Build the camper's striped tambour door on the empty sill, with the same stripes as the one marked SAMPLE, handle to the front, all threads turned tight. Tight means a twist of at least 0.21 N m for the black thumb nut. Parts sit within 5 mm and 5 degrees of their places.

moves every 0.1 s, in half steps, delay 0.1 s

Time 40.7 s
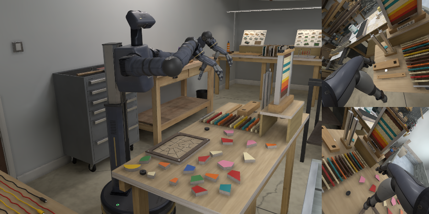C517 R566584641500600500598500479096t515488623i521606624m504606625r487607622l472604602e511555574 L602580735500600500402500521096t515512623i521394624m504394625r487393622l472396602e541577797

hold
R500496500 L500496500
R500486500e500486500 L500486500e500486500
R500474500e500472500 L500474500e500472500
R498462500e500462500 L498462500e500462500
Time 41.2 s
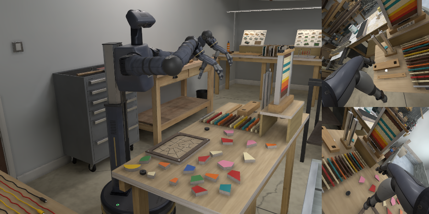C517 R566579641500600500598500479096t515488623i521606624m504606625r487607622l472604602e511552574 L602576735500600500402500521096t515512623i521394624m504394625r487393622l472396602e541574796

R498452500e500458500 L498454500e502458498
R500446500e500452502 L500446500e504454498
R500458500e500460500 L500458500e502460500
R500468500e500468500 L500468500e500468500
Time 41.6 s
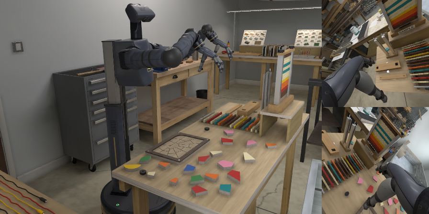C517 R566570641500600500598500479096t515488623i521606624m504606625r487607622l472604602e511543574 L602567735500600500402500521096t515512623i521394624m504394625r487393622l472396602e542565796

R500470500e500470500 L500468500e500468500
R500470500e500470500 L500468500e500468500
R498468500e500468500 L498468500e500470500
R498470500e500470500 L498470500e498470500
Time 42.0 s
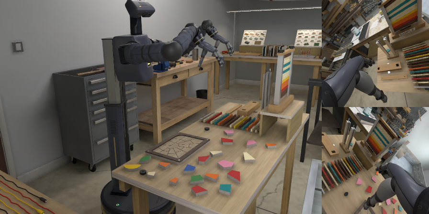C517 R566563642500600500598500479096t515488623i521606624m504606625r487607622l472604602e512536574 L602560735500600500402500521096t515512623i521394624m504394625r487393622l472396602e542558796

R500464500e500464500 L500464500e500464500
R500466500e500464500 L500466500e500464500
R500466500e500466500 L500466500e500466500
R500466500e500466500 L500464500e500466500
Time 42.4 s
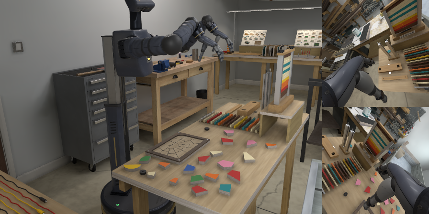C517 R566555642500600500598500479096t515488623i521606624m504606625r487607622l472604602e512529574 L602552735500600500402500521096t515512623i521394624m504394625r487393622l472396602e542550796

R500464500e500466500 L500464500e500464500
R500466500e500466500 L500466500e500466500
R500466500e500466500 L500468500e500466500
R500468500e500468500 L500468500e500468500
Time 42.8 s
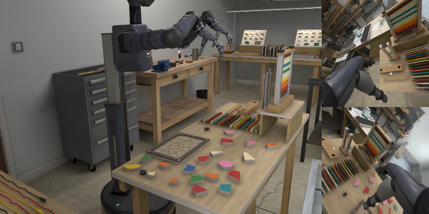C517 R566548642500600500598500479096t515488623i521606624m504606625r487607622l472604602e512521574 L602545735500600500402500521096t515512623i521394624m504394625r487393622l472396602e542543796

R500476500e500472498 L500474500e496470502
R498488500e500482498 Le494480505
hold
R500500500 L498500500
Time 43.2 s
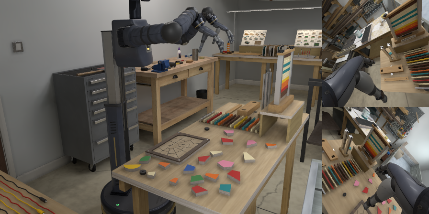C517 R566545642500600500598500479096t515488623i521606624m504606625r487607622l472604602e511517574 L602542735500600500402500521096t515512623i521394624m504394625r487393622l472396602e541538797

hold
hold
hold
B500500503
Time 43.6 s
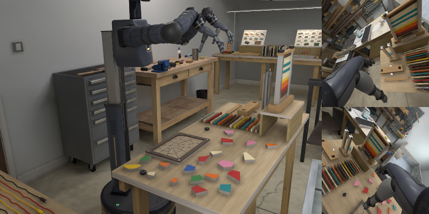C517 R566545642500600500598500479096t515488623i521606624m504606625r487607622l472604602e512517574 L602542735500600500402500521096t515512623i521394624m504394625r487393622l472396602e541538797

L500500500 B501500511
B501500523
B502500534
L501500506 B502500543
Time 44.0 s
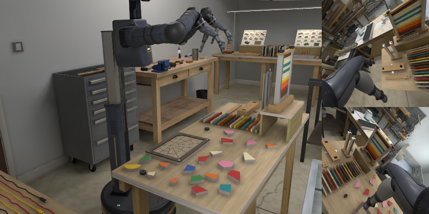C517 R571545650500600500599500486096t515488623i521606624m504606625r487607622l472604602e519517578 L599542747500600500401500514096t515512623i521394624m504394625r487393622l472396602e535538802

L499500506 B502500552
R500498504 B503500559
B504500566
B504500571
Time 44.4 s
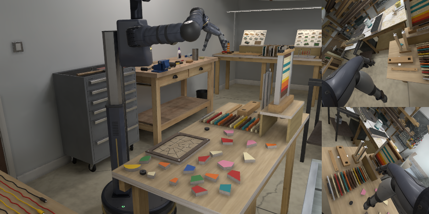C517 R577545670500600500600500502096t515488623i521606624m504606625r487607622l472604602e540517592 L589542770500600500400500498096t515512623i521394624m504394625r487393622l472396602e516538815

L500500502 B503500575
R498500502 B504500578
B504500580
B504500580
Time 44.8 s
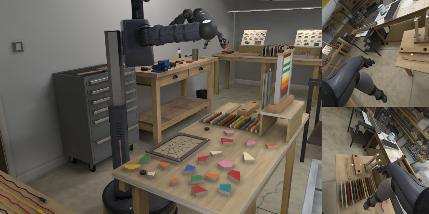C517 R580545705500600500596500528096t515488623i521606624m504606625r487607622l472604602e562517616 L566542804500600500404500472096t515512623i521394624m504394625r487393622l472396602e487538827

B504500578
B504500574
B504500570
B503500564
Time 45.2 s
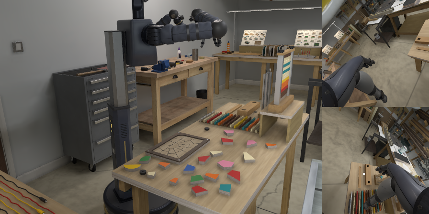C517 R576545733500600500587500549096t515488623i521606624m504606625r487607622l472604602e579517643 L540542827500600500413500451096t515512623i521394624m504394625r487393622l472396602e457538832

B503500558
B503500549
R502500496 B502500540
L504500498 B501500530
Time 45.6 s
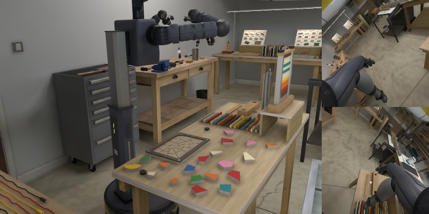C517 R570545750500600500580500561096t515488623i521606624m504606625r487607622l472604602e586517663 L521542838500600500420500439096t515512623i521394624m504394625r487393622l472396602e437538831

R502500496 L504498496 B501500520
B501500510
R502500496 L504498498 B504500502
L504500498 B510500499
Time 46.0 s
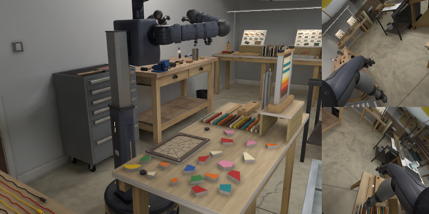C517 R569545753500600500578500563096t515488623i521606624m504606625r487607622l472604602e588517668 L518542839500600500422500437096t515512623i521394624m504394625r487393622l472396602e433538831

B520500498
B529500499
B538500499
B545500499
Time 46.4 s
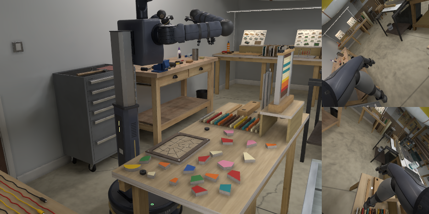C517 R578545759500600500578500562096t515488623i521606624m504606625r487607622l472604602e597517675 L528541846500600500422500438096t515512623i521394624m504394625r487393622l472396602e443538838

L502502504 B552500498
R502500502 B558500498
B562500497
B564500497
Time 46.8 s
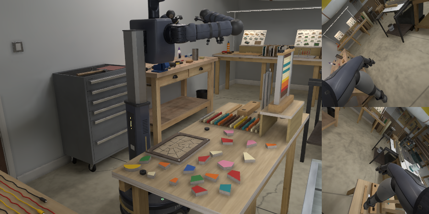C517 R598545774500600500579500562096t515488623i521606624m504606625r487607622l472604602e616517690 L548541861500600500421500438096t515512623i521394624m504394625r487393622l472396602e463538854

B566500497
B567500497
B565500497
B562500497
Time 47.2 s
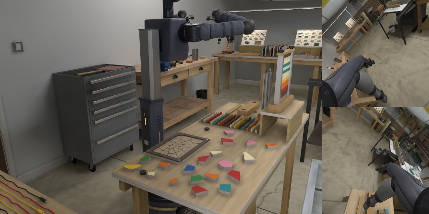C517 R625545794500600500579500561096t515488623i521606624m504606625r487607622l472604602e638517706 L576542881500600500421500439096t515512623i521394624m504394625r487393622l472396602e487538872

B559500497
B554500497
B547500498
B539500498
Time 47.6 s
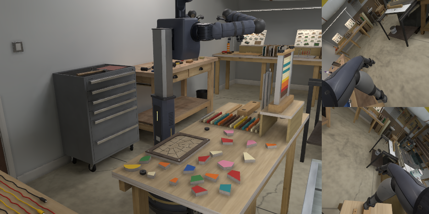C517 R642545806500600500580500561096t515488623i521606624m504606625r487607622l472604602e657517720 L593542893500600500420500439096t515512623i521394624m504394625r487393622l472396602e507538886

B531500498
B523500499
B514500500
B505500499
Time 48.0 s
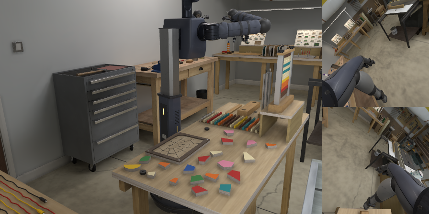C517 R651545812500600500580500560096t515488623i521606624m504606625r487607622l472604602e665517726 L602542899500600500420500440096t515512623i521394624m504394625r487393622l472396602e516538893

B500500494
B499500485
B499500475
R504500498 L506500497 B500500466
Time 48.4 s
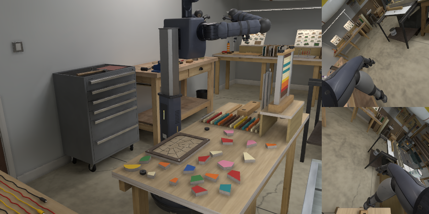C517 R651545806500600500582500557096t515488623i521606624m504606625r487607622l472604602e664517720 L606542896500600500418500443096t515512623i521394624m504394625r487393622l472396602e521538893

R506502497 B500500457
B500500449
B500500443
R498498496 L498498496 B500500437
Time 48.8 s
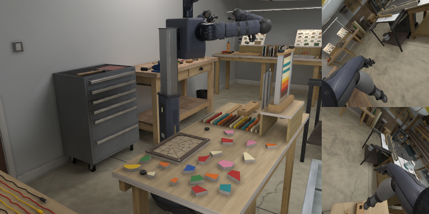C517 R658545788500600500590500544096t515488623i521606624m504606625r487607622l472604602e657517701 L628542884500600500410500456096t515512623i521394624m504394625r487393622l472396602e542538894

B500500431
L502500498 B500500426
R502500498 B500500423
B500500421
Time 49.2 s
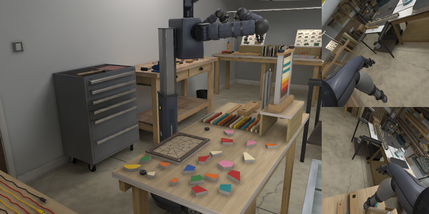C517 R662545760500600500597500523096t515488623i521606624m504606625r487607622l472604602e642517676 L653542860500600500403500477096t515512623i521394624m504394625r487393622l472396602e572538889

B499500419
B499500419
B500500420
B500500422
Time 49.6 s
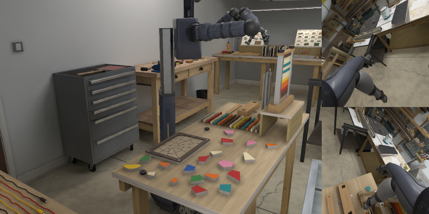C517 R658545725500600500600500496096t515488623i521606624m504606625r487607622l472604602e619517652 L677542824500600500400500504096t515512623i521394624m504394625r487393622l472396602e603538876

B500500425
B500500429
B500500435
B500500441
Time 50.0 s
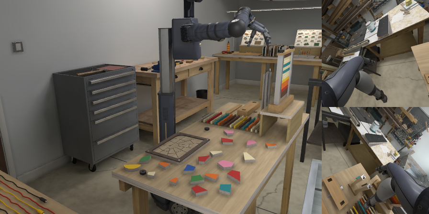C517 R651545703500600500597500477096t515488623i521606624m504606625r487607622l472604602e595517636 L687542796500600500403500523096t515512623i521394624m504394625r487393622l472396602e628538858

B500500448
B500500456
R500500504 L500500504 B500500464
B500500473
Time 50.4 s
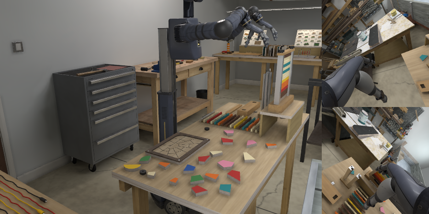C517 R641545686500600500593500463096t515488623i521606624m504606625r487607622l472604602e578517629 L692542773500600500407500537096t515512623i521394624m504394625r487393622l472396602e641538844

B500500482
R500500504 L498500504 B500500492
hold
hold
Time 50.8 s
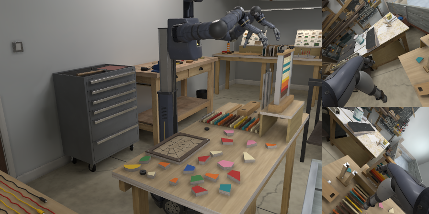C517 R640545684500600500592500461096t515488623i521606624m504606625r487607622l472604602e574517628 L692542770500600500408500539096t515512623i521394624m504394625r487393622l472396602e644538841

hold
L500500500
hold
hold
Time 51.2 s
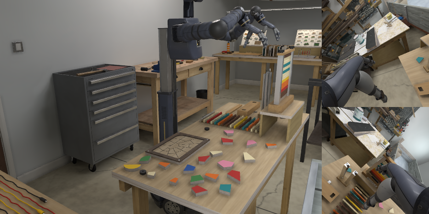C517 R640545684500600500592500461096t515488623i521606624m504606625r487607622l472604602e574517628 L692542770500600500408500539096t515512623i521394624m504394625r487393622l472396602e644538841

hold
hold
R500502502
R499506506506500501500
R497512512512502501500
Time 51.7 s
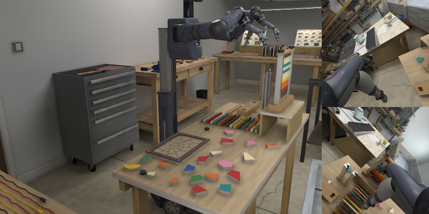C517 R640545685500600500592500461096t515488623i521606624m504606625r487607622l472604602e574517628 L692542770500600500408500539096t515512623i521394624m504394625r487393622l472396602e644538841

R498520520520504502500e496512496
R495526531528506503500e491514493
R492532541537510506500e491518493
R489536549545512509500e491526495
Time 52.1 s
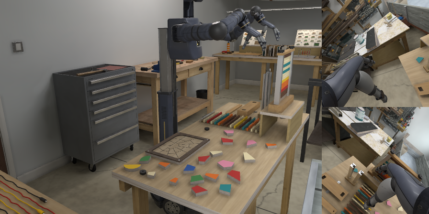C517 R639550691498598518591509459096t515488623i521606624m504606625r487607622l472604602e573521627 L692542770500600500408500539096t515512623i521394624m504394625r487393622l472396602e644538841

R488536556553516511500e485532490
R484534562562520514500e483536492
R479528567567526521500e481538490
R477520569573530527500e479540492
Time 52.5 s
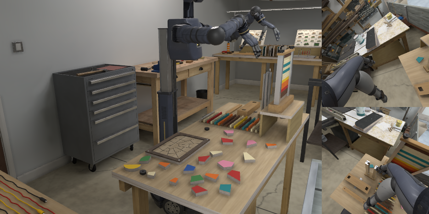C517 R636557705494582557582536456096t515488623i521606624m504606625r487607622l472604602e569528625 L692542770500600500408500539096t515512623i521394624m504394625r487393622l472396602e644538841

R475514569578536534500e475544491
R477504565583542542500e471544491
R482494556588546549500e465544490
R489486545590550557500e463546492
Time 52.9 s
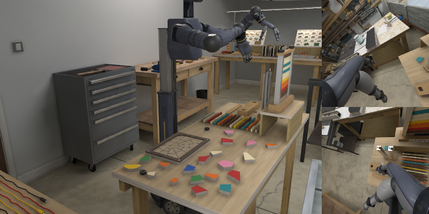C517 R631557723504525597549584476096t515488623i521606624m504606625r487607622l472604602e563538623 L692542770500600500408500539096t515512623i521394624m504394625r487393622l472396602e644538841

R495482531593552567500e461546494
R503482514594554575500e457544494
R514488497597556580500e455542497
R520496478597558586500
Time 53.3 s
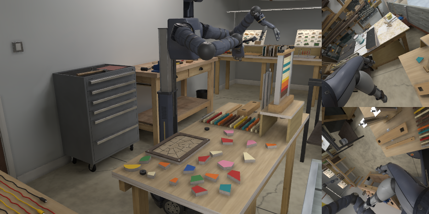C517 R633551727540475588504597525096t515488623i521606624m504606625r487607622l472604602e555547622 L692542770500600500408500539096t515512623i521394624m504394625r487393622l472396602e644538841

R524510461598558590500
R525526445600556592500
R523546433600556592500
R516564426600558590500
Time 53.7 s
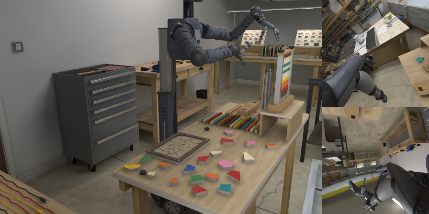C517 R641557713594479528479532592096t515488623i521606624m504606625r487607622l472604602e543554622 L692542770500600500408500539096t515512623i521394624m504394625r487393622l472396602e644538841

R506582421597560586500e448524503
R492596418595562583500e450516501
R478604420592564577500e452514503
R464612423586568572500e452512503
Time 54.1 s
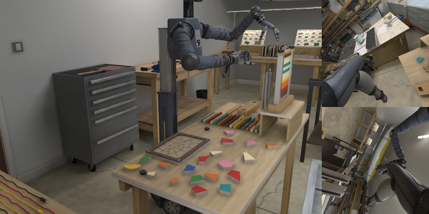C517 R639579694592537487528461588096t515488623i521606624m504606625r487607622l472604602e532559623 L692542770500600500408500539096t515512623i521394624m504394625r487393622l472396602e644538841

R448612427579570564500e454508505
R435612434572570559500e456504503
R423608440564570554500e460502502
R416598446555570549500e464500502
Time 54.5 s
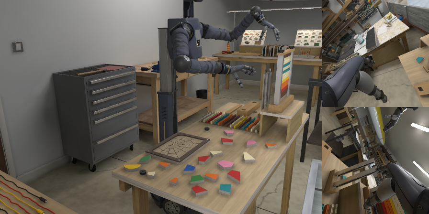C517 R627603680559578481578450539096t515488623i521606624m504606625r487607622l472604602e522560623 L692542770500600500408500539096t515512623i521394624m504394625r487393622l472396602e644538841

R411586455547566543500e468498503
R412576463538562538500e472498503
R412566467530558533500e476498504
R417554472521552528500e480496502
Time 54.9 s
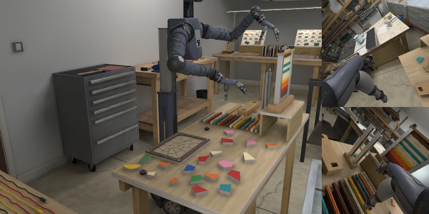C517 R606622671524597491595475481096t515488623i521606624m504606625r487607622l472604602e515559624 L692542770500600500408500539096t515512623i521394624m504394625r487393622l472396602e644538841

R425542478517546524500
R436532482512538521500
R448524487508530517500
R461516490505522512500
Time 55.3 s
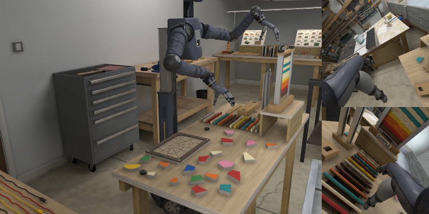C517 R589631667505600498586495449096t515488623i521606624m504606625r487607622l472604602e512558624 L692542770500600500408500539096t515512623i521394624m504394625r487393622l472396602e644538841

R475510493503514508500
R490504497500506504500
R498502498
R500500500
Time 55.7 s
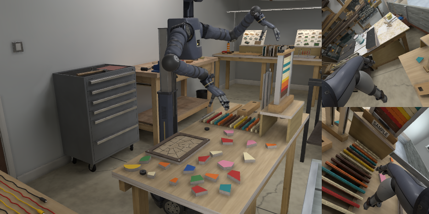C517 R584633666500600500581500441096t515488623i521606624m504606625r487607622l472604602e511558625 L692542770500600500408500539096t515512623i521394624m504394625r487393622l472396602e644538841

R500500500500500500500
hold
Rm500499500
Ri498500500m500488501r500494501l500499501
Ri496500500m500457488r500467498l502482507
Ri495500500m501442464r502438474l505451500
Rm502455454r502444453l507437474
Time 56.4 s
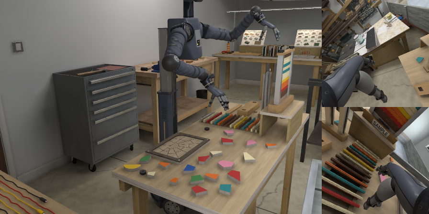C517 R584633666500600500581500441089t515488623i518605624m504577621r487586622l473594607e511558625 L692542770500600500408500539096t515512623i521394624m504394625r487393622l472396602e644538841

Ri498500500m502479465r503468451l505456454
Rr502492471l503483458
Rm501498493r500499490
Rm500500495l501500497
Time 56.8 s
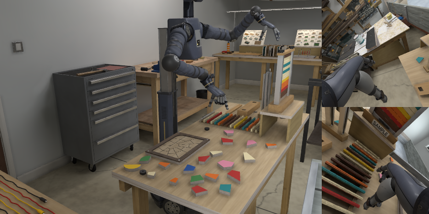C517 R584633666500600500581500441072t515488623i516605624m506543578r490539570l478539562e511558625 L692542770500600500408500539096t515512623i521394624m504394625r487393622l472396602e644538841

Rr500501496l500500498
Li501500500r500507501l500501501
Rr500500498l500500498 Li502500500m501500500r500533498l502518507
Rr500500499l500500499 Lm502500500r501562474l505549500
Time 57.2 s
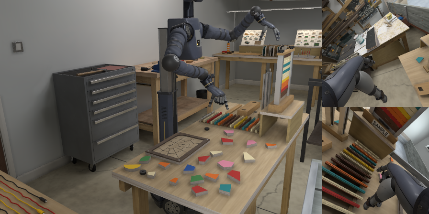C517 R584633666500600500581500441072t515488623i516605624m506544574r490540567l478539560e511558625 L692542770500600500408500539096t515512623i522394624m504394625r488397622l472397603e644538841

Li502500500r502556453l507563474
Lr500531450l504544454
Lr501508472l501516460
Lr501501488l500501481
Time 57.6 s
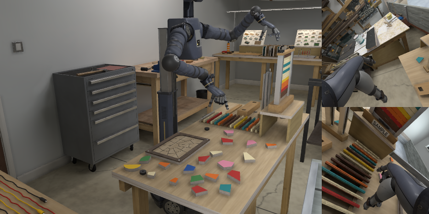C517 R584633666500600500581500441072t515488623i516605624m506544574r490540566l478539560e511558625 L692542770500600500408500539096t515512623i524395624m506394625r489460571l478461567e644538841

Lr501500495l501500494
R499502508t500507502i500493502 L499502492t500493501i500510501m500508500l501500496
R496506524t500512501i500489501 L496510478500504500500t500488501i500515501m500512500
R495518549t500511501i500488501 L492520457500506502500t500488501i500514500m500512500
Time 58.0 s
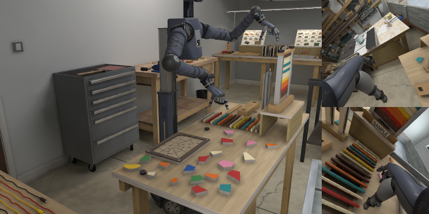C517 R584633667500600500581500441067t515491624i516602625m506544574r490540566l478539560e511560625 L692542769500600500408500539094t515509624i524401625m506398625r490460566l479461560e644539840

R491532571t500511500i500488500 L487532433502508502500t500487500i500511500m500512500
R489538584t500510500i500488500e525578546 L483540415502510502500t500487500i500512500m500512500
R487530588t500512500i500488500e523574550 L480546404500510502500t500487500i500506500m500512500
R486520578t500511500i500488500e517562549 L475550396500510500500t500495500i500505500m500505500
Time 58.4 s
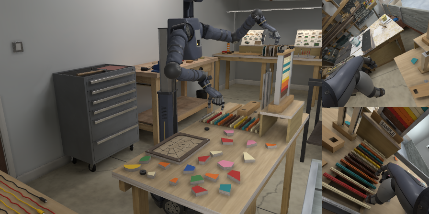C517 R582640683500600500581500441045t515505625i516585625m506544574r490540566l478539560e516576635 L688550753498600501411498545062t515492624i524417625m506414625r490460566l479461560e649543828

R486512558t500510500i500488500 L471552396500510498500t500496500i500502500m500505500
R491506533t500510500i500488500 L469554399498510498500t500495500i500504500r500500499
R495504515t500509500i500490500 L467556399498508498500t500499500i500501500r499500500
Rt499509500i499495500 L468560401498508498500t500494500i500504500m500503500r500500499
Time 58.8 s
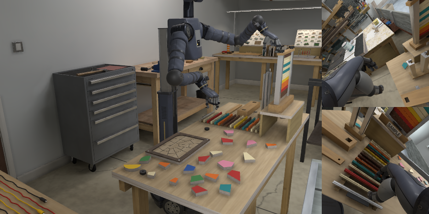C517 R580642694500600500581500441025t515518625i516571626m506544574r490540566l478539560e517582640 L682561731499600501414499552050t515485624i524421625m506420625r490460566l479461559e651550813

Rt500501499i500497499 L468562405498508498500t500501500i500499500m501500500r500500501
Rt501512497i501486496m500500498r500500498l501501498 L469564413498506498500i500499500
Rt500504500i500498500m500499500r500501500l501500500 L473562428498504498500m500499500e491524451
Rt501511498i501492498m500500499r500500499l501500499 L479554450t500501500
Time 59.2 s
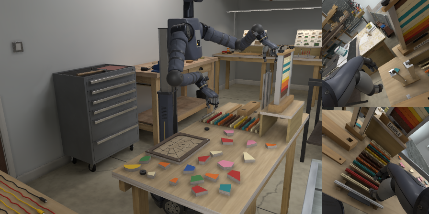C517 R580642694500600500581500441011t515527623i516561624m506544573r490540565l479539559e517582640 L675575711500600500417500556049t515485624i524421625m507421625r490460566l479461559e649556799

Rt499497501i499506502m500500501r500500501l500500501 L489542473500502500500
Rt500503500i500498500 L495528488
Rt500496501i499506501 L500512498
Ri499503501
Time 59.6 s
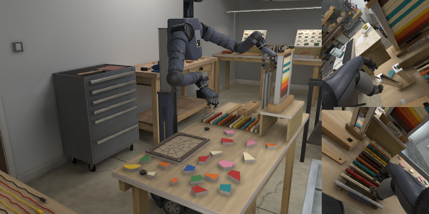C517 R580642694500600500581500441008t515530624i516562625m506543574r490540566l479539559e517582640 L673583705500600500418500557050t515486624i524421625m506420625r490460567l479461559e648559797

hold
hold
L500512500t500495500i500505500m500505500
L500526500
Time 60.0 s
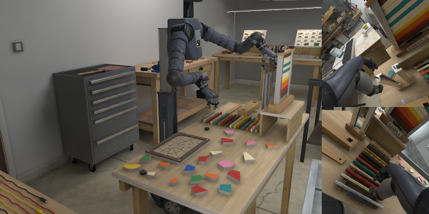C517 R580642694500600500581500441012t516528624i515565626m506544574r490540566l479539560e517582640 L673583705500600500418500557050t515486624i524421625m506421625r490460567l479461559e647559797

L500534500t500495500i500505500m500505500
L500534500t500496500i500505500m500505500
L500532500t500496500i500505500m500505500
L500526502t500496500i500505500m500505500
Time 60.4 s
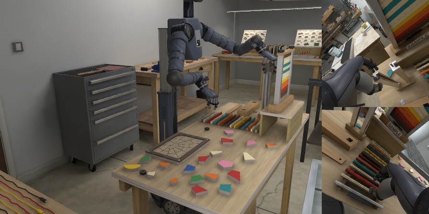C517 R580642694500600500581500441012t516528624i515565626m506544574r490540566l479539560e517582640 L673591705500600500418500557037t515480624i524427625m506427625r490460567l479461559e646563798

L500514502t500496500i500505500m500505500
Lt500496500i500505500m500505500
Lt500496500i500505500m500505500
Lt500495500i500505500m500505500
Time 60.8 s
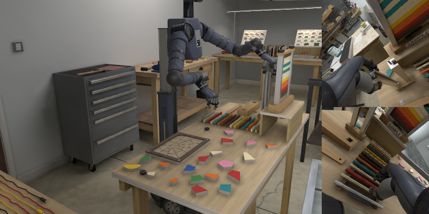C517 R580642694500600500581500441012t516528624i515565626m506544574r490540566l479539560e517582640 L673593705500600500418500557027t515475625i524434625m506433625r490460567l479461559e645564798

Lt500495500i500505500m500505500
Lt500498500i500501500m500501500
Lt500493498i499503499m500503498r500500498l500500499
L500498500t501487496i499505498m500505497r500500497l500500497
L500484500t501484496i499507498m500507497l501500497
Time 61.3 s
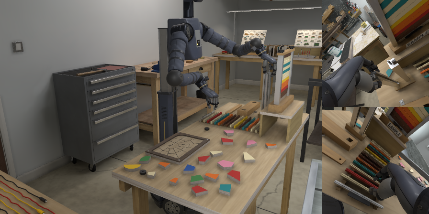C517 R580642694500600500581500441012t516528624i515565626m506544574r490540566l479539560e517582640 L673593705500600500418500557023t515474625i524436626m506436626r490460566l479461559e645564798

L500466500t501486496i499507498r500500497
L500450498t501485496i499508498m500508497r500500497l501499498
L498442502l501500498
L496438521r500500497l500500498
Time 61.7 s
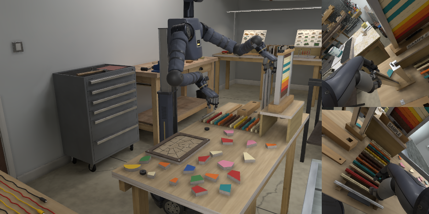C517 R580642694500600500581500441012t516528624i515565626m506544574r490540566l479539560e517582640 L674586705500600500418500557021t515473624i524436626m506436625r490460562l479460556e647560797

L494438543r500500497l500500498e514472535
L493442573500502502500e510474561
L490448598r500499497l500499498e503482584
L485466612e492490599
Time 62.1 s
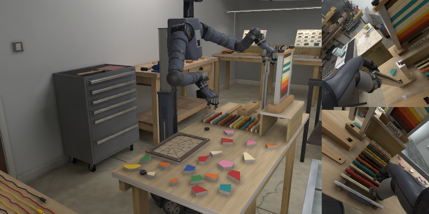C517 R580642693500600500581500441012t516528624i515565626m506544574r490540566l479539560e517582640 L672573720500600500418500558021t515473624i524437626m507436625r490460559l479460553e649555809

L484486618500500500500e480494615
L484510616500502500500r500499499l500499499
L483528612
L484540598502502500500
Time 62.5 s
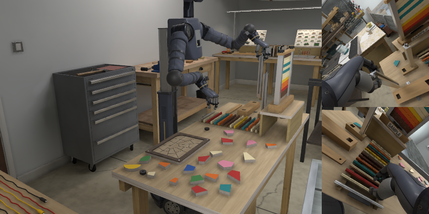C517 R580642694500600500581500441012t516528624i515565626m506544574r490540566l479539560e517582640 L669573742500600499419501558021t515473624i524437626m507436625r490459557l478459552e642555835

L488542578r499499499l500499499
L493536545
L496524521
L498512504
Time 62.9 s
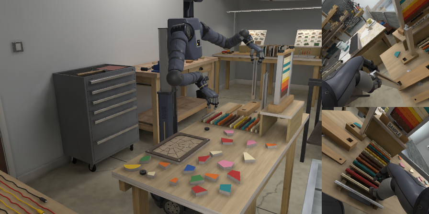C517 R580642694500600500581500441012t516528624i515565626m506544574r490540566l479539560e517582640 L667581756500600500419500559021t515473624i524436626m507436625r490458556l478458551e634554848

hold
hold
hold
Lt502485496r500499500l501501501
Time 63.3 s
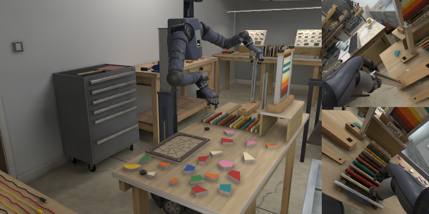C517 R580642694500600500581500441012t516528624i515565626m506544574r490540566l479539560e517582640 L667583756500600500419500559021t515473624i524437626m507436625r490458556l478458551e633554848

hold
hold
Ll501501501
hold
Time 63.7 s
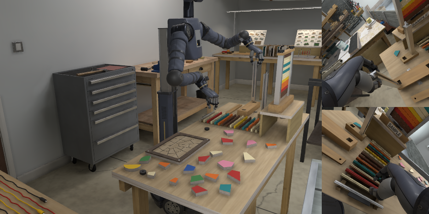C517 R580642694500600500581500441012t516528624i515565626m506544574r490540566l479539560e517582640 L667583756500600500419500559021t516473624i524436626m507436625r490457556l479459552e633554848

Lt501485496
hold
hold
hold
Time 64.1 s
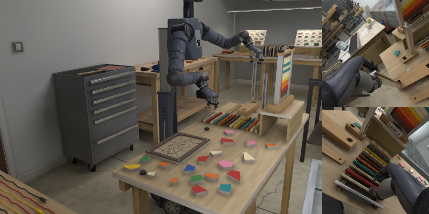C517 R580642694500600500581500441012t516528624i515565626m506544574r490540566l479539560e517582640 L667583756500600500419500559021t516473624i524436626m507436625r490457556l479459552e633554848

L500504500
L502510500
L502512500
L502508496
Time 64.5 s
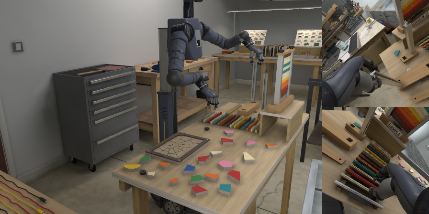C517 R580642694500600500581500441012t516528624i515565626m506544574r490540566l479539560e517582640 L667584756500600500419500559021t516473624i524436626m507436625r490457556l479459552e633555848

L502504478504500500500
L506504457510500501500
L510506441512500503500
L511508433514500503500
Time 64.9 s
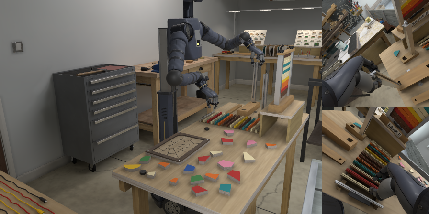C517 R580642694500600500581500441012t516528624i515565626m506544574r490540566l479539560e517582640 L668585750500600504419497559021t516473624i524436626m507436625r490457556l479459552e639558837

L510510439512500503500
L507510451510500501500
L506506461
L505500467
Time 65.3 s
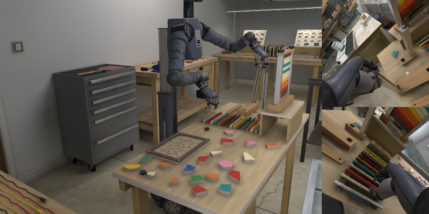C517 R580642693500600500581500441012t516528624i515565626m506544574r490540566l479539560e517582640 L670587738498599513419490558021t516472624i524436626m507436625r490457556l479459552e644560822

L504496476
hold
L498494516492500499500
L492492543486500497500e481494566
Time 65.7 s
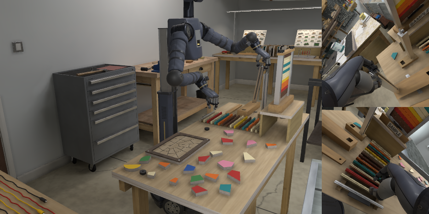C517 R580642693500600500581500441012t516528624i515565626m506544574r490540566l479539560e517582640 L671587735498599512419492558021t516472624i524436626m507436626r490457556l479459552e644561821

L488494564481500496500
L487494572481500496500
L488498564486500497500
L491500547490500499500
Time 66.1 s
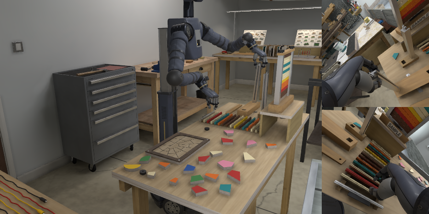C517 R580642694500600500581500441012t516528624i515565626m506544574r490540566l479539560e517582640 L669586749501600499419501559021t516472624i524436626m507436626r490457556l479459552e636559841

L495506525
L499512508502500500500
L500518502506500501500
L500522500
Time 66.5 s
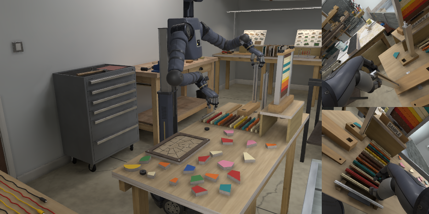C517 R580642694500600500581500441012t516528624i515565626m506544574r490540566l479539560e517582640 L668589752501600499419501559021t516473624i524437626m507436625r490457556l479459552e633558845

L500518500
L498512500502500500500
hold
hold
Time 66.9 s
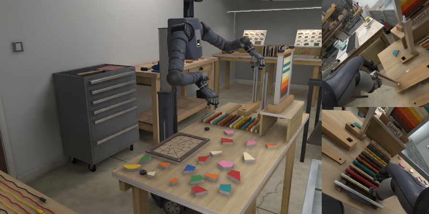C517 R580642694500600500581500441012t516528624i515565626m506544574r490540566l479539560e517582640 L668592752501600500419501559021t516473624i524437626m507436625r490457556l479459552e633559845

hold
L500504500t501489498i499506499m500506498l500501501
Lt500496499i500502499m500502499
Lt500501500i500499500m500499500l500499500
Lt500502500i500497500m500497500l500499500
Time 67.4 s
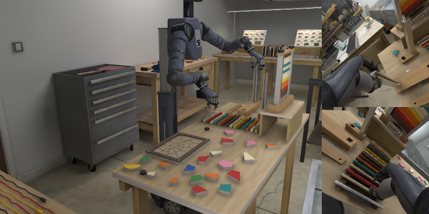C517 R580642694500600500581500441012t516528624i515565626m506544574r490540566l479539560e517582640 L668592752501600500419501559022t516474625i524437626m507436625r490457556l478460553e633559845

Lt500503500i500496500m500496500
Lt500504500i500496500m500496500
Lt500510500i500488500m500488500r500502503l500500502
Lt500510500i500488500m500488500r500503504l500500503
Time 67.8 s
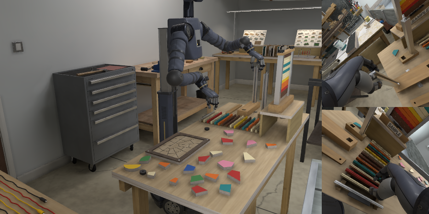C517 R580642694500600500581500441012t516528624i515565626m506544574r490540566l479539560e517582640 L668593752500600500419500559030t515477625i524432626m507432625r490457556l478459552e633559845

L500498500t500507500r500502506l501501505
Lr500501505l500500503
Lm499499500
Lr500500502l500500502
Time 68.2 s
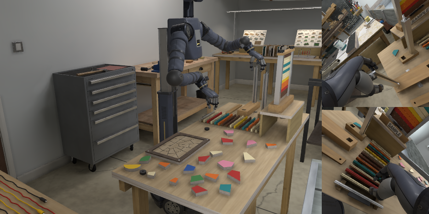C517 R580642694500600500581500441012t516528624i515565626m506544574r490540566l479539560e517582640 L668593752500600500419500559050t515486625i524421626m507421625r490460563l478460557e633559845

Lr500500502
Lr500500502
L500496500r500500502
L500480500l501501501
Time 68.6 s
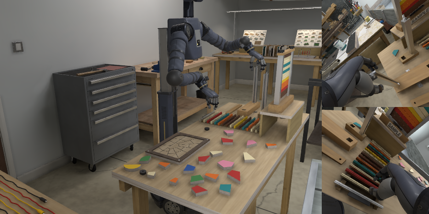C517 R580642694500600500581500441012t516528624i515565626m506544574r490540566l479539560e517582640 L668592752500600500419500559050t515486625i524421626m506421625r490460566l478460559e633559845

L500460502
L498444502500502500500
L495436507498508500500
L484432522494526503500
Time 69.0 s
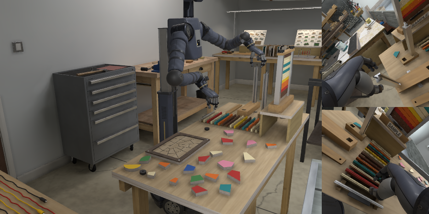C517 R580642693500600500581500441012t516528624i515565626m506544574r490540566l479539560e517582640 L667580753500600499422501563050t515486625i524421626m506421625r490460566l479461560e635555845

L471426535491544507500
L456410537489556509500
L447396528487558509500
L443388508489548509500
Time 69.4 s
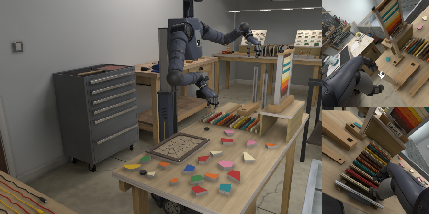C517 R580642694500600500581500441012t516528624i515565626m506544574r490540566l479539560e517582640 L657559760493599492452503588050t515486625i524421626m506421625r490460566l479461560e631544856

R500500498 L442386488491536511500
L445388470495524509500
L447392453497512506500e563468427
L449398437497500506500e567456413
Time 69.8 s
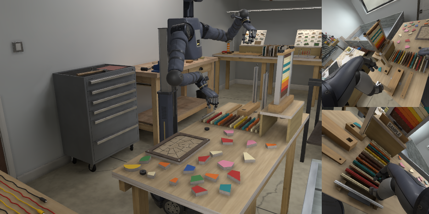C517 R580642694500600500581500441012t516528624i515565626m506544574r490540566l479539560e517582640 L646538754487599490465505594050t515486625i524421626m506421625r490460566l479461560e640538847

L454406424498490504500
L461418410500480502500
L467430397502470500500
L478448386504462498500
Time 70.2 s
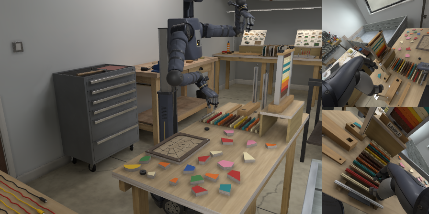C517 R580642694500600500581500441012t516528624i515565626m506544574r490540566l479539560e517582640 L638520735487598489452504588050t515486625i524421626m506421625r490460566l479461560e653523822

L489470376506456495500
L505500377506454495500
L522530381507456493500e492446398
L538562398507462493500e488466421
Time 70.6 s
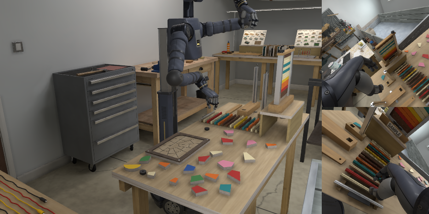C517 R580642693500600500581500441012t516528624i515565626m506544574r490540566l479539560e517582640 L639520706495600492424502565050t515486625i524421626m506421625r490460566l479461560e654509795

L548584417508468495500
L554600438506478497500
L556612454506488497500
L555620470504494498500
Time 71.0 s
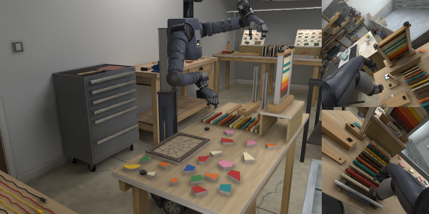C517 R580642693500600500581500441012t516528624i515565626m506544574r490540566l479539560e517582640 L649539693498600497416500554050t515486625i524421626m506421625r490460566l479461560e653513783

L552622481504500498500
L547626489504504498500
L542626498502506500500
L534618502502506500500
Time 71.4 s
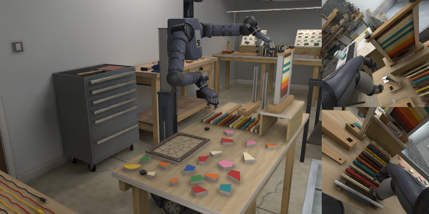C517 R580642694500600500581500441012t516528624i515565626m506544574r490540566l479539560e517582640 L659565690500600500417500555050t515486625i524421626m506421625r490460566l479461560e654528783

L524602504500504500500
L512576503500504500500
L506550503
L502524502
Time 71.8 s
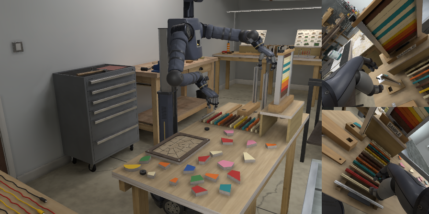C517 R580642694500600500581500441012t516528624i515565626m506544574r490540566l479539560e517582640 L663582691500600500418499558050t515486625i524421626m506421625r490460566l479461560e653538786

hold
hold
hold
L500512500t500495500i500505500m500505500
L500526500
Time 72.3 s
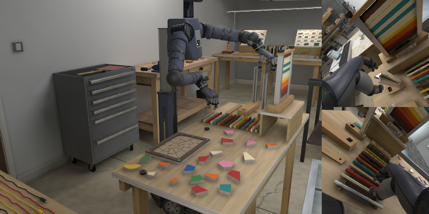C517 R580642694500600500581500441012t516528624i515565626m506544574r490540566l479539560e517582640 L663583691500600500418500558050t515486625i524421626m506421625r490460566l479461560e653539786

L500532500t500495500i500506500m500505500
L500532500500500498500t500495500i500506500m500505500
L500532502t500495500i500506500m500505500e498510502
L500526502i500506500m500505500
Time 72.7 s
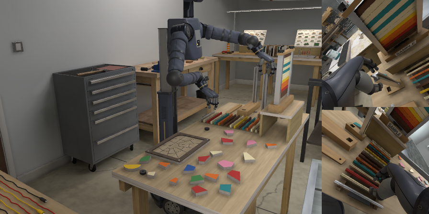C517 R580642694500600500581500441012t516528624i515565626m506544574r490540566l479539560e517582640 L663591691500600500418500558035t515479625i524430626m506428625r490460566l479461560e652542786

L500514500t500495500i500506500m500505500
Lt499495500i500506500m500505500
L500500500t499495500i500506500m500505500
Lt500494500i500506500m500505500
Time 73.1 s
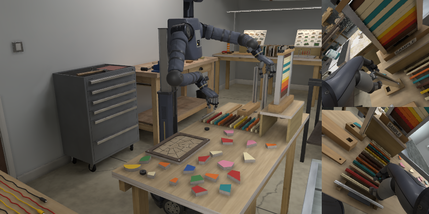C517 R580642694500600500581500441012t516528624i515565626m506544574r490540566l479539560e517582640 L663593691501600500418500558025t515474625i524435626m506434625r490460566l479461560e652543786

Lt500499500i500501500m500505500
Lt501493498i499504499m500502499r500500499
Lt501487497i499506498m500504498r500500497l500500498
L500498500t502482495i498508497m500505497
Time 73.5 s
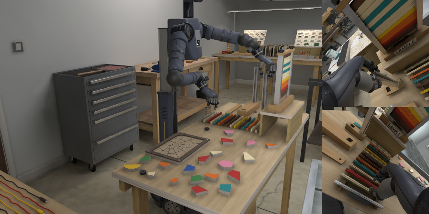C517 R580642694500600500581500441012t516528624i515565626m506544574r490540566l479539560e517582640 L663593691501600500418500558022t515474625i524437626m506436626r490460565l479461559e652543786

L500482500m500506497r500500497l501500497
L500464500t501483495i498510497m500507497r500500497
L498448502r500500497l501499498
L491446507498504500500r500500497l501500498
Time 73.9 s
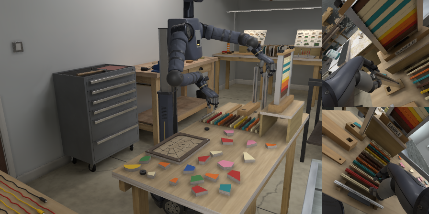C517 R580642693500600500581500441012t516528624i515565626m506544574r490540566l479539560e517582640 L663589691500600500418500558021t515472625i524437626m506436625r490460562l479461556e653540786

L469458527498516496500r500500497l500500498
L441474550497532492500e511486563
L416484567497548492500r500499497l500500498e509488586
L403486570497558492500e503492588
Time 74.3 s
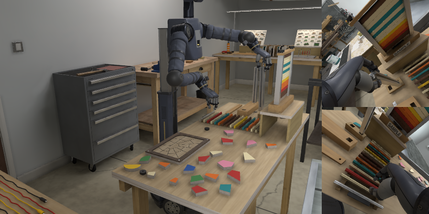C517 R580642693500600500581500441012t516528624i515565626m506544574r490540566l479539560e517582640 L654581698504600498429505571021t514472625i524437626m506436625r490460559l479460554e655537798

L398490563497564492500e498494583
L401492550497566494500t502484496i499510497m499508497r500499499l500499499
L407494538500566496500
L416496527500566496500
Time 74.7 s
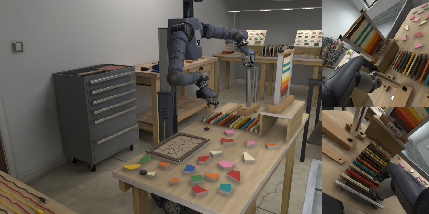C517 R580642694500600500581500441012t516528624i515565626m506544574r490540566l479539560e517582640 L631579712508599493476509597021t515473625i524437626m506436625r490459557l478460552e654536813

L425496518500568496500r499499499l500499499
L433496509502568498500
L440496500502568498500e507472489
L449498493502566498500r500498499
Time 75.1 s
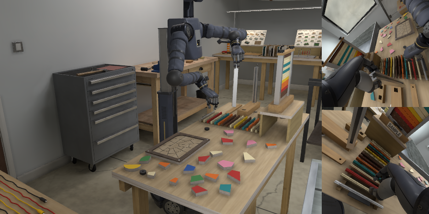C517 R580642694500600500581500441012t516528624i515565626m506544574r490540566l479539560e517582640 L617579714507599490520508598021t515473625i524437626m506436625r490458556l478459551e654532815

L459498488502566498500
L466498483502566498500
L476500480504566498500
L486500477504568496500
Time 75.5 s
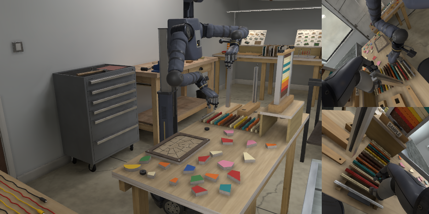C517 R580642694500600500581500441012t516528624i515565626m506544574r490540566l479539560e517582640 L609579712504599489564506577021t515473625i524437626m506436625r490457556l478459551e655531805

L496500476504568496500
L504500478504566496500
L514500478504566496500
L524502479504566496500e488502425
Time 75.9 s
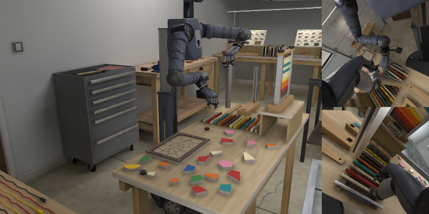C517 R580642693500600500581500441012t516528624i515565626m506544574r490540566l479539560e517582640 L609580706502600491595501530021t515473625i524437626m506436625r490457556l478459551e654534790

L538502480504566496500e487494429
L549502485504566496500e482494427
L559502492506566497500e481492432
L570502499506566495500e481482438
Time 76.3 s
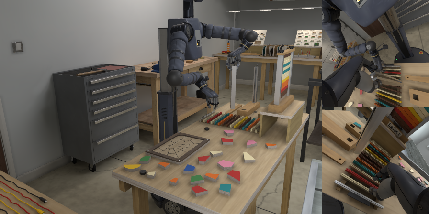C517 R580642693500600500581500441012t516528624i515565626m506544574r490540566l479539560e517581640 L617581703500600494599499487021t515473625i524438626m506436625r490457556l478459551e651533774

L577504508506560495500e483484451
L576502514508552497500e484476461
Re502502500 L560504518508538497500e491468473
L542504516504524498500e496476484
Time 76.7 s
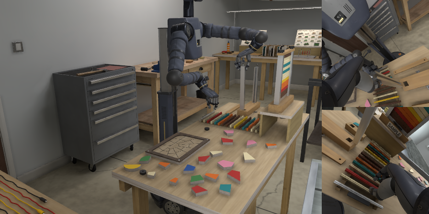C517 R580642693500600500581500441012t516528624i515565626m506544574r490540566l479539560e517581640 L633582705499600499585500447021t515473625i524438626m506436625r490457556l478459551e648528766

L523502510502510498500
L508498503
hold
L498498500500500498500
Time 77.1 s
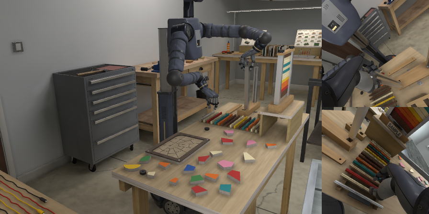C517 R580642694500600500581500441012t516528624i515565626m506544574r490540566l479539560e517582640 L637583706500600500581500441021t515473625i524438626m506436625r490457556l478459551e647527765

Lm500506498l501501501
hold
hold
Ll501501501
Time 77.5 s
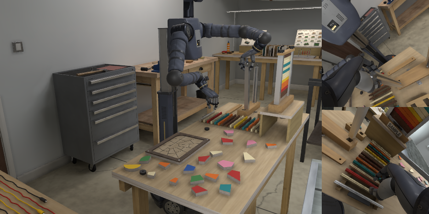C517 R580642694500600500581500441012t516528624i515565626m506544574r490540566l479539560e517582640 L637583706500600500581500441021t515473625i524438626m506436625r490457556l479459552e647527765

Li498508497
Ll501501501
hold
hold
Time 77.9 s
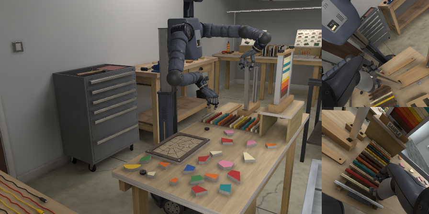C517 R580642694500600500581500441012t516528624i515565626m506544574r490540566l479539560e517582640 L637583706500600500581500441021t515473625i524437626m506436625r490457556l479460552e647527765

hold
hold
L500496502496498502500
L500496504493496507500
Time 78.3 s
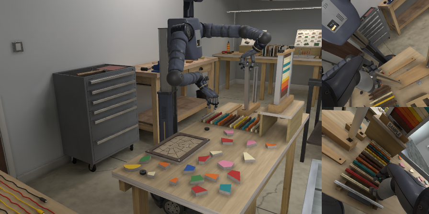C517 R580642693500600500581500441012t516528624i515565626m506544574r490540566l479539560e517582640 L637583706500600499581500442021t515473625i524437626m506436625r490457556l479461553e648528766

L500496504491496507500
L498496504493498507500
hold
hold
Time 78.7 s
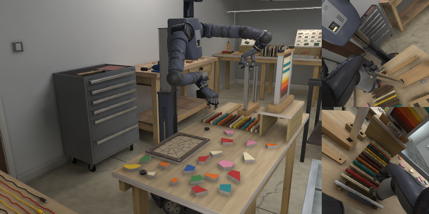C517 R580642694500600500581500441012t516528624i515565626m506544574r490540566l479539560e517582640 L637582707495600494582501443021t515473625i524437626m506436625r490457556l479461553e649529769

hold
hold
hold
hold
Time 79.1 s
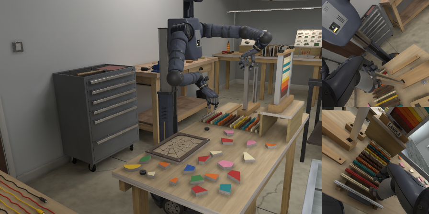C517 R580642693500600500581500441012t516528624i515565626m506544574r490540566l479539560e517582640 L637582707495600494582501443021t515473625i524437626m506436625r490457556l479461553e649529769

L500504502496498502500
L500510502496496504500
L502512502
L500508504498500500500
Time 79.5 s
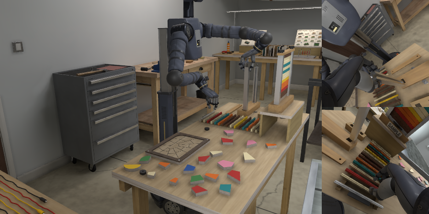C517 R580642694500600500581500441012t516528624i515565626m506544574r490540566l479539560e517582640 L637584707493599492583502445021t515473625i524437626m506436625r490457556l479461553e649531770

L496504522494500501500
L492504543492500499500
L490506561488500497500e524502576
L491510567486500499500e521500586
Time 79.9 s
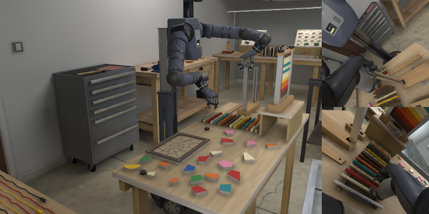C517 R580642694500600500581500441012t516528624i515565626m506544574r490540566l479539560e517582640 L636585714494599486583497445021t515473625i524437626m506436625r490457556l479461553e653531781

L490512561488500499500e514504577
L491512551492500499500
L492506541496500500500
L493500533
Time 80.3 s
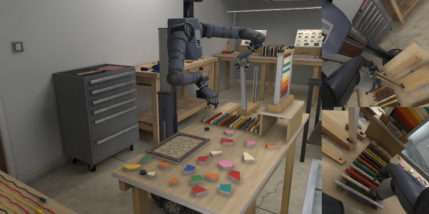C517 R580642694500600500581500441012t516528624i515565626m506544574r490540566l479539560e517582640 L635587725496598479583492445021t515472625i524437626m506436625r490457556l479461553e655532796

L496498522
hold
L501494486506500501500
L504492459512500503500
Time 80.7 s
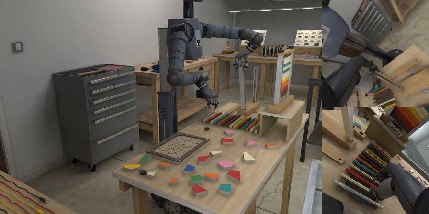C517 R580642694500600500581500441012t516528624i515565626m506544574r490540566l479539560e517582640 L634587729495598479583493445021t515472625i524437626m506436626r490457556l479461553e655532797

L510492437519500504500
L511494429520500502500
L508496437514500503500e481492410
L507500453508500501500
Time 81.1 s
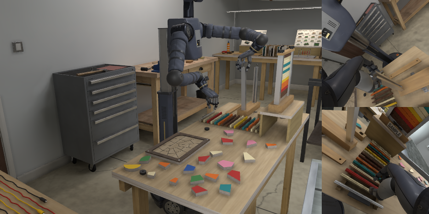C517 R580642693500600500581500441012t516528624i515565626m506544574r490540566l479539560e517582640 L636586714492599493583503445021t515472625i524437626m506436626r490457556l479461553e652532778

L505506475
L501512492498500498500
L500518500496500498500
L500520500494500499500
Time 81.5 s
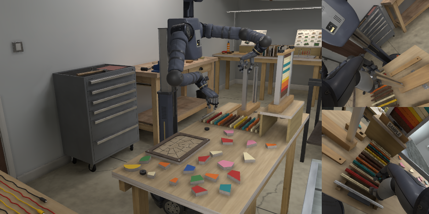C517 R580642694500600500581500441012t516528624i515565626m506544574r490540566l479539560e517582640 L637588711493600494583503445021t515473625i524437626m506436626r490457556l479461553e650533773

L500518500
L500512500
hold
hold
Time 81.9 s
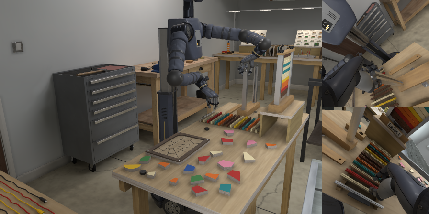C517 R580642694500600500581500441012t516528624i515565626m506544574r490540566l479539560e517582640 L637592711493599492583502445021t515473625i524437625m506436626r490457556l479461553e650535774

R506496481500496500500 L500502500t501488497i499506498m500505498l500501501
R514490460500492498500 Lt500496499i500502499m500502499
R530484439502488498500 L500502500t500501500i500499500m500499500l500499500
R541484431502486500500 L500498500t500502500i500498500m500498500l500499500
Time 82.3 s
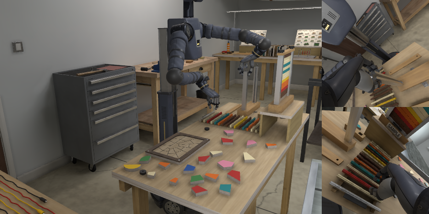C517 R582641688501600500583499445012t516528624i515565626m506544574r490540566l479539560e516575634 L637592711493599492583501445022t515474625i524437625m506436625r490457556l479461553e650535774

R543498467496494502500 L500484500t500503500i500496500m500496500
R530514517494504505500 L500464502t500504500i500496500m500495500
R486526560496510504500e521558544 L500448504t500510500i500488500m500489500r500502504l501501502e504468502
R442532580498512502500e495556553 L501440506500496500500t500510500i500487500m500489500r500501503l501501504
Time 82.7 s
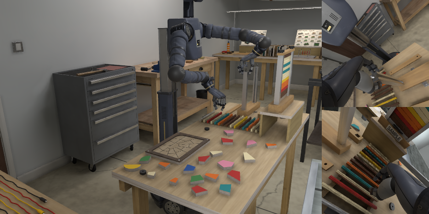C517 R589642684499600498584500446012t516528624i515565626m506544574r490540566l479539560e520578636 L637587710493599492583501445031t515477625i524432625m506431626r490457556l478460553e651531774

R423536574502510498500e475544547 L503438514498480498500i500490500r500502506l501500503
R427536556504506496500e467526536 L510444523496462496500r500501503l501501502
R449534535 L522452536493448495500t500501500l500500502
R474528519 L533458547495440494500r500502503l500500502
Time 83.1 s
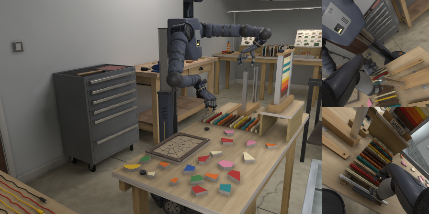C517 R574649698500600499581500441012t516528624i515565626m506544574r490540566l479539560e515585644 L639574714497599489593498462050t514486625i524421625m506421626r490459561l479462557e654525787

R491516509 L542464558498436498500r500502503
R496506502502500500500 L551470565498436500500r500501503l501500501e502482612
L558474570500438500500l500500501
L562480576502438502500r500499501
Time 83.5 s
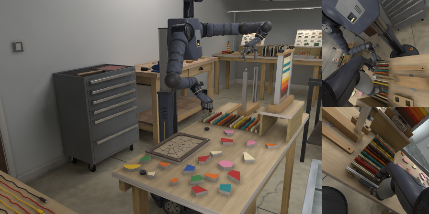C517 R572653700500600500581500441012t516528624i515565626m506544574r490540566l479539560e514586645 L649567727505599487599496510050t514486625i524421625m506421626r490461564l479462558e655521811

R500498500 L569486583502438504500r500499501l500499501
L576492589502438504500e474496597
L578498590503436506500r500500501e469494590
L580500590503436506500e464498584
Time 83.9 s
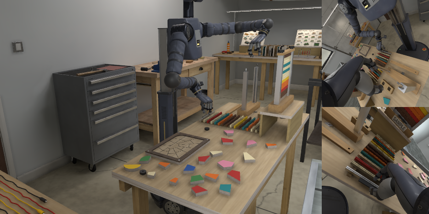C517 R572652700500600500581500441012t516528624i515565626m506544574r490540566l479539560e514585645 L665564746508599492584498554050t514486625i524421625m506421626r490460566l479461560e650521832

L580504590503438506500e463502574
L580506590503438506500
L580510590503438506500
L580512590503438506500
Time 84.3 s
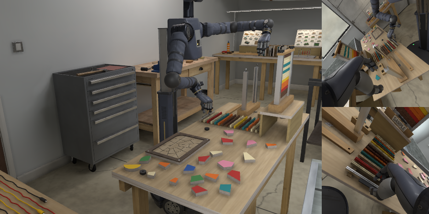C517 R572652700500600500581500441012t516528624i515565626m506544574r490540566l479539560e514586645 L682565766505600497549500587050t514486625i524421625m506421626r490460566l479461560e642522846

L577514587500438504500
L575516583500438504500e475500531
L566514576500444504500e480496524
L557512563500454502500
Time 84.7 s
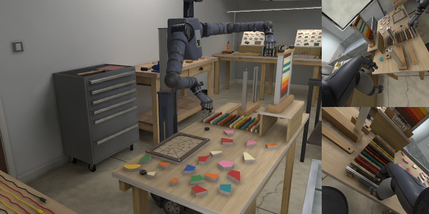C517 R572652700500600500581500441012t516528624i515565626m506544574r490540566l479539560e514586645 L700569787501600499500501600050t514486625i524421625m506421626r490460566l479461560e637522853

L541510544502466500500
L525506528502478500500
L511502511500490500500
hold
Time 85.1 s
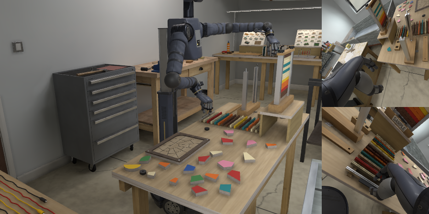C517 R572652700500600500581500441012t516528624i515565626m506544574r490540566l479539560e514586645 L707570794500600499481501598050t514486625i524421625m506421626r490460566l479461560e636523855

hold
hold
L500500500
R500506500
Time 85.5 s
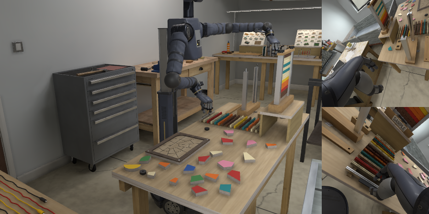C517 R572652700500600500581500441012t516528624i515565626m506544574r490540566l479539560e514586645 L707570793500600499481501598050t514486625i524421625m506421626r490460566l479461560e636523855

R500514500
R502520500
R502520500
R500516500
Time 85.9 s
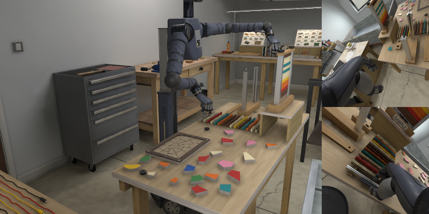C517 R572656700500600500581500441012t516528624i515565626m506544574r490540566l479539560e514586646 L707570794500600499481501598050t514486625i524421625m506421626r490460566l479461560e636523855

hold
hold
hold
Rt500504501i501493500
hold
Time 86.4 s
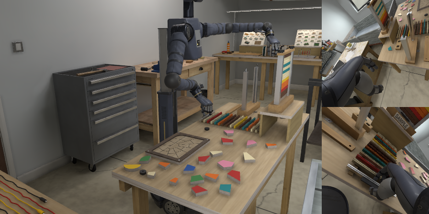C517 R572657700500600500581500441012t516528624i515565626m506544574r490540566l479539560e514587646 L707570793500600499482501598050t514486625i524421625m506421626r490460566l479461560e636523855

Rt500505500i501493499
Rt500503499
Rt500508497i501492497m500500498r500500498l500500499
Rt501513496i502488496m500500497r500500497l501500497
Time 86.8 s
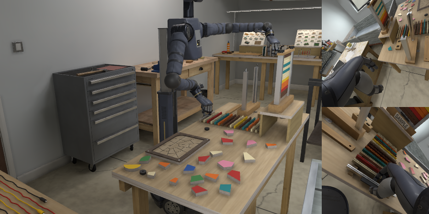C517 R572657700500600500581500441009t516529625i516561626m506544574r490540566l479539560e514587646 L707570793500600499482501598050t514486625i524421625m506421626r490460566l479461560e636523855

R500490500m500500497
R500472500m500500497r500500497
R502456502502496498500m500500497r500500497l501500498
R506446503506492495500m500500497l500500498e502480478
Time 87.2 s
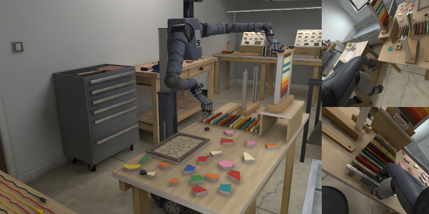C517 R572653700500600501581500441008t516530624i516561626m506544570r490540562l479539557e513585645 L707570793500600499482501598050t514486625i524421625m506421626r490460566l479461560e636523855

R518446514513482491500m500500497r500500497l500500498e505470467
R533454529526466483500m500500497l500500498e506458457
R549458543534454482500m500500497r500501497l500501498e513456452
R560454552537448484500e530458457
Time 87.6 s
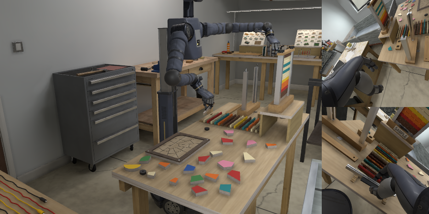C517 R579641707508598519593499462008t516530624i516561626m506544566r490540559l479540554e515578636 L707571793500600499482501598050t514486625i524421625m506421626r490460566l479461560e636523855

R570446559535446490500m500500497r500501498l500501498e552464462
R577438566534444495500e581470469
R584428570528446497500m500501498r499501498e608472477
R585422568522450502500
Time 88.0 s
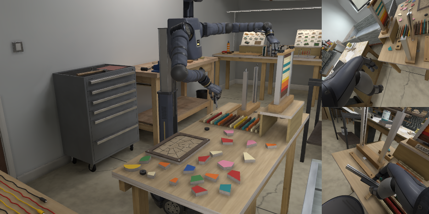C517 R593630719502591541600499497008t515530624i516561626m507544564r490541557l479541552e532571630 L707570793501600500482501598050t514486625i524421625m506421626r490460566l479461560e636523855

R587418565517458504500r499501499l500501499
R587414561510464503500
R584410558504472502500e639440520
R584408554498482502500
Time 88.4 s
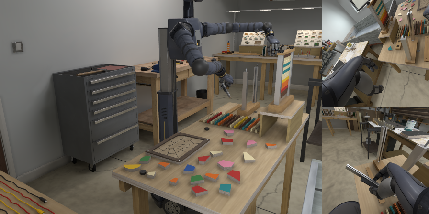C517 R613610735486586548596500529009t515530624i516561626m507545563r490542556l478542551e562561631 L707571793501600500481501598050t514486625i524421625m506421626r490460566l479461560e636523855

R583408546490492501500
R582406538486504497500
R581406526479520494500e592438555
R580410512471538495500e589432561
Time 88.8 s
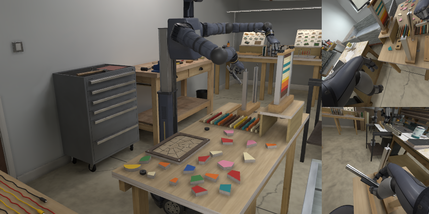C517 R631590743487591539596502526009t515530624i516561626m507545563r490542556l478542551e585548641 L707571793500600500482501598050t514486625i524421625m506421626r490460566l479461560e636523855

R570422499467552495500e579434566
R555442488470558497500e565442568
R544462477470560499500
R537476470472562503500
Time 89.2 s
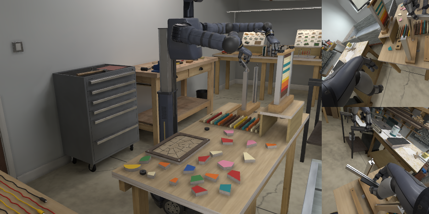C517 R645577740500598519599502485009t515530624i516561626m507545563r490542556l478542551e600535656 L707571794500600499482501598050t514486625i524421625m506421626r490460566l479461560e636523855

R529486469474560505500
R521496470478556504500e528476555
R516504476484546506500t502512496r500501500e520466542
R512508485488532505500e516462535
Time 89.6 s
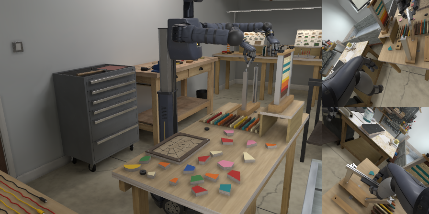C517 R650575734502600504586501450009t515530624i516561626m507545563r490542556l478542551e606528667 L707570794501600499482501598050t514486625i524421625m506421626r490460566l479461560e636523855

R509506489492518503500e510470521
hold
hold
hold
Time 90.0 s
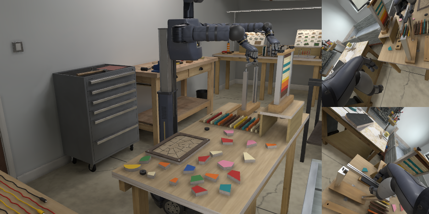C517 R651576732500600500580500440008t516530624i516561626m507545563r490543556l478542551e607524670 L707571794501600499482501598050t514486625i524421625m506421626r490460566l479461560e636524855

R498500500
hold
Rt502512497l501499501
hold
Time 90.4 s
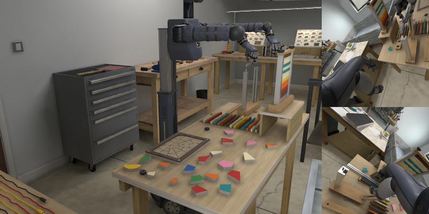C517 R651576732500600500580500440008t516530624i516561626m507545563r490543556l478541551e607524670 L707570794500600499481501598050t514486625i524421625m506421626r490460566l479461560e636524855

hold
Rt501512497l501499501
hold
Rl501499501
hold
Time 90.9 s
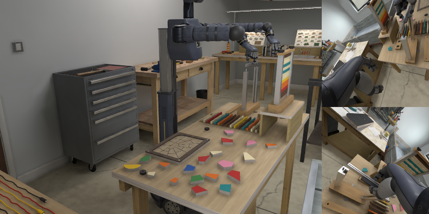C517 R651576732500600500580500440008t517530624i516561626m507545563r490543557l479540552e607525670 L707571794500600499482501598050t514486625i524421625m506421626r490460566l479461560e636524855

hold
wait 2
R500516500500496500500
R498532500500494500500
R498534498500494500500
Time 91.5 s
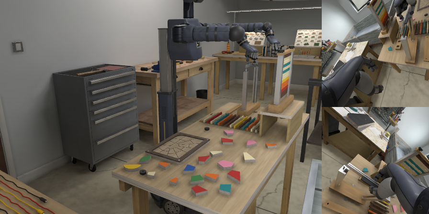C517 R651580732500600500582500442008t517530624i516561626m507545563r490543557l479540552e607527670 L707570794500600499482501598050t514486625i524421625m506421626r490460566l479461560e636524855

R500528498
R500526500
R500524500
R498536500
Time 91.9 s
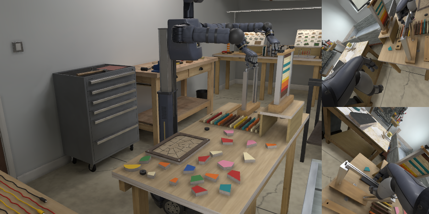C517 R651586732500600500582500443008t517530624i516561626m507545563r490543557l479540552e607530669 L707570793500600499482501598050t514486625i524421625m506421626r490460566l479461560e636524855

R498554500
R500578500e499536508
R500598498e497544510
R500612500e493556513
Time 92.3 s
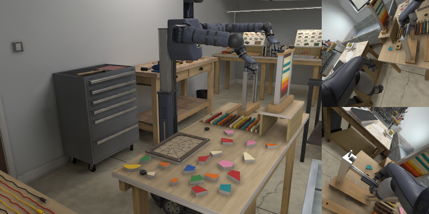C517 R651602732499600500582500443009t517530624i516561626m507545563r490543557l479540552e606538671 L707570793500600499482501598050t514486625i524421625m506421626r490460566l479461560e636524855

R498618500e490568515
R498618498e477592514
R498618498e465606516
R498612498e460600518
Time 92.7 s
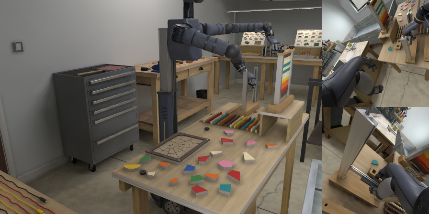C517 R651628732499600500582500443008t517530624i516561626m507545563r490543557l479540552e602557674 L707570794500600499482501598050t514486625i524421625m506421626r490460566l479461560e636523855

R498602500e456594521
R498580500e460576520
R498556500e468554517
R500534500e477536512
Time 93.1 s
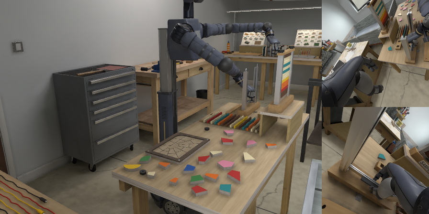C517 R651647732499600499582500443008t517530624i516561626m507545563r490543557l479540552e593573679 L707570794500600499481501598050t514486625i524421625m506421626r490460566l479461560e636523855

R500522500e485524508
Re492512505
hold
hold
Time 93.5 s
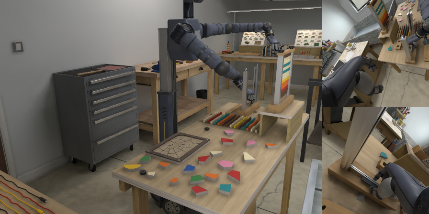C517 R651649732500600500582500443008t517530624i516561626m507545563r490543557l479540552e591576680 L707570793501600499481501598050t514486625i524421625m506421626r490460566l479461560e636523855

hold
R500502498t501506499i501494499l500500501
Rt501500500i500499500l500500501
Rt500499500i500502500l501500500
Rt500498500i500503500l501500500
Rt500497500i500504500
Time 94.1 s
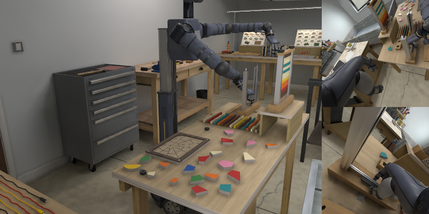C517 R651649732500600500582500443011t517528624i516562626m507545563r490543557l479540553e591576679 L707570794500600499482501598050t514486625i524421625m506421626r490460566l479461560e636524855

R500500500t500497500
Ri500503500m500500501r500500501
Rt499501500i499503500m500499502r500499502l500500501
Rt499501500i499502499m500499505r500498504l500500503
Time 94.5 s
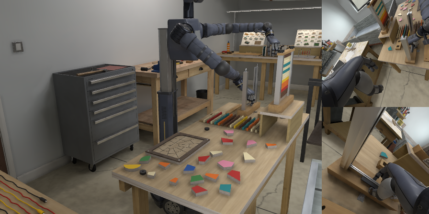C517 R651650732500600500582500443016t517525624i516567626m506545564r490542557l479540553e591576679 L707570794500600499482501598050t514486625i524421625m506421626r490460566l479461560e636524855

Rm500500506r500500504l500499503
R498490500t499500500m500500503r500500504
R496474502i500499500m500500502r500500503l500500502
R479460510i500499500m500500502
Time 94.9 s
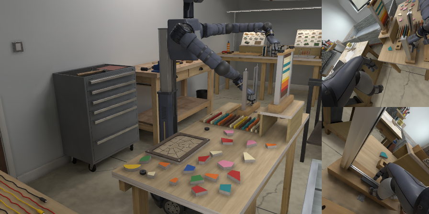C517 R651648732500600500582500443015t516526624i515568625m507544569r490542562l478539556e591576679 L707571794500600499482501598050t514486625i524421625m506421626r490460566l479461560e636524855

R450454523498498498500r500500502l501500502
R424452520496496496500m500500502r500500502l501500502e494498479
R401452500496494496500m500500502e488498461
R396462468498492496500m500500502l500500502e475498436
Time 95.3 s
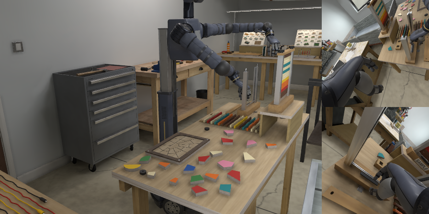C517 R638638735502600498584497445015t515526624i515568625m507544571r490541564l479539558e590575673 L707571794500600499482501598050t514486625i524421625m506421626r490460566l479461560e636524855

R401480436497492494500m500500502r500499501e459498416
R414498410498494496500m500500502e448492403
R427512395500496498500r500499501e439484398
R440522390500496498500e431476397
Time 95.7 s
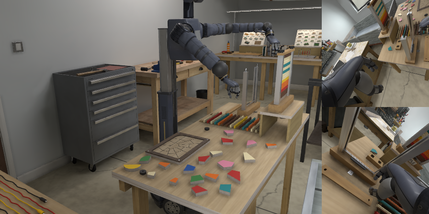C517 R618634721506600497586493450015t515526624i515568625m507544573r490541565l479539560e579573653 L707570793500600499482501598050t514486625i524421625m506421626r490460566l479461560e636524855

R448528387m499500501e426468403
R456532386500502502500e423462411
R466536383502506504500e422460422
R475538390503510506500e431462439
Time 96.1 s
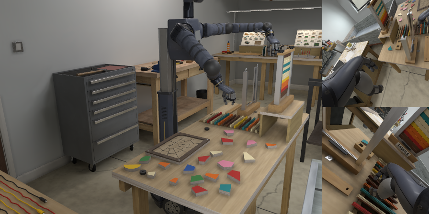C517 R608641696506600497586494450015t515526624i515568625m506544574r490540566l479539560e562566634 L707570793500600499482501598050t514486625i524421625m506421626r490460566l479461560e636523855

R484540401503512508500e445470457
R493540428503512508500e465484475
R498536460503510506500e485500493
R501526486e498504502
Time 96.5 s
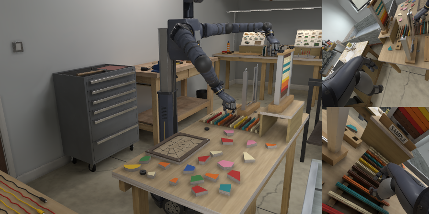C517 R604649677501600500582499443015t515526624i515568625m506544574r490540566l479539560e554562628 L707570793501600499482501598050t514486625i524421625m506421626r490460566l479461560e636524855

R502512496
hold
hold
hold
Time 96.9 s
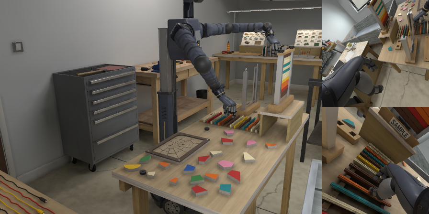C517 R605652676500600500581500442015t515526624i515568625m506544574r490540566l479539560e554562628 L707570793500600499482501598050t514486625i524421625m506421626r490460566l479461560e636523855

Rt500505500i500496500
hold
Rt500505500i500496500
Rt500504500i500495500
Rt500504500
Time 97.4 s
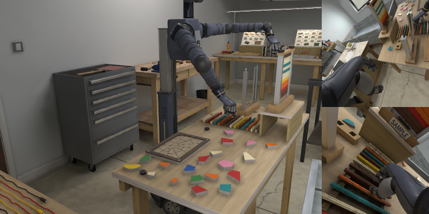C517 R605652676500600500581500442008t515531624i516564625m506544574r490540566l479539560e554562628 L707570794500600499482501598050t514486625i524421625m506421626r490460566l479461560e636523855

Rt500503499i500497499
Rt500508498i501493498m500500498r500500498l500501498
Rt500501500i500498500m501500500r500499500l501500500
R498504500t500504499i501495499m500500499r500500499l500500499
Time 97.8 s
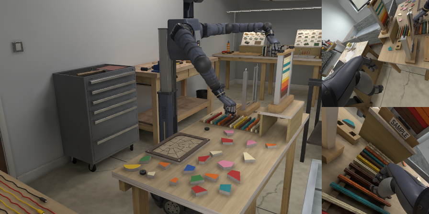C517 R605652676500600500581500442000t516537623i516557624m506544573r490540565l478539559e554562628 L707570793500600499482501598050t514486625i524421625m506421626r490460566l479461560e636523855

R498514500t500506498i501493498m500500497r500500497l501500497
R498520500t500497501i500502501m500500501r500500501l500500501
R500518500i499505502r500500502
R500514500m500500502r500500502l500500502
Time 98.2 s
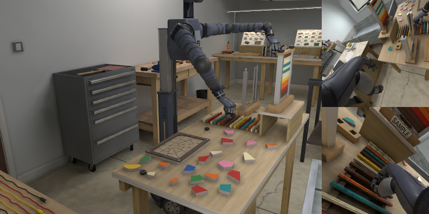C517 R604655676500600500581500442000t515537624i516557625m506543573r490540565l479539559e554564629 L707570793500600499482501598050t514486625i524421625m506421626r490460566l479461560e636523855

Ri499503501m500500501r500500501
Ri500501500
hold
hold
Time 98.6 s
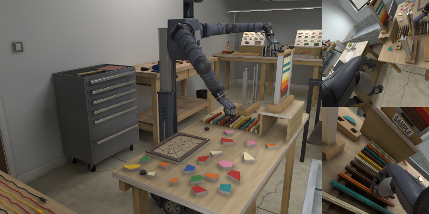C517 R604656676500600500581500442002t515535624i516559626m506544574r490540566l479539559e554565630 L707570793500600499482501598050t514486625i524421625m506421626r490460566l479461560e636523855

hold
Rt499505500i500495500
hold
Rt500506500i501494500
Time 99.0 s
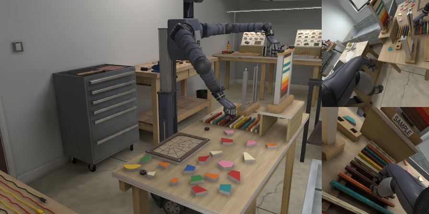C517 R604656676500600500581500442000t515536625i516558626m506544574r490540566l479539559e554565630 L707570793500600499482501598050t514486625i524421625m506421626r490460566l479461560e636523855

Rt501503499i501496499
Rt501508497i501492497m500500497r500501498l500500498
Rr500500497l501500497
R500494500t501510497i502490497m500500497
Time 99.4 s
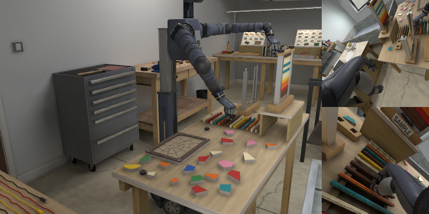C517 R604656676500600500581500442000t515537625i516557626m506544572r490540564l479539558e554565630 L707570793500600499482501598050t514486625i524421625m506421626r490460566l479461560e636523855

R500478502i502490497m500500497r500500497l501501497
R502460500
R504446498m500500497r500500497l500500498e501472486
R512432497500502500500m500500497r500500497l500500498e504464483
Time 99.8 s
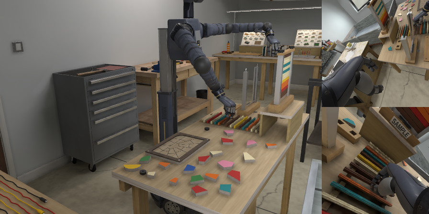C517 R605650676500600500581500442000t515537625i517556626m506544569r490540562l479540555e554561627 L707570793500600499482501598050t514486625i524421625m506421626r490460566l479461560e636523855

R530416495e508456481
R548402493502502502500m500500497r500501498l500501498e512448481
R558396496504502502500e521444486
R563394504e529448493
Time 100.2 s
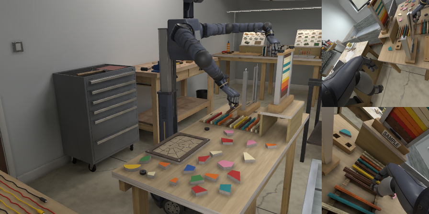C517 R614628675500600502580501440000t515537625i517556626m506544566r490541559l479540553e556550624 L707570793500600499482501598050t514486625i524421625m506421626r490460566l479461560e636523855

R566396511502500500500m500501499r499501499l500501499e538452500
R566398519502500500500e545456507
R565398529502500500500e556456518
R562402540e563456524
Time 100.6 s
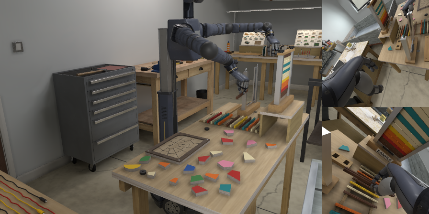C517 R626608678500600503580502440000t515537625i517556626m506545565r490541558l478541552e566540625 L707570793501600499482501598050t514486625i524421625m506421626r490460566l479461560e636523855

R559404550500498500500e568456531
R555406561500496500500e571458541
R546408572e574458551
R536414581498498500500e574460559
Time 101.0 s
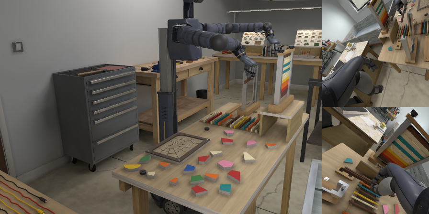C517 R639587690500600503581502442000t515537625i517556626m506545565r490541558l478541552e581530634 L707570793501600500482501598050t514486625i524421625m506421626r490460566l479461560e636524855

R528422592e576462571
R522434600498500498500e575464581
R517454611496502498500e572446595
R519480611496504500500e565434608
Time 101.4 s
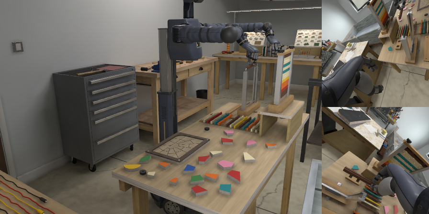C517 R645571710500600501581501442000t515537625i517556626m506545565r490541558l478541552e598521652 L707570793500600500481501598050t514486625i524421625m506421626r490460566l479461560e636523855

R528510596498504500500e550464597
R532524573500504500500e536498579
R525528546
R516518522
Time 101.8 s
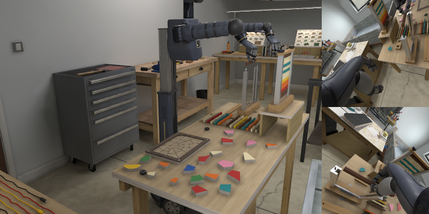C517 R651573730499600499580500439000t515537625i517556626m506545565r490541558l478541552e607517669 L707571794501600499481501598050t514486625i524421625m506421626r490460566l479461560e636524855

R507510507
hold
Rt503509497r500501499
hold
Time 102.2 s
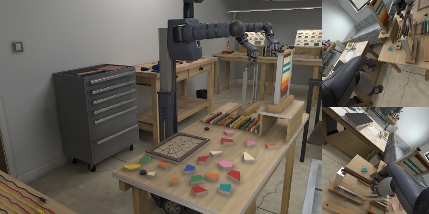C517 R652575732500600500580500439000t515537625i517556626m506545565r490541558l478541552e607518671 L707570793501600499482501598050t514486625i524421625m506421626r490460566l479461560e636524855

Rt502508498i501492498l501499501
Rt501508498
hold
Ri501492497
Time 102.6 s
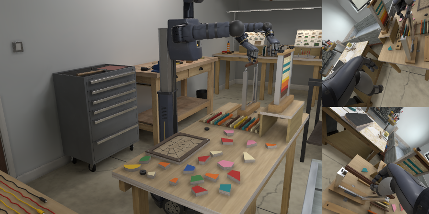C517 R652575732500600500580500439000t516537625i517557627m506545565r490542557l479541552e607518671 L707571793500600499482501598050t514486625i524421625m506421626r490460566l479461560e636524855

hold
hold
hold
hold
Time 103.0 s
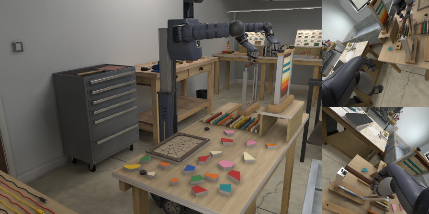C517 R652575732500600500580500439000t516537625i517557626m506545565r490542557l479541552e607518671 L707571794500600499482501598050t514486625i524421625m506421626r490460566l479461560e636524855

hold
hold
R500516498500496500500
R498532496500494500500
R498536496500496500500
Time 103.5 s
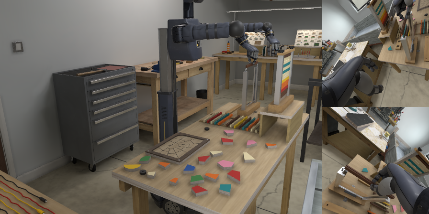C517 R652579731500600500581500441000t516537625i517557626m506545565r490542557l479541552e607520670 L707570794500600499482501598050t514486625i524421625m506421626r490460566l479461560e636524855

R500530498
R500528498
R498530500
R498548500e503518508
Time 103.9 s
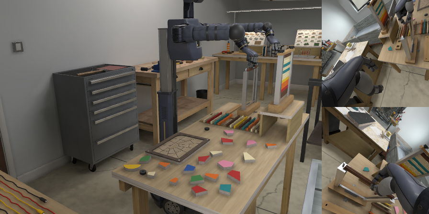C517 R652586731500600500581500442000t516537625i517557626m506545565r490542557l479541552e607524670 L707570794500600499482501598050t514486625i524421625m506421626r490460566l479461560e636524855

R500572500
R500598500
R500618498e495582511
R500626498e485606510
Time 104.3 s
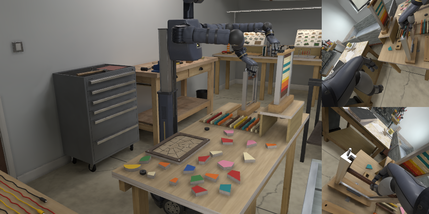C517 R652606731499600500581500442000t516537625i517556626m506545565r490542557l479541552e607536672 L707570794501600499481501598050t514486625i524421625m506421626r490460566l479461560e636524855

R498628498e475612511
R498624500e467610513
R500614500e462604518
R500592500e461590516
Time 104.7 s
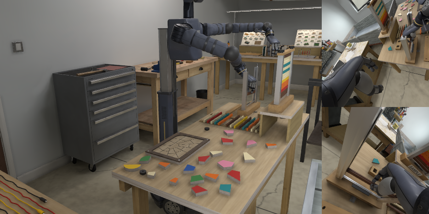C517 R652633731499600500581500442000t516537625i517556626m506545565r490542557l479541552e600560675 L707571793500600499482501598050t514486625i524421625m506421626r490460566l479461560e636523855

R500566498e463570512
R500542498e473548509
R500524498e483528506
R500510500e492514503
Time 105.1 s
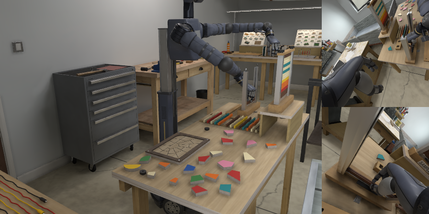C517 R652644731500600500581500442000t516537625i517556626m506545565r490542557l479541552e594571678 L707570794500600499481501598050t514486625i524421625m506421626r490460566l479461560e636524855

hold
hold
hold
Rt500504499i500496499
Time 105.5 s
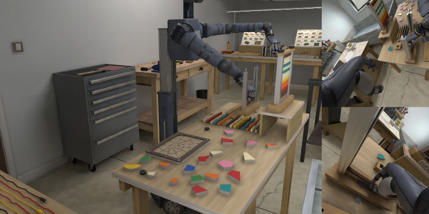C517 R652644731500600500581500442000t516536625i516557626m506545565r490542557l479541552e594572678 L707570794501600499482501598050t514486625i524421625m506421626r490460566l479461560e636524855

Rt501500500i500501500
Rt500498500i500502500
Rt500497500i500503500
Rt500497500i500503500
hold
R498500500m500500502r500499502l500500501
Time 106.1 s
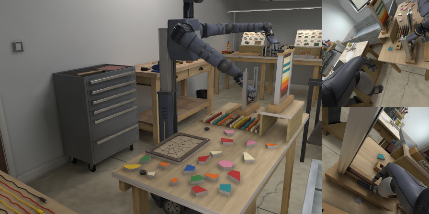C517 R652644731500600500581500442005t516533625i516560626m506545565r490542557l479541553e594572678 L707570793500600499482501598050t514486625i524421625m506421626r490460566l479461560e636524855

Rt500500499i499500500m500501503r500499504l500500503
R498492500t499501499m500499506l500499503
R496474502i499499499m500499505
R477462510498498500500m500500503r500500502l500500502
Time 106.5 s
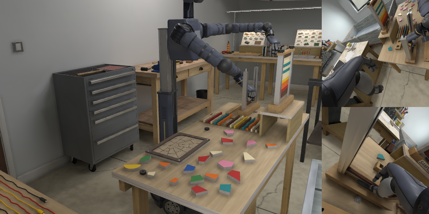C517 R651640731500600500581500442004t515534624i516560626m507544571r490541561l478540556e594571677 L707570793500600499482501598050t514486625i524421625m506421626r490460566l479461560e636524855

R446456526498496498500m500500502r500500502l500500502
R416456525498494496500m500500502r500500502e494498483
R394458507498492496500r500500502l500500502e489500469
R391472473495492494500m500500502r500500502e476502446
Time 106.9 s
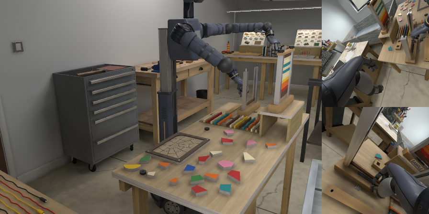C517 R632631734503600498584496446003t515534624i516560625m507544573r490541564l478540558e593571672 L707571794500600499482501598050t514486625i524421625m506421626r490460566l479461560e636524855

R401492434497492494500r500500502l501500501e462500422
R418510404498494496500l501500501e448494403
R434522388500496496500r500499501e439484396
R450530383r500499501l500499501e433474396
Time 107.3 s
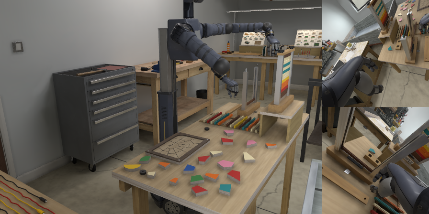C517 R617633717507600497586492450003t515534624i516560625m507544574r490541565l479540559e582569653 L707570793500600499482501598050t514486625i524421625m506421626r490460566l479461560e636524855

R463536379e428468403
R474540380500502502500e425466413
R480540379502506504500e424462425
R486542385503510506500e434464441
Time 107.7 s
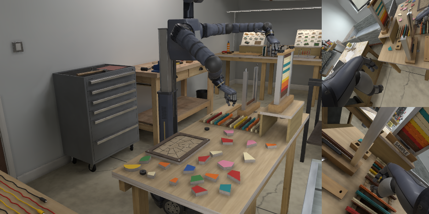C517 R610641690506600498585494448003t515534624i516560625m507544574r490540566l478539560e566562633 L707570794500600499481501598050t514486625i524421625m506421626r490460566l479461560e636523855

R493542396503512508500e447470457
R500540422503510508500e465484475
R503536455503508506500e485498491
R502526482e498506502
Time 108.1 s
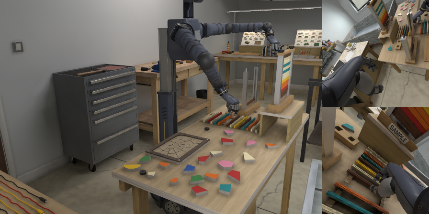C517 R609651673500600500581500441003t515534624i516560625m507544574r490540566l478539560e558558628 L707571793500600499482501598050t514486625i524421625m506421626r490460566l479461560e636524855

R502510496500502502500
R500502500
hold
hold
R500508500
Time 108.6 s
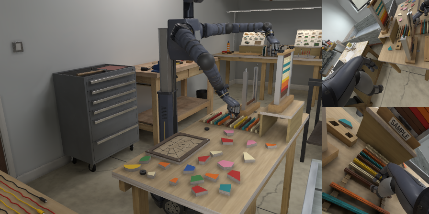C517 R609652673500600500581500441003t515534624i516560625m507544574r490540566l478539560e558558628 L707570793501600499482501598050t514486625i524421625m506421626r490460566l479461560e636524855

R500518500
R500520500
R500518500
R500510500
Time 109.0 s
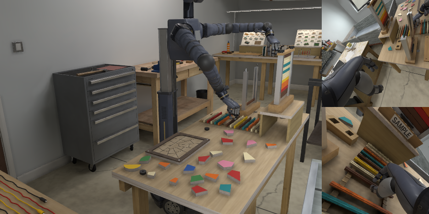C517 R609655673500600500581500441003t515534624i516560625m507544574r490540566l478539560e558561629 L707570793500600499482501598050t514486625i524421625m506421626r490460566l479461560e636524855

hold
hold
Rt500504500i500497500
Ri500496500
Rt500504500
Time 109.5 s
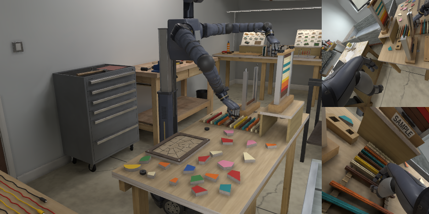C517 R610656673500600500581500441001t515535624i516559625m507544574r490540566l478539560e558561629 L707570793500600499482501598050t514486625i524421625m506421626r490460566l479461560e636524855

Rt500501500i500499500
Rt501505498i501495498m500499499r500500499l501500499
Rt501507497i501493497m500500497r500500497l501500497
R500498500t500508498i501492498
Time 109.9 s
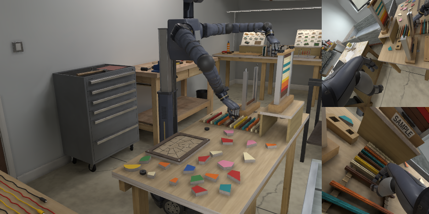C517 R609656673500600500581500441000t515537624i516557625m507544572r490540564l479539558e558561629 L707570793500600499482501598050t514486625i524421625m506421626r490460566l479461560e636524855

R500484500t500507498i501493498m500500497r500500497
R500466500m500500497r500500497l501501497
R502450500m500500497e498470484
R506438499t501507498m500500497r500500497e500462482
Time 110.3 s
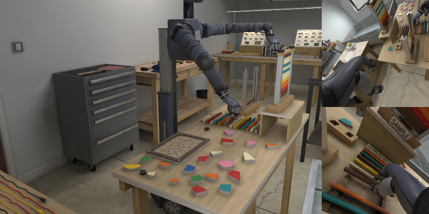C517 R610650673500600500581500441000t515537624i516557625m507544569r490540561l479540555e558557627 L707570793500600499482501598050t514486625i524421625m506421626r490460566l479461560e636524855

R520420500m500500497r500501497l500500498e502456482
R534404500502500502500e506446481
R545396505m500500497l500501498e515444486
R554392513504500502500e525442493
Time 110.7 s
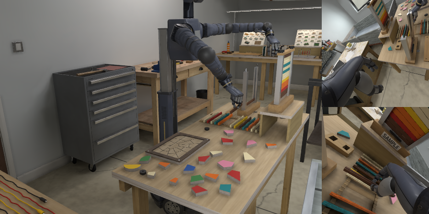C517 R616630673499600501581501441000t515537624i516557625m507544566r490541558l479540553e559547624 L707570793500600499482501598050t514486625i524421625m506421626r490460566l479461560e636523855

R559394522r500501499l500501499e534448500
R559396528e543452510
R558400536502500500500e550452517
R557402544
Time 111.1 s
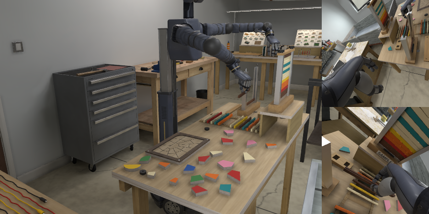C517 R630604680499600503581503441000t515537624i516557625m507544564r490542558l478541552e568536625 L707570793500600499482501598050t514486625i524421625m506421626r490460566l479461560e636524855

R552404555502498500500
R549406561
R543408570e567452547
R536412577
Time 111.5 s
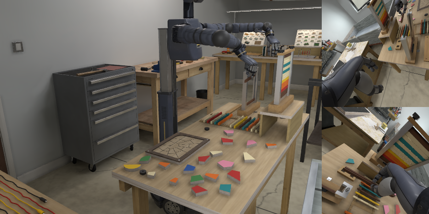C517 R640586692499600504581503442000t515537624i516556625m507544564r490542558l478541552e582526634 L707571793501600500482501598050t514486625i524421625m506421626r490460566l479461560e636524855

R529418585498500498500
R522426594496502498500
R517448603496502498500e570470591
R517472609496504498500e567480602
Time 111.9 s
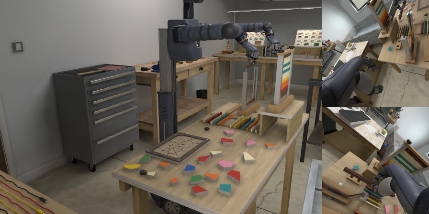C517 R645571712500600502581501441000t515537624i516556625m507544564r490542558l478541552e597518650 L707570793501600500481501598050t514486625i524421625m506421626r490460566l479461560e636524855

R526502598496504500500e556498599
R532526577e541512582
R527530549
R519522528
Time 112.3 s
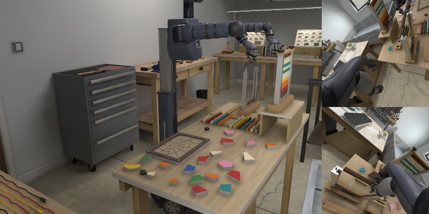C517 R651574730499600499580500440000t515537624i516556625m507544564r490542558l478541552e606519668 L707571794500600499481501598050t514486625i524421625m506421626r490460566l479461560e636523855

R509512511
hold
R498498500
hold
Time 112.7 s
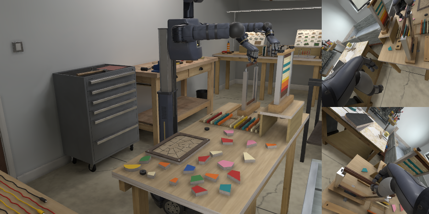C517 R652575731500600500580500440000t515537624i516556625m507544564r490542558l478541552e607521670 L707570793500600499482501598050t514486625i524421625m506421626r490460566l479461560e636523855

hold
hold
Rt502507498r499501500l501499501
hold
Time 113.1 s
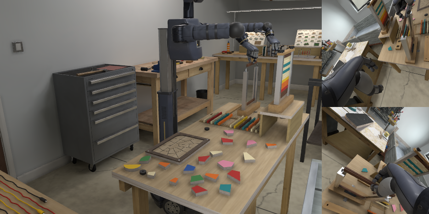C517 R652575732500600500580500440000t515537624i516556625m507544564r490542558l479541552e607520670 L707571793500600499482501598050t514486625i524421625m506421626r490460566l479461560e636523855

hold
R500500500
R500500500500502500500
hold
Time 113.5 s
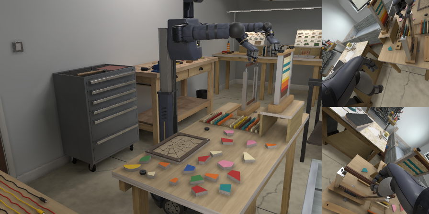C517 R652575732500600500580500439000t515537624i516556625m507544564r490542558l479540553e607521670 L707570794500600499482501598050t514486625i524421625m506421626r490460566l479461560e636523855

hold
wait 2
R500516498500498500500
R500532496
R500534496502498498500
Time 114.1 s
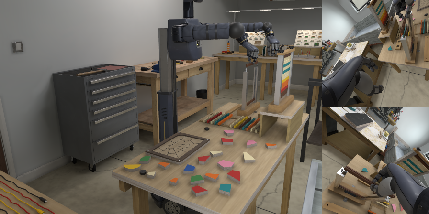C517 R652578731500600500580500440000t515537624i516556625m507544564r490542558l479540553e607522670 L707570794500600499482501598050t514486625i524421625m506421626r490460566l479461560e636523855

R500530498
R498526500500500500500
R498526500
R500542500
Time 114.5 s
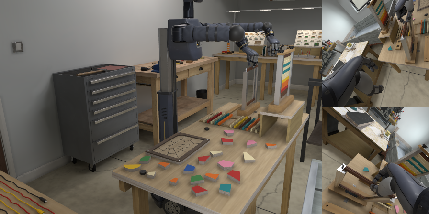C517 R652585731500600500580500440000t515537624i516556625m507544564r490542558l479540553e607526670 L707570793500600499482501598050t514486625i524421625m506421626r490460566l479461560e636523855

R500566500e501530506
R500592500e499544506
R500610498e497558512
R500620498e489584511
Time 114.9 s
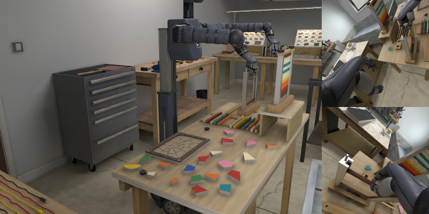C517 R652604731500600500580500440000t515537624i516556625m507544564r490542558l479540553e607536672 L707570793501600499481501598050t514486625i524421625m506421626r490460566l479461560e636523855

R498620500e481598510
R498616500e473604513
R500608498e465602514
R498586498e469578513
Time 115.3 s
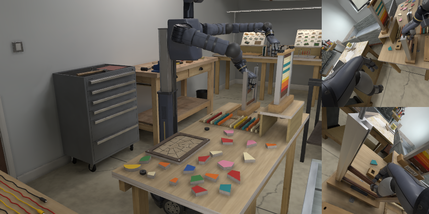C517 R652627731500600500580500440000t516537624i516556625m507544564r490542558l479540553e601558675 L707571794501600499482501598050t514486625i524421625m506421626r490460566l479461560e636524855

R498562498e475554513
R500538500e481538510
R500524500e486524505
Re494512503
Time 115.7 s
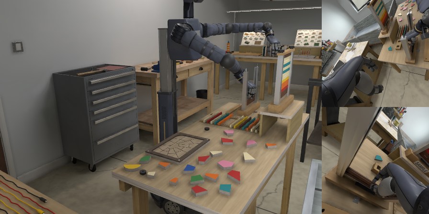C517 R652640731500600500580500440000t516537624i516556625m507544564r490542558l479540553e597567677 L707570794500600499481501598050t514486625i524421625m506421626r490460566l479461560e636523855

R500502500
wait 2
Rt501504499i501497499
Rt500499500i500499500
Rt500498500i500501500
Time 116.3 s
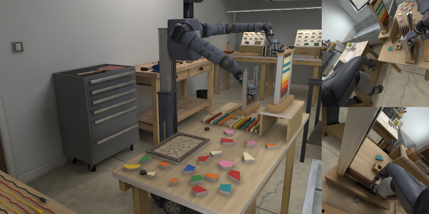C517 R652640731500600500580500440000t516536624i516557625m507544564r490542558l479540553e597567677 L707570794500600499482501598050t514486625i524421625m506421626r490460566l479461560e636524855

Ri500502500
Ri500501500
hold
R496492500
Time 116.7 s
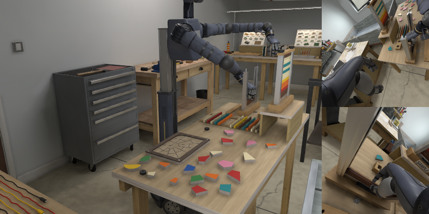C517 R652640731500600500580500440002t515534624i516558626m507544564r490542558l479540553e597567677 L707570794500600499482501598050t514486625i524421625m506421626r490460566l479461560e636524855

R494474503
R477460512500498500500
R446454526498494500500i500501500m500500502r500500502l500500502
R415452529496492498500m500499505r500499504l500498503e501492488
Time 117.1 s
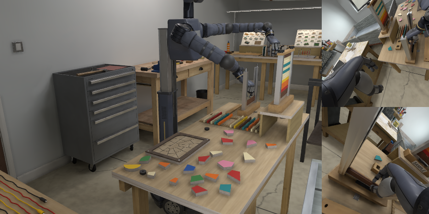C517 R646632734500600500581500442002t515535624i516558626m507544565r490542558l479540553e597566675 L707571793500600499482501598050t514486625i524421625m506421626r490460566l479461560e636524855

R391454519496490498500m500500504r500500504e496494480
R379468498496488496500m500498504r500501503l501499503e487502467
R377488473498486496500m500499504r500500502e475510454
R382508448498488496500r500500502e466512441
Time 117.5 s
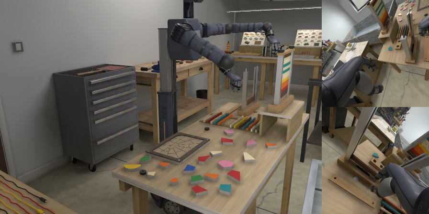C517 R622625734504600498586495449001t515535624i516559626m507542570r490542563l479538557e594566668 L707571794500600499482501598050t514486625i524421625m506421626r490460566l479461560e636524855

R390524429498490496500l500500501e455512432
R403538416498494496500m499501502r500500502l500500501e448508425
R414548410500498498500r500499501l500500501e442504424
R422554408500502500500r500499501l500501501e436500422
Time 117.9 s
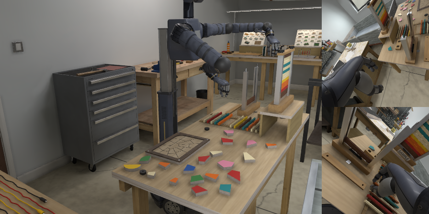C517 R600633717507600497588492454002t515535624i516559626m506543573r490542565l479538558e583568652 L707570793500600499482501598050t514486625i524421625m506421626r490460566l479461560e636524855

R430558405502506502500m500501501r500499501e407508417
R440560408502512504500l500501501e377518418
R451560415503516508500r500499501e372518433
R465552433503516508500e411506457
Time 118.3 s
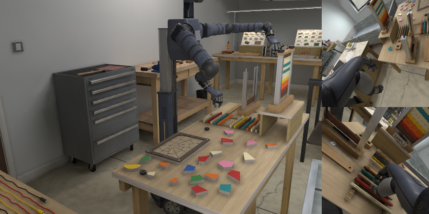C517 R587646697504600498584496447002t515535624i516559626m506544574r490541566l478539559e559571636 L707570793500600499482501598050t514486625i524421625m506421626r490460566l479461560e636523855

R480542460503512506500e458500480
R492528483502508504500
hold
R502502500500502502500
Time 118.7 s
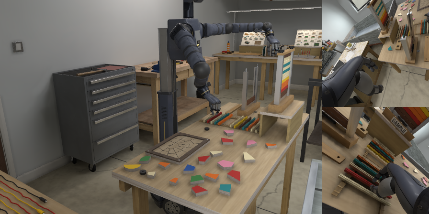C517 R584652691501600500581499441002t515535624i516559626m506544574r490540566l478539560e553571633 L707571794500600499482501598050t514486625i524421625m506421626r490460566l479461560e636523855

R500498500
hold
R500504500
R502514500
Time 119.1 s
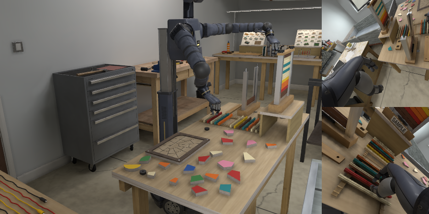C517 R584652691500600500581500441002t515535624i516559626m506544574r490540566l478539560e554571634 L707570793501600499482501598050t514486625i524421625m506421626r490460566l479461560e636523855

R502518500
R500520500
R498514500
R498506500
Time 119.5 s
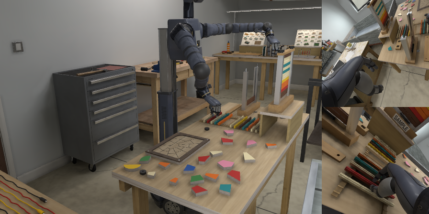C517 R584656691500600500581500441002t515535624i516559626m506544574r490540566l478539560e553573635 L707570793500600499482501598050t514486625i524421625m506421626r490460566l479461560e636523855

hold
hold
Rt500504500i500496500
Ri500495500
Rt499505500i500494500
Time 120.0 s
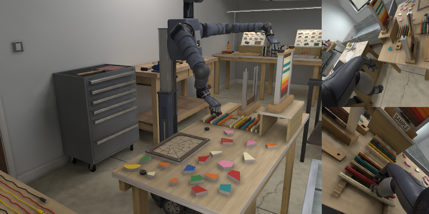C517 R584656691500600500581500441000t515536625i516557626m506544574r490540566l478539560e553573635 L707570793500600499482501598050t514486625i524421625m506421626r490460566l479461560e636523855

Rt500503499i501496499
Rt500507498i501492497m500500497r500500497l501500498
Rt501507497
R500498500t501510497i502491497m500500497r500500497l501500497
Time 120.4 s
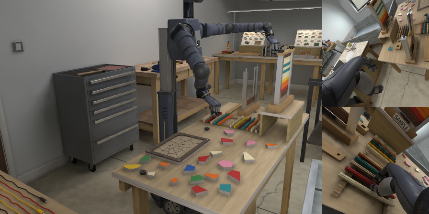C517 R584656691500600500581500441000t515536625i516556626m506544572r490540564l479539558e553573635 L707570793500600499482501598050t514486625i524421625m506421626r490460566l479461560e636523855

R500482500m500500497r500500497
R502464500m500500497r500500497l500500498e505484489
R508452497500498502500i501491497m500500497r500500497l500500498e509476485
R516444496e510470483
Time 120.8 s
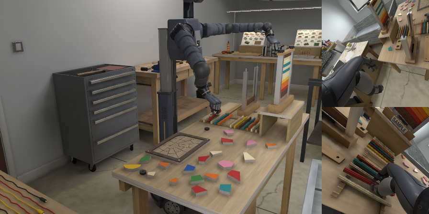C517 R585650691500600500581500441000t515537624i517557626m506544568r490540561l479539555e554570633 L707570793500600499482501598050t514486625i524421625m506421626r490460566l479461560e636524855

R538428496502496504500m500500497r500501498l501501498e516456478
R558414496505492508500e526440475
R568404499505488510500e532432479
R571398505503486508500m500500498r500501498l500501498e539430484
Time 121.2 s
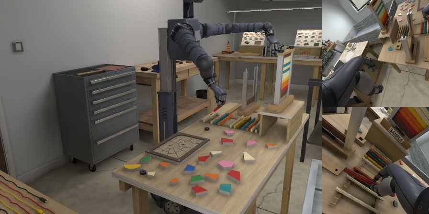C517 R595632690495600503584506446000t515537624i516556626m506544566r490541559l479540554e559558628 L707570793501600499482501598050t514486625i524421625m506421626r490460566l479461560e636524855

R569394511503484508500e539432490
R566394517503486506500e542436498
R559392524502486504500e547434505
R555392528502488504500e549434511
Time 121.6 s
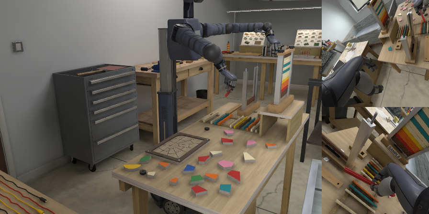C517 R610608694490599504589510456000t515537624i516556626m506544564r490541557l479541552e568543627 L707570793501600499482501598050t514486625i524421625m506421626r490460566l479461560e636523855

R552392535502490502500e550438519
R548392541500492500500e555442528
R549394545500498498500e558444534
R552398551499504494500e563444546
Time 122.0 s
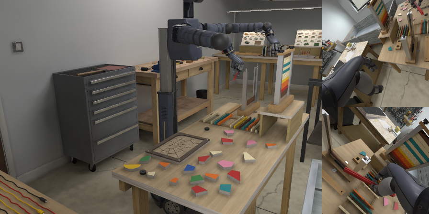C517 R621585702490599504591510461000t515537624i516556626m506544564r490541557l479541552e580530633 L707570793500600500482501598050t514486625i524421625m506421626r490460566l479461560e636523855

R560408556497512492500
R571426561495520490500e574438579
R584458570495526490500e577444599
R590490573495526492500e571476607
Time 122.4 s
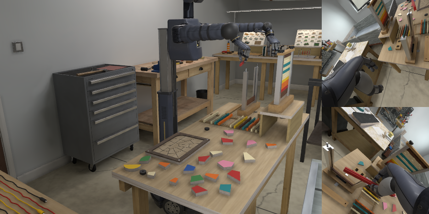C517 R636569716497600501586503448000t515537624i516556626m506544564r490541557l479541552e596517650 L707570793501600500482501598050t514486625i524421625m506421626r490460566l479461560e636523855

R582518570497520494500e556504595
R565532562500512496500t502509498r499501500e540516578
R543532544500506496500
R525524528
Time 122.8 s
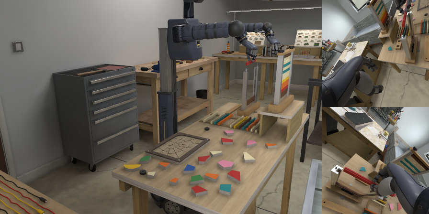C517 R651574729499600500580500440000t515537625i516556626m506544564r490542557l479541552e606519668 L707571794500600499481501598050t514486625i524421625m506421626r490460566l479461560e636524855

R511514513
hold
hold
hold
hold
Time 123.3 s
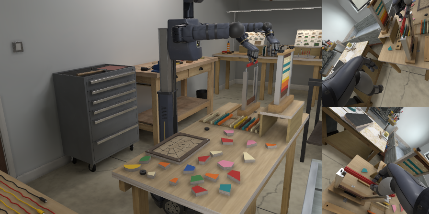C517 R653575731500600500580500440000t516537625i516556626m506544564r490542557l479541552e607520670 L707570793500600499482501598050t514486625i524421625m506421626r490460566l479461560e636524855

Rl501499501
Rt502507498i501492498
hold
hold
hold
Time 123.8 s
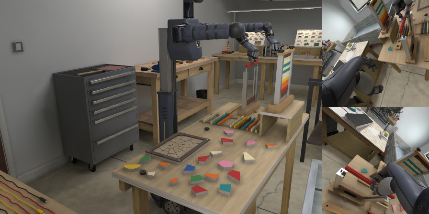C517 R653575731500600500580500440000t516537625i516557626m506544564r490542558l479541553e607520670 L707570793500600499482501598050t514486625i524421625m506421626r490460566l479461560e636524855

hold
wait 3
R498516500500496500500
R496530500500492500500
R496532500
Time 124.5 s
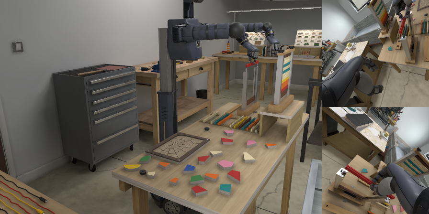C517 R652579731500600500581500442000t516537625i516557626m506544564r490542558l479540553e607522669 L707570794500600499482501598050t514486625i524421625m506421626r490460566l479461560e636524855

R498528498500498500500
R498526500
R500526500
R500538500
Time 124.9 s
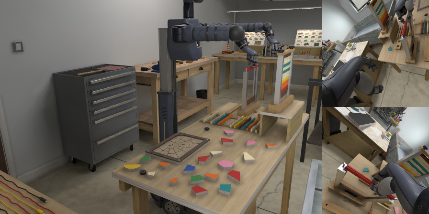C517 R652585731500600500582500443000t516537625i516557626m506544564r490542558l479540553e607526669 L707570793500600499482501598050t514486625i524421625m506421626r490460566l479461560e636524855

R500556500e500526504
R500580500e501538510
R498602500e499552512
R498614500
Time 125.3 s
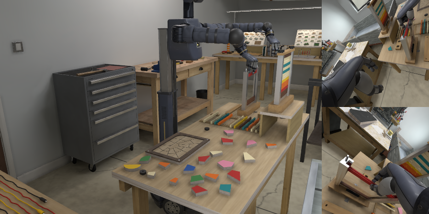C517 R652602731500600500582500443000t516537625i516557626m506544564r490542558l479540553e607534671 L707571794500600499482501598050t514486625i524421625m506421626r490460566l479461560e636524855

R500616498e487586511
R498612498e481592512
R498600498e475590513
R498578500e477568510
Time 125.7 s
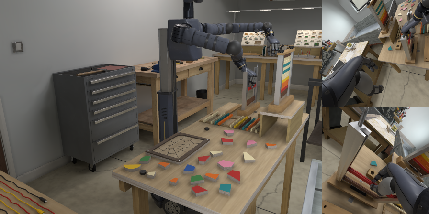C517 R652623731500600500582500443000t516537625i516556626m506544564r490542558l479540553e603553674 L707571794500600499482501598050t514486625i524421625m506421626r490460566l479461560e636524855

R498558500e481550510
R500536500e484536506
R500522500e486528503
R500510500500500500500
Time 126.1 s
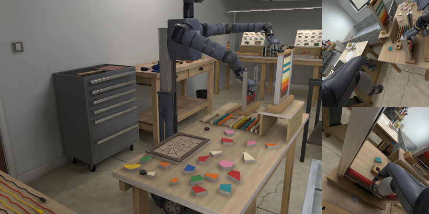C517 R652635731500600500582500443000t516537625i516556626m506544564r490542558l479540553e599562675 L707571794500600499481501598050t514486625i524421625m506421626r490460566l479461560e636523855

hold
hold
hold
Rt501504499i501496499
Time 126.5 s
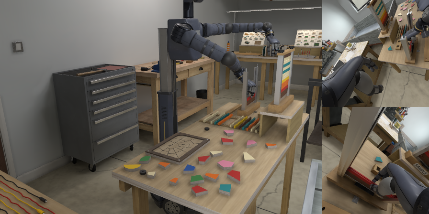C517 R652635731500600500582500443000t516537625i517557626m506544564r490542558l479540553e599562675 L707571794500600499482501598050t514486625i524421625m506421626r490460566l479461560e636523855

Rt501500500i500499500
Rt500498500i500502500
Rt500497500i500503500
Rt500496500i500504500
Ri499503500
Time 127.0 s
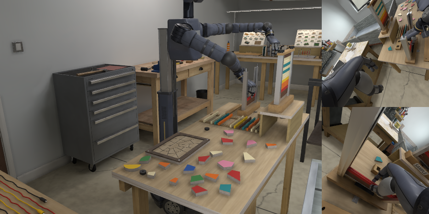C517 R652636731500600500582500443003t516534625i517559627m506544564r490542558l479540553e599562675 L707571794500600499482501598050t514486625i524421625m506421626r490460566l479461560e636523855

Rt499499499i499502499m500499503r500499502l500499502
Rt499501499i499500499m500499505r501498503l501498503
R496490500i500499499m500500504r501497504l500499505
R494474503t499501500m500500502r500499505
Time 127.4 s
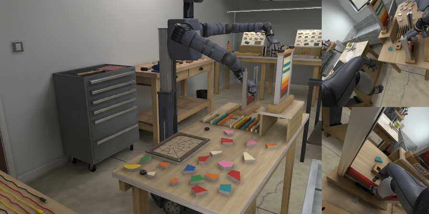C517 R652635731500600500582500443004t516533624i516561626m506543568r490540561l479539556e599562675 L707570794500600499482501598050t514486625i524421625m506421626r490460566l479461560e636523855

R479460510500498500500i500499500m500500502l500500503
R450454523498494500500m500500502r500501503
R418456523496490498500t500501500m500500502l500500502e501490486
R394460507496486498500m500500502r500500502e495490472
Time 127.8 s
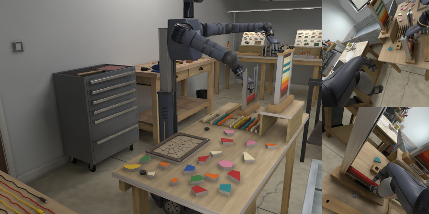C517 R644627735500600499584499445003t515534624i516560626m506543570r490540565l479539559e600560673 L707571793500600499482501598050t514486625i524421625m506421626r490460566l479461560e636523855

R389474475496486496500m500500502e485494453
R395498440496488496500m500500502e471500433
R407520415498492496500m500500502e455504418
R421536402498496496500m500500502e445504413
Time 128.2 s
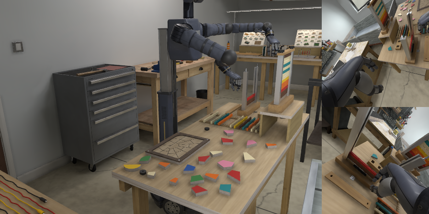C517 R619624724504600496589494454002t515534624i516560626m506543573r490540566l478539560e594559659 L707570794500600499482501598050t514486625i524421625m506421626r490460566l479461560e636524855

R437546396e439498414
R447554395500504500500e433494416
R455558394502508500500e428492421
R459562394502510502500e408504423
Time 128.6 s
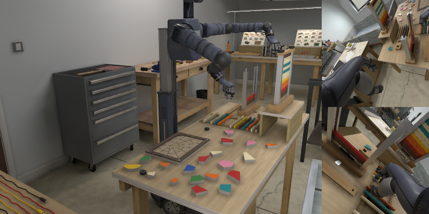C517 R608634704505600496588493453002t515534624i516560626m506543574r490540566l478539560e579558641 L707570793500600499482501598050t514486625i524421625m506421626r490460566l479461560e636523855

R463562399502512504500e393516433
R469560411505514506500e402514448
R477552432505514506500
R486540459503510506500
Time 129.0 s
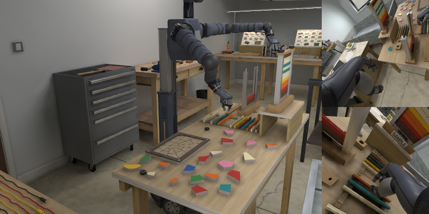C517 R600648682502600499583498444002t515534624i516560626m506543574r490540566l478539560e560561630 L706570793501600499482501598050t514486625i524421625m506421626r490460566l479461560e636524855

R494526481502506504500
hold
hold
hold
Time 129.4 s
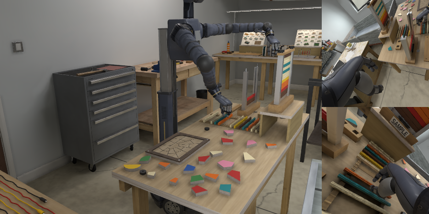C517 R599652680500600500581500441002t515534624i516560626m506543574r490540566l478539560e558561629 L707571794500600499482501598050t514486625i524421625m506421626r490460566l479461560e636524855

R500508500
R500518502
R500520502
R500516502
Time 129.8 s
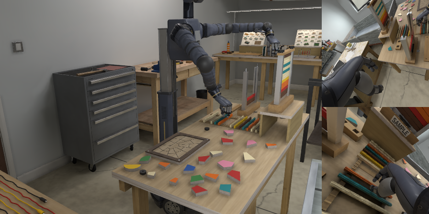C517 R599655680500600500581500442002t515534624i516560626m506543574r490540566l478539560e558563630 L707570793500600499482501598050t514486625i524421625m506421626r490460566l479461560e636524855

R500510500
hold
hold
hold
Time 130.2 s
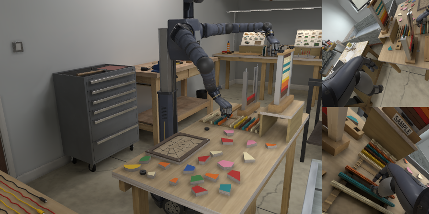C517 R599656680500600500581500442002t515535624i516560626m506543574r490540566l478539560e558564630 L707570793500600499482501598050t514486625i524421625m506421626r490460566l479461560e636524855

Rt500505500i501495500
hold
Rt500505500i501494500
Rt500503499i500496499
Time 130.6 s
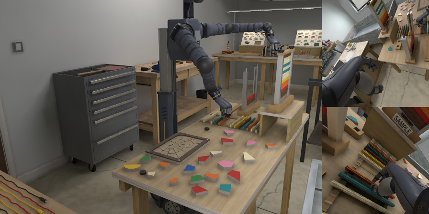C517 R599656680500600500581500442000t515536625i516558626m506543574r490540566l478539560e558564630 L707570793500600499482501598050t514486625i524421625m506421626r490460566l479461560e636524855

Rt501507497i501492497m500500498r500500498l501500498
Rm500500497r500500497
R498492500t501510497i502490497m500500497l501500497
R498474502i501491497m500500497r500500497l501500497e503484494
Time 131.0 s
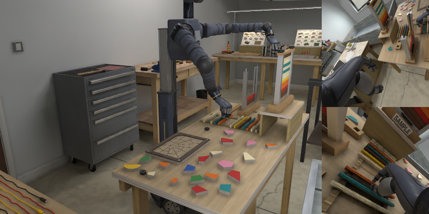C517 R599656680500600500581500442000t515537624i516556626m506543572r490540564l479539558e558564630 L707571793500600499482501598050t514486625i524421625m506421626r490460566l479461560e636524855

R502458502m500500497r500500497e503476490
R504448502m500500497r500500497l500500498e501472486
R511434507502498504500m500500497r500500497l500500498e504464483
R524414514505494508500e512452483
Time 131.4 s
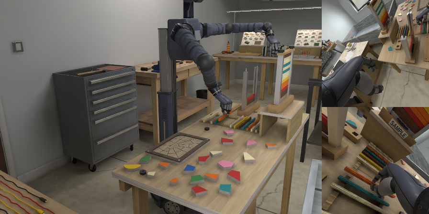C517 R599646681499600500581501442000t515537625i516556626m507543568r490540561l479539555e558557627 L707570793500600499482501598050t514486625i524421625m506421626r490460566l479461560e636523855

R535400523507490509500m500500497r500501498l500501498e521444486
R539394530507490509500e529440491
R538390534505490508500e536440498
R536390538505490508500m500501499r499501499l500501499e541440504
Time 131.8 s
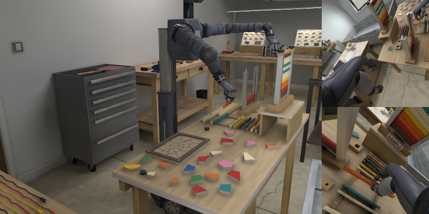C517 R608621687493600505585509448000t515537625i516556626m507543565r490540559l479540553e564545625 L707570793500600499481501598050t514486625i524421625m506421626r490460566l479461560e636523855

R537392542505490506500e543442508
R537392542504490504500e544442516
R537392544502492504500r500502499e548440521
R537394548e553444529
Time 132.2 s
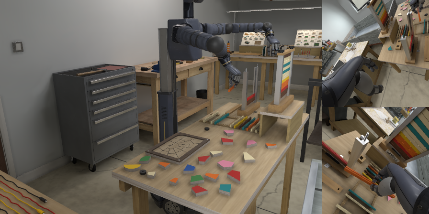C517 R615600695489599507588513454000t515537625i516556626m507544565r490541558l478541552e574532628 L707570793500600499482501598050t514486625i524421625m506421626r490460566l479461560e636523855

R540398552500498498500e556444536
R546400554500500496500e557442546 Le500496498
R554408557497506494500e562448558
R565422562495512492500e568454573
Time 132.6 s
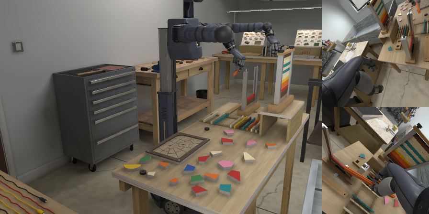C517 R624578706491599506588511454000t515537625i516556626m507544565r490543557l478541552e587519638 L707570793500600500482501598050t514486625i524421625m506421626r490460566l479461560e636523855

R575446567493516491500e572466591
R586478572491518491500e571482601
R584506570493518491500e560498596
R573526563495514492500
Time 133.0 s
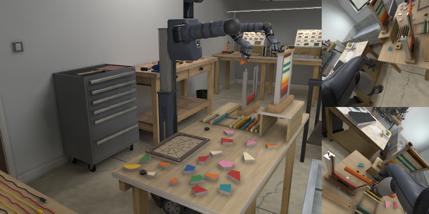C517 R641569721497600501583503444000t515537625i516556626m507544565r490543557l478541552e602515659 L707570794501600499482501598050t514486625i524421625m506421626r490460566l479461560e636524855

R551532549498508496500
R532528533
R516518518
hold
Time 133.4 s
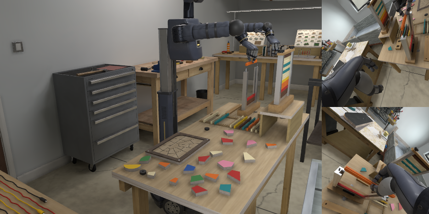C517 R652575731499600500580501439000t515537625i516556626m507544565r490543557l478541552e607518670 L707571794500600499481501598050t514486625i524421625m506421626r490460566l479461560e636524855

hold
R500500498
hold
Rt501508498i501492498
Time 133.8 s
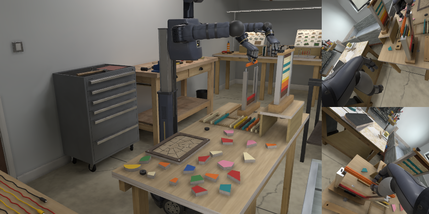C517 R652575731500600500580500439000t515537625i516556626m507544565r490543557l478541552e607519670 L707570794500600499482501598050t514486625i524421625m506421626r490460566l479461560e636524855

hold
hold
hold
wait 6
R500518498502500498500
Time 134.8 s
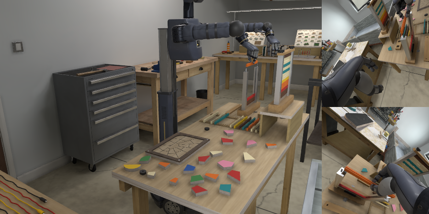C517 R652575731500600500580500440000t515537625i516556626m507544565r490543557l478541552e607519670 L707570793500600499482501598050t514486625i524421625m506421626r490460566l479461560e636524855

R500534498
R500536498
R500530498
R498528500
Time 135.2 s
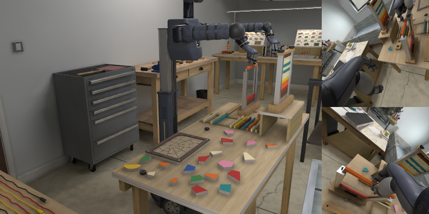C517 R652581731501600501580500440000t515537625i516556626m507544565r490543557l478541552e607523670 L707570793500600499482501598050t514486625i524421625m506421626r490460566l479461560e636524855

R498532500e502512502
R500550500e500522502
R500576500e500538504
R500602500e499558508
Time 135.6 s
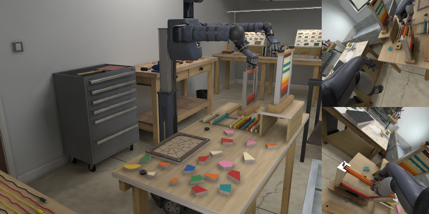C517 R652591731500600501580500440000t515537625i516556626m507544565r490543557l478541552e607528671 L707570794501600499481501598050t514486625i524421625m506421626r490460566l479461560e636523855

R500618498e493582507
R500622498e487594509
R498618500e477604510
R498594500e475588509
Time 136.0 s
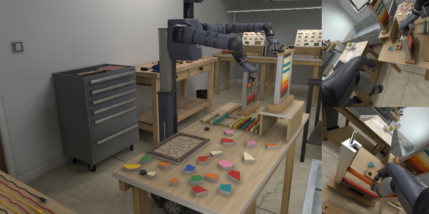C517 R652617731500600501580500440000t515537625i516556626m507544565r490543557l478541552e605548673 L707571794500600499482501598050t514486625i524421625m506421626r490460566l479461560e636524855

R498568500e475570507
R500544500e482544504
R498526500
R498510500
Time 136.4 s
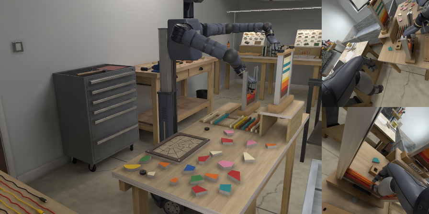C517 R652631731500600501580500440000t515537625i516556626m507544565r490543557l478541552e601559675 L707571793500600499482501598050t514486625i524421625m506421626r490460566l479461560e636524855

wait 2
Rt501504499i501496499
Rt499500500i500499500
Rt500498500i500501500
Rt500497500i500503500
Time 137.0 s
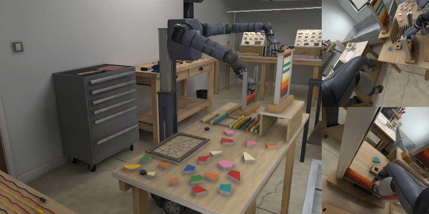C517 R652631731501600501580500440000t515536625i516557627m507544565r490543557l478541552e601559675 L707570794500600499481501598050t514486625i524421625m506421626r490460566l479461560e636524855

Rt500496500i499504500
hold
Rt500499500i499502500m500500502r500499502l500500502
R500500500t500501499i500500499m500501504r500498504l500500503
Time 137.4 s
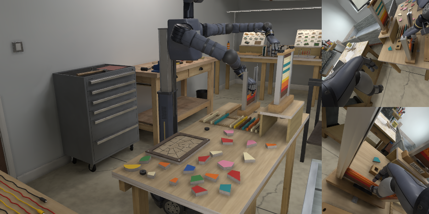C517 R652631731501600501580500440006t514532625i515561627m507544565r490543557l478541552e601559675 L707570793500600499482501598050t514486625i524421625m506421626r490460566l479461560e636524855

Ri500499499m500501504r500500504l500499503
R500500500t500502499m500499506r500500504l500499502
R498490500t500501500r500501503l500500502
R494474503m500499504r500500502l500500502
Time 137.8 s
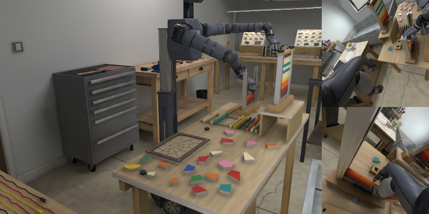C517 R652631731501600501580500440004t515534624i516560626m507544571r490542562l478540556e601559675 L707570794500600499482501598050t514486625i524421625m506421626r490460566l479461560e636524855

R477464510500498500500r500500502
R444462526m499500502l500500502
R414462527500496500500l501500501e499496494
R391464515498494498500r500499501l501500501e497498486
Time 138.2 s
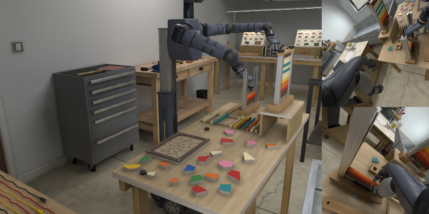C517 R644623735501600501580500441003t515534624i516560626m506544574r490542564l478540558e601557673 L707571793500600499482501598050t514486625i524421625m506421626r490460566l479461560e636524855

R388472483496494496500e487502467
R396488446496494496500r500499501l500499501e476502442
R417506412496494496500r500499501e463496417
R442522389496496496500e452488402
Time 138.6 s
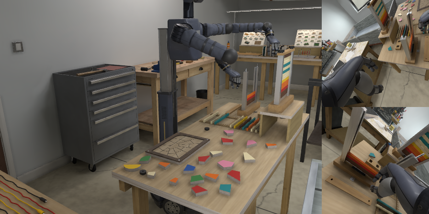C517 R621619729504600499583496445003t515534624i516560626m506544574r490541565l478540559e596557661 L707571794500600499482501598050t514486625i524421625m506421626r490460566l479461560e636524855

R467534379498498496500e441478397
R485542379498498498500e433474400
R500544379l501500500e430470409
R512544380e431466421
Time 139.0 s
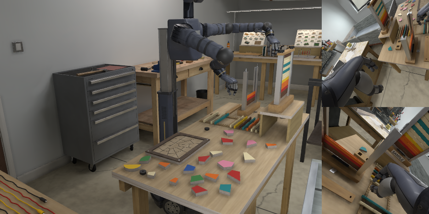C517 R615626702506600497584493446003t515534624i516560626m506544574r490540566l478539559e582552640 L707570793500600499482501598050t514486625i524421625m506421626r490460566l479461560e636524855

R522548381500502500500e435470436
R530548384e428490447
R539550387500502502500e438498460
R547552393502504504500e462498478
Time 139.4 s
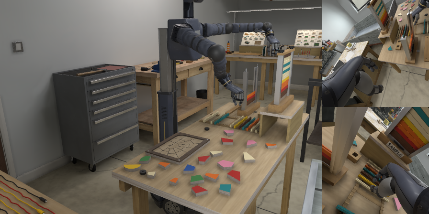C517 R620637677506600497584493446003t515534624i516560626m506544574r490540566l479539559e567548628 L707571793500600499482501598050t514486625i524421625m506421626r490460566l479461560e636524855

R554550404503506506500e487496491
R556548418503506506500e506500503
R550540441502506504500e515506510
R535532466502504504500e517508512
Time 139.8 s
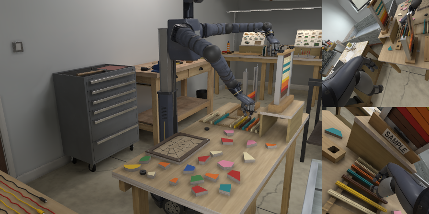C517 R632648657502600499582498442003t515534624i516560626m506544574r490540566l479539559e567548628 L707570793501600499482501598050t514486625i524421625m506421626r490460566l479461560e636524855

R519520486
R505508493
hold
hold
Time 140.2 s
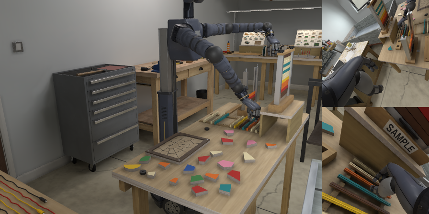C517 R635652654500600500581500441003t515534624i516560626m506544574r490540566l479539559e569550629 L707570793500600499481501598050t514486625i524421625m506421626r490460566l479461560e636524855

R500500502
hold
hold
hold
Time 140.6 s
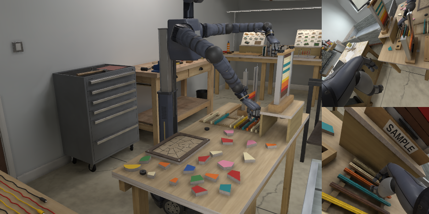C517 R635652654500600500581499441003t515534624i516560626m506544574r490540566l479539559e569550629 L707570793500600499482501598050t514486625i524421625m506421626r490460566l479461560e636524855

hold
R500510502
R500518502
R500522500
R500518498
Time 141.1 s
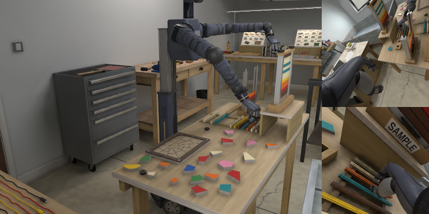C517 R635655654500600499581499441003t515534624i516560626m506544574r490540566l479539559e570552631 L707570793500600499482501598050t514486625i524421625m506421626r490460566l479461560e636524855

R500512500
hold
hold
hold
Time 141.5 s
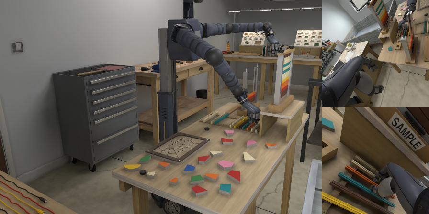C517 R635657654500600500581500441003t515534624i516560626m506544574r490540566l479539559e570553631 L707570793500600499482501598050t514486625i524421625m506421626r490460566l479461560e636524855

hold
hold
hold
R500498498
hold
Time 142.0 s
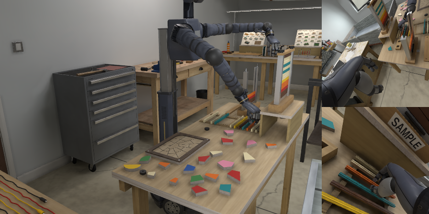C517 R635656654500600499581499441003t515534624i516560626m506544574r490540566l479539559e570553631 L707570793500600499482501598050t514486625i524421625m506421626r490460566l479461560e636524855

hold
hold
Rt501505500i501494500
hold
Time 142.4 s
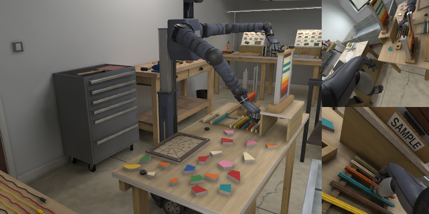C517 R635656654500600500581499441000t515536624i516558626m506544574r490540566l479539559e570553631 L707570793500600499482501598050t514486625i524421625m506421626r490460566l479461560e636524855

Rt500505500i501494500
Rt500503499i500496498
Rt500507497i501492496m501500497r500500498l500500498
Rt501508497r500500497
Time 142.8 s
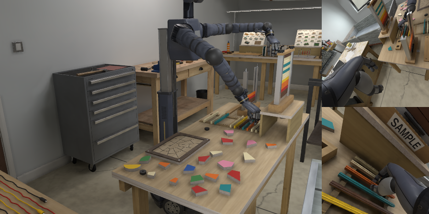C517 R635656654500600499581499441000t515536625i516556626m506544574r490540566l479539559e570553631 L707570793500600499482501598050t514486625i524421625m506421626r490460566l479461560e636524855

R498492500t501509497i502491497m500500497l501500497
R498474500m500500497r500500497
R500456502m500500497r500500497l501501498e497468486
R500446504502500502500i501491498m500500497l500500498e501458486
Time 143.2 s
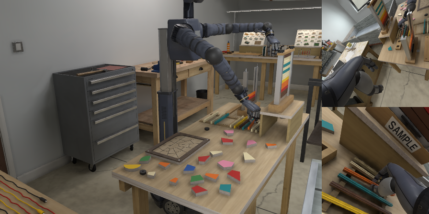C517 R635651654500600500581499441000t515537624i517556626m506544570r490540562l479539556e569550629 L707570793500600499482501598050t514486625i524421625m506421626r490460566l479461560e636524855

R503432512502500504500m500500497r500500497l500500498
R507414525505500506500
R510402541505500508500m500500497r500501498l500501498
R512396553507500507500e518442500
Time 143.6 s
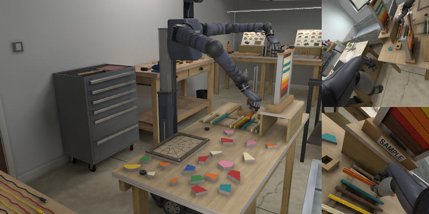C517 R636633659497600502581504441000t515537624i516556626m506544567r490540559l479540554e569539626 L707570793500600499482501598050t514486625i524421625m506421626r490460566l479461560e636524855

R514396561505500508500e527436505
R517398567505500508500m500501499r499501499l500501499e536442516
R517400571503498508500
R519402570503498506500
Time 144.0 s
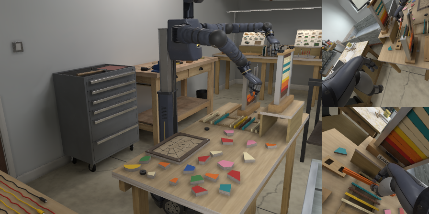C517 R640611673492600505581510442000t515537624i516556626m506545565r490541558l478541552e575526629 L707570793500600499482501598050t514486625i524421625m506421626r490460566l479461560e636524855

R518406573502498504500
R516406577500498504500e544452538
R516408581498498502500e549446547
R517410583e548446553
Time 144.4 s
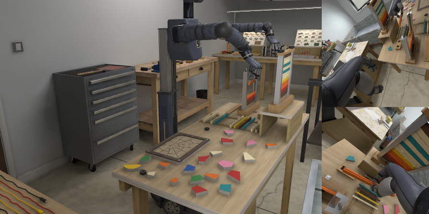C517 R643590690490599506581512443000t515537624i516556626m506545565r490541558l478541552e585516637 L707570793500600500482501598050t514486625i524421625m506421626r490460566l479461560e636523855

R515414585498500498500
R513416587495500494500
R510428595495502492500
R507448606495504488500
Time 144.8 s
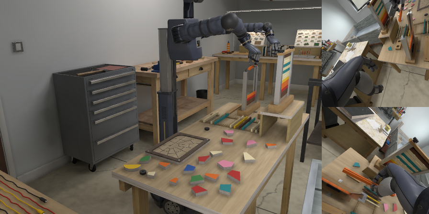C517 R646573709493600503581507442000t515537624i516556626m506545565r490541558l478541552e595506651 L707570793500600500482501598050t514486625i524421625m506421626r490460566l479461560e636524855

R510478601495506488500t502508498r500501499e550482595
R521514588497504492500e545504590
R525532566500502496500e535522569
R520530540500502498500e523522546
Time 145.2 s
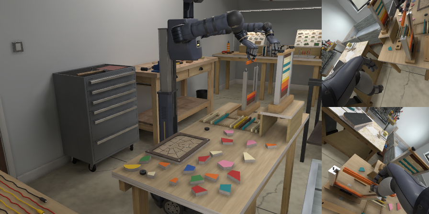C517 R650573729499600500580501440000t515536625i516556626m506545565r490542557l478541552e605506669 L707570794501600499481501598050t514486625i524421625m506421626r490460566l479461560e636523855

R514516519e511510525
R505506506
hold
hold
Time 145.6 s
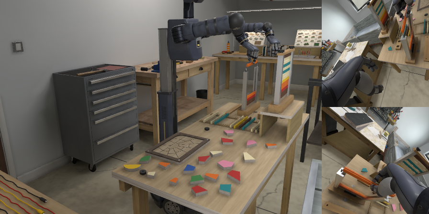C517 R652575731500600500579500439000t515536625i516556626m506545565r490542557l478541552e606508673 L707570793501600499482501598050t514486625i524421625m506421626r490460566l479461560e636524855

hold
Rt502509498i501492497
hold
hold
hold
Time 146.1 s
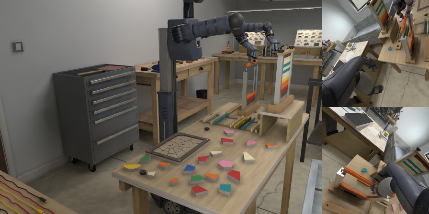C517 R652575731500600500579500439000t515537625i516556626m506545565r490542557l478541552e606508672 L707571793500600499482501598050t514486625i524421625m506421626r490460566l479461560e636524855

hold
hold
hold
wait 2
R500516498500498500500
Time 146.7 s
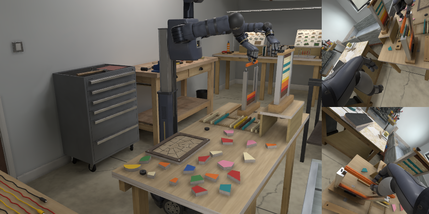C517 R652575731500600500579500439000t516537625i516556626m506545565r490542557l478541552e606508672 L707570793500600499482501598050t514486625i524421625m506421626r490460566l479461560e636524855

R498532496502496500500
R498536496
R500530496
R500526498
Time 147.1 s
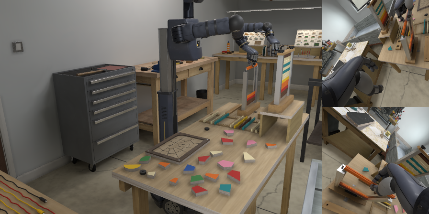C517 R652582731500600501581501441000t516537625i516556626m506545565r490542557l478541552e607512672 L707570793500600499482501598050t514486625i524421625m506421626r490460566l479461560e636524855

R500526500
R498544502e506546503
R500566500e506570501
R500594498e502592500 Le502500500
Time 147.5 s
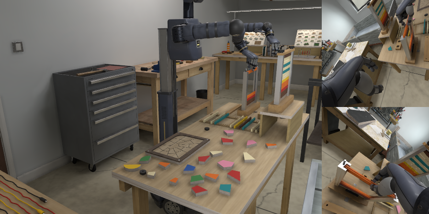C517 R652592731500600500580501441000t516537625i516556626m506545565r490542557l478541552e608521672 L707570794501600499481501598050t514486625i524421625m506421626r490460566l479461560e636524855

R500612498e496608504
R498616500500500498500e488610505
R498608500e483606510
R498586500e483580508
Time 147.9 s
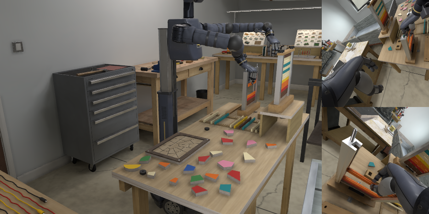C517 R652617731500600500580500441000t516537625i516556626m506545565r490542557l478541552e605545673 L707571793500600499482501598050t514486625i524421625m506421626r490460566l479461560e636523855

R498564500e484556506
R498540500e486542503
R498524500e488530501
R500510498e494514501
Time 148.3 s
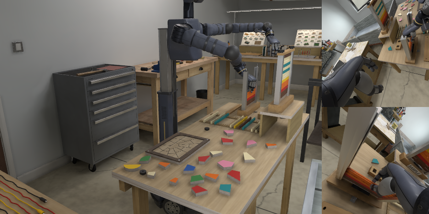C517 R652627731500600500580500441000t516537625i516556626m506545565r490542557l478541552e602554674 L707570793500600499482501598050t514486625i524421625m506421626r490460566l479461560e636523855

hold
hold
hold
Rt501504499i501496499
Rt501500500i500499500
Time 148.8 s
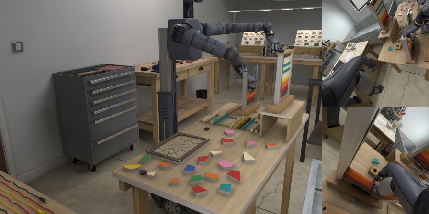C517 R652627731500600501580500441000t516537625i516556626m506545565r490542557l478541552e602555674 L707571794500600499481501598050t514486625i524421625m506421626r490460566l479461560e636523855

Rt500498500i500502500
Rt500497500i500503500
Rt500497500i500503500
hold
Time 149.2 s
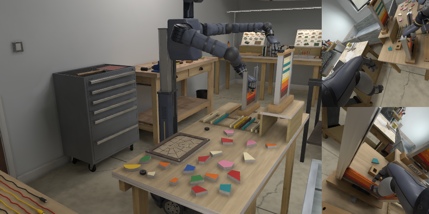C517 R652627731500600501580500441004t516533625i516559626m506545565r490542557l478541552e602555674 L707571794500600499482501598050t514486625i524421625m506421626r490460566l479461560e636523855

Rt500500499m500499503r500500502l500498502
Ri499500499m500499504r501497504l501498503
Rr500498506l501498504
Rm500498504l501499505
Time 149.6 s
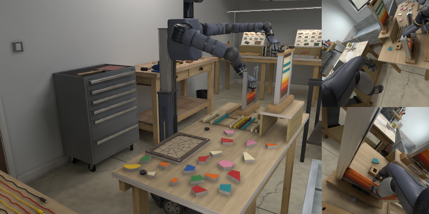C517 R652627731500600501580500441003t516534624i516559625m506544568r490540562l479539556e602555674 L707570794500600499482501598050t514486625i524421625m506421626r490460566l479461560e636523855

R498490502t499501500m500498504r500501503l500500504
R494474503m500499504r500500502
R473460513500498500500r500500502
R444454526500496502500r500500502l500500501
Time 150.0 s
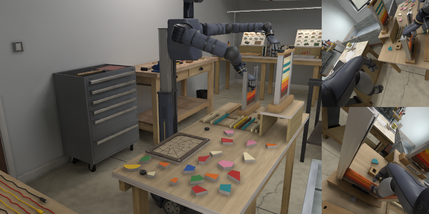C517 R649622732500600501581500441002t515534624i516560625m507542572r490540565l478539559e603553673 L707571793500600499482501598050t514486625i524421625m506421626r490460566l479461560e636523855

R414452527498492500500m500501501e503486494
R395452511498490498500m500501501e498488482
R391466477496490498500m500501501e488492459
R399492436496490496500e473496434
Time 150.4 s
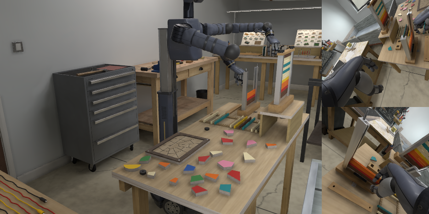C517 R629613734502600499585498447002t515535624i516560625m507543574r490540566l478539559e602551668 L707571794500600499482501598050t514486625i524421625m506421626r490460566l479461560e636523855

R418518404496494496500e459498414
R440536388498498496500e446496403
R462548383498500496500e438490404
R474556384e430488409
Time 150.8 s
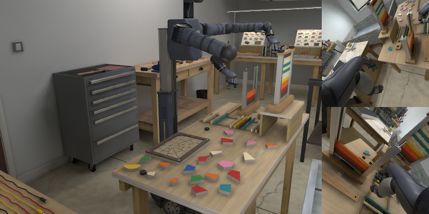C517 R615619711505600497586494449002t515535624i516560625m507543574r490540566l478539559e591550648 L707570793500600499482501598050t514486625i524421625m506421626r490460566l479461560e636523855

R484560385498502498500e427488417
R494562386e416498424
R504566385500504500500e409506433
R510572386502508502500e406516445
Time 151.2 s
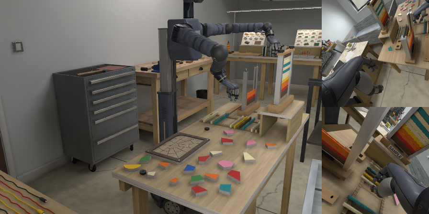C517 R614633686506600496585493448002t515535624i516560625m507543574r490540566l478539559e572549631 L707570794500600499481501598050t514486625i524421625m506421626r490460566l479461560e636524855

R516572398502508504500e428518465
R523568413503508506500e462510484
R528558437505508506500e490506497
R525544465505506506500
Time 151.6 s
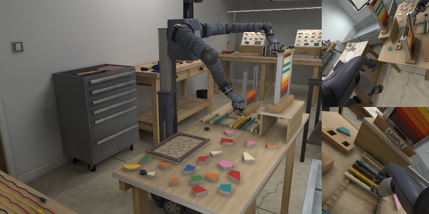C517 R618648667502600499582498442002t515535624i516560625m507543574r490540566l478539559e563552627 L707570793501600499482501598050t514486625i524421625m506421626r490460566l479461560e636524855

R515528486502504504500
R506512497
R500502500
R498498500500500500500
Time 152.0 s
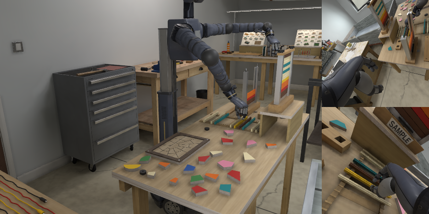C517 R620652665500600500581500441002t515535624i516560625m507543574r490540566l478539559e564553628 L707570793500600499482501598050t514486625i524421625m506421626r490460566l479461560e636524855

hold
R500504500
R502514500
R500520500
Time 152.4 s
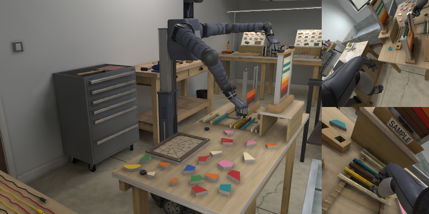C517 R620653665500600500581500441002t515535624i516560625m507543574r490540566l478539559e564554628 L707570793500600499482501598050t514486625i524421625m506421626r490460566l479461560e636524855

R500520500
R500514500
hold
R500502500
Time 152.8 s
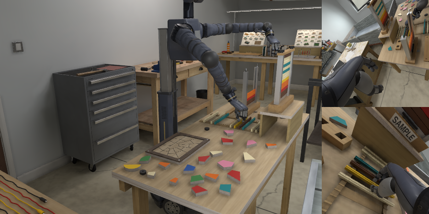C517 R620656665500600500581500441002t515535624i516560625m507543574r490540566l478539559e564556629 L707570793500600499482501598050t514486625i524421625m506421626r490460566l479461560e636524855

hold
hold
Rt500504500i500496500
hold
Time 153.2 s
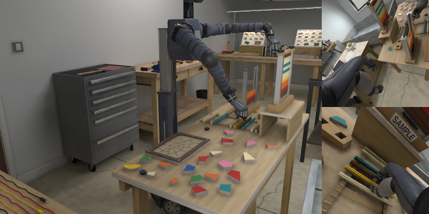C517 R620656665500600500581500441001t515535624i516559625m507543574r490540566l478539559e564556629 L707570793500600499482501598050t514486625i524421625m506421626r490460566l479461560e636524855

Rt500504500i500495500
Rt500502499i500497499
Rt501506498i501493498m500500498r500500498l501500498
Rt501507497i501493497m500500497r500500497
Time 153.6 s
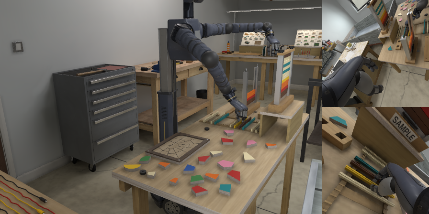C517 R620656665500600500581500441000t515537624i516557626m507544573r490540565l479539559e564556629 L707570793500600499482501598050t514486625i524421625m506421626r490460566l479461560e636524855

R500490500t501508498i501492498m500500497l501500497
R500472500m500500497r500500497
R500452502m500500497r500500497l501500497e499468486
R502438502m500500497e500458484
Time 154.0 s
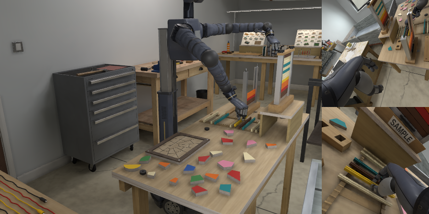C517 R620649665500600500581500441000t515537624i516557626m507544569r490540561l479539555e563552627 L707570793500600499482501598050t514486625i524421625m506421626r490460566l479461560e636524855

R509420509502500504500m500500497r500500497l500500498e498452482
R518400520505500506500e502444484
R527386529507500505500i501493497m500500497r500501498l500501498e513438491
R536382538507500505500e526436499
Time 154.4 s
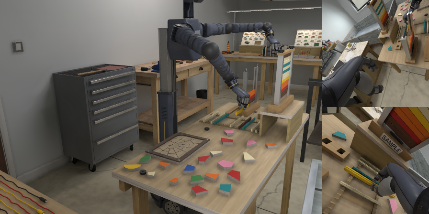C517 R624626670497600504581505441000t515537624i516556626m507544566r490541559l479540553e564541624 L707570793500600499482501598050t514486625i524421625m506421626r490460566l479461560e636523855

R539382546505500506500e537440510
R542386552503500506500m500501499r499501499l500501499e544444518
R544390558502500504500e551448527
R545392562502500504500e556446532
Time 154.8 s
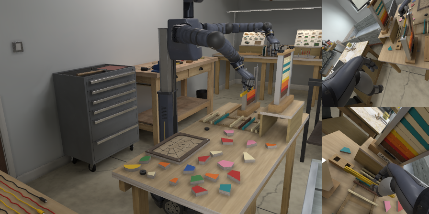C517 R632605680494600506580508441000t515537624i516557625m507545565r490542558l479541552e573528628 L707570793500600499482501598050t514486625i524421625m506421626r490460566l479461560e636523855

R543396568500500502500e559446542
R542398572498500500500e562446552
R538402578496500498500e560452556
R535406587496500496500e561450568
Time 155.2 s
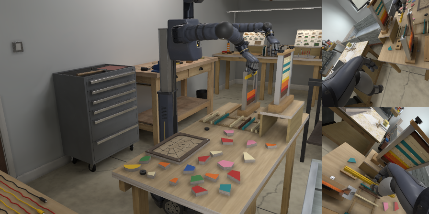C517 R641582696494600504580507441000t515537624i516557625m507545565r490542558l479541552e586516638 L707570793501600499482501598050t514486625i524421625m506421626r490460566l479461560e636523855

R526422598496500496500e565458584
R519440611493502495500e566466596
R520474613495502492500e563484604
R527510602497502494500e552504595
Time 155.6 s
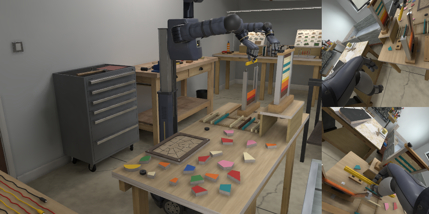C517 R647570719498600500580502440000t515537624i516557625m507545565r490542558l479541552e600509658 L707570793501600499482501598050t514486625i524421625m506421626r490460566l479461560e636523855

R528530578500502496500
R525528548
R514518523
R505508508
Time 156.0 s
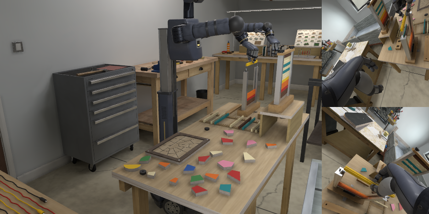C517 R652575731499600500579500439000t515537624i516557625m507545565r490542558l479541552e607513671 L707571794500600499481501598050t514486625i524421625m506421626r490460566l479461560e636524855

hold
hold
hold
Rr500501499l501499501
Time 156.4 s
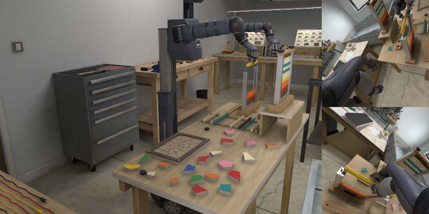C517 R652575731499600500579500439000t515537624i516557625m507545565r490542558l479541552e607513671 L707570794500600499482501598050t514486625i524421625m506421626r490460566l479461560e636524855

hold
hold
hold
hold
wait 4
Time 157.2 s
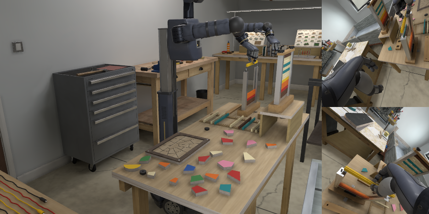C517 R652575731500600500580500439000t515537624i516557625m507545565r490542557l479540553e607513671 L707571794500600499482501598050t514486625i524421625m506421626r490460566l479461560e636524855

R500516498
R498532498
R498534498
R500528498
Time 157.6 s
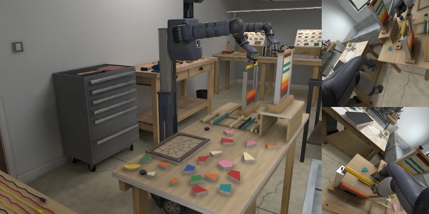C517 R652580731499600500580500439000t515537624i516557625m507545565r490542557l479540553e607516671 L707570793500600499482501598050t514486625i524421625m506421626r490460566l479461560e636524855

R500524498
R498526500
R498538500502500498500e502516504
R500556500e502530504
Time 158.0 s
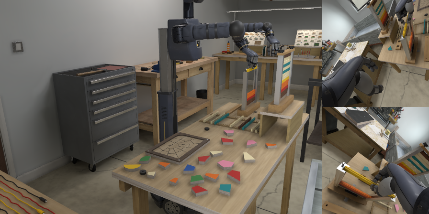C517 R652587731500600501579500439000t515537624i516557625m507545565r490542557l479540553e607520671 L707570794500600499482501598050t514486625i524421625m506421626r490460566l479461560e636524855

R500582500e502570504 Le500496502
R500602500e496600500
R498608498e491604507
R498604498e482602504
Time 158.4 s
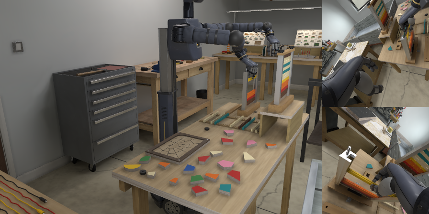C517 R652608731500600501579500439000t515537624i516557625m507545565r490542557l479540553e607538672 L707571794500600499481501598050t514486625i524421625m506421626r490460566l479461560e636523855

R498580500e485578510
R498558500e487556507
R498536500e488540505
R500522498e490530503
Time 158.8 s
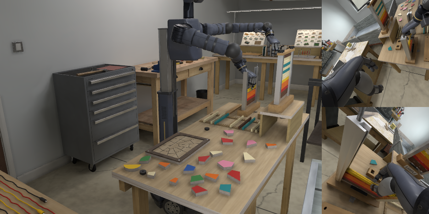C517 R652622731500600501579500439000t515537624i516557625m507545565r490542557l479540553e603552673 L707570794500600499481501598050t514486625i524421625m506421626r490460566l479461560e636523855

R500510498
R500502500500500500500
hold
hold
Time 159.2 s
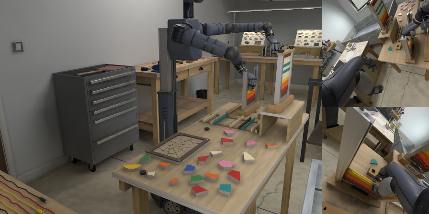C517 R652623731500600501579500439000t515537624i516557625m507545565r490542557l479540553e603554673 L707570793500600499482501598050t514486625i524421625m506421626r490460566l479461560e636523855

Rt501504499i501496499
Rt501500500i500499500
Rt500498500i500502500
Rt500498500i500502500
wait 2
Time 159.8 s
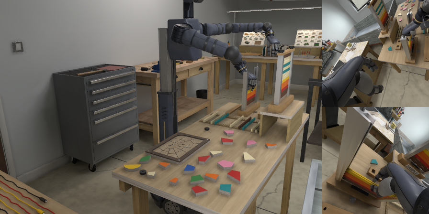C517 R652623731500600501579500439002t515535625i516559626m507545565r490542557l479540553e603553673 L707570793500600499482501598050t514486625i524421625m506421626r490460566l479461560e636523855

R496492500t500499500m500500502r500500502l500500502
R494476503r500499504l500500503
R477464510m500498505l500499503
R446462524500496500500m500498505r500500503l500500502
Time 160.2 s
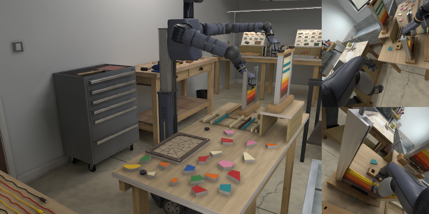C517 R651619732500600501579500439003t515534625i516559626m507545566r490542560l479540555e603552673 L707570793500600499482501598050t514486625i524421625m506421626r490460566l479461560e636523855

R418462529498492500500m500500503r500500502l500500502e502492498
R398462525498490500500m500500502r500500502e501492494
R393472499498488500500m499500502r500500502l500500502e494496477
R399494460498486498500m499499503r500500502e479502448
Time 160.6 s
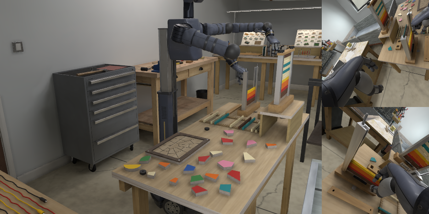C517 R632611737501600500583499444003t515534625i516559626m507543571r490542563l478540557e603551670 L707571794500600499482501598050t514486625i524421625m506421626r490460566l479461560e636523855

R420516424498488496500m500500502l501500502e466500423
R445536399498490496500m500501502e455494410
R471548390498494496500r500499501e444492403
R487552389498498498500e438488408
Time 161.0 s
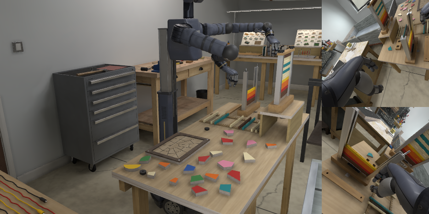C517 R617616719504600498587496452003t515534625i516559626m506543573r490542565l479539559e593550651 L707570793500600499482501598050t514486625i524421625m506421626r490460566l479461560e636523855

R499554390498500498500r500499501e435484416
R511554390498500498500e434482424
R517554392498502498500e437484436
R523554391e432496445
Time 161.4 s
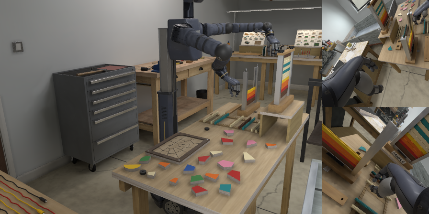C517 R618629692506600497587493452003t515534625i516559626m506544574r490540566l479540559e579547635 L707570794500600499481501598050t514486625i524421625m506421626r490460566l479461560e636523855

R531554392500504498500e429506451
R535552394500506500500e446504467
R541550395500506502500e468498481
R550550398502508502500e485498491
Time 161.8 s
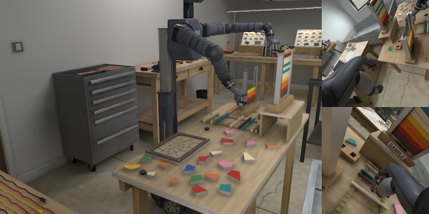C517 R626641669505600497586494449003t515534625i516559626m506544574r490540566l479540559e567547628 L707570793501600499481501598050t514486625i524421625m506421626r490460566l479461560e636523855

R555544408502510504500e502502502
R556536422503510506500e515502509
R551528445505508506500e522506514
R537522468502506504500e522506516
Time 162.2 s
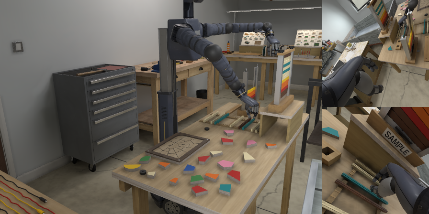C517 R638650652501600499582499443003t515534625i516559626m506544574r490540566l479540559e569548629 L707571793500600499482501598050t514486625i524421625m506421626r490460566l479461560e636523855

R521514486500504502500
R508506495
hold
R500500502
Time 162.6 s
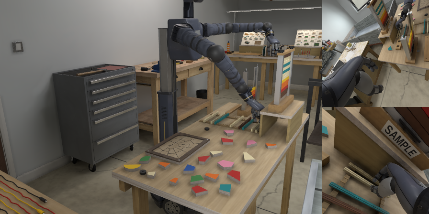C517 R640652650500600500581500441003t515534625i516559626m506544574r490540566l479540559e572548631 L707570794500600499482501598050t514486625i524421625m506421626r490460566l479461560e636523855

hold
R500502502
R500508500
R500514500
R502516500
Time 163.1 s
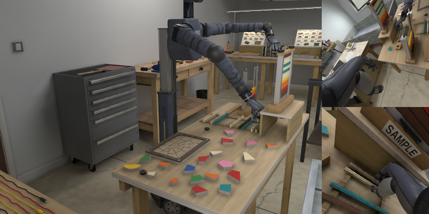C517 R640653650500600500581500441003t515534625i516559626m506544574r490540566l479540559e572550631 L707570794500600499481501598050t514486625i524421625m506421626r490460566l479461560e636523855

R502514500
R500514500
R500510500
hold
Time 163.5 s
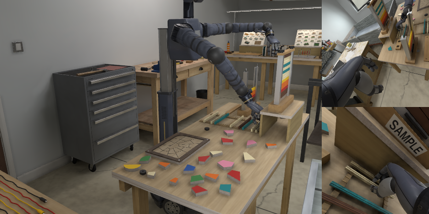C517 R641656650500600500581500441003t515534625i516559626m506544574r490540566l479540559e572552633 L707570793500600499482501598050t514486625i524421625m506421626r490460566l479461560e636523855

hold
hold
Rt500506500i500494500
hold
Rt500506500i500493500
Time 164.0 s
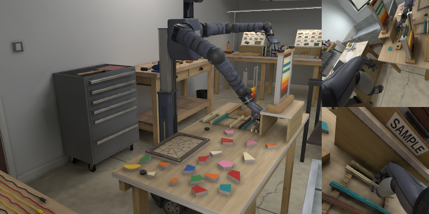C517 R641656650500600500581500441000t515536625i516557627m506544574r490540566l479540559e572552633 L707570793500600499482501598050t514486625i524421625m506421626r490460566l479461560e636523855

Rt501504498i501495498
Rt501508496i502491496m500500497r500500498l500500498
Rr500500497
R500492500t501510497i502490497m500500497l501500497
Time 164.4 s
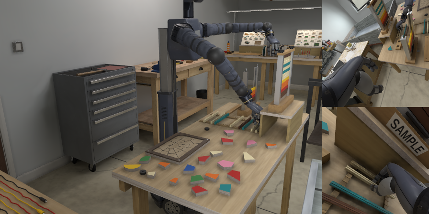C517 R641656650500600500581500441000t515536624i516556626m506544573r490540565l479540559e572552633 L707570793500600499482501598050t514486625i524421625m506421626r490460566l479461560e636523855

R498474500m500500497r500500497
R498456502502500500500m500500497r500500497l501500498e496468484
R494446505
R488436517502500504500i501490497m500500497r500500497l500500498
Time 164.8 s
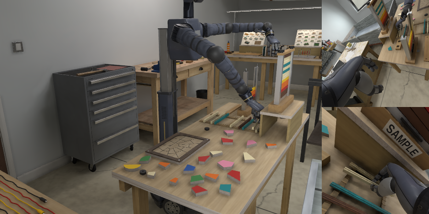C517 R640650650500600500581500441000t515537624i517556626m506544569r490540561l479540556e571546629 L707571793500600499482501598050t514486625i524421625m506421626r490460566l479461560e636523855

R480420536503500508500e492446481
R479408552505498508500m500500497r500501498l500500498e499442486
R482402562505498508500e503442492
R489398569505500508500e514442501
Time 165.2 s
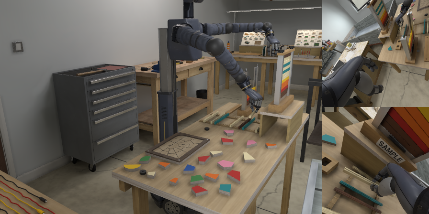C517 R636632659496600503581505442000t515537624i517556626m506544566r490541559l479540554e570535626 L707570793500600499482501598050t514486625i524421625m506421626r490460566l479461560e636523855

R497398573503500508500m500501499r499501499l500501499
R506400574501500508500
R514400573501502506500
R520400574e543448532
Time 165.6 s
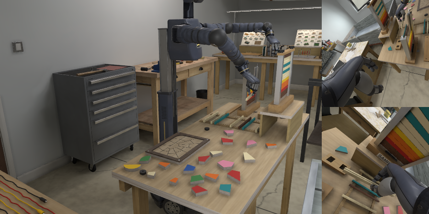C517 R636610675491600504581509442000t515537624i517556626m506545564r490542558l478541553e576524629 L707570793500600499482501598050t514486625i524421625m506421626r490460566l479461560e636523855

R524402576500502502500e551444543
R526404578e549446547
R528408578498502500500e548450551
R527410582498502496500e548454559
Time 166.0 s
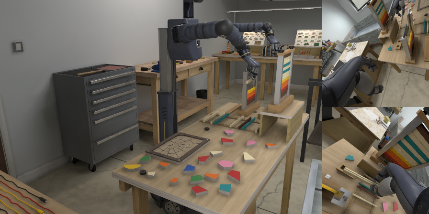C517 R642586693491599504580510440000t515537624i517556626m506545564r490542558l478541553e587512639 L707571793500600500482501598050t514486625i524421625m506421626r490460566l479461560e636523855

R525414586497504494500e549456569
R520430596495502492500e550462577
R515450607495500490500e554474591
R515480607497500490500e549488589
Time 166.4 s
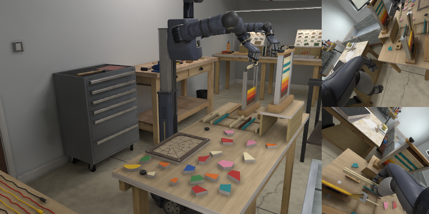C517 R646572711495600501579504439000t515537624i517556626m506545564r490542558l478541553e598504656 L707571793500600500482501598050t514486625i524421625m506421626r490460566l479461560e636523855

R520512594499500492500
R522528572t503509498r500501499
R521526544
R514516521
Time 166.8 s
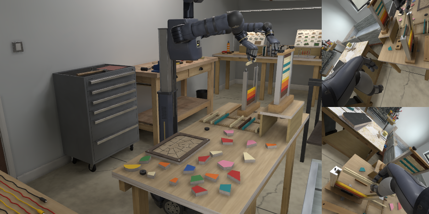C517 R651574730499600500579500439000t515536625i517556626m506545564r490542557l478541552e606507671 L707571794500600499481501598050t514486625i524421625m506421626r490460566l479461560e636523855

hold
R498500500500498498500
hold
R500500500
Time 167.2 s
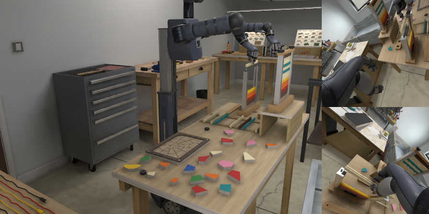C517 R652575731500600500580500439000t516536625i517556626m506545564r490542557l478541552e606508672 L707570793501600499482501598050t514486625i524421625m506421626r490460566l479461560e636523855

Rt501508498i501492498
hold
Ri501492497
hold
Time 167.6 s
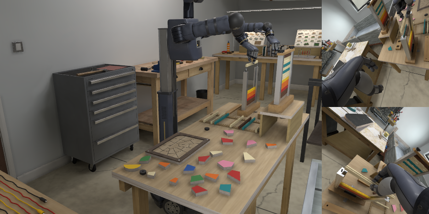C517 R652575731500600500580500440000t516536625i517556627m506545564r490542557l478541552e606508672 L707571794500600499482501598050t514486625i524421625m506421626r490460566l479461560e636523855

hold
hold
hold
hold
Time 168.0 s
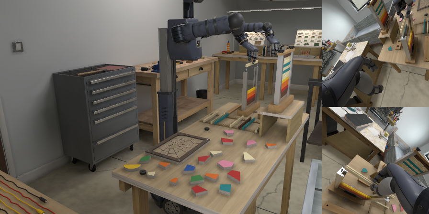C517 R652575731500600500580500440000t516536625i517556626m506545564r490542557l478541552e606508672 L707571794500600499482501598050t514486625i524421625m506421626r490460566l479461560e636523855

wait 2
R500516498500498502500
R502534496500494502500
R502536496
R500530498
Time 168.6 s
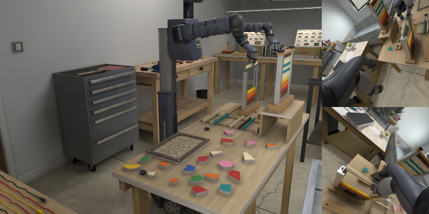C517 R652580731499600500581500442000t516536625i517556626m506545564r490542557l478541552e607511672 L707570794500600499482501598050t514486625i524421625m506421626r490460566l479461560e636523855

R500528500
R500534500e504538498
R498554500e506558501
R500578500e504582500 Le502498500
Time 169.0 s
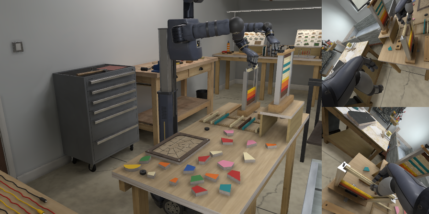C517 R652590731499600500581500442000t516536625i517556626m506545564r490542557l478541552e608519672 L707570794501600499481501598050t514486625i524421625m506421626r490460566l479461560e636523855

R500602500e498608500
R498612500e492610505
R498596500e489592507
R498572500e486570503
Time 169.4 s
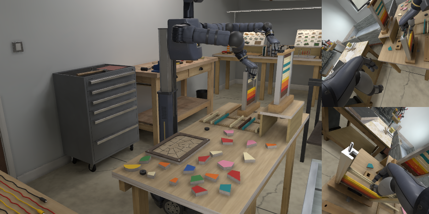C517 R652609731499600500581501442000t516536625i517556626m506545564r490542557l478541552e606541672 L707571793500600499482501598050t514486625i524421625m506421626r490460566l479461560e636523855

R498546500e488548501
R498526498e492528501
R498512498e496514500
hold
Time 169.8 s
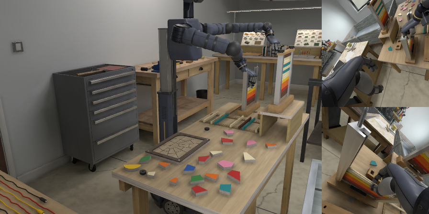C517 R652619731499600500581500442000t516536625i517556626m506545564r490542557l478541552e604548673 L707570793501600499482501598050t514486625i524421625m506421626r490460566l479461560e636523855

R500500500
hold
Rt501506498i501494498l500499500
Rt500502499i500498499l500499500
Rt500499500i500501500l500501500
Rt500498500i500502500l500501500
Rt500497500i500503500
Rt500497500i499503500
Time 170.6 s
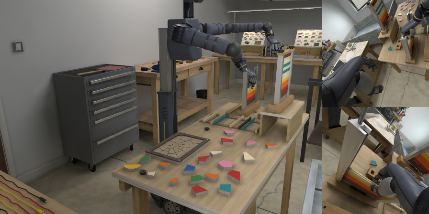C517 R652619731499600500581500442002t516534625i517557626m506545564r490543557l478541552e604548673 L707570794500600499482501598050t514486625i524421625m506421626r490460566l479461560e636523855

Ri499503500m500500501r500499501l501499501
Rt500500499m500500502r500500503l501498503
R500496500t500502499i500500499m500498505r500500504l501499502
R496482502m500499504r500499503l500500502
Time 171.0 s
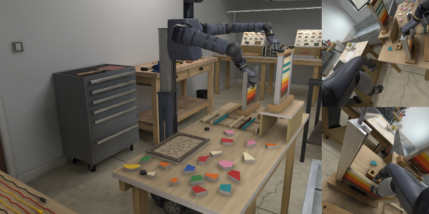C517 R652619731499600500581500442006t515532625i516560626m506545566r490542559l478539554e604548673 L707570793500600499482501598050t514486625i524421625m506421626r490460566l479461560e636523855

R488468505500498500500r500499502l500500502
R462462520500492500500m500500502r500500502
R433460533500484500500m500500502r500500502
R404464528500476500500m500500502r500500502l501500502e499486486
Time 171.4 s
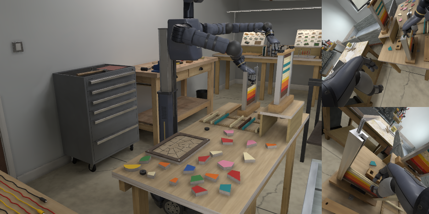C517 R644611735500600500585500447003t515534624i516560625m506544570r490542562l478539556e605546671 L707571793500600499482501598050t514486625i524421625m506421626r490460566l479461560e636523855

R390474509500470500500m500500502r500500502e493486473
R396504470500474496500m500500502r500500502e481496450
R411536433499484494500m500500502l500500502e467508431
R427558413500494496500m500500502e456518426
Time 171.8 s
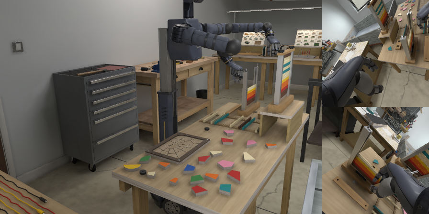C517 R625610732503600500592498462003t516534624i516560625m506543572r490541564l479539558e601545661 L707571794500600499482501598050t514486625i524421625m506421626r490460566l479461560e636523855

R438568408500502498500r500499501e448524429
R444572409498506498500e445528433
R445574413498510498500r500499501e442532442
R441576418500514498500e432542445
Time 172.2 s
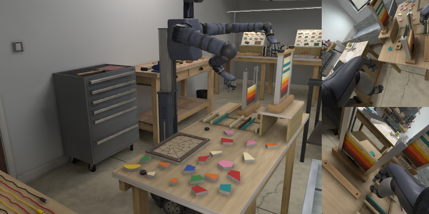C517 R610627710505600499591495459003t516534624i516560625m506543574r490541566l478539560e589551646 L707570793500600499482501598050t514486625i524421625m506421626r490460566l479461560e636523855

R434576424500516500500e403566442
R421576436500518502500e374584445
R412572447500518504500e365580458
R410560467500516504500e393560479
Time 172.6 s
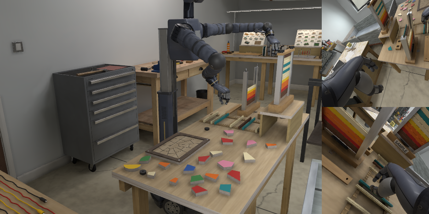C517 R593643696503600499585497448003t516534624i516560625m506543574r490540566l478539560e564566635 L707570793500600499482501598050t514486625i524421625m506421626r490460566l479461560e636523855

R416546487503514506500e417546493
R440534500502510504500e444534502
R462524504500506504500
R484512504500502502500
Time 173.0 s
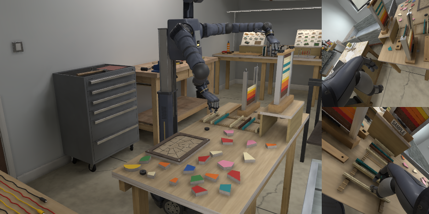C517 R579651695500600500581500441003t515534624i516560625m506543574r490540566l478539560e551574635 L707570794500600499482501598050t514486625i524421625m506421626r490460566l479461560e636523855

R496504502
hold
hold
R500508500
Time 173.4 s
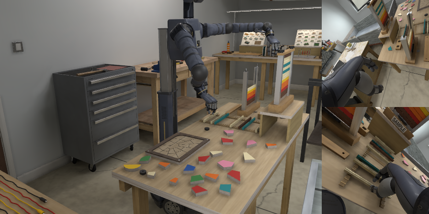C517 R578652695500600500581500441003t515534624i516560625m506543574r490540566l478539560e551575635 L707570793500600499482501598050t514486625i524421625m506421626r490460566l479461560e636523855

R500518500
R500522500
R500520500
R500512500
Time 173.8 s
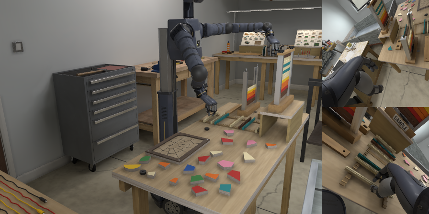C517 R578656695500600500581500441003t515534624i516560625m506543574r490540566l478539560e550576636 L707570793500600499482501598050t514486625i524421625m506421626r490460566l479461560e636523855

hold
hold
Rt500503500i500497500
Rt499504500
Ri500496500
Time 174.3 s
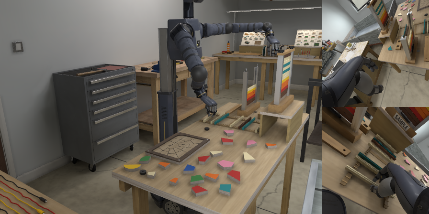C517 R579656695500600500581500441000t515536624i516558625m506543574r490540566l478539560e550576637 L707570793500600499482501598050t514486625i524421625m506421626r490460566l479461560e636523855

Rt500501500i499500500
Rt501504499i501496499m500500499r500500499l501500499
Rt501506498i501493498m500500497r500500497l501500497
R500496500
R500482500t500507498i501493498m500500497r500500497
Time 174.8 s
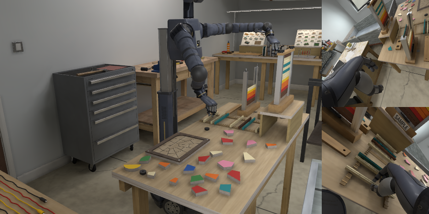C517 R579656695500600500581500441000t515537624i516557625m506544572r490540564l479539557e550576636 L707570793500600499482501598050t514486625i524421625m506421626r490460566l479461560e636523855

R502464500m500500497r500500497l500500498e505486489
R510452497502498504500m500500497l500500498e510472481
R522442496507492509500t501507498m500500497r500500497l500501498e513456472
R550430497510486515500m500500497r500501497l501501498e525440469
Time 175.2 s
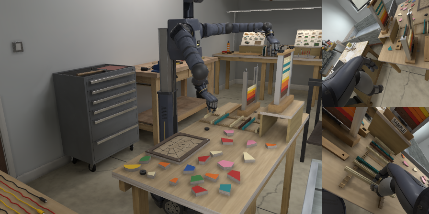C517 R582644695495600503583506445000t515537624i516557625m507544568r490540560l479540555e552570632 L707570794501600499482501598050t514486625i524421625m506421626r490460566l479461560e636523855

R572418501510482517500e539430472
R579404508507482513500m500500497l500501498e548428479
R578396512505482510500e549430487
R574392516503486506500m500501498r500501499e552434495
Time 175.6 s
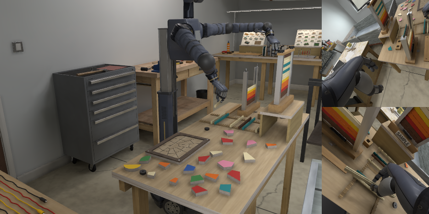C517 R597626696486599507588515455000t515537624i516557625m507544565r490541558l479541553e562555628 L707570793500600499482501598050t514486625i524421625m506421626r490460566l479461560e636523855

R568390515502488504500e550432501
R566388515502492500500e549432507
R564386516500494498500
R562388518
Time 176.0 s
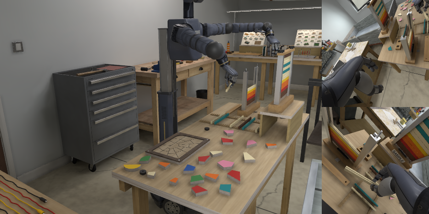C517 R611601700485599506591516462000t515537624i516557625m507545564r490542558l478541552e572540629 L707570793501600499482501598050t514486625i524421625m506421626r490460566l479461560e636523855

R562388520498500496500
R563388522497504494500e549436527
R563390526497508492500e552434537
R568398535495514488500e560440552 Le500498500
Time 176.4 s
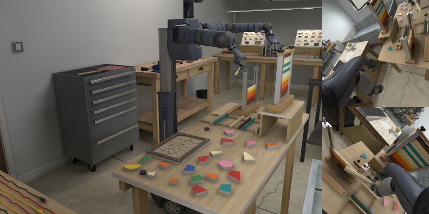C517 R625577704489599505591512459000t515537624i516557625m507545564r490542558l478541552e583527635 L707570793500600500481501598050t514486625i524421625m506421626r490460566l479461560e636523855

R573414549495522486500e567428569
R577458568495526488500e576440595
R577502585493526491500e576450613
R569534585495518492500e563478608
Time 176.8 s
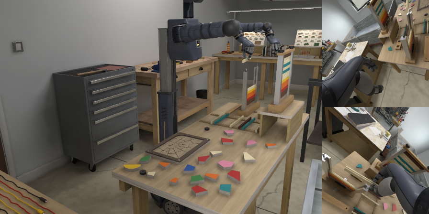C517 R644568721498600501582502442000t515537624i516557625m507545564r490542558l478541552e599514654 L707570793501600500482501598050t514486625i524421625m506421626r490460566l479461560e636523855

R558544574497510494500
R538540552
R521528530500502498500
R509514511
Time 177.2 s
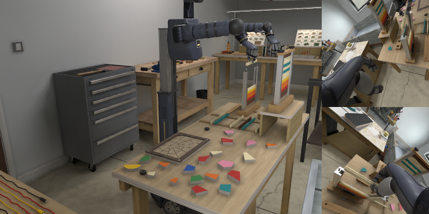C517 R652575731500600500579500439000t515537624i516557625m507545564r490542558l478541552e607517669 L707571794500600499481501598050t514486625i524421625m506421626r490460566l479461560e636523855

R502506504
hold
R500500500
Rt502507498r499501499l501499500
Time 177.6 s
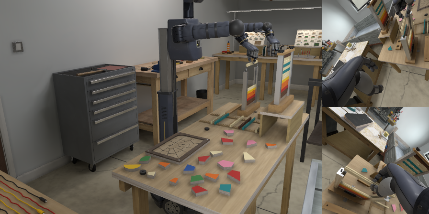C517 R652575731500600500579500439000t515537624i516557625m507545564r490542558l478541552e607517670 L707570794500600499482501598050t514486625i524421625m506421626r490460566l479461560e636523855

hold
hold
Rt501507498
Rl501500501
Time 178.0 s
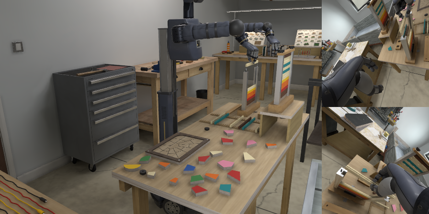C517 R652575731500600500580500439000t516537624i516557625m507545564r490542557l479540552e607517670 L707570793500600499482501598050t514486625i524421625m506421626r490460566l479461560e636523855

hold
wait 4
R500518498500496500500
R500534498502494500500
R500536498
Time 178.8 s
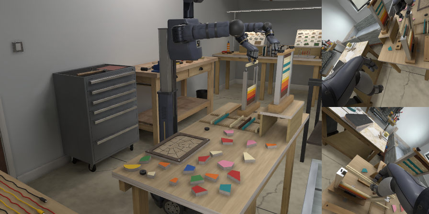C517 R652579731500600500581500441000t516537624i516557625m507545564r490542557l479540553e607519669 L707570794500600499482501598050t514486625i524421625m506421626r490460566l479461560e636523855

R500530498500498500500
R500526500
R498528502e500506500
R498546500
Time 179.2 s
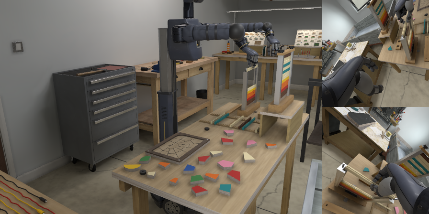C517 R652584731500600501581500442000t516537624i516557625m507545564r490542557l479540553e607522670 L707570793500600499482501598050t514486625i524421625m506421626r490460566l479461560e636524855

R500566500
R500588500
R500600498e499556510
R498588500e497554510
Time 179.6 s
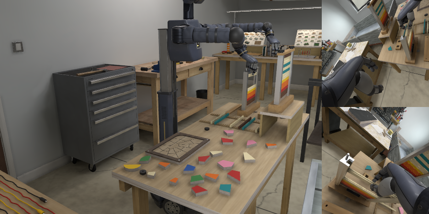C517 R652601731500600500581500442000t516537624i516557625m507545564r490542557l479540553e607533671 L707570794501600499481501598050t514486625i524421625m506421626r490460566l479461560e636523855

R498566500e492558505
R498544500e492548501
R500524498
hold
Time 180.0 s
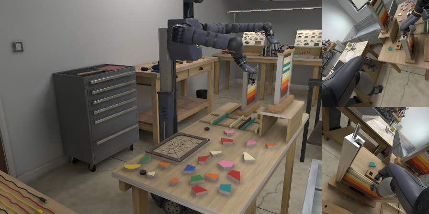C517 R652614731500600500581500442000t516537624i516557625m507545564r490542557l479540553e606542672 L707571794500600499482501598050t514486625i524421625m506421626r490460566l479461560e636523855

R500502500
hold
hold
Rt501505499i501495499l500499500
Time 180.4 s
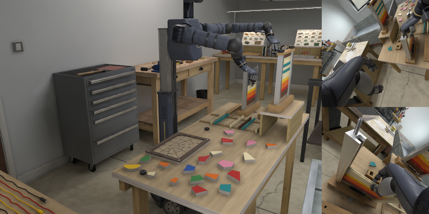C517 R652614731500600500581500442000t516537624i516557625m507545564r490542557l479540553e606542672 L707570794501600499482501598050t514486625i524421625m506421626r490460566l479461560e636523855

Rt500502500i500498500l500499500
Rt500499500i500501500l500501500
Rt500498500i500502500l500501500
hold
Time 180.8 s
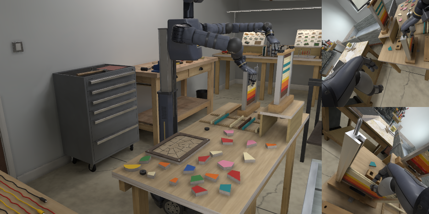C517 R652614731500600500581500442002t516535625i516558626m507545564r490543557l478541553e606542672 L707570794500600499482501598050t514486625i524421625m506421626r490460566l479461560e636523855

Rl501500500
R498498500
R496482500m500498503r500498503l500500502
R488466505500498500500m500500504r501498504l500500503
R459460516500490502500m500500505r500499503l500499503
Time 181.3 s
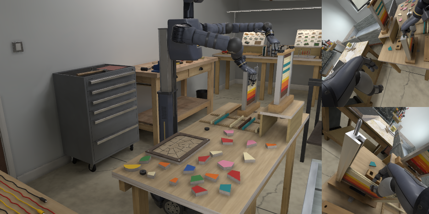C517 R651612731500600501582500442002t516535625i516559626m507544566r490541559l478540554e606540672 L707571794500600499482501598050t514486625i524421625m506421626r490460566l479461560e636523855

R430460523500484502500t499500500m500500504r500498503l500500502
R403460518498476502500m500501504r500498503l500500502e498472478
R390464503498468502500m500500502r500499503
R394488465498470500500m500500502l501500502
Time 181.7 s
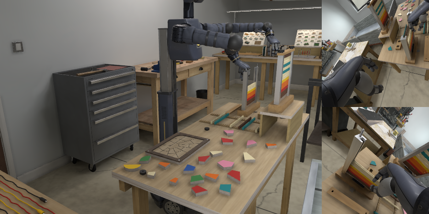C517 R635603735499600500589501455003t515535625i516559626m507544571r490539563l478540557e605535667 L707571794500600499482501598050t514486625i524421625m506421626r490460566l479461560e636523855

R408518431498478498500m500499503r500500502e464500425
R430544409498490496500r500500502e456508422
R448562403500500496500r500501501l500499501e448518421
R460572404500506496500r500501501e442526426
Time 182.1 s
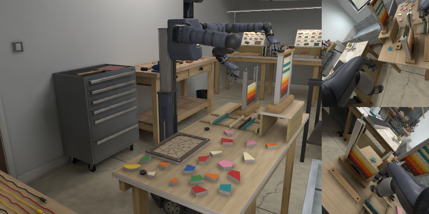C517 R617608720502600498594498467002t515535625i516559626m507544574r490539565l479540558e596537650 L707570793500600499482501598050t514486625i524421625m506421626r490460566l479461560e636523855

R464578405500510496500e439530434
R466582409500516498500l501500501e423552434
R465586413500518500500e399576434
R458590420500520500500e388584445
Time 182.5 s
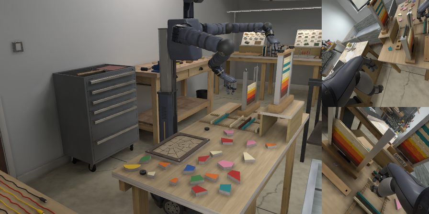C517 R608628698504600498590496457002t515535625i516559626m507544574r490540566l479539559e578548635 L707571794500600499481501598050t514486625i524421625m506421626r490460566l479461560e636523855

R452592427500522502500e398570462
R448584443502520504500e411558479
R450574463502518504500e435544491
R462556480502512504500
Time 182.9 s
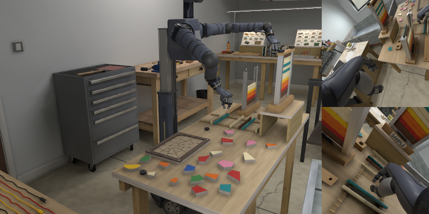C517 R598645686501600499584498445002t515535625i516559626m507544574r490540566l479539560e559562630 L707570793501600499482501598050t514486625i524421625m506421626r490460566l479461560e636523855

R477536490500506502500
R490518497500504502500
hold
R500500502500500500500
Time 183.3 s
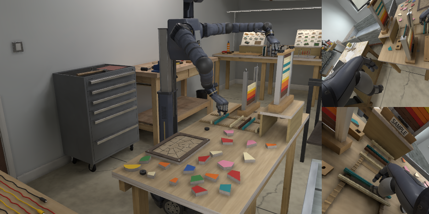C517 R594652684500600500581500441002t515535625i516559626m507544574r490540566l479539560e557564630 L707570793500600499482501598050t514486625i524421625m506421626r490460566l479461560e636523855

hold
R500500500
R500508500
R500516500
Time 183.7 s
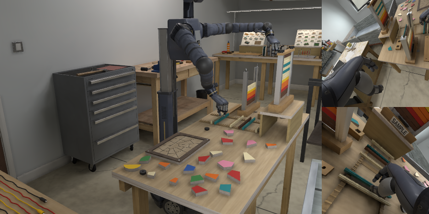C517 R594652684500600500581500441002t515535625i516559626m507544574r490540566l479539560e557564631 L707570794500600499482501598050t514486625i524421625m506421626r490460566l479461560e636523855

R500520502
R500520500
hold
hold
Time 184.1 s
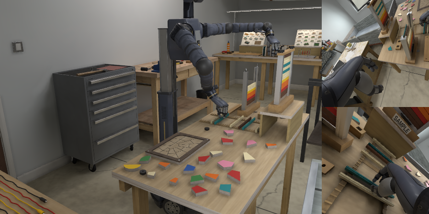C517 R594656684500600500581500441002t515535625i516559626m507544574r490540566l479539560e557566632 L707570793500600499482501598050t514486625i524421625m506421626r490460566l479461560e636523855

R500500500
hold
Rt500505500i500495500
Ri500494500
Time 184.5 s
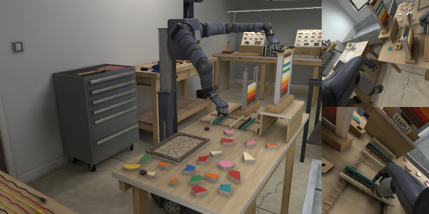C517 R594656684500600500581500441002t515535625i516559626m507544574r490540566l479539560e557566632 L707570793500600499482501598050t514486625i524421625m506421626r490460566l479461560e636523855

Rt500506500i500493500
Rt501504499i501494498
Rt501508497i502490496m500500497r500500497l500500498
Rt501509496i501492496
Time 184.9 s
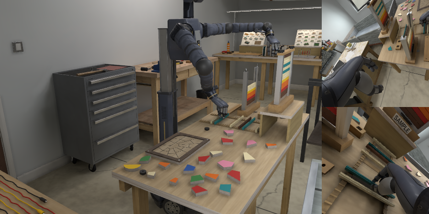C517 R594656684500600500581500441000t515536626i516556627m507544574r490540566l479539559e557566632 L707570794500600499482501598050t514486625i524421625m506421626r490460566l479461560e636523855

R498498500i501494497m500500497r500500497l500500497
R498484502t501509497m500500497r500500497e503490494
R500466500m500500497r500500497l501500498e503480488
R502452498502498502500i502491497m500500497r500500497l501501498e500470482
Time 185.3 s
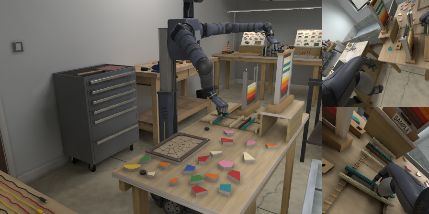C517 R594654684500600500581500441000t515537624i516557626m507544570r490540562l479539556e557564631 L707571793500600499482501598050t514486625i524421625m506421626r490460566l479461560e636523855

R506440499505498506500e500462478
R518422502507494509500m500500497r500501498l500500498e505446475
R531406507508490515500e514434476
R542396518508486515500m500500497r500501498l500501498e522430480
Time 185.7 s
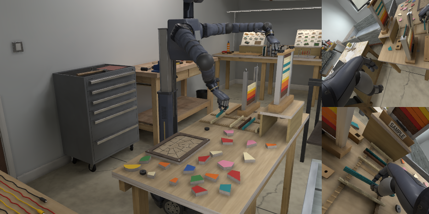C517 R597639684495600504583507444000t515537624i517557626m507544567r490540560l479540554e558553626 L707570793501600499481501598050t514486625i524421625m506421626r490460566l479461560e636523855

R545390526507486511500e531430489
R545388530505488508500e540432500
R545388531503488506500m500501499r499501499
R548392535500490504500
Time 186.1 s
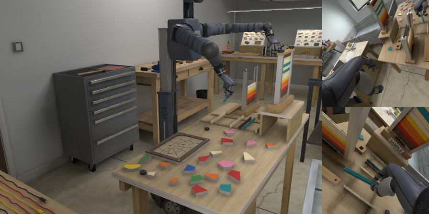C517 R607612691486599507587516454000t515537624i517557626m507544564r490541558l479541552e566539625 L707570793500600499482501598050t514486625i524421625m506421626r490460566l479461560e636523855

R548394539500492502500e552438519
R550394541500494500500
R553396543500498498500
R555400547498500496500
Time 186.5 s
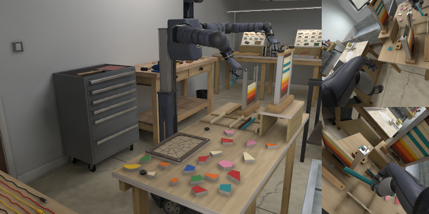C517 R618588699486599506589515458000t515537624i517557626m507545564r490542558l479541552e578526630 L707571793500600500482501598050t514486625i524421625m506421626r490460566l479461560e636523855

R559406550497504492500e560442552
R566416556497508490500
R573430563495514488500
R580460572493520489500
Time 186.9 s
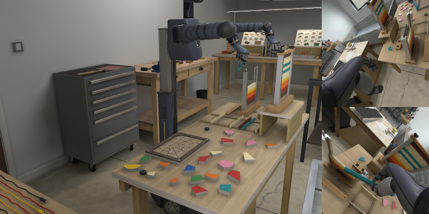C517 R631572710491600504588510454000t515537624i517557626m507545564r490542558l479541552e592515644 L707570793501600500482501598050t514486625i524421625m506421626r490460566l479461560e636523855

R583490580495522488500
R572518575495518490500e558506597
R557534563497512492500e543512584
R539532544500508496500
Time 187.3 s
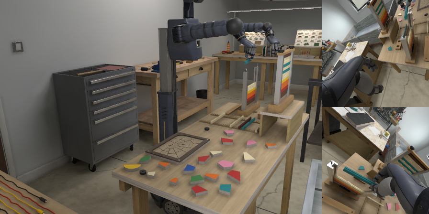C517 R648571726498600500581501441000t515537624i517557626m507545564r490542558l479541552e605515665 L707571794500600499481501598050t514486625i524421625m506421626r490460566l479461560e636523855

R523522528
R509512511500500498500
hold
hold
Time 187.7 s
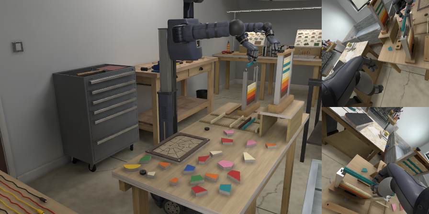C517 R652575731500600500579500439000t515537624i517557626m507545564r490542558l479541552e607517670 L707570793500600499482501598050t514486625i524421625m506421626r490460566l479461560e636523855

R500500500t502507498
Rl501499500
hold
hold
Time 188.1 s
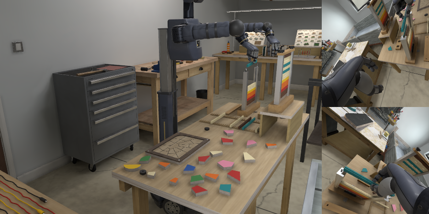C517 R652575731500600500580500439000t515537624i517556626m507545564r490542558l479541552e607518670 L707570794500600499482501598050t514486625i524421625m506421626r490460566l479461560e636523855

hold
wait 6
R498516498498502500500
R498532498498504502500
R500534500498504502500
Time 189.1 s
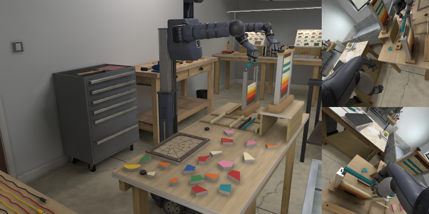C517 R652578731499600499579500439000t515537624i517556626m507545564r490542558l479541552e607520671 L707570793500600499482501598050t514486625i524421625m506421626r490460566l479461560e636523855

R500530500
R500526500
R500524500
R498538500
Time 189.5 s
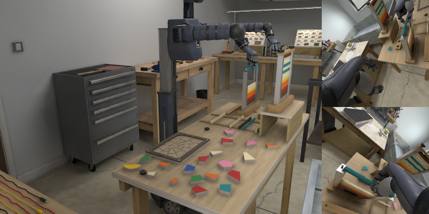C517 R652585731499600499578500438000t515537624i517556626m507545564r490542558l479541552e608523672 L707570794500600499482501598050t514486625i524421625m506421626r490460566l479461560e636523855

R498558500e500546504
R500576500e496570500
R500588500e490590501
R498578498e490572505
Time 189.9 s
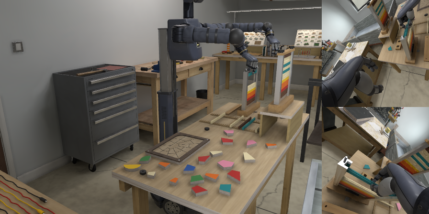C517 R652598731499600499578500438000t515537624i517556626m507545564r490542558l479541552e607537672 L707570794501600499482501598050t514486625i524421625m506421626r490460566l479461560e636523855

R498558498e490554505
R500536500
R500522500
R500510500
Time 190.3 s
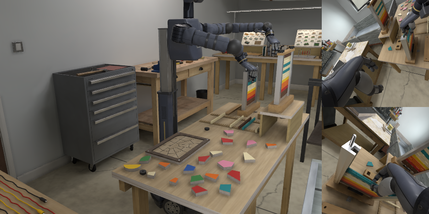C517 R652610731499600499578500438000t515537624i517556626m507545564r490542558l479541552e605545673 L707570794500600499482501598050t514486625i524421625m506421626r490460566l479461560e636523855

hold
hold
hold
Rt501504499i501496499
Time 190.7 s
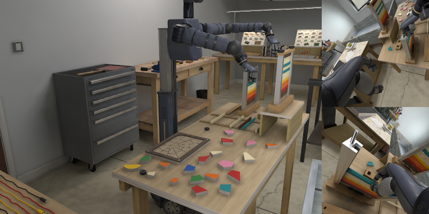C517 R652610731499600499578500438000t515537624i517556626m507545564r490542558l479541552e605546673 L707570794500600499481501598050t514486625i524421625m506421626r490460566l479461560e636523855

Rt499500500i500499500
Rt500498500i500501500
Rt500497500i499502500
hold
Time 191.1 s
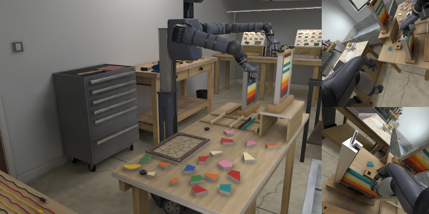C517 R652610731499600499578500438002t515535625i517558626m507545564r490542558l479541552e605545673 L707570794500600499482501598050t514486625i524421625m506421626r490460566l479461560e636523855

hold
Rt500501500i500501500m500499503r500500502l500499502
Rt500501500i500501499m500498504r500498503l501498503
R498492500m500497505r500499506l500499505
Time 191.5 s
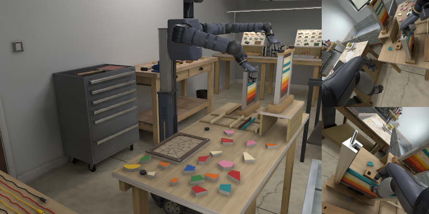C517 R652610731499600499578500438002t515535624i516559626m507543567r490540560l479539555e605545673 L707570794500600499482501598050t514486625i524421625m506421626r490460566l479461560e636523855

R494476503m500498504
R477462510500494500500i499500500m500499504r500500504l500500503
R446458522500484502500
R416462521500472502500r500500502l501500502e495482474
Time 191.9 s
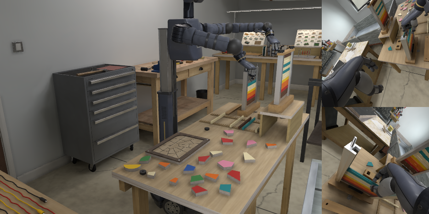C517 R646603734498600499582501442001t515535624i516560625m507542571r490540564l478539558e605543671 L707571794500600499482501598050t514486625i524421625m506421626r490460566l479461560e636523855

R394470507500464500500m499501502e490480459
R388490481500464500500e480488444
R395520453500472500500e467506431
R410546431502484498500m500501501e454520424
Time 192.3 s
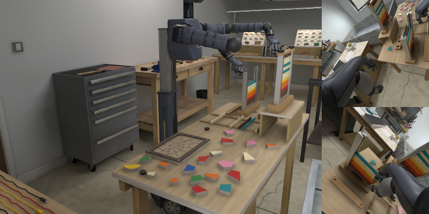C517 R623601730500600499593500464002t515535624i516559625m506543573r490540566l479539560e601541660 L707570794500600499482501598050t514486625i524421625m506421626r490460566l479461560e636523855

R424564421502494496500m500501501e448526425
R437574418500502496500e445528431
R445580417500506498500e440530440
R449584419500510498500e436534444
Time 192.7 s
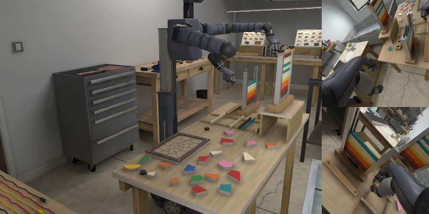C517 R608619711503600499593497463002t515535624i516559625m506543574r490540566l479539560e589547645 L707570793500600499482501598050t514486625i524421625m506421626r490460566l479461560e636523855

R452586421500516498500
R454586422500518500500e408558449
R452588425500520500500e386568451
R449586433500522502500e388564465
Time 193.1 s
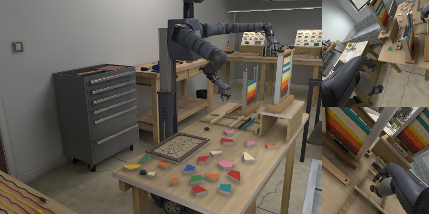C517 R597638694503600499587497450002t515535624i516559625m506543574r490540566l479539560e569559634 L707570793500600499482501598050t514486625i524421625m506421626r490460566l479461560e636523855

R448580447500520504500e416546481
R458564464500516504500e451528493
R474546483500510504500e478518502
R487528495502506502500e492510505
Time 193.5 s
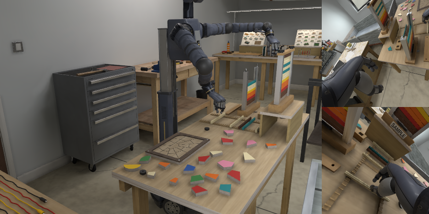C517 R589651687500600500581500442002t515535624i516559625m506543574r490540566l479539560e556566631 L707570793501600499482501598050t514486625i524421625m506421626r490460566l479461560e636523855

hold
R498502500
hold
hold
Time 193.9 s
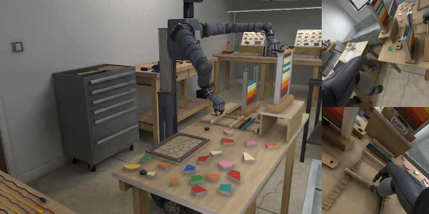C517 R589652687500600500581500441002t515535624i516559625m506543574r490540566l479539560e556567632 L707570793500600499482501598050t514486625i524421625m506421626r490460566l479461560e636523855

R500508500
R500516502
R500520502
R500518500
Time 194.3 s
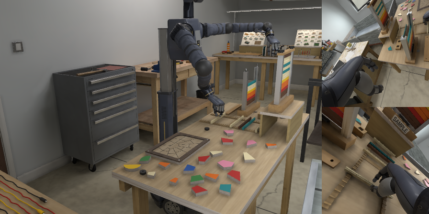C517 R589655688500600500581500441002t515535624i516559625m506543574r490540566l479539560e556568633 L707571794500600499482501598050t514486625i524421625m506421626r490460566l479461560e636523855

R500510500
hold
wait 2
Rt500505500i501495500
hold
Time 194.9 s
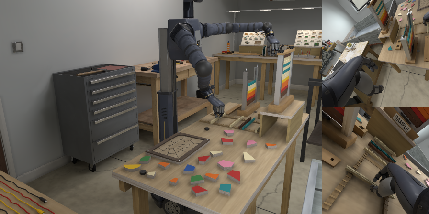C517 R589656688500600500581500441002t515535624i516559625m506543574r490540566l479539560e556569633 L707570793500600499482501598050t514486625i524421625m506421626r490460566l479461560e636523855

Rt500505500i501495500
Rt500504498i500496498
Rt501508497i501492497m500500497r500500498l500500498
Rr500500497
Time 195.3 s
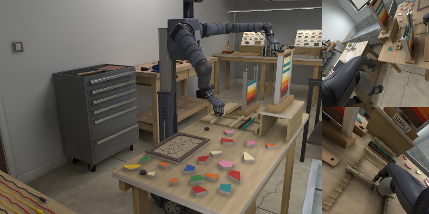C517 R589656688500600500581500441000t515537625i516557626m506543574r490540566l479539560e556569633 L707570794500600499482501598050t514486625i524421625m506421626r490460566l479461560e636523855

R500492500t500509498i501492498m500500497l501500497
R500474500m500500497r500500497
R502458498500500502500m500500497r500500497l501501497e503478486
R506448497502498504500e504468481
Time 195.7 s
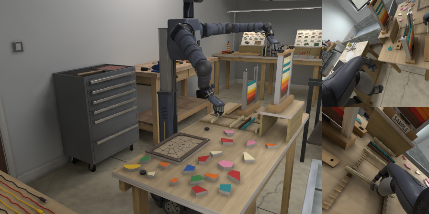C517 R589651688500600500581501441000t515537625i516557626m506544569r490540562l479539556e556566631 L707570793500600499482501598050t514486625i524421625m506421626r490460566l479461560e636523855

R518434498507496509500t502508497m500500497r500500497l500500498e507452475
R536418502512492517500m500500497r500501497l500500498e513434471
R547404507512490519500e522426476
R552394515510490515500m500501497l500501499e533428487
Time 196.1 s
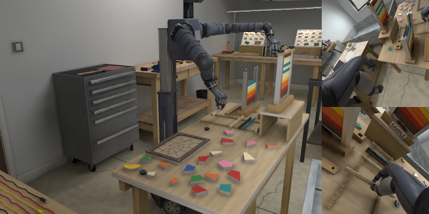C517 R594637688491599506583511445000t515537625i516557626m506544567r490541559l479540553e559553626 L707570793501600499481501598050t514486625i524421625m506421626r490460566l479461560e636523855

R552388521507492511500e540432496
R553388525503492510500e547436503
R551390527501494506500e549438509
R551392531500494504500e552438517
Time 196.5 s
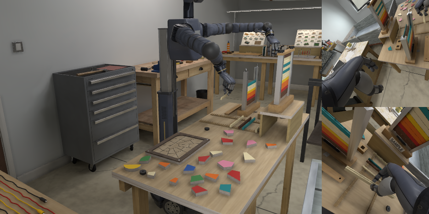C517 R605612693483598509585520451000t515537624i516557626m506545564r490541558l478540553e568539626 L707570793500600499482501598050t514486625i524421625m506421626r490460566l479461560e636523855

R554394535e555440525
R556396536498498500500e555440528
R558400540498500498500e556444536
R561402544495502494500t501508498r500501499l500501499e559446546 Le500498498
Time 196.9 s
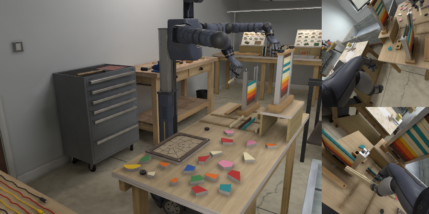C517 R619586701482598508586519453000t515537624i516557626m506545564r490541558l478540553e580526632 L707570793501600500482501598050t514486625i524421625m506421626r490460566l479461560e636523855

R566412552495504490500e562452558
R572422559495508488500e566454572 Le498506498
R579442568493512487500e569462585
R582472576492514485500e568480597
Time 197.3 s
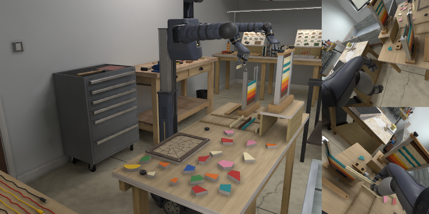C517 R633571712489599505585512448000t515537625i516557626m506545564r490542557l478541552e595516648 L707570793501600499482501598050t514486625i524421625m506421626r490460566l479461560e636523855

R578502576492514485500e560498596
R565524570495512486500e547512586
R548534555e533518567
R532528537500502496500
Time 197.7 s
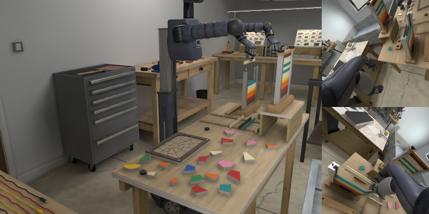C517 R649572728498600500580502440000t515537625i516557626m506545564r490542557l478541552e606517667 L707571794500600499481501598050t514486625i524421625m506421626r490460566l479461560e636524855

R516518518500502496500
R505508506
hold
hold
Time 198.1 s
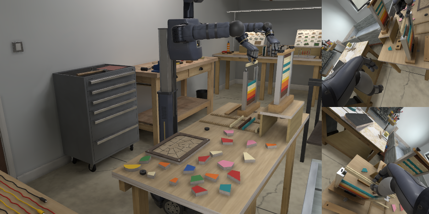C517 R652575731500600500580500439000t515537625i516557626m506545564r490542557l478541552e607519670 L707570793500600499482501598050t514486625i524421625m506421626r490460566l479461560e636523855

hold
hold
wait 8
R500516500500498500500
R500530500502498500500
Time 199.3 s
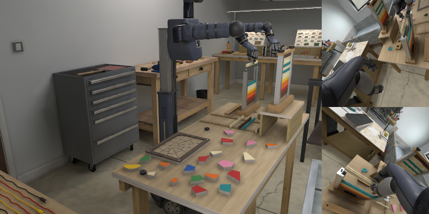C517 R652575731500600500580500440000t515537625i516557626m506545564r490542557l478541552e607520670 L707570794500600499482501598050t514486625i524421625m506421626r490460566l479461560e636523855

R500532498502498500500
R500528498
R500524500
R500522500
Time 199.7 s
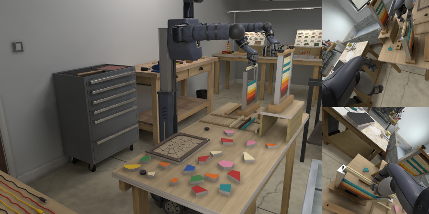C517 R652582731500600501580501441000t515537625i516557626m506545564r490542557l478541552e607524669 L707570793500600499482501598050t514486625i524421625m506421626r490460566l479461560e636523855

R500532500
R498546500e500522502
R498564500500500498500e500530504
R500574500e501536508
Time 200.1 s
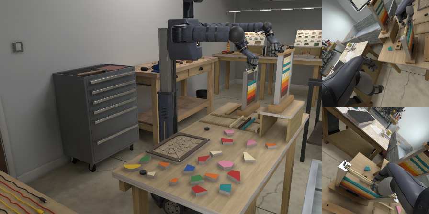C517 R652591731500600501580500441000t515537625i516557626m506545564r490542557l478541552e607528670 L707570794500600499482501598050t514486625i524421625m506421626r490460566l479461560e636523855

R500566500
R500548500
R498532500
R498520498
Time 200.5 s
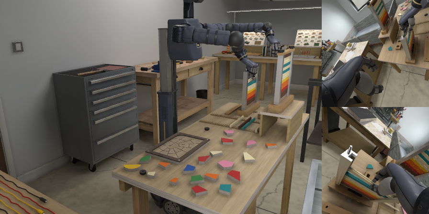C517 R652604731501600501581500441000t515537625i516557626m506545564r490542557l478541552e607535672 L707570794500600499482501598050t514486625i524421625m506421626r490460566l479461560e636523855

R500510498
hold
hold
Rt501506498i501494498l500499500
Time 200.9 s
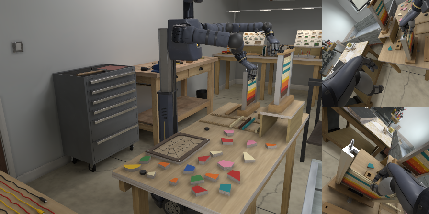C517 R652606731501600501581500441000t515537625i516557626m506545564r490542557l478541552e607536672 L707570794501600499481501598050t514486625i524421625m506421626r490460566l479461560e636523855

Rt500502499i500498499l500499500
Rt500499500i500501500l500501500
Rt500498500i500502500l500501500
Rt500497500i499503500
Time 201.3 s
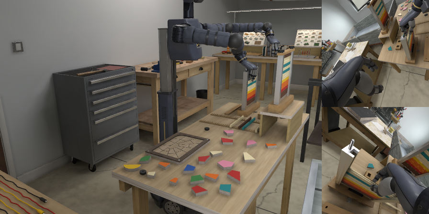C517 R652606731501600501581500441000t515536625i516558626m506545564r490542557l478541552e607536672 L707571794500600499482501598050t514486625i524421625m506421626r490460566l479461560e636523855

hold
Rm500500501
Ri500501500m500499505r500500502l501498503
R498496500t500501500m500500504r500497504l500499503
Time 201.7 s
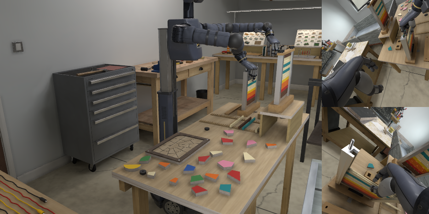C517 R652606731501600501581500441005t515533625i515560626m506545565r490542557l478542552e607536672 L707570794500600499482501598050t514486625i524421625m506421626r490460566l479461560e636523855

R498482500i500499500m500499507r500498506l501498505
R496462500500498500500r500500504l501499504
R491436493502492502500m500499504r500500504l501499504e495458474
R488414483502484502500m500500502l500500502e490440459
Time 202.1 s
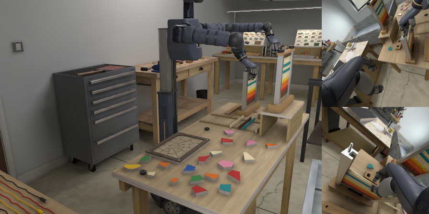C517 R651600731501600501581500442003t515534625i516559626m506544572r490541563l479539557e607531669 L707571794500600499482501598050t514486625i524421625m506421626r490460566l479461560e636523855

R490400461502476502500m500500502r500500502l500500502e475434434
R489400437502470502500e457438414
R489422409502470500500r500500501e435448392
R483456389502472500500e416474384
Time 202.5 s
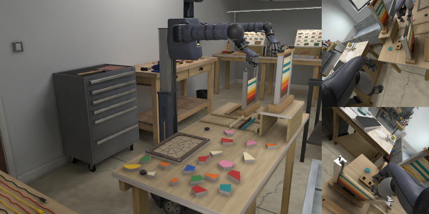C517 R649580721500600502591501458003t515534625i516559626m506543574r490540565l479539560e597518651 L707571794500600499482501598050t514486625i524421625m506421626r490460566l479461560e636523855

R480494383500480498500e411498395
R478532384500488496500e408516407
R477562392500494496500
R476578402498498496500
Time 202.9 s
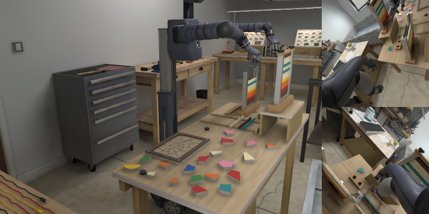C517 R645581696502600503596499470003t515534625i516559626m506544574r490540566l479539560e578521630 L707570793500600499482501598050t514486625i524421625m506421626r490460566l479461560e636523855

R475590412498502496500
R475596418500506498500e436546464
R476602426498510498500e449548477
R477606432498512498500e458552486
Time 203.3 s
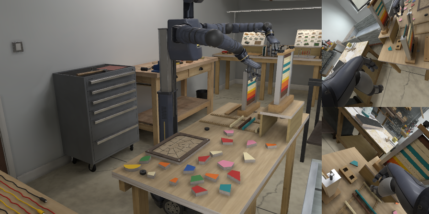C517 R640601677504600502595497468003t515534625i516559626m506544574r490540566l479539560e564532623 L707570793500600499481501598050t514486625i524421625m506421626r490460566l479461560e636523855

R478610438498514498500e469550493
R478612442498516500500e478552500
R479614450498520500500e489556507
R478616458498522502500e497560514
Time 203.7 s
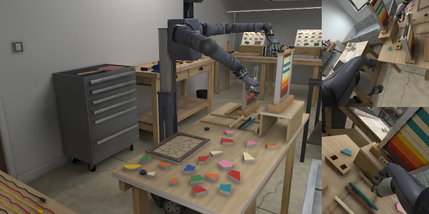C517 R635625663504600500591497458003t515534625i516559626m506544574r490540566l479539560e559543622 L707570793500600499481501598050t514486625i524421625m506421626r490460566l479461560e636523855

R479610470500522504500e504558520
R484596482500522504500e510552523
R489570491500516504500
R496544498500510502500
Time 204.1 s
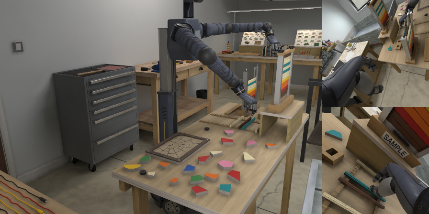C517 R630648658501600500583499444003t515534625i516559626m506544574r490540566l479539560e560554627 L707570793501600499482501598050t514486625i524421625m506421626r490460566l479461560e636523855

R500520500
R498506500500502500500
hold
hold
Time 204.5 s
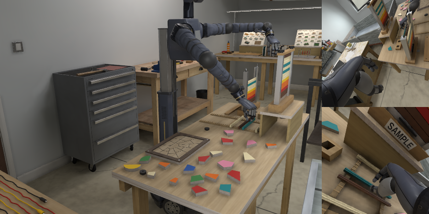C517 R630652657500600500581500441003t515534625i516559626m506544574r490540566l479539560e561556628 L707570793500600499481501598050t514486625i524421625m506421626r490460566l479461560e636523855

R500508500
R498518502
R498520502
R500518502
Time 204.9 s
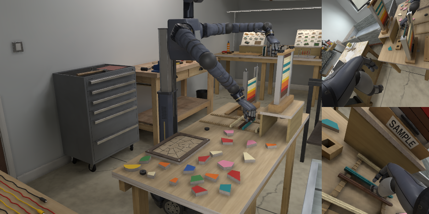C517 R630655658500600500581500441002t515534625i516559626m506544574r490540566l479539560e561558629 L707570793500600499482501598050t514486625i524421625m506421626r490460566l479461560e636523855

R500510500
hold
hold
Rt500505500i501494500
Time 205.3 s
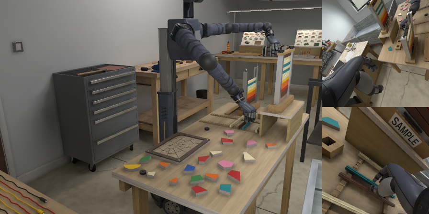C517 R630656658500600500581500441002t515535625i516559626m506544574r490540566l479539560e561559630 L707570793500600499482501598050t514486625i524421625m506421626r490460566l479461560e636523855

Rt500506500i501493500
Ri501492499
Rt500504499i501493498
Rt501508497i502490496m500500497r500500498l500500498
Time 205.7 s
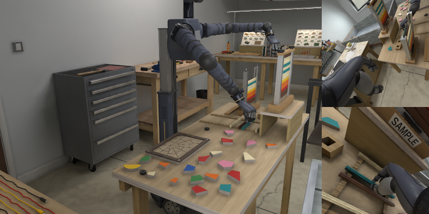C517 R630656658500600500581500441000t515537625i516557627m506544574r490540566l479539560e561559629 L707570793500600499482501598050t514486625i524421625m506421626r490460566l479461560e636523855

Rr500500497l501500497
R500498500m500500497
R500484500m500500497r500500497l501501497
R500466500e499476488
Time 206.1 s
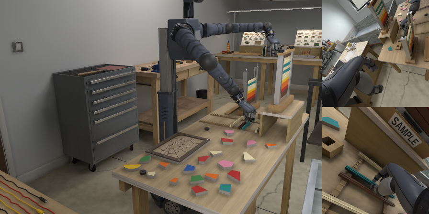C517 R630655658500600500581500441000t515537625i517556626m506544571r490540563l479539557e561558629 L707571793500600499482501598050t514486625i524421625m506421626r490460566l479461560e636523855

R500452500502498502500m500500497r500500497l500500498
R500442504504498504500i501491497m500500497r500500497l500500498
R506424516507494507500
R511410529511490511500m500500497r500501498l500501498e508442483
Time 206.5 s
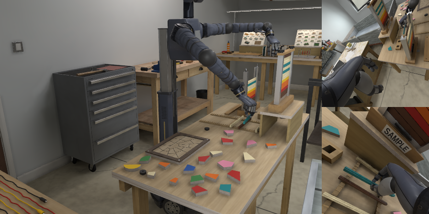C517 R630642659497600503582504443000t515537625i516556626m506544567r491540559l479540554e560551625 L707570793500600499482501598050t514486625i524421625m506421626r490460566l479461560e636523855

R516400543511490513500e519440490
R522396554511492513500e528446499
R528398559509494509500m500501499r499501499l500501499e537450506
R528400561507496507500e544454514
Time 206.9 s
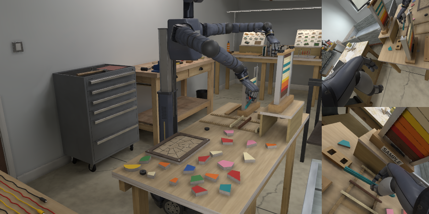C517 R634620670489599510585515449000t515537625i516556626m506544565r490541558l479541553e565538624 L707571793500600499482501598050t514486625i524421625m506421626r490460566l479461560e636523855

R529400563505498506500e546458519
R529402565503500506500e551458525
R529404569e553456529
R529406571e556456536
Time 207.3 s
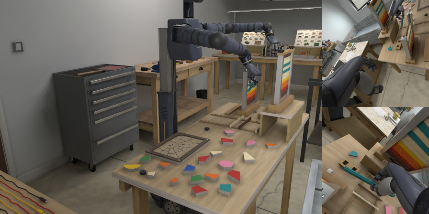C517 R641599685485598513584519450000t515537625i516556626m506545565r490542557l478542552e576529629 L707570793500600500482501598050t514486625i524421625m506421626r490460566l479461560e636523855

R528406574498502498500e557456542 Le498498500
R524408578e557454550
R521414582496504496500e558452558
R519420588493506493500
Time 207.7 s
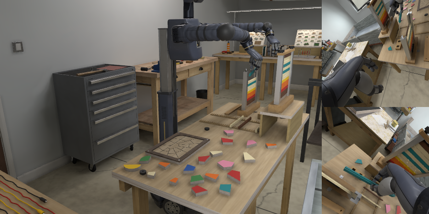C517 R646579701487599511584516448000t515537625i516556626m506545565r490542557l478542552e589519640 L707570793501600500482501598050t514486625i524421625m506421626r490460566l479461560e636523855

R514436599491510489500
R511458607486512485500
R510494599487510487500
R512526581491508489500e545506590
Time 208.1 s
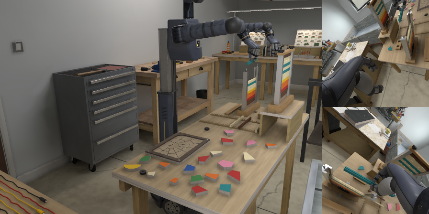C517 R649570723497600502581504441000t515537625i516556626m506545565r490542557l478542552e603513661 L707570794501600499482501598050t514486625i524421625m506421626r490460566l479461560e636523855

R514532553495504494500e529510563
R515524529
R507512511500500498500t502509497i501492497r500501500
R502504502
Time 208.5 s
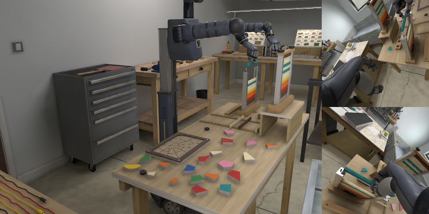C517 R652575731500600500579500439000t515537625i516556626m506545565r490542557l478542552e607515671 L707571793500600499482501598050t514486625i524421625m506421626r490460566l479461560e636523855

hold
hold
Rl501499500
Rt501507498i501492498
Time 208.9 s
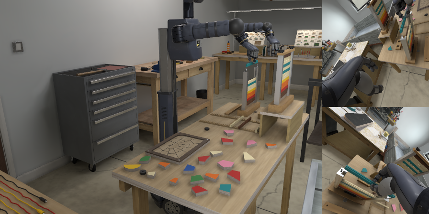C517 R652575731500600500579500439000t515537624i516557626m506545565r490542558l479541552e607515671 L707571794500600499482501598050t514486625i524421625m506421626r490460566l479461560e636523855

hold
Rl501499501
hold
hold
hold
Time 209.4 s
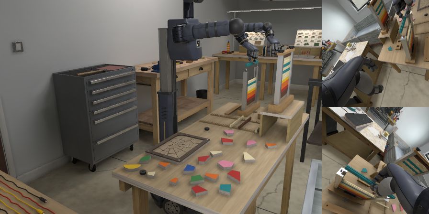C517 R652575731500600500579500439000t515537625i516557626m506545565r490542558l479540553e607515671 L707570794500600499482501598050t514486625i524421625m506421626r490460566l479461560e636523855

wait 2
R498516498500496500500
R498532498500494500500
R498536498502494500500
R498530500
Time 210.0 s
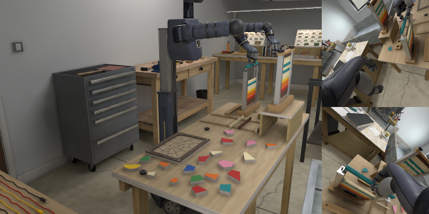C517 R652580731500600500581500441000t515537625i516557626m506545565r490542558l479540553e607519670 L707570794500600499482501598050t514486625i524421625m506421626r490460566l479461560e636523855

R498528500
R500528500
R500544500e503516506
R498560500
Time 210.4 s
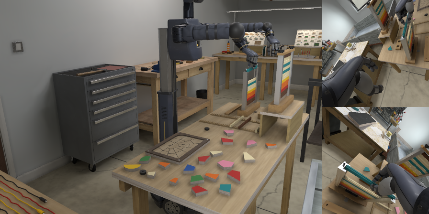C517 R652586731500600501582500442000t515537625i516557626m506545565r490542558l479540553e607522670 L707570794500600499482501598050t514486625i524421625m506421626r490460566l479461560e636523855

R500564500
R500558500
R498542498
R498524500
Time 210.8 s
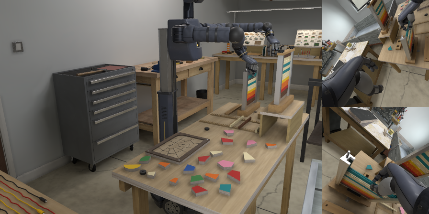C517 R652600731500600501582500442000t515537625i516557626m506545565r490542558l479540553e607529671 L707571793500600499482501598050t514486625i524421625m506421626r490460566l479461560e636523855

R500510500
hold
hold
Rt501505498i501494498
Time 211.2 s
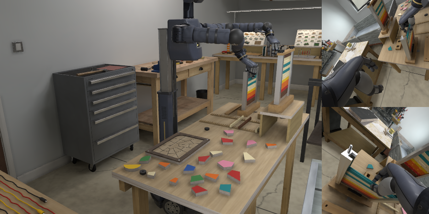C517 R652602731500600501582500442000t515537625i516557626m506545565r490542558l479540553e607530671 L707570794500600499482501598050t514486625i524421625m506421626r490460566l479461560e636523855

Rt500502500i500498500
Rt500499500i500501500
Rt500498500i500502500
Rt500497500i500503500
hold
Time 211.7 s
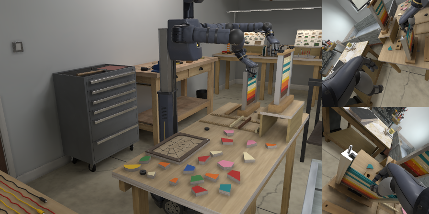C517 R652602731500600501582500442002t515535625i516558626m506545565r490542558l479540553e607530671 L707570794500600499482501598050t514486625i524421625m506421626r490460566l479461560e636523855

Ri499503500m500500501r500500501l500500501
Rt500500499i500501499m500501503r500499504l500499503
Rt500501500i500500499m500499506r500499504l500499504
Ri500499499m500499506r500500504
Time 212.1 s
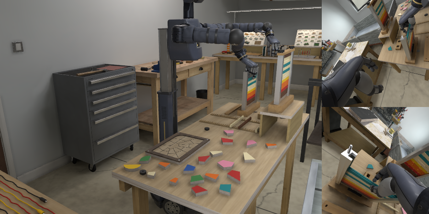C517 R652602731500600501582500442004t515534624i516560626m507545567r490542560l479539555e607530671 L707570794500600499482501598050t514486625i524421625m506421626r490460566l479461560e636523855

R498498500m500499503r500500502l500500503
R498482500m500500502r500500502
R497462494m500500502r500500502
R501444474498496500500l500500501e493458471
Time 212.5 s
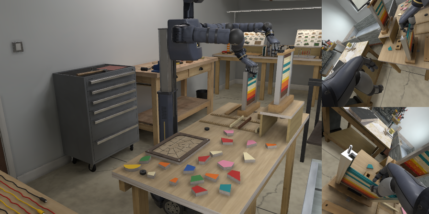C517 R652599731500600501582500442003t515534625i516559625m507544571r490541564l478539558e607528670 L707571794500600499482501598050t514486625i524421625m506421626r490460566l479461560e636523855

R507434449498490502500m500500502r500499501e481444452
R510432419498486500500r500499501
R503442395498486500500l501500501
R490468380498486496500r500499501
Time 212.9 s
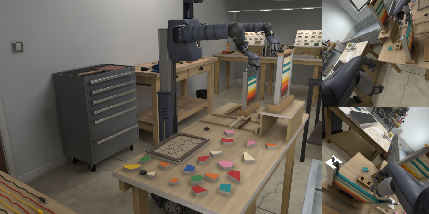C517 R653585718500600499586499449003t515534625i516559625m507544574r490541565l478539559e600518655 L707571794500600499481501598050t514486625i524421625m506421626r490460566l479461560e636524855

R473500378497486494500e421490394
R458534388497490494500e420508408
R448558401497494494500e422524422
R441578418497498494500
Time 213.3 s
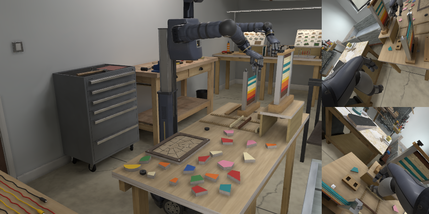C517 R645590690505600497590494457003t515534625i516559625m507544574r490540566l479539560e582519634 L707570793500600499482501598050t514486625i524421625m506421626r490460566l479461560e636523855

R440586428
R439596438500502496500
R438602446500504498500e447554471
R439606456500508500500e458552480
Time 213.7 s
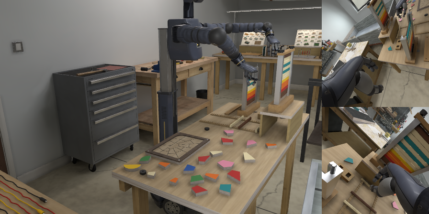C517 R634607677507600497590492456003t515534625i516560625m507544574r490540566l479539560e568531625 L707571793500600499481501598050t514486625i524421625m506421626r490460566l479461560e636523855

R444608464502510500500e465558490
R445614472502512502500e474564499
R449614477503512506500e483562506
R458606486503512508500e493558513
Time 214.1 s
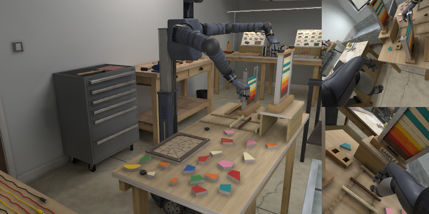C517 R621632670506600498586494449003t515534625i516559625m507544574r490540566l479539560e562544624 L707570793500600499482501598050t514486625i524421625m506421626r490460566l479461560e636523855

R467594493503514508500e502554518
R480572498503512506500e506542517
R492546501502506504500e507526513
R498520500
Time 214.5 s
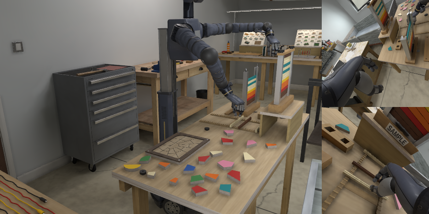C517 R615650668501600500581499442003t515534625i516559625m507544574r490540566l479539560e563553628 L707570793500600499482501598050t514486625i524421625m506421626r490460566l479461560e636523855

R500506500
R500500500500502500500
hold
hold
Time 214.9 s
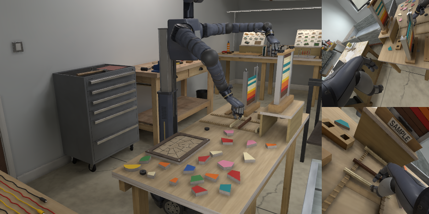C517 R615652669500600500581500441003t515534625i516559625m507544574r490540566l479539560e563554628 L707570793500600499482501598050t514486625i524421625m506421626r490460566l479461560e636523855

R500508502
R498516502
R498520502
R500520500
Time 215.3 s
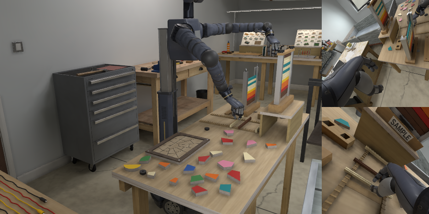C517 R614655669500600500581500441003t515534625i516559625m507544574r490540566l479539560e563556629 L707570793500600499482501598050t514486625i524421625m506421626r490460566l479461560e636523855

R500512500
hold
hold
Rt500505499i500496500
Rt500506499
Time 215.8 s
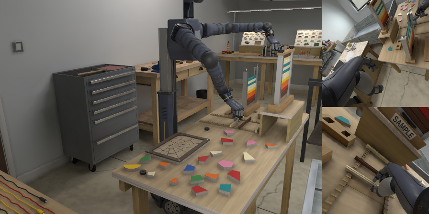C517 R615656669500600500581500441002t515535625i516559625m507544574r490540566l479539560e564557629 L707570793500600499482501598050t514486625i524421625m506421626r490460566l479461560e636523855

Rt500506500i501495500
Rt500502499i500497499
Rt500506498i501493497m500500498r500501498l500500498
Rt501507497i501493497m500500497r500500497
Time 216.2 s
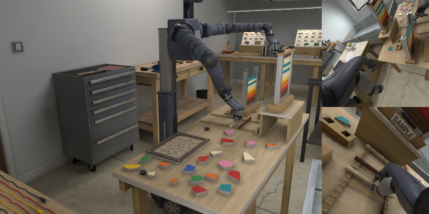C517 R615656669500600500581500441000t515537625i516557626m507544574r490540566l479539559e564557629 L707570793500600499482501598050t514486625i524421625m506421626r490460566l479461560e636523855

R500498500t501509497i502492497l501500497
R500482500i501492498m500500497r500500497
R500462500m500500497r500500497l501501497
R502446500502500502500m500500497e498464484
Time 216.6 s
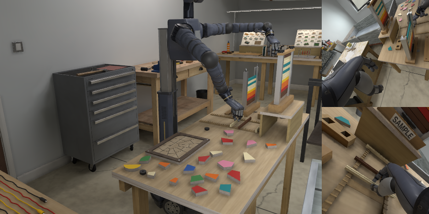C517 R615652669500600500581500441000t515538624i516557626m507544570r490540562l479539556e563555628 L707570793500600499482501598050t514486625i524421625m506421626r490460566l479461560e636523855

R508434499m500500497r500500497l500500498e500454482
R522414504507502505500t501508498m500500497l500500498e502442482
R535396510509502507500e507436485
R546386521509502507500m500500497r500501498e517430490
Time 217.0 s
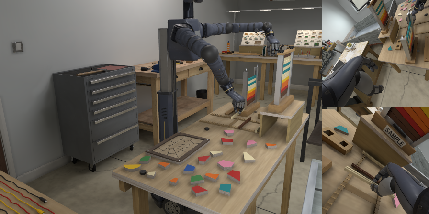C517 R618637669498600504580504440000t515538624i516557626m507544567r490540559l479540554e563543624 L707570793500600499481501598050t514486625i524421625m506421626r490460566l479461560e636523855

R550386533509502507500l500501499e528436501
R553388543509504507500e539440512
R553390549507504505500e544444518
R554394555504502504500r499502499l500501499e553444529
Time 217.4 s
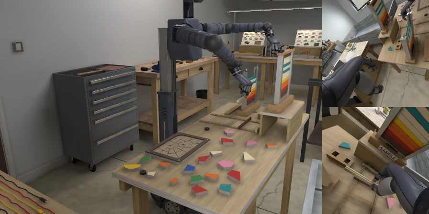C517 R629612677493599510578512439000t515538624i516557626m507544564r490541558l479540553e571529626 L707570793500600499482501598050t514486625i524421625m506421626r490460566l479461560e636523855

R553398561504502504500
R553402569
R552406575500502502500
R551412583498502500500e567456565
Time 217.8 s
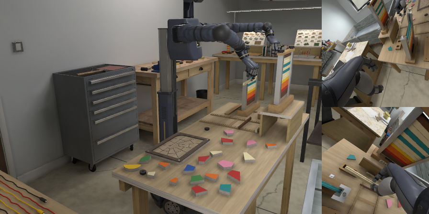C517 R640590691491599512577514438000t515538624i516557626m507544564r490543557l478541552e584519636 L707570793501600500482501598050t514486625i524421625m506421626r490460566l479461560e636523855

R547418590498502496500e566452578
R543430600495500494500
R535444609491498493500
R521472608489496491500
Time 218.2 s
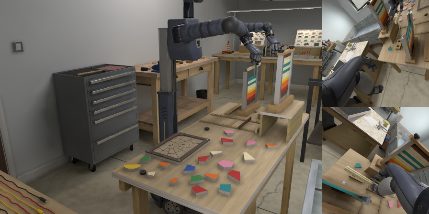C517 R650574712494599509577511437000t515538624i516557626m507544564r490543557l478541552e599511655 L707571793500600500482501598050t514486625i524421625m506421626r490460566l479461560e636523855

R508498598487496491500e546488596
R501518570491496493500
R498522540495498494500
R496516517498500496500
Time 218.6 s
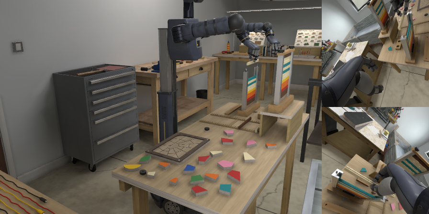C517 R652574730499600501579501439000t515538624i516557626m507544564r490543557l478541552e606510671 L707571794500600499482501598050t514486625i524421625m506421626r490460566l479461560e636523855

hold
hold
R500500498
Rl501499501
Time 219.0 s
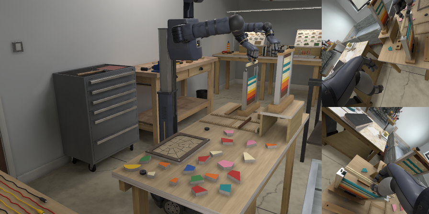C517 R652575731500600500579500439000t515538624i516557626m507544564r490543557l478541552e606511671 L707570793500600499482501598050t514486625i524421625m506421626r490460566l479461560e636523855

hold
hold
hold
hold
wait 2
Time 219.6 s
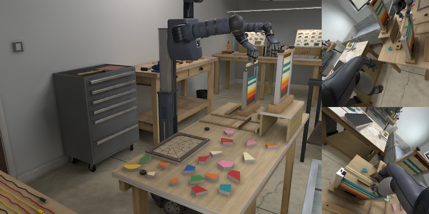C517 R652575731500600500579500439000t515538624i516557626m507544564r490543557l479540553e606511671 L707571794500600499482501598050t514486625i524421625m506421626r490460566l479461560e636523855

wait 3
R500516498500498500500
R500530498
R500534498
R500530500
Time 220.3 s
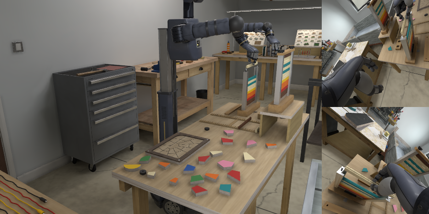C517 R652579731500600500580500440000t515538624i516557626m507544564r490543557l479540553e607514671 L707570794500600499482501598050t514486625i524421625m506421626r490460566l479461560e636523855

R500524500
R498522500
R498534500502500500500
R498546500
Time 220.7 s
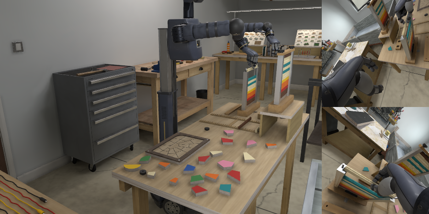C517 R652586731500600501580500440000t515538625i516557626m507544564r490543557l479540553e607518671 L707570794501600499482501598050t514486625i524421625m506421626r490460566l479461560e636523855

R500550500
R500546500e502544500
R498534500e500540500
R498522500
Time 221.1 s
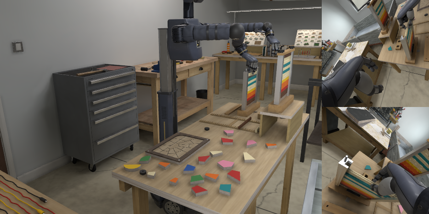C517 R652596731500600501580501440000t515538625i516557626m507544564r490543557l479540553e608526672 L707571794500600499482501598050t514486625i524421625m506421626r490460566l479461560e636524855

R500508500
hold
hold
hold
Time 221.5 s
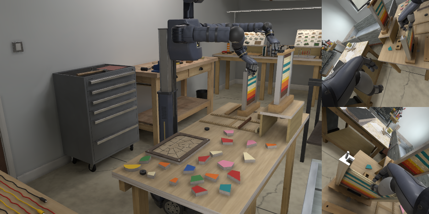C517 R652597731500600501580500440000t515538625i516557626m507544564r490543557l479540553e608527672 L707570794501600499481501598050t514486625i524421625m506421626r490460566l479461560e636523855

Rt501504499i501496499
Rt500501500i500500501
Rt500498500i500502500
Rt500497500i500503500
Rt500496500i499504499
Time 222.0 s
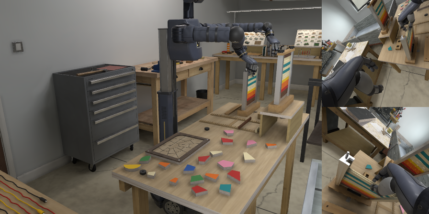C517 R652597731500600501580500440002t515535625i516559626m507544564r490543557l479540553e608527672 L707570794500600499482501598050t514486625i524421625m506421626r490460566l479461560e636523855

Rt500495500i499505500m500500502r500500502l500500502
Ri499503500m500500504r500498504l500500503
Ri500501500r500500504l500499503
Rm500497505r500498505l500500503
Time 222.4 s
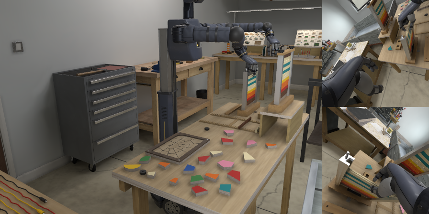C517 R652597731500600501580500440008t515531625i515563626m507544567r490541561l478540555e608527672 L707570794500600499482501598050t514486625i524421625m506421626r490460566l479461560e636523855

Rm500498504r500499505l500500502
Rm499499504l500500502
hold
R498492498r500500501l500500501
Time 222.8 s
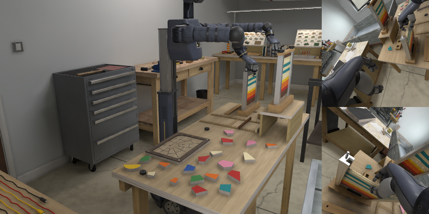C517 R652597731500600501580500440007t515531625i515563626m506542572r490540565l478540558e608527672 L707570793500600499482501598050t514486625i524421625m506421626r490460566l479461560e636523855

R496474498m500501502l501500501
R501458486498496498500
R512448459496490496500
R516452426493484493500m500501501l500499501
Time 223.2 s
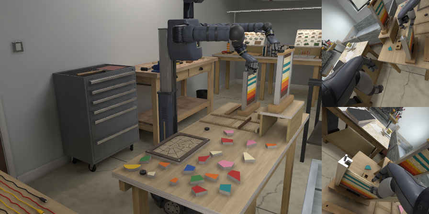C517 R652591729501600500581499442008t515531625i515563626m506543573r490540566l479540559e606522667 L707571794500600499482501598050t514486625i524421625m506421626r490460566l479461560e636523855

R516464398493480489500e455460410
R508486383492480485500e441472399
R495508378492482481500e431492399
R484532381492486479500e426512403
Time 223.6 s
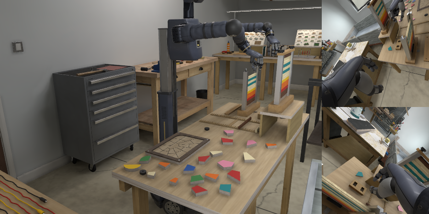C517 R655585706511599495588488454008t515531625i515563626m506544574r490540566l478539559e594517647 L707570793500600499482501598050t514486625i524421625m506421626r490460566l479461560e636523855

R476550388492488481500e425526415
R471566396492492481500e426542427
R466576403494496483500e430550441 Le502504500
R467584411494500484500e437554454
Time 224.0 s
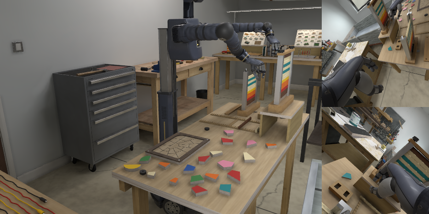C517 R650597682526596491588472462008t515531625i515563626m506544574r490540566l478539559e578525630 L707571794500600499482501598050t514486625i524421625m506421626r490460566l479461560e636523855

R467588417494502484500e436568462
R470596423495504486500e437582472
R473600428495508488500e452576487
R479604434495512492500e476566502
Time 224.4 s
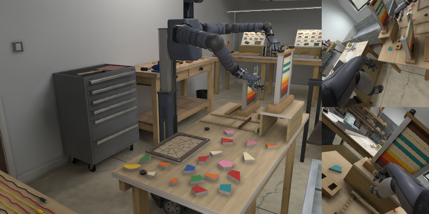C517 R643620662536592486583461461008t515531625i515563626m506544574r490540566l478539559e565540625 L707570793500600499481501598050t514486625i524421625m506421626r490460566l479461560e636523855

R486608439495516494500e493564515
R495604448496520496500e509564525
R504596459498522500500e519558532
R509576473498518502500
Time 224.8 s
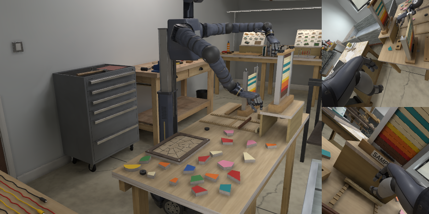C517 R641640651536591479577458452008t515531625i515563626m506544574r490540566l478539559e566554630 L707571793501600499482501598050t514486625i524421625m506421626r490460566l479461560e636523855

R510552483498512502500
R507530491500506502500
R504510498
hold
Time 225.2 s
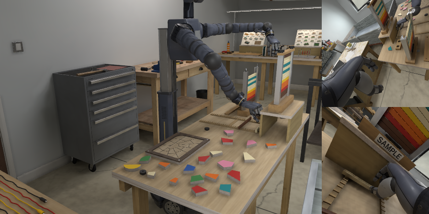C517 R643650648533591476574459446008t515531625i515563626m506544574r490540566l478539559e568559633 L707570793500600499482501598050t514486625i524421625m506421626r490460566l479461560e636523855

hold
R504506498
R506514497
R506516499
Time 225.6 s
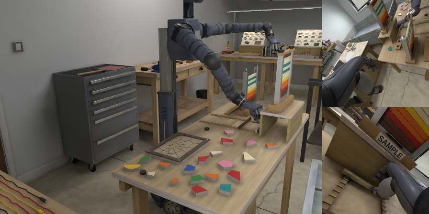C517 R644652648533591476574460447008t515531625i515563626m506544574r490540566l478539559e569560634 L707570793500600499481501598050t514486625i524421625m506421626r490460566l479461560e636523855

R504516498
R504516498498502500500
R504516498
R506516497e509506511
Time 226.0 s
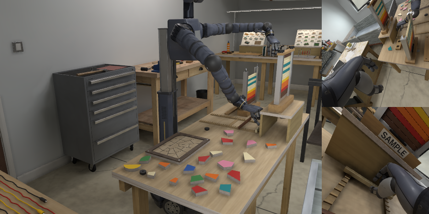C517 R645656647533591475574459446008t515531625i515563626m506544574r490540566l478539559e570563636 L707570793500600499482501598050t514486625i524421625m506421626r490460566l479461560e636523855

R504514498e509504509
R502508498
hold
hold
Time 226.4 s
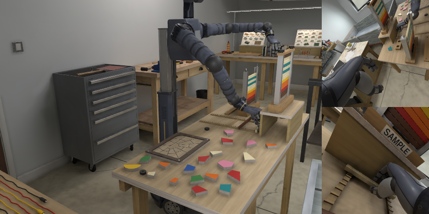C517 R645657647533591475574459446008t515531625i515563626m506544574r490540566l478539559e571563638 L707570793500600499482501598050t514486625i524421625m506421626r490460566l479461560e636523855

hold
Rt500506500i500493500
hold
R500500500t500506500i501493500
Rt500504499i501493499
Rt500505498i501493498m500500499r500500499
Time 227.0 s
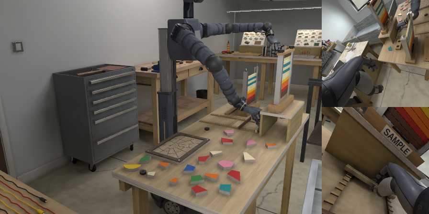C517 R645657647533591475574459446001t515535625i516558627m506544574r490540566l478539559e571563638 L707570793500600499482501598050t514486625i524421625m506421626r490460566l479461560e636523855

Rt501509497i502491497m500500497r500500497l501500497
R498492502
R492476505t501510497i501492497m500500497r500500497
R489460507m500500497r500500497l501501497
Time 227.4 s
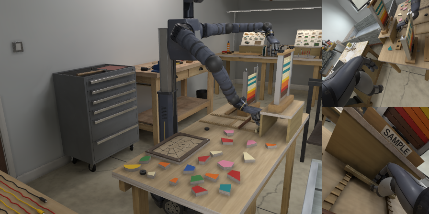C517 R645656647533591475574459446000t515535625i517555626m506544572r490540563l479539557e570562636 L707571793500600499482501598050t514486625i524421625m506421626r490460566l479461560e636523855

R487452509m500500497
R485444514504496502500m500500497r500500497e489462473
R484432522509494505500m500500497r500501497l500501498e487448467
R485418534511490511500e484438465
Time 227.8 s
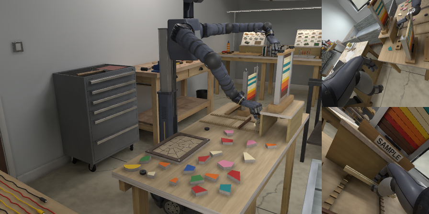C517 R642643651532592479576462447000t515535625i516555626m506544568r490540560l479540554e567554630 L707570793500600499481501598050t514486625i524421625m506421626r490460566l479461560e636523855

R491404549514488515500m500500497e487430467
R498396561516486514500e498430478
R505394568516488514500r500501499l500501499e509428487
R512396573514490515500e522434500
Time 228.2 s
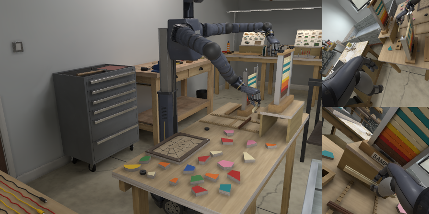C517 R640624661525596490583474450000t515535625i516555626m506544565r490541559l479541553e566539625 L707570793500600499482501598050t514486625i524421625m506421626r490460566l479461560e636523855

R518400577509492513500e535440510
R520404580507494513500e544446520
R521406584507496511500e551448529
R523410586507498509500e556448538 Le500500500
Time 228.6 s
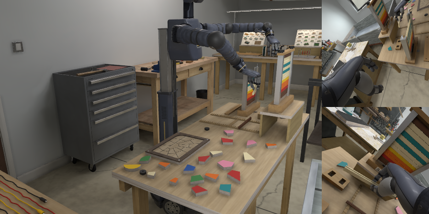C517 R644602679516599498587485453000t515535625i516555626m506544565r490542558l478542552e575526629 L707570793500600499482501598050t514486625i524421625m506421626r490460566l479461560e636523855

R523414590505498510500e561452548
R526418594503502508500e566454559
R524422596503504506500e568458571
R523430602501506506500e569464583
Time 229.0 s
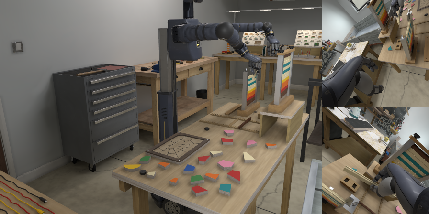C517 R649582701509600501588493452000t515535625i516555626m506544565r490542558l478542552e589516641 L707570793500600500482501598050t514486625i524421625m506421626r490460566l479461560e636523855

R521440610498510504500e570468597
R513462609494514503500e568478610
R505486602492518501500
R498508583492518499500
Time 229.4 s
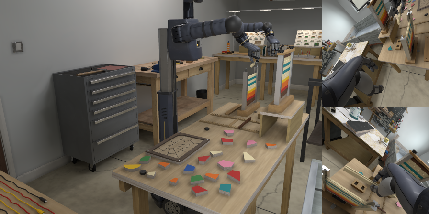C517 R652573722506600498584493446000t515535625i516555626m506544565r490542558l478542552e604512664 L707571793500600500482501598050t514486625i524421625m506421626r490460566l479461560e636523855

R497520553494512499500
R498520524498506498500e513524531
Re505520508
hold
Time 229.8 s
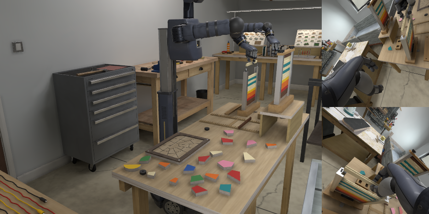C517 R652577732507600494579491439000t515535625i516555626m506544565r490542558l478542552e608516674 L707571794500600499482501598050t514486625i524421625m506421626r490460566l479461560e636524855

hold
hold
Rt502510498i501493498l501499500
R500500500500502500500
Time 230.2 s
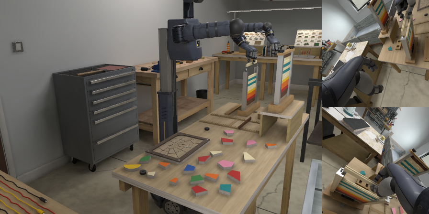C517 R652577732507600494579491439000t515535625i516555626m506544565r490542558l478542552e608516673 L707570794500600499482501598050t514486625i524421625m506421626r490460566l479461560e636523855

hold
Rl501499501
Rt501508497
hold
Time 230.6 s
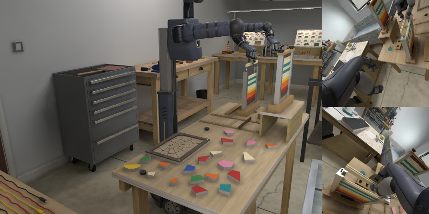C517 R652577732507600494578491439000t515536625i516556626m506544565r490542558l479540553e608516674 L707570793500600499482501598050t514486625i524421625m506421626r490460566l479461560e636523855

hold
hold
hold
R500514496498496496500e499518494
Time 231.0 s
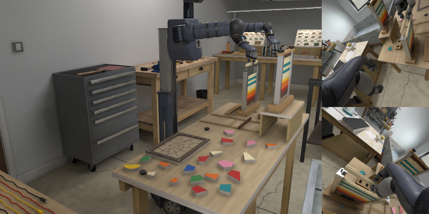C517 R652577732508600494579490439000t515536625i516556626m506544565r490542558l479540553e608516674 L707570794500600499482501598050t514486625i524421625m506421626r490460566l479461560e636523855

R499530494495494494500e501544494
R500534496498496496500e501548494
R500528498500498498500e500534498
R498526498e500530498 Le502504500
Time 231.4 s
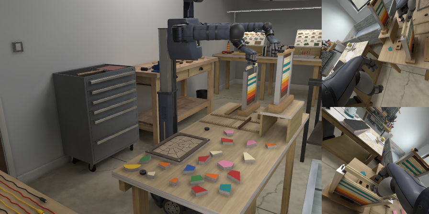C517 R652583731510599492580487441000t515536625i516556626m506544565r490542558l479540553e608525672 L707571793500600499482501598050t514486625i524421625m506421626r490460566l479461560e636523855

R500520500e498530496
R500518500 Le500500500
R498520500
R498520500
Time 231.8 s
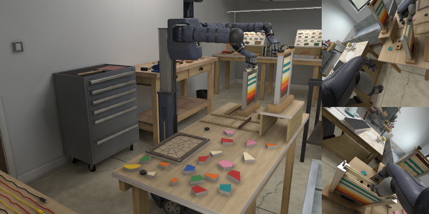C517 R652588731510599492580487441000t515536625i516556626m506544565r490542558l479540553e608530672 L707571794500600499482501598050t514486625i524421625m506421626r490460566l479461560e636524855

R500518500e498518498
R498520500e498526502
R498520500e496530498
R498520500
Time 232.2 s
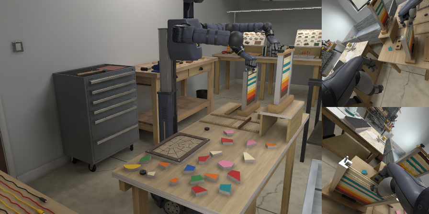C517 R652592731510599492580487441000t515536625i516555626m506544565r490542558l479540553e607535672 L707570794500600499482501598050t514486625i524421625m506421626r490460566l479461560e636523855

R500516500
R498510500
hold
hold
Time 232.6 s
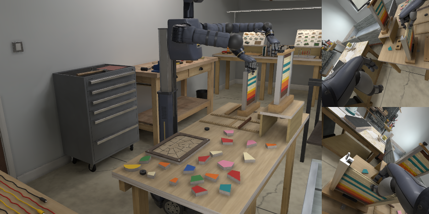C517 R652594731510599492580487441000t515536625i516555626m506544565r490542558l479540553e607537672 L707571794500600499482501598050t514486625i524421625m506421626r490460566l479461560e636523855

hold
Rl500499501
Rt501504499i501497499
Rt500499500i500501500l500501500
Rt500498500i500502500l500501499
Rt500497500i499503500
R500500500
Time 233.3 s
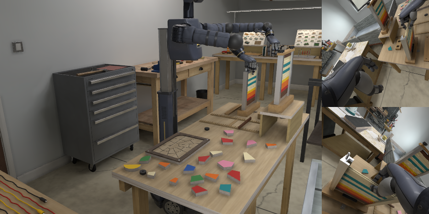C517 R652594731510599492580487441003t515533625i516558626m506544565r490542558l479540553e607537672 L707570794500600499482501598050t514486625i524421625m506421626r490460566l479461560e636523855

Rt500499500
Rt500501500i500502500m500500502r500500502l500500502
Rr500500504
R498490500i500501500m500499507r500499503l500499505
R498472500l500500503
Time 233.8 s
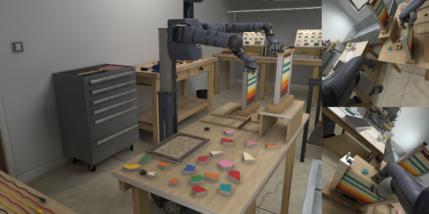C517 R652594731510599492580487441004t515533625i516560626m506544567r490542560l478540554e607537672 L707570794500600499482501598050t514486625i524421625m506421626r490460566l479461560e636523855

R504460483500496500500m500501504r500500502l500500503
R514456456500492502500m500500502r500500502
R518466424500488502500m500500502l500500502e472464422
R516482398500484502500m500500502r500500502e456472404
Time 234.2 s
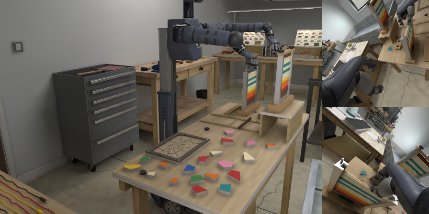C517 R654585723510599492583488446003t515534625i516560626m506543572r490541563l478540558e604531663 L707571794500600499481501598050t514486625i524421625m506421626r490460566l479461560e636523855

R500506385502484500500m500500502e439490394
R482530387502484498500r500500502e427502395
R467550397500488496500l501499501e422516406
R458564408500490496500r500499501e422526422
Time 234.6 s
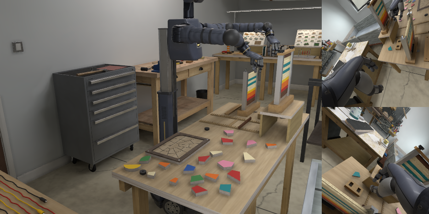C517 R653589701511599494588487455003t515534625i516560626m506543574r490541565l478540559e589531640 L707570793500600499482501598050t514486625i524421625m506421626r490460566l479461560e636523855

R451574419r500499501e423534436
R450580425502498498500e424534446
R449586431e429534457
R447590435502502502500e434536467
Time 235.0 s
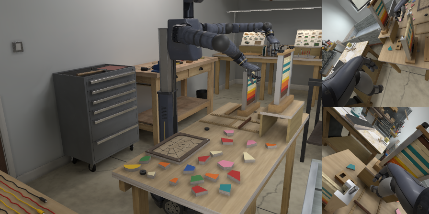C517 R642606683514599495590486458003t515534625i516560626m506543574r490540566l479539560e572538628 L707570794500600499481501598050t514486625i524421625m506421626r490460566l479461560e636523855

R450592441502504504500e443538478
R452596445502508504500e452538485
R456598448503512506500e463536492
R461602452503514508500e474540501
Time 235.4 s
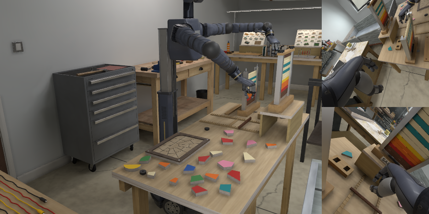C517 R630629669510599497588490453003t515534625i516560626m506543574r490540566l479539560e561546624 L707570793500600499482501598050t514486625i524421625m506421626r490460566l479461560e636523855

R469598457503516510500e484538506
R478590466505516512500e497536512
R492570477505514510500e507528513
R499548486503510508500
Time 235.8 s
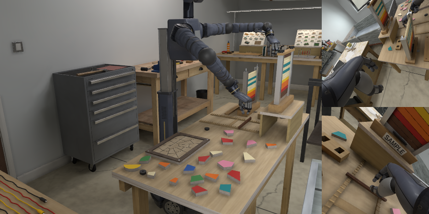C517 R625648662502600500582498443003t515534625i516560626m506543574r490540566l479539560e560554626 L707570793501600499482501598050t514486625i524421625m506421626r490460566l479461560e636523855

R500526496
R500508500
hold
hold
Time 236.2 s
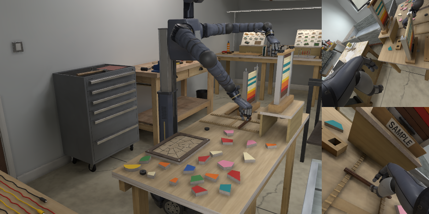C517 R625652661500600500581500442003t515534625i516560626m506543574r490540566l479539560e561555628 L707570794500600499482501598050t514486625i524421625m506421626r490460566l479461560e636523855

R500500500
R500508500
R500518502
R500520502
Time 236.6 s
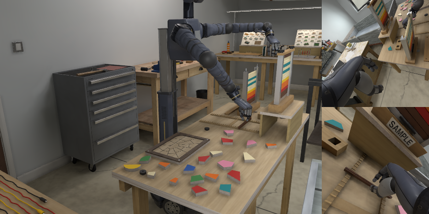C517 R625654661500600500581500442003t515534625i516560626m506543574r490540566l479539560e561557628 L707570793500600499481501598050t514486625i524421625m506421626r490460566l479461560e636523855

R502518500
R500510500
hold
hold
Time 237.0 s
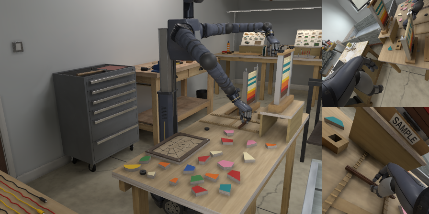C517 R625656661500600500581500442003t515534625i516560626m506543574r490540566l479539560e561558629 L707570793500600499482501598050t514486625i524421625m506421626r490460566l479461560e636523855

Rt500505500i501494500
Rt500506500i501493500
Rt500506499i501492499
Rt500503499
Rt500508497i501491496m500500498r500500498l500501498
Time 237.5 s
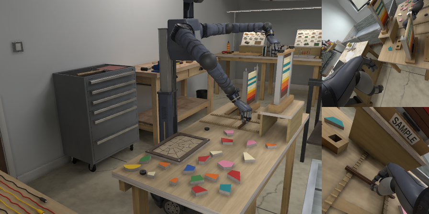C517 R625656661500600500581500442000t515536625i516557627m506543574r490540566l479539560e561558629 L707570793500600499482501598050t514486625i524421625m506421626r490460566l479461560e636523855

Rt501509497i502490496m500500497r500500497l501500497
R500498500m500500497
R500482500m500500497r500500497l501500497
R500464500i501491497m500500497r500500497
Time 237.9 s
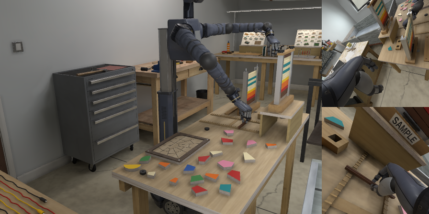C517 R625655661500600500581500442000t515537625i517556626m506543571r491540563l479539557e561557629 L707570793500600499482501598050t514486625i524421625m506421626r490460566l479461560e636523855

R502448500502500502500e496466484
R508436501504500502500m500500497r499500497l500500498e500458484
R519420512508500503500e504450483
R533404525513500507500m500500497r500501498l500501498
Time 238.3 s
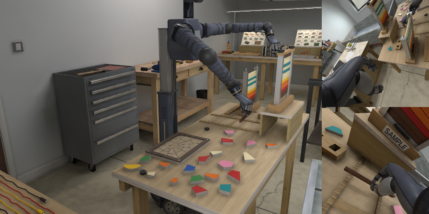C517 R627641663499600503581503442000t515537625i516556626m507544568r490540559l479539554e561549625 L707570793500600499482501598050t514486625i524421625m506421626r490460566l479461560e636523855

R540394538513498509500
R542394552511496507500e532450503
R542396560509496505500m500501498r499501499l500501499e543452512
R541398564506496503500e550450519
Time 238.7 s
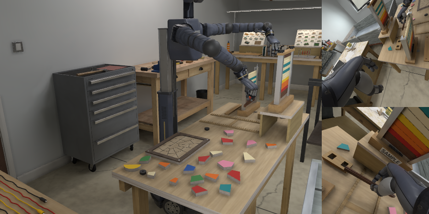C517 R636618673494599511582511444000t515537625i516556626m507544566r490541558l479541553e567538625 L707570793500600499482501598050t514486625i524421625m506421626r490460566l479461560e636523855

R539400570504496504500
R538404575
R536408579500496502500
R535410585e565456550
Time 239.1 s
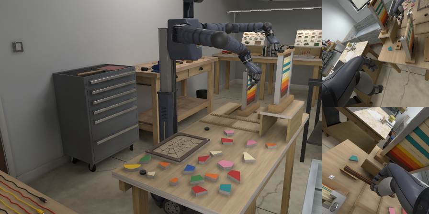C517 R644597689492599513583514446000t515537625i516556626m507545564r490541558l478541552e580529632 L707570793500600500482501598050t514486625i524421625m506421626r490460566l479461560e636523855

R533414589498498498500e566452559
R530418593e565454568
R526424600494502497500
R521434604491504495500
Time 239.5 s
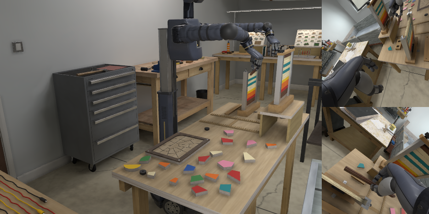C517 R651579710493599510584511446000t515537625i516556626m507545564r490541558l478541552e595519647 L707570793501600500482501598050t514486625i524421625m506421626r490460566l479461560e636524855

R511458603489506493500
R502480596487508491500
R497502571487508493500
R498514540491508495500e522498554
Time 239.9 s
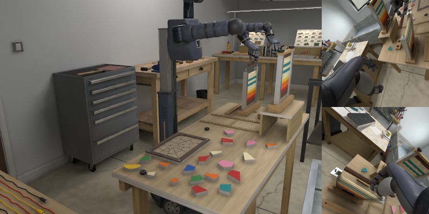C517 R652574731499600500580501441000t515537625i516556626m507545564r490541558l478541552e606516667 L707571794500600499482501598050t514486625i524421625m506421626r490460566l479461560e636523855

R497514514
R498504502
hold
hold
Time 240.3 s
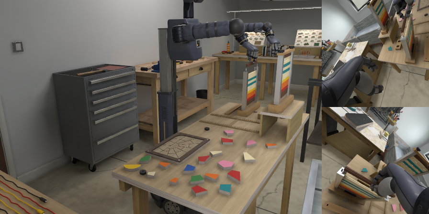C517 R652575731500600500580500439000t515537625i516556626m507545564r490541558l478541552e607516671 L707570793500600499482501598050t514486625i524421625m506421626r490460566l479461560e636523855

R500500500r500501499l501499500
Rt501507498i501493498
hold
hold
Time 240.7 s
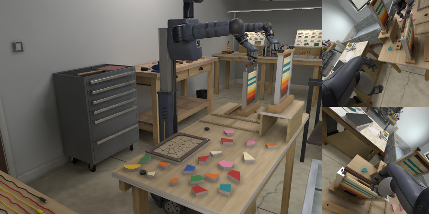C517 R652575732500600500580500440000t515537625i516556626m507545564r490542557l479540552e607516671 L707571794500600499482501598050t514486625i524421625m506421626r490460566l479461560e636523855

hold
hold
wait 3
R500516498500502500500
R502532498
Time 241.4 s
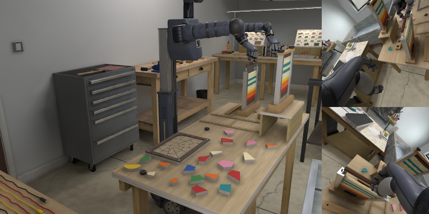C517 R652576731500600500580500439000t515537625i516556626m507545564r490542557l479540552e607516671 L707570794500600499482501598050t514486625i524421625m506421626r490460566l479461560e636523855

R500534500
R500528500
R500524498498500500500
R498522498
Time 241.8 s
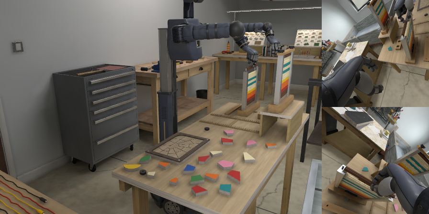C517 R652583731500600499579500439000t515537625i516556626m507545564r490542557l479540552e607520671 L707571794500600499482501598050t514486625i524421625m506421626r490460566l479461560e636523855

R498520500
R500518500
R500518500
R500518500
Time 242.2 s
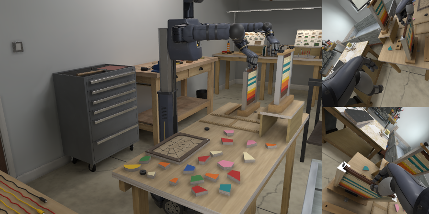C517 R652587731500600499579500439000t515537625i516556626m507545564r490542557l479540552e608523672 L707570794500600499482501598050t514486625i524421625m506421626r490460566l479461560e636523855

R500510500
hold
hold
Rt500504499i500496499
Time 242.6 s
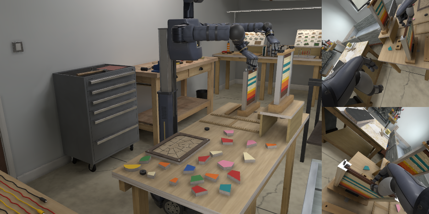C517 R652589731500600499579500439000t515537625i516556626m507545564r490542557l479540552e608524672 L707570794500600499482501598050t514486625i524421625m506421626r490460566l479461560e636523855

Rt500499500i500499500
Rt500498500i500501500
Rt500497500i500503500
Rt500497500
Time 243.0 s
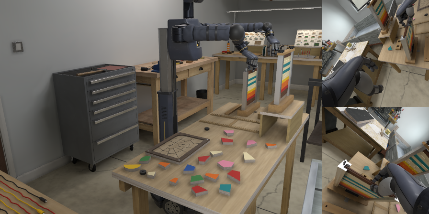C517 R652589731500600499579500439002t515534625i516558626m507545564r490542557l479540552e608524672 L707570794500600499482501598050t514486625i524421625m506421626r490460566l479461560e636523855

Ri500503500
Rt501500500m500499503r500500502l500499502
Ri500500499m500498504r500497504
R500494500t500502499m500497505r500498506l500499505
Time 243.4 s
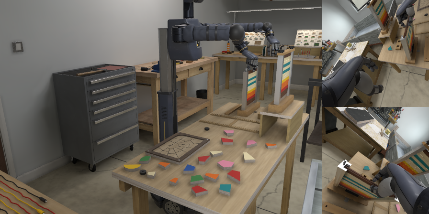C517 R652589731500600499579500439005t515533625i516560626m507544566r490542558l479540553e608524672 L707570794500600499482501598050t514486625i524421625m506421626r490460566l479461560e636523855

R500480500m500500506r500500504e500484502
R498464500r500501503l501500504e498472496
R498452500m500501504r500500502
R498454500r500500502
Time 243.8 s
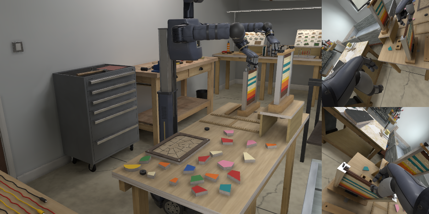C517 R652584731500600499579500439002t515535624i516560625m507543572r490541564l479539558e607519671 L707571794500600499482501598050t514486625i524421625m506421626r490460566l479461560e636524855

R500464500r500500502l500500501
R500480498m499501501
R500490498
R500498500
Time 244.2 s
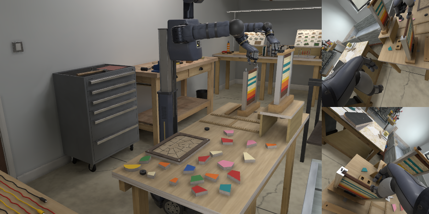C517 R652577731500600499579500439002t515535624i516560625m506543574r490541566l479539559e607517671 L707570794501600499482501598050t514486625i524421625m506421626r490460566l479461560e636524855

hold
hold
Rt500498501i500502501
Rt500489503i500514503m500501510
Rt500473503i500528502m499512533
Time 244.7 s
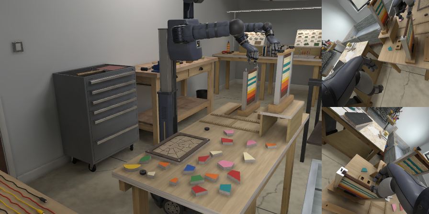C517 R652577731500600499579500439008t515532625i516564627m506544576r490541566l479539559e607517671 L707570794500600499482501598050t514486625i524421625m506421626r490460566l479461560e636524855

Rt500461500i503534500m499541548
Rt500464496i507532496m500554539
Ri506520496m502548518
Ri505510497m502528502
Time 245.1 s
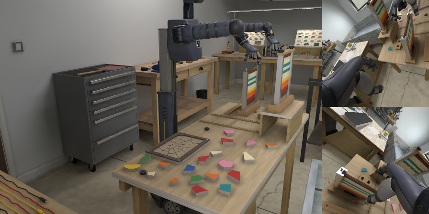C517 R652577731500600499579500439095t515490623i522601626m506598626r490541566l479539559e607517671 L707570794500600499482501598050t514486625i524421625m506421626r490460566l479461560e636524855

Rm501513499
hold
Rm500502500
Ri500503499
hold
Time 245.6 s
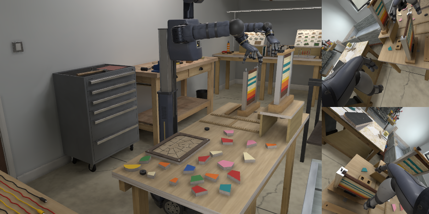C517 R652577731500600499579500439096t515488623i523603625m506606625r490541566l479539559e607517671 L707570794500600499482501598050t514486625i524421625m506421626r490460566l479461560e636524855

hold
hold
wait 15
R496500500t500502501i500499500m500499500
R481502506502496500500t500515502i500490501m500490500
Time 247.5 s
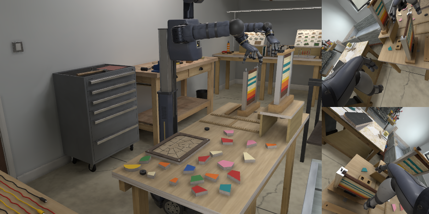C517 R651577732500600499579500439096t515489623i523603625m506606625r490541566l479539559e607517671 L707571794500600499482501598050t514486625i524421625m506421626r490460566l479461560e636524855

R459508514504490500500t500517502i500488501m500488500
R434524523508480501500i500490500m500488500e494510479
R416542527512472501500t500509499i500491499m500488500e493522475
R420572522512472501500t500509499i500490499m500488500e494542477 Le500496500
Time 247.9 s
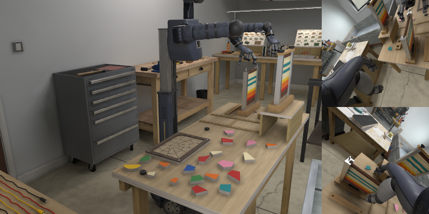C517 R639582736499600505587503450071t515505625i523591626m506592625r490541566l479539559e606520667 L707570794500600499481501598050t514486625i524421625m506421626r490460566l479461560e636523855

R433600515508476501500t500512500i500489500m500488500e495558486 Le500506500
R453618509t500505500i500489500m500488500e498576502
R473622507500500502500t500504500i500495500m500495500e502574518
R484630506498510500500t500502500i500495500m500495500e501580532
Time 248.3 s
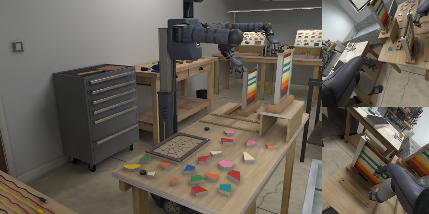C517 R628606739498600508591505459049t515515624i523578625m506578625r490541566l479539559e606534668 L707570793501600499482501598050t514486625i524421625m506421626r490460566l479461560e636524855

R490630505494514499500t500503500m500498500e492600535
R496628502492518497500t500501500i500499500e469634529
R496628502492520499500t500506499i500496499m500496499r500500498l500500498e447652528
R498618502492518499500t500502500i500499500m500499500r500499500l501500500e437638529
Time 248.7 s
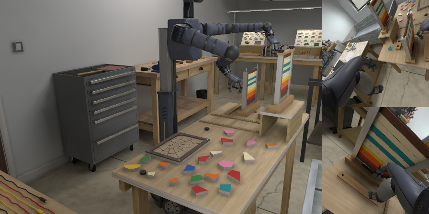C517 R627635740499600503585503448043t515517624i523575625m506575625r490541565l479539559e600561675 L707571794500600499482501598050t514486625i524421625m506421626r490460566l479461560e636524855

R500602500494516499500t500501500i501500500m500501500r500500501e437612529
R500576500496510498500l500500501e446578522
R500548500498504498500t500499500i500501500e461550514
R500524498t500499500
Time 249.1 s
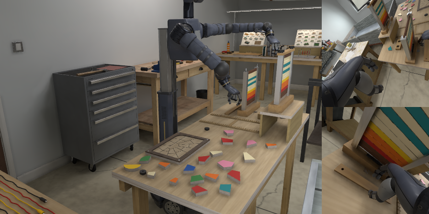C517 R627652740500600500581500442043t515519624i524575625m506576625r490540566l479539559e588579680 L707570794501600499481501598050t514486625i524421625m506421626r490460566l479461560e636524855

hold
hold
hold
R500508500
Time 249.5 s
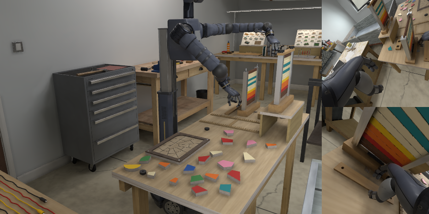C517 R627653740500600500581500442043t515518624i523575625m506576625r490541566l478539560e588580680 L707571793500600499481501598050t514486625i524421625m506421626r490460566l479461560e636524855

R500518500
R500522502
R500520500e484516506
R500520500e480520504
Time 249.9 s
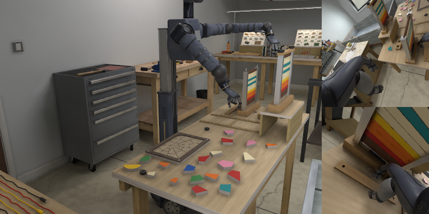C517 R627658740500600500581500441043t515518624i523575625m506576625r490541566l478539560e586583681 L707570794500600499482501598050t514486625i524421625m506421626r490460566l479461560e636524855

R500518500e482518504
R500510500
hold
hold
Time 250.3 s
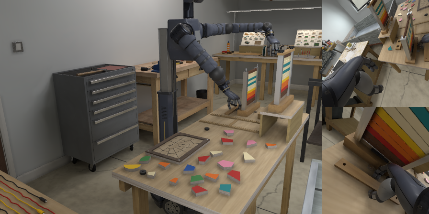C517 R627660740500600500581500442043t515518624i523575625m506576625r490541566l478539560e583585682 L707570794500600499482501598050t514486625i524421625m506421626r490460566l479461560e636524855

Rt500504500i500497500m500496500
Rt500505500i500496500m500495500
Ri500496500
Rt500504500i500496500m500495500
Rt500504500i500496500m500495500
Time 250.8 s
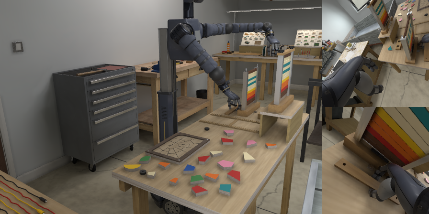C517 R627660740500600500581500442032t515523624i523570625m506570625r490541566l478539560e583585682 L707570794500600499482501598050t514486625i524421625m506421626r490460566l479461560e636524855

Ri500496500
Rt500504500i500496500m500495500
Rt500499500i500496500m500501500
Rt500502500i501500500m500499500
Rt501508498i500498499m500497498r500500498l501500499
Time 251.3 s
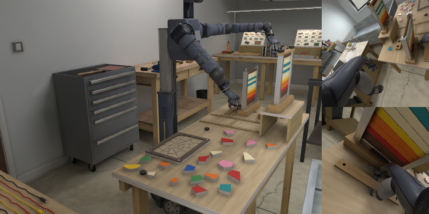C517 R627660740500600500581500442029t515524625i524567625m506568625r490541566l478539560e583585682 L707570794500600499482501598050t514486625i524421625m506421626r490460566l479461560e636524855

Rt501515497i499496499m500494498r500500497l501500497
Rt501515496i499494498m500493497
R500496500i499493499r500500497l501500497
R500480500m499492498r500500497l501500497
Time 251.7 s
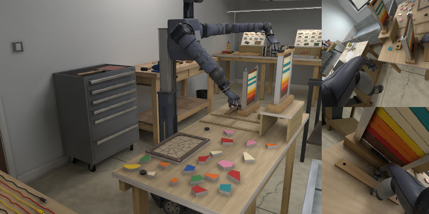C517 R627660740500600500581500442026t515527624i524567625m507567625r490540563l479539557e583585682 L707570794500600499482501598050t514486625i524421625m506421626r490460566l479461560e636524855

R500462500
R498448498502498500500i499493498r500500497l500500498
R494438497502494502500l500500498e515476472
R483418494502476502500e519462450
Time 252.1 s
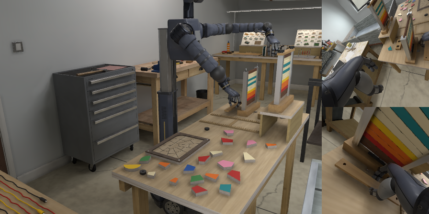C517 R627651740500600501582500442026t515526624i523567625m506567625r490540560l479539554e585582677 L707571794500600499482501598050t514486625i524421625m506421626r490460566l479461560e636524855

R473398489504458500500r500501497l500501498e519446428
R464386486506446501500e517432416
R462378486506442501500e513422416
R468372485504446502500e510418423
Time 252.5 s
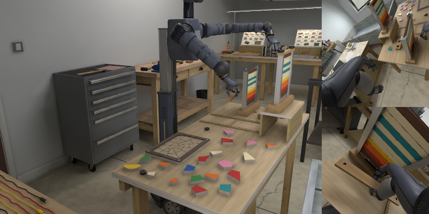C517 R620628737499600504596502472026t515526624i523567625m506566625r491541557l479540552e589568660 L707571794500600499482501598050t514486625i524421625m506421626r490460566l479461560e636524855

R475370489504452502500r499501499l500501499e509414433
R485370491506460501500e508412445
R495368492506470501500e507412455
R511370493504484500500r500502499l500501500e511416473
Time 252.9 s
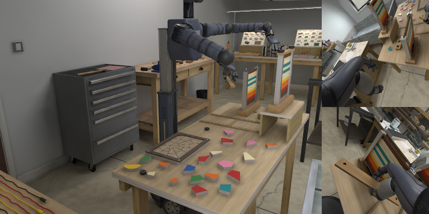C517 R616596735497600507600502507026t515526624i523567625m506566625r490542556l478541551e591549648 L707571794500600499482501598050t514486625i524421625m506421626r490460566l479461560e636524855

R529374493502500500500e517424490
R556388494500522498500e530432517
R580408496498542498500e540442540
R594444496496556498500e544440554
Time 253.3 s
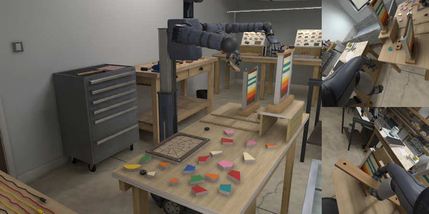C517 R627572733499600508600501493026t515526624i523567625m506566625r490543556l478542551e597534651 L706570793501600500482501598050t514486625i524421625m506421626r490460566l479461560e636524855

R600478496492564501500e545426564
R596508492492562501500e539444570
R584526491492554501500e530482561
R559534492494538501500e521506548
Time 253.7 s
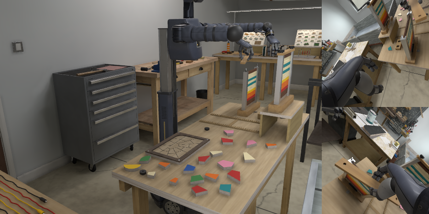C517 R645571732500600503589501454026t515526624i523567625m506566625r490543556l478542551e605523664 L707570794500600499481501598050t514486625i524421625m506421626r490460566l479461560e636523855

R534532495496522500500
R514518497498510500500
R504506498
hold
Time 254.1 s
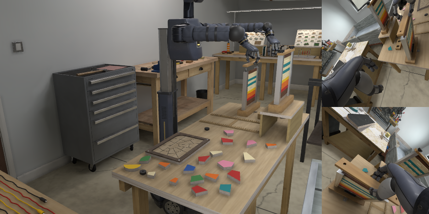C517 R652576731499600500581501441026t515526624i523567625m506566625r490543556l478542551e607525669 L707571793500600499482501598050t514486625i524421625m506421626r490460566l479461560e636523855

hold
Rt500514496l501499501
hold
hold
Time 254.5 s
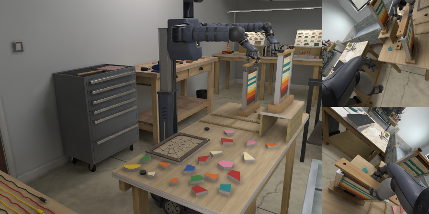C517 R652576731500600500581500441026t515526624i523567625m506566625r490543556l478541551e607525668 L707570794500600499482501598050t514486625i524421625m506421626r490460566l479461560e636523855

Rl501499501
Rt501514497
Rl501499501
hold
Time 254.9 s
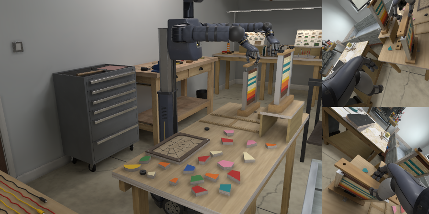C517 R652576731500600500581500442026t515526624i523566625m506566625r490543556l479540552e607525668 L707570793500600499482501598050t514486625i524421625m506421626r490460566l479461560e636523855

hold
hold
R500504502498500500500
R500510504496500498500
R500512504
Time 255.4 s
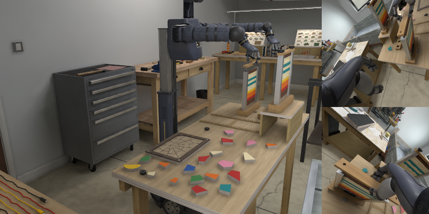C517 R652578731500600498581499442026t515526624i523566625m506566625r490543556l479540552e607526669 L707570793500600499482501598050t514486625i524421625m506421626r490460566l479461560e636523855

R500512502
R498510500
R498512498
R500516498
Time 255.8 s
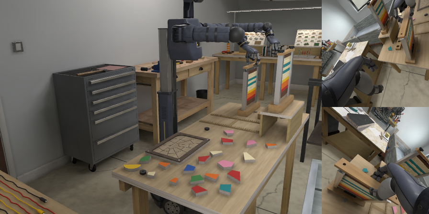C517 R652580731501600498581499442026t515526624i523566625m506566625r490543556l479540552e607527670 L707570793500600499482501598050t514486625i524421625m506421626r490460566l479461560e636523855

R500520500
R500520500
R500518500
R500510500
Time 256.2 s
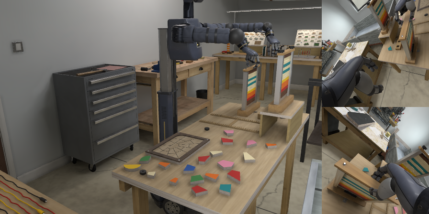C517 R652584731500600498581499442026t515526624i523566625m506566625r490543556l479540552e607530670 L707571794500600499482501598050t514486625i524421625m506421626r490460566l479461560e636523855

hold
R498500500
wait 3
Rt500507499i500497499m500496499l500499501
Rt500501500i500499500m500499500l500500501
Rt500499500i500502500m500502500l500501500
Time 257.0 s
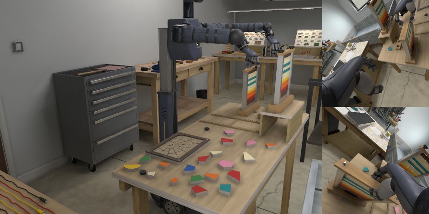C517 R652585731500600498581499442027t515525625i524567625m506567626r490543556l479540553e607530670 L707570794500600499482501598050t514486625i524421625m506421626r490460566l479461560e636523855

Rt500498500i500503500m500503500l500501500
Rt500497500i500504500m500504500
Rt500494500i500506500m500506500r500499502l500500501
Rt500496500r500498506l501498503
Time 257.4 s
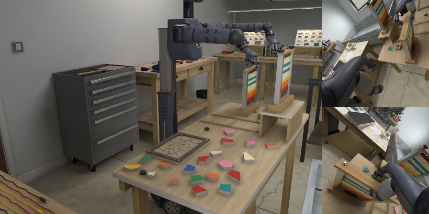C517 R652585731500600498581499442037t514521625i523572625m506572626r490543557l478540553e607530670 L707571794500600499482501598050t514486625i524421625m506421626r490460566l479461560e636523855

Rr500498504l501499505
Rr500497504
Rr500498504
R500490500t501500500l500500502
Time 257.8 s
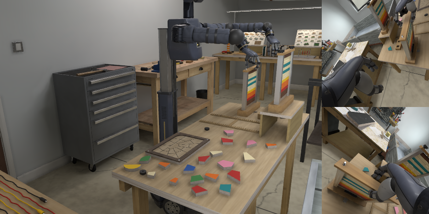C517 R652584731500600498581499442040t514519625i523574625m506574626r490540563l479539557e607530670 L707570794500600499482501598050t514486625i524421625m506421626r490460566l479461560e636523855

R500474500l500500502
R499458492500498500500r500500502e499470490
R497448474500498502500 Le500502500
R490448447500496502500r500501501
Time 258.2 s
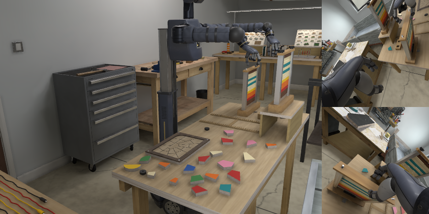C517 R652577729500600498582499442040t515519625i523574625m506574626r490539565l478539559e606525667 L707571794500600499482501598050t514486625i524421625m506421626r490460566l479461560e636524855

R483458411500494502500r500501501
R470484386500494504500
R460506382502496502500
R450532389
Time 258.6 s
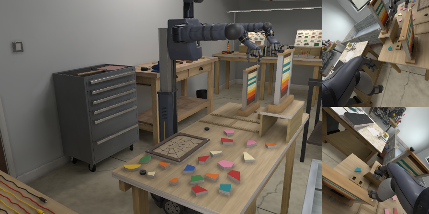C517 R646572707499600499584501445040t515519625i523574625m506574626r490540566l479539559e594523646 L707571793500600499482501598050t514486625i524421625m506421626r490460566l479461560e636524855

R441550399500498500500e414522410
R434560410500500500500e412528423
R431568419500502498500e408532431
R428576425e408536443
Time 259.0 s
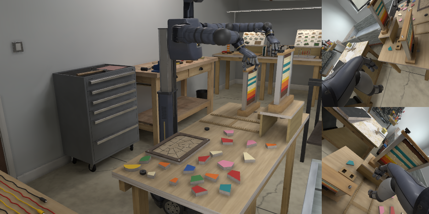C517 R631587685500600500584500445040t515519625i523574625m506574626r490540566l479539559e575529628 L707571794500600499481501598050t514486625i524421625m506421626r490460566l479461560e636523855

R425580431500502500500e407534451
R423580438500504498500
R422582442500504498500
R418582446500504500500
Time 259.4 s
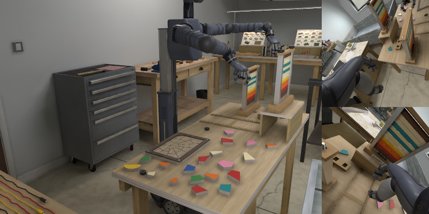C517 R616603673501600500583499444040t515519625i523574625m506574626r490540566l479539559e553537619 L707570793500600499482501598050t514486625i524421625m506421626r490460566l479461560e636524855

R416582448500504500500
R416584450500504498500e404514486
R414582451e411506493
R413580453500502500500
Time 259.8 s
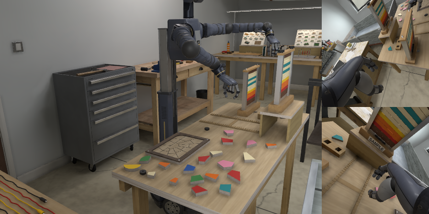C517 R595623660502600500581499442040t515519625i523574625m506574626r490540566l479539559e532540616 L707571793500600499482501598050t514486625i524421625m506421626r490460566l479461560e636524855

R413580455
R411578455500502500500
R409578455
R413574457500500502500
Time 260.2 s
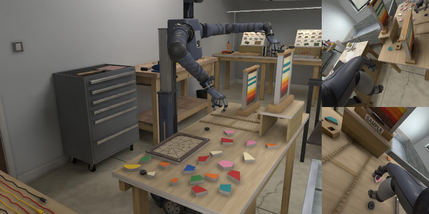C517 R578638652502600500581499441040t515519625i523574625m506574626r490540566l479539559e516541617 L707570793500600499482501598050t514486625i524421625m506421626r490460566l479461560e636524855

R424566462
R443554472
R462542484500500502500
R481526492
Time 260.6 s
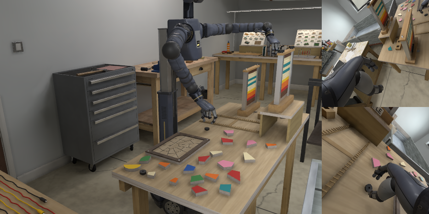C517 R564651646500600501581500441040t515519625i523574625m506574626r490540566l479539559e512542618 L707570793501600499482501598050t514486625i524421625m506421626r490460566l479461560e636524855

hold
hold
R502500500
hold
R500506500
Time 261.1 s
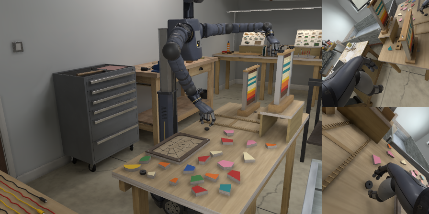C517 R564652645500600500581500441040t515519625i523574625m506574626r490540566l479539559e512542618 L707570793500600499482501598050t514486625i524421625m506421626r490460566l479461560e636524855

R502516500
R502524500
R500524502
R500522502
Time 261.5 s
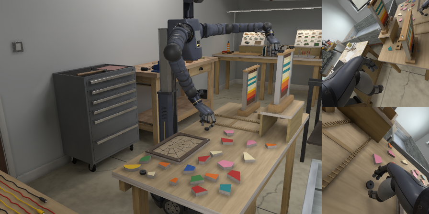C517 R564656645500600500581500441040t515519625i523574625m506574626r490540566l479539559e515545619 L707570793500600499482501598050t514486625i524421625m506421626r490460566l479461560e636524855

R500520500
R500516500
hold
hold
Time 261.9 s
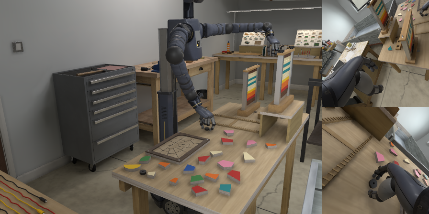C517 R564660645500600500581500441040t515519625i523574625m506574626r490540566l479539559e517548619 L707570793500600499482501598050t514486625i524421625m506421626r490460566l479461560e636524855

hold
Rt500505500i500496500m500494500
hold
Rt500505500i500496500
Rt500505500i500496500m500494500
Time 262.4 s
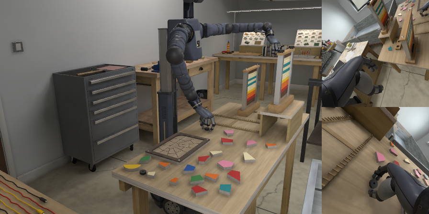C517 R564660645500600500581500441032t515524625i523571625m506569626r490540566l479539559e517548619 L707570793500600499482501598050t514486625i524421625m506421626r490460566l479461560e636524855

Rt500504500i500496500m500494500
Rt500505500i500496500m500494500
Rt499500500i500496500m500500499
Ri500496500
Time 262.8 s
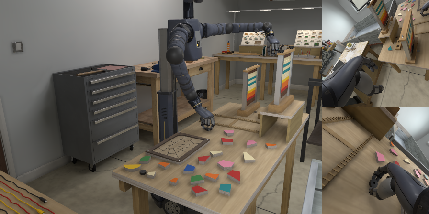C517 R564660645500600500581500441025t515526625i524566625m506565626r490540566l479539559e517548619 L707570793500600499482501598050t514486625i524421625m506421626r490460566l479461560e636524855

Rt500502499i501500500m500498499
Rt501508498i500499499m500495499r500500499
Rt501511498i499498499m500494499r500500497l500500497
Rl501500497
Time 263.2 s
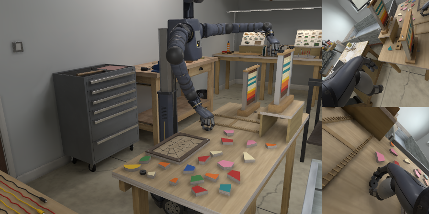C517 R564660645500600500581500441024t515527624i524566625m506565626r490540566l479539559e517548619 L707570793500600499482501598050t514486625i524421625m506421626r490460566l479461560e636524855

R500490500r500500497
R500474500i500497499r500500497l501501498
R502456500i500496499m500494498l500500498
R504446502r500500497l500500498
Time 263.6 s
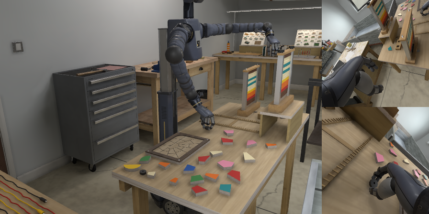C517 R564656645500600500581500441023t515528625i524566625m506565626r490540562l479540556e514544619 L707570793500600499482501598050t514486625i524421625m506421626r490460566l479461560e636524855

R521434508502498502500r500500497l500500498
R546424519504498504500l500501498
R571418529507498505500r500501498l500501498
R586418537509496507500t501510498m500493498l500501498
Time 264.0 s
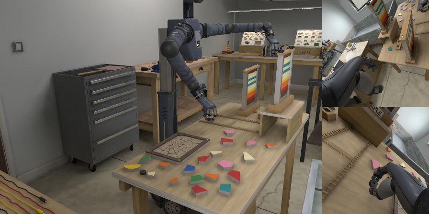C517 R571641648498600503581503442023t515527625i524565625m506565626r490540559l479540553e510538618 L706570793501600499482501598050t514486625i524421625m506421626r490460566l479461560e636524855

R591418543509496507500r499501498e549492489
R589418547509496507500m500493497l500501499
R590418549507496509500t500510497r499501499
R586418551507496509500
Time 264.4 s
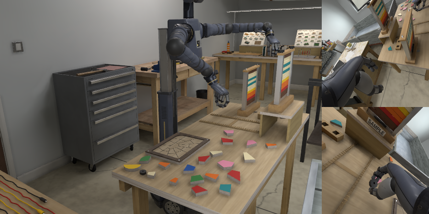C517 R593620659491599509583512445023t516527625i524565625m506564626r490541557l478541551e524537616 L707570793501600499482501598050t514486625i524421625m506421626r490460566l479461560e636524855

R584416556507496507500t500511497r500502499
R582416558507496505500i499496499
R579416560505496506500
R575416565505498506500e609470521
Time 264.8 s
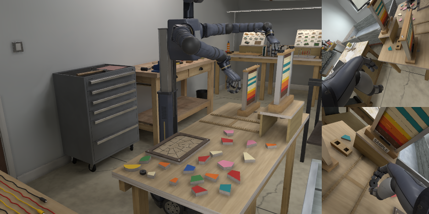C517 R609604670487598513584518448023t516527624i524565625m506564625r490543556l478542551e545534617 L707570793501600500482501598050t514486625i524421625m506421626r490460566l479461560e636524855

R569416569e610460529
R566414574500498500500
R559416580496500496500
R551420589493502493500
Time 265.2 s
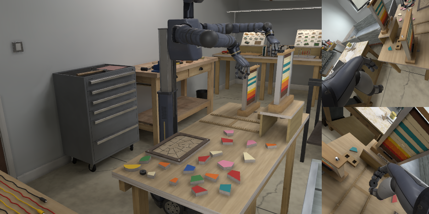C517 R624585686485598513584519449023t516527624i524565625m506564625r490543556l478542551e569525625 L707571793500600500482501598050t514486625i524421625m506421626r490460566l479461560e636524855

R546436594489506489500
R540460592484510484500e606468592
R530488575484510482500
R519514546489506487500
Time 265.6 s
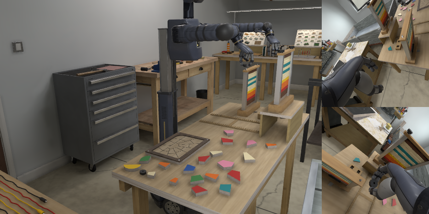C517 R634574705495600504582506444023t516527624i524565625m506564625r490543556l478542551e591519643 L707570793501600499482501598050t514486625i524421625m506421626r490460566l479461560e636524855

R510522521495504492500
hold
hold
hold
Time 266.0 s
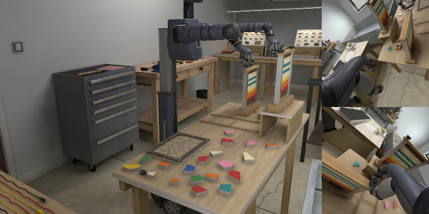C517 R636577709500600500581500441023t516527624i524565625m506564625r490543556l478542551e594521646 L707570793500600500482501598050t514486625i524421625m506421626r490460566l479461560e636524855

hold
Rm500495498l501499501
hold
hold
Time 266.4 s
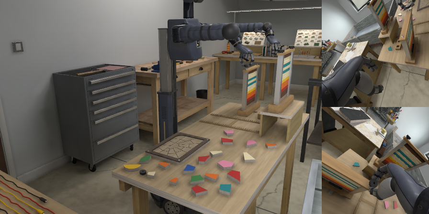C517 R636577709500600500581500441023t516527624i524565625m507565625r490543556l479541552e594521646 L707571794500600499482501598050t514486625i524421625m506421626r490460566l479461560e636524855

Rl501499501
hold
Rm500495498
hold
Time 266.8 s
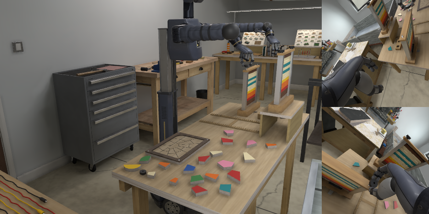C517 R636577709500600500581500441023t516527624i524565625m507565625r490543556l479540552e594521646 L707570793500600499482501598050t514486625i524421625m506421626r490460566l479461560e636524855

hold
hold
R498502500
R498506500
R500510500
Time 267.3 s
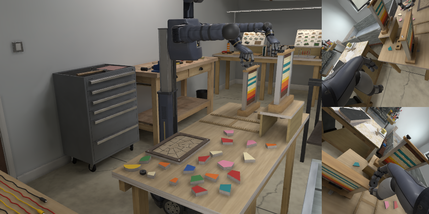C517 R636577709500600500581500441023t516527624i524565625m507565625r490543556l479540552e594521646 L707570793500600499482501598050t514486625i524421625m506421626r490460566l479461560e636524855

R500510500
R500510500
R498508500
R498508500
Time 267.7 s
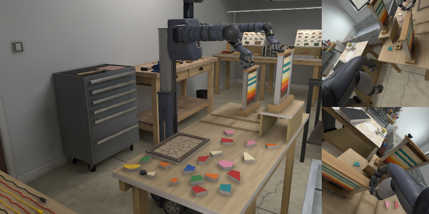C517 R636579709500600500581500441023t516527624i524565625m507565625r490543556l479540552e594523646 L707570793500600499482501598050t514486625i524421625m506421626r490460566l479461560e636524855

R500508500
R500506500
hold
hold
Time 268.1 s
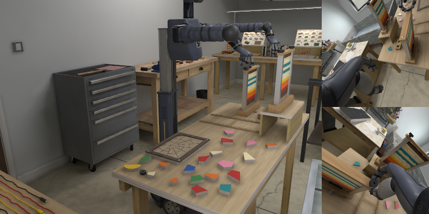C517 R636580709500600500581500441023t516527624i524565625m507565625r490543556l479540552e594523646 L707570793500600499482501598050t514486625i524421625m506421626r490460566l479461560e636524855

Rt500505499i500498500m500497499l500500501 L483494494500498500500
R500498500t499500500i500499500m500499500l500500501 L464488486500496500500
R500486500t500498500i500502500m500502500l501500500 L441486476500494500500
R498472500t500497500i500503500m500503500l501500500 L418488466500494500500
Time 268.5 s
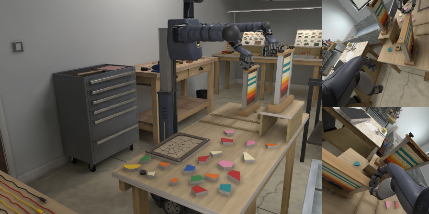C517 R636580709500600500581500441026t515526625i524566625m507566626r490543556l479540553e594523646 L700569790501600500479500598050t514486625i524421625m506421626r490460566l479461560e632523859

R498462498502494504500t500497500i500504500m500504500 L401488458500492502500
R497464494505484508500t500494500i500507500m500508500r500499502l500500502 L393488455500490504500
R501466486509470513500r500498505l500498502e464476460 L389492453500488502500
R498470476514458519500r500499504l500499505 L390494451498486502500
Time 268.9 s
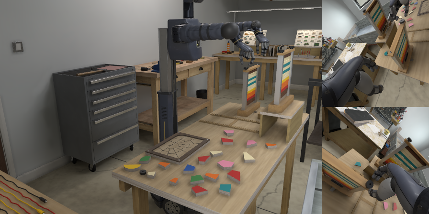C517 R635572708494600503587507452038t515521625i524573625m507573626r490542558l479539554e590518642 L677567781500600500472500596050t514486625i524421625m506421626r490460566l479461560e623523866

R492470463514450519500r500497504 L399494456498488502500
R485468451512444515500r500498504 L414494463500492500500
R471470433509442507500l501500502 L437496472500494500500
R457474414506442499500 L460498484500496500500
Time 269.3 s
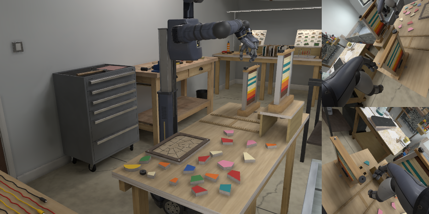C517 R631565698481598507598520491040t515519625i524574625m507574625r490539563l479539558e573518628 L659566773500600500465500594050t514486625i524421625m506421626r490460566l479461560e620523869

R446484401503448492500r500500502l500500502 L481500492
R439492398501456488500e352518445
R435500398498464484500e345516462
R435506400498470482500r500501501e341516478
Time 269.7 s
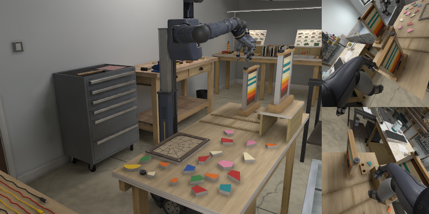C517 R619563676489599502596511524040t515519625i524574625m507575625r490539565l478539560e541522616 L656565772500600500464500593050t514486625i524421625m506421626r490460566l479461560e620523869

R441510412498476484500e359512494
R450510425499482486500
R464510445497488490500
R478508466497492494500
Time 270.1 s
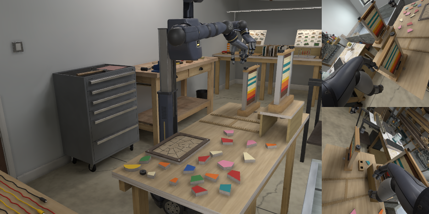C517 R608565659499600500593501538040t515519625i524574625m507575625r490540566l478539560e515524616 L656565772500600500464500593050t514486625i524421625m506421626r490460566l479461560e620523869

R490504483
hold
hold
hold
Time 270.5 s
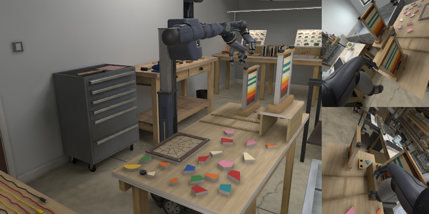C517 R607565657500600500592500539040t515519625i524574625m507575625r490540566l478539560e512524617 L656566772500600500464500593050t514486625i524421625m506421626r490460566l479461560e620523869

hold
B500500496
B500500490
B500500482
B500500475
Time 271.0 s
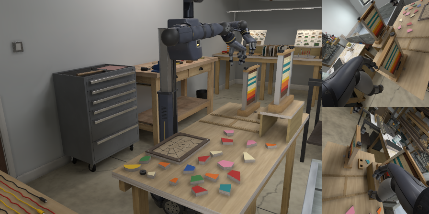C517 R605565655500600500593500537040t515519625i524574625m507575625r490540566l478539560e508524617 L657566769500600500467500594050t514486625i524421625m506421626r490460566l479461560e623523867

R498500498 B500500468
B500500462
L498500498 B500500456
B500500450
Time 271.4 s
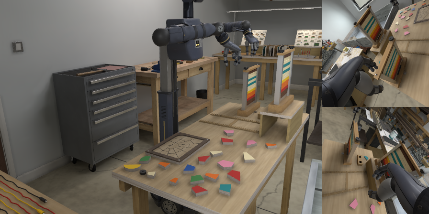C517 R595565649500600500596500528040t515519625i524574625m507575625r490540566l478539560e493524621 L657566758500600500476500597050t514486625i524421625m506421626r490460566l479461560e635523856

B500500444
R498500498 L500498498 B500500439
B500500435
B500500431
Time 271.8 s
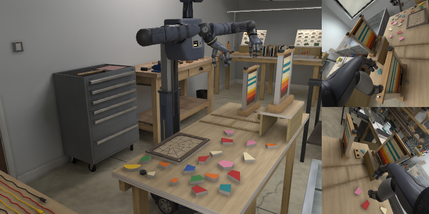C517 R572565639500600500600500508040t515519625i524574625m507575625r490540566l478539560e469524631 L655565733500600500496500600050t514486625i524421625m506421626r490460566l479461560e651523836

B500500427
B500500423
B500500421
B500500419
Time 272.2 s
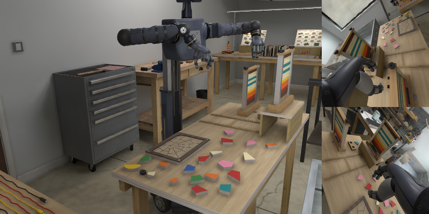C517 R548565634500600500599500488040t515519625i524574625m507575625r490540566l478539560e442524650 L648565709500600500516500599050t514486625i524421625m506421626r490460566l479461560e667523807

B500500417
R498500500500502500500 L498500500 B500500416
B500500416
R500498502500500500500 B500500416
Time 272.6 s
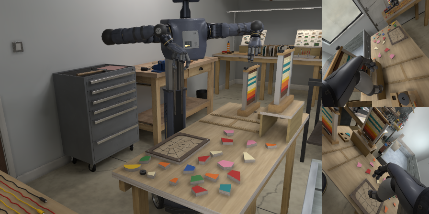C517 R513566635500600500591500460040t515519625i524574625m507575625r490540566l478539560e418524677 L630565679500600500543500590050t514486625i524421625m506421626r490460566l479461560e675523772

B500500417
B500500419
B500500422
B500500425
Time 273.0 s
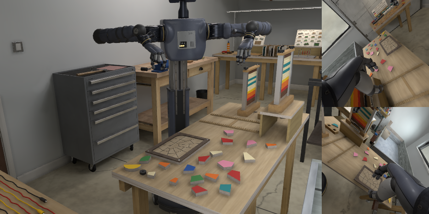C517 R484565645500600500579500439040t515519625i524574625m507575625r490540566l478539560e402524708 L608566658500600500564500577050t514486625i524421625m506421626r490460566l479461560e675523737

B500500428
B500500432
L502500500 B500500436
B500500441
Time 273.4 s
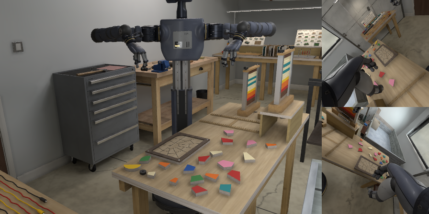C517 R464565656500600500566500425040t515519625i524574625m507575625r490540566l478539560e395524737 L589565646500600500577500564050t514486625i524421625m506421626r490460566l479461560e668523709

B500500447
R502500500 B500500453
L502500502 B500500459
B500500465
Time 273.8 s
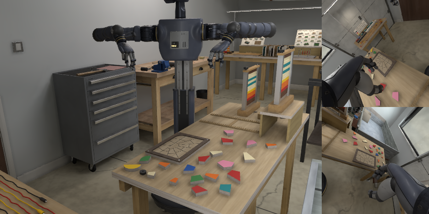C517 R449565668500600500554500416040t515519625i524574625m507575625r490540566l478539560e394524757 L571566639500600500586500551050t514486625i524421625m506421626r490460566l479461560e660523689

B500500472
B500500479
R502500498 L502500500 B500500486
B500500493
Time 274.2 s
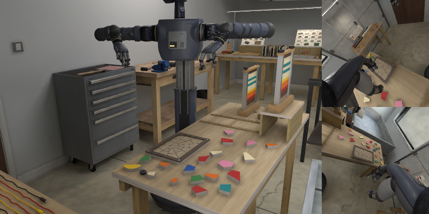C517 R443565675500600500547500412040t515519625i524574625m507575625r490540566l478539560e394524767 L562566637500600500590500544050t514486625i524421625m506421626r490460566l479461560e655523681

B503500495
L502500500 B512500490
B525499480
B537499471
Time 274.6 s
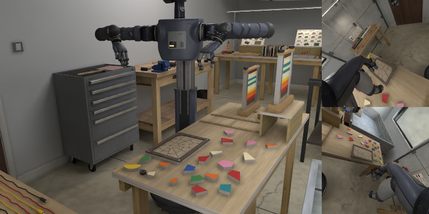C517 R441565676499600500544500410040t515519625i524574625m507575625r490540566l478539560e393524767 L559565634500600499591501542050t514486625i524421625m506421626r490460566l479461560e651523672

R491506489 B547498464
L491504491 B555498457
B560497452
R498500502 B563497450
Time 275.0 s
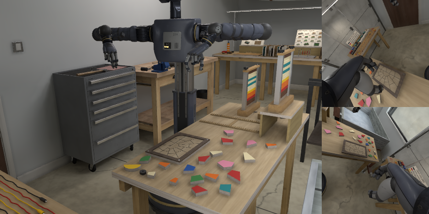C517 R423565666500600500533500406040t515519625i524574625m507575625r490540566l478539560e387524764 L535566611500600500595500530050t514486625i524421625m506421626r490460566l479461560e630523636

B564497449
B562497451
B558497454
B551498459
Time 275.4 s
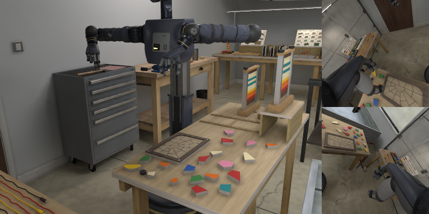C517 R397566659500600500516500401040t515519625i524574625m507575625r490540566l478539560e380524761 L498566585500600500599500513050t514486625i524421625m506421626r490460566l479461560e601523598

B542498467
B532499475
R507496505 B520499485
L509496505 B508499494
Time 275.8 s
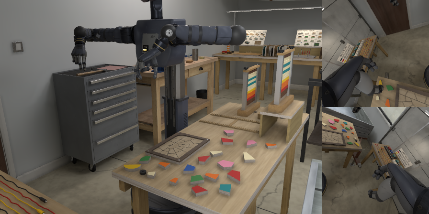C517 R384566657500600500509500400040t515519625i524574625m507575625r490540566l478539560e375524760 L479566575500600500600500506050t514486625i524421625m506421626r490460566l479461560e582523580

hold
hold
hold
hold
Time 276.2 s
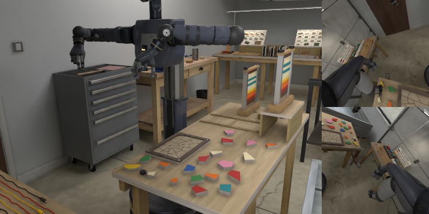C517 R385565657500600500509500400040t515519625i524574625m507575625r490540566l478539560e375524760 L480565575500600500600500506050t514486625i524421625m506421626r490460566l479461560e583523580

L496502496
hold
hold
hold
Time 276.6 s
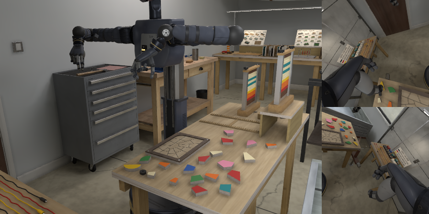C517 R384565657500600500508500400040t515519625i524574625m507575625r490540566l478539560e375524760 L479566575500600500600500505050t514486625i524421625m506421626r490460566l479461560e582523580

hold
L499516488500498500500t501495500i500504500m500505500 B500500500
L497536474500496500500t501496499i500502500m500502499
L498560458500492500500t501491499i500504500m500504499r500499498l500500498
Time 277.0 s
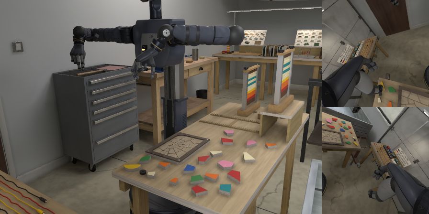C517 R384565657500600500508500400040t515519625i524574625m507575625r490540566l478539560e375524760 L479568573500600500600500506046t515484625i524423625m506423626r490460566l479461560e582524580

L498580444500488500500t500499500i500501500m500501500r499500500l501500500
L497594434500484498500t500495500i500503500m500504500r500500499l500500499
L497602430500482498500t500501500i500501500m500501500r500500501l500500501
L497606428498478500500i500501500
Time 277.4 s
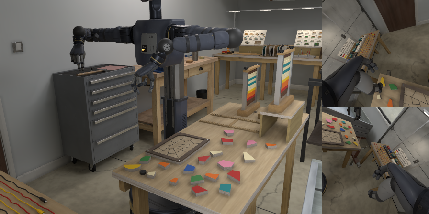C517 R384565657500600500508500400040t515519625i524574625m507575625r490540566l478539560e375524760 L478589559501600501598499518038t515479624i524426625m506427625r490460565l479461559e578527577

L495606428496474500500
L495604428496472500500e457524476
L497606430498468500500
L495606430498464500500
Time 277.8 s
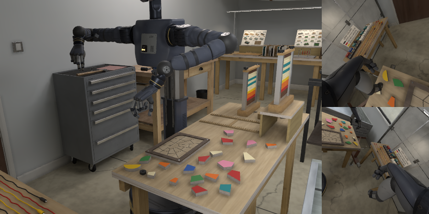C517 R384565657500600500508500400040t515519625i524574625m507575625r490540566l478539560e375524760 L477609545501600500594499535040t515481624i524426625m506426625r490460566l478461560e570533572

L495608432496460498500
L495608432496454500500
L495606434498450502500
L496600444500452502500
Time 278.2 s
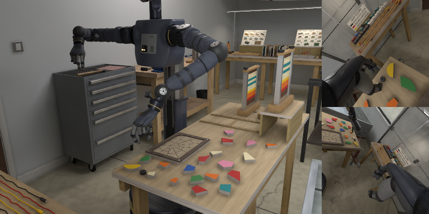C517 R384565657500600500508500400040t515519625i524574625m507575625r490540566l478539560e375524760 L476636528502600500575499566040t515481624i524426625m506426625r490460566l478461560e558546570

L498590458500458502500
L499568474498472504500
L499544486498484502500
L499520494
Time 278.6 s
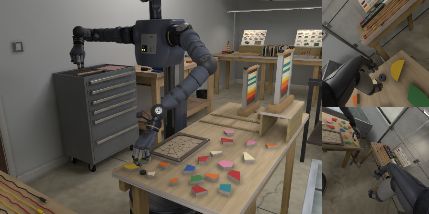C517 R384565657500600500508500400040t515519625i524574625m507575625r490540566l478539560e375524760 L476651522500600500560499580040t515481624i524426625m506426625r490460566l478461560e550557571

hold
L500500500
Le498494498
hold
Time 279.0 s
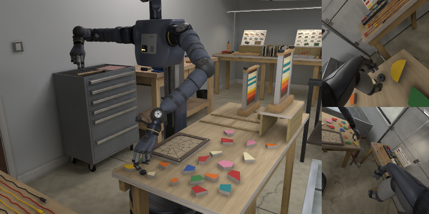C517 R384565657500600500508500400040t515519625i524574625m507575625r490540566l478539560e375524760 L476652522501600500559500581040t515481624i524426625m506426625r490460566l478461560e549558571

hold
L501486494500498500500
L507470485502496500500
L521462466504492498500
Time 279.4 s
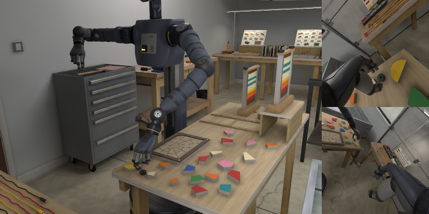C517 R384565657500600500508500400040t515519625i524574625m507575625r490540566l478539560e375524760 L476650521500600500558500582040t515481624i524426625m506426625r490460566l478461560e550555571

L535464448504490498500
L551476432504492498500
L563494431504498498500
L561518449500508500500
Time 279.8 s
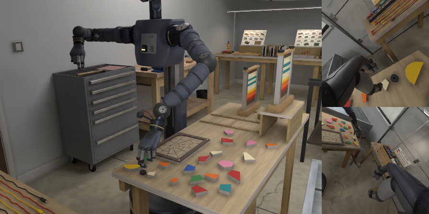C517 R384565657500600500508500400040t515519625i524574625m507575625r490540566l478539560e375524760 L485644509502600503553496585040t515481624i524426625m506426625r490460566l478461560e550551569

L551534471494512503500
L535538486494508505500
L518528496494504505500
L506516499
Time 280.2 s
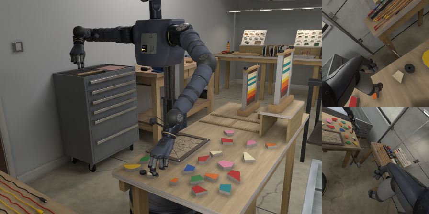C517 R384565657500600500508500400040t515519625i524574625m507575625r490540566l478539560e375524760 L495651503500600501558499581040t515481624i524426625m506426625r490460566l478461560e551554570

hold
hold
hold
L489488511502502500500e504486496
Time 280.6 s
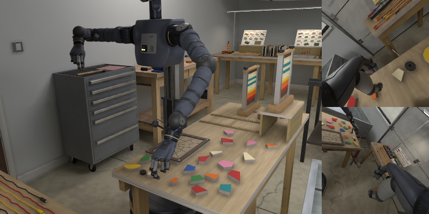C517 R384565657500600500508500400040t515519625i524574625m507575625r490540566l478539560e375524760 L495652503500600500558501581040t515481624i524426625m506426625r490460566l478461560e550555570

L474478525502504500500e507478493
L454476543502506498500
L436482561504506498500
L430494565502500498500
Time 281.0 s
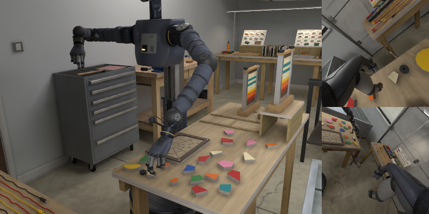C517 R384565657500600500508500400040t515519625i524574625m507575625r490540566l478539560e375524760 L488648510501600501561499579040t515481624i524426625m506426625r490460566l478461560e552552570

L436510561498496498500
L456522541496494500500
L478526520498496504500
L493518507
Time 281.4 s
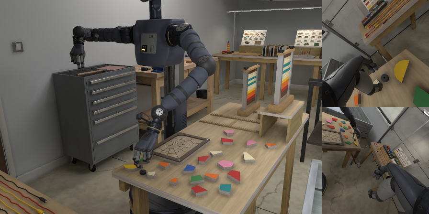C517 R384565657500600500508500400040t515519625i524574625m507575625r490540566l478539560e375524760 L476651521500600500559500581040t515481624i524426625m506426625r490460566l478461560e549558572

L498506502
hold
hold
L500512500
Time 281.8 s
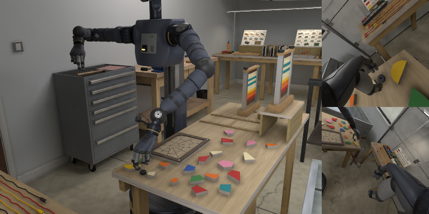C517 R384565657500600500508500400040t515519625i524574625m507575625r490540566l478539560e375524760 L476652521500600500559500581040t515481624i524426625m506426625r490460566l478461560e549558572

L502522500
L502526502
L500524502
L500522500
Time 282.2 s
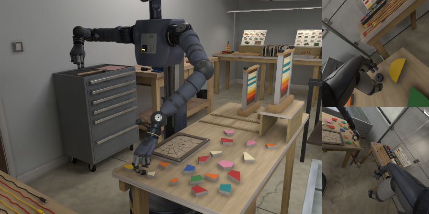C517 R384565657500600500508500400040t515519625i524574625m507575625r490540566l478539560e375524760 L476658522500600500559500581040t515481624i524426625m506426625r490460566l478461560e547561573

L500518500
L500510500
hold
hold
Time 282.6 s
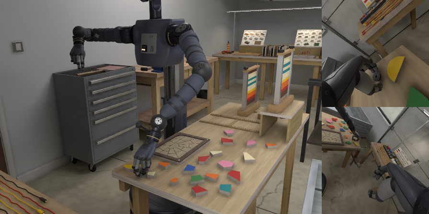C517 R384565657500600500508500400040t515519625i524574625m507575625r490540566l478539560e375524760 L476660522500600500559500581040t515481624i524426625m506426625r490460566l478461560e546563573

hold
Lt500495500i500505500m500504500
hold
Li500505500m500504500
Lt500496500i500505500m500504500
Li500505500m500504500
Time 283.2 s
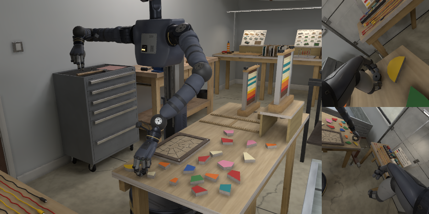C517 R384565657500600500508500400040t515519625i524574625m507575625r490540566l478539560e375524760 L476660522500600500559500581029t516476624i524431625m506431625r490460566l478461560e546563573

Lt499496500i500505500m500504500
Lt499496500i500505500m500504500
Lt500501500i500505500m500504500
Lt500498500i500501500m501500500
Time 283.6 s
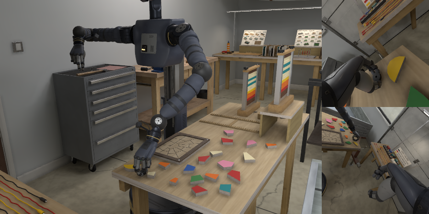C517 R384565657500600500508500400040t515519625i524574625m507575625r490540566l478539560e375524760 L476659522500600500559500581024t515474625i524436626m506435625r490460566l478461560e546563573

Lt501492498i499502499m500501499r500500498l501500499
Lt501487497i499503499m500502499r500500497l501500497
Lt501489497i499504498
L500490500i499506498m500506498r500500497
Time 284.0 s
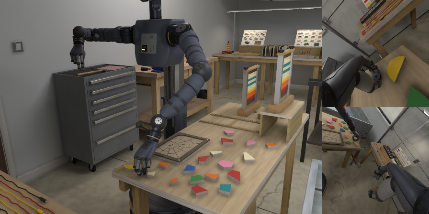C517 R384565657500600500508500400040t515519625i524574625m507575625r490540566l478539560e375524760 L476660522500600500559500581022t515472624i524436626m506434625r490460563l479461557e546563573

L500472500r500500497l500500498
L500456500500498500500l501500498
L500446502t501490498r500500497l500499498e523466488
L501432512500508500500m500505499l500499498e533452487
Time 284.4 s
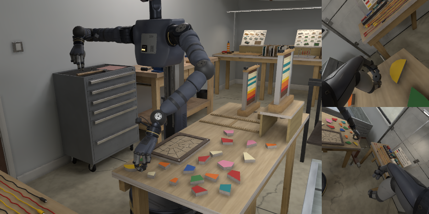C517 R384565657500600500508500400040t515519625i524574625m507575625r490540566l478539560e375524760 L476651522500600500558500581022t515472624i524436625m506435625r490460560l479460555e550558572

L503416530502526498500
L503402546502538498500r500499497l500499498
L504394560502544498500
L505390570502544498500
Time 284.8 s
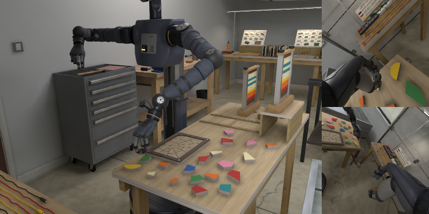C517 R384565657500600500508500400040t515519625i524574625m507575625r490540566l478539560e375524760 L476631531501600500576499565022t515472624i524436625m507435625r490459557l478459552e561544570

L505390572502542500500r499499499l500499498
L505390572502538500500
L506390574502536500500
L504390574502534502500m499505498r500498499
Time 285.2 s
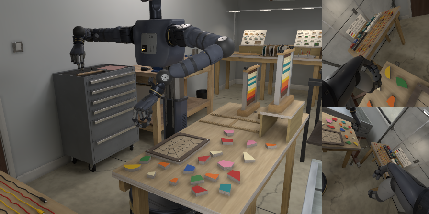C517 R384565657500600500508500400040t515519625i524574625m507575625r490540566l478539560e375524760 L478604548501600500593499537022t515472624i524436625m506435625r490458556l478458551e573533574

L504392574502532502500
L504392574500528500500
L504392574500528500500
L505396570502526500500
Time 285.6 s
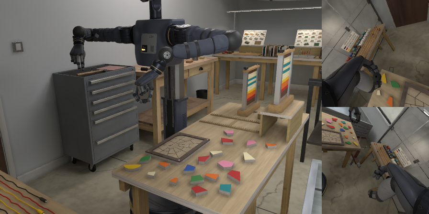C517 R384565657500600500508500400040t515519625i524574625m507575625r490540566l478539560e375524760 L479583562500600499598500519022t515472624i524436625m506435625r490457556l478458550e581527579

L505406564502522500500
L503426552502516502500
L502448536502512502500
L500470520
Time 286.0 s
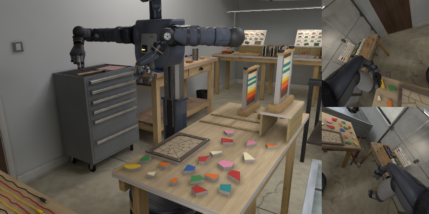C517 R384565657500600500508500400040t515519625i524574625m507575625r490540566l478539560e375524760 L480567574500600499600501507022t515472624i524436625m506435625r490457556l478458550e583525580

L499488506
hold
L500500500
hold
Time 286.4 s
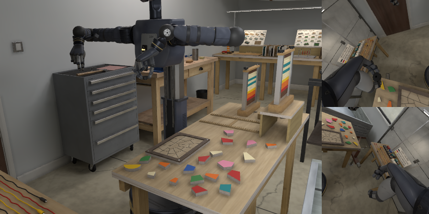C517 R384565657500600500508500400040t515519625i524574625m507575625r490540566l478539560e375524760 L480565575500600500600500506022t515472624i524436625m506435625r490457556l478458550e583524580

B497500502
B489500509
B477500519
B465499529
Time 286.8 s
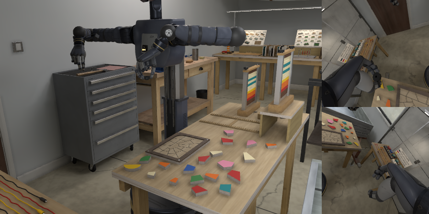C517 R389566657500600501512500401040t515519625i524574625m507575625r490540566l478539560e376524760 L488566578500600501600500510022t515472624i524436625m506435625r490457556l478458550e589524586

R511494507 B454498537
L511496507 B446498543
B440498546
Lt499490498i500505499 B437497549
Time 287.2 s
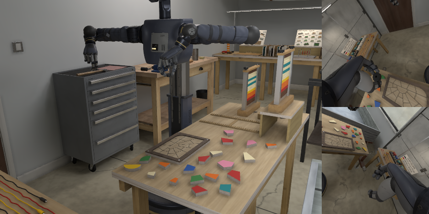C517 R408565661500600500523500403040t515519625i524574625m507575625r490540566l478539560e383524762 L515566595500600500598500521022t515472624i524436625m506435625r490457556l478458550e616524617

B437497551
B438497549
B442498546
B448498541
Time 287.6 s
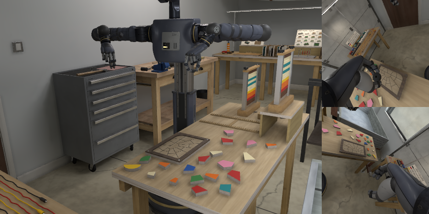C517 R433565671499600500539500408040t515519625i524574625m507575625r490540566l478539560e390524765 L550565623499600500593501537021t514472624i524437625m506435625r490457556l478458550e643524657

B457498535
B467499526
B479499515
R493504495 L493502493t501490497i499504499 B491500506
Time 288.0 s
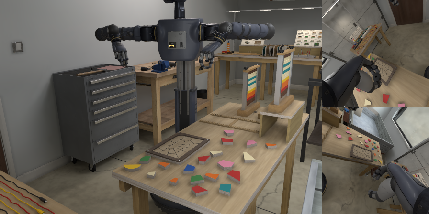C517 R443565677499600500545500411040t515519625i524574625m507575625r490540566l478539560e394524767 L562565637499600499590501543021t514472624i524437625m506435625r490457556l478458550e655524681

B499500505
B501500510
B500500518
R504498502 B500500526
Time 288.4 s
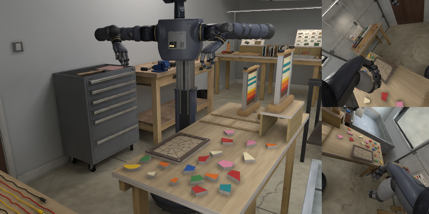C517 R443566673500600500548500412040t515519625i524574625m507575625r490540566l478539560e394524764 L564566636500600500589500546021t515472624i524437625m506435625r490457556l478458550e657524684

R506496503 B500500532
B500500539
B500500544
R500502496 L500500498 B500500550
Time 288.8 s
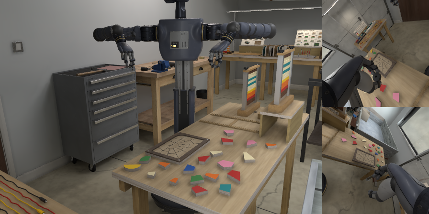C517 R454565664500600500557500418040t515519625i524574625m507575625r490540566l478539560e394524748 L578565641500600500583500556021t515472624i524437625m506435625r490457556l478458550e664524698

L502500500 B500500555
B500500561
B500500566
B500500570
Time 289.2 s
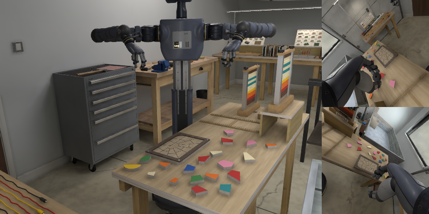C517 R472565650500600500571500430040t515519625i524574625m507575625r490540566l478539560e398524722 L598565651500600500572500570021t515472624i524437625m506435625r490457556l478458550e673524723

B500500573
L500500500t502490498m500506498 B500500577
B500500580
B500500581
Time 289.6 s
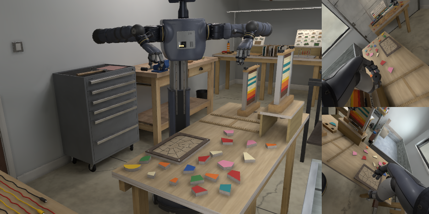C517 R502565638500600500587500451040t515519625i524574625m507575625r490540566l478539560e409524691 L623565671500600500551500586021t516472624i524437625m506435625r490457556l478458550e676524756

B500500582
L500500502 B500500584
R500500500 B500500584
B500500584
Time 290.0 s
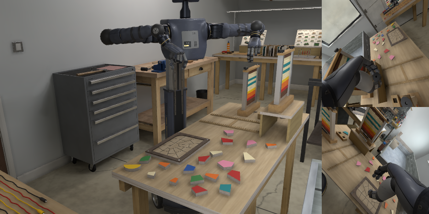C517 R529565633500600500596500472040t515519625i524574625m507575625r490540566l478539560e429524662 L640566693500600500531500595021t516472624i524437625m506435625r490457556l478458550e672524792

B500500582
B500500581
B500499578
B500499575
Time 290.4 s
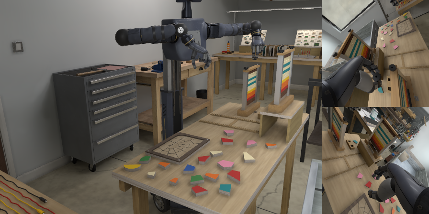C517 R559565635500600500600500496040t515519625i524574625m507575625r490540566l478539560e456524639 L652566721500600500506500600021t516472624i524437625m506435625r490457556l478458550e659524824

B500499571
B500499567
B500499563
Lt499490498 B501499557
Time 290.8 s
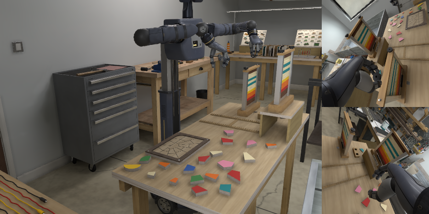C517 R583565643500600500599500517040t515519625i524574625m507575625r490540566l478539560e481524625 L657566746500600500486500599021t516472624i524437625m506435625r490457556l478458550e642524848

B501499552
L500498498 B500499546
R498500498 B500499540
L498500498 B500499533
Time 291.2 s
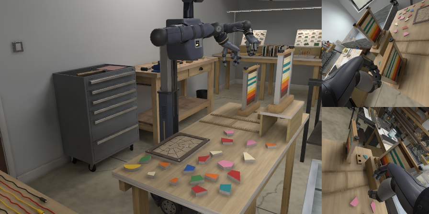C517 R600565652500600500595500532040t515519625i524574625m507575625r490540566l478539560e501524619 L657565764500600499470501596021t515473625i524437625m506435625r490457556l478458550e628524862

L498500498 B500499526
B500499519
B501499512
R498500498 L500500498
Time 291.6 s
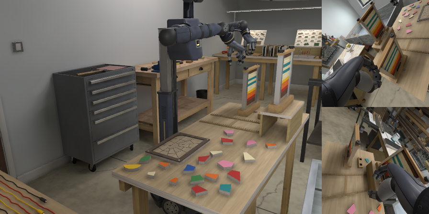C517 R605565655500600500593500536040t515519625i524574625m507575625r490540566l478539560e509524617 L656565770500600499466500594021t515473625i524437625m506435625r490457556l478458550e621524868

hold
L500500498
hold
hold
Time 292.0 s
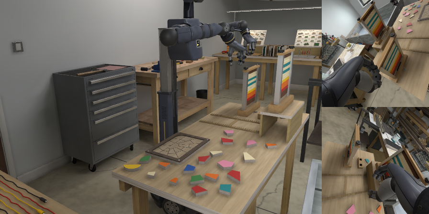C517 R605565655500600500593500537040t515519625i524574625m507575625r490540566l478539560e509524617 L656565770500600500465500594021t515473625i524437625m506435625r490457556l478458550e621524868

hold
L509506487 B500500500
L519512474500498502500
L532520457502496502500
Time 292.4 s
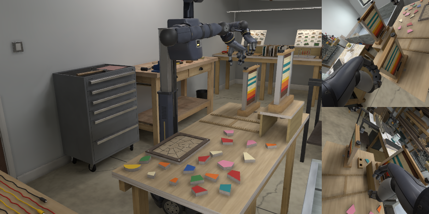C517 R605565655500600500593500537040t515519625i524574625m507575625r490540566l478539560e509524617 L658567768499600500465500594021t515473625i524437625m506435625r490457556l478458550e625525865

L539526446502494502500
L540532444500494500500
L537532450500494498500
L525530465500496498500
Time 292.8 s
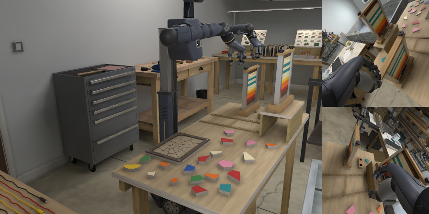C517 R605565655500600500593500537040t515519625i524574625m507575625r490540566l478539560e509524617 L667573756499600501461499592021t515473625i524437625m506435625r490457556l478458550e636528855

L512524483500496498500
L503512494t501490497m500506497
L500504500498500498500
L498500500
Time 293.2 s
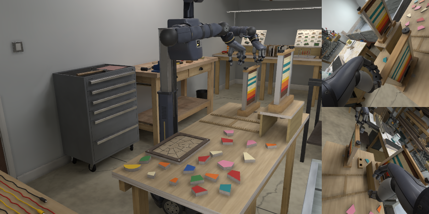C517 R605565655500600500593500537040t515519625i524574625m507575625r490540566l478539560e509524617 L668577754500600500460500591021t515473624i524437625m506435625r490457556l478458550e638529853

hold
Lm500505498l501501501
Lm500504499
hold
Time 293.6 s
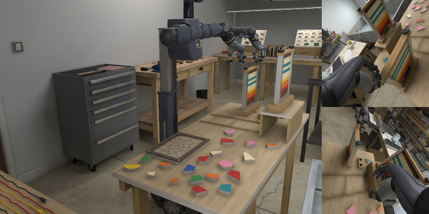C517 R605565655500600500593500537040t515519625i524574625m507575625r490540566l478539560e509524617 L668577753500600500460500592021t515473624i524437625m506435625r490457556l479459551e637529853

Ll501501501
Lm500505498
hold
hold
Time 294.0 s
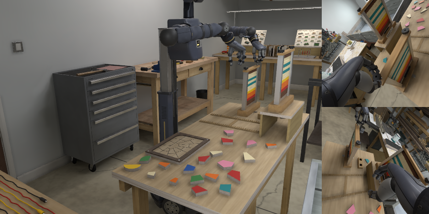C517 R605565655500600500593500537040t515519625i524574625m507575625r490540566l478539560e509524617 L668577753500600500460500592021t515472624i524437625m506435625r490456556l479460552e637529853

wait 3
L500502500
L498506498502500500500
L498508498
L498508498
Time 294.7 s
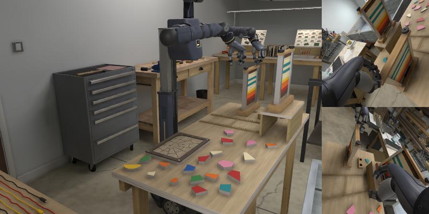C517 R605565655500600500593500537040t515519625i524574625m507575625r490540566l478539560e509524617 L668578753500600501460499591021t515472624i524437625m506435625r490456556l479460552e638530852

L500510500
L500510500
L500508500
L498508500
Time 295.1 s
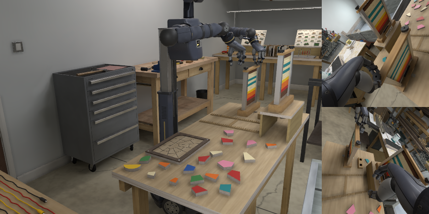C517 R605565655500600500593500537040t515519625i524574625m507575625r490540566l478539560e509524617 L668580753500600501460499592021t515472624i524437625m506435625r490456556l479460552e638530852

L498508500
L500504500
hold
hold
R507498511500490500500 Lt500493498i499503499m500504499l500501501
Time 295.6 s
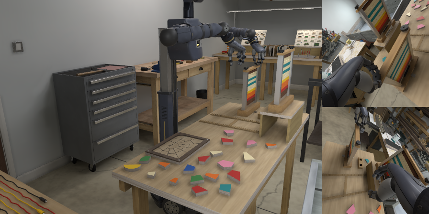C517 R605565655500600500593500537040t515519625i524574625m507575625r490540566l478539560e509524617 L668580753500600501460499592021t515472624i524437625m506435625r490456556l479460552e638531852

R515496525500476500500 L500500500500496500500t500497500i500501500m500501500l500500501
R524494542500460502500 L502500502500480500500t500501500i500499500m500499500l500499500
R534494557500448502500 L502500504498460500500t500502500i500498500m500498500l500499500
R541494568500440500500 L502502504498442500500t501503500i500496500m500497500e505500491
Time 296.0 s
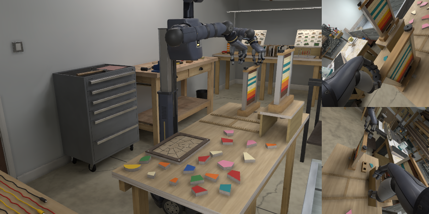C517 R610564664499600500579501561040t515519625i524574625m507575625r490540566l478539560e521525615 L668580753500600500446500584025t515474624i524436625m506433625r490456556l478459552e638531853

R546494578500434500500 L500500502500430500500t501504500i500495500m500496500
R549496585500432500500 L500498498500424500500t500506500i500489500m500492500r500502503l501502503
R551500589500432500500e633504522 L502498498500422500500i500492500m500494500r500501503
R554506593500432498500 L502498498500422500500i500495500m500497500r500501505l501501505e538506442
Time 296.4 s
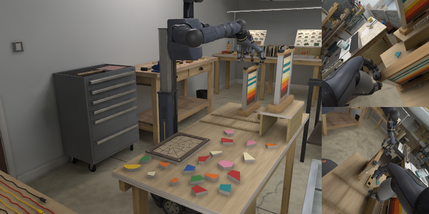C517 R622564684500600499534501594040t515519625i524574625m507575625r490540566l478539560e548527617 L668580754500600500407500537040t515480624i524425626m506425625r490458559l479461554e642533846

R556512597500434496500 L500498500500424500500r500501503l500500504
R552520597499434494500 L498498500502434500500r500503504
R548528592499432494500 L498500500502450500500r500501504l500500502
R537528569502432496500 L500500498500472500500r500501503l500500502
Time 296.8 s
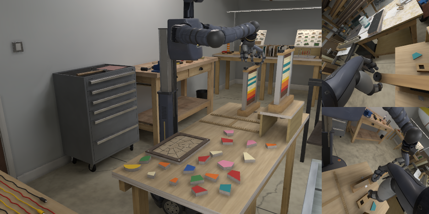C517 R633569704503600499483501599040t515519625i524574625m507575625r490540566l478539560e576530630 L668580753500600500400500494040t515481624i524425626m506426625r490460564l478461558e649534834

R525526544502432498500 Lr500500502
R512518523502432498500e558506556 Lr500500502
R503512512500434502500e550500553 L496498500
R500506504498434502500e546492552 Ll501500500
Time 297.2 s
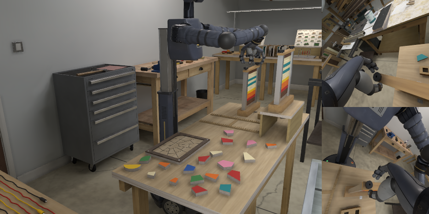C517 R636572709503600502442500581040t515519625i524574625m507575625r490540566l478539560e590533643 L668580753500600500400500492040t515481624i524425626m506426625r490460566l478461559e649535832

R502504502496438502500
R502504502496448502500
R500508502496460502500e521488532 L500500500
R500518500498478502500e512482517
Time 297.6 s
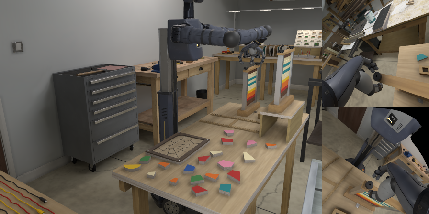C517 R636574709500600500415500552040t515519625i524574625m507575625r490540566l478539560e598531653 L668580754500600500400500492040t515481624i524425626m506426625r490460566l479461559e649535833

R500526498e505492506
R498530498
R500526498
R500516500
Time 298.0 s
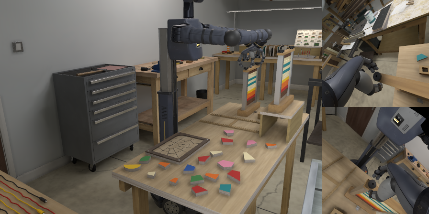C517 R636579709500600500413500550040t515519625i524574625m507575625r490540566l478539560e598531653 L668580753500600500400500492040t515481624i524425626m506426625r490460566l479461559e649535833

hold
hold
hold
Rt500505500i500497500m499495500 Lt500496500i500505500m501504500
Rt500506500i500496500 Lt500495500
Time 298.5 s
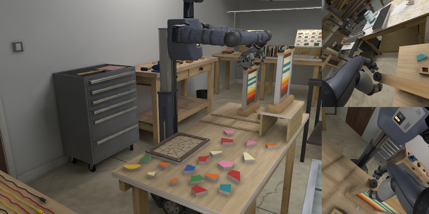C517 R636580709500600500413500550040t515519625i524574625m507574625r490540566l478539560e598532653 L668580753500600500400500493040t515481624i524425626m506426625r490460566l479461559e649535833

Ri500496500m500495500 Li500506500m500505500
Rt500505500i500496500m500495500 Lt500496500i500506500m500505500
Rt500504500i500496500m500495500 Lt500497500m500505500
Ri500496500 Lt500496500
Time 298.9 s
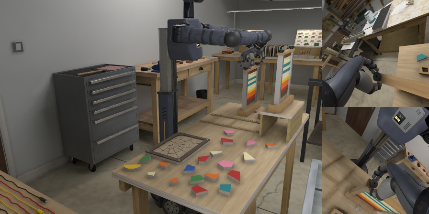C517 R636580709500600500413500550027t515526625i524568625m506567626r490540566l478539560e598531653 L668580753500600500400500492027t515475624i524433626m506433625r490460566l479461559e649535833

Rt500504499i500499500m500498499 Lt501500500m499500500
Rt500510497i499497499m500496498r500500497l501500497 Lt501493499i499505499m500503499r500500499l500500499
R500500500500504500500t501511497 L500500500500504500500t501488497i499507498m500505498r500500497l500500497
R500500500500524500500t501511497i499495499m500494498r500500497 L500500500500526500500t500492498i499505499m500504499l501500497
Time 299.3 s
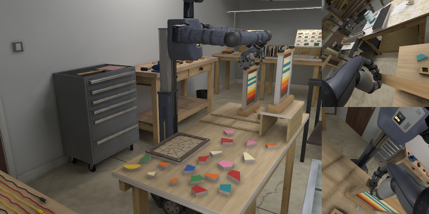C517 R636580709500600500415500553023t515529624i523567625m506566625r490540563l479539557e598532653 L668580753500600500400500496022t515473624i524435625m506435625r490460564l479461558e649535833

R500500500500550500500r500500497l501501497 L498500502500550500500t500490498i499507499m500505499r500500497e477486549
R498500500500576500500r500500497 L498500502500576500500t500491498m500504499r500500497l501499498
R498500500500592498500t501509498e445502431 L498500502500592500500l500500498
R498500500500594498500t501510498i500496499r500500497l500500498 L498500502500594500500t500492498i499505498m500503499r500500497l500500498
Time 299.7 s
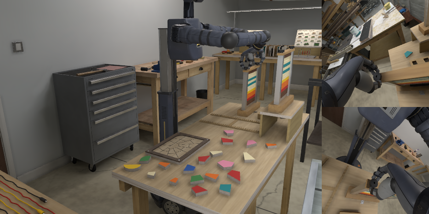C517 R636580709500600499459501591023t515528624i523566625m506566625r490540560l479540555e590533643 L668580754500600501415500552022t515473624i524435626m506436625r490460561l479460555e642532846

R500500500502592500500 L500502502500592500500t500495499i500504499m500502500r500500497l500500498e467482546
R500500500502588500500 L502502500498588500500t500496499i500503499m500501500r500499498
R500500500500582500500r500501498l500501498 L502500500498584502500t500497499l500499499
R500500500500580500500t501509498e460466468 L502502502500580502500m500500499l500499500
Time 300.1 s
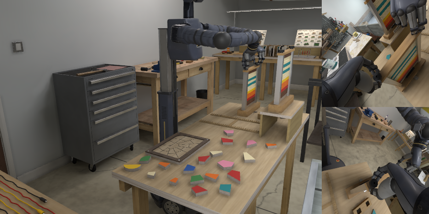C517 R636580709500600500522500598023t515528624i524566625m506566625r490541558l479540552e578531631 L668580754500600501463499593023t516474624i524435626m506436625r490459559l479460553e638529853

R500500500502578500500t501508498i499498499m500495498e467450473 L502502502498576500500i499502499r499499501l500500501
R500500500502574500500t501507498r499501499l500501499 L502502500498574500500t499495499i499503499r500500502l500500502
R500500502500572500500m500496499e487458491 L500500500500574500500t499492499i499505499m500503500r500499501l500500501
R500500502500572502500t502509498i500497500m499495499r499502499 L500500500500572500500t500489497i499507498m500505499r500499499l500499499
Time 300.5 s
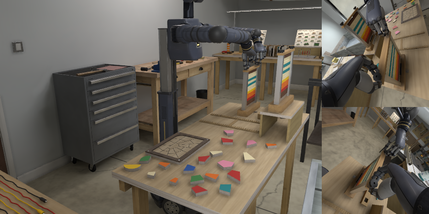C517 R636580709500600500565500576024t515528624i523566625m507566625r490542557l478541551e573521628 L668580754500600500511500599023t515473624i524435626m506435625r490459560l478460555e641531849

R500500500500572502500t502512497i500496499m499494498 L502502500500572500500t500487497i499508498r500499497l500499498e528502459
R502500500500576500500t502513497i500495499 L502502500500576500500t499493499i500505499m500502499
R502500502500584500500t502512497m500493498 L500500500500584500500t499494499r500499498l500500498
R502500502500592500500t502511497i499496499m500494498 L500502500500592500500t499496499i500503499m500501500l501500499
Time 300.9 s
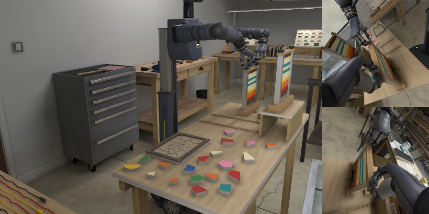C517 R636580709499600500596501529023t515528624i524566625m506566625r490543556l478542551e576520630 L668580754500600500564500577023t515473624i524435626m506435625r490458557l478459552e647532838

R502500502500600500500e564506552 L502502498500598498500t500496499r500500501l501500500e538496416
R502500502500596500500t501510497 L502502500500594500500t500497499m500501500l501501502
R502500502498580500500t501510498 L500502500502580500500t500496499r500501502
R500500502498558500500m500495498 L500500500502558500500t500495499e513490452
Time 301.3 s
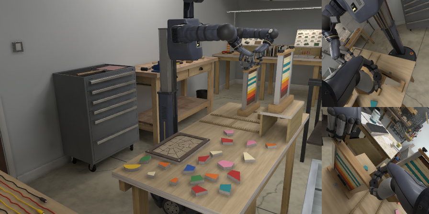C517 R636580709500600501593500463023t515528624i523566625m506566625r490543556l478542551e589522641 L669580754500600500598500520023t515474624i524435625m506435625r490458559l479460553e654532821

R500500500498530500500 L500500500500528500500t500493499i499504499m500502499
Ri500497499 Lr499500499l500499499
Lt500495499
Rt502509498
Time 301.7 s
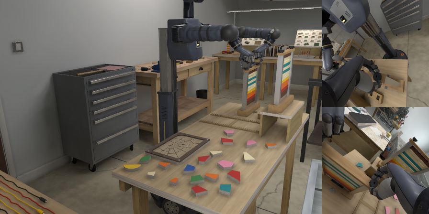C517 R636580709500600500587500451023t515528624i524566625m506566625r490543556l478542551e592523644 L668580754500600500600501508023t515473624i524435625m506435625r490458558l478459553e655531818

R500500500500492500500t501505499i500498500m500497499 L500502500502490500500t500497500i500502500m500501500
R500500500500468500500t500501500i500499500m500499500e480490478 L500502500500468498500t500499500i500501500m500501500r500500501l500501501
R500500500500440500500t500499500i500501500m500501500 L500500502500442498500t500501500i500499500m500499500
R498500500500418502500t499497500i500502500m500503500 L500500502500418500500t501502500i500497500m500497500
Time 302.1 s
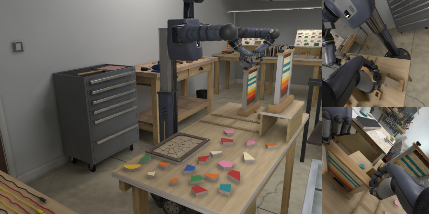C517 R636580709500600500596500473025t516527625i524567625m506566625r490543556l478542551e587521639 L669580754501600500595499530024t514474624i524435626m506435625r490458559l478460554e653531824

R500500498500406500500t499497500i500504500m500505500e434492441 L500502502500404500500t501504500i500496500m500496500e468500582
R500500498502402500500t499496500i500504500m500505500 L500500500498400500500t501504500i500495500m500496500
R498500500502404500500t500496500i500502500r500499502l500499501e452476467 L498498500498404500500t500503500m500497500
R500500500502416500500 L498500500498416500500t500501500i500497500
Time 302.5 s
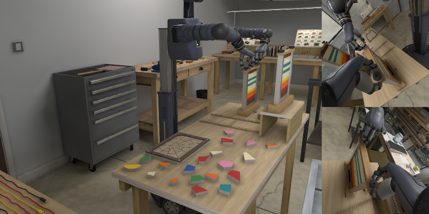C517 R636580709500600499587501549034t515522625i524571625m506572625r490542557l478541552e575518629 L668581754500600501545499589034t515478624i524429626m507430625r490458559l478460554e646531841

R502498500502426500500r501497503l501497503 L498500500498426500500r500500502l501500502e467486554
R502500498502430500500i500501500r500499506l501499505 L500500500500430500500m500499500l500500503
R502498498502430498500l501499504e504506504 L500500500500430500500
R502500500502432500500r500500504 L498500500500432500500i499500500r500500502l500500502
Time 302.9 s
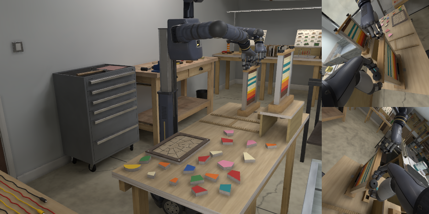C517 R636580709500600500556500583035t515522625i524571625m506572625r490541562l479539556e574517628 L668581754500600501500499600035t515478624i524428626m507428625r490458561l478460556e640529850

R500500500500430500500r500500502l500500502 L498498500500430500500r500500502l501500502
R498500500500426500500r500500502 L500498500500426500500r500500502
R500500500500422500500r500500502l500500502e539528528 L500500498500424500500r500500502
R502500500500418500500 L500500500500418498500l500500501
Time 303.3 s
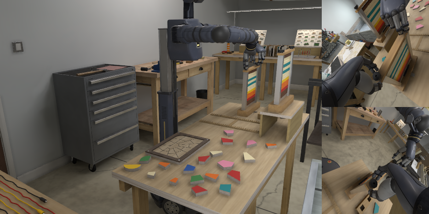C517 R636580709500600500505500600036t515521625i524572625m506572625r490541565l478539558e580525633 L668581754499600501448499585035t515478624i523428626m507428625r490458564l479460558e638528853

R502500502500414500500l501500501 L500500500500414498500
R500502502500410500500e558510558 L502500498500410500500r500501501l500501501
R500500500500404498500 L502500498500402500500
R500500500500406498500l500500501 L502500498500406498500r500501501
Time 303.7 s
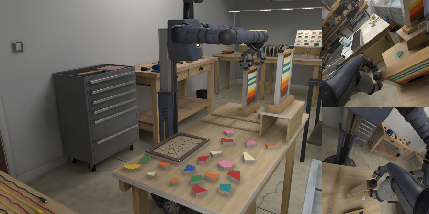C517 R636580709500600501441500581036t515521625i524572625m506572625r490540566l479539559e592528645 L668581754500600500406500534035t515478624i523428626m507428625r490459565l478461559e644530844

R500502500500422500500e544494560 L500500498500422498500r500501501l501500500
R500500500498446500500 L500500500502444500500
R500498500498474500500 L498500500502474502500
R498500500
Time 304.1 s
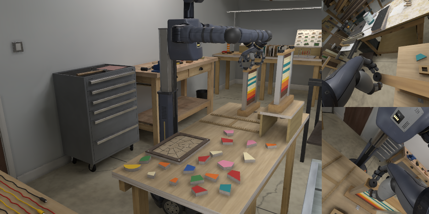C517 R637580709500600501413499549036t515521625i524572625m506572625r490540566l479539560e598527654 L668581754500600500400500493035t515478624i523428626m507428625r490460566l479461559e650531833

L498498500500500500500
hold
L500500500
Rt500506500i500496500m500495500 Lt500495500i500506500m500505500
hold
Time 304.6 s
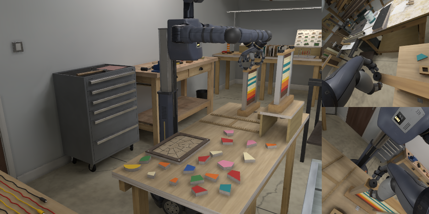C517 R636580709500600500413499549036t515522625i524572625m506572625r490540566l479539560e598527654 L668580754500600500400500493035t515478624i523428626m507428625r490460566l479461559e650531833

Rm500495500 L500500500t500495500i500506500m500505500
Rt500503500i500496500m500497500 Li500502499m500501499
Rt500506499i499498500m500498499l500500499 Lt501492498i500504499m500503499r500499498l500500499
Rt501514496i499495499m500494498r500500497l500500497 Lt501486496i499507498m499506498r500500497l500500497
R500500500500512500500t502518494i499493498m500492497l501500497 L500500500500510500500t501486496l501500497
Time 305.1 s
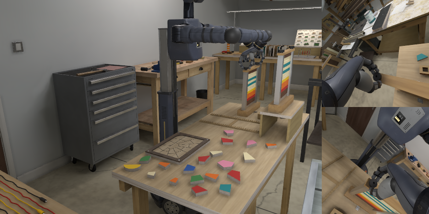C517 R636580709500600500413500550025t515527625i524567625m506566625r490540566l478539559e598527654 L668581754500600500400500493024t515472624i524434625m507434625r490460565l479461559e650532833

R500500498500536500500t501515495i499494498m500493497r500500497 L500500500500534500500i499509498m500507498r500500497
R498500498500562500500t501513496i499493498r500500497l501501497 L498500500500562500500m500506498r500500497l501499498e472488555
R498500498500584498500t501512497m500493498 L498500500500584500500t500489497i499508498m500505498l500500498
R498498500500594498500t502513497i499494499r500500497e443498432 L498500502500596500500t500489497i499507498m500504499r500500497l500500498
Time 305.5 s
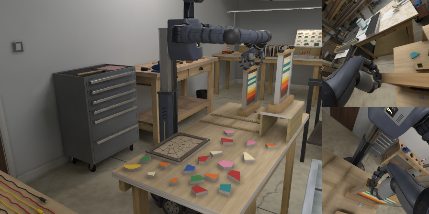C517 R637580709500600500435500576023t515529624i524567625m506566625r490540562l479540556e592528645 L668581753500600501403500525022t515472624i524435625m506436625r490460561l479460556e644530843

R498498500500592500500r500500497l500500498 L498500502500594500500t500490498i499506499m500503499l500500498
R498500500502588500500l500500498e444482445 L500500502498590500500t500491498r500499497l500499498e468484543
R500500498502584500500t502512497i499495499m499494498r500501497l500501498 L502500500498584502500t500492498i499505499m500502499l500499498
R500500498500580500500t502510497i499496499m499495498l500501498 L502500500498580502500t500493498r500499498l500499498
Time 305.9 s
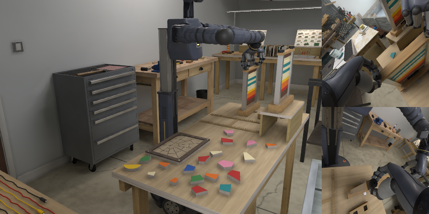C517 R636580709500600500505500600023t515529624i524566625m506566625r490540558l479540553e580525633 L668581754500600501448499585022t515472624i524434626m506435625r490459558l478460553e638527852

R500500500500576500500t502508498i499497499m500496499e463450474 L502500500498576500500t500495499i500503499m500501500r500499499l500499499
R500500502500570500500m500496499r499501499l500501499 L502500502500570498500r500498500
R498500502500564500500e486442497 L500500502500564500500i500504499l500500501
R498500502502562500500t501510498i500496499r500501499 L500500500500564500500t499495499
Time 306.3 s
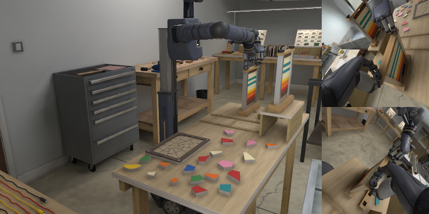C517 R636580709500600500555500584024t515528624i523567625m506566625r490542556l478542551e574514629 L668581754500600500498500600023t515473624i524434626m506435625r490458557l478459552e640528850

R498500500500562502500m500495498r500502499e494478499 L500500500500564500500r500500501
R500500500500562502500e502524498 L500500500500562500500
R502502500500566500500e508538499 L500500500500564500500
R502500500500576500500t502509498 L500500500500574500500e532506444
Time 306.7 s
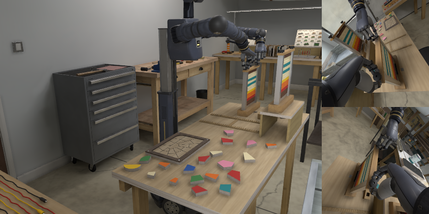C517 R636580709499600500583500556023t515528624i524567625m506566625r490543556l478542551e574515629 L668581754500600500538500592023t515473624i524434626m506435625r490458558l478459553e645530843

R500500502500584500500 L502500500500584500500
R502500502500592500500m500496499 L502502500500590500500t500496499i499503499l501500501
R502500502500598500500 L500502500502596500500r500501501e534492418
R502500502498590500500 L500500500502588500500
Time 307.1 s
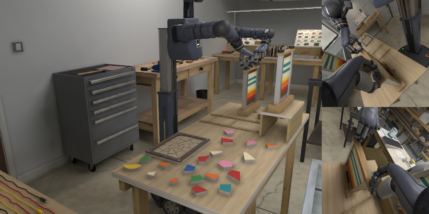C517 R636580709500600501599500485023t515528624i524566625m506566625r490543556l478542551e584518637 L669581754500600500590500543023t515473624i523434625m506435625r490458559l479459553e652530827

R500500502498574500500 L500500500500572500500t500494499i500504499m500502499e520490438
R500500502498548500500 L500500500500546500500t500492498i500505499m500503499r499499499l500500499
Lr499499498
Lt500492498i499506499l500499498
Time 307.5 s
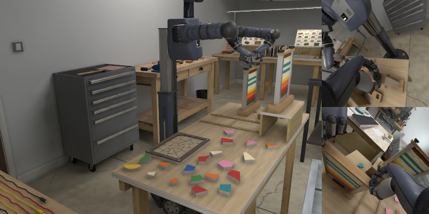C517 R636580709501600501587500451023t515528624i524566625m506566625r490543556l478542551e592519645 L669581753499600500600501508023t515472624i524434625m506435625r490458559l479459553e655529818

Lr500499498
Rt502507499i499497500 Lt500493499i499505499
R500500500500482500500t501503500i500499500m500498500 L500500500500482500500t500497499i500502499m500501499r500500499
R500500500500456500500t500499500i500501500m500501500 L500500500500458500500t500501500i500499500m500499500r500501501l500501501
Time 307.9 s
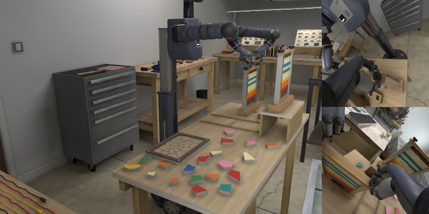C517 R636580709500600500589500455024t515528625i524567625m506566625r490543556l478542551e591519644 L669581754500600500599500513023t515473624i524435626m506435625r490457557l478458552e654529819

R500500500500430500500t500499500i500502500m500502500e453490453 L500500500500432498500t500502500i500498500m500498500
R498500500500412502500t499497500i500503500m500504500 L498500502500410498500t501503500i500496500m500497500r500500501e472496581
R498500498500404500500t499496500i500504500m500505500 L498498502498402500500t501504500i500496500m500496500
R498500498502402500500i500502500e441484456 L498498502498402500500i500496500m500496500
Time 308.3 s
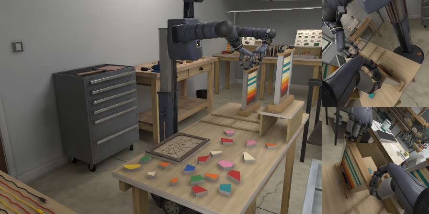C517 R636581709499600500599501515030t515525625i524570625m506569625r490543556l478542551e579517633 L669581754500600501574499568030t515476624i524431625m506432625r490458558l478459553e649529834

R500500498502410500500t500497500r500498502l500499502 L500500500498410500500
R502498500502424500500r500499504l501498503e479476488 L500498500498424500500i500498500r500500502l501501502
R502498500502432500500i500501500r500498507l501498506 L500500500500432500500i500499500m500499500l501501504
R502498498502434498500l500499504 L500500500500434500500r500503504
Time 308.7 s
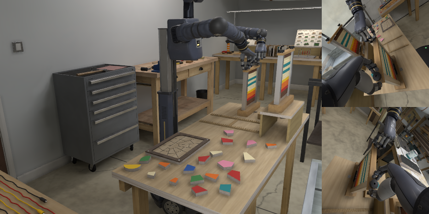C517 R636580709499600500573501568035t515522625i524571625m506572625r490542560l479540554e574513629 L669581754500600501522499598034t515478624i524428626m506429625r490458559l479460554e642528847

R502500498502434498500r500500504 L498500500498436500500r500502504l500500503
R500500498500434500500r500500502l500500502e515530507 L498498498500436500500r500502504l500500502e483484526
R498502500500432500500r500500502 L498498498500432500500r500500502l500500502
R500500502500428500500 L500500500500428500500r500500502
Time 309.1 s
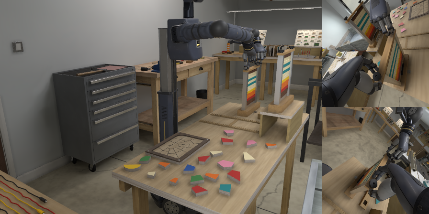C517 R636581709500600500526500597035t515522625i524572625m506572625r490541564l478539558e576519630 L668581754500600500467500594034t515478624i524428626m506429625r490460564l478460558e638525852

R500500502500424500500r500500502l501500501e539534528 L500500500500426500500r500500502l500500501
R500500500500420500500r500499501 L500500500500420500500
R500502500500416500500r500499501l500500501 L500500498500414500500r500499501l501501501
R502502500500410500500e558510558 L502500498500408498500
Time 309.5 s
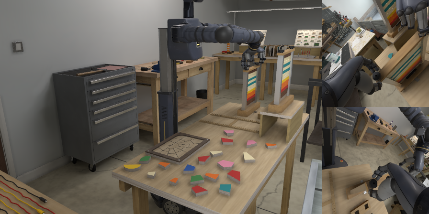C517 R636580709500600500473500596035t515522625i524572625m506572625r490540566l479539559e585526638 L668581754499600500424499565034t515478624i524428626m506428625r490460566l478460559e640525850

R502500500500404498500 L502500498500404498500
R500498500500406498500 L502500498500408500500
R500500500498422500500e544494560 L500500500500420500500
R500500500498446500500 L498500500502444500500
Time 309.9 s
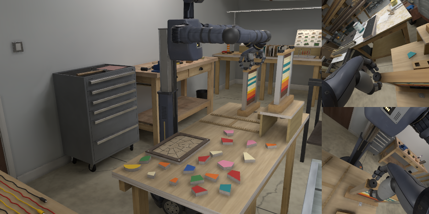C517 R637581709500600501417499555035t515522625i524572625m506572625r490540566l478539559e597526651 L668581753500600499400500499034t515478624i524428626m506428625r490460566l479461559e649528836

R500498500498474500500 L498498500502474500500
hold
hold
hold
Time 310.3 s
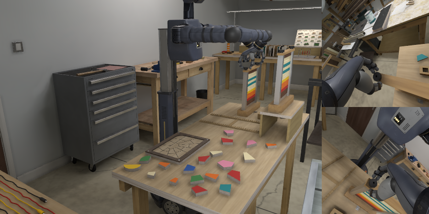C517 R636580709500600500413500550035t515522625i524572625m506572625r490540566l478539559e599526654 L668581754501600500400501493034t515478624i524428626m506428625r490460566l479461559e650528833

Rt500507500i500495500m500495500 Lt500496500i500506500m500504500
hold
Rm500495500 Lt500496500i500506499m500504500
Rt500503499i499499500m500499500 Lt500499500i500501499m500501500
Rt501507498i499497499m500498499r500500498l501500499 Lt500494499i499504499m500502499
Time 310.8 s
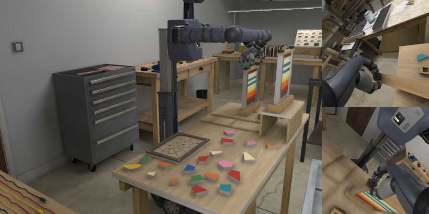C517 R637580709500600500413500550026t515527625i524568625m506567625r490540566l478539559e599526654 L668581754500600500400500493026t515474624i524433625m506433625r490460566l479461559e650528832

Rt501509497i499496499m500497498r500500497l501500497 Lt501486496i499508498m500506498r500500497l500500498
Lt501490498i499507499m500504499
R498500500t501509498i500495499m500495499r500500497 L500500500t501490498m500504499r500500497l501500497
R498500500500512500500t501511498i499494499m500495499r500500497l501500498 L500500500500510500500t501489497i499507498m500504499r500500497l501499497
R498500500500536500500t501512497i499493498m500494498l501501498 L498500500500534502500t501488497r500500497
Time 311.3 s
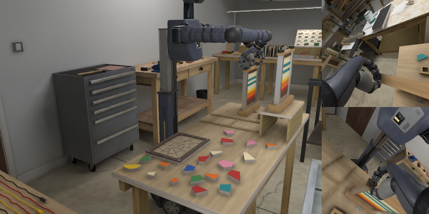C517 R636580709500600500414500551024t515529624i524567625m507566625r490540562l479539556e598526653 L668581753500600500400500494022t515472624i524435625m506434624r490460563l479461557e650528833

R498500498500562500500i499494499r500500497l500501498 L498500500500562502500i499508498m500505499r500500497l500500498
R498500498500584498500t501511497m499495498l500500498e451498435 L498500500500584500500t500489498r500500497l500500498
R498500498500594498500i499495499r500501497l500500498 L498500502500594500500t500488497l500500498
R498500500500592500500l500501498e441486438 L498502502498594500500r500499497l500499498e458490561
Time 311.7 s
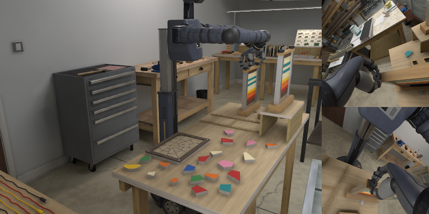C517 R636580709500600500450500586023t514529624i524567625m506566625r490540559l479540554e589526641 L668581754500600501409499542022t515472624i524435625m506435625r490460559l479460554e642528847

R500500500502588500500t503510498m500496499r500501498l500501498 L500502502498590500500t500488497m500504499l500499498
R502500500502582500500t503509498i500496499e449474457 L502500502498584500500t500491498i499506499m500503499e482486522
R500500500502578500500r499501499l500501499 L502502500498578500500t500492498i499505499m500502499r499499499l500499499
R500502500500574500500t502508498m500497499e466448479 L502502500498572500500t500494498
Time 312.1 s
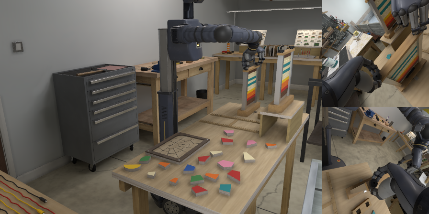C517 R636580709500600500519500598023t514529624i524567625m506566625r490541557l478541551e578520631 L668581754500600500460500592022t515472624i524435625m506435625r490459557l479459552e638525853

R500500500500568500500i499497499r499502499 L502500502500568500500t500495499i499504499m500501500r499498500
R500500500500564500500t502507498e486432503 L500502502500564500500l500500501
R500500502500562500500r500501500 L502502500500562500500t500493499i499505499m500502500e519498474
R498502502500560502500t503508498i499496499e499472506 L502502500500562500500t500492498m500502499
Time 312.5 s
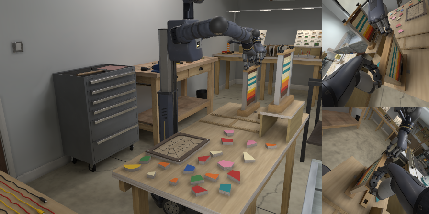C517 R636581709500600500558500581024t514528624i524567625m506566625r490543556l478542551e574506631 L668581754500600500502500600023t515473624i524435625m506434625r490457557l478459552e641526849

R498502502500560502500t503511498i499495499m500496499e497522490 L500502500500562500500t500493498l500500499
R500502500500562500500t503513497i499494499m500495498e505552491 L500502500500560500500t500495499i499505499
R502502498500574500500r500500499e516570498 L502502498502572500500l501500500
R504502498500590500500t503511497 L502502500502590500500t500493499
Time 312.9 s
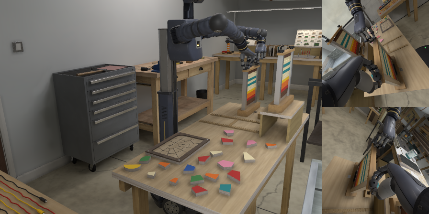C517 R635581709500600500588500547023t514529624i524567625m506566625r490543556l478542551e575515630 L668581754500600500547500588023t516473624i524435626m506435625r489457557l478459551e646527840

R504500500500600500500i499495499m500495499 L502502500500600500500
R504500502500604500500t503510498m500496499 L502502500500600500500
R502500504498592500500t502509498 L502502500500590500500t499494499m500501500e528494421
R500500502498574500500t502508498i499496499 L502502500500572500500t499495499i500504499r500501500
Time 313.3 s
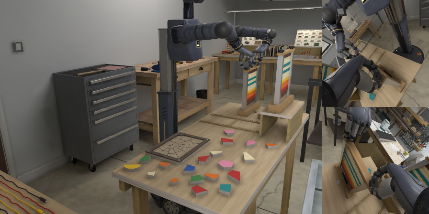C517 R636581709500600501597500477023t515529624i524567625m506566625r490543556l478542551e587519640 L668581753500600500594501535023t516473624i524435626m506435624r489457557l478459552e654528823

R500500500498546500500m500497499 L500502500502546498500t499496499r500501501l500500501
R500500500498520502500t503507498 Li500503499m500501500
Ri500497499r500500501 Lt499497499m501500500r500501502l500501502
L500502500500500500500l501501502
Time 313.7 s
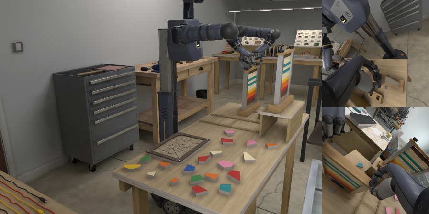C517 R636581710500600501587500451024t515528624i523567625m506566625r490543556l478542551e592520645 L668581753500600500600500508023t515473624i524435625m506434625r490458558l478459553e655528818

Rt502509498i500496499 Lt499495499
Rm500496499 Lt499494499i499504499m500501500
R502500500500482500500t501504499i500498499m500498499e489492487 L502500500500482500500t500497500i500502500
R500500500500456500500t500499500i500501500m500501500 L502500502500456500500t500501500i500499500m499500500l500500499
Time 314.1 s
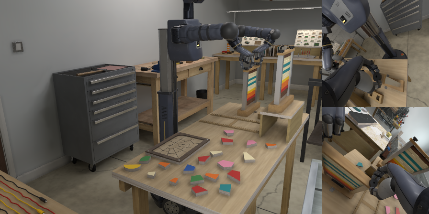C517 R636581710500600500588500452024t515528624i524567625m506566625r490543557l478542551e591520644 L668581753500600500600500509024t515473624i524435625m507434625r490459560l479460554e655528819

R500500500500430500500t500498500i500502500m500502500 L500502502500430498500t500502500i500498500m500498500
R500500500500412500500t499497500i500503500m500504500e438494440 L498502500500410498500t501504500i500497500m500497500e474498575
R498500498500402500500t499496500i500504500m500504500 L498500500500402500500t501504500i500496500m500495500
R498500498502402500500i500502500e441482456 L498498502498402500500
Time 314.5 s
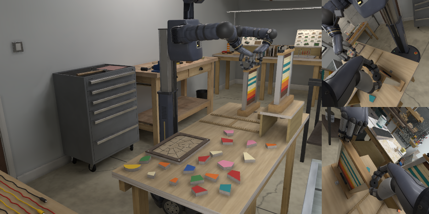C517 R636581710499600500600501506029t515525624i524569625m506569625r490543557l478542551e579518633 L669581753500600501579499561029t515476625i524432626m506432625r490459559l478460553e649528834

R500500498502410500500i500501500r500500501l500500501 L498498502498410500500i500496500l500500501
R502498498502422500500t500498500r500500503l501498503e476478486 L498498500498422500500r500500502l501501502e468488558
R502500498502430500500i500501500r500500504l501497504 L500500500498430500500l501502503
R502500498502432498500m500501500r500500504l500499504 L500500500500432500500i499500500l501502503
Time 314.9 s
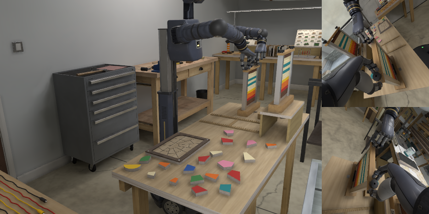C517 R636581709499600500577501564034t515523624i524571625m506571625r490542559l478541553e573514629 L668581754500600500527500596035t515478624i524428626m506429625r490459560l478461555e642526847

R500500500502432500500r500498506l500500503e508520503 L498500500500434500500r500500502l500500502
R500500500500432500500r500498504l500500503 L498498498500434500500r500500502l500500502
R500500500500430500500r500498503 L498500500500430500500r500500502
R500500500500426500500r500500502l500500502 L500500500500426500500r500500502l501500502
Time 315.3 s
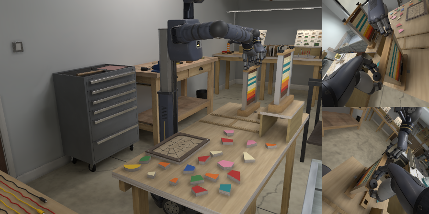C517 R636581709500600500529500596035t515522624i524572625m506572625r490540565l478540558e576521630 L668581754500600501471499596035t515478624i523428626m506429625r490459563l478462558e638524852

R500500500500424500500r500500501e539532528 L500502500500424500500r500500502
R500500500500420500500l501500501 L502500498500420500500
R502500500500416500500e551516549 L502500498500416500500r500501501l500499501
R502502502500412500500 L500500498500412500500
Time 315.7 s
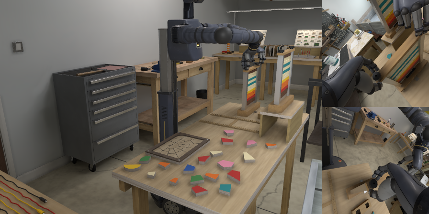C517 R636581709500600500478500598036t515522624i524572625m506572625r490540566l479540559e586527638 L668581754500600501427499569035t515478624i523428626m506429625r490459565l479462559e640525849

R502500502500406498500l500499501 L500500500500404500500r500501501
R500500500500410498500e553496565 L502498500500408498500e548498423
R498500500500424500500 L502498498502424498500
R498500500498448500500 L500500498502448500500
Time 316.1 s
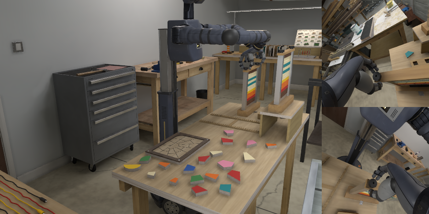C517 R637581709500600501423500563036t515522624i524572625m506572625r490540566l479539560e597527651 L668581753500600499400500509035t515478624i523428626m506429625r490460566l479461560e649525835

R500500500498476500500 L498502500502476500500
hold
L498500500
R498500500 L498500500500500502500
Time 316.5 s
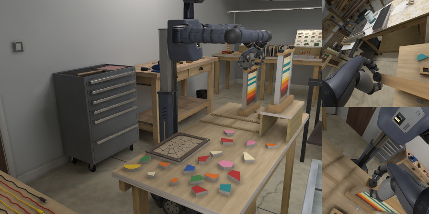C517 R637581709500600500413500549036t515522624i524572625m506572625r490540566l479539560e599528654 L668581754501600500400501492035t516478624i523428626m506429625r490460566l479461560e650526832

hold
hold
Rt500505500i500496500m500496500 Lt499495500i500506500m500505500
R500500500
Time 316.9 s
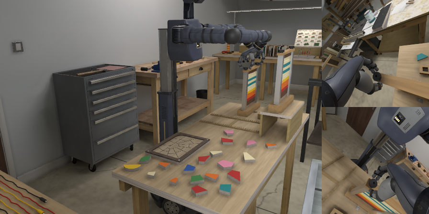C517 R636581709500600500413500549034t515523624i524571625m506571625r490540566l479539560e598528654 L668581753500600500400500492033t515478624i523429626m506429625r490460566l479461560e650526832

Rm500496500 Lt500495500m500505500
Rt500501500 Lt500497499i500502499m500501499
Rt501508498i499496499m500496499r500500499l500500499 Lt501491498i500505499m500503499r500500498l500500498
Rt502518495i498491498m500492497r500500497l501500497 Lt501487496i499507498m500505498r500500497l501500497
Rt501512497i499494499m500495498 Lt501486496i499508498m500506498
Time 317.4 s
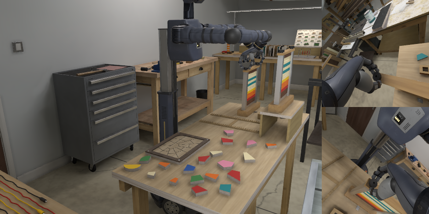C517 R636581709500600500413500549024t515529624i524567625m506566625r490540565l479539559e598528654 L668581754500600500400500492023t515472624i524434625m506434625r490460564l479461558e650526832

Rt501511497i499494499r500500497l501501497 Lm500506498r500500497l501499497
R500500500500514500500t501512496i499493498m500495498r500500497l501501497 L500498500500514500500t501486497i499509498m500507498r500500497
R498500500500538500500t501514496m500494498e481496470 L500498500500538500500t501487497i499508498l500500498
R498500498500564500500t501513496r500500497l500500498 L500498500500564500500r500500497l500500498e470494561
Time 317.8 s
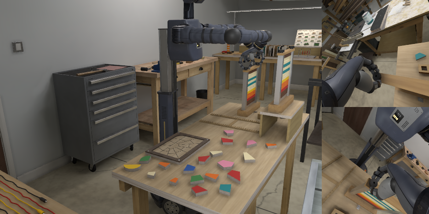C517 R636581709500600500424500565023t514529623i524567625m506566624r490540561l479540555e597527651 L668581753500600501401500512022t515472624i524435625m506435625r490460561l479460555e649526836

R498498498500586500500r500500497l500500498 L498498502500586500500t501488497i499506498m500505498l500500498
R498500498500594500500t503515496i499492498m500493498l500500498 L498500502498594500500t500490498m500504499r500499497l500499498
R498500500500590500500t504517495i499491498m499492497r500501498l500501498 L498500500498592500500t500492498i499505499m500503499l500499498
R498500500502586498500t504518495r500501498 L500498500498586500500t499493498i499504499r500499498l500499498
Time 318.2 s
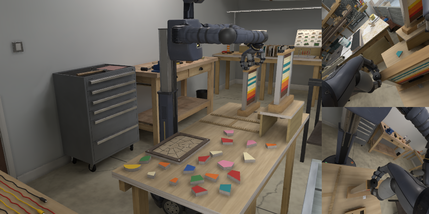C517 R636581709499600500474500597022t514529623i524566625m506566624r490540558l479540553e586527638 L668581754500600501425499566022t516472624i524435625m506434625r490459558l478459553e640525850

R500500500502582498500t504514496i498493498m500494498l500501499e466496467 L502500500498580500500m500502499r500499498e482482522
R500500500500576500500t503511498i498495499m500496499r499501499l500501499e456462466 L502500500498576500500t499494498i499504499l500499499e493482511
R498500500502574500500t503510498e465438477 L502498500500574500500r500498499
R498500500502570500500t502508498i499495499m500497499r499501499l500501499 L500498502500570500500t500492498m500503499
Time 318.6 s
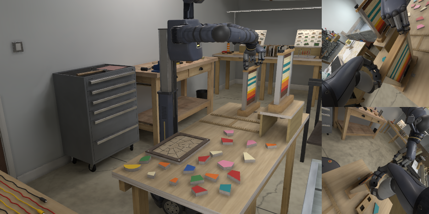C517 R636581709500600500532500595023t514529624i524567625m506566625r490541557l478541551e576519630 L668581754500600501473499596023t515472624i524434625m506434625r490458556l478458551e638523852

R498500500500566500500r500502499e481438496 L500498502498568500500t500489498i499506499m500504499
R500500500500566500500t502506498i500496499m500498499e490446503 L500498500498566500500t500488497m500505498
R498502502500564502500e496484500 L500500500500564498500i499507498e525502469
R498500502500562502500t502507498e502528496 L500500500500564498500t499491498
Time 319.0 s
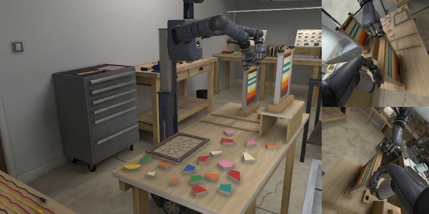C517 R636581709500600500572500569023t514529624i524567625m506566624r490543556l478542551e574510630 L669581754500600500521500598022t516471624i524434626m506434625r490457556l478458551e642525847

R500500500500564500500t503512497i499494498m500496498e505552493 L500498500500564500500t499492498i500506498m500504499
R502500498500574498500t503516496i498492498m500494498 L500500498502572500500t499493498
R504500500500586500500t503517495i498491498m500493498 L500500498502584500500i499504499
R502500502500594500500t503518495i498490498m500492498 L500500500500592500500t499493498i499504499m500503499
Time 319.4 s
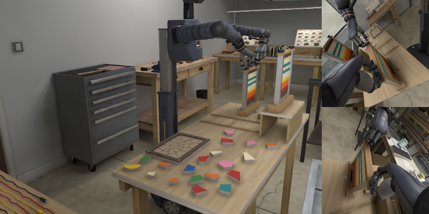C517 R636581709500600501598500521022t514530624i524567625m506566624r490543556l478542551e578518631 L668581753500600501569500572023t515472624i524435625m506434625r490457556l478458551e649527836

R502500502500598500500t503516495 L502500502500598500500e534500416
R502500502498590500500t503515496m500493498 L500498500500588500500t499492498
R500500502498574500500t503514496i499492498m500494498 L500498498500572500500
R498500502498546500500t503512497i499493498m500495498 L500498500502546500500
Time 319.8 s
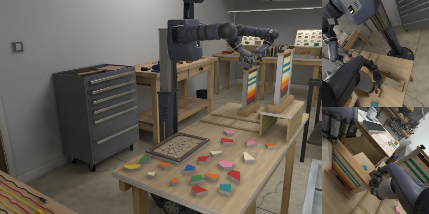C517 R636581710501600501589500454022t514529624i524566625m506565625r490543556l478542551e590520643 L669581753500600500599501512023t515472624i524435625m506434625r490457556l478458551e654527820

Rt503510498i499494499m500496499
R500500500500504502500t503509498m500497499
Rt503506499i499496499m500498500 L498498500500500500500
Rt502505499i499497499m500499500
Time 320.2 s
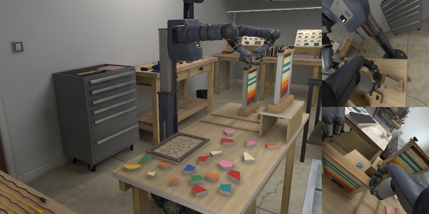C517 R636581710500600501587500451023t514529624i524566626m506565625r490543556l478542551e592521644 L669581754500600500600500508023t515472624i524435625m506434625r490457556l478458551e655527818

R500500500498482500500t501502500i500499500e491490489 L500498500500482500500t500497500i500502500m500502500e500494516
R500500500498456500500t500501500i500501500m500500499 L500498500500456498500t500501500i500499500m500499500
R498502500500430500500t500499500i500502500m500502500 L498500500500430498500t500502500i500498500m500498500
R498502498502412500500t499498500i500503500m500503500e435494438 L498500500500412500500t501503500i500497500m500497500e476498577
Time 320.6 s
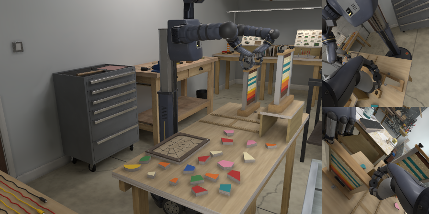C517 R636581710500600500598500479025t515527624i524568625m505567625r490543556l478542551e586519639 L669581753501600501593499537026t514474624i524433626m506433625r490457556l478458551e653527825

R498500498500404500500t499496500i500504500m500504500 L500500502500404500500t501504500i500496500m500496500
R500500498500402500500i500504500m500504500e443484458 L500500502498402500500i500496500m500496500r500500501l500500501
R500500500502410500500m500502500e459472474 L498500502498410500500t500502500r500503503l501502503e463490574
R502498500502422500500t500498500i500501500m500501500r500499502l500499501 L498498502498422500500r500502506l501503504
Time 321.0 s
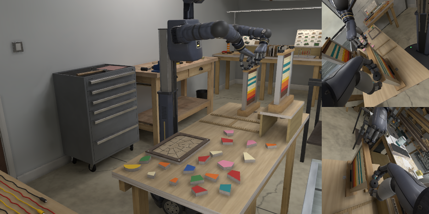C517 R636581709499600500588501548033t514524624i524572625m505571625r490543556l478542551e575515630 L669581754500600501546499589033t515477624i524429626m506429625r490458557l478459552e645525842

R502498498502430500500t501498500m501501500r500498506l501498505 L498498500498430500500t500501500r500501504l500501504
R502498498502432500500r500498504l500498504 L500500500500432500500r500500503l500500503
R502498498502432500500r500497504l501498506e508522503 L500502498500432500500r500500502l500500503
R500500500500432500500r500498504 L500500498500432500500
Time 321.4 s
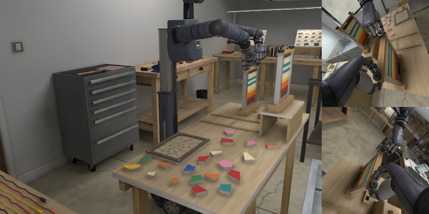C517 R636581709499600500553500585036t515522624i524572625m506572625r490541561l478540555e574516629 L669581754500600500496500600035t515478624i524429626m506428625r490459562l478460557e640523850

R500502500500430498500l501500504 L498500500500432500500r500500502
R500500500500428498500l500500502e530540519 L498500500500430500500r500500502l500500501
R500500500500426500500r500501502 L498500500500428500500l501500501e502508498
R500500502500422500500 L500498500500422500500r500500502
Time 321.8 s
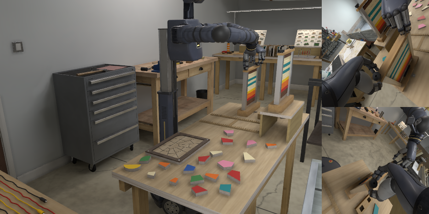C517 R636581709500600500502500600036t515522624i524572625m506572625r490539564l478539559e580525633 L668581754500600500447500584035t515478624i524429626m506428625r490459564l478461559e638523852

R500502502500418500500 L502500500500416500500l501500501
R502500500500412500500e556504557 L504500498500412498500
R502500500500406500500 L502500498500406500500
R500500500500408500500 L500500498500408500500
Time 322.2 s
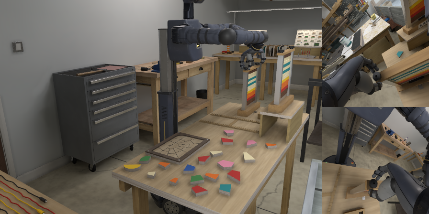C517 R636581710500600501434499575036t515522624i524572625m506572625r490540566l478539559e592528645 L668581753500600499403500526035t515478624i524429626m506428625r490459566l479461559e644525843

R500500500500422500500e542494558 L500500498502420500500
R500500500498446498500 L500500500502444500500
R500498500498474498500 L500498500502474500500
R498500500
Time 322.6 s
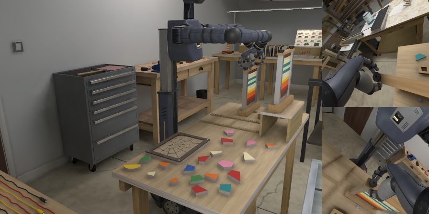C517 R637581709500600501413500549036t515522624i524572625m506572625r490540566l478539559e598527654 L668581753500600500400500493035t515478624i524429626m506428625r490459566l479461559e650526832

L498500500
L498500500500500500500
hold
hold
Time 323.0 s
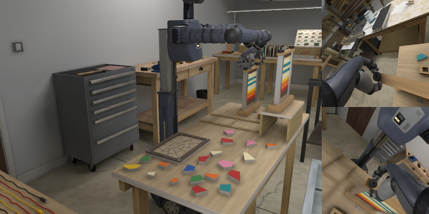C517 R636581709500600500413500549036t515522624i524572625m506572625r490540566l478539559e598527654 L668581753500600500400500492035t515478624i524429626m506428625r490459566l479461559e650526832

Rt500505500i500495500m500496500 L500500500t500495500i500506500m500505500
hold
Rt500505500i500494500m500496500 Lm500505500
Rt500502500i500498500m500499500 Lt500499500m500501500
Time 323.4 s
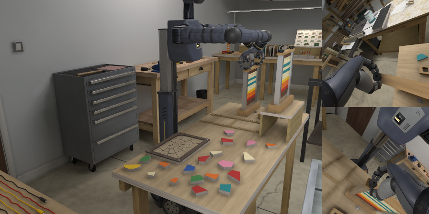C517 R636581709500600500413500549026t515527624i524567626m506568625r490540566l478539559e598527654 L668581753500600500400500492025t515474624i524434626m506433625r490459566l479461559e650526832

Rt501510498i499495499m500496499r500500499l501500499 Lt500491498i499505499m500504499r500500499l500500499
Rt501517495i499491498m500493498r500500497l501500497 Lt501486497i499508498m500506498r500500497l500500497
R500500498500512500500t501517495m499493498 L500500500500512500500t500493499i499504499m500503499
R498500498500536500500t501515496i499489497m499494498r500500497 L500500500500536500500i499504499m500503499r500500497
R498500500500562500500t502512497i498491498m500495499r500500497l501501497 L498500500500562500500t500494498r499500497l501500498e472496557
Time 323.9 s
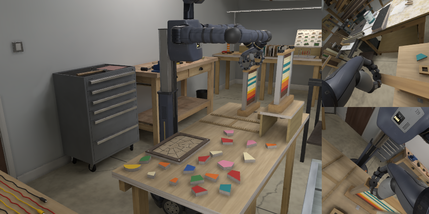C517 R637581709500600500420500560021t513530624i524566626m506565624r490540563l479539556e597528651 L668581753500600500400500505023t515472624i524435625m507434625r491459563l479460557e649526835

R498498500500584500500t503508498i498493498m500497499 L498500502500584500500i499503499l501499498
R498500500500594500500t504508498i499494498r500500497 L498500502500594500500r500500497l501499498
R498500500502590500500t503505499i499496499m500499500r500501497l500500498e443492436 L500500502500590500500r500499497l500500498e462492558
R498500498502586500500t503505499 L500500500498586500500t500492498i500505499l500500498
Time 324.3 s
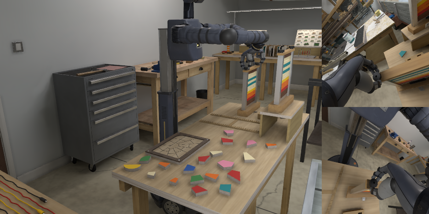C517 R636581709500600500465500594022t514529624i524566625m506564624r490540560l479540554e586527638 L668581754500600501418499558023t516472624i523435625m507434625r490459560l479460555e641524849

R500500498500582500500t503504499m501500500l500501499 L500500500498582502500t500490498m499504499r500499497l500500498
R500500500500576500500i499496499r499502500l500501500e456468466 L502500502498578500500i500506498m499504498l500499498e491494511
R500500502500574500500t503503499i500497499r499501501l500501501e463448474 L502500502498574500500t499489497i499507498m500505498r500499498
R498500500502570500500e472438487 L502500500500570500500t499490498i499506499l500499499
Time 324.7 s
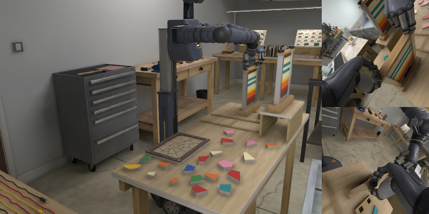C517 R636581709500600500524500597023t515528624i524566625m507565625r490541558l479541553e576519630 L668581754500600500465500594022t516472624i524436625m506434625r490458557l479459552e638523852

R498500500502566500500t502505499i499496499m499500500r500500501 L500500500500568500500t499491498m500505499r499499499l500499499
R500498500500566500500t502507499i499495499m499499500e490448503 L500498500500566500500i499505499m500504499e517502474
R500500502500564502500t502509499i499494499m499498500r500501499l500500499e496484500 L502500500500564500500t499493498m500503499
R500500504500562500500t503510498m500497499r500501498l500500498e502526496 L502500500500564500500t498495499i500503499
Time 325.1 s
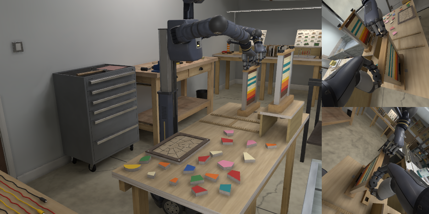C517 R636581709500600500567500574023t515528624i524566625m506565625r490542559l478541554e574510630 L668581754500600501515499599022t516472624i524436626m506435625r490458556l478458551e642524847

R500500500500564500500t503509498e506550495 L500500500500564500500t498496499m500502499r500500501l501501501
R502500498500574500500t503507498i499495499m500498499r500501498 L500500498500572500500t498496499i500502499r500500502l501501502
R502500500500584500500t503504499i499496499m500499500 L500500498500582500500t499496499m500501500r500501503
R502500502500592500500t503503499m500501500r500500501l501500501 L500500500500590500500l500501502e536502424
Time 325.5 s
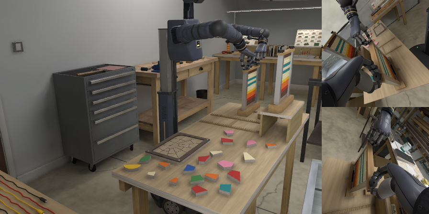C517 R636581709500600500595500531022t515529624i524566626m506565624r490543557l478541552e577517631 L668581753500600500562500578023t515473624i524436625m506434625r490458557l478459552e649527836

R502500502500598500500i499497499r500499502l501500502 L502500500500598500500t499494499m500502500
R502498502498592500500t502503499r500499503 L502500500500590500500t499493498i499503499m500503499
R500498502498576500500t503505499i499497499m500499500r500499502l500499502 L500500498500574500500r500499499l501499499e519496436
R500498502498550500500t503508499i499495499m500498500r499500500l500499500 L500500500502548498500
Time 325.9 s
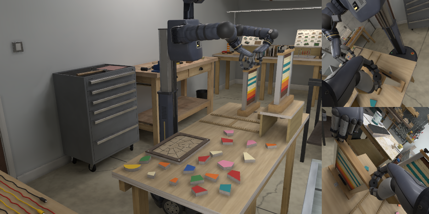C517 R636581709500600501594500465024t515528624i524566625m506565625r490542559l479541553e590520642 L669581753499600500597501523022t515473624i524436625m506434625r490459559l478460554e654527820

R500498502498522500500t503511498i499494499m500497499r500500498l500500499 L498498500502522498500m500503499
Rm500497499l500501498 Lt499491498i499505499m500504499r500499498l500500499
Rt503509498r500501498 Lt499489498
Rt503506499i500496499m500499500 Ll500500499
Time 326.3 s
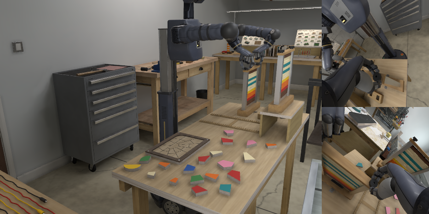C517 R636581709501600500587500450022t514529624i523566626m506565625r490542558l478541552e592520645 L669581753500600500600500507022t515473624i524436625m506435625r490457557l478459552e655526818

R500500500500484502500t501503500i500498500 L500500500500484500500t500495499i500502499m500502499
R500500500500460502500t500500499i500501500m500501500r500499501l500500501 L500500500500458500500t500501500i500499500m500500499r500500501l500500501
R500500500500434500500t500499500i500502500m500502500e455492452 L498500500500432500500t500502500i500498500m500498500
R498500500500412500500t500498500i500503500m500503500 L498500500500412500500t501503500i500497500m500497500
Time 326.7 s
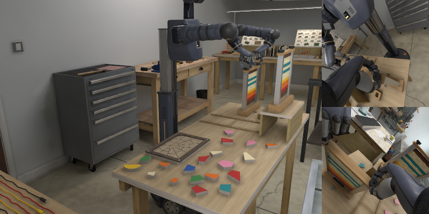C517 R636581709500600500597500477025t515527624i524568626m506566625r490542558l478541553e587519639 L669581753500600500593500536025t514474624i524435625m506433625r490457557l478459552e653527825

R498500498500402500500t500497500i500504500m500504500 L498500502500404500500t501504500i500496500m500496500e468492584
R498500498502400500500t500495500i500504500m500505500r500500502l501499502e439486454 L500500502500402498500
R500500498502408500500m500504500r500500503l501499503e457472472 L500498500498410498500t500501500i500497500m500497500r500501500
R502498498502422500500r500500504l500500503 L498500500498422500500i500497500r500500502l501501503
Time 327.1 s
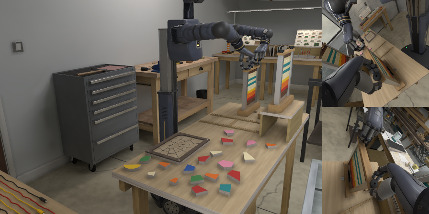C517 R636581709500600500588501547035t515522624i524572626m506571625r490542560l478540555e575516630 L669581753500600501548499588032t515478624i524431625m506429625r490457558l478459553e646525841

R502498498502430500500t500499500r500500503l500500503 L500500502498430500500t500501500r500502506l501501504
R502500500502432500500 L500500502500432500500t500501500l500500503
R502500500500432500500r500500502e511516505 L498500500500432500500r500500503l500500503
R500500498500432500500r500500502l500500501 L498500498500432500500r500500502
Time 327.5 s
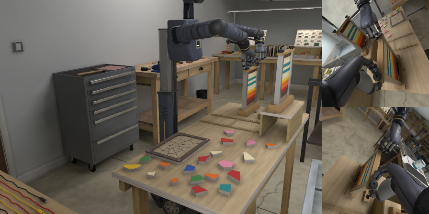C517 R636581709500600500559500581036t515522624i524572626m506572625r490542563l478540557e574516629 L669581754500600500504500600034t515478624i524429625m506428625r490459563l478460556e640523850

R500500498502430500500 L500500500500432500500r500500502
R500502500502428500500r500499501e528540517 L500500500500430500500
R500500502500428498500r500499501l501500501 L498500500500428500500l500501501e500506500
R500500502500424498500 L500500500500422500500r500501501
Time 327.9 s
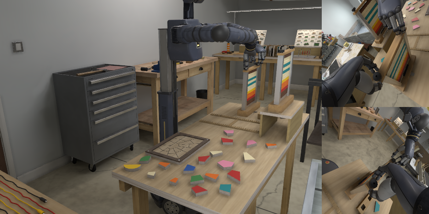C517 R636581709500600500504500600036t515522624i524572626m506572625r490541565l478540558e580524633 L668581754500600501448499585034t515478624i524429625m506428625r490459565l478460558e638522852

R500500500500418500500r500499501l501499501 L502500500500418500500
R502500500500412500500e556510557 L502498498500412498500l501500501
R502500500498406500500 L502500498500404500500
R500502500498408500500e555500569 L502500498500406500500
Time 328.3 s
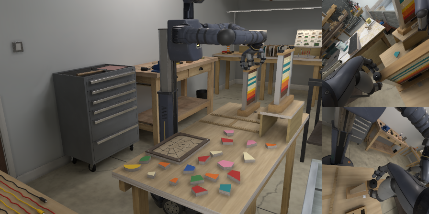C517 R636581709500600501450499587036t515522624i524572626m506572625r490540566l479539559e592528644 L668581754500600500410500544034t515478624i524429625m506428625r490460566l478461559e644523843

R500502500500420500500 L500500498500420500500
R500500500500442500500 L500500498502442500500
R498500500498472500500 L498500500502470500500
hold
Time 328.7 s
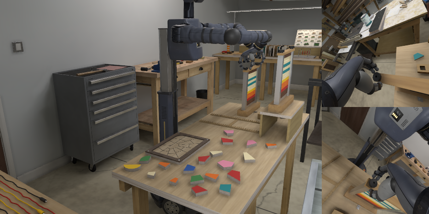C517 R636581710499600501413499550036t515522624i524572626m506572625r490540566l479539559e598528654 L669581753500600500400500493034t515478624i524429625m506428625r490460566l479461560e650524832

hold
R500498500
Rt500505500i500493499m500496500 Lt500495500i500504500m500505500
hold
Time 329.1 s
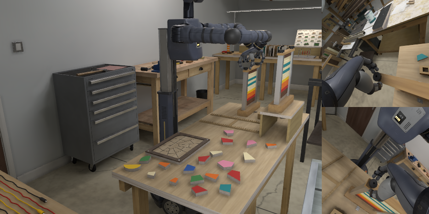C517 R636581709499600500413499550036t515522624i524572626m506572625r490540566l479539559e598528654 L668581753500600500400500492034t515478624i524429625m506429625r490460566l479461560e651524832

Rt500505500m500496500 Li500504500m500505500
Rt500501500i500499500m501500500 Li500501500m500501500
Rt501509498i499496499m500497499r500501499l500500499 Lt500491497i499504499m500504498r500500499l500500499
Rt502519494i499491497m500493497r500500497l500500497 Lt501482495i499507498m499508497r500500497l500500497
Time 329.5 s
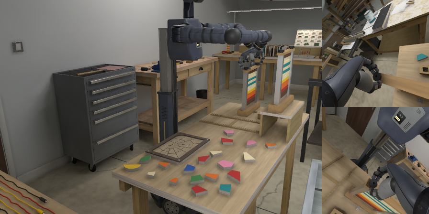C517 R636581709499600500413500550026t515527624i524567625m506568625r490540566l479539559e598528654 L668581753500600500400500492025t515473624i524433625m506433625r490460566l479461559e651524832

R500500500500510500500t502522493i499489497m499490497e497494494 L500500500500510500500t502479493i499509497m499509496
R500500500500532498500t502518494m500493498r500500497l501501497e483494474 L500500500500534500500t501483495i499508498r500500497l501500497
R498500500500558498500t503516495i498489497r500500497l501501498 L498500502500558500500t500488497i499506499m500507498r500500497l501499498
R496500498500582500500t503511497i498491498m500496499r500500497l501501498e453500436 L498498502500582500500t500486497i499507499m500507498l501499498
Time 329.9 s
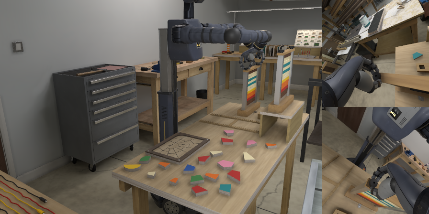C517 R636581709500600500427500569021t514530623i524566625m506565624r490540562l479540556e595528649 L668581753500600500401500516021t516471624i524434625m506434624r490460562l479460556e647525838

R498500500502594500500r500500497l500500498 L500500502500594500500t500485495i499507498m500508497r500500497l500500498
R500500500502592500500t503512497r500500497l500500498 L500500502500592500500t500483495i499508498m500509497l500500498
R500500498500586500500i499492498l500500498e446486445 L500500500498588500500t500485496i499507498m500508498r500499497l500500498e468482541
R500500498500582500500t502511497m500497499r500501498l500501498 L502500500498582500500t499487497i499506499m500507498l500499498
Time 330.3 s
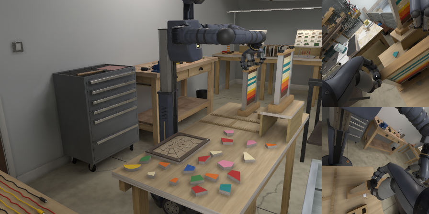C517 R636581709500600500486500599022t514529624i524566625m506565624r490540559l479540553e583526635 L668581754500600501433499575021t516471624i523435625m506435625r490460559l479460553e639524851

R500500500502578500500t502510497i499493498m500498499e454468465 L502500502498578500500t499488497r500499498l500499498e491494511
R498500500502574500500t502508498i499494498r500501498l500501499 L502500502498574500500t499490497i500504499m500505498r500499498
R500500500500570500500t502506499i499495499m500499500r499501499l500501499e472442485 L502500500500570500500t499492498i500503499m500504499l500499499
R500500502500568500500i499496499 L502502500500568500500t499493498r499499499
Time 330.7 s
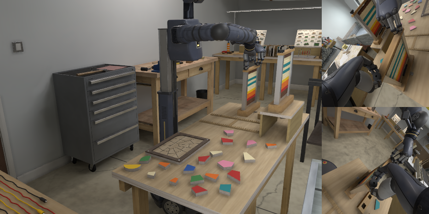C517 R636581709500600500547500588023t514528624i524565625m506565624r490541557l478542551e575517630 L668581754500600501489499599022t516472624i524435625m506434625r490459556l478458551e639523851

R500500502500566500500t503507499i499495499r499502499 L502502500500568500500t498496499i500501500m501502499r499498500e521502472
R498500502500564502500e494474501 L500500500500564500500r499499501l500501501
R498502502500562502500e497524492 L500500500500562500500t499494499i500502500m500503499r500500502
R502502500500564500500e505554493 L500502498500564500500t499495499l501501502
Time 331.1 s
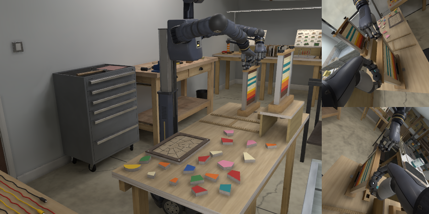C517 R636581710499600500578500562023t514528624i524566625m506565624r490543556l478542551e574512630 L668581754500600500530500595023t515472624i524434625m507434625r490458557l478459552e643524845

R504500498500572500500 L502502498500572500500t499494499l501500501
R502500498500584500500 L502502500500582500500t499493498i499503499
R502500502500592500500 L500502500500590500500r500499499e537504426
R502500502500598500500 L500502500502596500500l500500499
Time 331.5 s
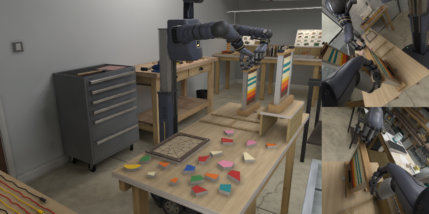C517 R636581709500600501600500498023t514528624i524565625m506565624r490543556l478542551e580518633 L669581754500600500584500554023t515473624i523435625m506435625r490458558l479459553e650526832

R502500502498592500500 L502500500502592500500
R502500502498578500500 L502500498500578500500t500490498i500503499m500504499r500500499
R500500502498552500500t503506499i499496499 L500500498500552500500t500489498i500504499m500505499r500500499l500499499e513492454
R500500502498524500500m500500499 L498500500502524498500
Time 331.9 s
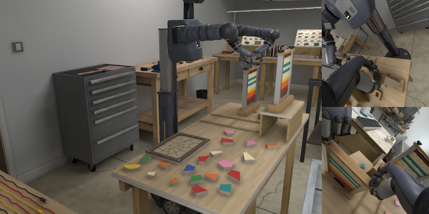C517 R636581709501600501588500453023t514528624i524565625m506565624r490543556l478542551e591520644 L669581753499600499599501510022t516472624i524435625m506435625r490458557l478459552e655526819

Rr500500501l500499501 L498500500502506498500r500499499
Lt498491498i499503500m500504499
R500500500t504507498m500499500 Lt498493499i499502500m500503499
R500500500500488502500t502504499i500498499 L500502500500486500500t499497499i500501499m500501499
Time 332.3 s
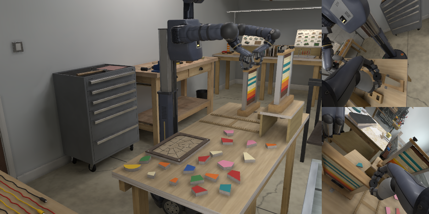C517 R636581710501600500587499451023t514528624i523566625m506566624r490543557l478541552e592520645 L669581753500600500600500507023t516473625i524435625m506435626r490457556l478458551e655525818

R500500500500462502500t500499500i500499500m500499500r500500499l500501499e475490472 L500502500500462500500t501500500i500500499m500501500r500501500
R500500500500436502500t500498500i500501500m500502500 L500502500500436500500t501501500i500498500m500499500
R500500500500414500500t499497500i500503500m500504500 L498500500500414498500t501502500i500497500m500497500
R498500498500404500500t499496500i500504500m500505500e434494442 L498500502500402498500t500504500i500496501m500496500e467496586
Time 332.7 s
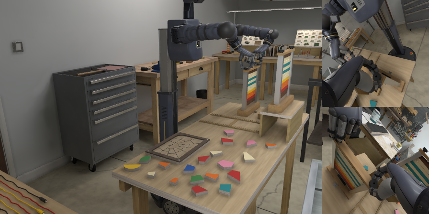C517 R636581710500600500600500493027t514525624i523567625m506567624r490543556l477542551e583519636 L669581753500600500587500550026t516474625i524433625m506433626r490458556l478458551e652526828

R498500498500402500500i500504500m500504500 L500500502500402500500t500505500i500495500m500495500r500501502l500501501
R500500498502408500500t500497500i500503500m500502500r500500503l501498503e457474472 L500498502498408500500t500503500i500497500l501502505
R502500498502420500500m500501501r500499504l502497504 L500498500498420500500i500498500r500501506l500501503
R502498498502430500500t501499500r500498507l501499504 L500498500500428500500l501502504
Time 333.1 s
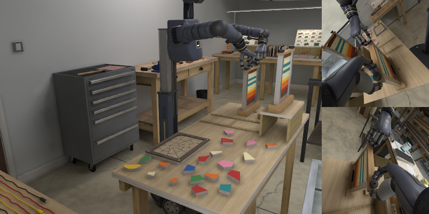C517 R636581710500600500578500562035t514522624i523571625m506571625r490542559l479540554e574515629 L669581753500600500530500595035t516478625i524429625m506428626r490459561l478460555e644525844

R502500500502432500500m500501501l501498503 L500500500500432500500l501502503
R502500498500432500500t501500500r500501503l501498503e506516501 L498500500500434500500t499500500r500500502e475484533
R502500498500432500500r500500502l501499503 L498500500500432500500r500500502l500500502
R500498500500430500500r500500502e524536514 L498500500500430500500r500500502
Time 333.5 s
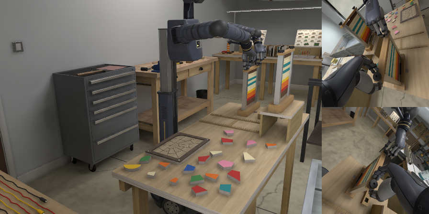C517 R636581709500600500544500590035t515522624i523571625m506572625r490541564l479538557e575518629 L668581754500600501486499599035t515478625i524428625m506428626r490459564l479462558e639522851

R500500502502428500500r500499502 L498500500500430500500r500500502l500500501
R500500502502428500500l500500501 L500500500500428500500l500500501e500510502
R500500500500424500500l500500501 L502500498500424500500r500501501
R500502500500418498500r500500501 L502500498500418500500
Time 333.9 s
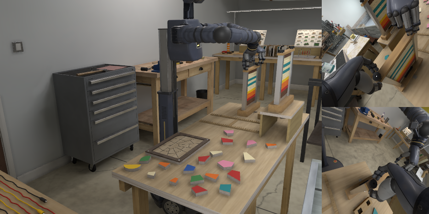C517 R636581709500600500491499600035t515522624i523571625m506572625r490540565l479538559e582525635 L668581754499600501437499577035t515478625i524428625m506428626r490459565l478461559e639523851

R500502500500414498500e556512555 L502500500500414498500
R502500500500408500500 L502498498500406498500
R502500500498406500500 L500498498500404500500
R500500500498418500500e547496562 L500500500500418500500e541496427
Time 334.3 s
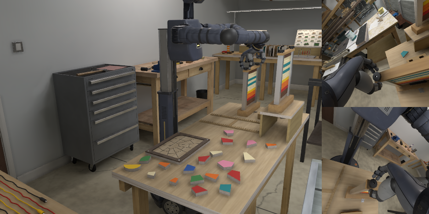C517 R637581710500600501425499566035t515522624i523571625m506572625r490540566l479539559e594528648 L668581753500600499401500513035t515478625i524428625m506428626r490460566l478461559e647525840

R500500500498440500500 L500500500502440500500
R498498500500470500500 L500498500502468500500
R498500500500490498500
hold
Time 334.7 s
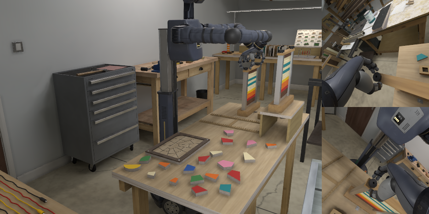C517 R636581709500600501413499549035t515522624i523571625m506572625r490540566l479539559e598528654 L668581753500600500400500492035t515478625i524428625m506428626r490460566l478461559e650524832

hold
Rt500505500i500496500m500495500 Lt500494500i500505500m500506500
hold
Ri500495500m500495500 Lt500494500i500505500m500506500
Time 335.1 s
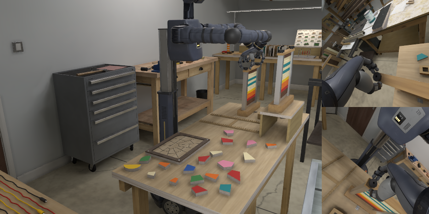C517 R637581709500600500413500549029t515525624i523569625m506568625r490540566l479539559e598527654 L668581753500600500400500492028t515475625i524432625m506432626r490460566l478461559e650524832

Rt500501500i501500500m500499500 Lt501495499i500501500m500502499
Rt501508498i500496499m500496498r500500499l500501499 Lt501490497i499503499m500503498r500500498l501499498
Rt501517495i499492498m500492497r500500497l501501498 Lt501489497i499504499m500504498r500500497
R500500500500508500500t502523493i498488497m500489496l501500497 L500500500500508500500i499506498m500506498l501499497
R498500500500532500500t502520494r500500497l501500497 L498500500500530500500t501489497i499507498m500507498r500500497
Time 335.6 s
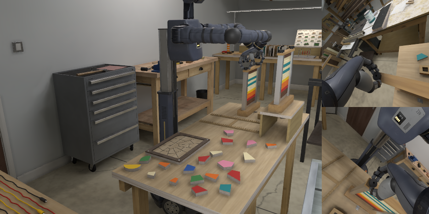C517 R637581709500600500413500550022t515529623i524566625m506565624r490541564l479539558e598528653 L668581753500600500400500493023t515471624i524433625m506434625r490460564l479460557e650524832

R498498498500556500500t502518494m499491497r500500497e471498457 L498500500500556500500m500506498r500500497l500500498
R498498498500580500500t502516495i499491497m499493497r500500497l500500498 L498500502500580500500t500489497r500500497l500500498e461500570
R498500500500594500500t502514496i499492498m499494498r500500497l500500498 L498500502500592500500t499489497r500500497l500500498
R498500500500592500500t502512497i499493499m500495499r500500497l500501498 L498500500498592500500
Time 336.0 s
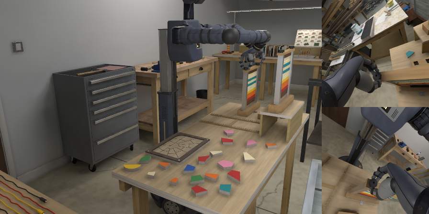C517 R637581709500600500446500584021t514529624i524566625m506564624r490540561l479539555e590526642 L668581754500600501408499539022t516472624i523434625m506435625r490460560l479460555e643524846

R498498498502586500500t502511497i499494499m500496499l500501498 L500500500498588500500i500506499m500504499r500499497l500499498
R500500498502582500500t502510498i499495499m500496499r500501497l500501498e469498469 L502500500500582500500e479486526
R500500500502576500500t502508499i499496499m500497499l500501498e456474464 L502500500500576500500e493486507
R498500500502572500500t502507499m500498499 L502500500498572500500t499490498i499505499r499499499l500499499
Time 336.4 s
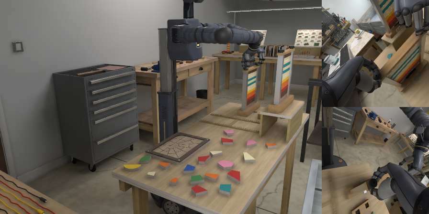C517 R636581709500600500507500600022t515528624i524566625m506564625r490541558l479540552e579523632 L668581754500600501450499586022t515472624i524434625m506435625r491459558l479459552e638522852

R498500500500568500500t502506499i500497499r500501499l500501499e472442485 L500500500498568500500t499491498m500504499l500499499
R498500502500564500500t501505499i500498499m500499500r499502500l500501500 L498500502500564500500t499492498i499504499m500503499e512500483
R500500502500562500500t501503499m501500500r500501501l500500501 L500500502500564500500t499494498i500503499m500502499r500499499
R500500500500562500500r500500502l501499502 L500500500500564500500t499495499i500502500m500501500r500499500
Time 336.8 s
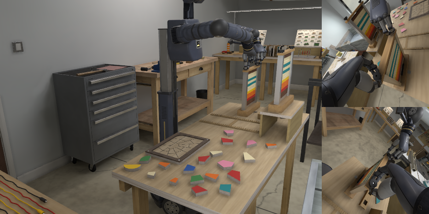C517 R636581709500600500554500584023t515528624i524566625m506565625r490542557l478542551e574511630 L668581754500600500497500600022t515472624i524434625m506435625r490458557l478458551e640523849

R498502500500562502500t502504499m500499500l501499502e498492500 L500500498500562500500t499496499r500499501l501501501
R498502502500562502500t502507498i499497499m499497499e501542490 L500500500500562500500t499494499i499503499m500502499r500500502
R500500500500570500500t503511497i499495499m499496498r500500499l500501500e509570493 L500500500500570500500t499496499m500502499l500501502
R502500500500588498500m500496498r500501498l500501499e529562513 L500502498500586500500i500502499m500501499
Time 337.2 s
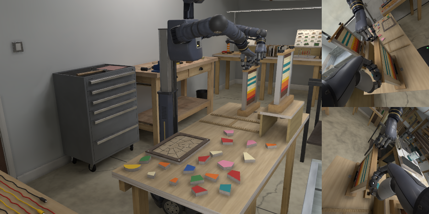C517 R635581710499600500589501545023t515528624i524566625m506565625r490542559l479541553e575516629 L668581754500600500550500587023t515472624i523434625m506435625r490458558l479459553e646525841

R504500500500600500500t502512497i499494498m500495498l500501498 L500500498500596500500r500500501e540500421
R504500502500604500500t502513497i499493499r499501498 L500500500500600500500t500493499i500503500m500502500
R502500504500596500500 L502500500500594500500t500490497i499504499m500503499r500500499l501500499
R500498502498580500500i499493499e559498560 L500502500502580500500t500488497i499505499r500499498l501499499
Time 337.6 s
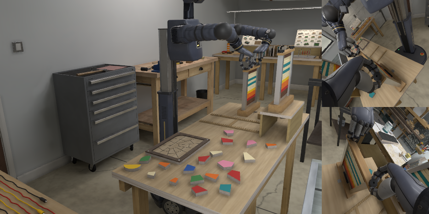C517 R636581709500600501598500482022t514528624i523566625m506564624r490543557l478542551e587521639 L669581753500600499592501540023t515472624i524434625m506435625r490458559l478459553e653526824

R500500502498556500500 L500502500502556498500t500490498l500499498
R500500502498526500500t504510497i499495498m500496499 L500500500502526498500t500492498r500499498
Rt504508498i500496498m500497499 Lm500502500
Rt504507499i500497499 Lt499493498i500504499m500501500
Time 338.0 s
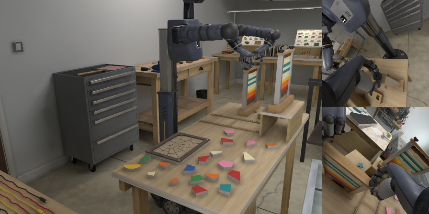C517 R636581710501600501587500451022t514528624i523566625m506565625r489543556l478542551e592521645 L669581753500600500600500508022t515472624i524434625m506436625r490457557l478458552e655526818

Ri500496499m500497499
R502500500500490502500t502504499i499498499m500498499e493492493 L500500500500488500500t500496499i500502499
R500500500500466502500t500501500i499500500m500499500 L500500502500464500500t500499500i499500500m500500499e493494531
R500500500500438502500t500499500i500501500m500502500 L498500502500438500500t500501500i499498500m500499500
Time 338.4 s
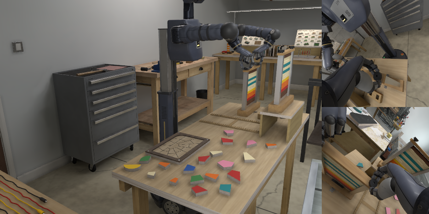C517 R636581709500600501590500457023t515528624i524566625m506565625r489543556l478542551e590519642 L669581753500600500599500515022t515472624i524434625m506435625r490457556l478458551e654526820

R500500500500416500500t499498500i500503500m500503500 L498500500500416500500t501503500i500497500m500497500
R498500500500404500500t499496500i500504500m500505500e436494444 L498502500500404500500t501504500i500496500m500496500e471498585
R498500498500402500500 L498500502500402498500t501504500i500496500m500496500
R500500498500408500500i500501500m500503500r500500501e455472469 L498498502498408498500i500498500m500496500r500501502l500501501
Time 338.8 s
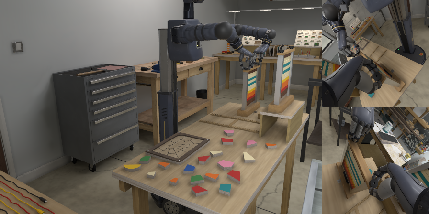C517 R636581710499600500598501519030t515525624i523570625m506568625r489543556l478542551e577518631 L669582753500600501571499571030t515476624i524430625m506432625r490457556l478458551e648525837

R500500498502418500500t500498500i500501500m500502500r500500503l500500503 L500498502498418500500i500499500r500500503l500500503
R502498498502428500500r500500504l501498505 L500500502498428500500r500501504l500501504
R504498498502434500500r500499503l500499503e496500496 L500502500500432500500e472486539
R504498498502434500500m500501500r501497504l501498505 L500500498500434500500r500503504l501503504
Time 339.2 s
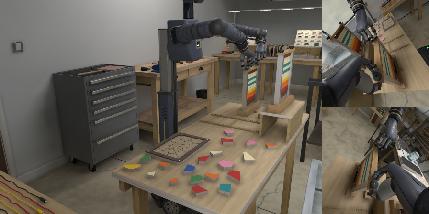C517 R636581710500600500571500571034t514522624i523571625m506571625r490543560l478541555e573515629 L668582754500600500519500598034t515478624i524429625m506429625r490458560l478459555e641523848

R500500500500434500500r500498505e515528507 L498498498500434500500r500502504l501502503
R498502500500432500500 L498500500500434500500l501501503
R500500500500430500500r500500502l500500502 L498500500500432500500r500500502
R500500500500428500500r500500502e535536523 L500500500500428500500r500500502l500500501e498506502
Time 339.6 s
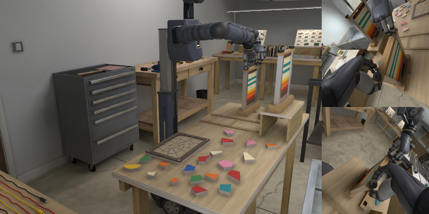C517 R636581709500600500522500598035t514522624i523571625m506572625r490540565l479539559e578522631 L668581754500600501463499593034t515478624i524429625m506429625r490460564l479461558e638521852

R500500500500422500500 L500500500500424500500l500500501e506528495
R502502500500414500500 L502500500500414500500
R502500502500408500500 L502500500500406498500
R502500502500404498500 L502498498500402498500
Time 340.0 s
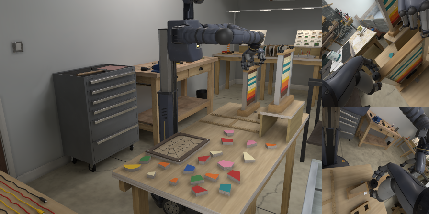C517 R636581709500600500460500592035t514522624i523571625m506572625r490540566l478539560e588529640 L668582754500600500416499554034t515478624i524429625m506429625r490460566l478461559e642525848

R500502500500406500500e555492569 L502498498500404500500e546520423
R500500498500418500500 L500500498500418500500
R500498500500440500500 L500500498502440500500e530502441
R498500502498470500500 L500500500502468500500
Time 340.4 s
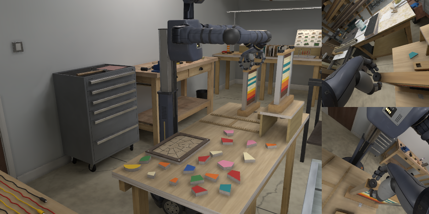C517 R637581709500600501417499556035t514522624i523571625m506572625r490540566l478539560e598528653 L668582753500600499400500501034t515478624i524429625m506429625r490460566l478461559e650528834

R498500500498490498500
hold
hold
R502500500500502500500t501505500i500496500m500496500 Lt500495500i500504500m500504500
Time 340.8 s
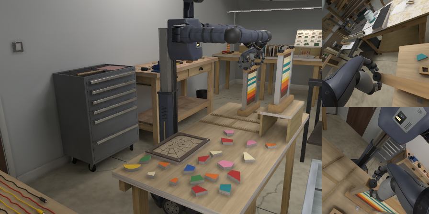C517 R636581710500600500413500549035t514522624i523571625m506572625r490540566l478539560e598527654 L668581753500600500400500492034t515478624i524429625m506429625r490460566l478461559e650527832

hold
Ri500496500 Li500504500m500504500
Rt500501500i500499500 Lt500499500i500501500m500501500
Rt501509498i500496499m500496499r500500499l501500499 Lt501491498i500504499m500504499r500499499l501499499
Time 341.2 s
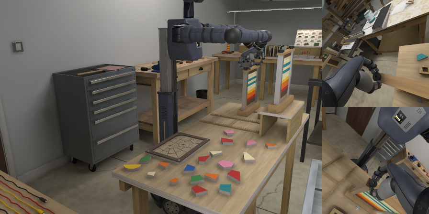C517 R637581710500600500413500550027t515526624i523568625m506568625r490540566l478539560e598527654 L668581753500600500400500492026t515474624i524433625m506433625r490460566l478461559e650527832

Rt502520494i499491498m500492497r500500497l501500497 Lt502481495i499508498m500508497r500500497l501500497
R500500500500508500500t502523492i499489497m500491496 L500500500500508500500t502480494i499509498m500509497
R498500498500530500500t502519494m500492497r500500497 L498500500500530500500i499510497m500509497r500500497l501500497
R498500498500556500500i498488497r500500497l501500498 L498500502500556500500t501483495r500500497l501500497
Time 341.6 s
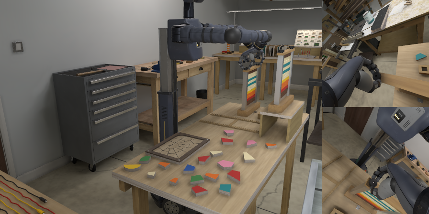C517 R637581709500600500419500558022t515530623i524567625m506566624r490540563l479539557e597528652 L668581753500600500400500502021t515470624i524433625m506434624r490460563l479461556e649527835

R498500498500580500500t502513497i498490498m500494499l501500498e456500440 L498500502500580500500t501485496i499509498m500508498r500500497e461492574
R498500498500594500500t502514496r500500497l500500498 L498500500500594500500r500500497l500500498
R498500498500594500500t503515495r500500497l500500498e441488434 L498500500500594500500t501486496i498508498m499506498r500500497l500500498
R500500500500590500500t503514496i499492498m500495498l500500498 L500500500500590500500t500489497i499506499m499505498l500499498
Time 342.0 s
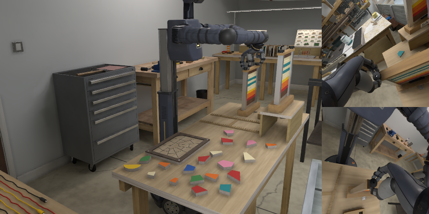C517 R636581709500600500478500598022t515529624i523567625m506565624r490540559l479539554e586527638 L668581754500600501427499568022t515471624i524434625m506435625r491460559l479461553e641526849

R500500500500584500500t502512497i500494498m500496499r500501497l500501498e469490469 L502500502498584500500t500491498i499505499m500504499r499499498e479484526
R500500500502578500500t502510498m500497499l500501498 L502500502498578500500t500492498i499504499m500503499l500499499
R498500500502574498500t501506499i499495499m500499500e459450470 L502500500498574500500t500493498i499504499m501502499l500499499
R496500498500568498500t501505499i499496499r500501499l500501499e472426487 L500500500500568500500t500494498m500502499r500499499l500499499
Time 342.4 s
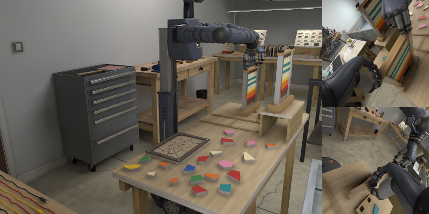C517 R636581709500600500529500596023t515528624i524567625m506565625r490541557l478540552e577521630 L668581754500600500470500595022t515472624i523434625m506434625r490459557l479460552e638524852

R500500500500562500500r500502499 L500500500500564500500r500498499
R502502502500560500500i499497499m500499499 L500500500500562500500t499492498m500503499l500499500e516498478
R500502500500560502500t502506499e497458506 L502500500500562500500t500490498i500505499m500504499
R496502500502562502500t502508498i499496499e496498496 L500500500500562500500t500488497i499506498m500505498
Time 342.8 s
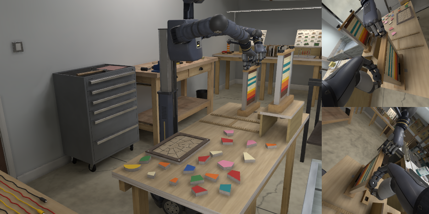C517 R636581709499600500572501569024t514528624i523567625m506566624r490542556l478541551e574508631 L669581754500600500522500598022t515471624i524434625m506434625r490458556l478458551e642525848

R498502500500562500500t503510498i500495499m500497500e501540492 L500500500500562500500r500499499
R502502500500572500500t503513496i499493498m500495499e514568499 L500500498500570500500t500489497l500500499
R502502500500590500500t503514496i499492498e531566513 L502500498500586500500t499490498m500504499
R502500502500600500500i499492498m500495498 L502500498500598500500
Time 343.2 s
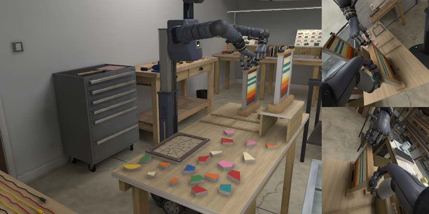C517 R636581709499600500596500527022t515529624i524567625m506565624r490542556l478541551e577519631 L669581754500600500565500576022t515472624i523434625m506435624r490457556l478458551e648527837

R504500502500602500500 L500500500500602500500t499488497i500506499
R502500504500594500500l500501499e569506563 L500500500500594500500e532500418
R500500504498578500500e559488560 L500500500502578500500t499490497i500504499m500503499
R500500502498554500500 L500498498502552500500t499491497m500502499
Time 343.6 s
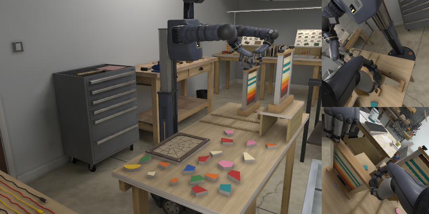C517 R636581709500600501592500460022t514529624i524566625m506565624r490543556l478542551e589520642 L669581754499600500598501518022t515472624i524434625m506435625r490457556l478458551e654527820

Rt505513497i499494499 Lt499492498i499503499
L498500498500506498500t499493498m500501499
Lt499491498i499504499m500502499
R500500502t504512497m499496499 Lt499489497m500503499
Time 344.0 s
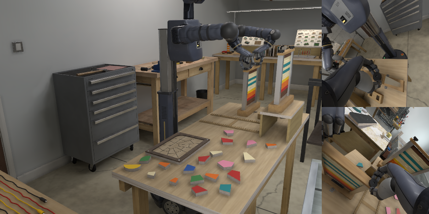C517 R636581709501600501587500451023t515528624i524566625m506565624r490543556l478542551e592520644 L669581753500600500600500507023t515472624i524434625m506435624r490457556l478458551e655528818

Rt504510498i499495499m500497500 L500498500502498500500i499505499
R502500502500484502500t502505499i500498499m500499499 L500500500502480500500t499495499i500502500m500501500
R502500500500460502500t500499500i500501500m501500500e475492472 L500500498500458498500t500501500i500499500m500499500e492496535
R500500500500434500500t500498500i500502500m500502500 L498498500500432498500t500502500i500498500m500498500
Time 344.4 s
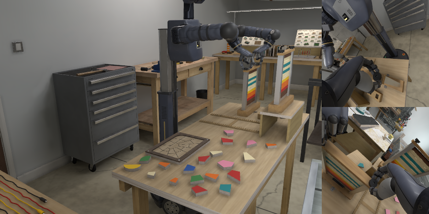C517 R636581710500600501595500470025t515527624i524567625m506565624r490543556l478542551e589519642 L669581753500600500596500528024t515473624i524433625m506435625r490457556l478458551e654527821

R498500500500414500500t499497500i500503500m500503500 L498500502500412498500t501503500i500497500m500496500
R498502500500404500500t499497500i500504500m500504500e436494444 L498500502500406500500t501504500i500496500m500496500e468496584
R500500498500404500500t500497500m500504500 L498500502500406500500m500497500
R500498498500412500500t500497500m500502500r500500501l500499501e459474472 L500500502500412500500m500498500r500502504l501501503
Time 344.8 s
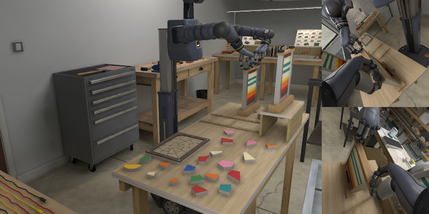C517 R636581710500600500595500530031t514524624i524571625m506569624r490543556l478542551e577518631 L668581753500600501563499578032t515477624i524430625m506431625r490457556l478458551e648527837

R500500498502424500500m500501500r500499502l501498502 L500500502498422500500m500498500l500501503
R502498498502432500500m500501500r500497503l500499503 L500500500498430498500r500502507l501502506
R502500498502434500500m500501501r500498505l500499503 L500500500500434498500i500499500r500501505l500501503
R504498500500434500500m500501501l501499506e504536498 L498498500500434500500r500500504
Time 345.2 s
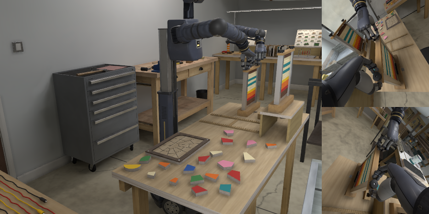C517 R636581709500600500566500575034t514522624i524571625m506571625r490540559l478541553e573515629 L669581754500600500513500599034t516477624i524429625m506429625r490460562l478460556e641525848

R502500500500434500500r500500503e510572501 L498500500500434500500r500500502l500500502e479482528
R500502500500432500500m500501500r500500502l500500503e515582509 L500500500500432500500t499501500r500500502e487486513
R500502498500428500500r500500502l500500502 L500500498500430500500r500500502
R500500500500426500500r500500502 L498500498500426500500l500500502e498510504
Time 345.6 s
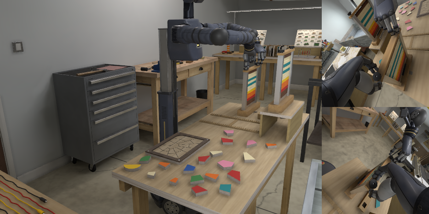C517 R636581709500600500521500598035t514522624i524571625m506572625r490540563l478540558e577529631 L668581753500600501463499593035t515478624i524428625m506429625r490460565l478460558e638523852

R500500502500420500500r500500502 L498500500500420500500r500500501
R502500500500414498500r500500502e553512549 L502500500500414500500l501500501e518540480
R502500500500408498500 L504498498500408500500
R500500500500404500500e561496566 L502502500500404500500
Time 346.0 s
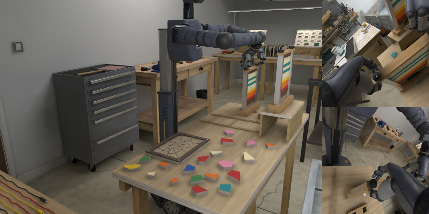C517 R636581709500600500458500591035t514522624i524571625m506572625r490540565l479540559e588533641 L668582754499600500415499553035t515478624i524428625m506429625r490460566l479460559e642529847

R500500500500416500500e553486561 L502498498500414498500
R502500500500432500500 L500500498500430498500
R500500500498458500500 L498500500502458500500
hold
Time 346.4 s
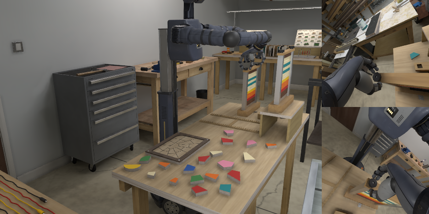C517 R637581710500600501419499559035t514522624i524571625m506572625r490540566l479540559e597531651 L668581753500600500400500504035t515478624i524428625m506429625r490460566l479460559e648531836

hold
Rt501502500i500498500m500497500 L500500500500500500500t500498500i500502500m500501500
Rt501510500i500490500m500489500 Lt500490500i500511500m500510500
Rt501505499i500498499m500497499 Lt500489500i500511500m500511500
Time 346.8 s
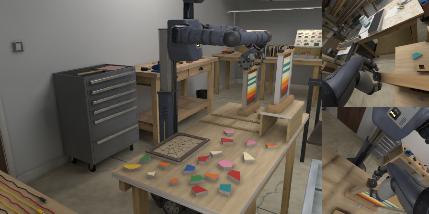C517 R636581710500600500419500559029t515525624i524569625m506569625r490540566l479540559e597531652 L668581753500600500400500504030t515476624i524431625m506431625r490460566l479460559e649531835

Rt500501500i500499500m500499500 Lt501494499i499502499m500502499
Rt500505499i499496499m500497499 Lt502485495i499503498m500504497r500500497l500500498
Rt501517496i499489498m500490497r500500498l500500498 Lt503474490i498509496m500509495
Rt503528491i498484496m499485495r500500497 Lt503473490i498513496m499513495r500500497l500500497
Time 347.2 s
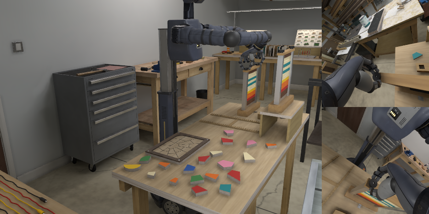C517 R637581709500600500419500559023t515528624i524566625m507565625r490540565l479540558e597531652 L668582753500600500400500504021t515469623i524434625m506433624r490460563l479460557e649531835

Rt503530488i498484495m499486494l501500497 Lt502474490i498515495m499516494r500500497
R498500500500502500500t503530488m499486494r500500497 Lr500500497l501499498
R498500500500520500500i498484495m500486494r500500497l501501498 L500498500500520500500i498514496r500500497l501499498
R498498498500546500500l500500498e474500464 L500498500500546500500t502473489r500500497l500499498
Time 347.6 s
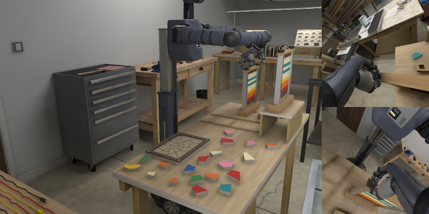C517 R637581709500600500426500567021t514529624i525565625m506564625r491540561l479540556e596532650 L668582753500600500401500514020t516470624i523436625m505434624r490460560l479460555e648531837

R498500498500572500500i497484495r500500497l500500498 L498498502500572500500
R498500500500590500500e443498434 L498500502500590500500m500514495r500499497l500500498
R498500500500592500500t505526490i496486495r499501497l500501498 L498500502500592500500
R498500498500586498500t506529489i496484495l500501498e444486443 L498498500498586500500l500499498e470484539
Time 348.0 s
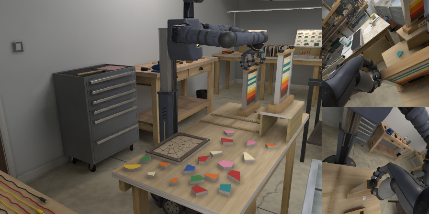C517 R636581709500600500473500596021t513529624i525565625m506564625r490540559l479540554e585531638 L668582754500600501423499564020t516470624i523435625m505434625r490459557l479459553e640529850

R500500498502580500500t506528489i497485495l500501498 L500498500498582500500
R500500500502578500500t505525491i498487496m499488495r500501498l500501498e454472461 L502500500498580500500t500473489m500514494r499499499
R500500502500578500500t505521493i498489496m499490496e463452472 L502500500500580500500e500502502
R500498502500576500500r500501499 L502498500500576500500t499476491i499512496m500512495r499499499l500500499
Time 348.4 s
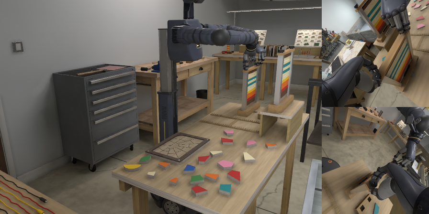C517 R636581709500600500532500595021t513529624i525565625m506564625r490541556l478542551e576524630 L668582754500600501474499596020t516470624i523435625m506434625r490458556l478458551e638527852

R500500502500572500500t506523492i497488496m500489496r500502500 L502498500500572500500t498481493i499509497m500510496r500499499e518500478
R500500502500568500500t506527490i497486496m500488495 L500500500500570500500
R498500502500570500500t507530488i497485495m500486494e496498496 L500500500500570500500t498478492i499511497m500511496
R498500502500574500500t508530488 L500498500500574502500t498475490i499512496m500513495
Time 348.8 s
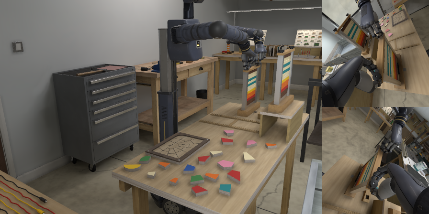C517 R636581709500600500580500560020t511529624i524564625m506564625r490543556l478542551e573518628 L668582754500600500532500595020t517470624i523435625m506435625r490457556l478458551e642528846

R502500502500578500500 L500498498500578500500t498473490i499513496e534504444
R502500502500588500500t511530488 L500500498500588500500
R502498502500596500500 L500498498502596500500t496473489
R502498500500588500500e557504546 L500498498502586500500e534500422
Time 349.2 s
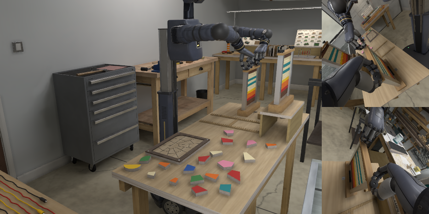C517 R636581709500600501600500509019t508530623i524563625m506563625r490543556l478542551e580521633 L669582754500600500578500563019t520470624i524435625m505436624r490457556l478458551e650530833

R502498502500574500500t515530488 L500498498502572500500t492473489
R500498502498558500500t518529488 L498498500502558500500
R498498504498546500500 L496498502500546500500
R500498502498536502500t520528489 L498498500502536500500t488474489
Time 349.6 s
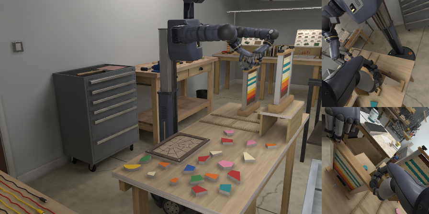C517 R636582709501600501594499466018t506531623i524562625m506564625r490543556l478542551e588522640 L669582753500600499597501524018t522469624i524435625m505437624r490457556l478458551e654530822

R500498502498528502500 L498498500502528500500
R500498502498520502500t522527490i497488496 L498498500502520498500t486474489i498514495
R500498502500514502500 L498498500502514498500
R500498502500510500500 L498498500500510500500t485474488
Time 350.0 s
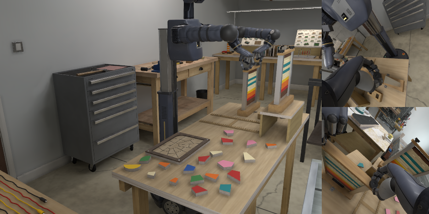C517 R636581709500600501588500453018t506530623i523562625m506563625r490543556l478542551e591523643 L669582753500600500599500510018t523469624i524435625m505437624r490457556l478458551e655530819

Rt521526490m499488495
Rt521525491
hold
R498500500500500500500
hold
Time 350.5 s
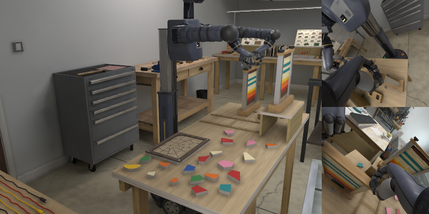C517 R636581709501600501588499452018t507530623i523563625m506564625r490543556l478542551e591523643 L669582753500600500600500509018t522469623i523435625m505437624r490457556l478458551e655530818

hold
hold
R500500500500500500500
hold
hold
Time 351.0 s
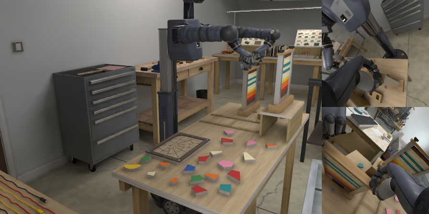C517 R636581709502600501589499454019t507530623i523563625m506563625r490543556l478542551e590523643 L669582753500600500600500509018t522469623i523435625m505437624r490457556l478458551e655530818

hold
Rt517524492 Lt487475490i499513496m501510496
Rt510512497i499494498m499494498 Lt495488496i500506498m501505498
Rt500499500i500501500m500501500 Lt500501500i500499500m500499500
Rt500498500i500502500m500502500 Lt499502500i500498500m500498500
Rt501497500i500503500m500503500 Lt498503500i499497500m500497500
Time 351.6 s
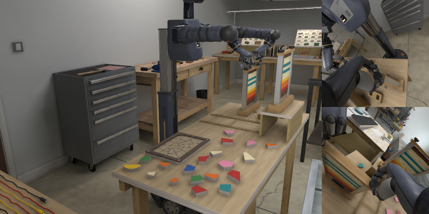C517 R636581709502600501589499453022t506528623i524565625m506565625r490543556l478542551e590523643 L669581753500600500600500508021t525471623i524433625m505436624r490457556l478458551e655530818

Rt502497500i500504500m500504500 Lt498503500i500496500m500496500
R498500500t504491500i500509500m500508500r500499502l500499502 Lt496510500i500492500m500491500r500501502l500501502
Rt505489501i500511500m500510500r500497504l500499503 L500500500t493512501m500490501r500501503l500501503
Rt506492501i500508500r500498507l501497504 Lt494509501i500495500m501492501r500502507l501502506
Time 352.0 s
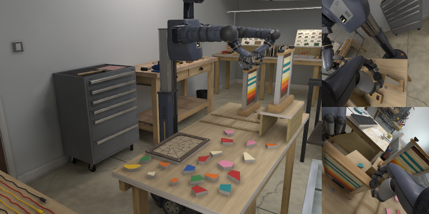C517 R636582709502600501588499453038t510521623i524573625m506573625r490542558l478541553e591523643 L669581753500600500600500508038t520480624i524426625m505427625r490458557l478459552e655530818

Rl501499505 Lt495504500r500500505l501501504
Rr500500504 Lt498500500i500499500r500501503
R500492502498498502500t502500500l500500503 L500494500500494500500i500499500r500500502l500500502
R502480502498492504500r500500502 L500482500500486500500t499500500r500500502
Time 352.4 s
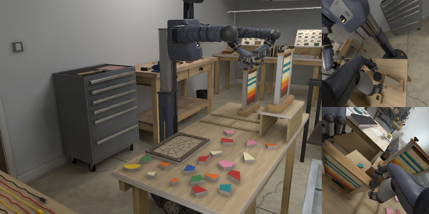C517 R636581709501600501588499453045t514517624i524577625m506577625r490541564l479540557e591523643 L669581753500600500600500509044t516483624i524424625m506424625r490459562l478460556e655530818

R498466500500478502500r500500502l500500502 L501466506500474500500r500500502
R490454497500464500500 L499456512500462500500r500500502l500500502
R475450491500452500500 L498452524500452500500
R458454482500444500500e427472437 L501454544500446500500r500500502l501500501
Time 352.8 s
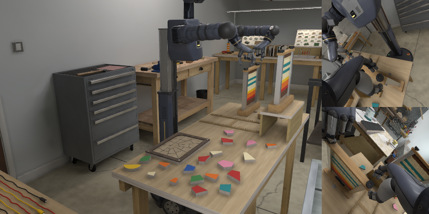C517 R634572709500600500597500477045t515517624i524577625m506577625r490541566l478539559e584518637 L669573756500600500593500536044t515483624i524423625m506424625r490459565l478460559e652527827

R450462479500446500500e421480440 L503460552500446500500
R454466483500454500500e426488447 L503466548500452500500
R466474485502464500500e440494464 L502474536500464500500
R479484490500474500500e459498476 L502484524500476500500
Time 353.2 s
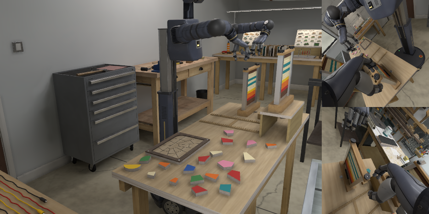C517 R623564704500600500599500514045t515517624i524577625m506577625r490541566l478539559e569515626 L669564767500600500574500567044t515483624i524423625m506424625r490459566l479460559e645525842

R489492493500486500500e476498486 L503492514500488500500
L503498506500496500500
hold
hold
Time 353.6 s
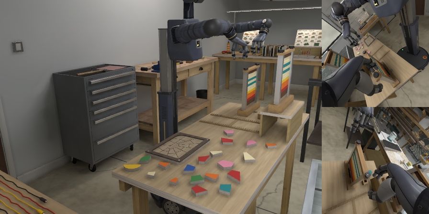C517 R623564704500600500598500518045t515517624i524577625m506577625r490541566l478539559e566514624 L670564768500600500571500570044t515483624i524423625m506424625r490459566l479460559e644524844

hold
hold
hold
hold
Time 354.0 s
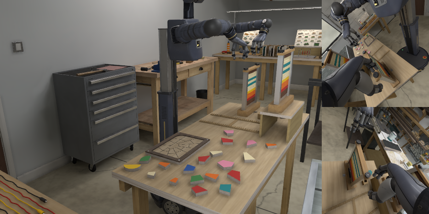C517 R623564704500600500598500518045t515517624i524577625m506577625r490541566l478539559e566514624 L670564768500600500571500570044t515483624i524423625m506424625r490459566l479460559e644524844

hold
hold
hold
hold
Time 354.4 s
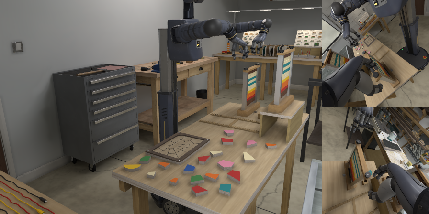C517 R623564704500600500598500518045t515517624i524577625m506577625r490541566l478539559e566514624 L670564768500600500571500570044t515483624i524423625m506424625r490459566l479460559e644524844

done
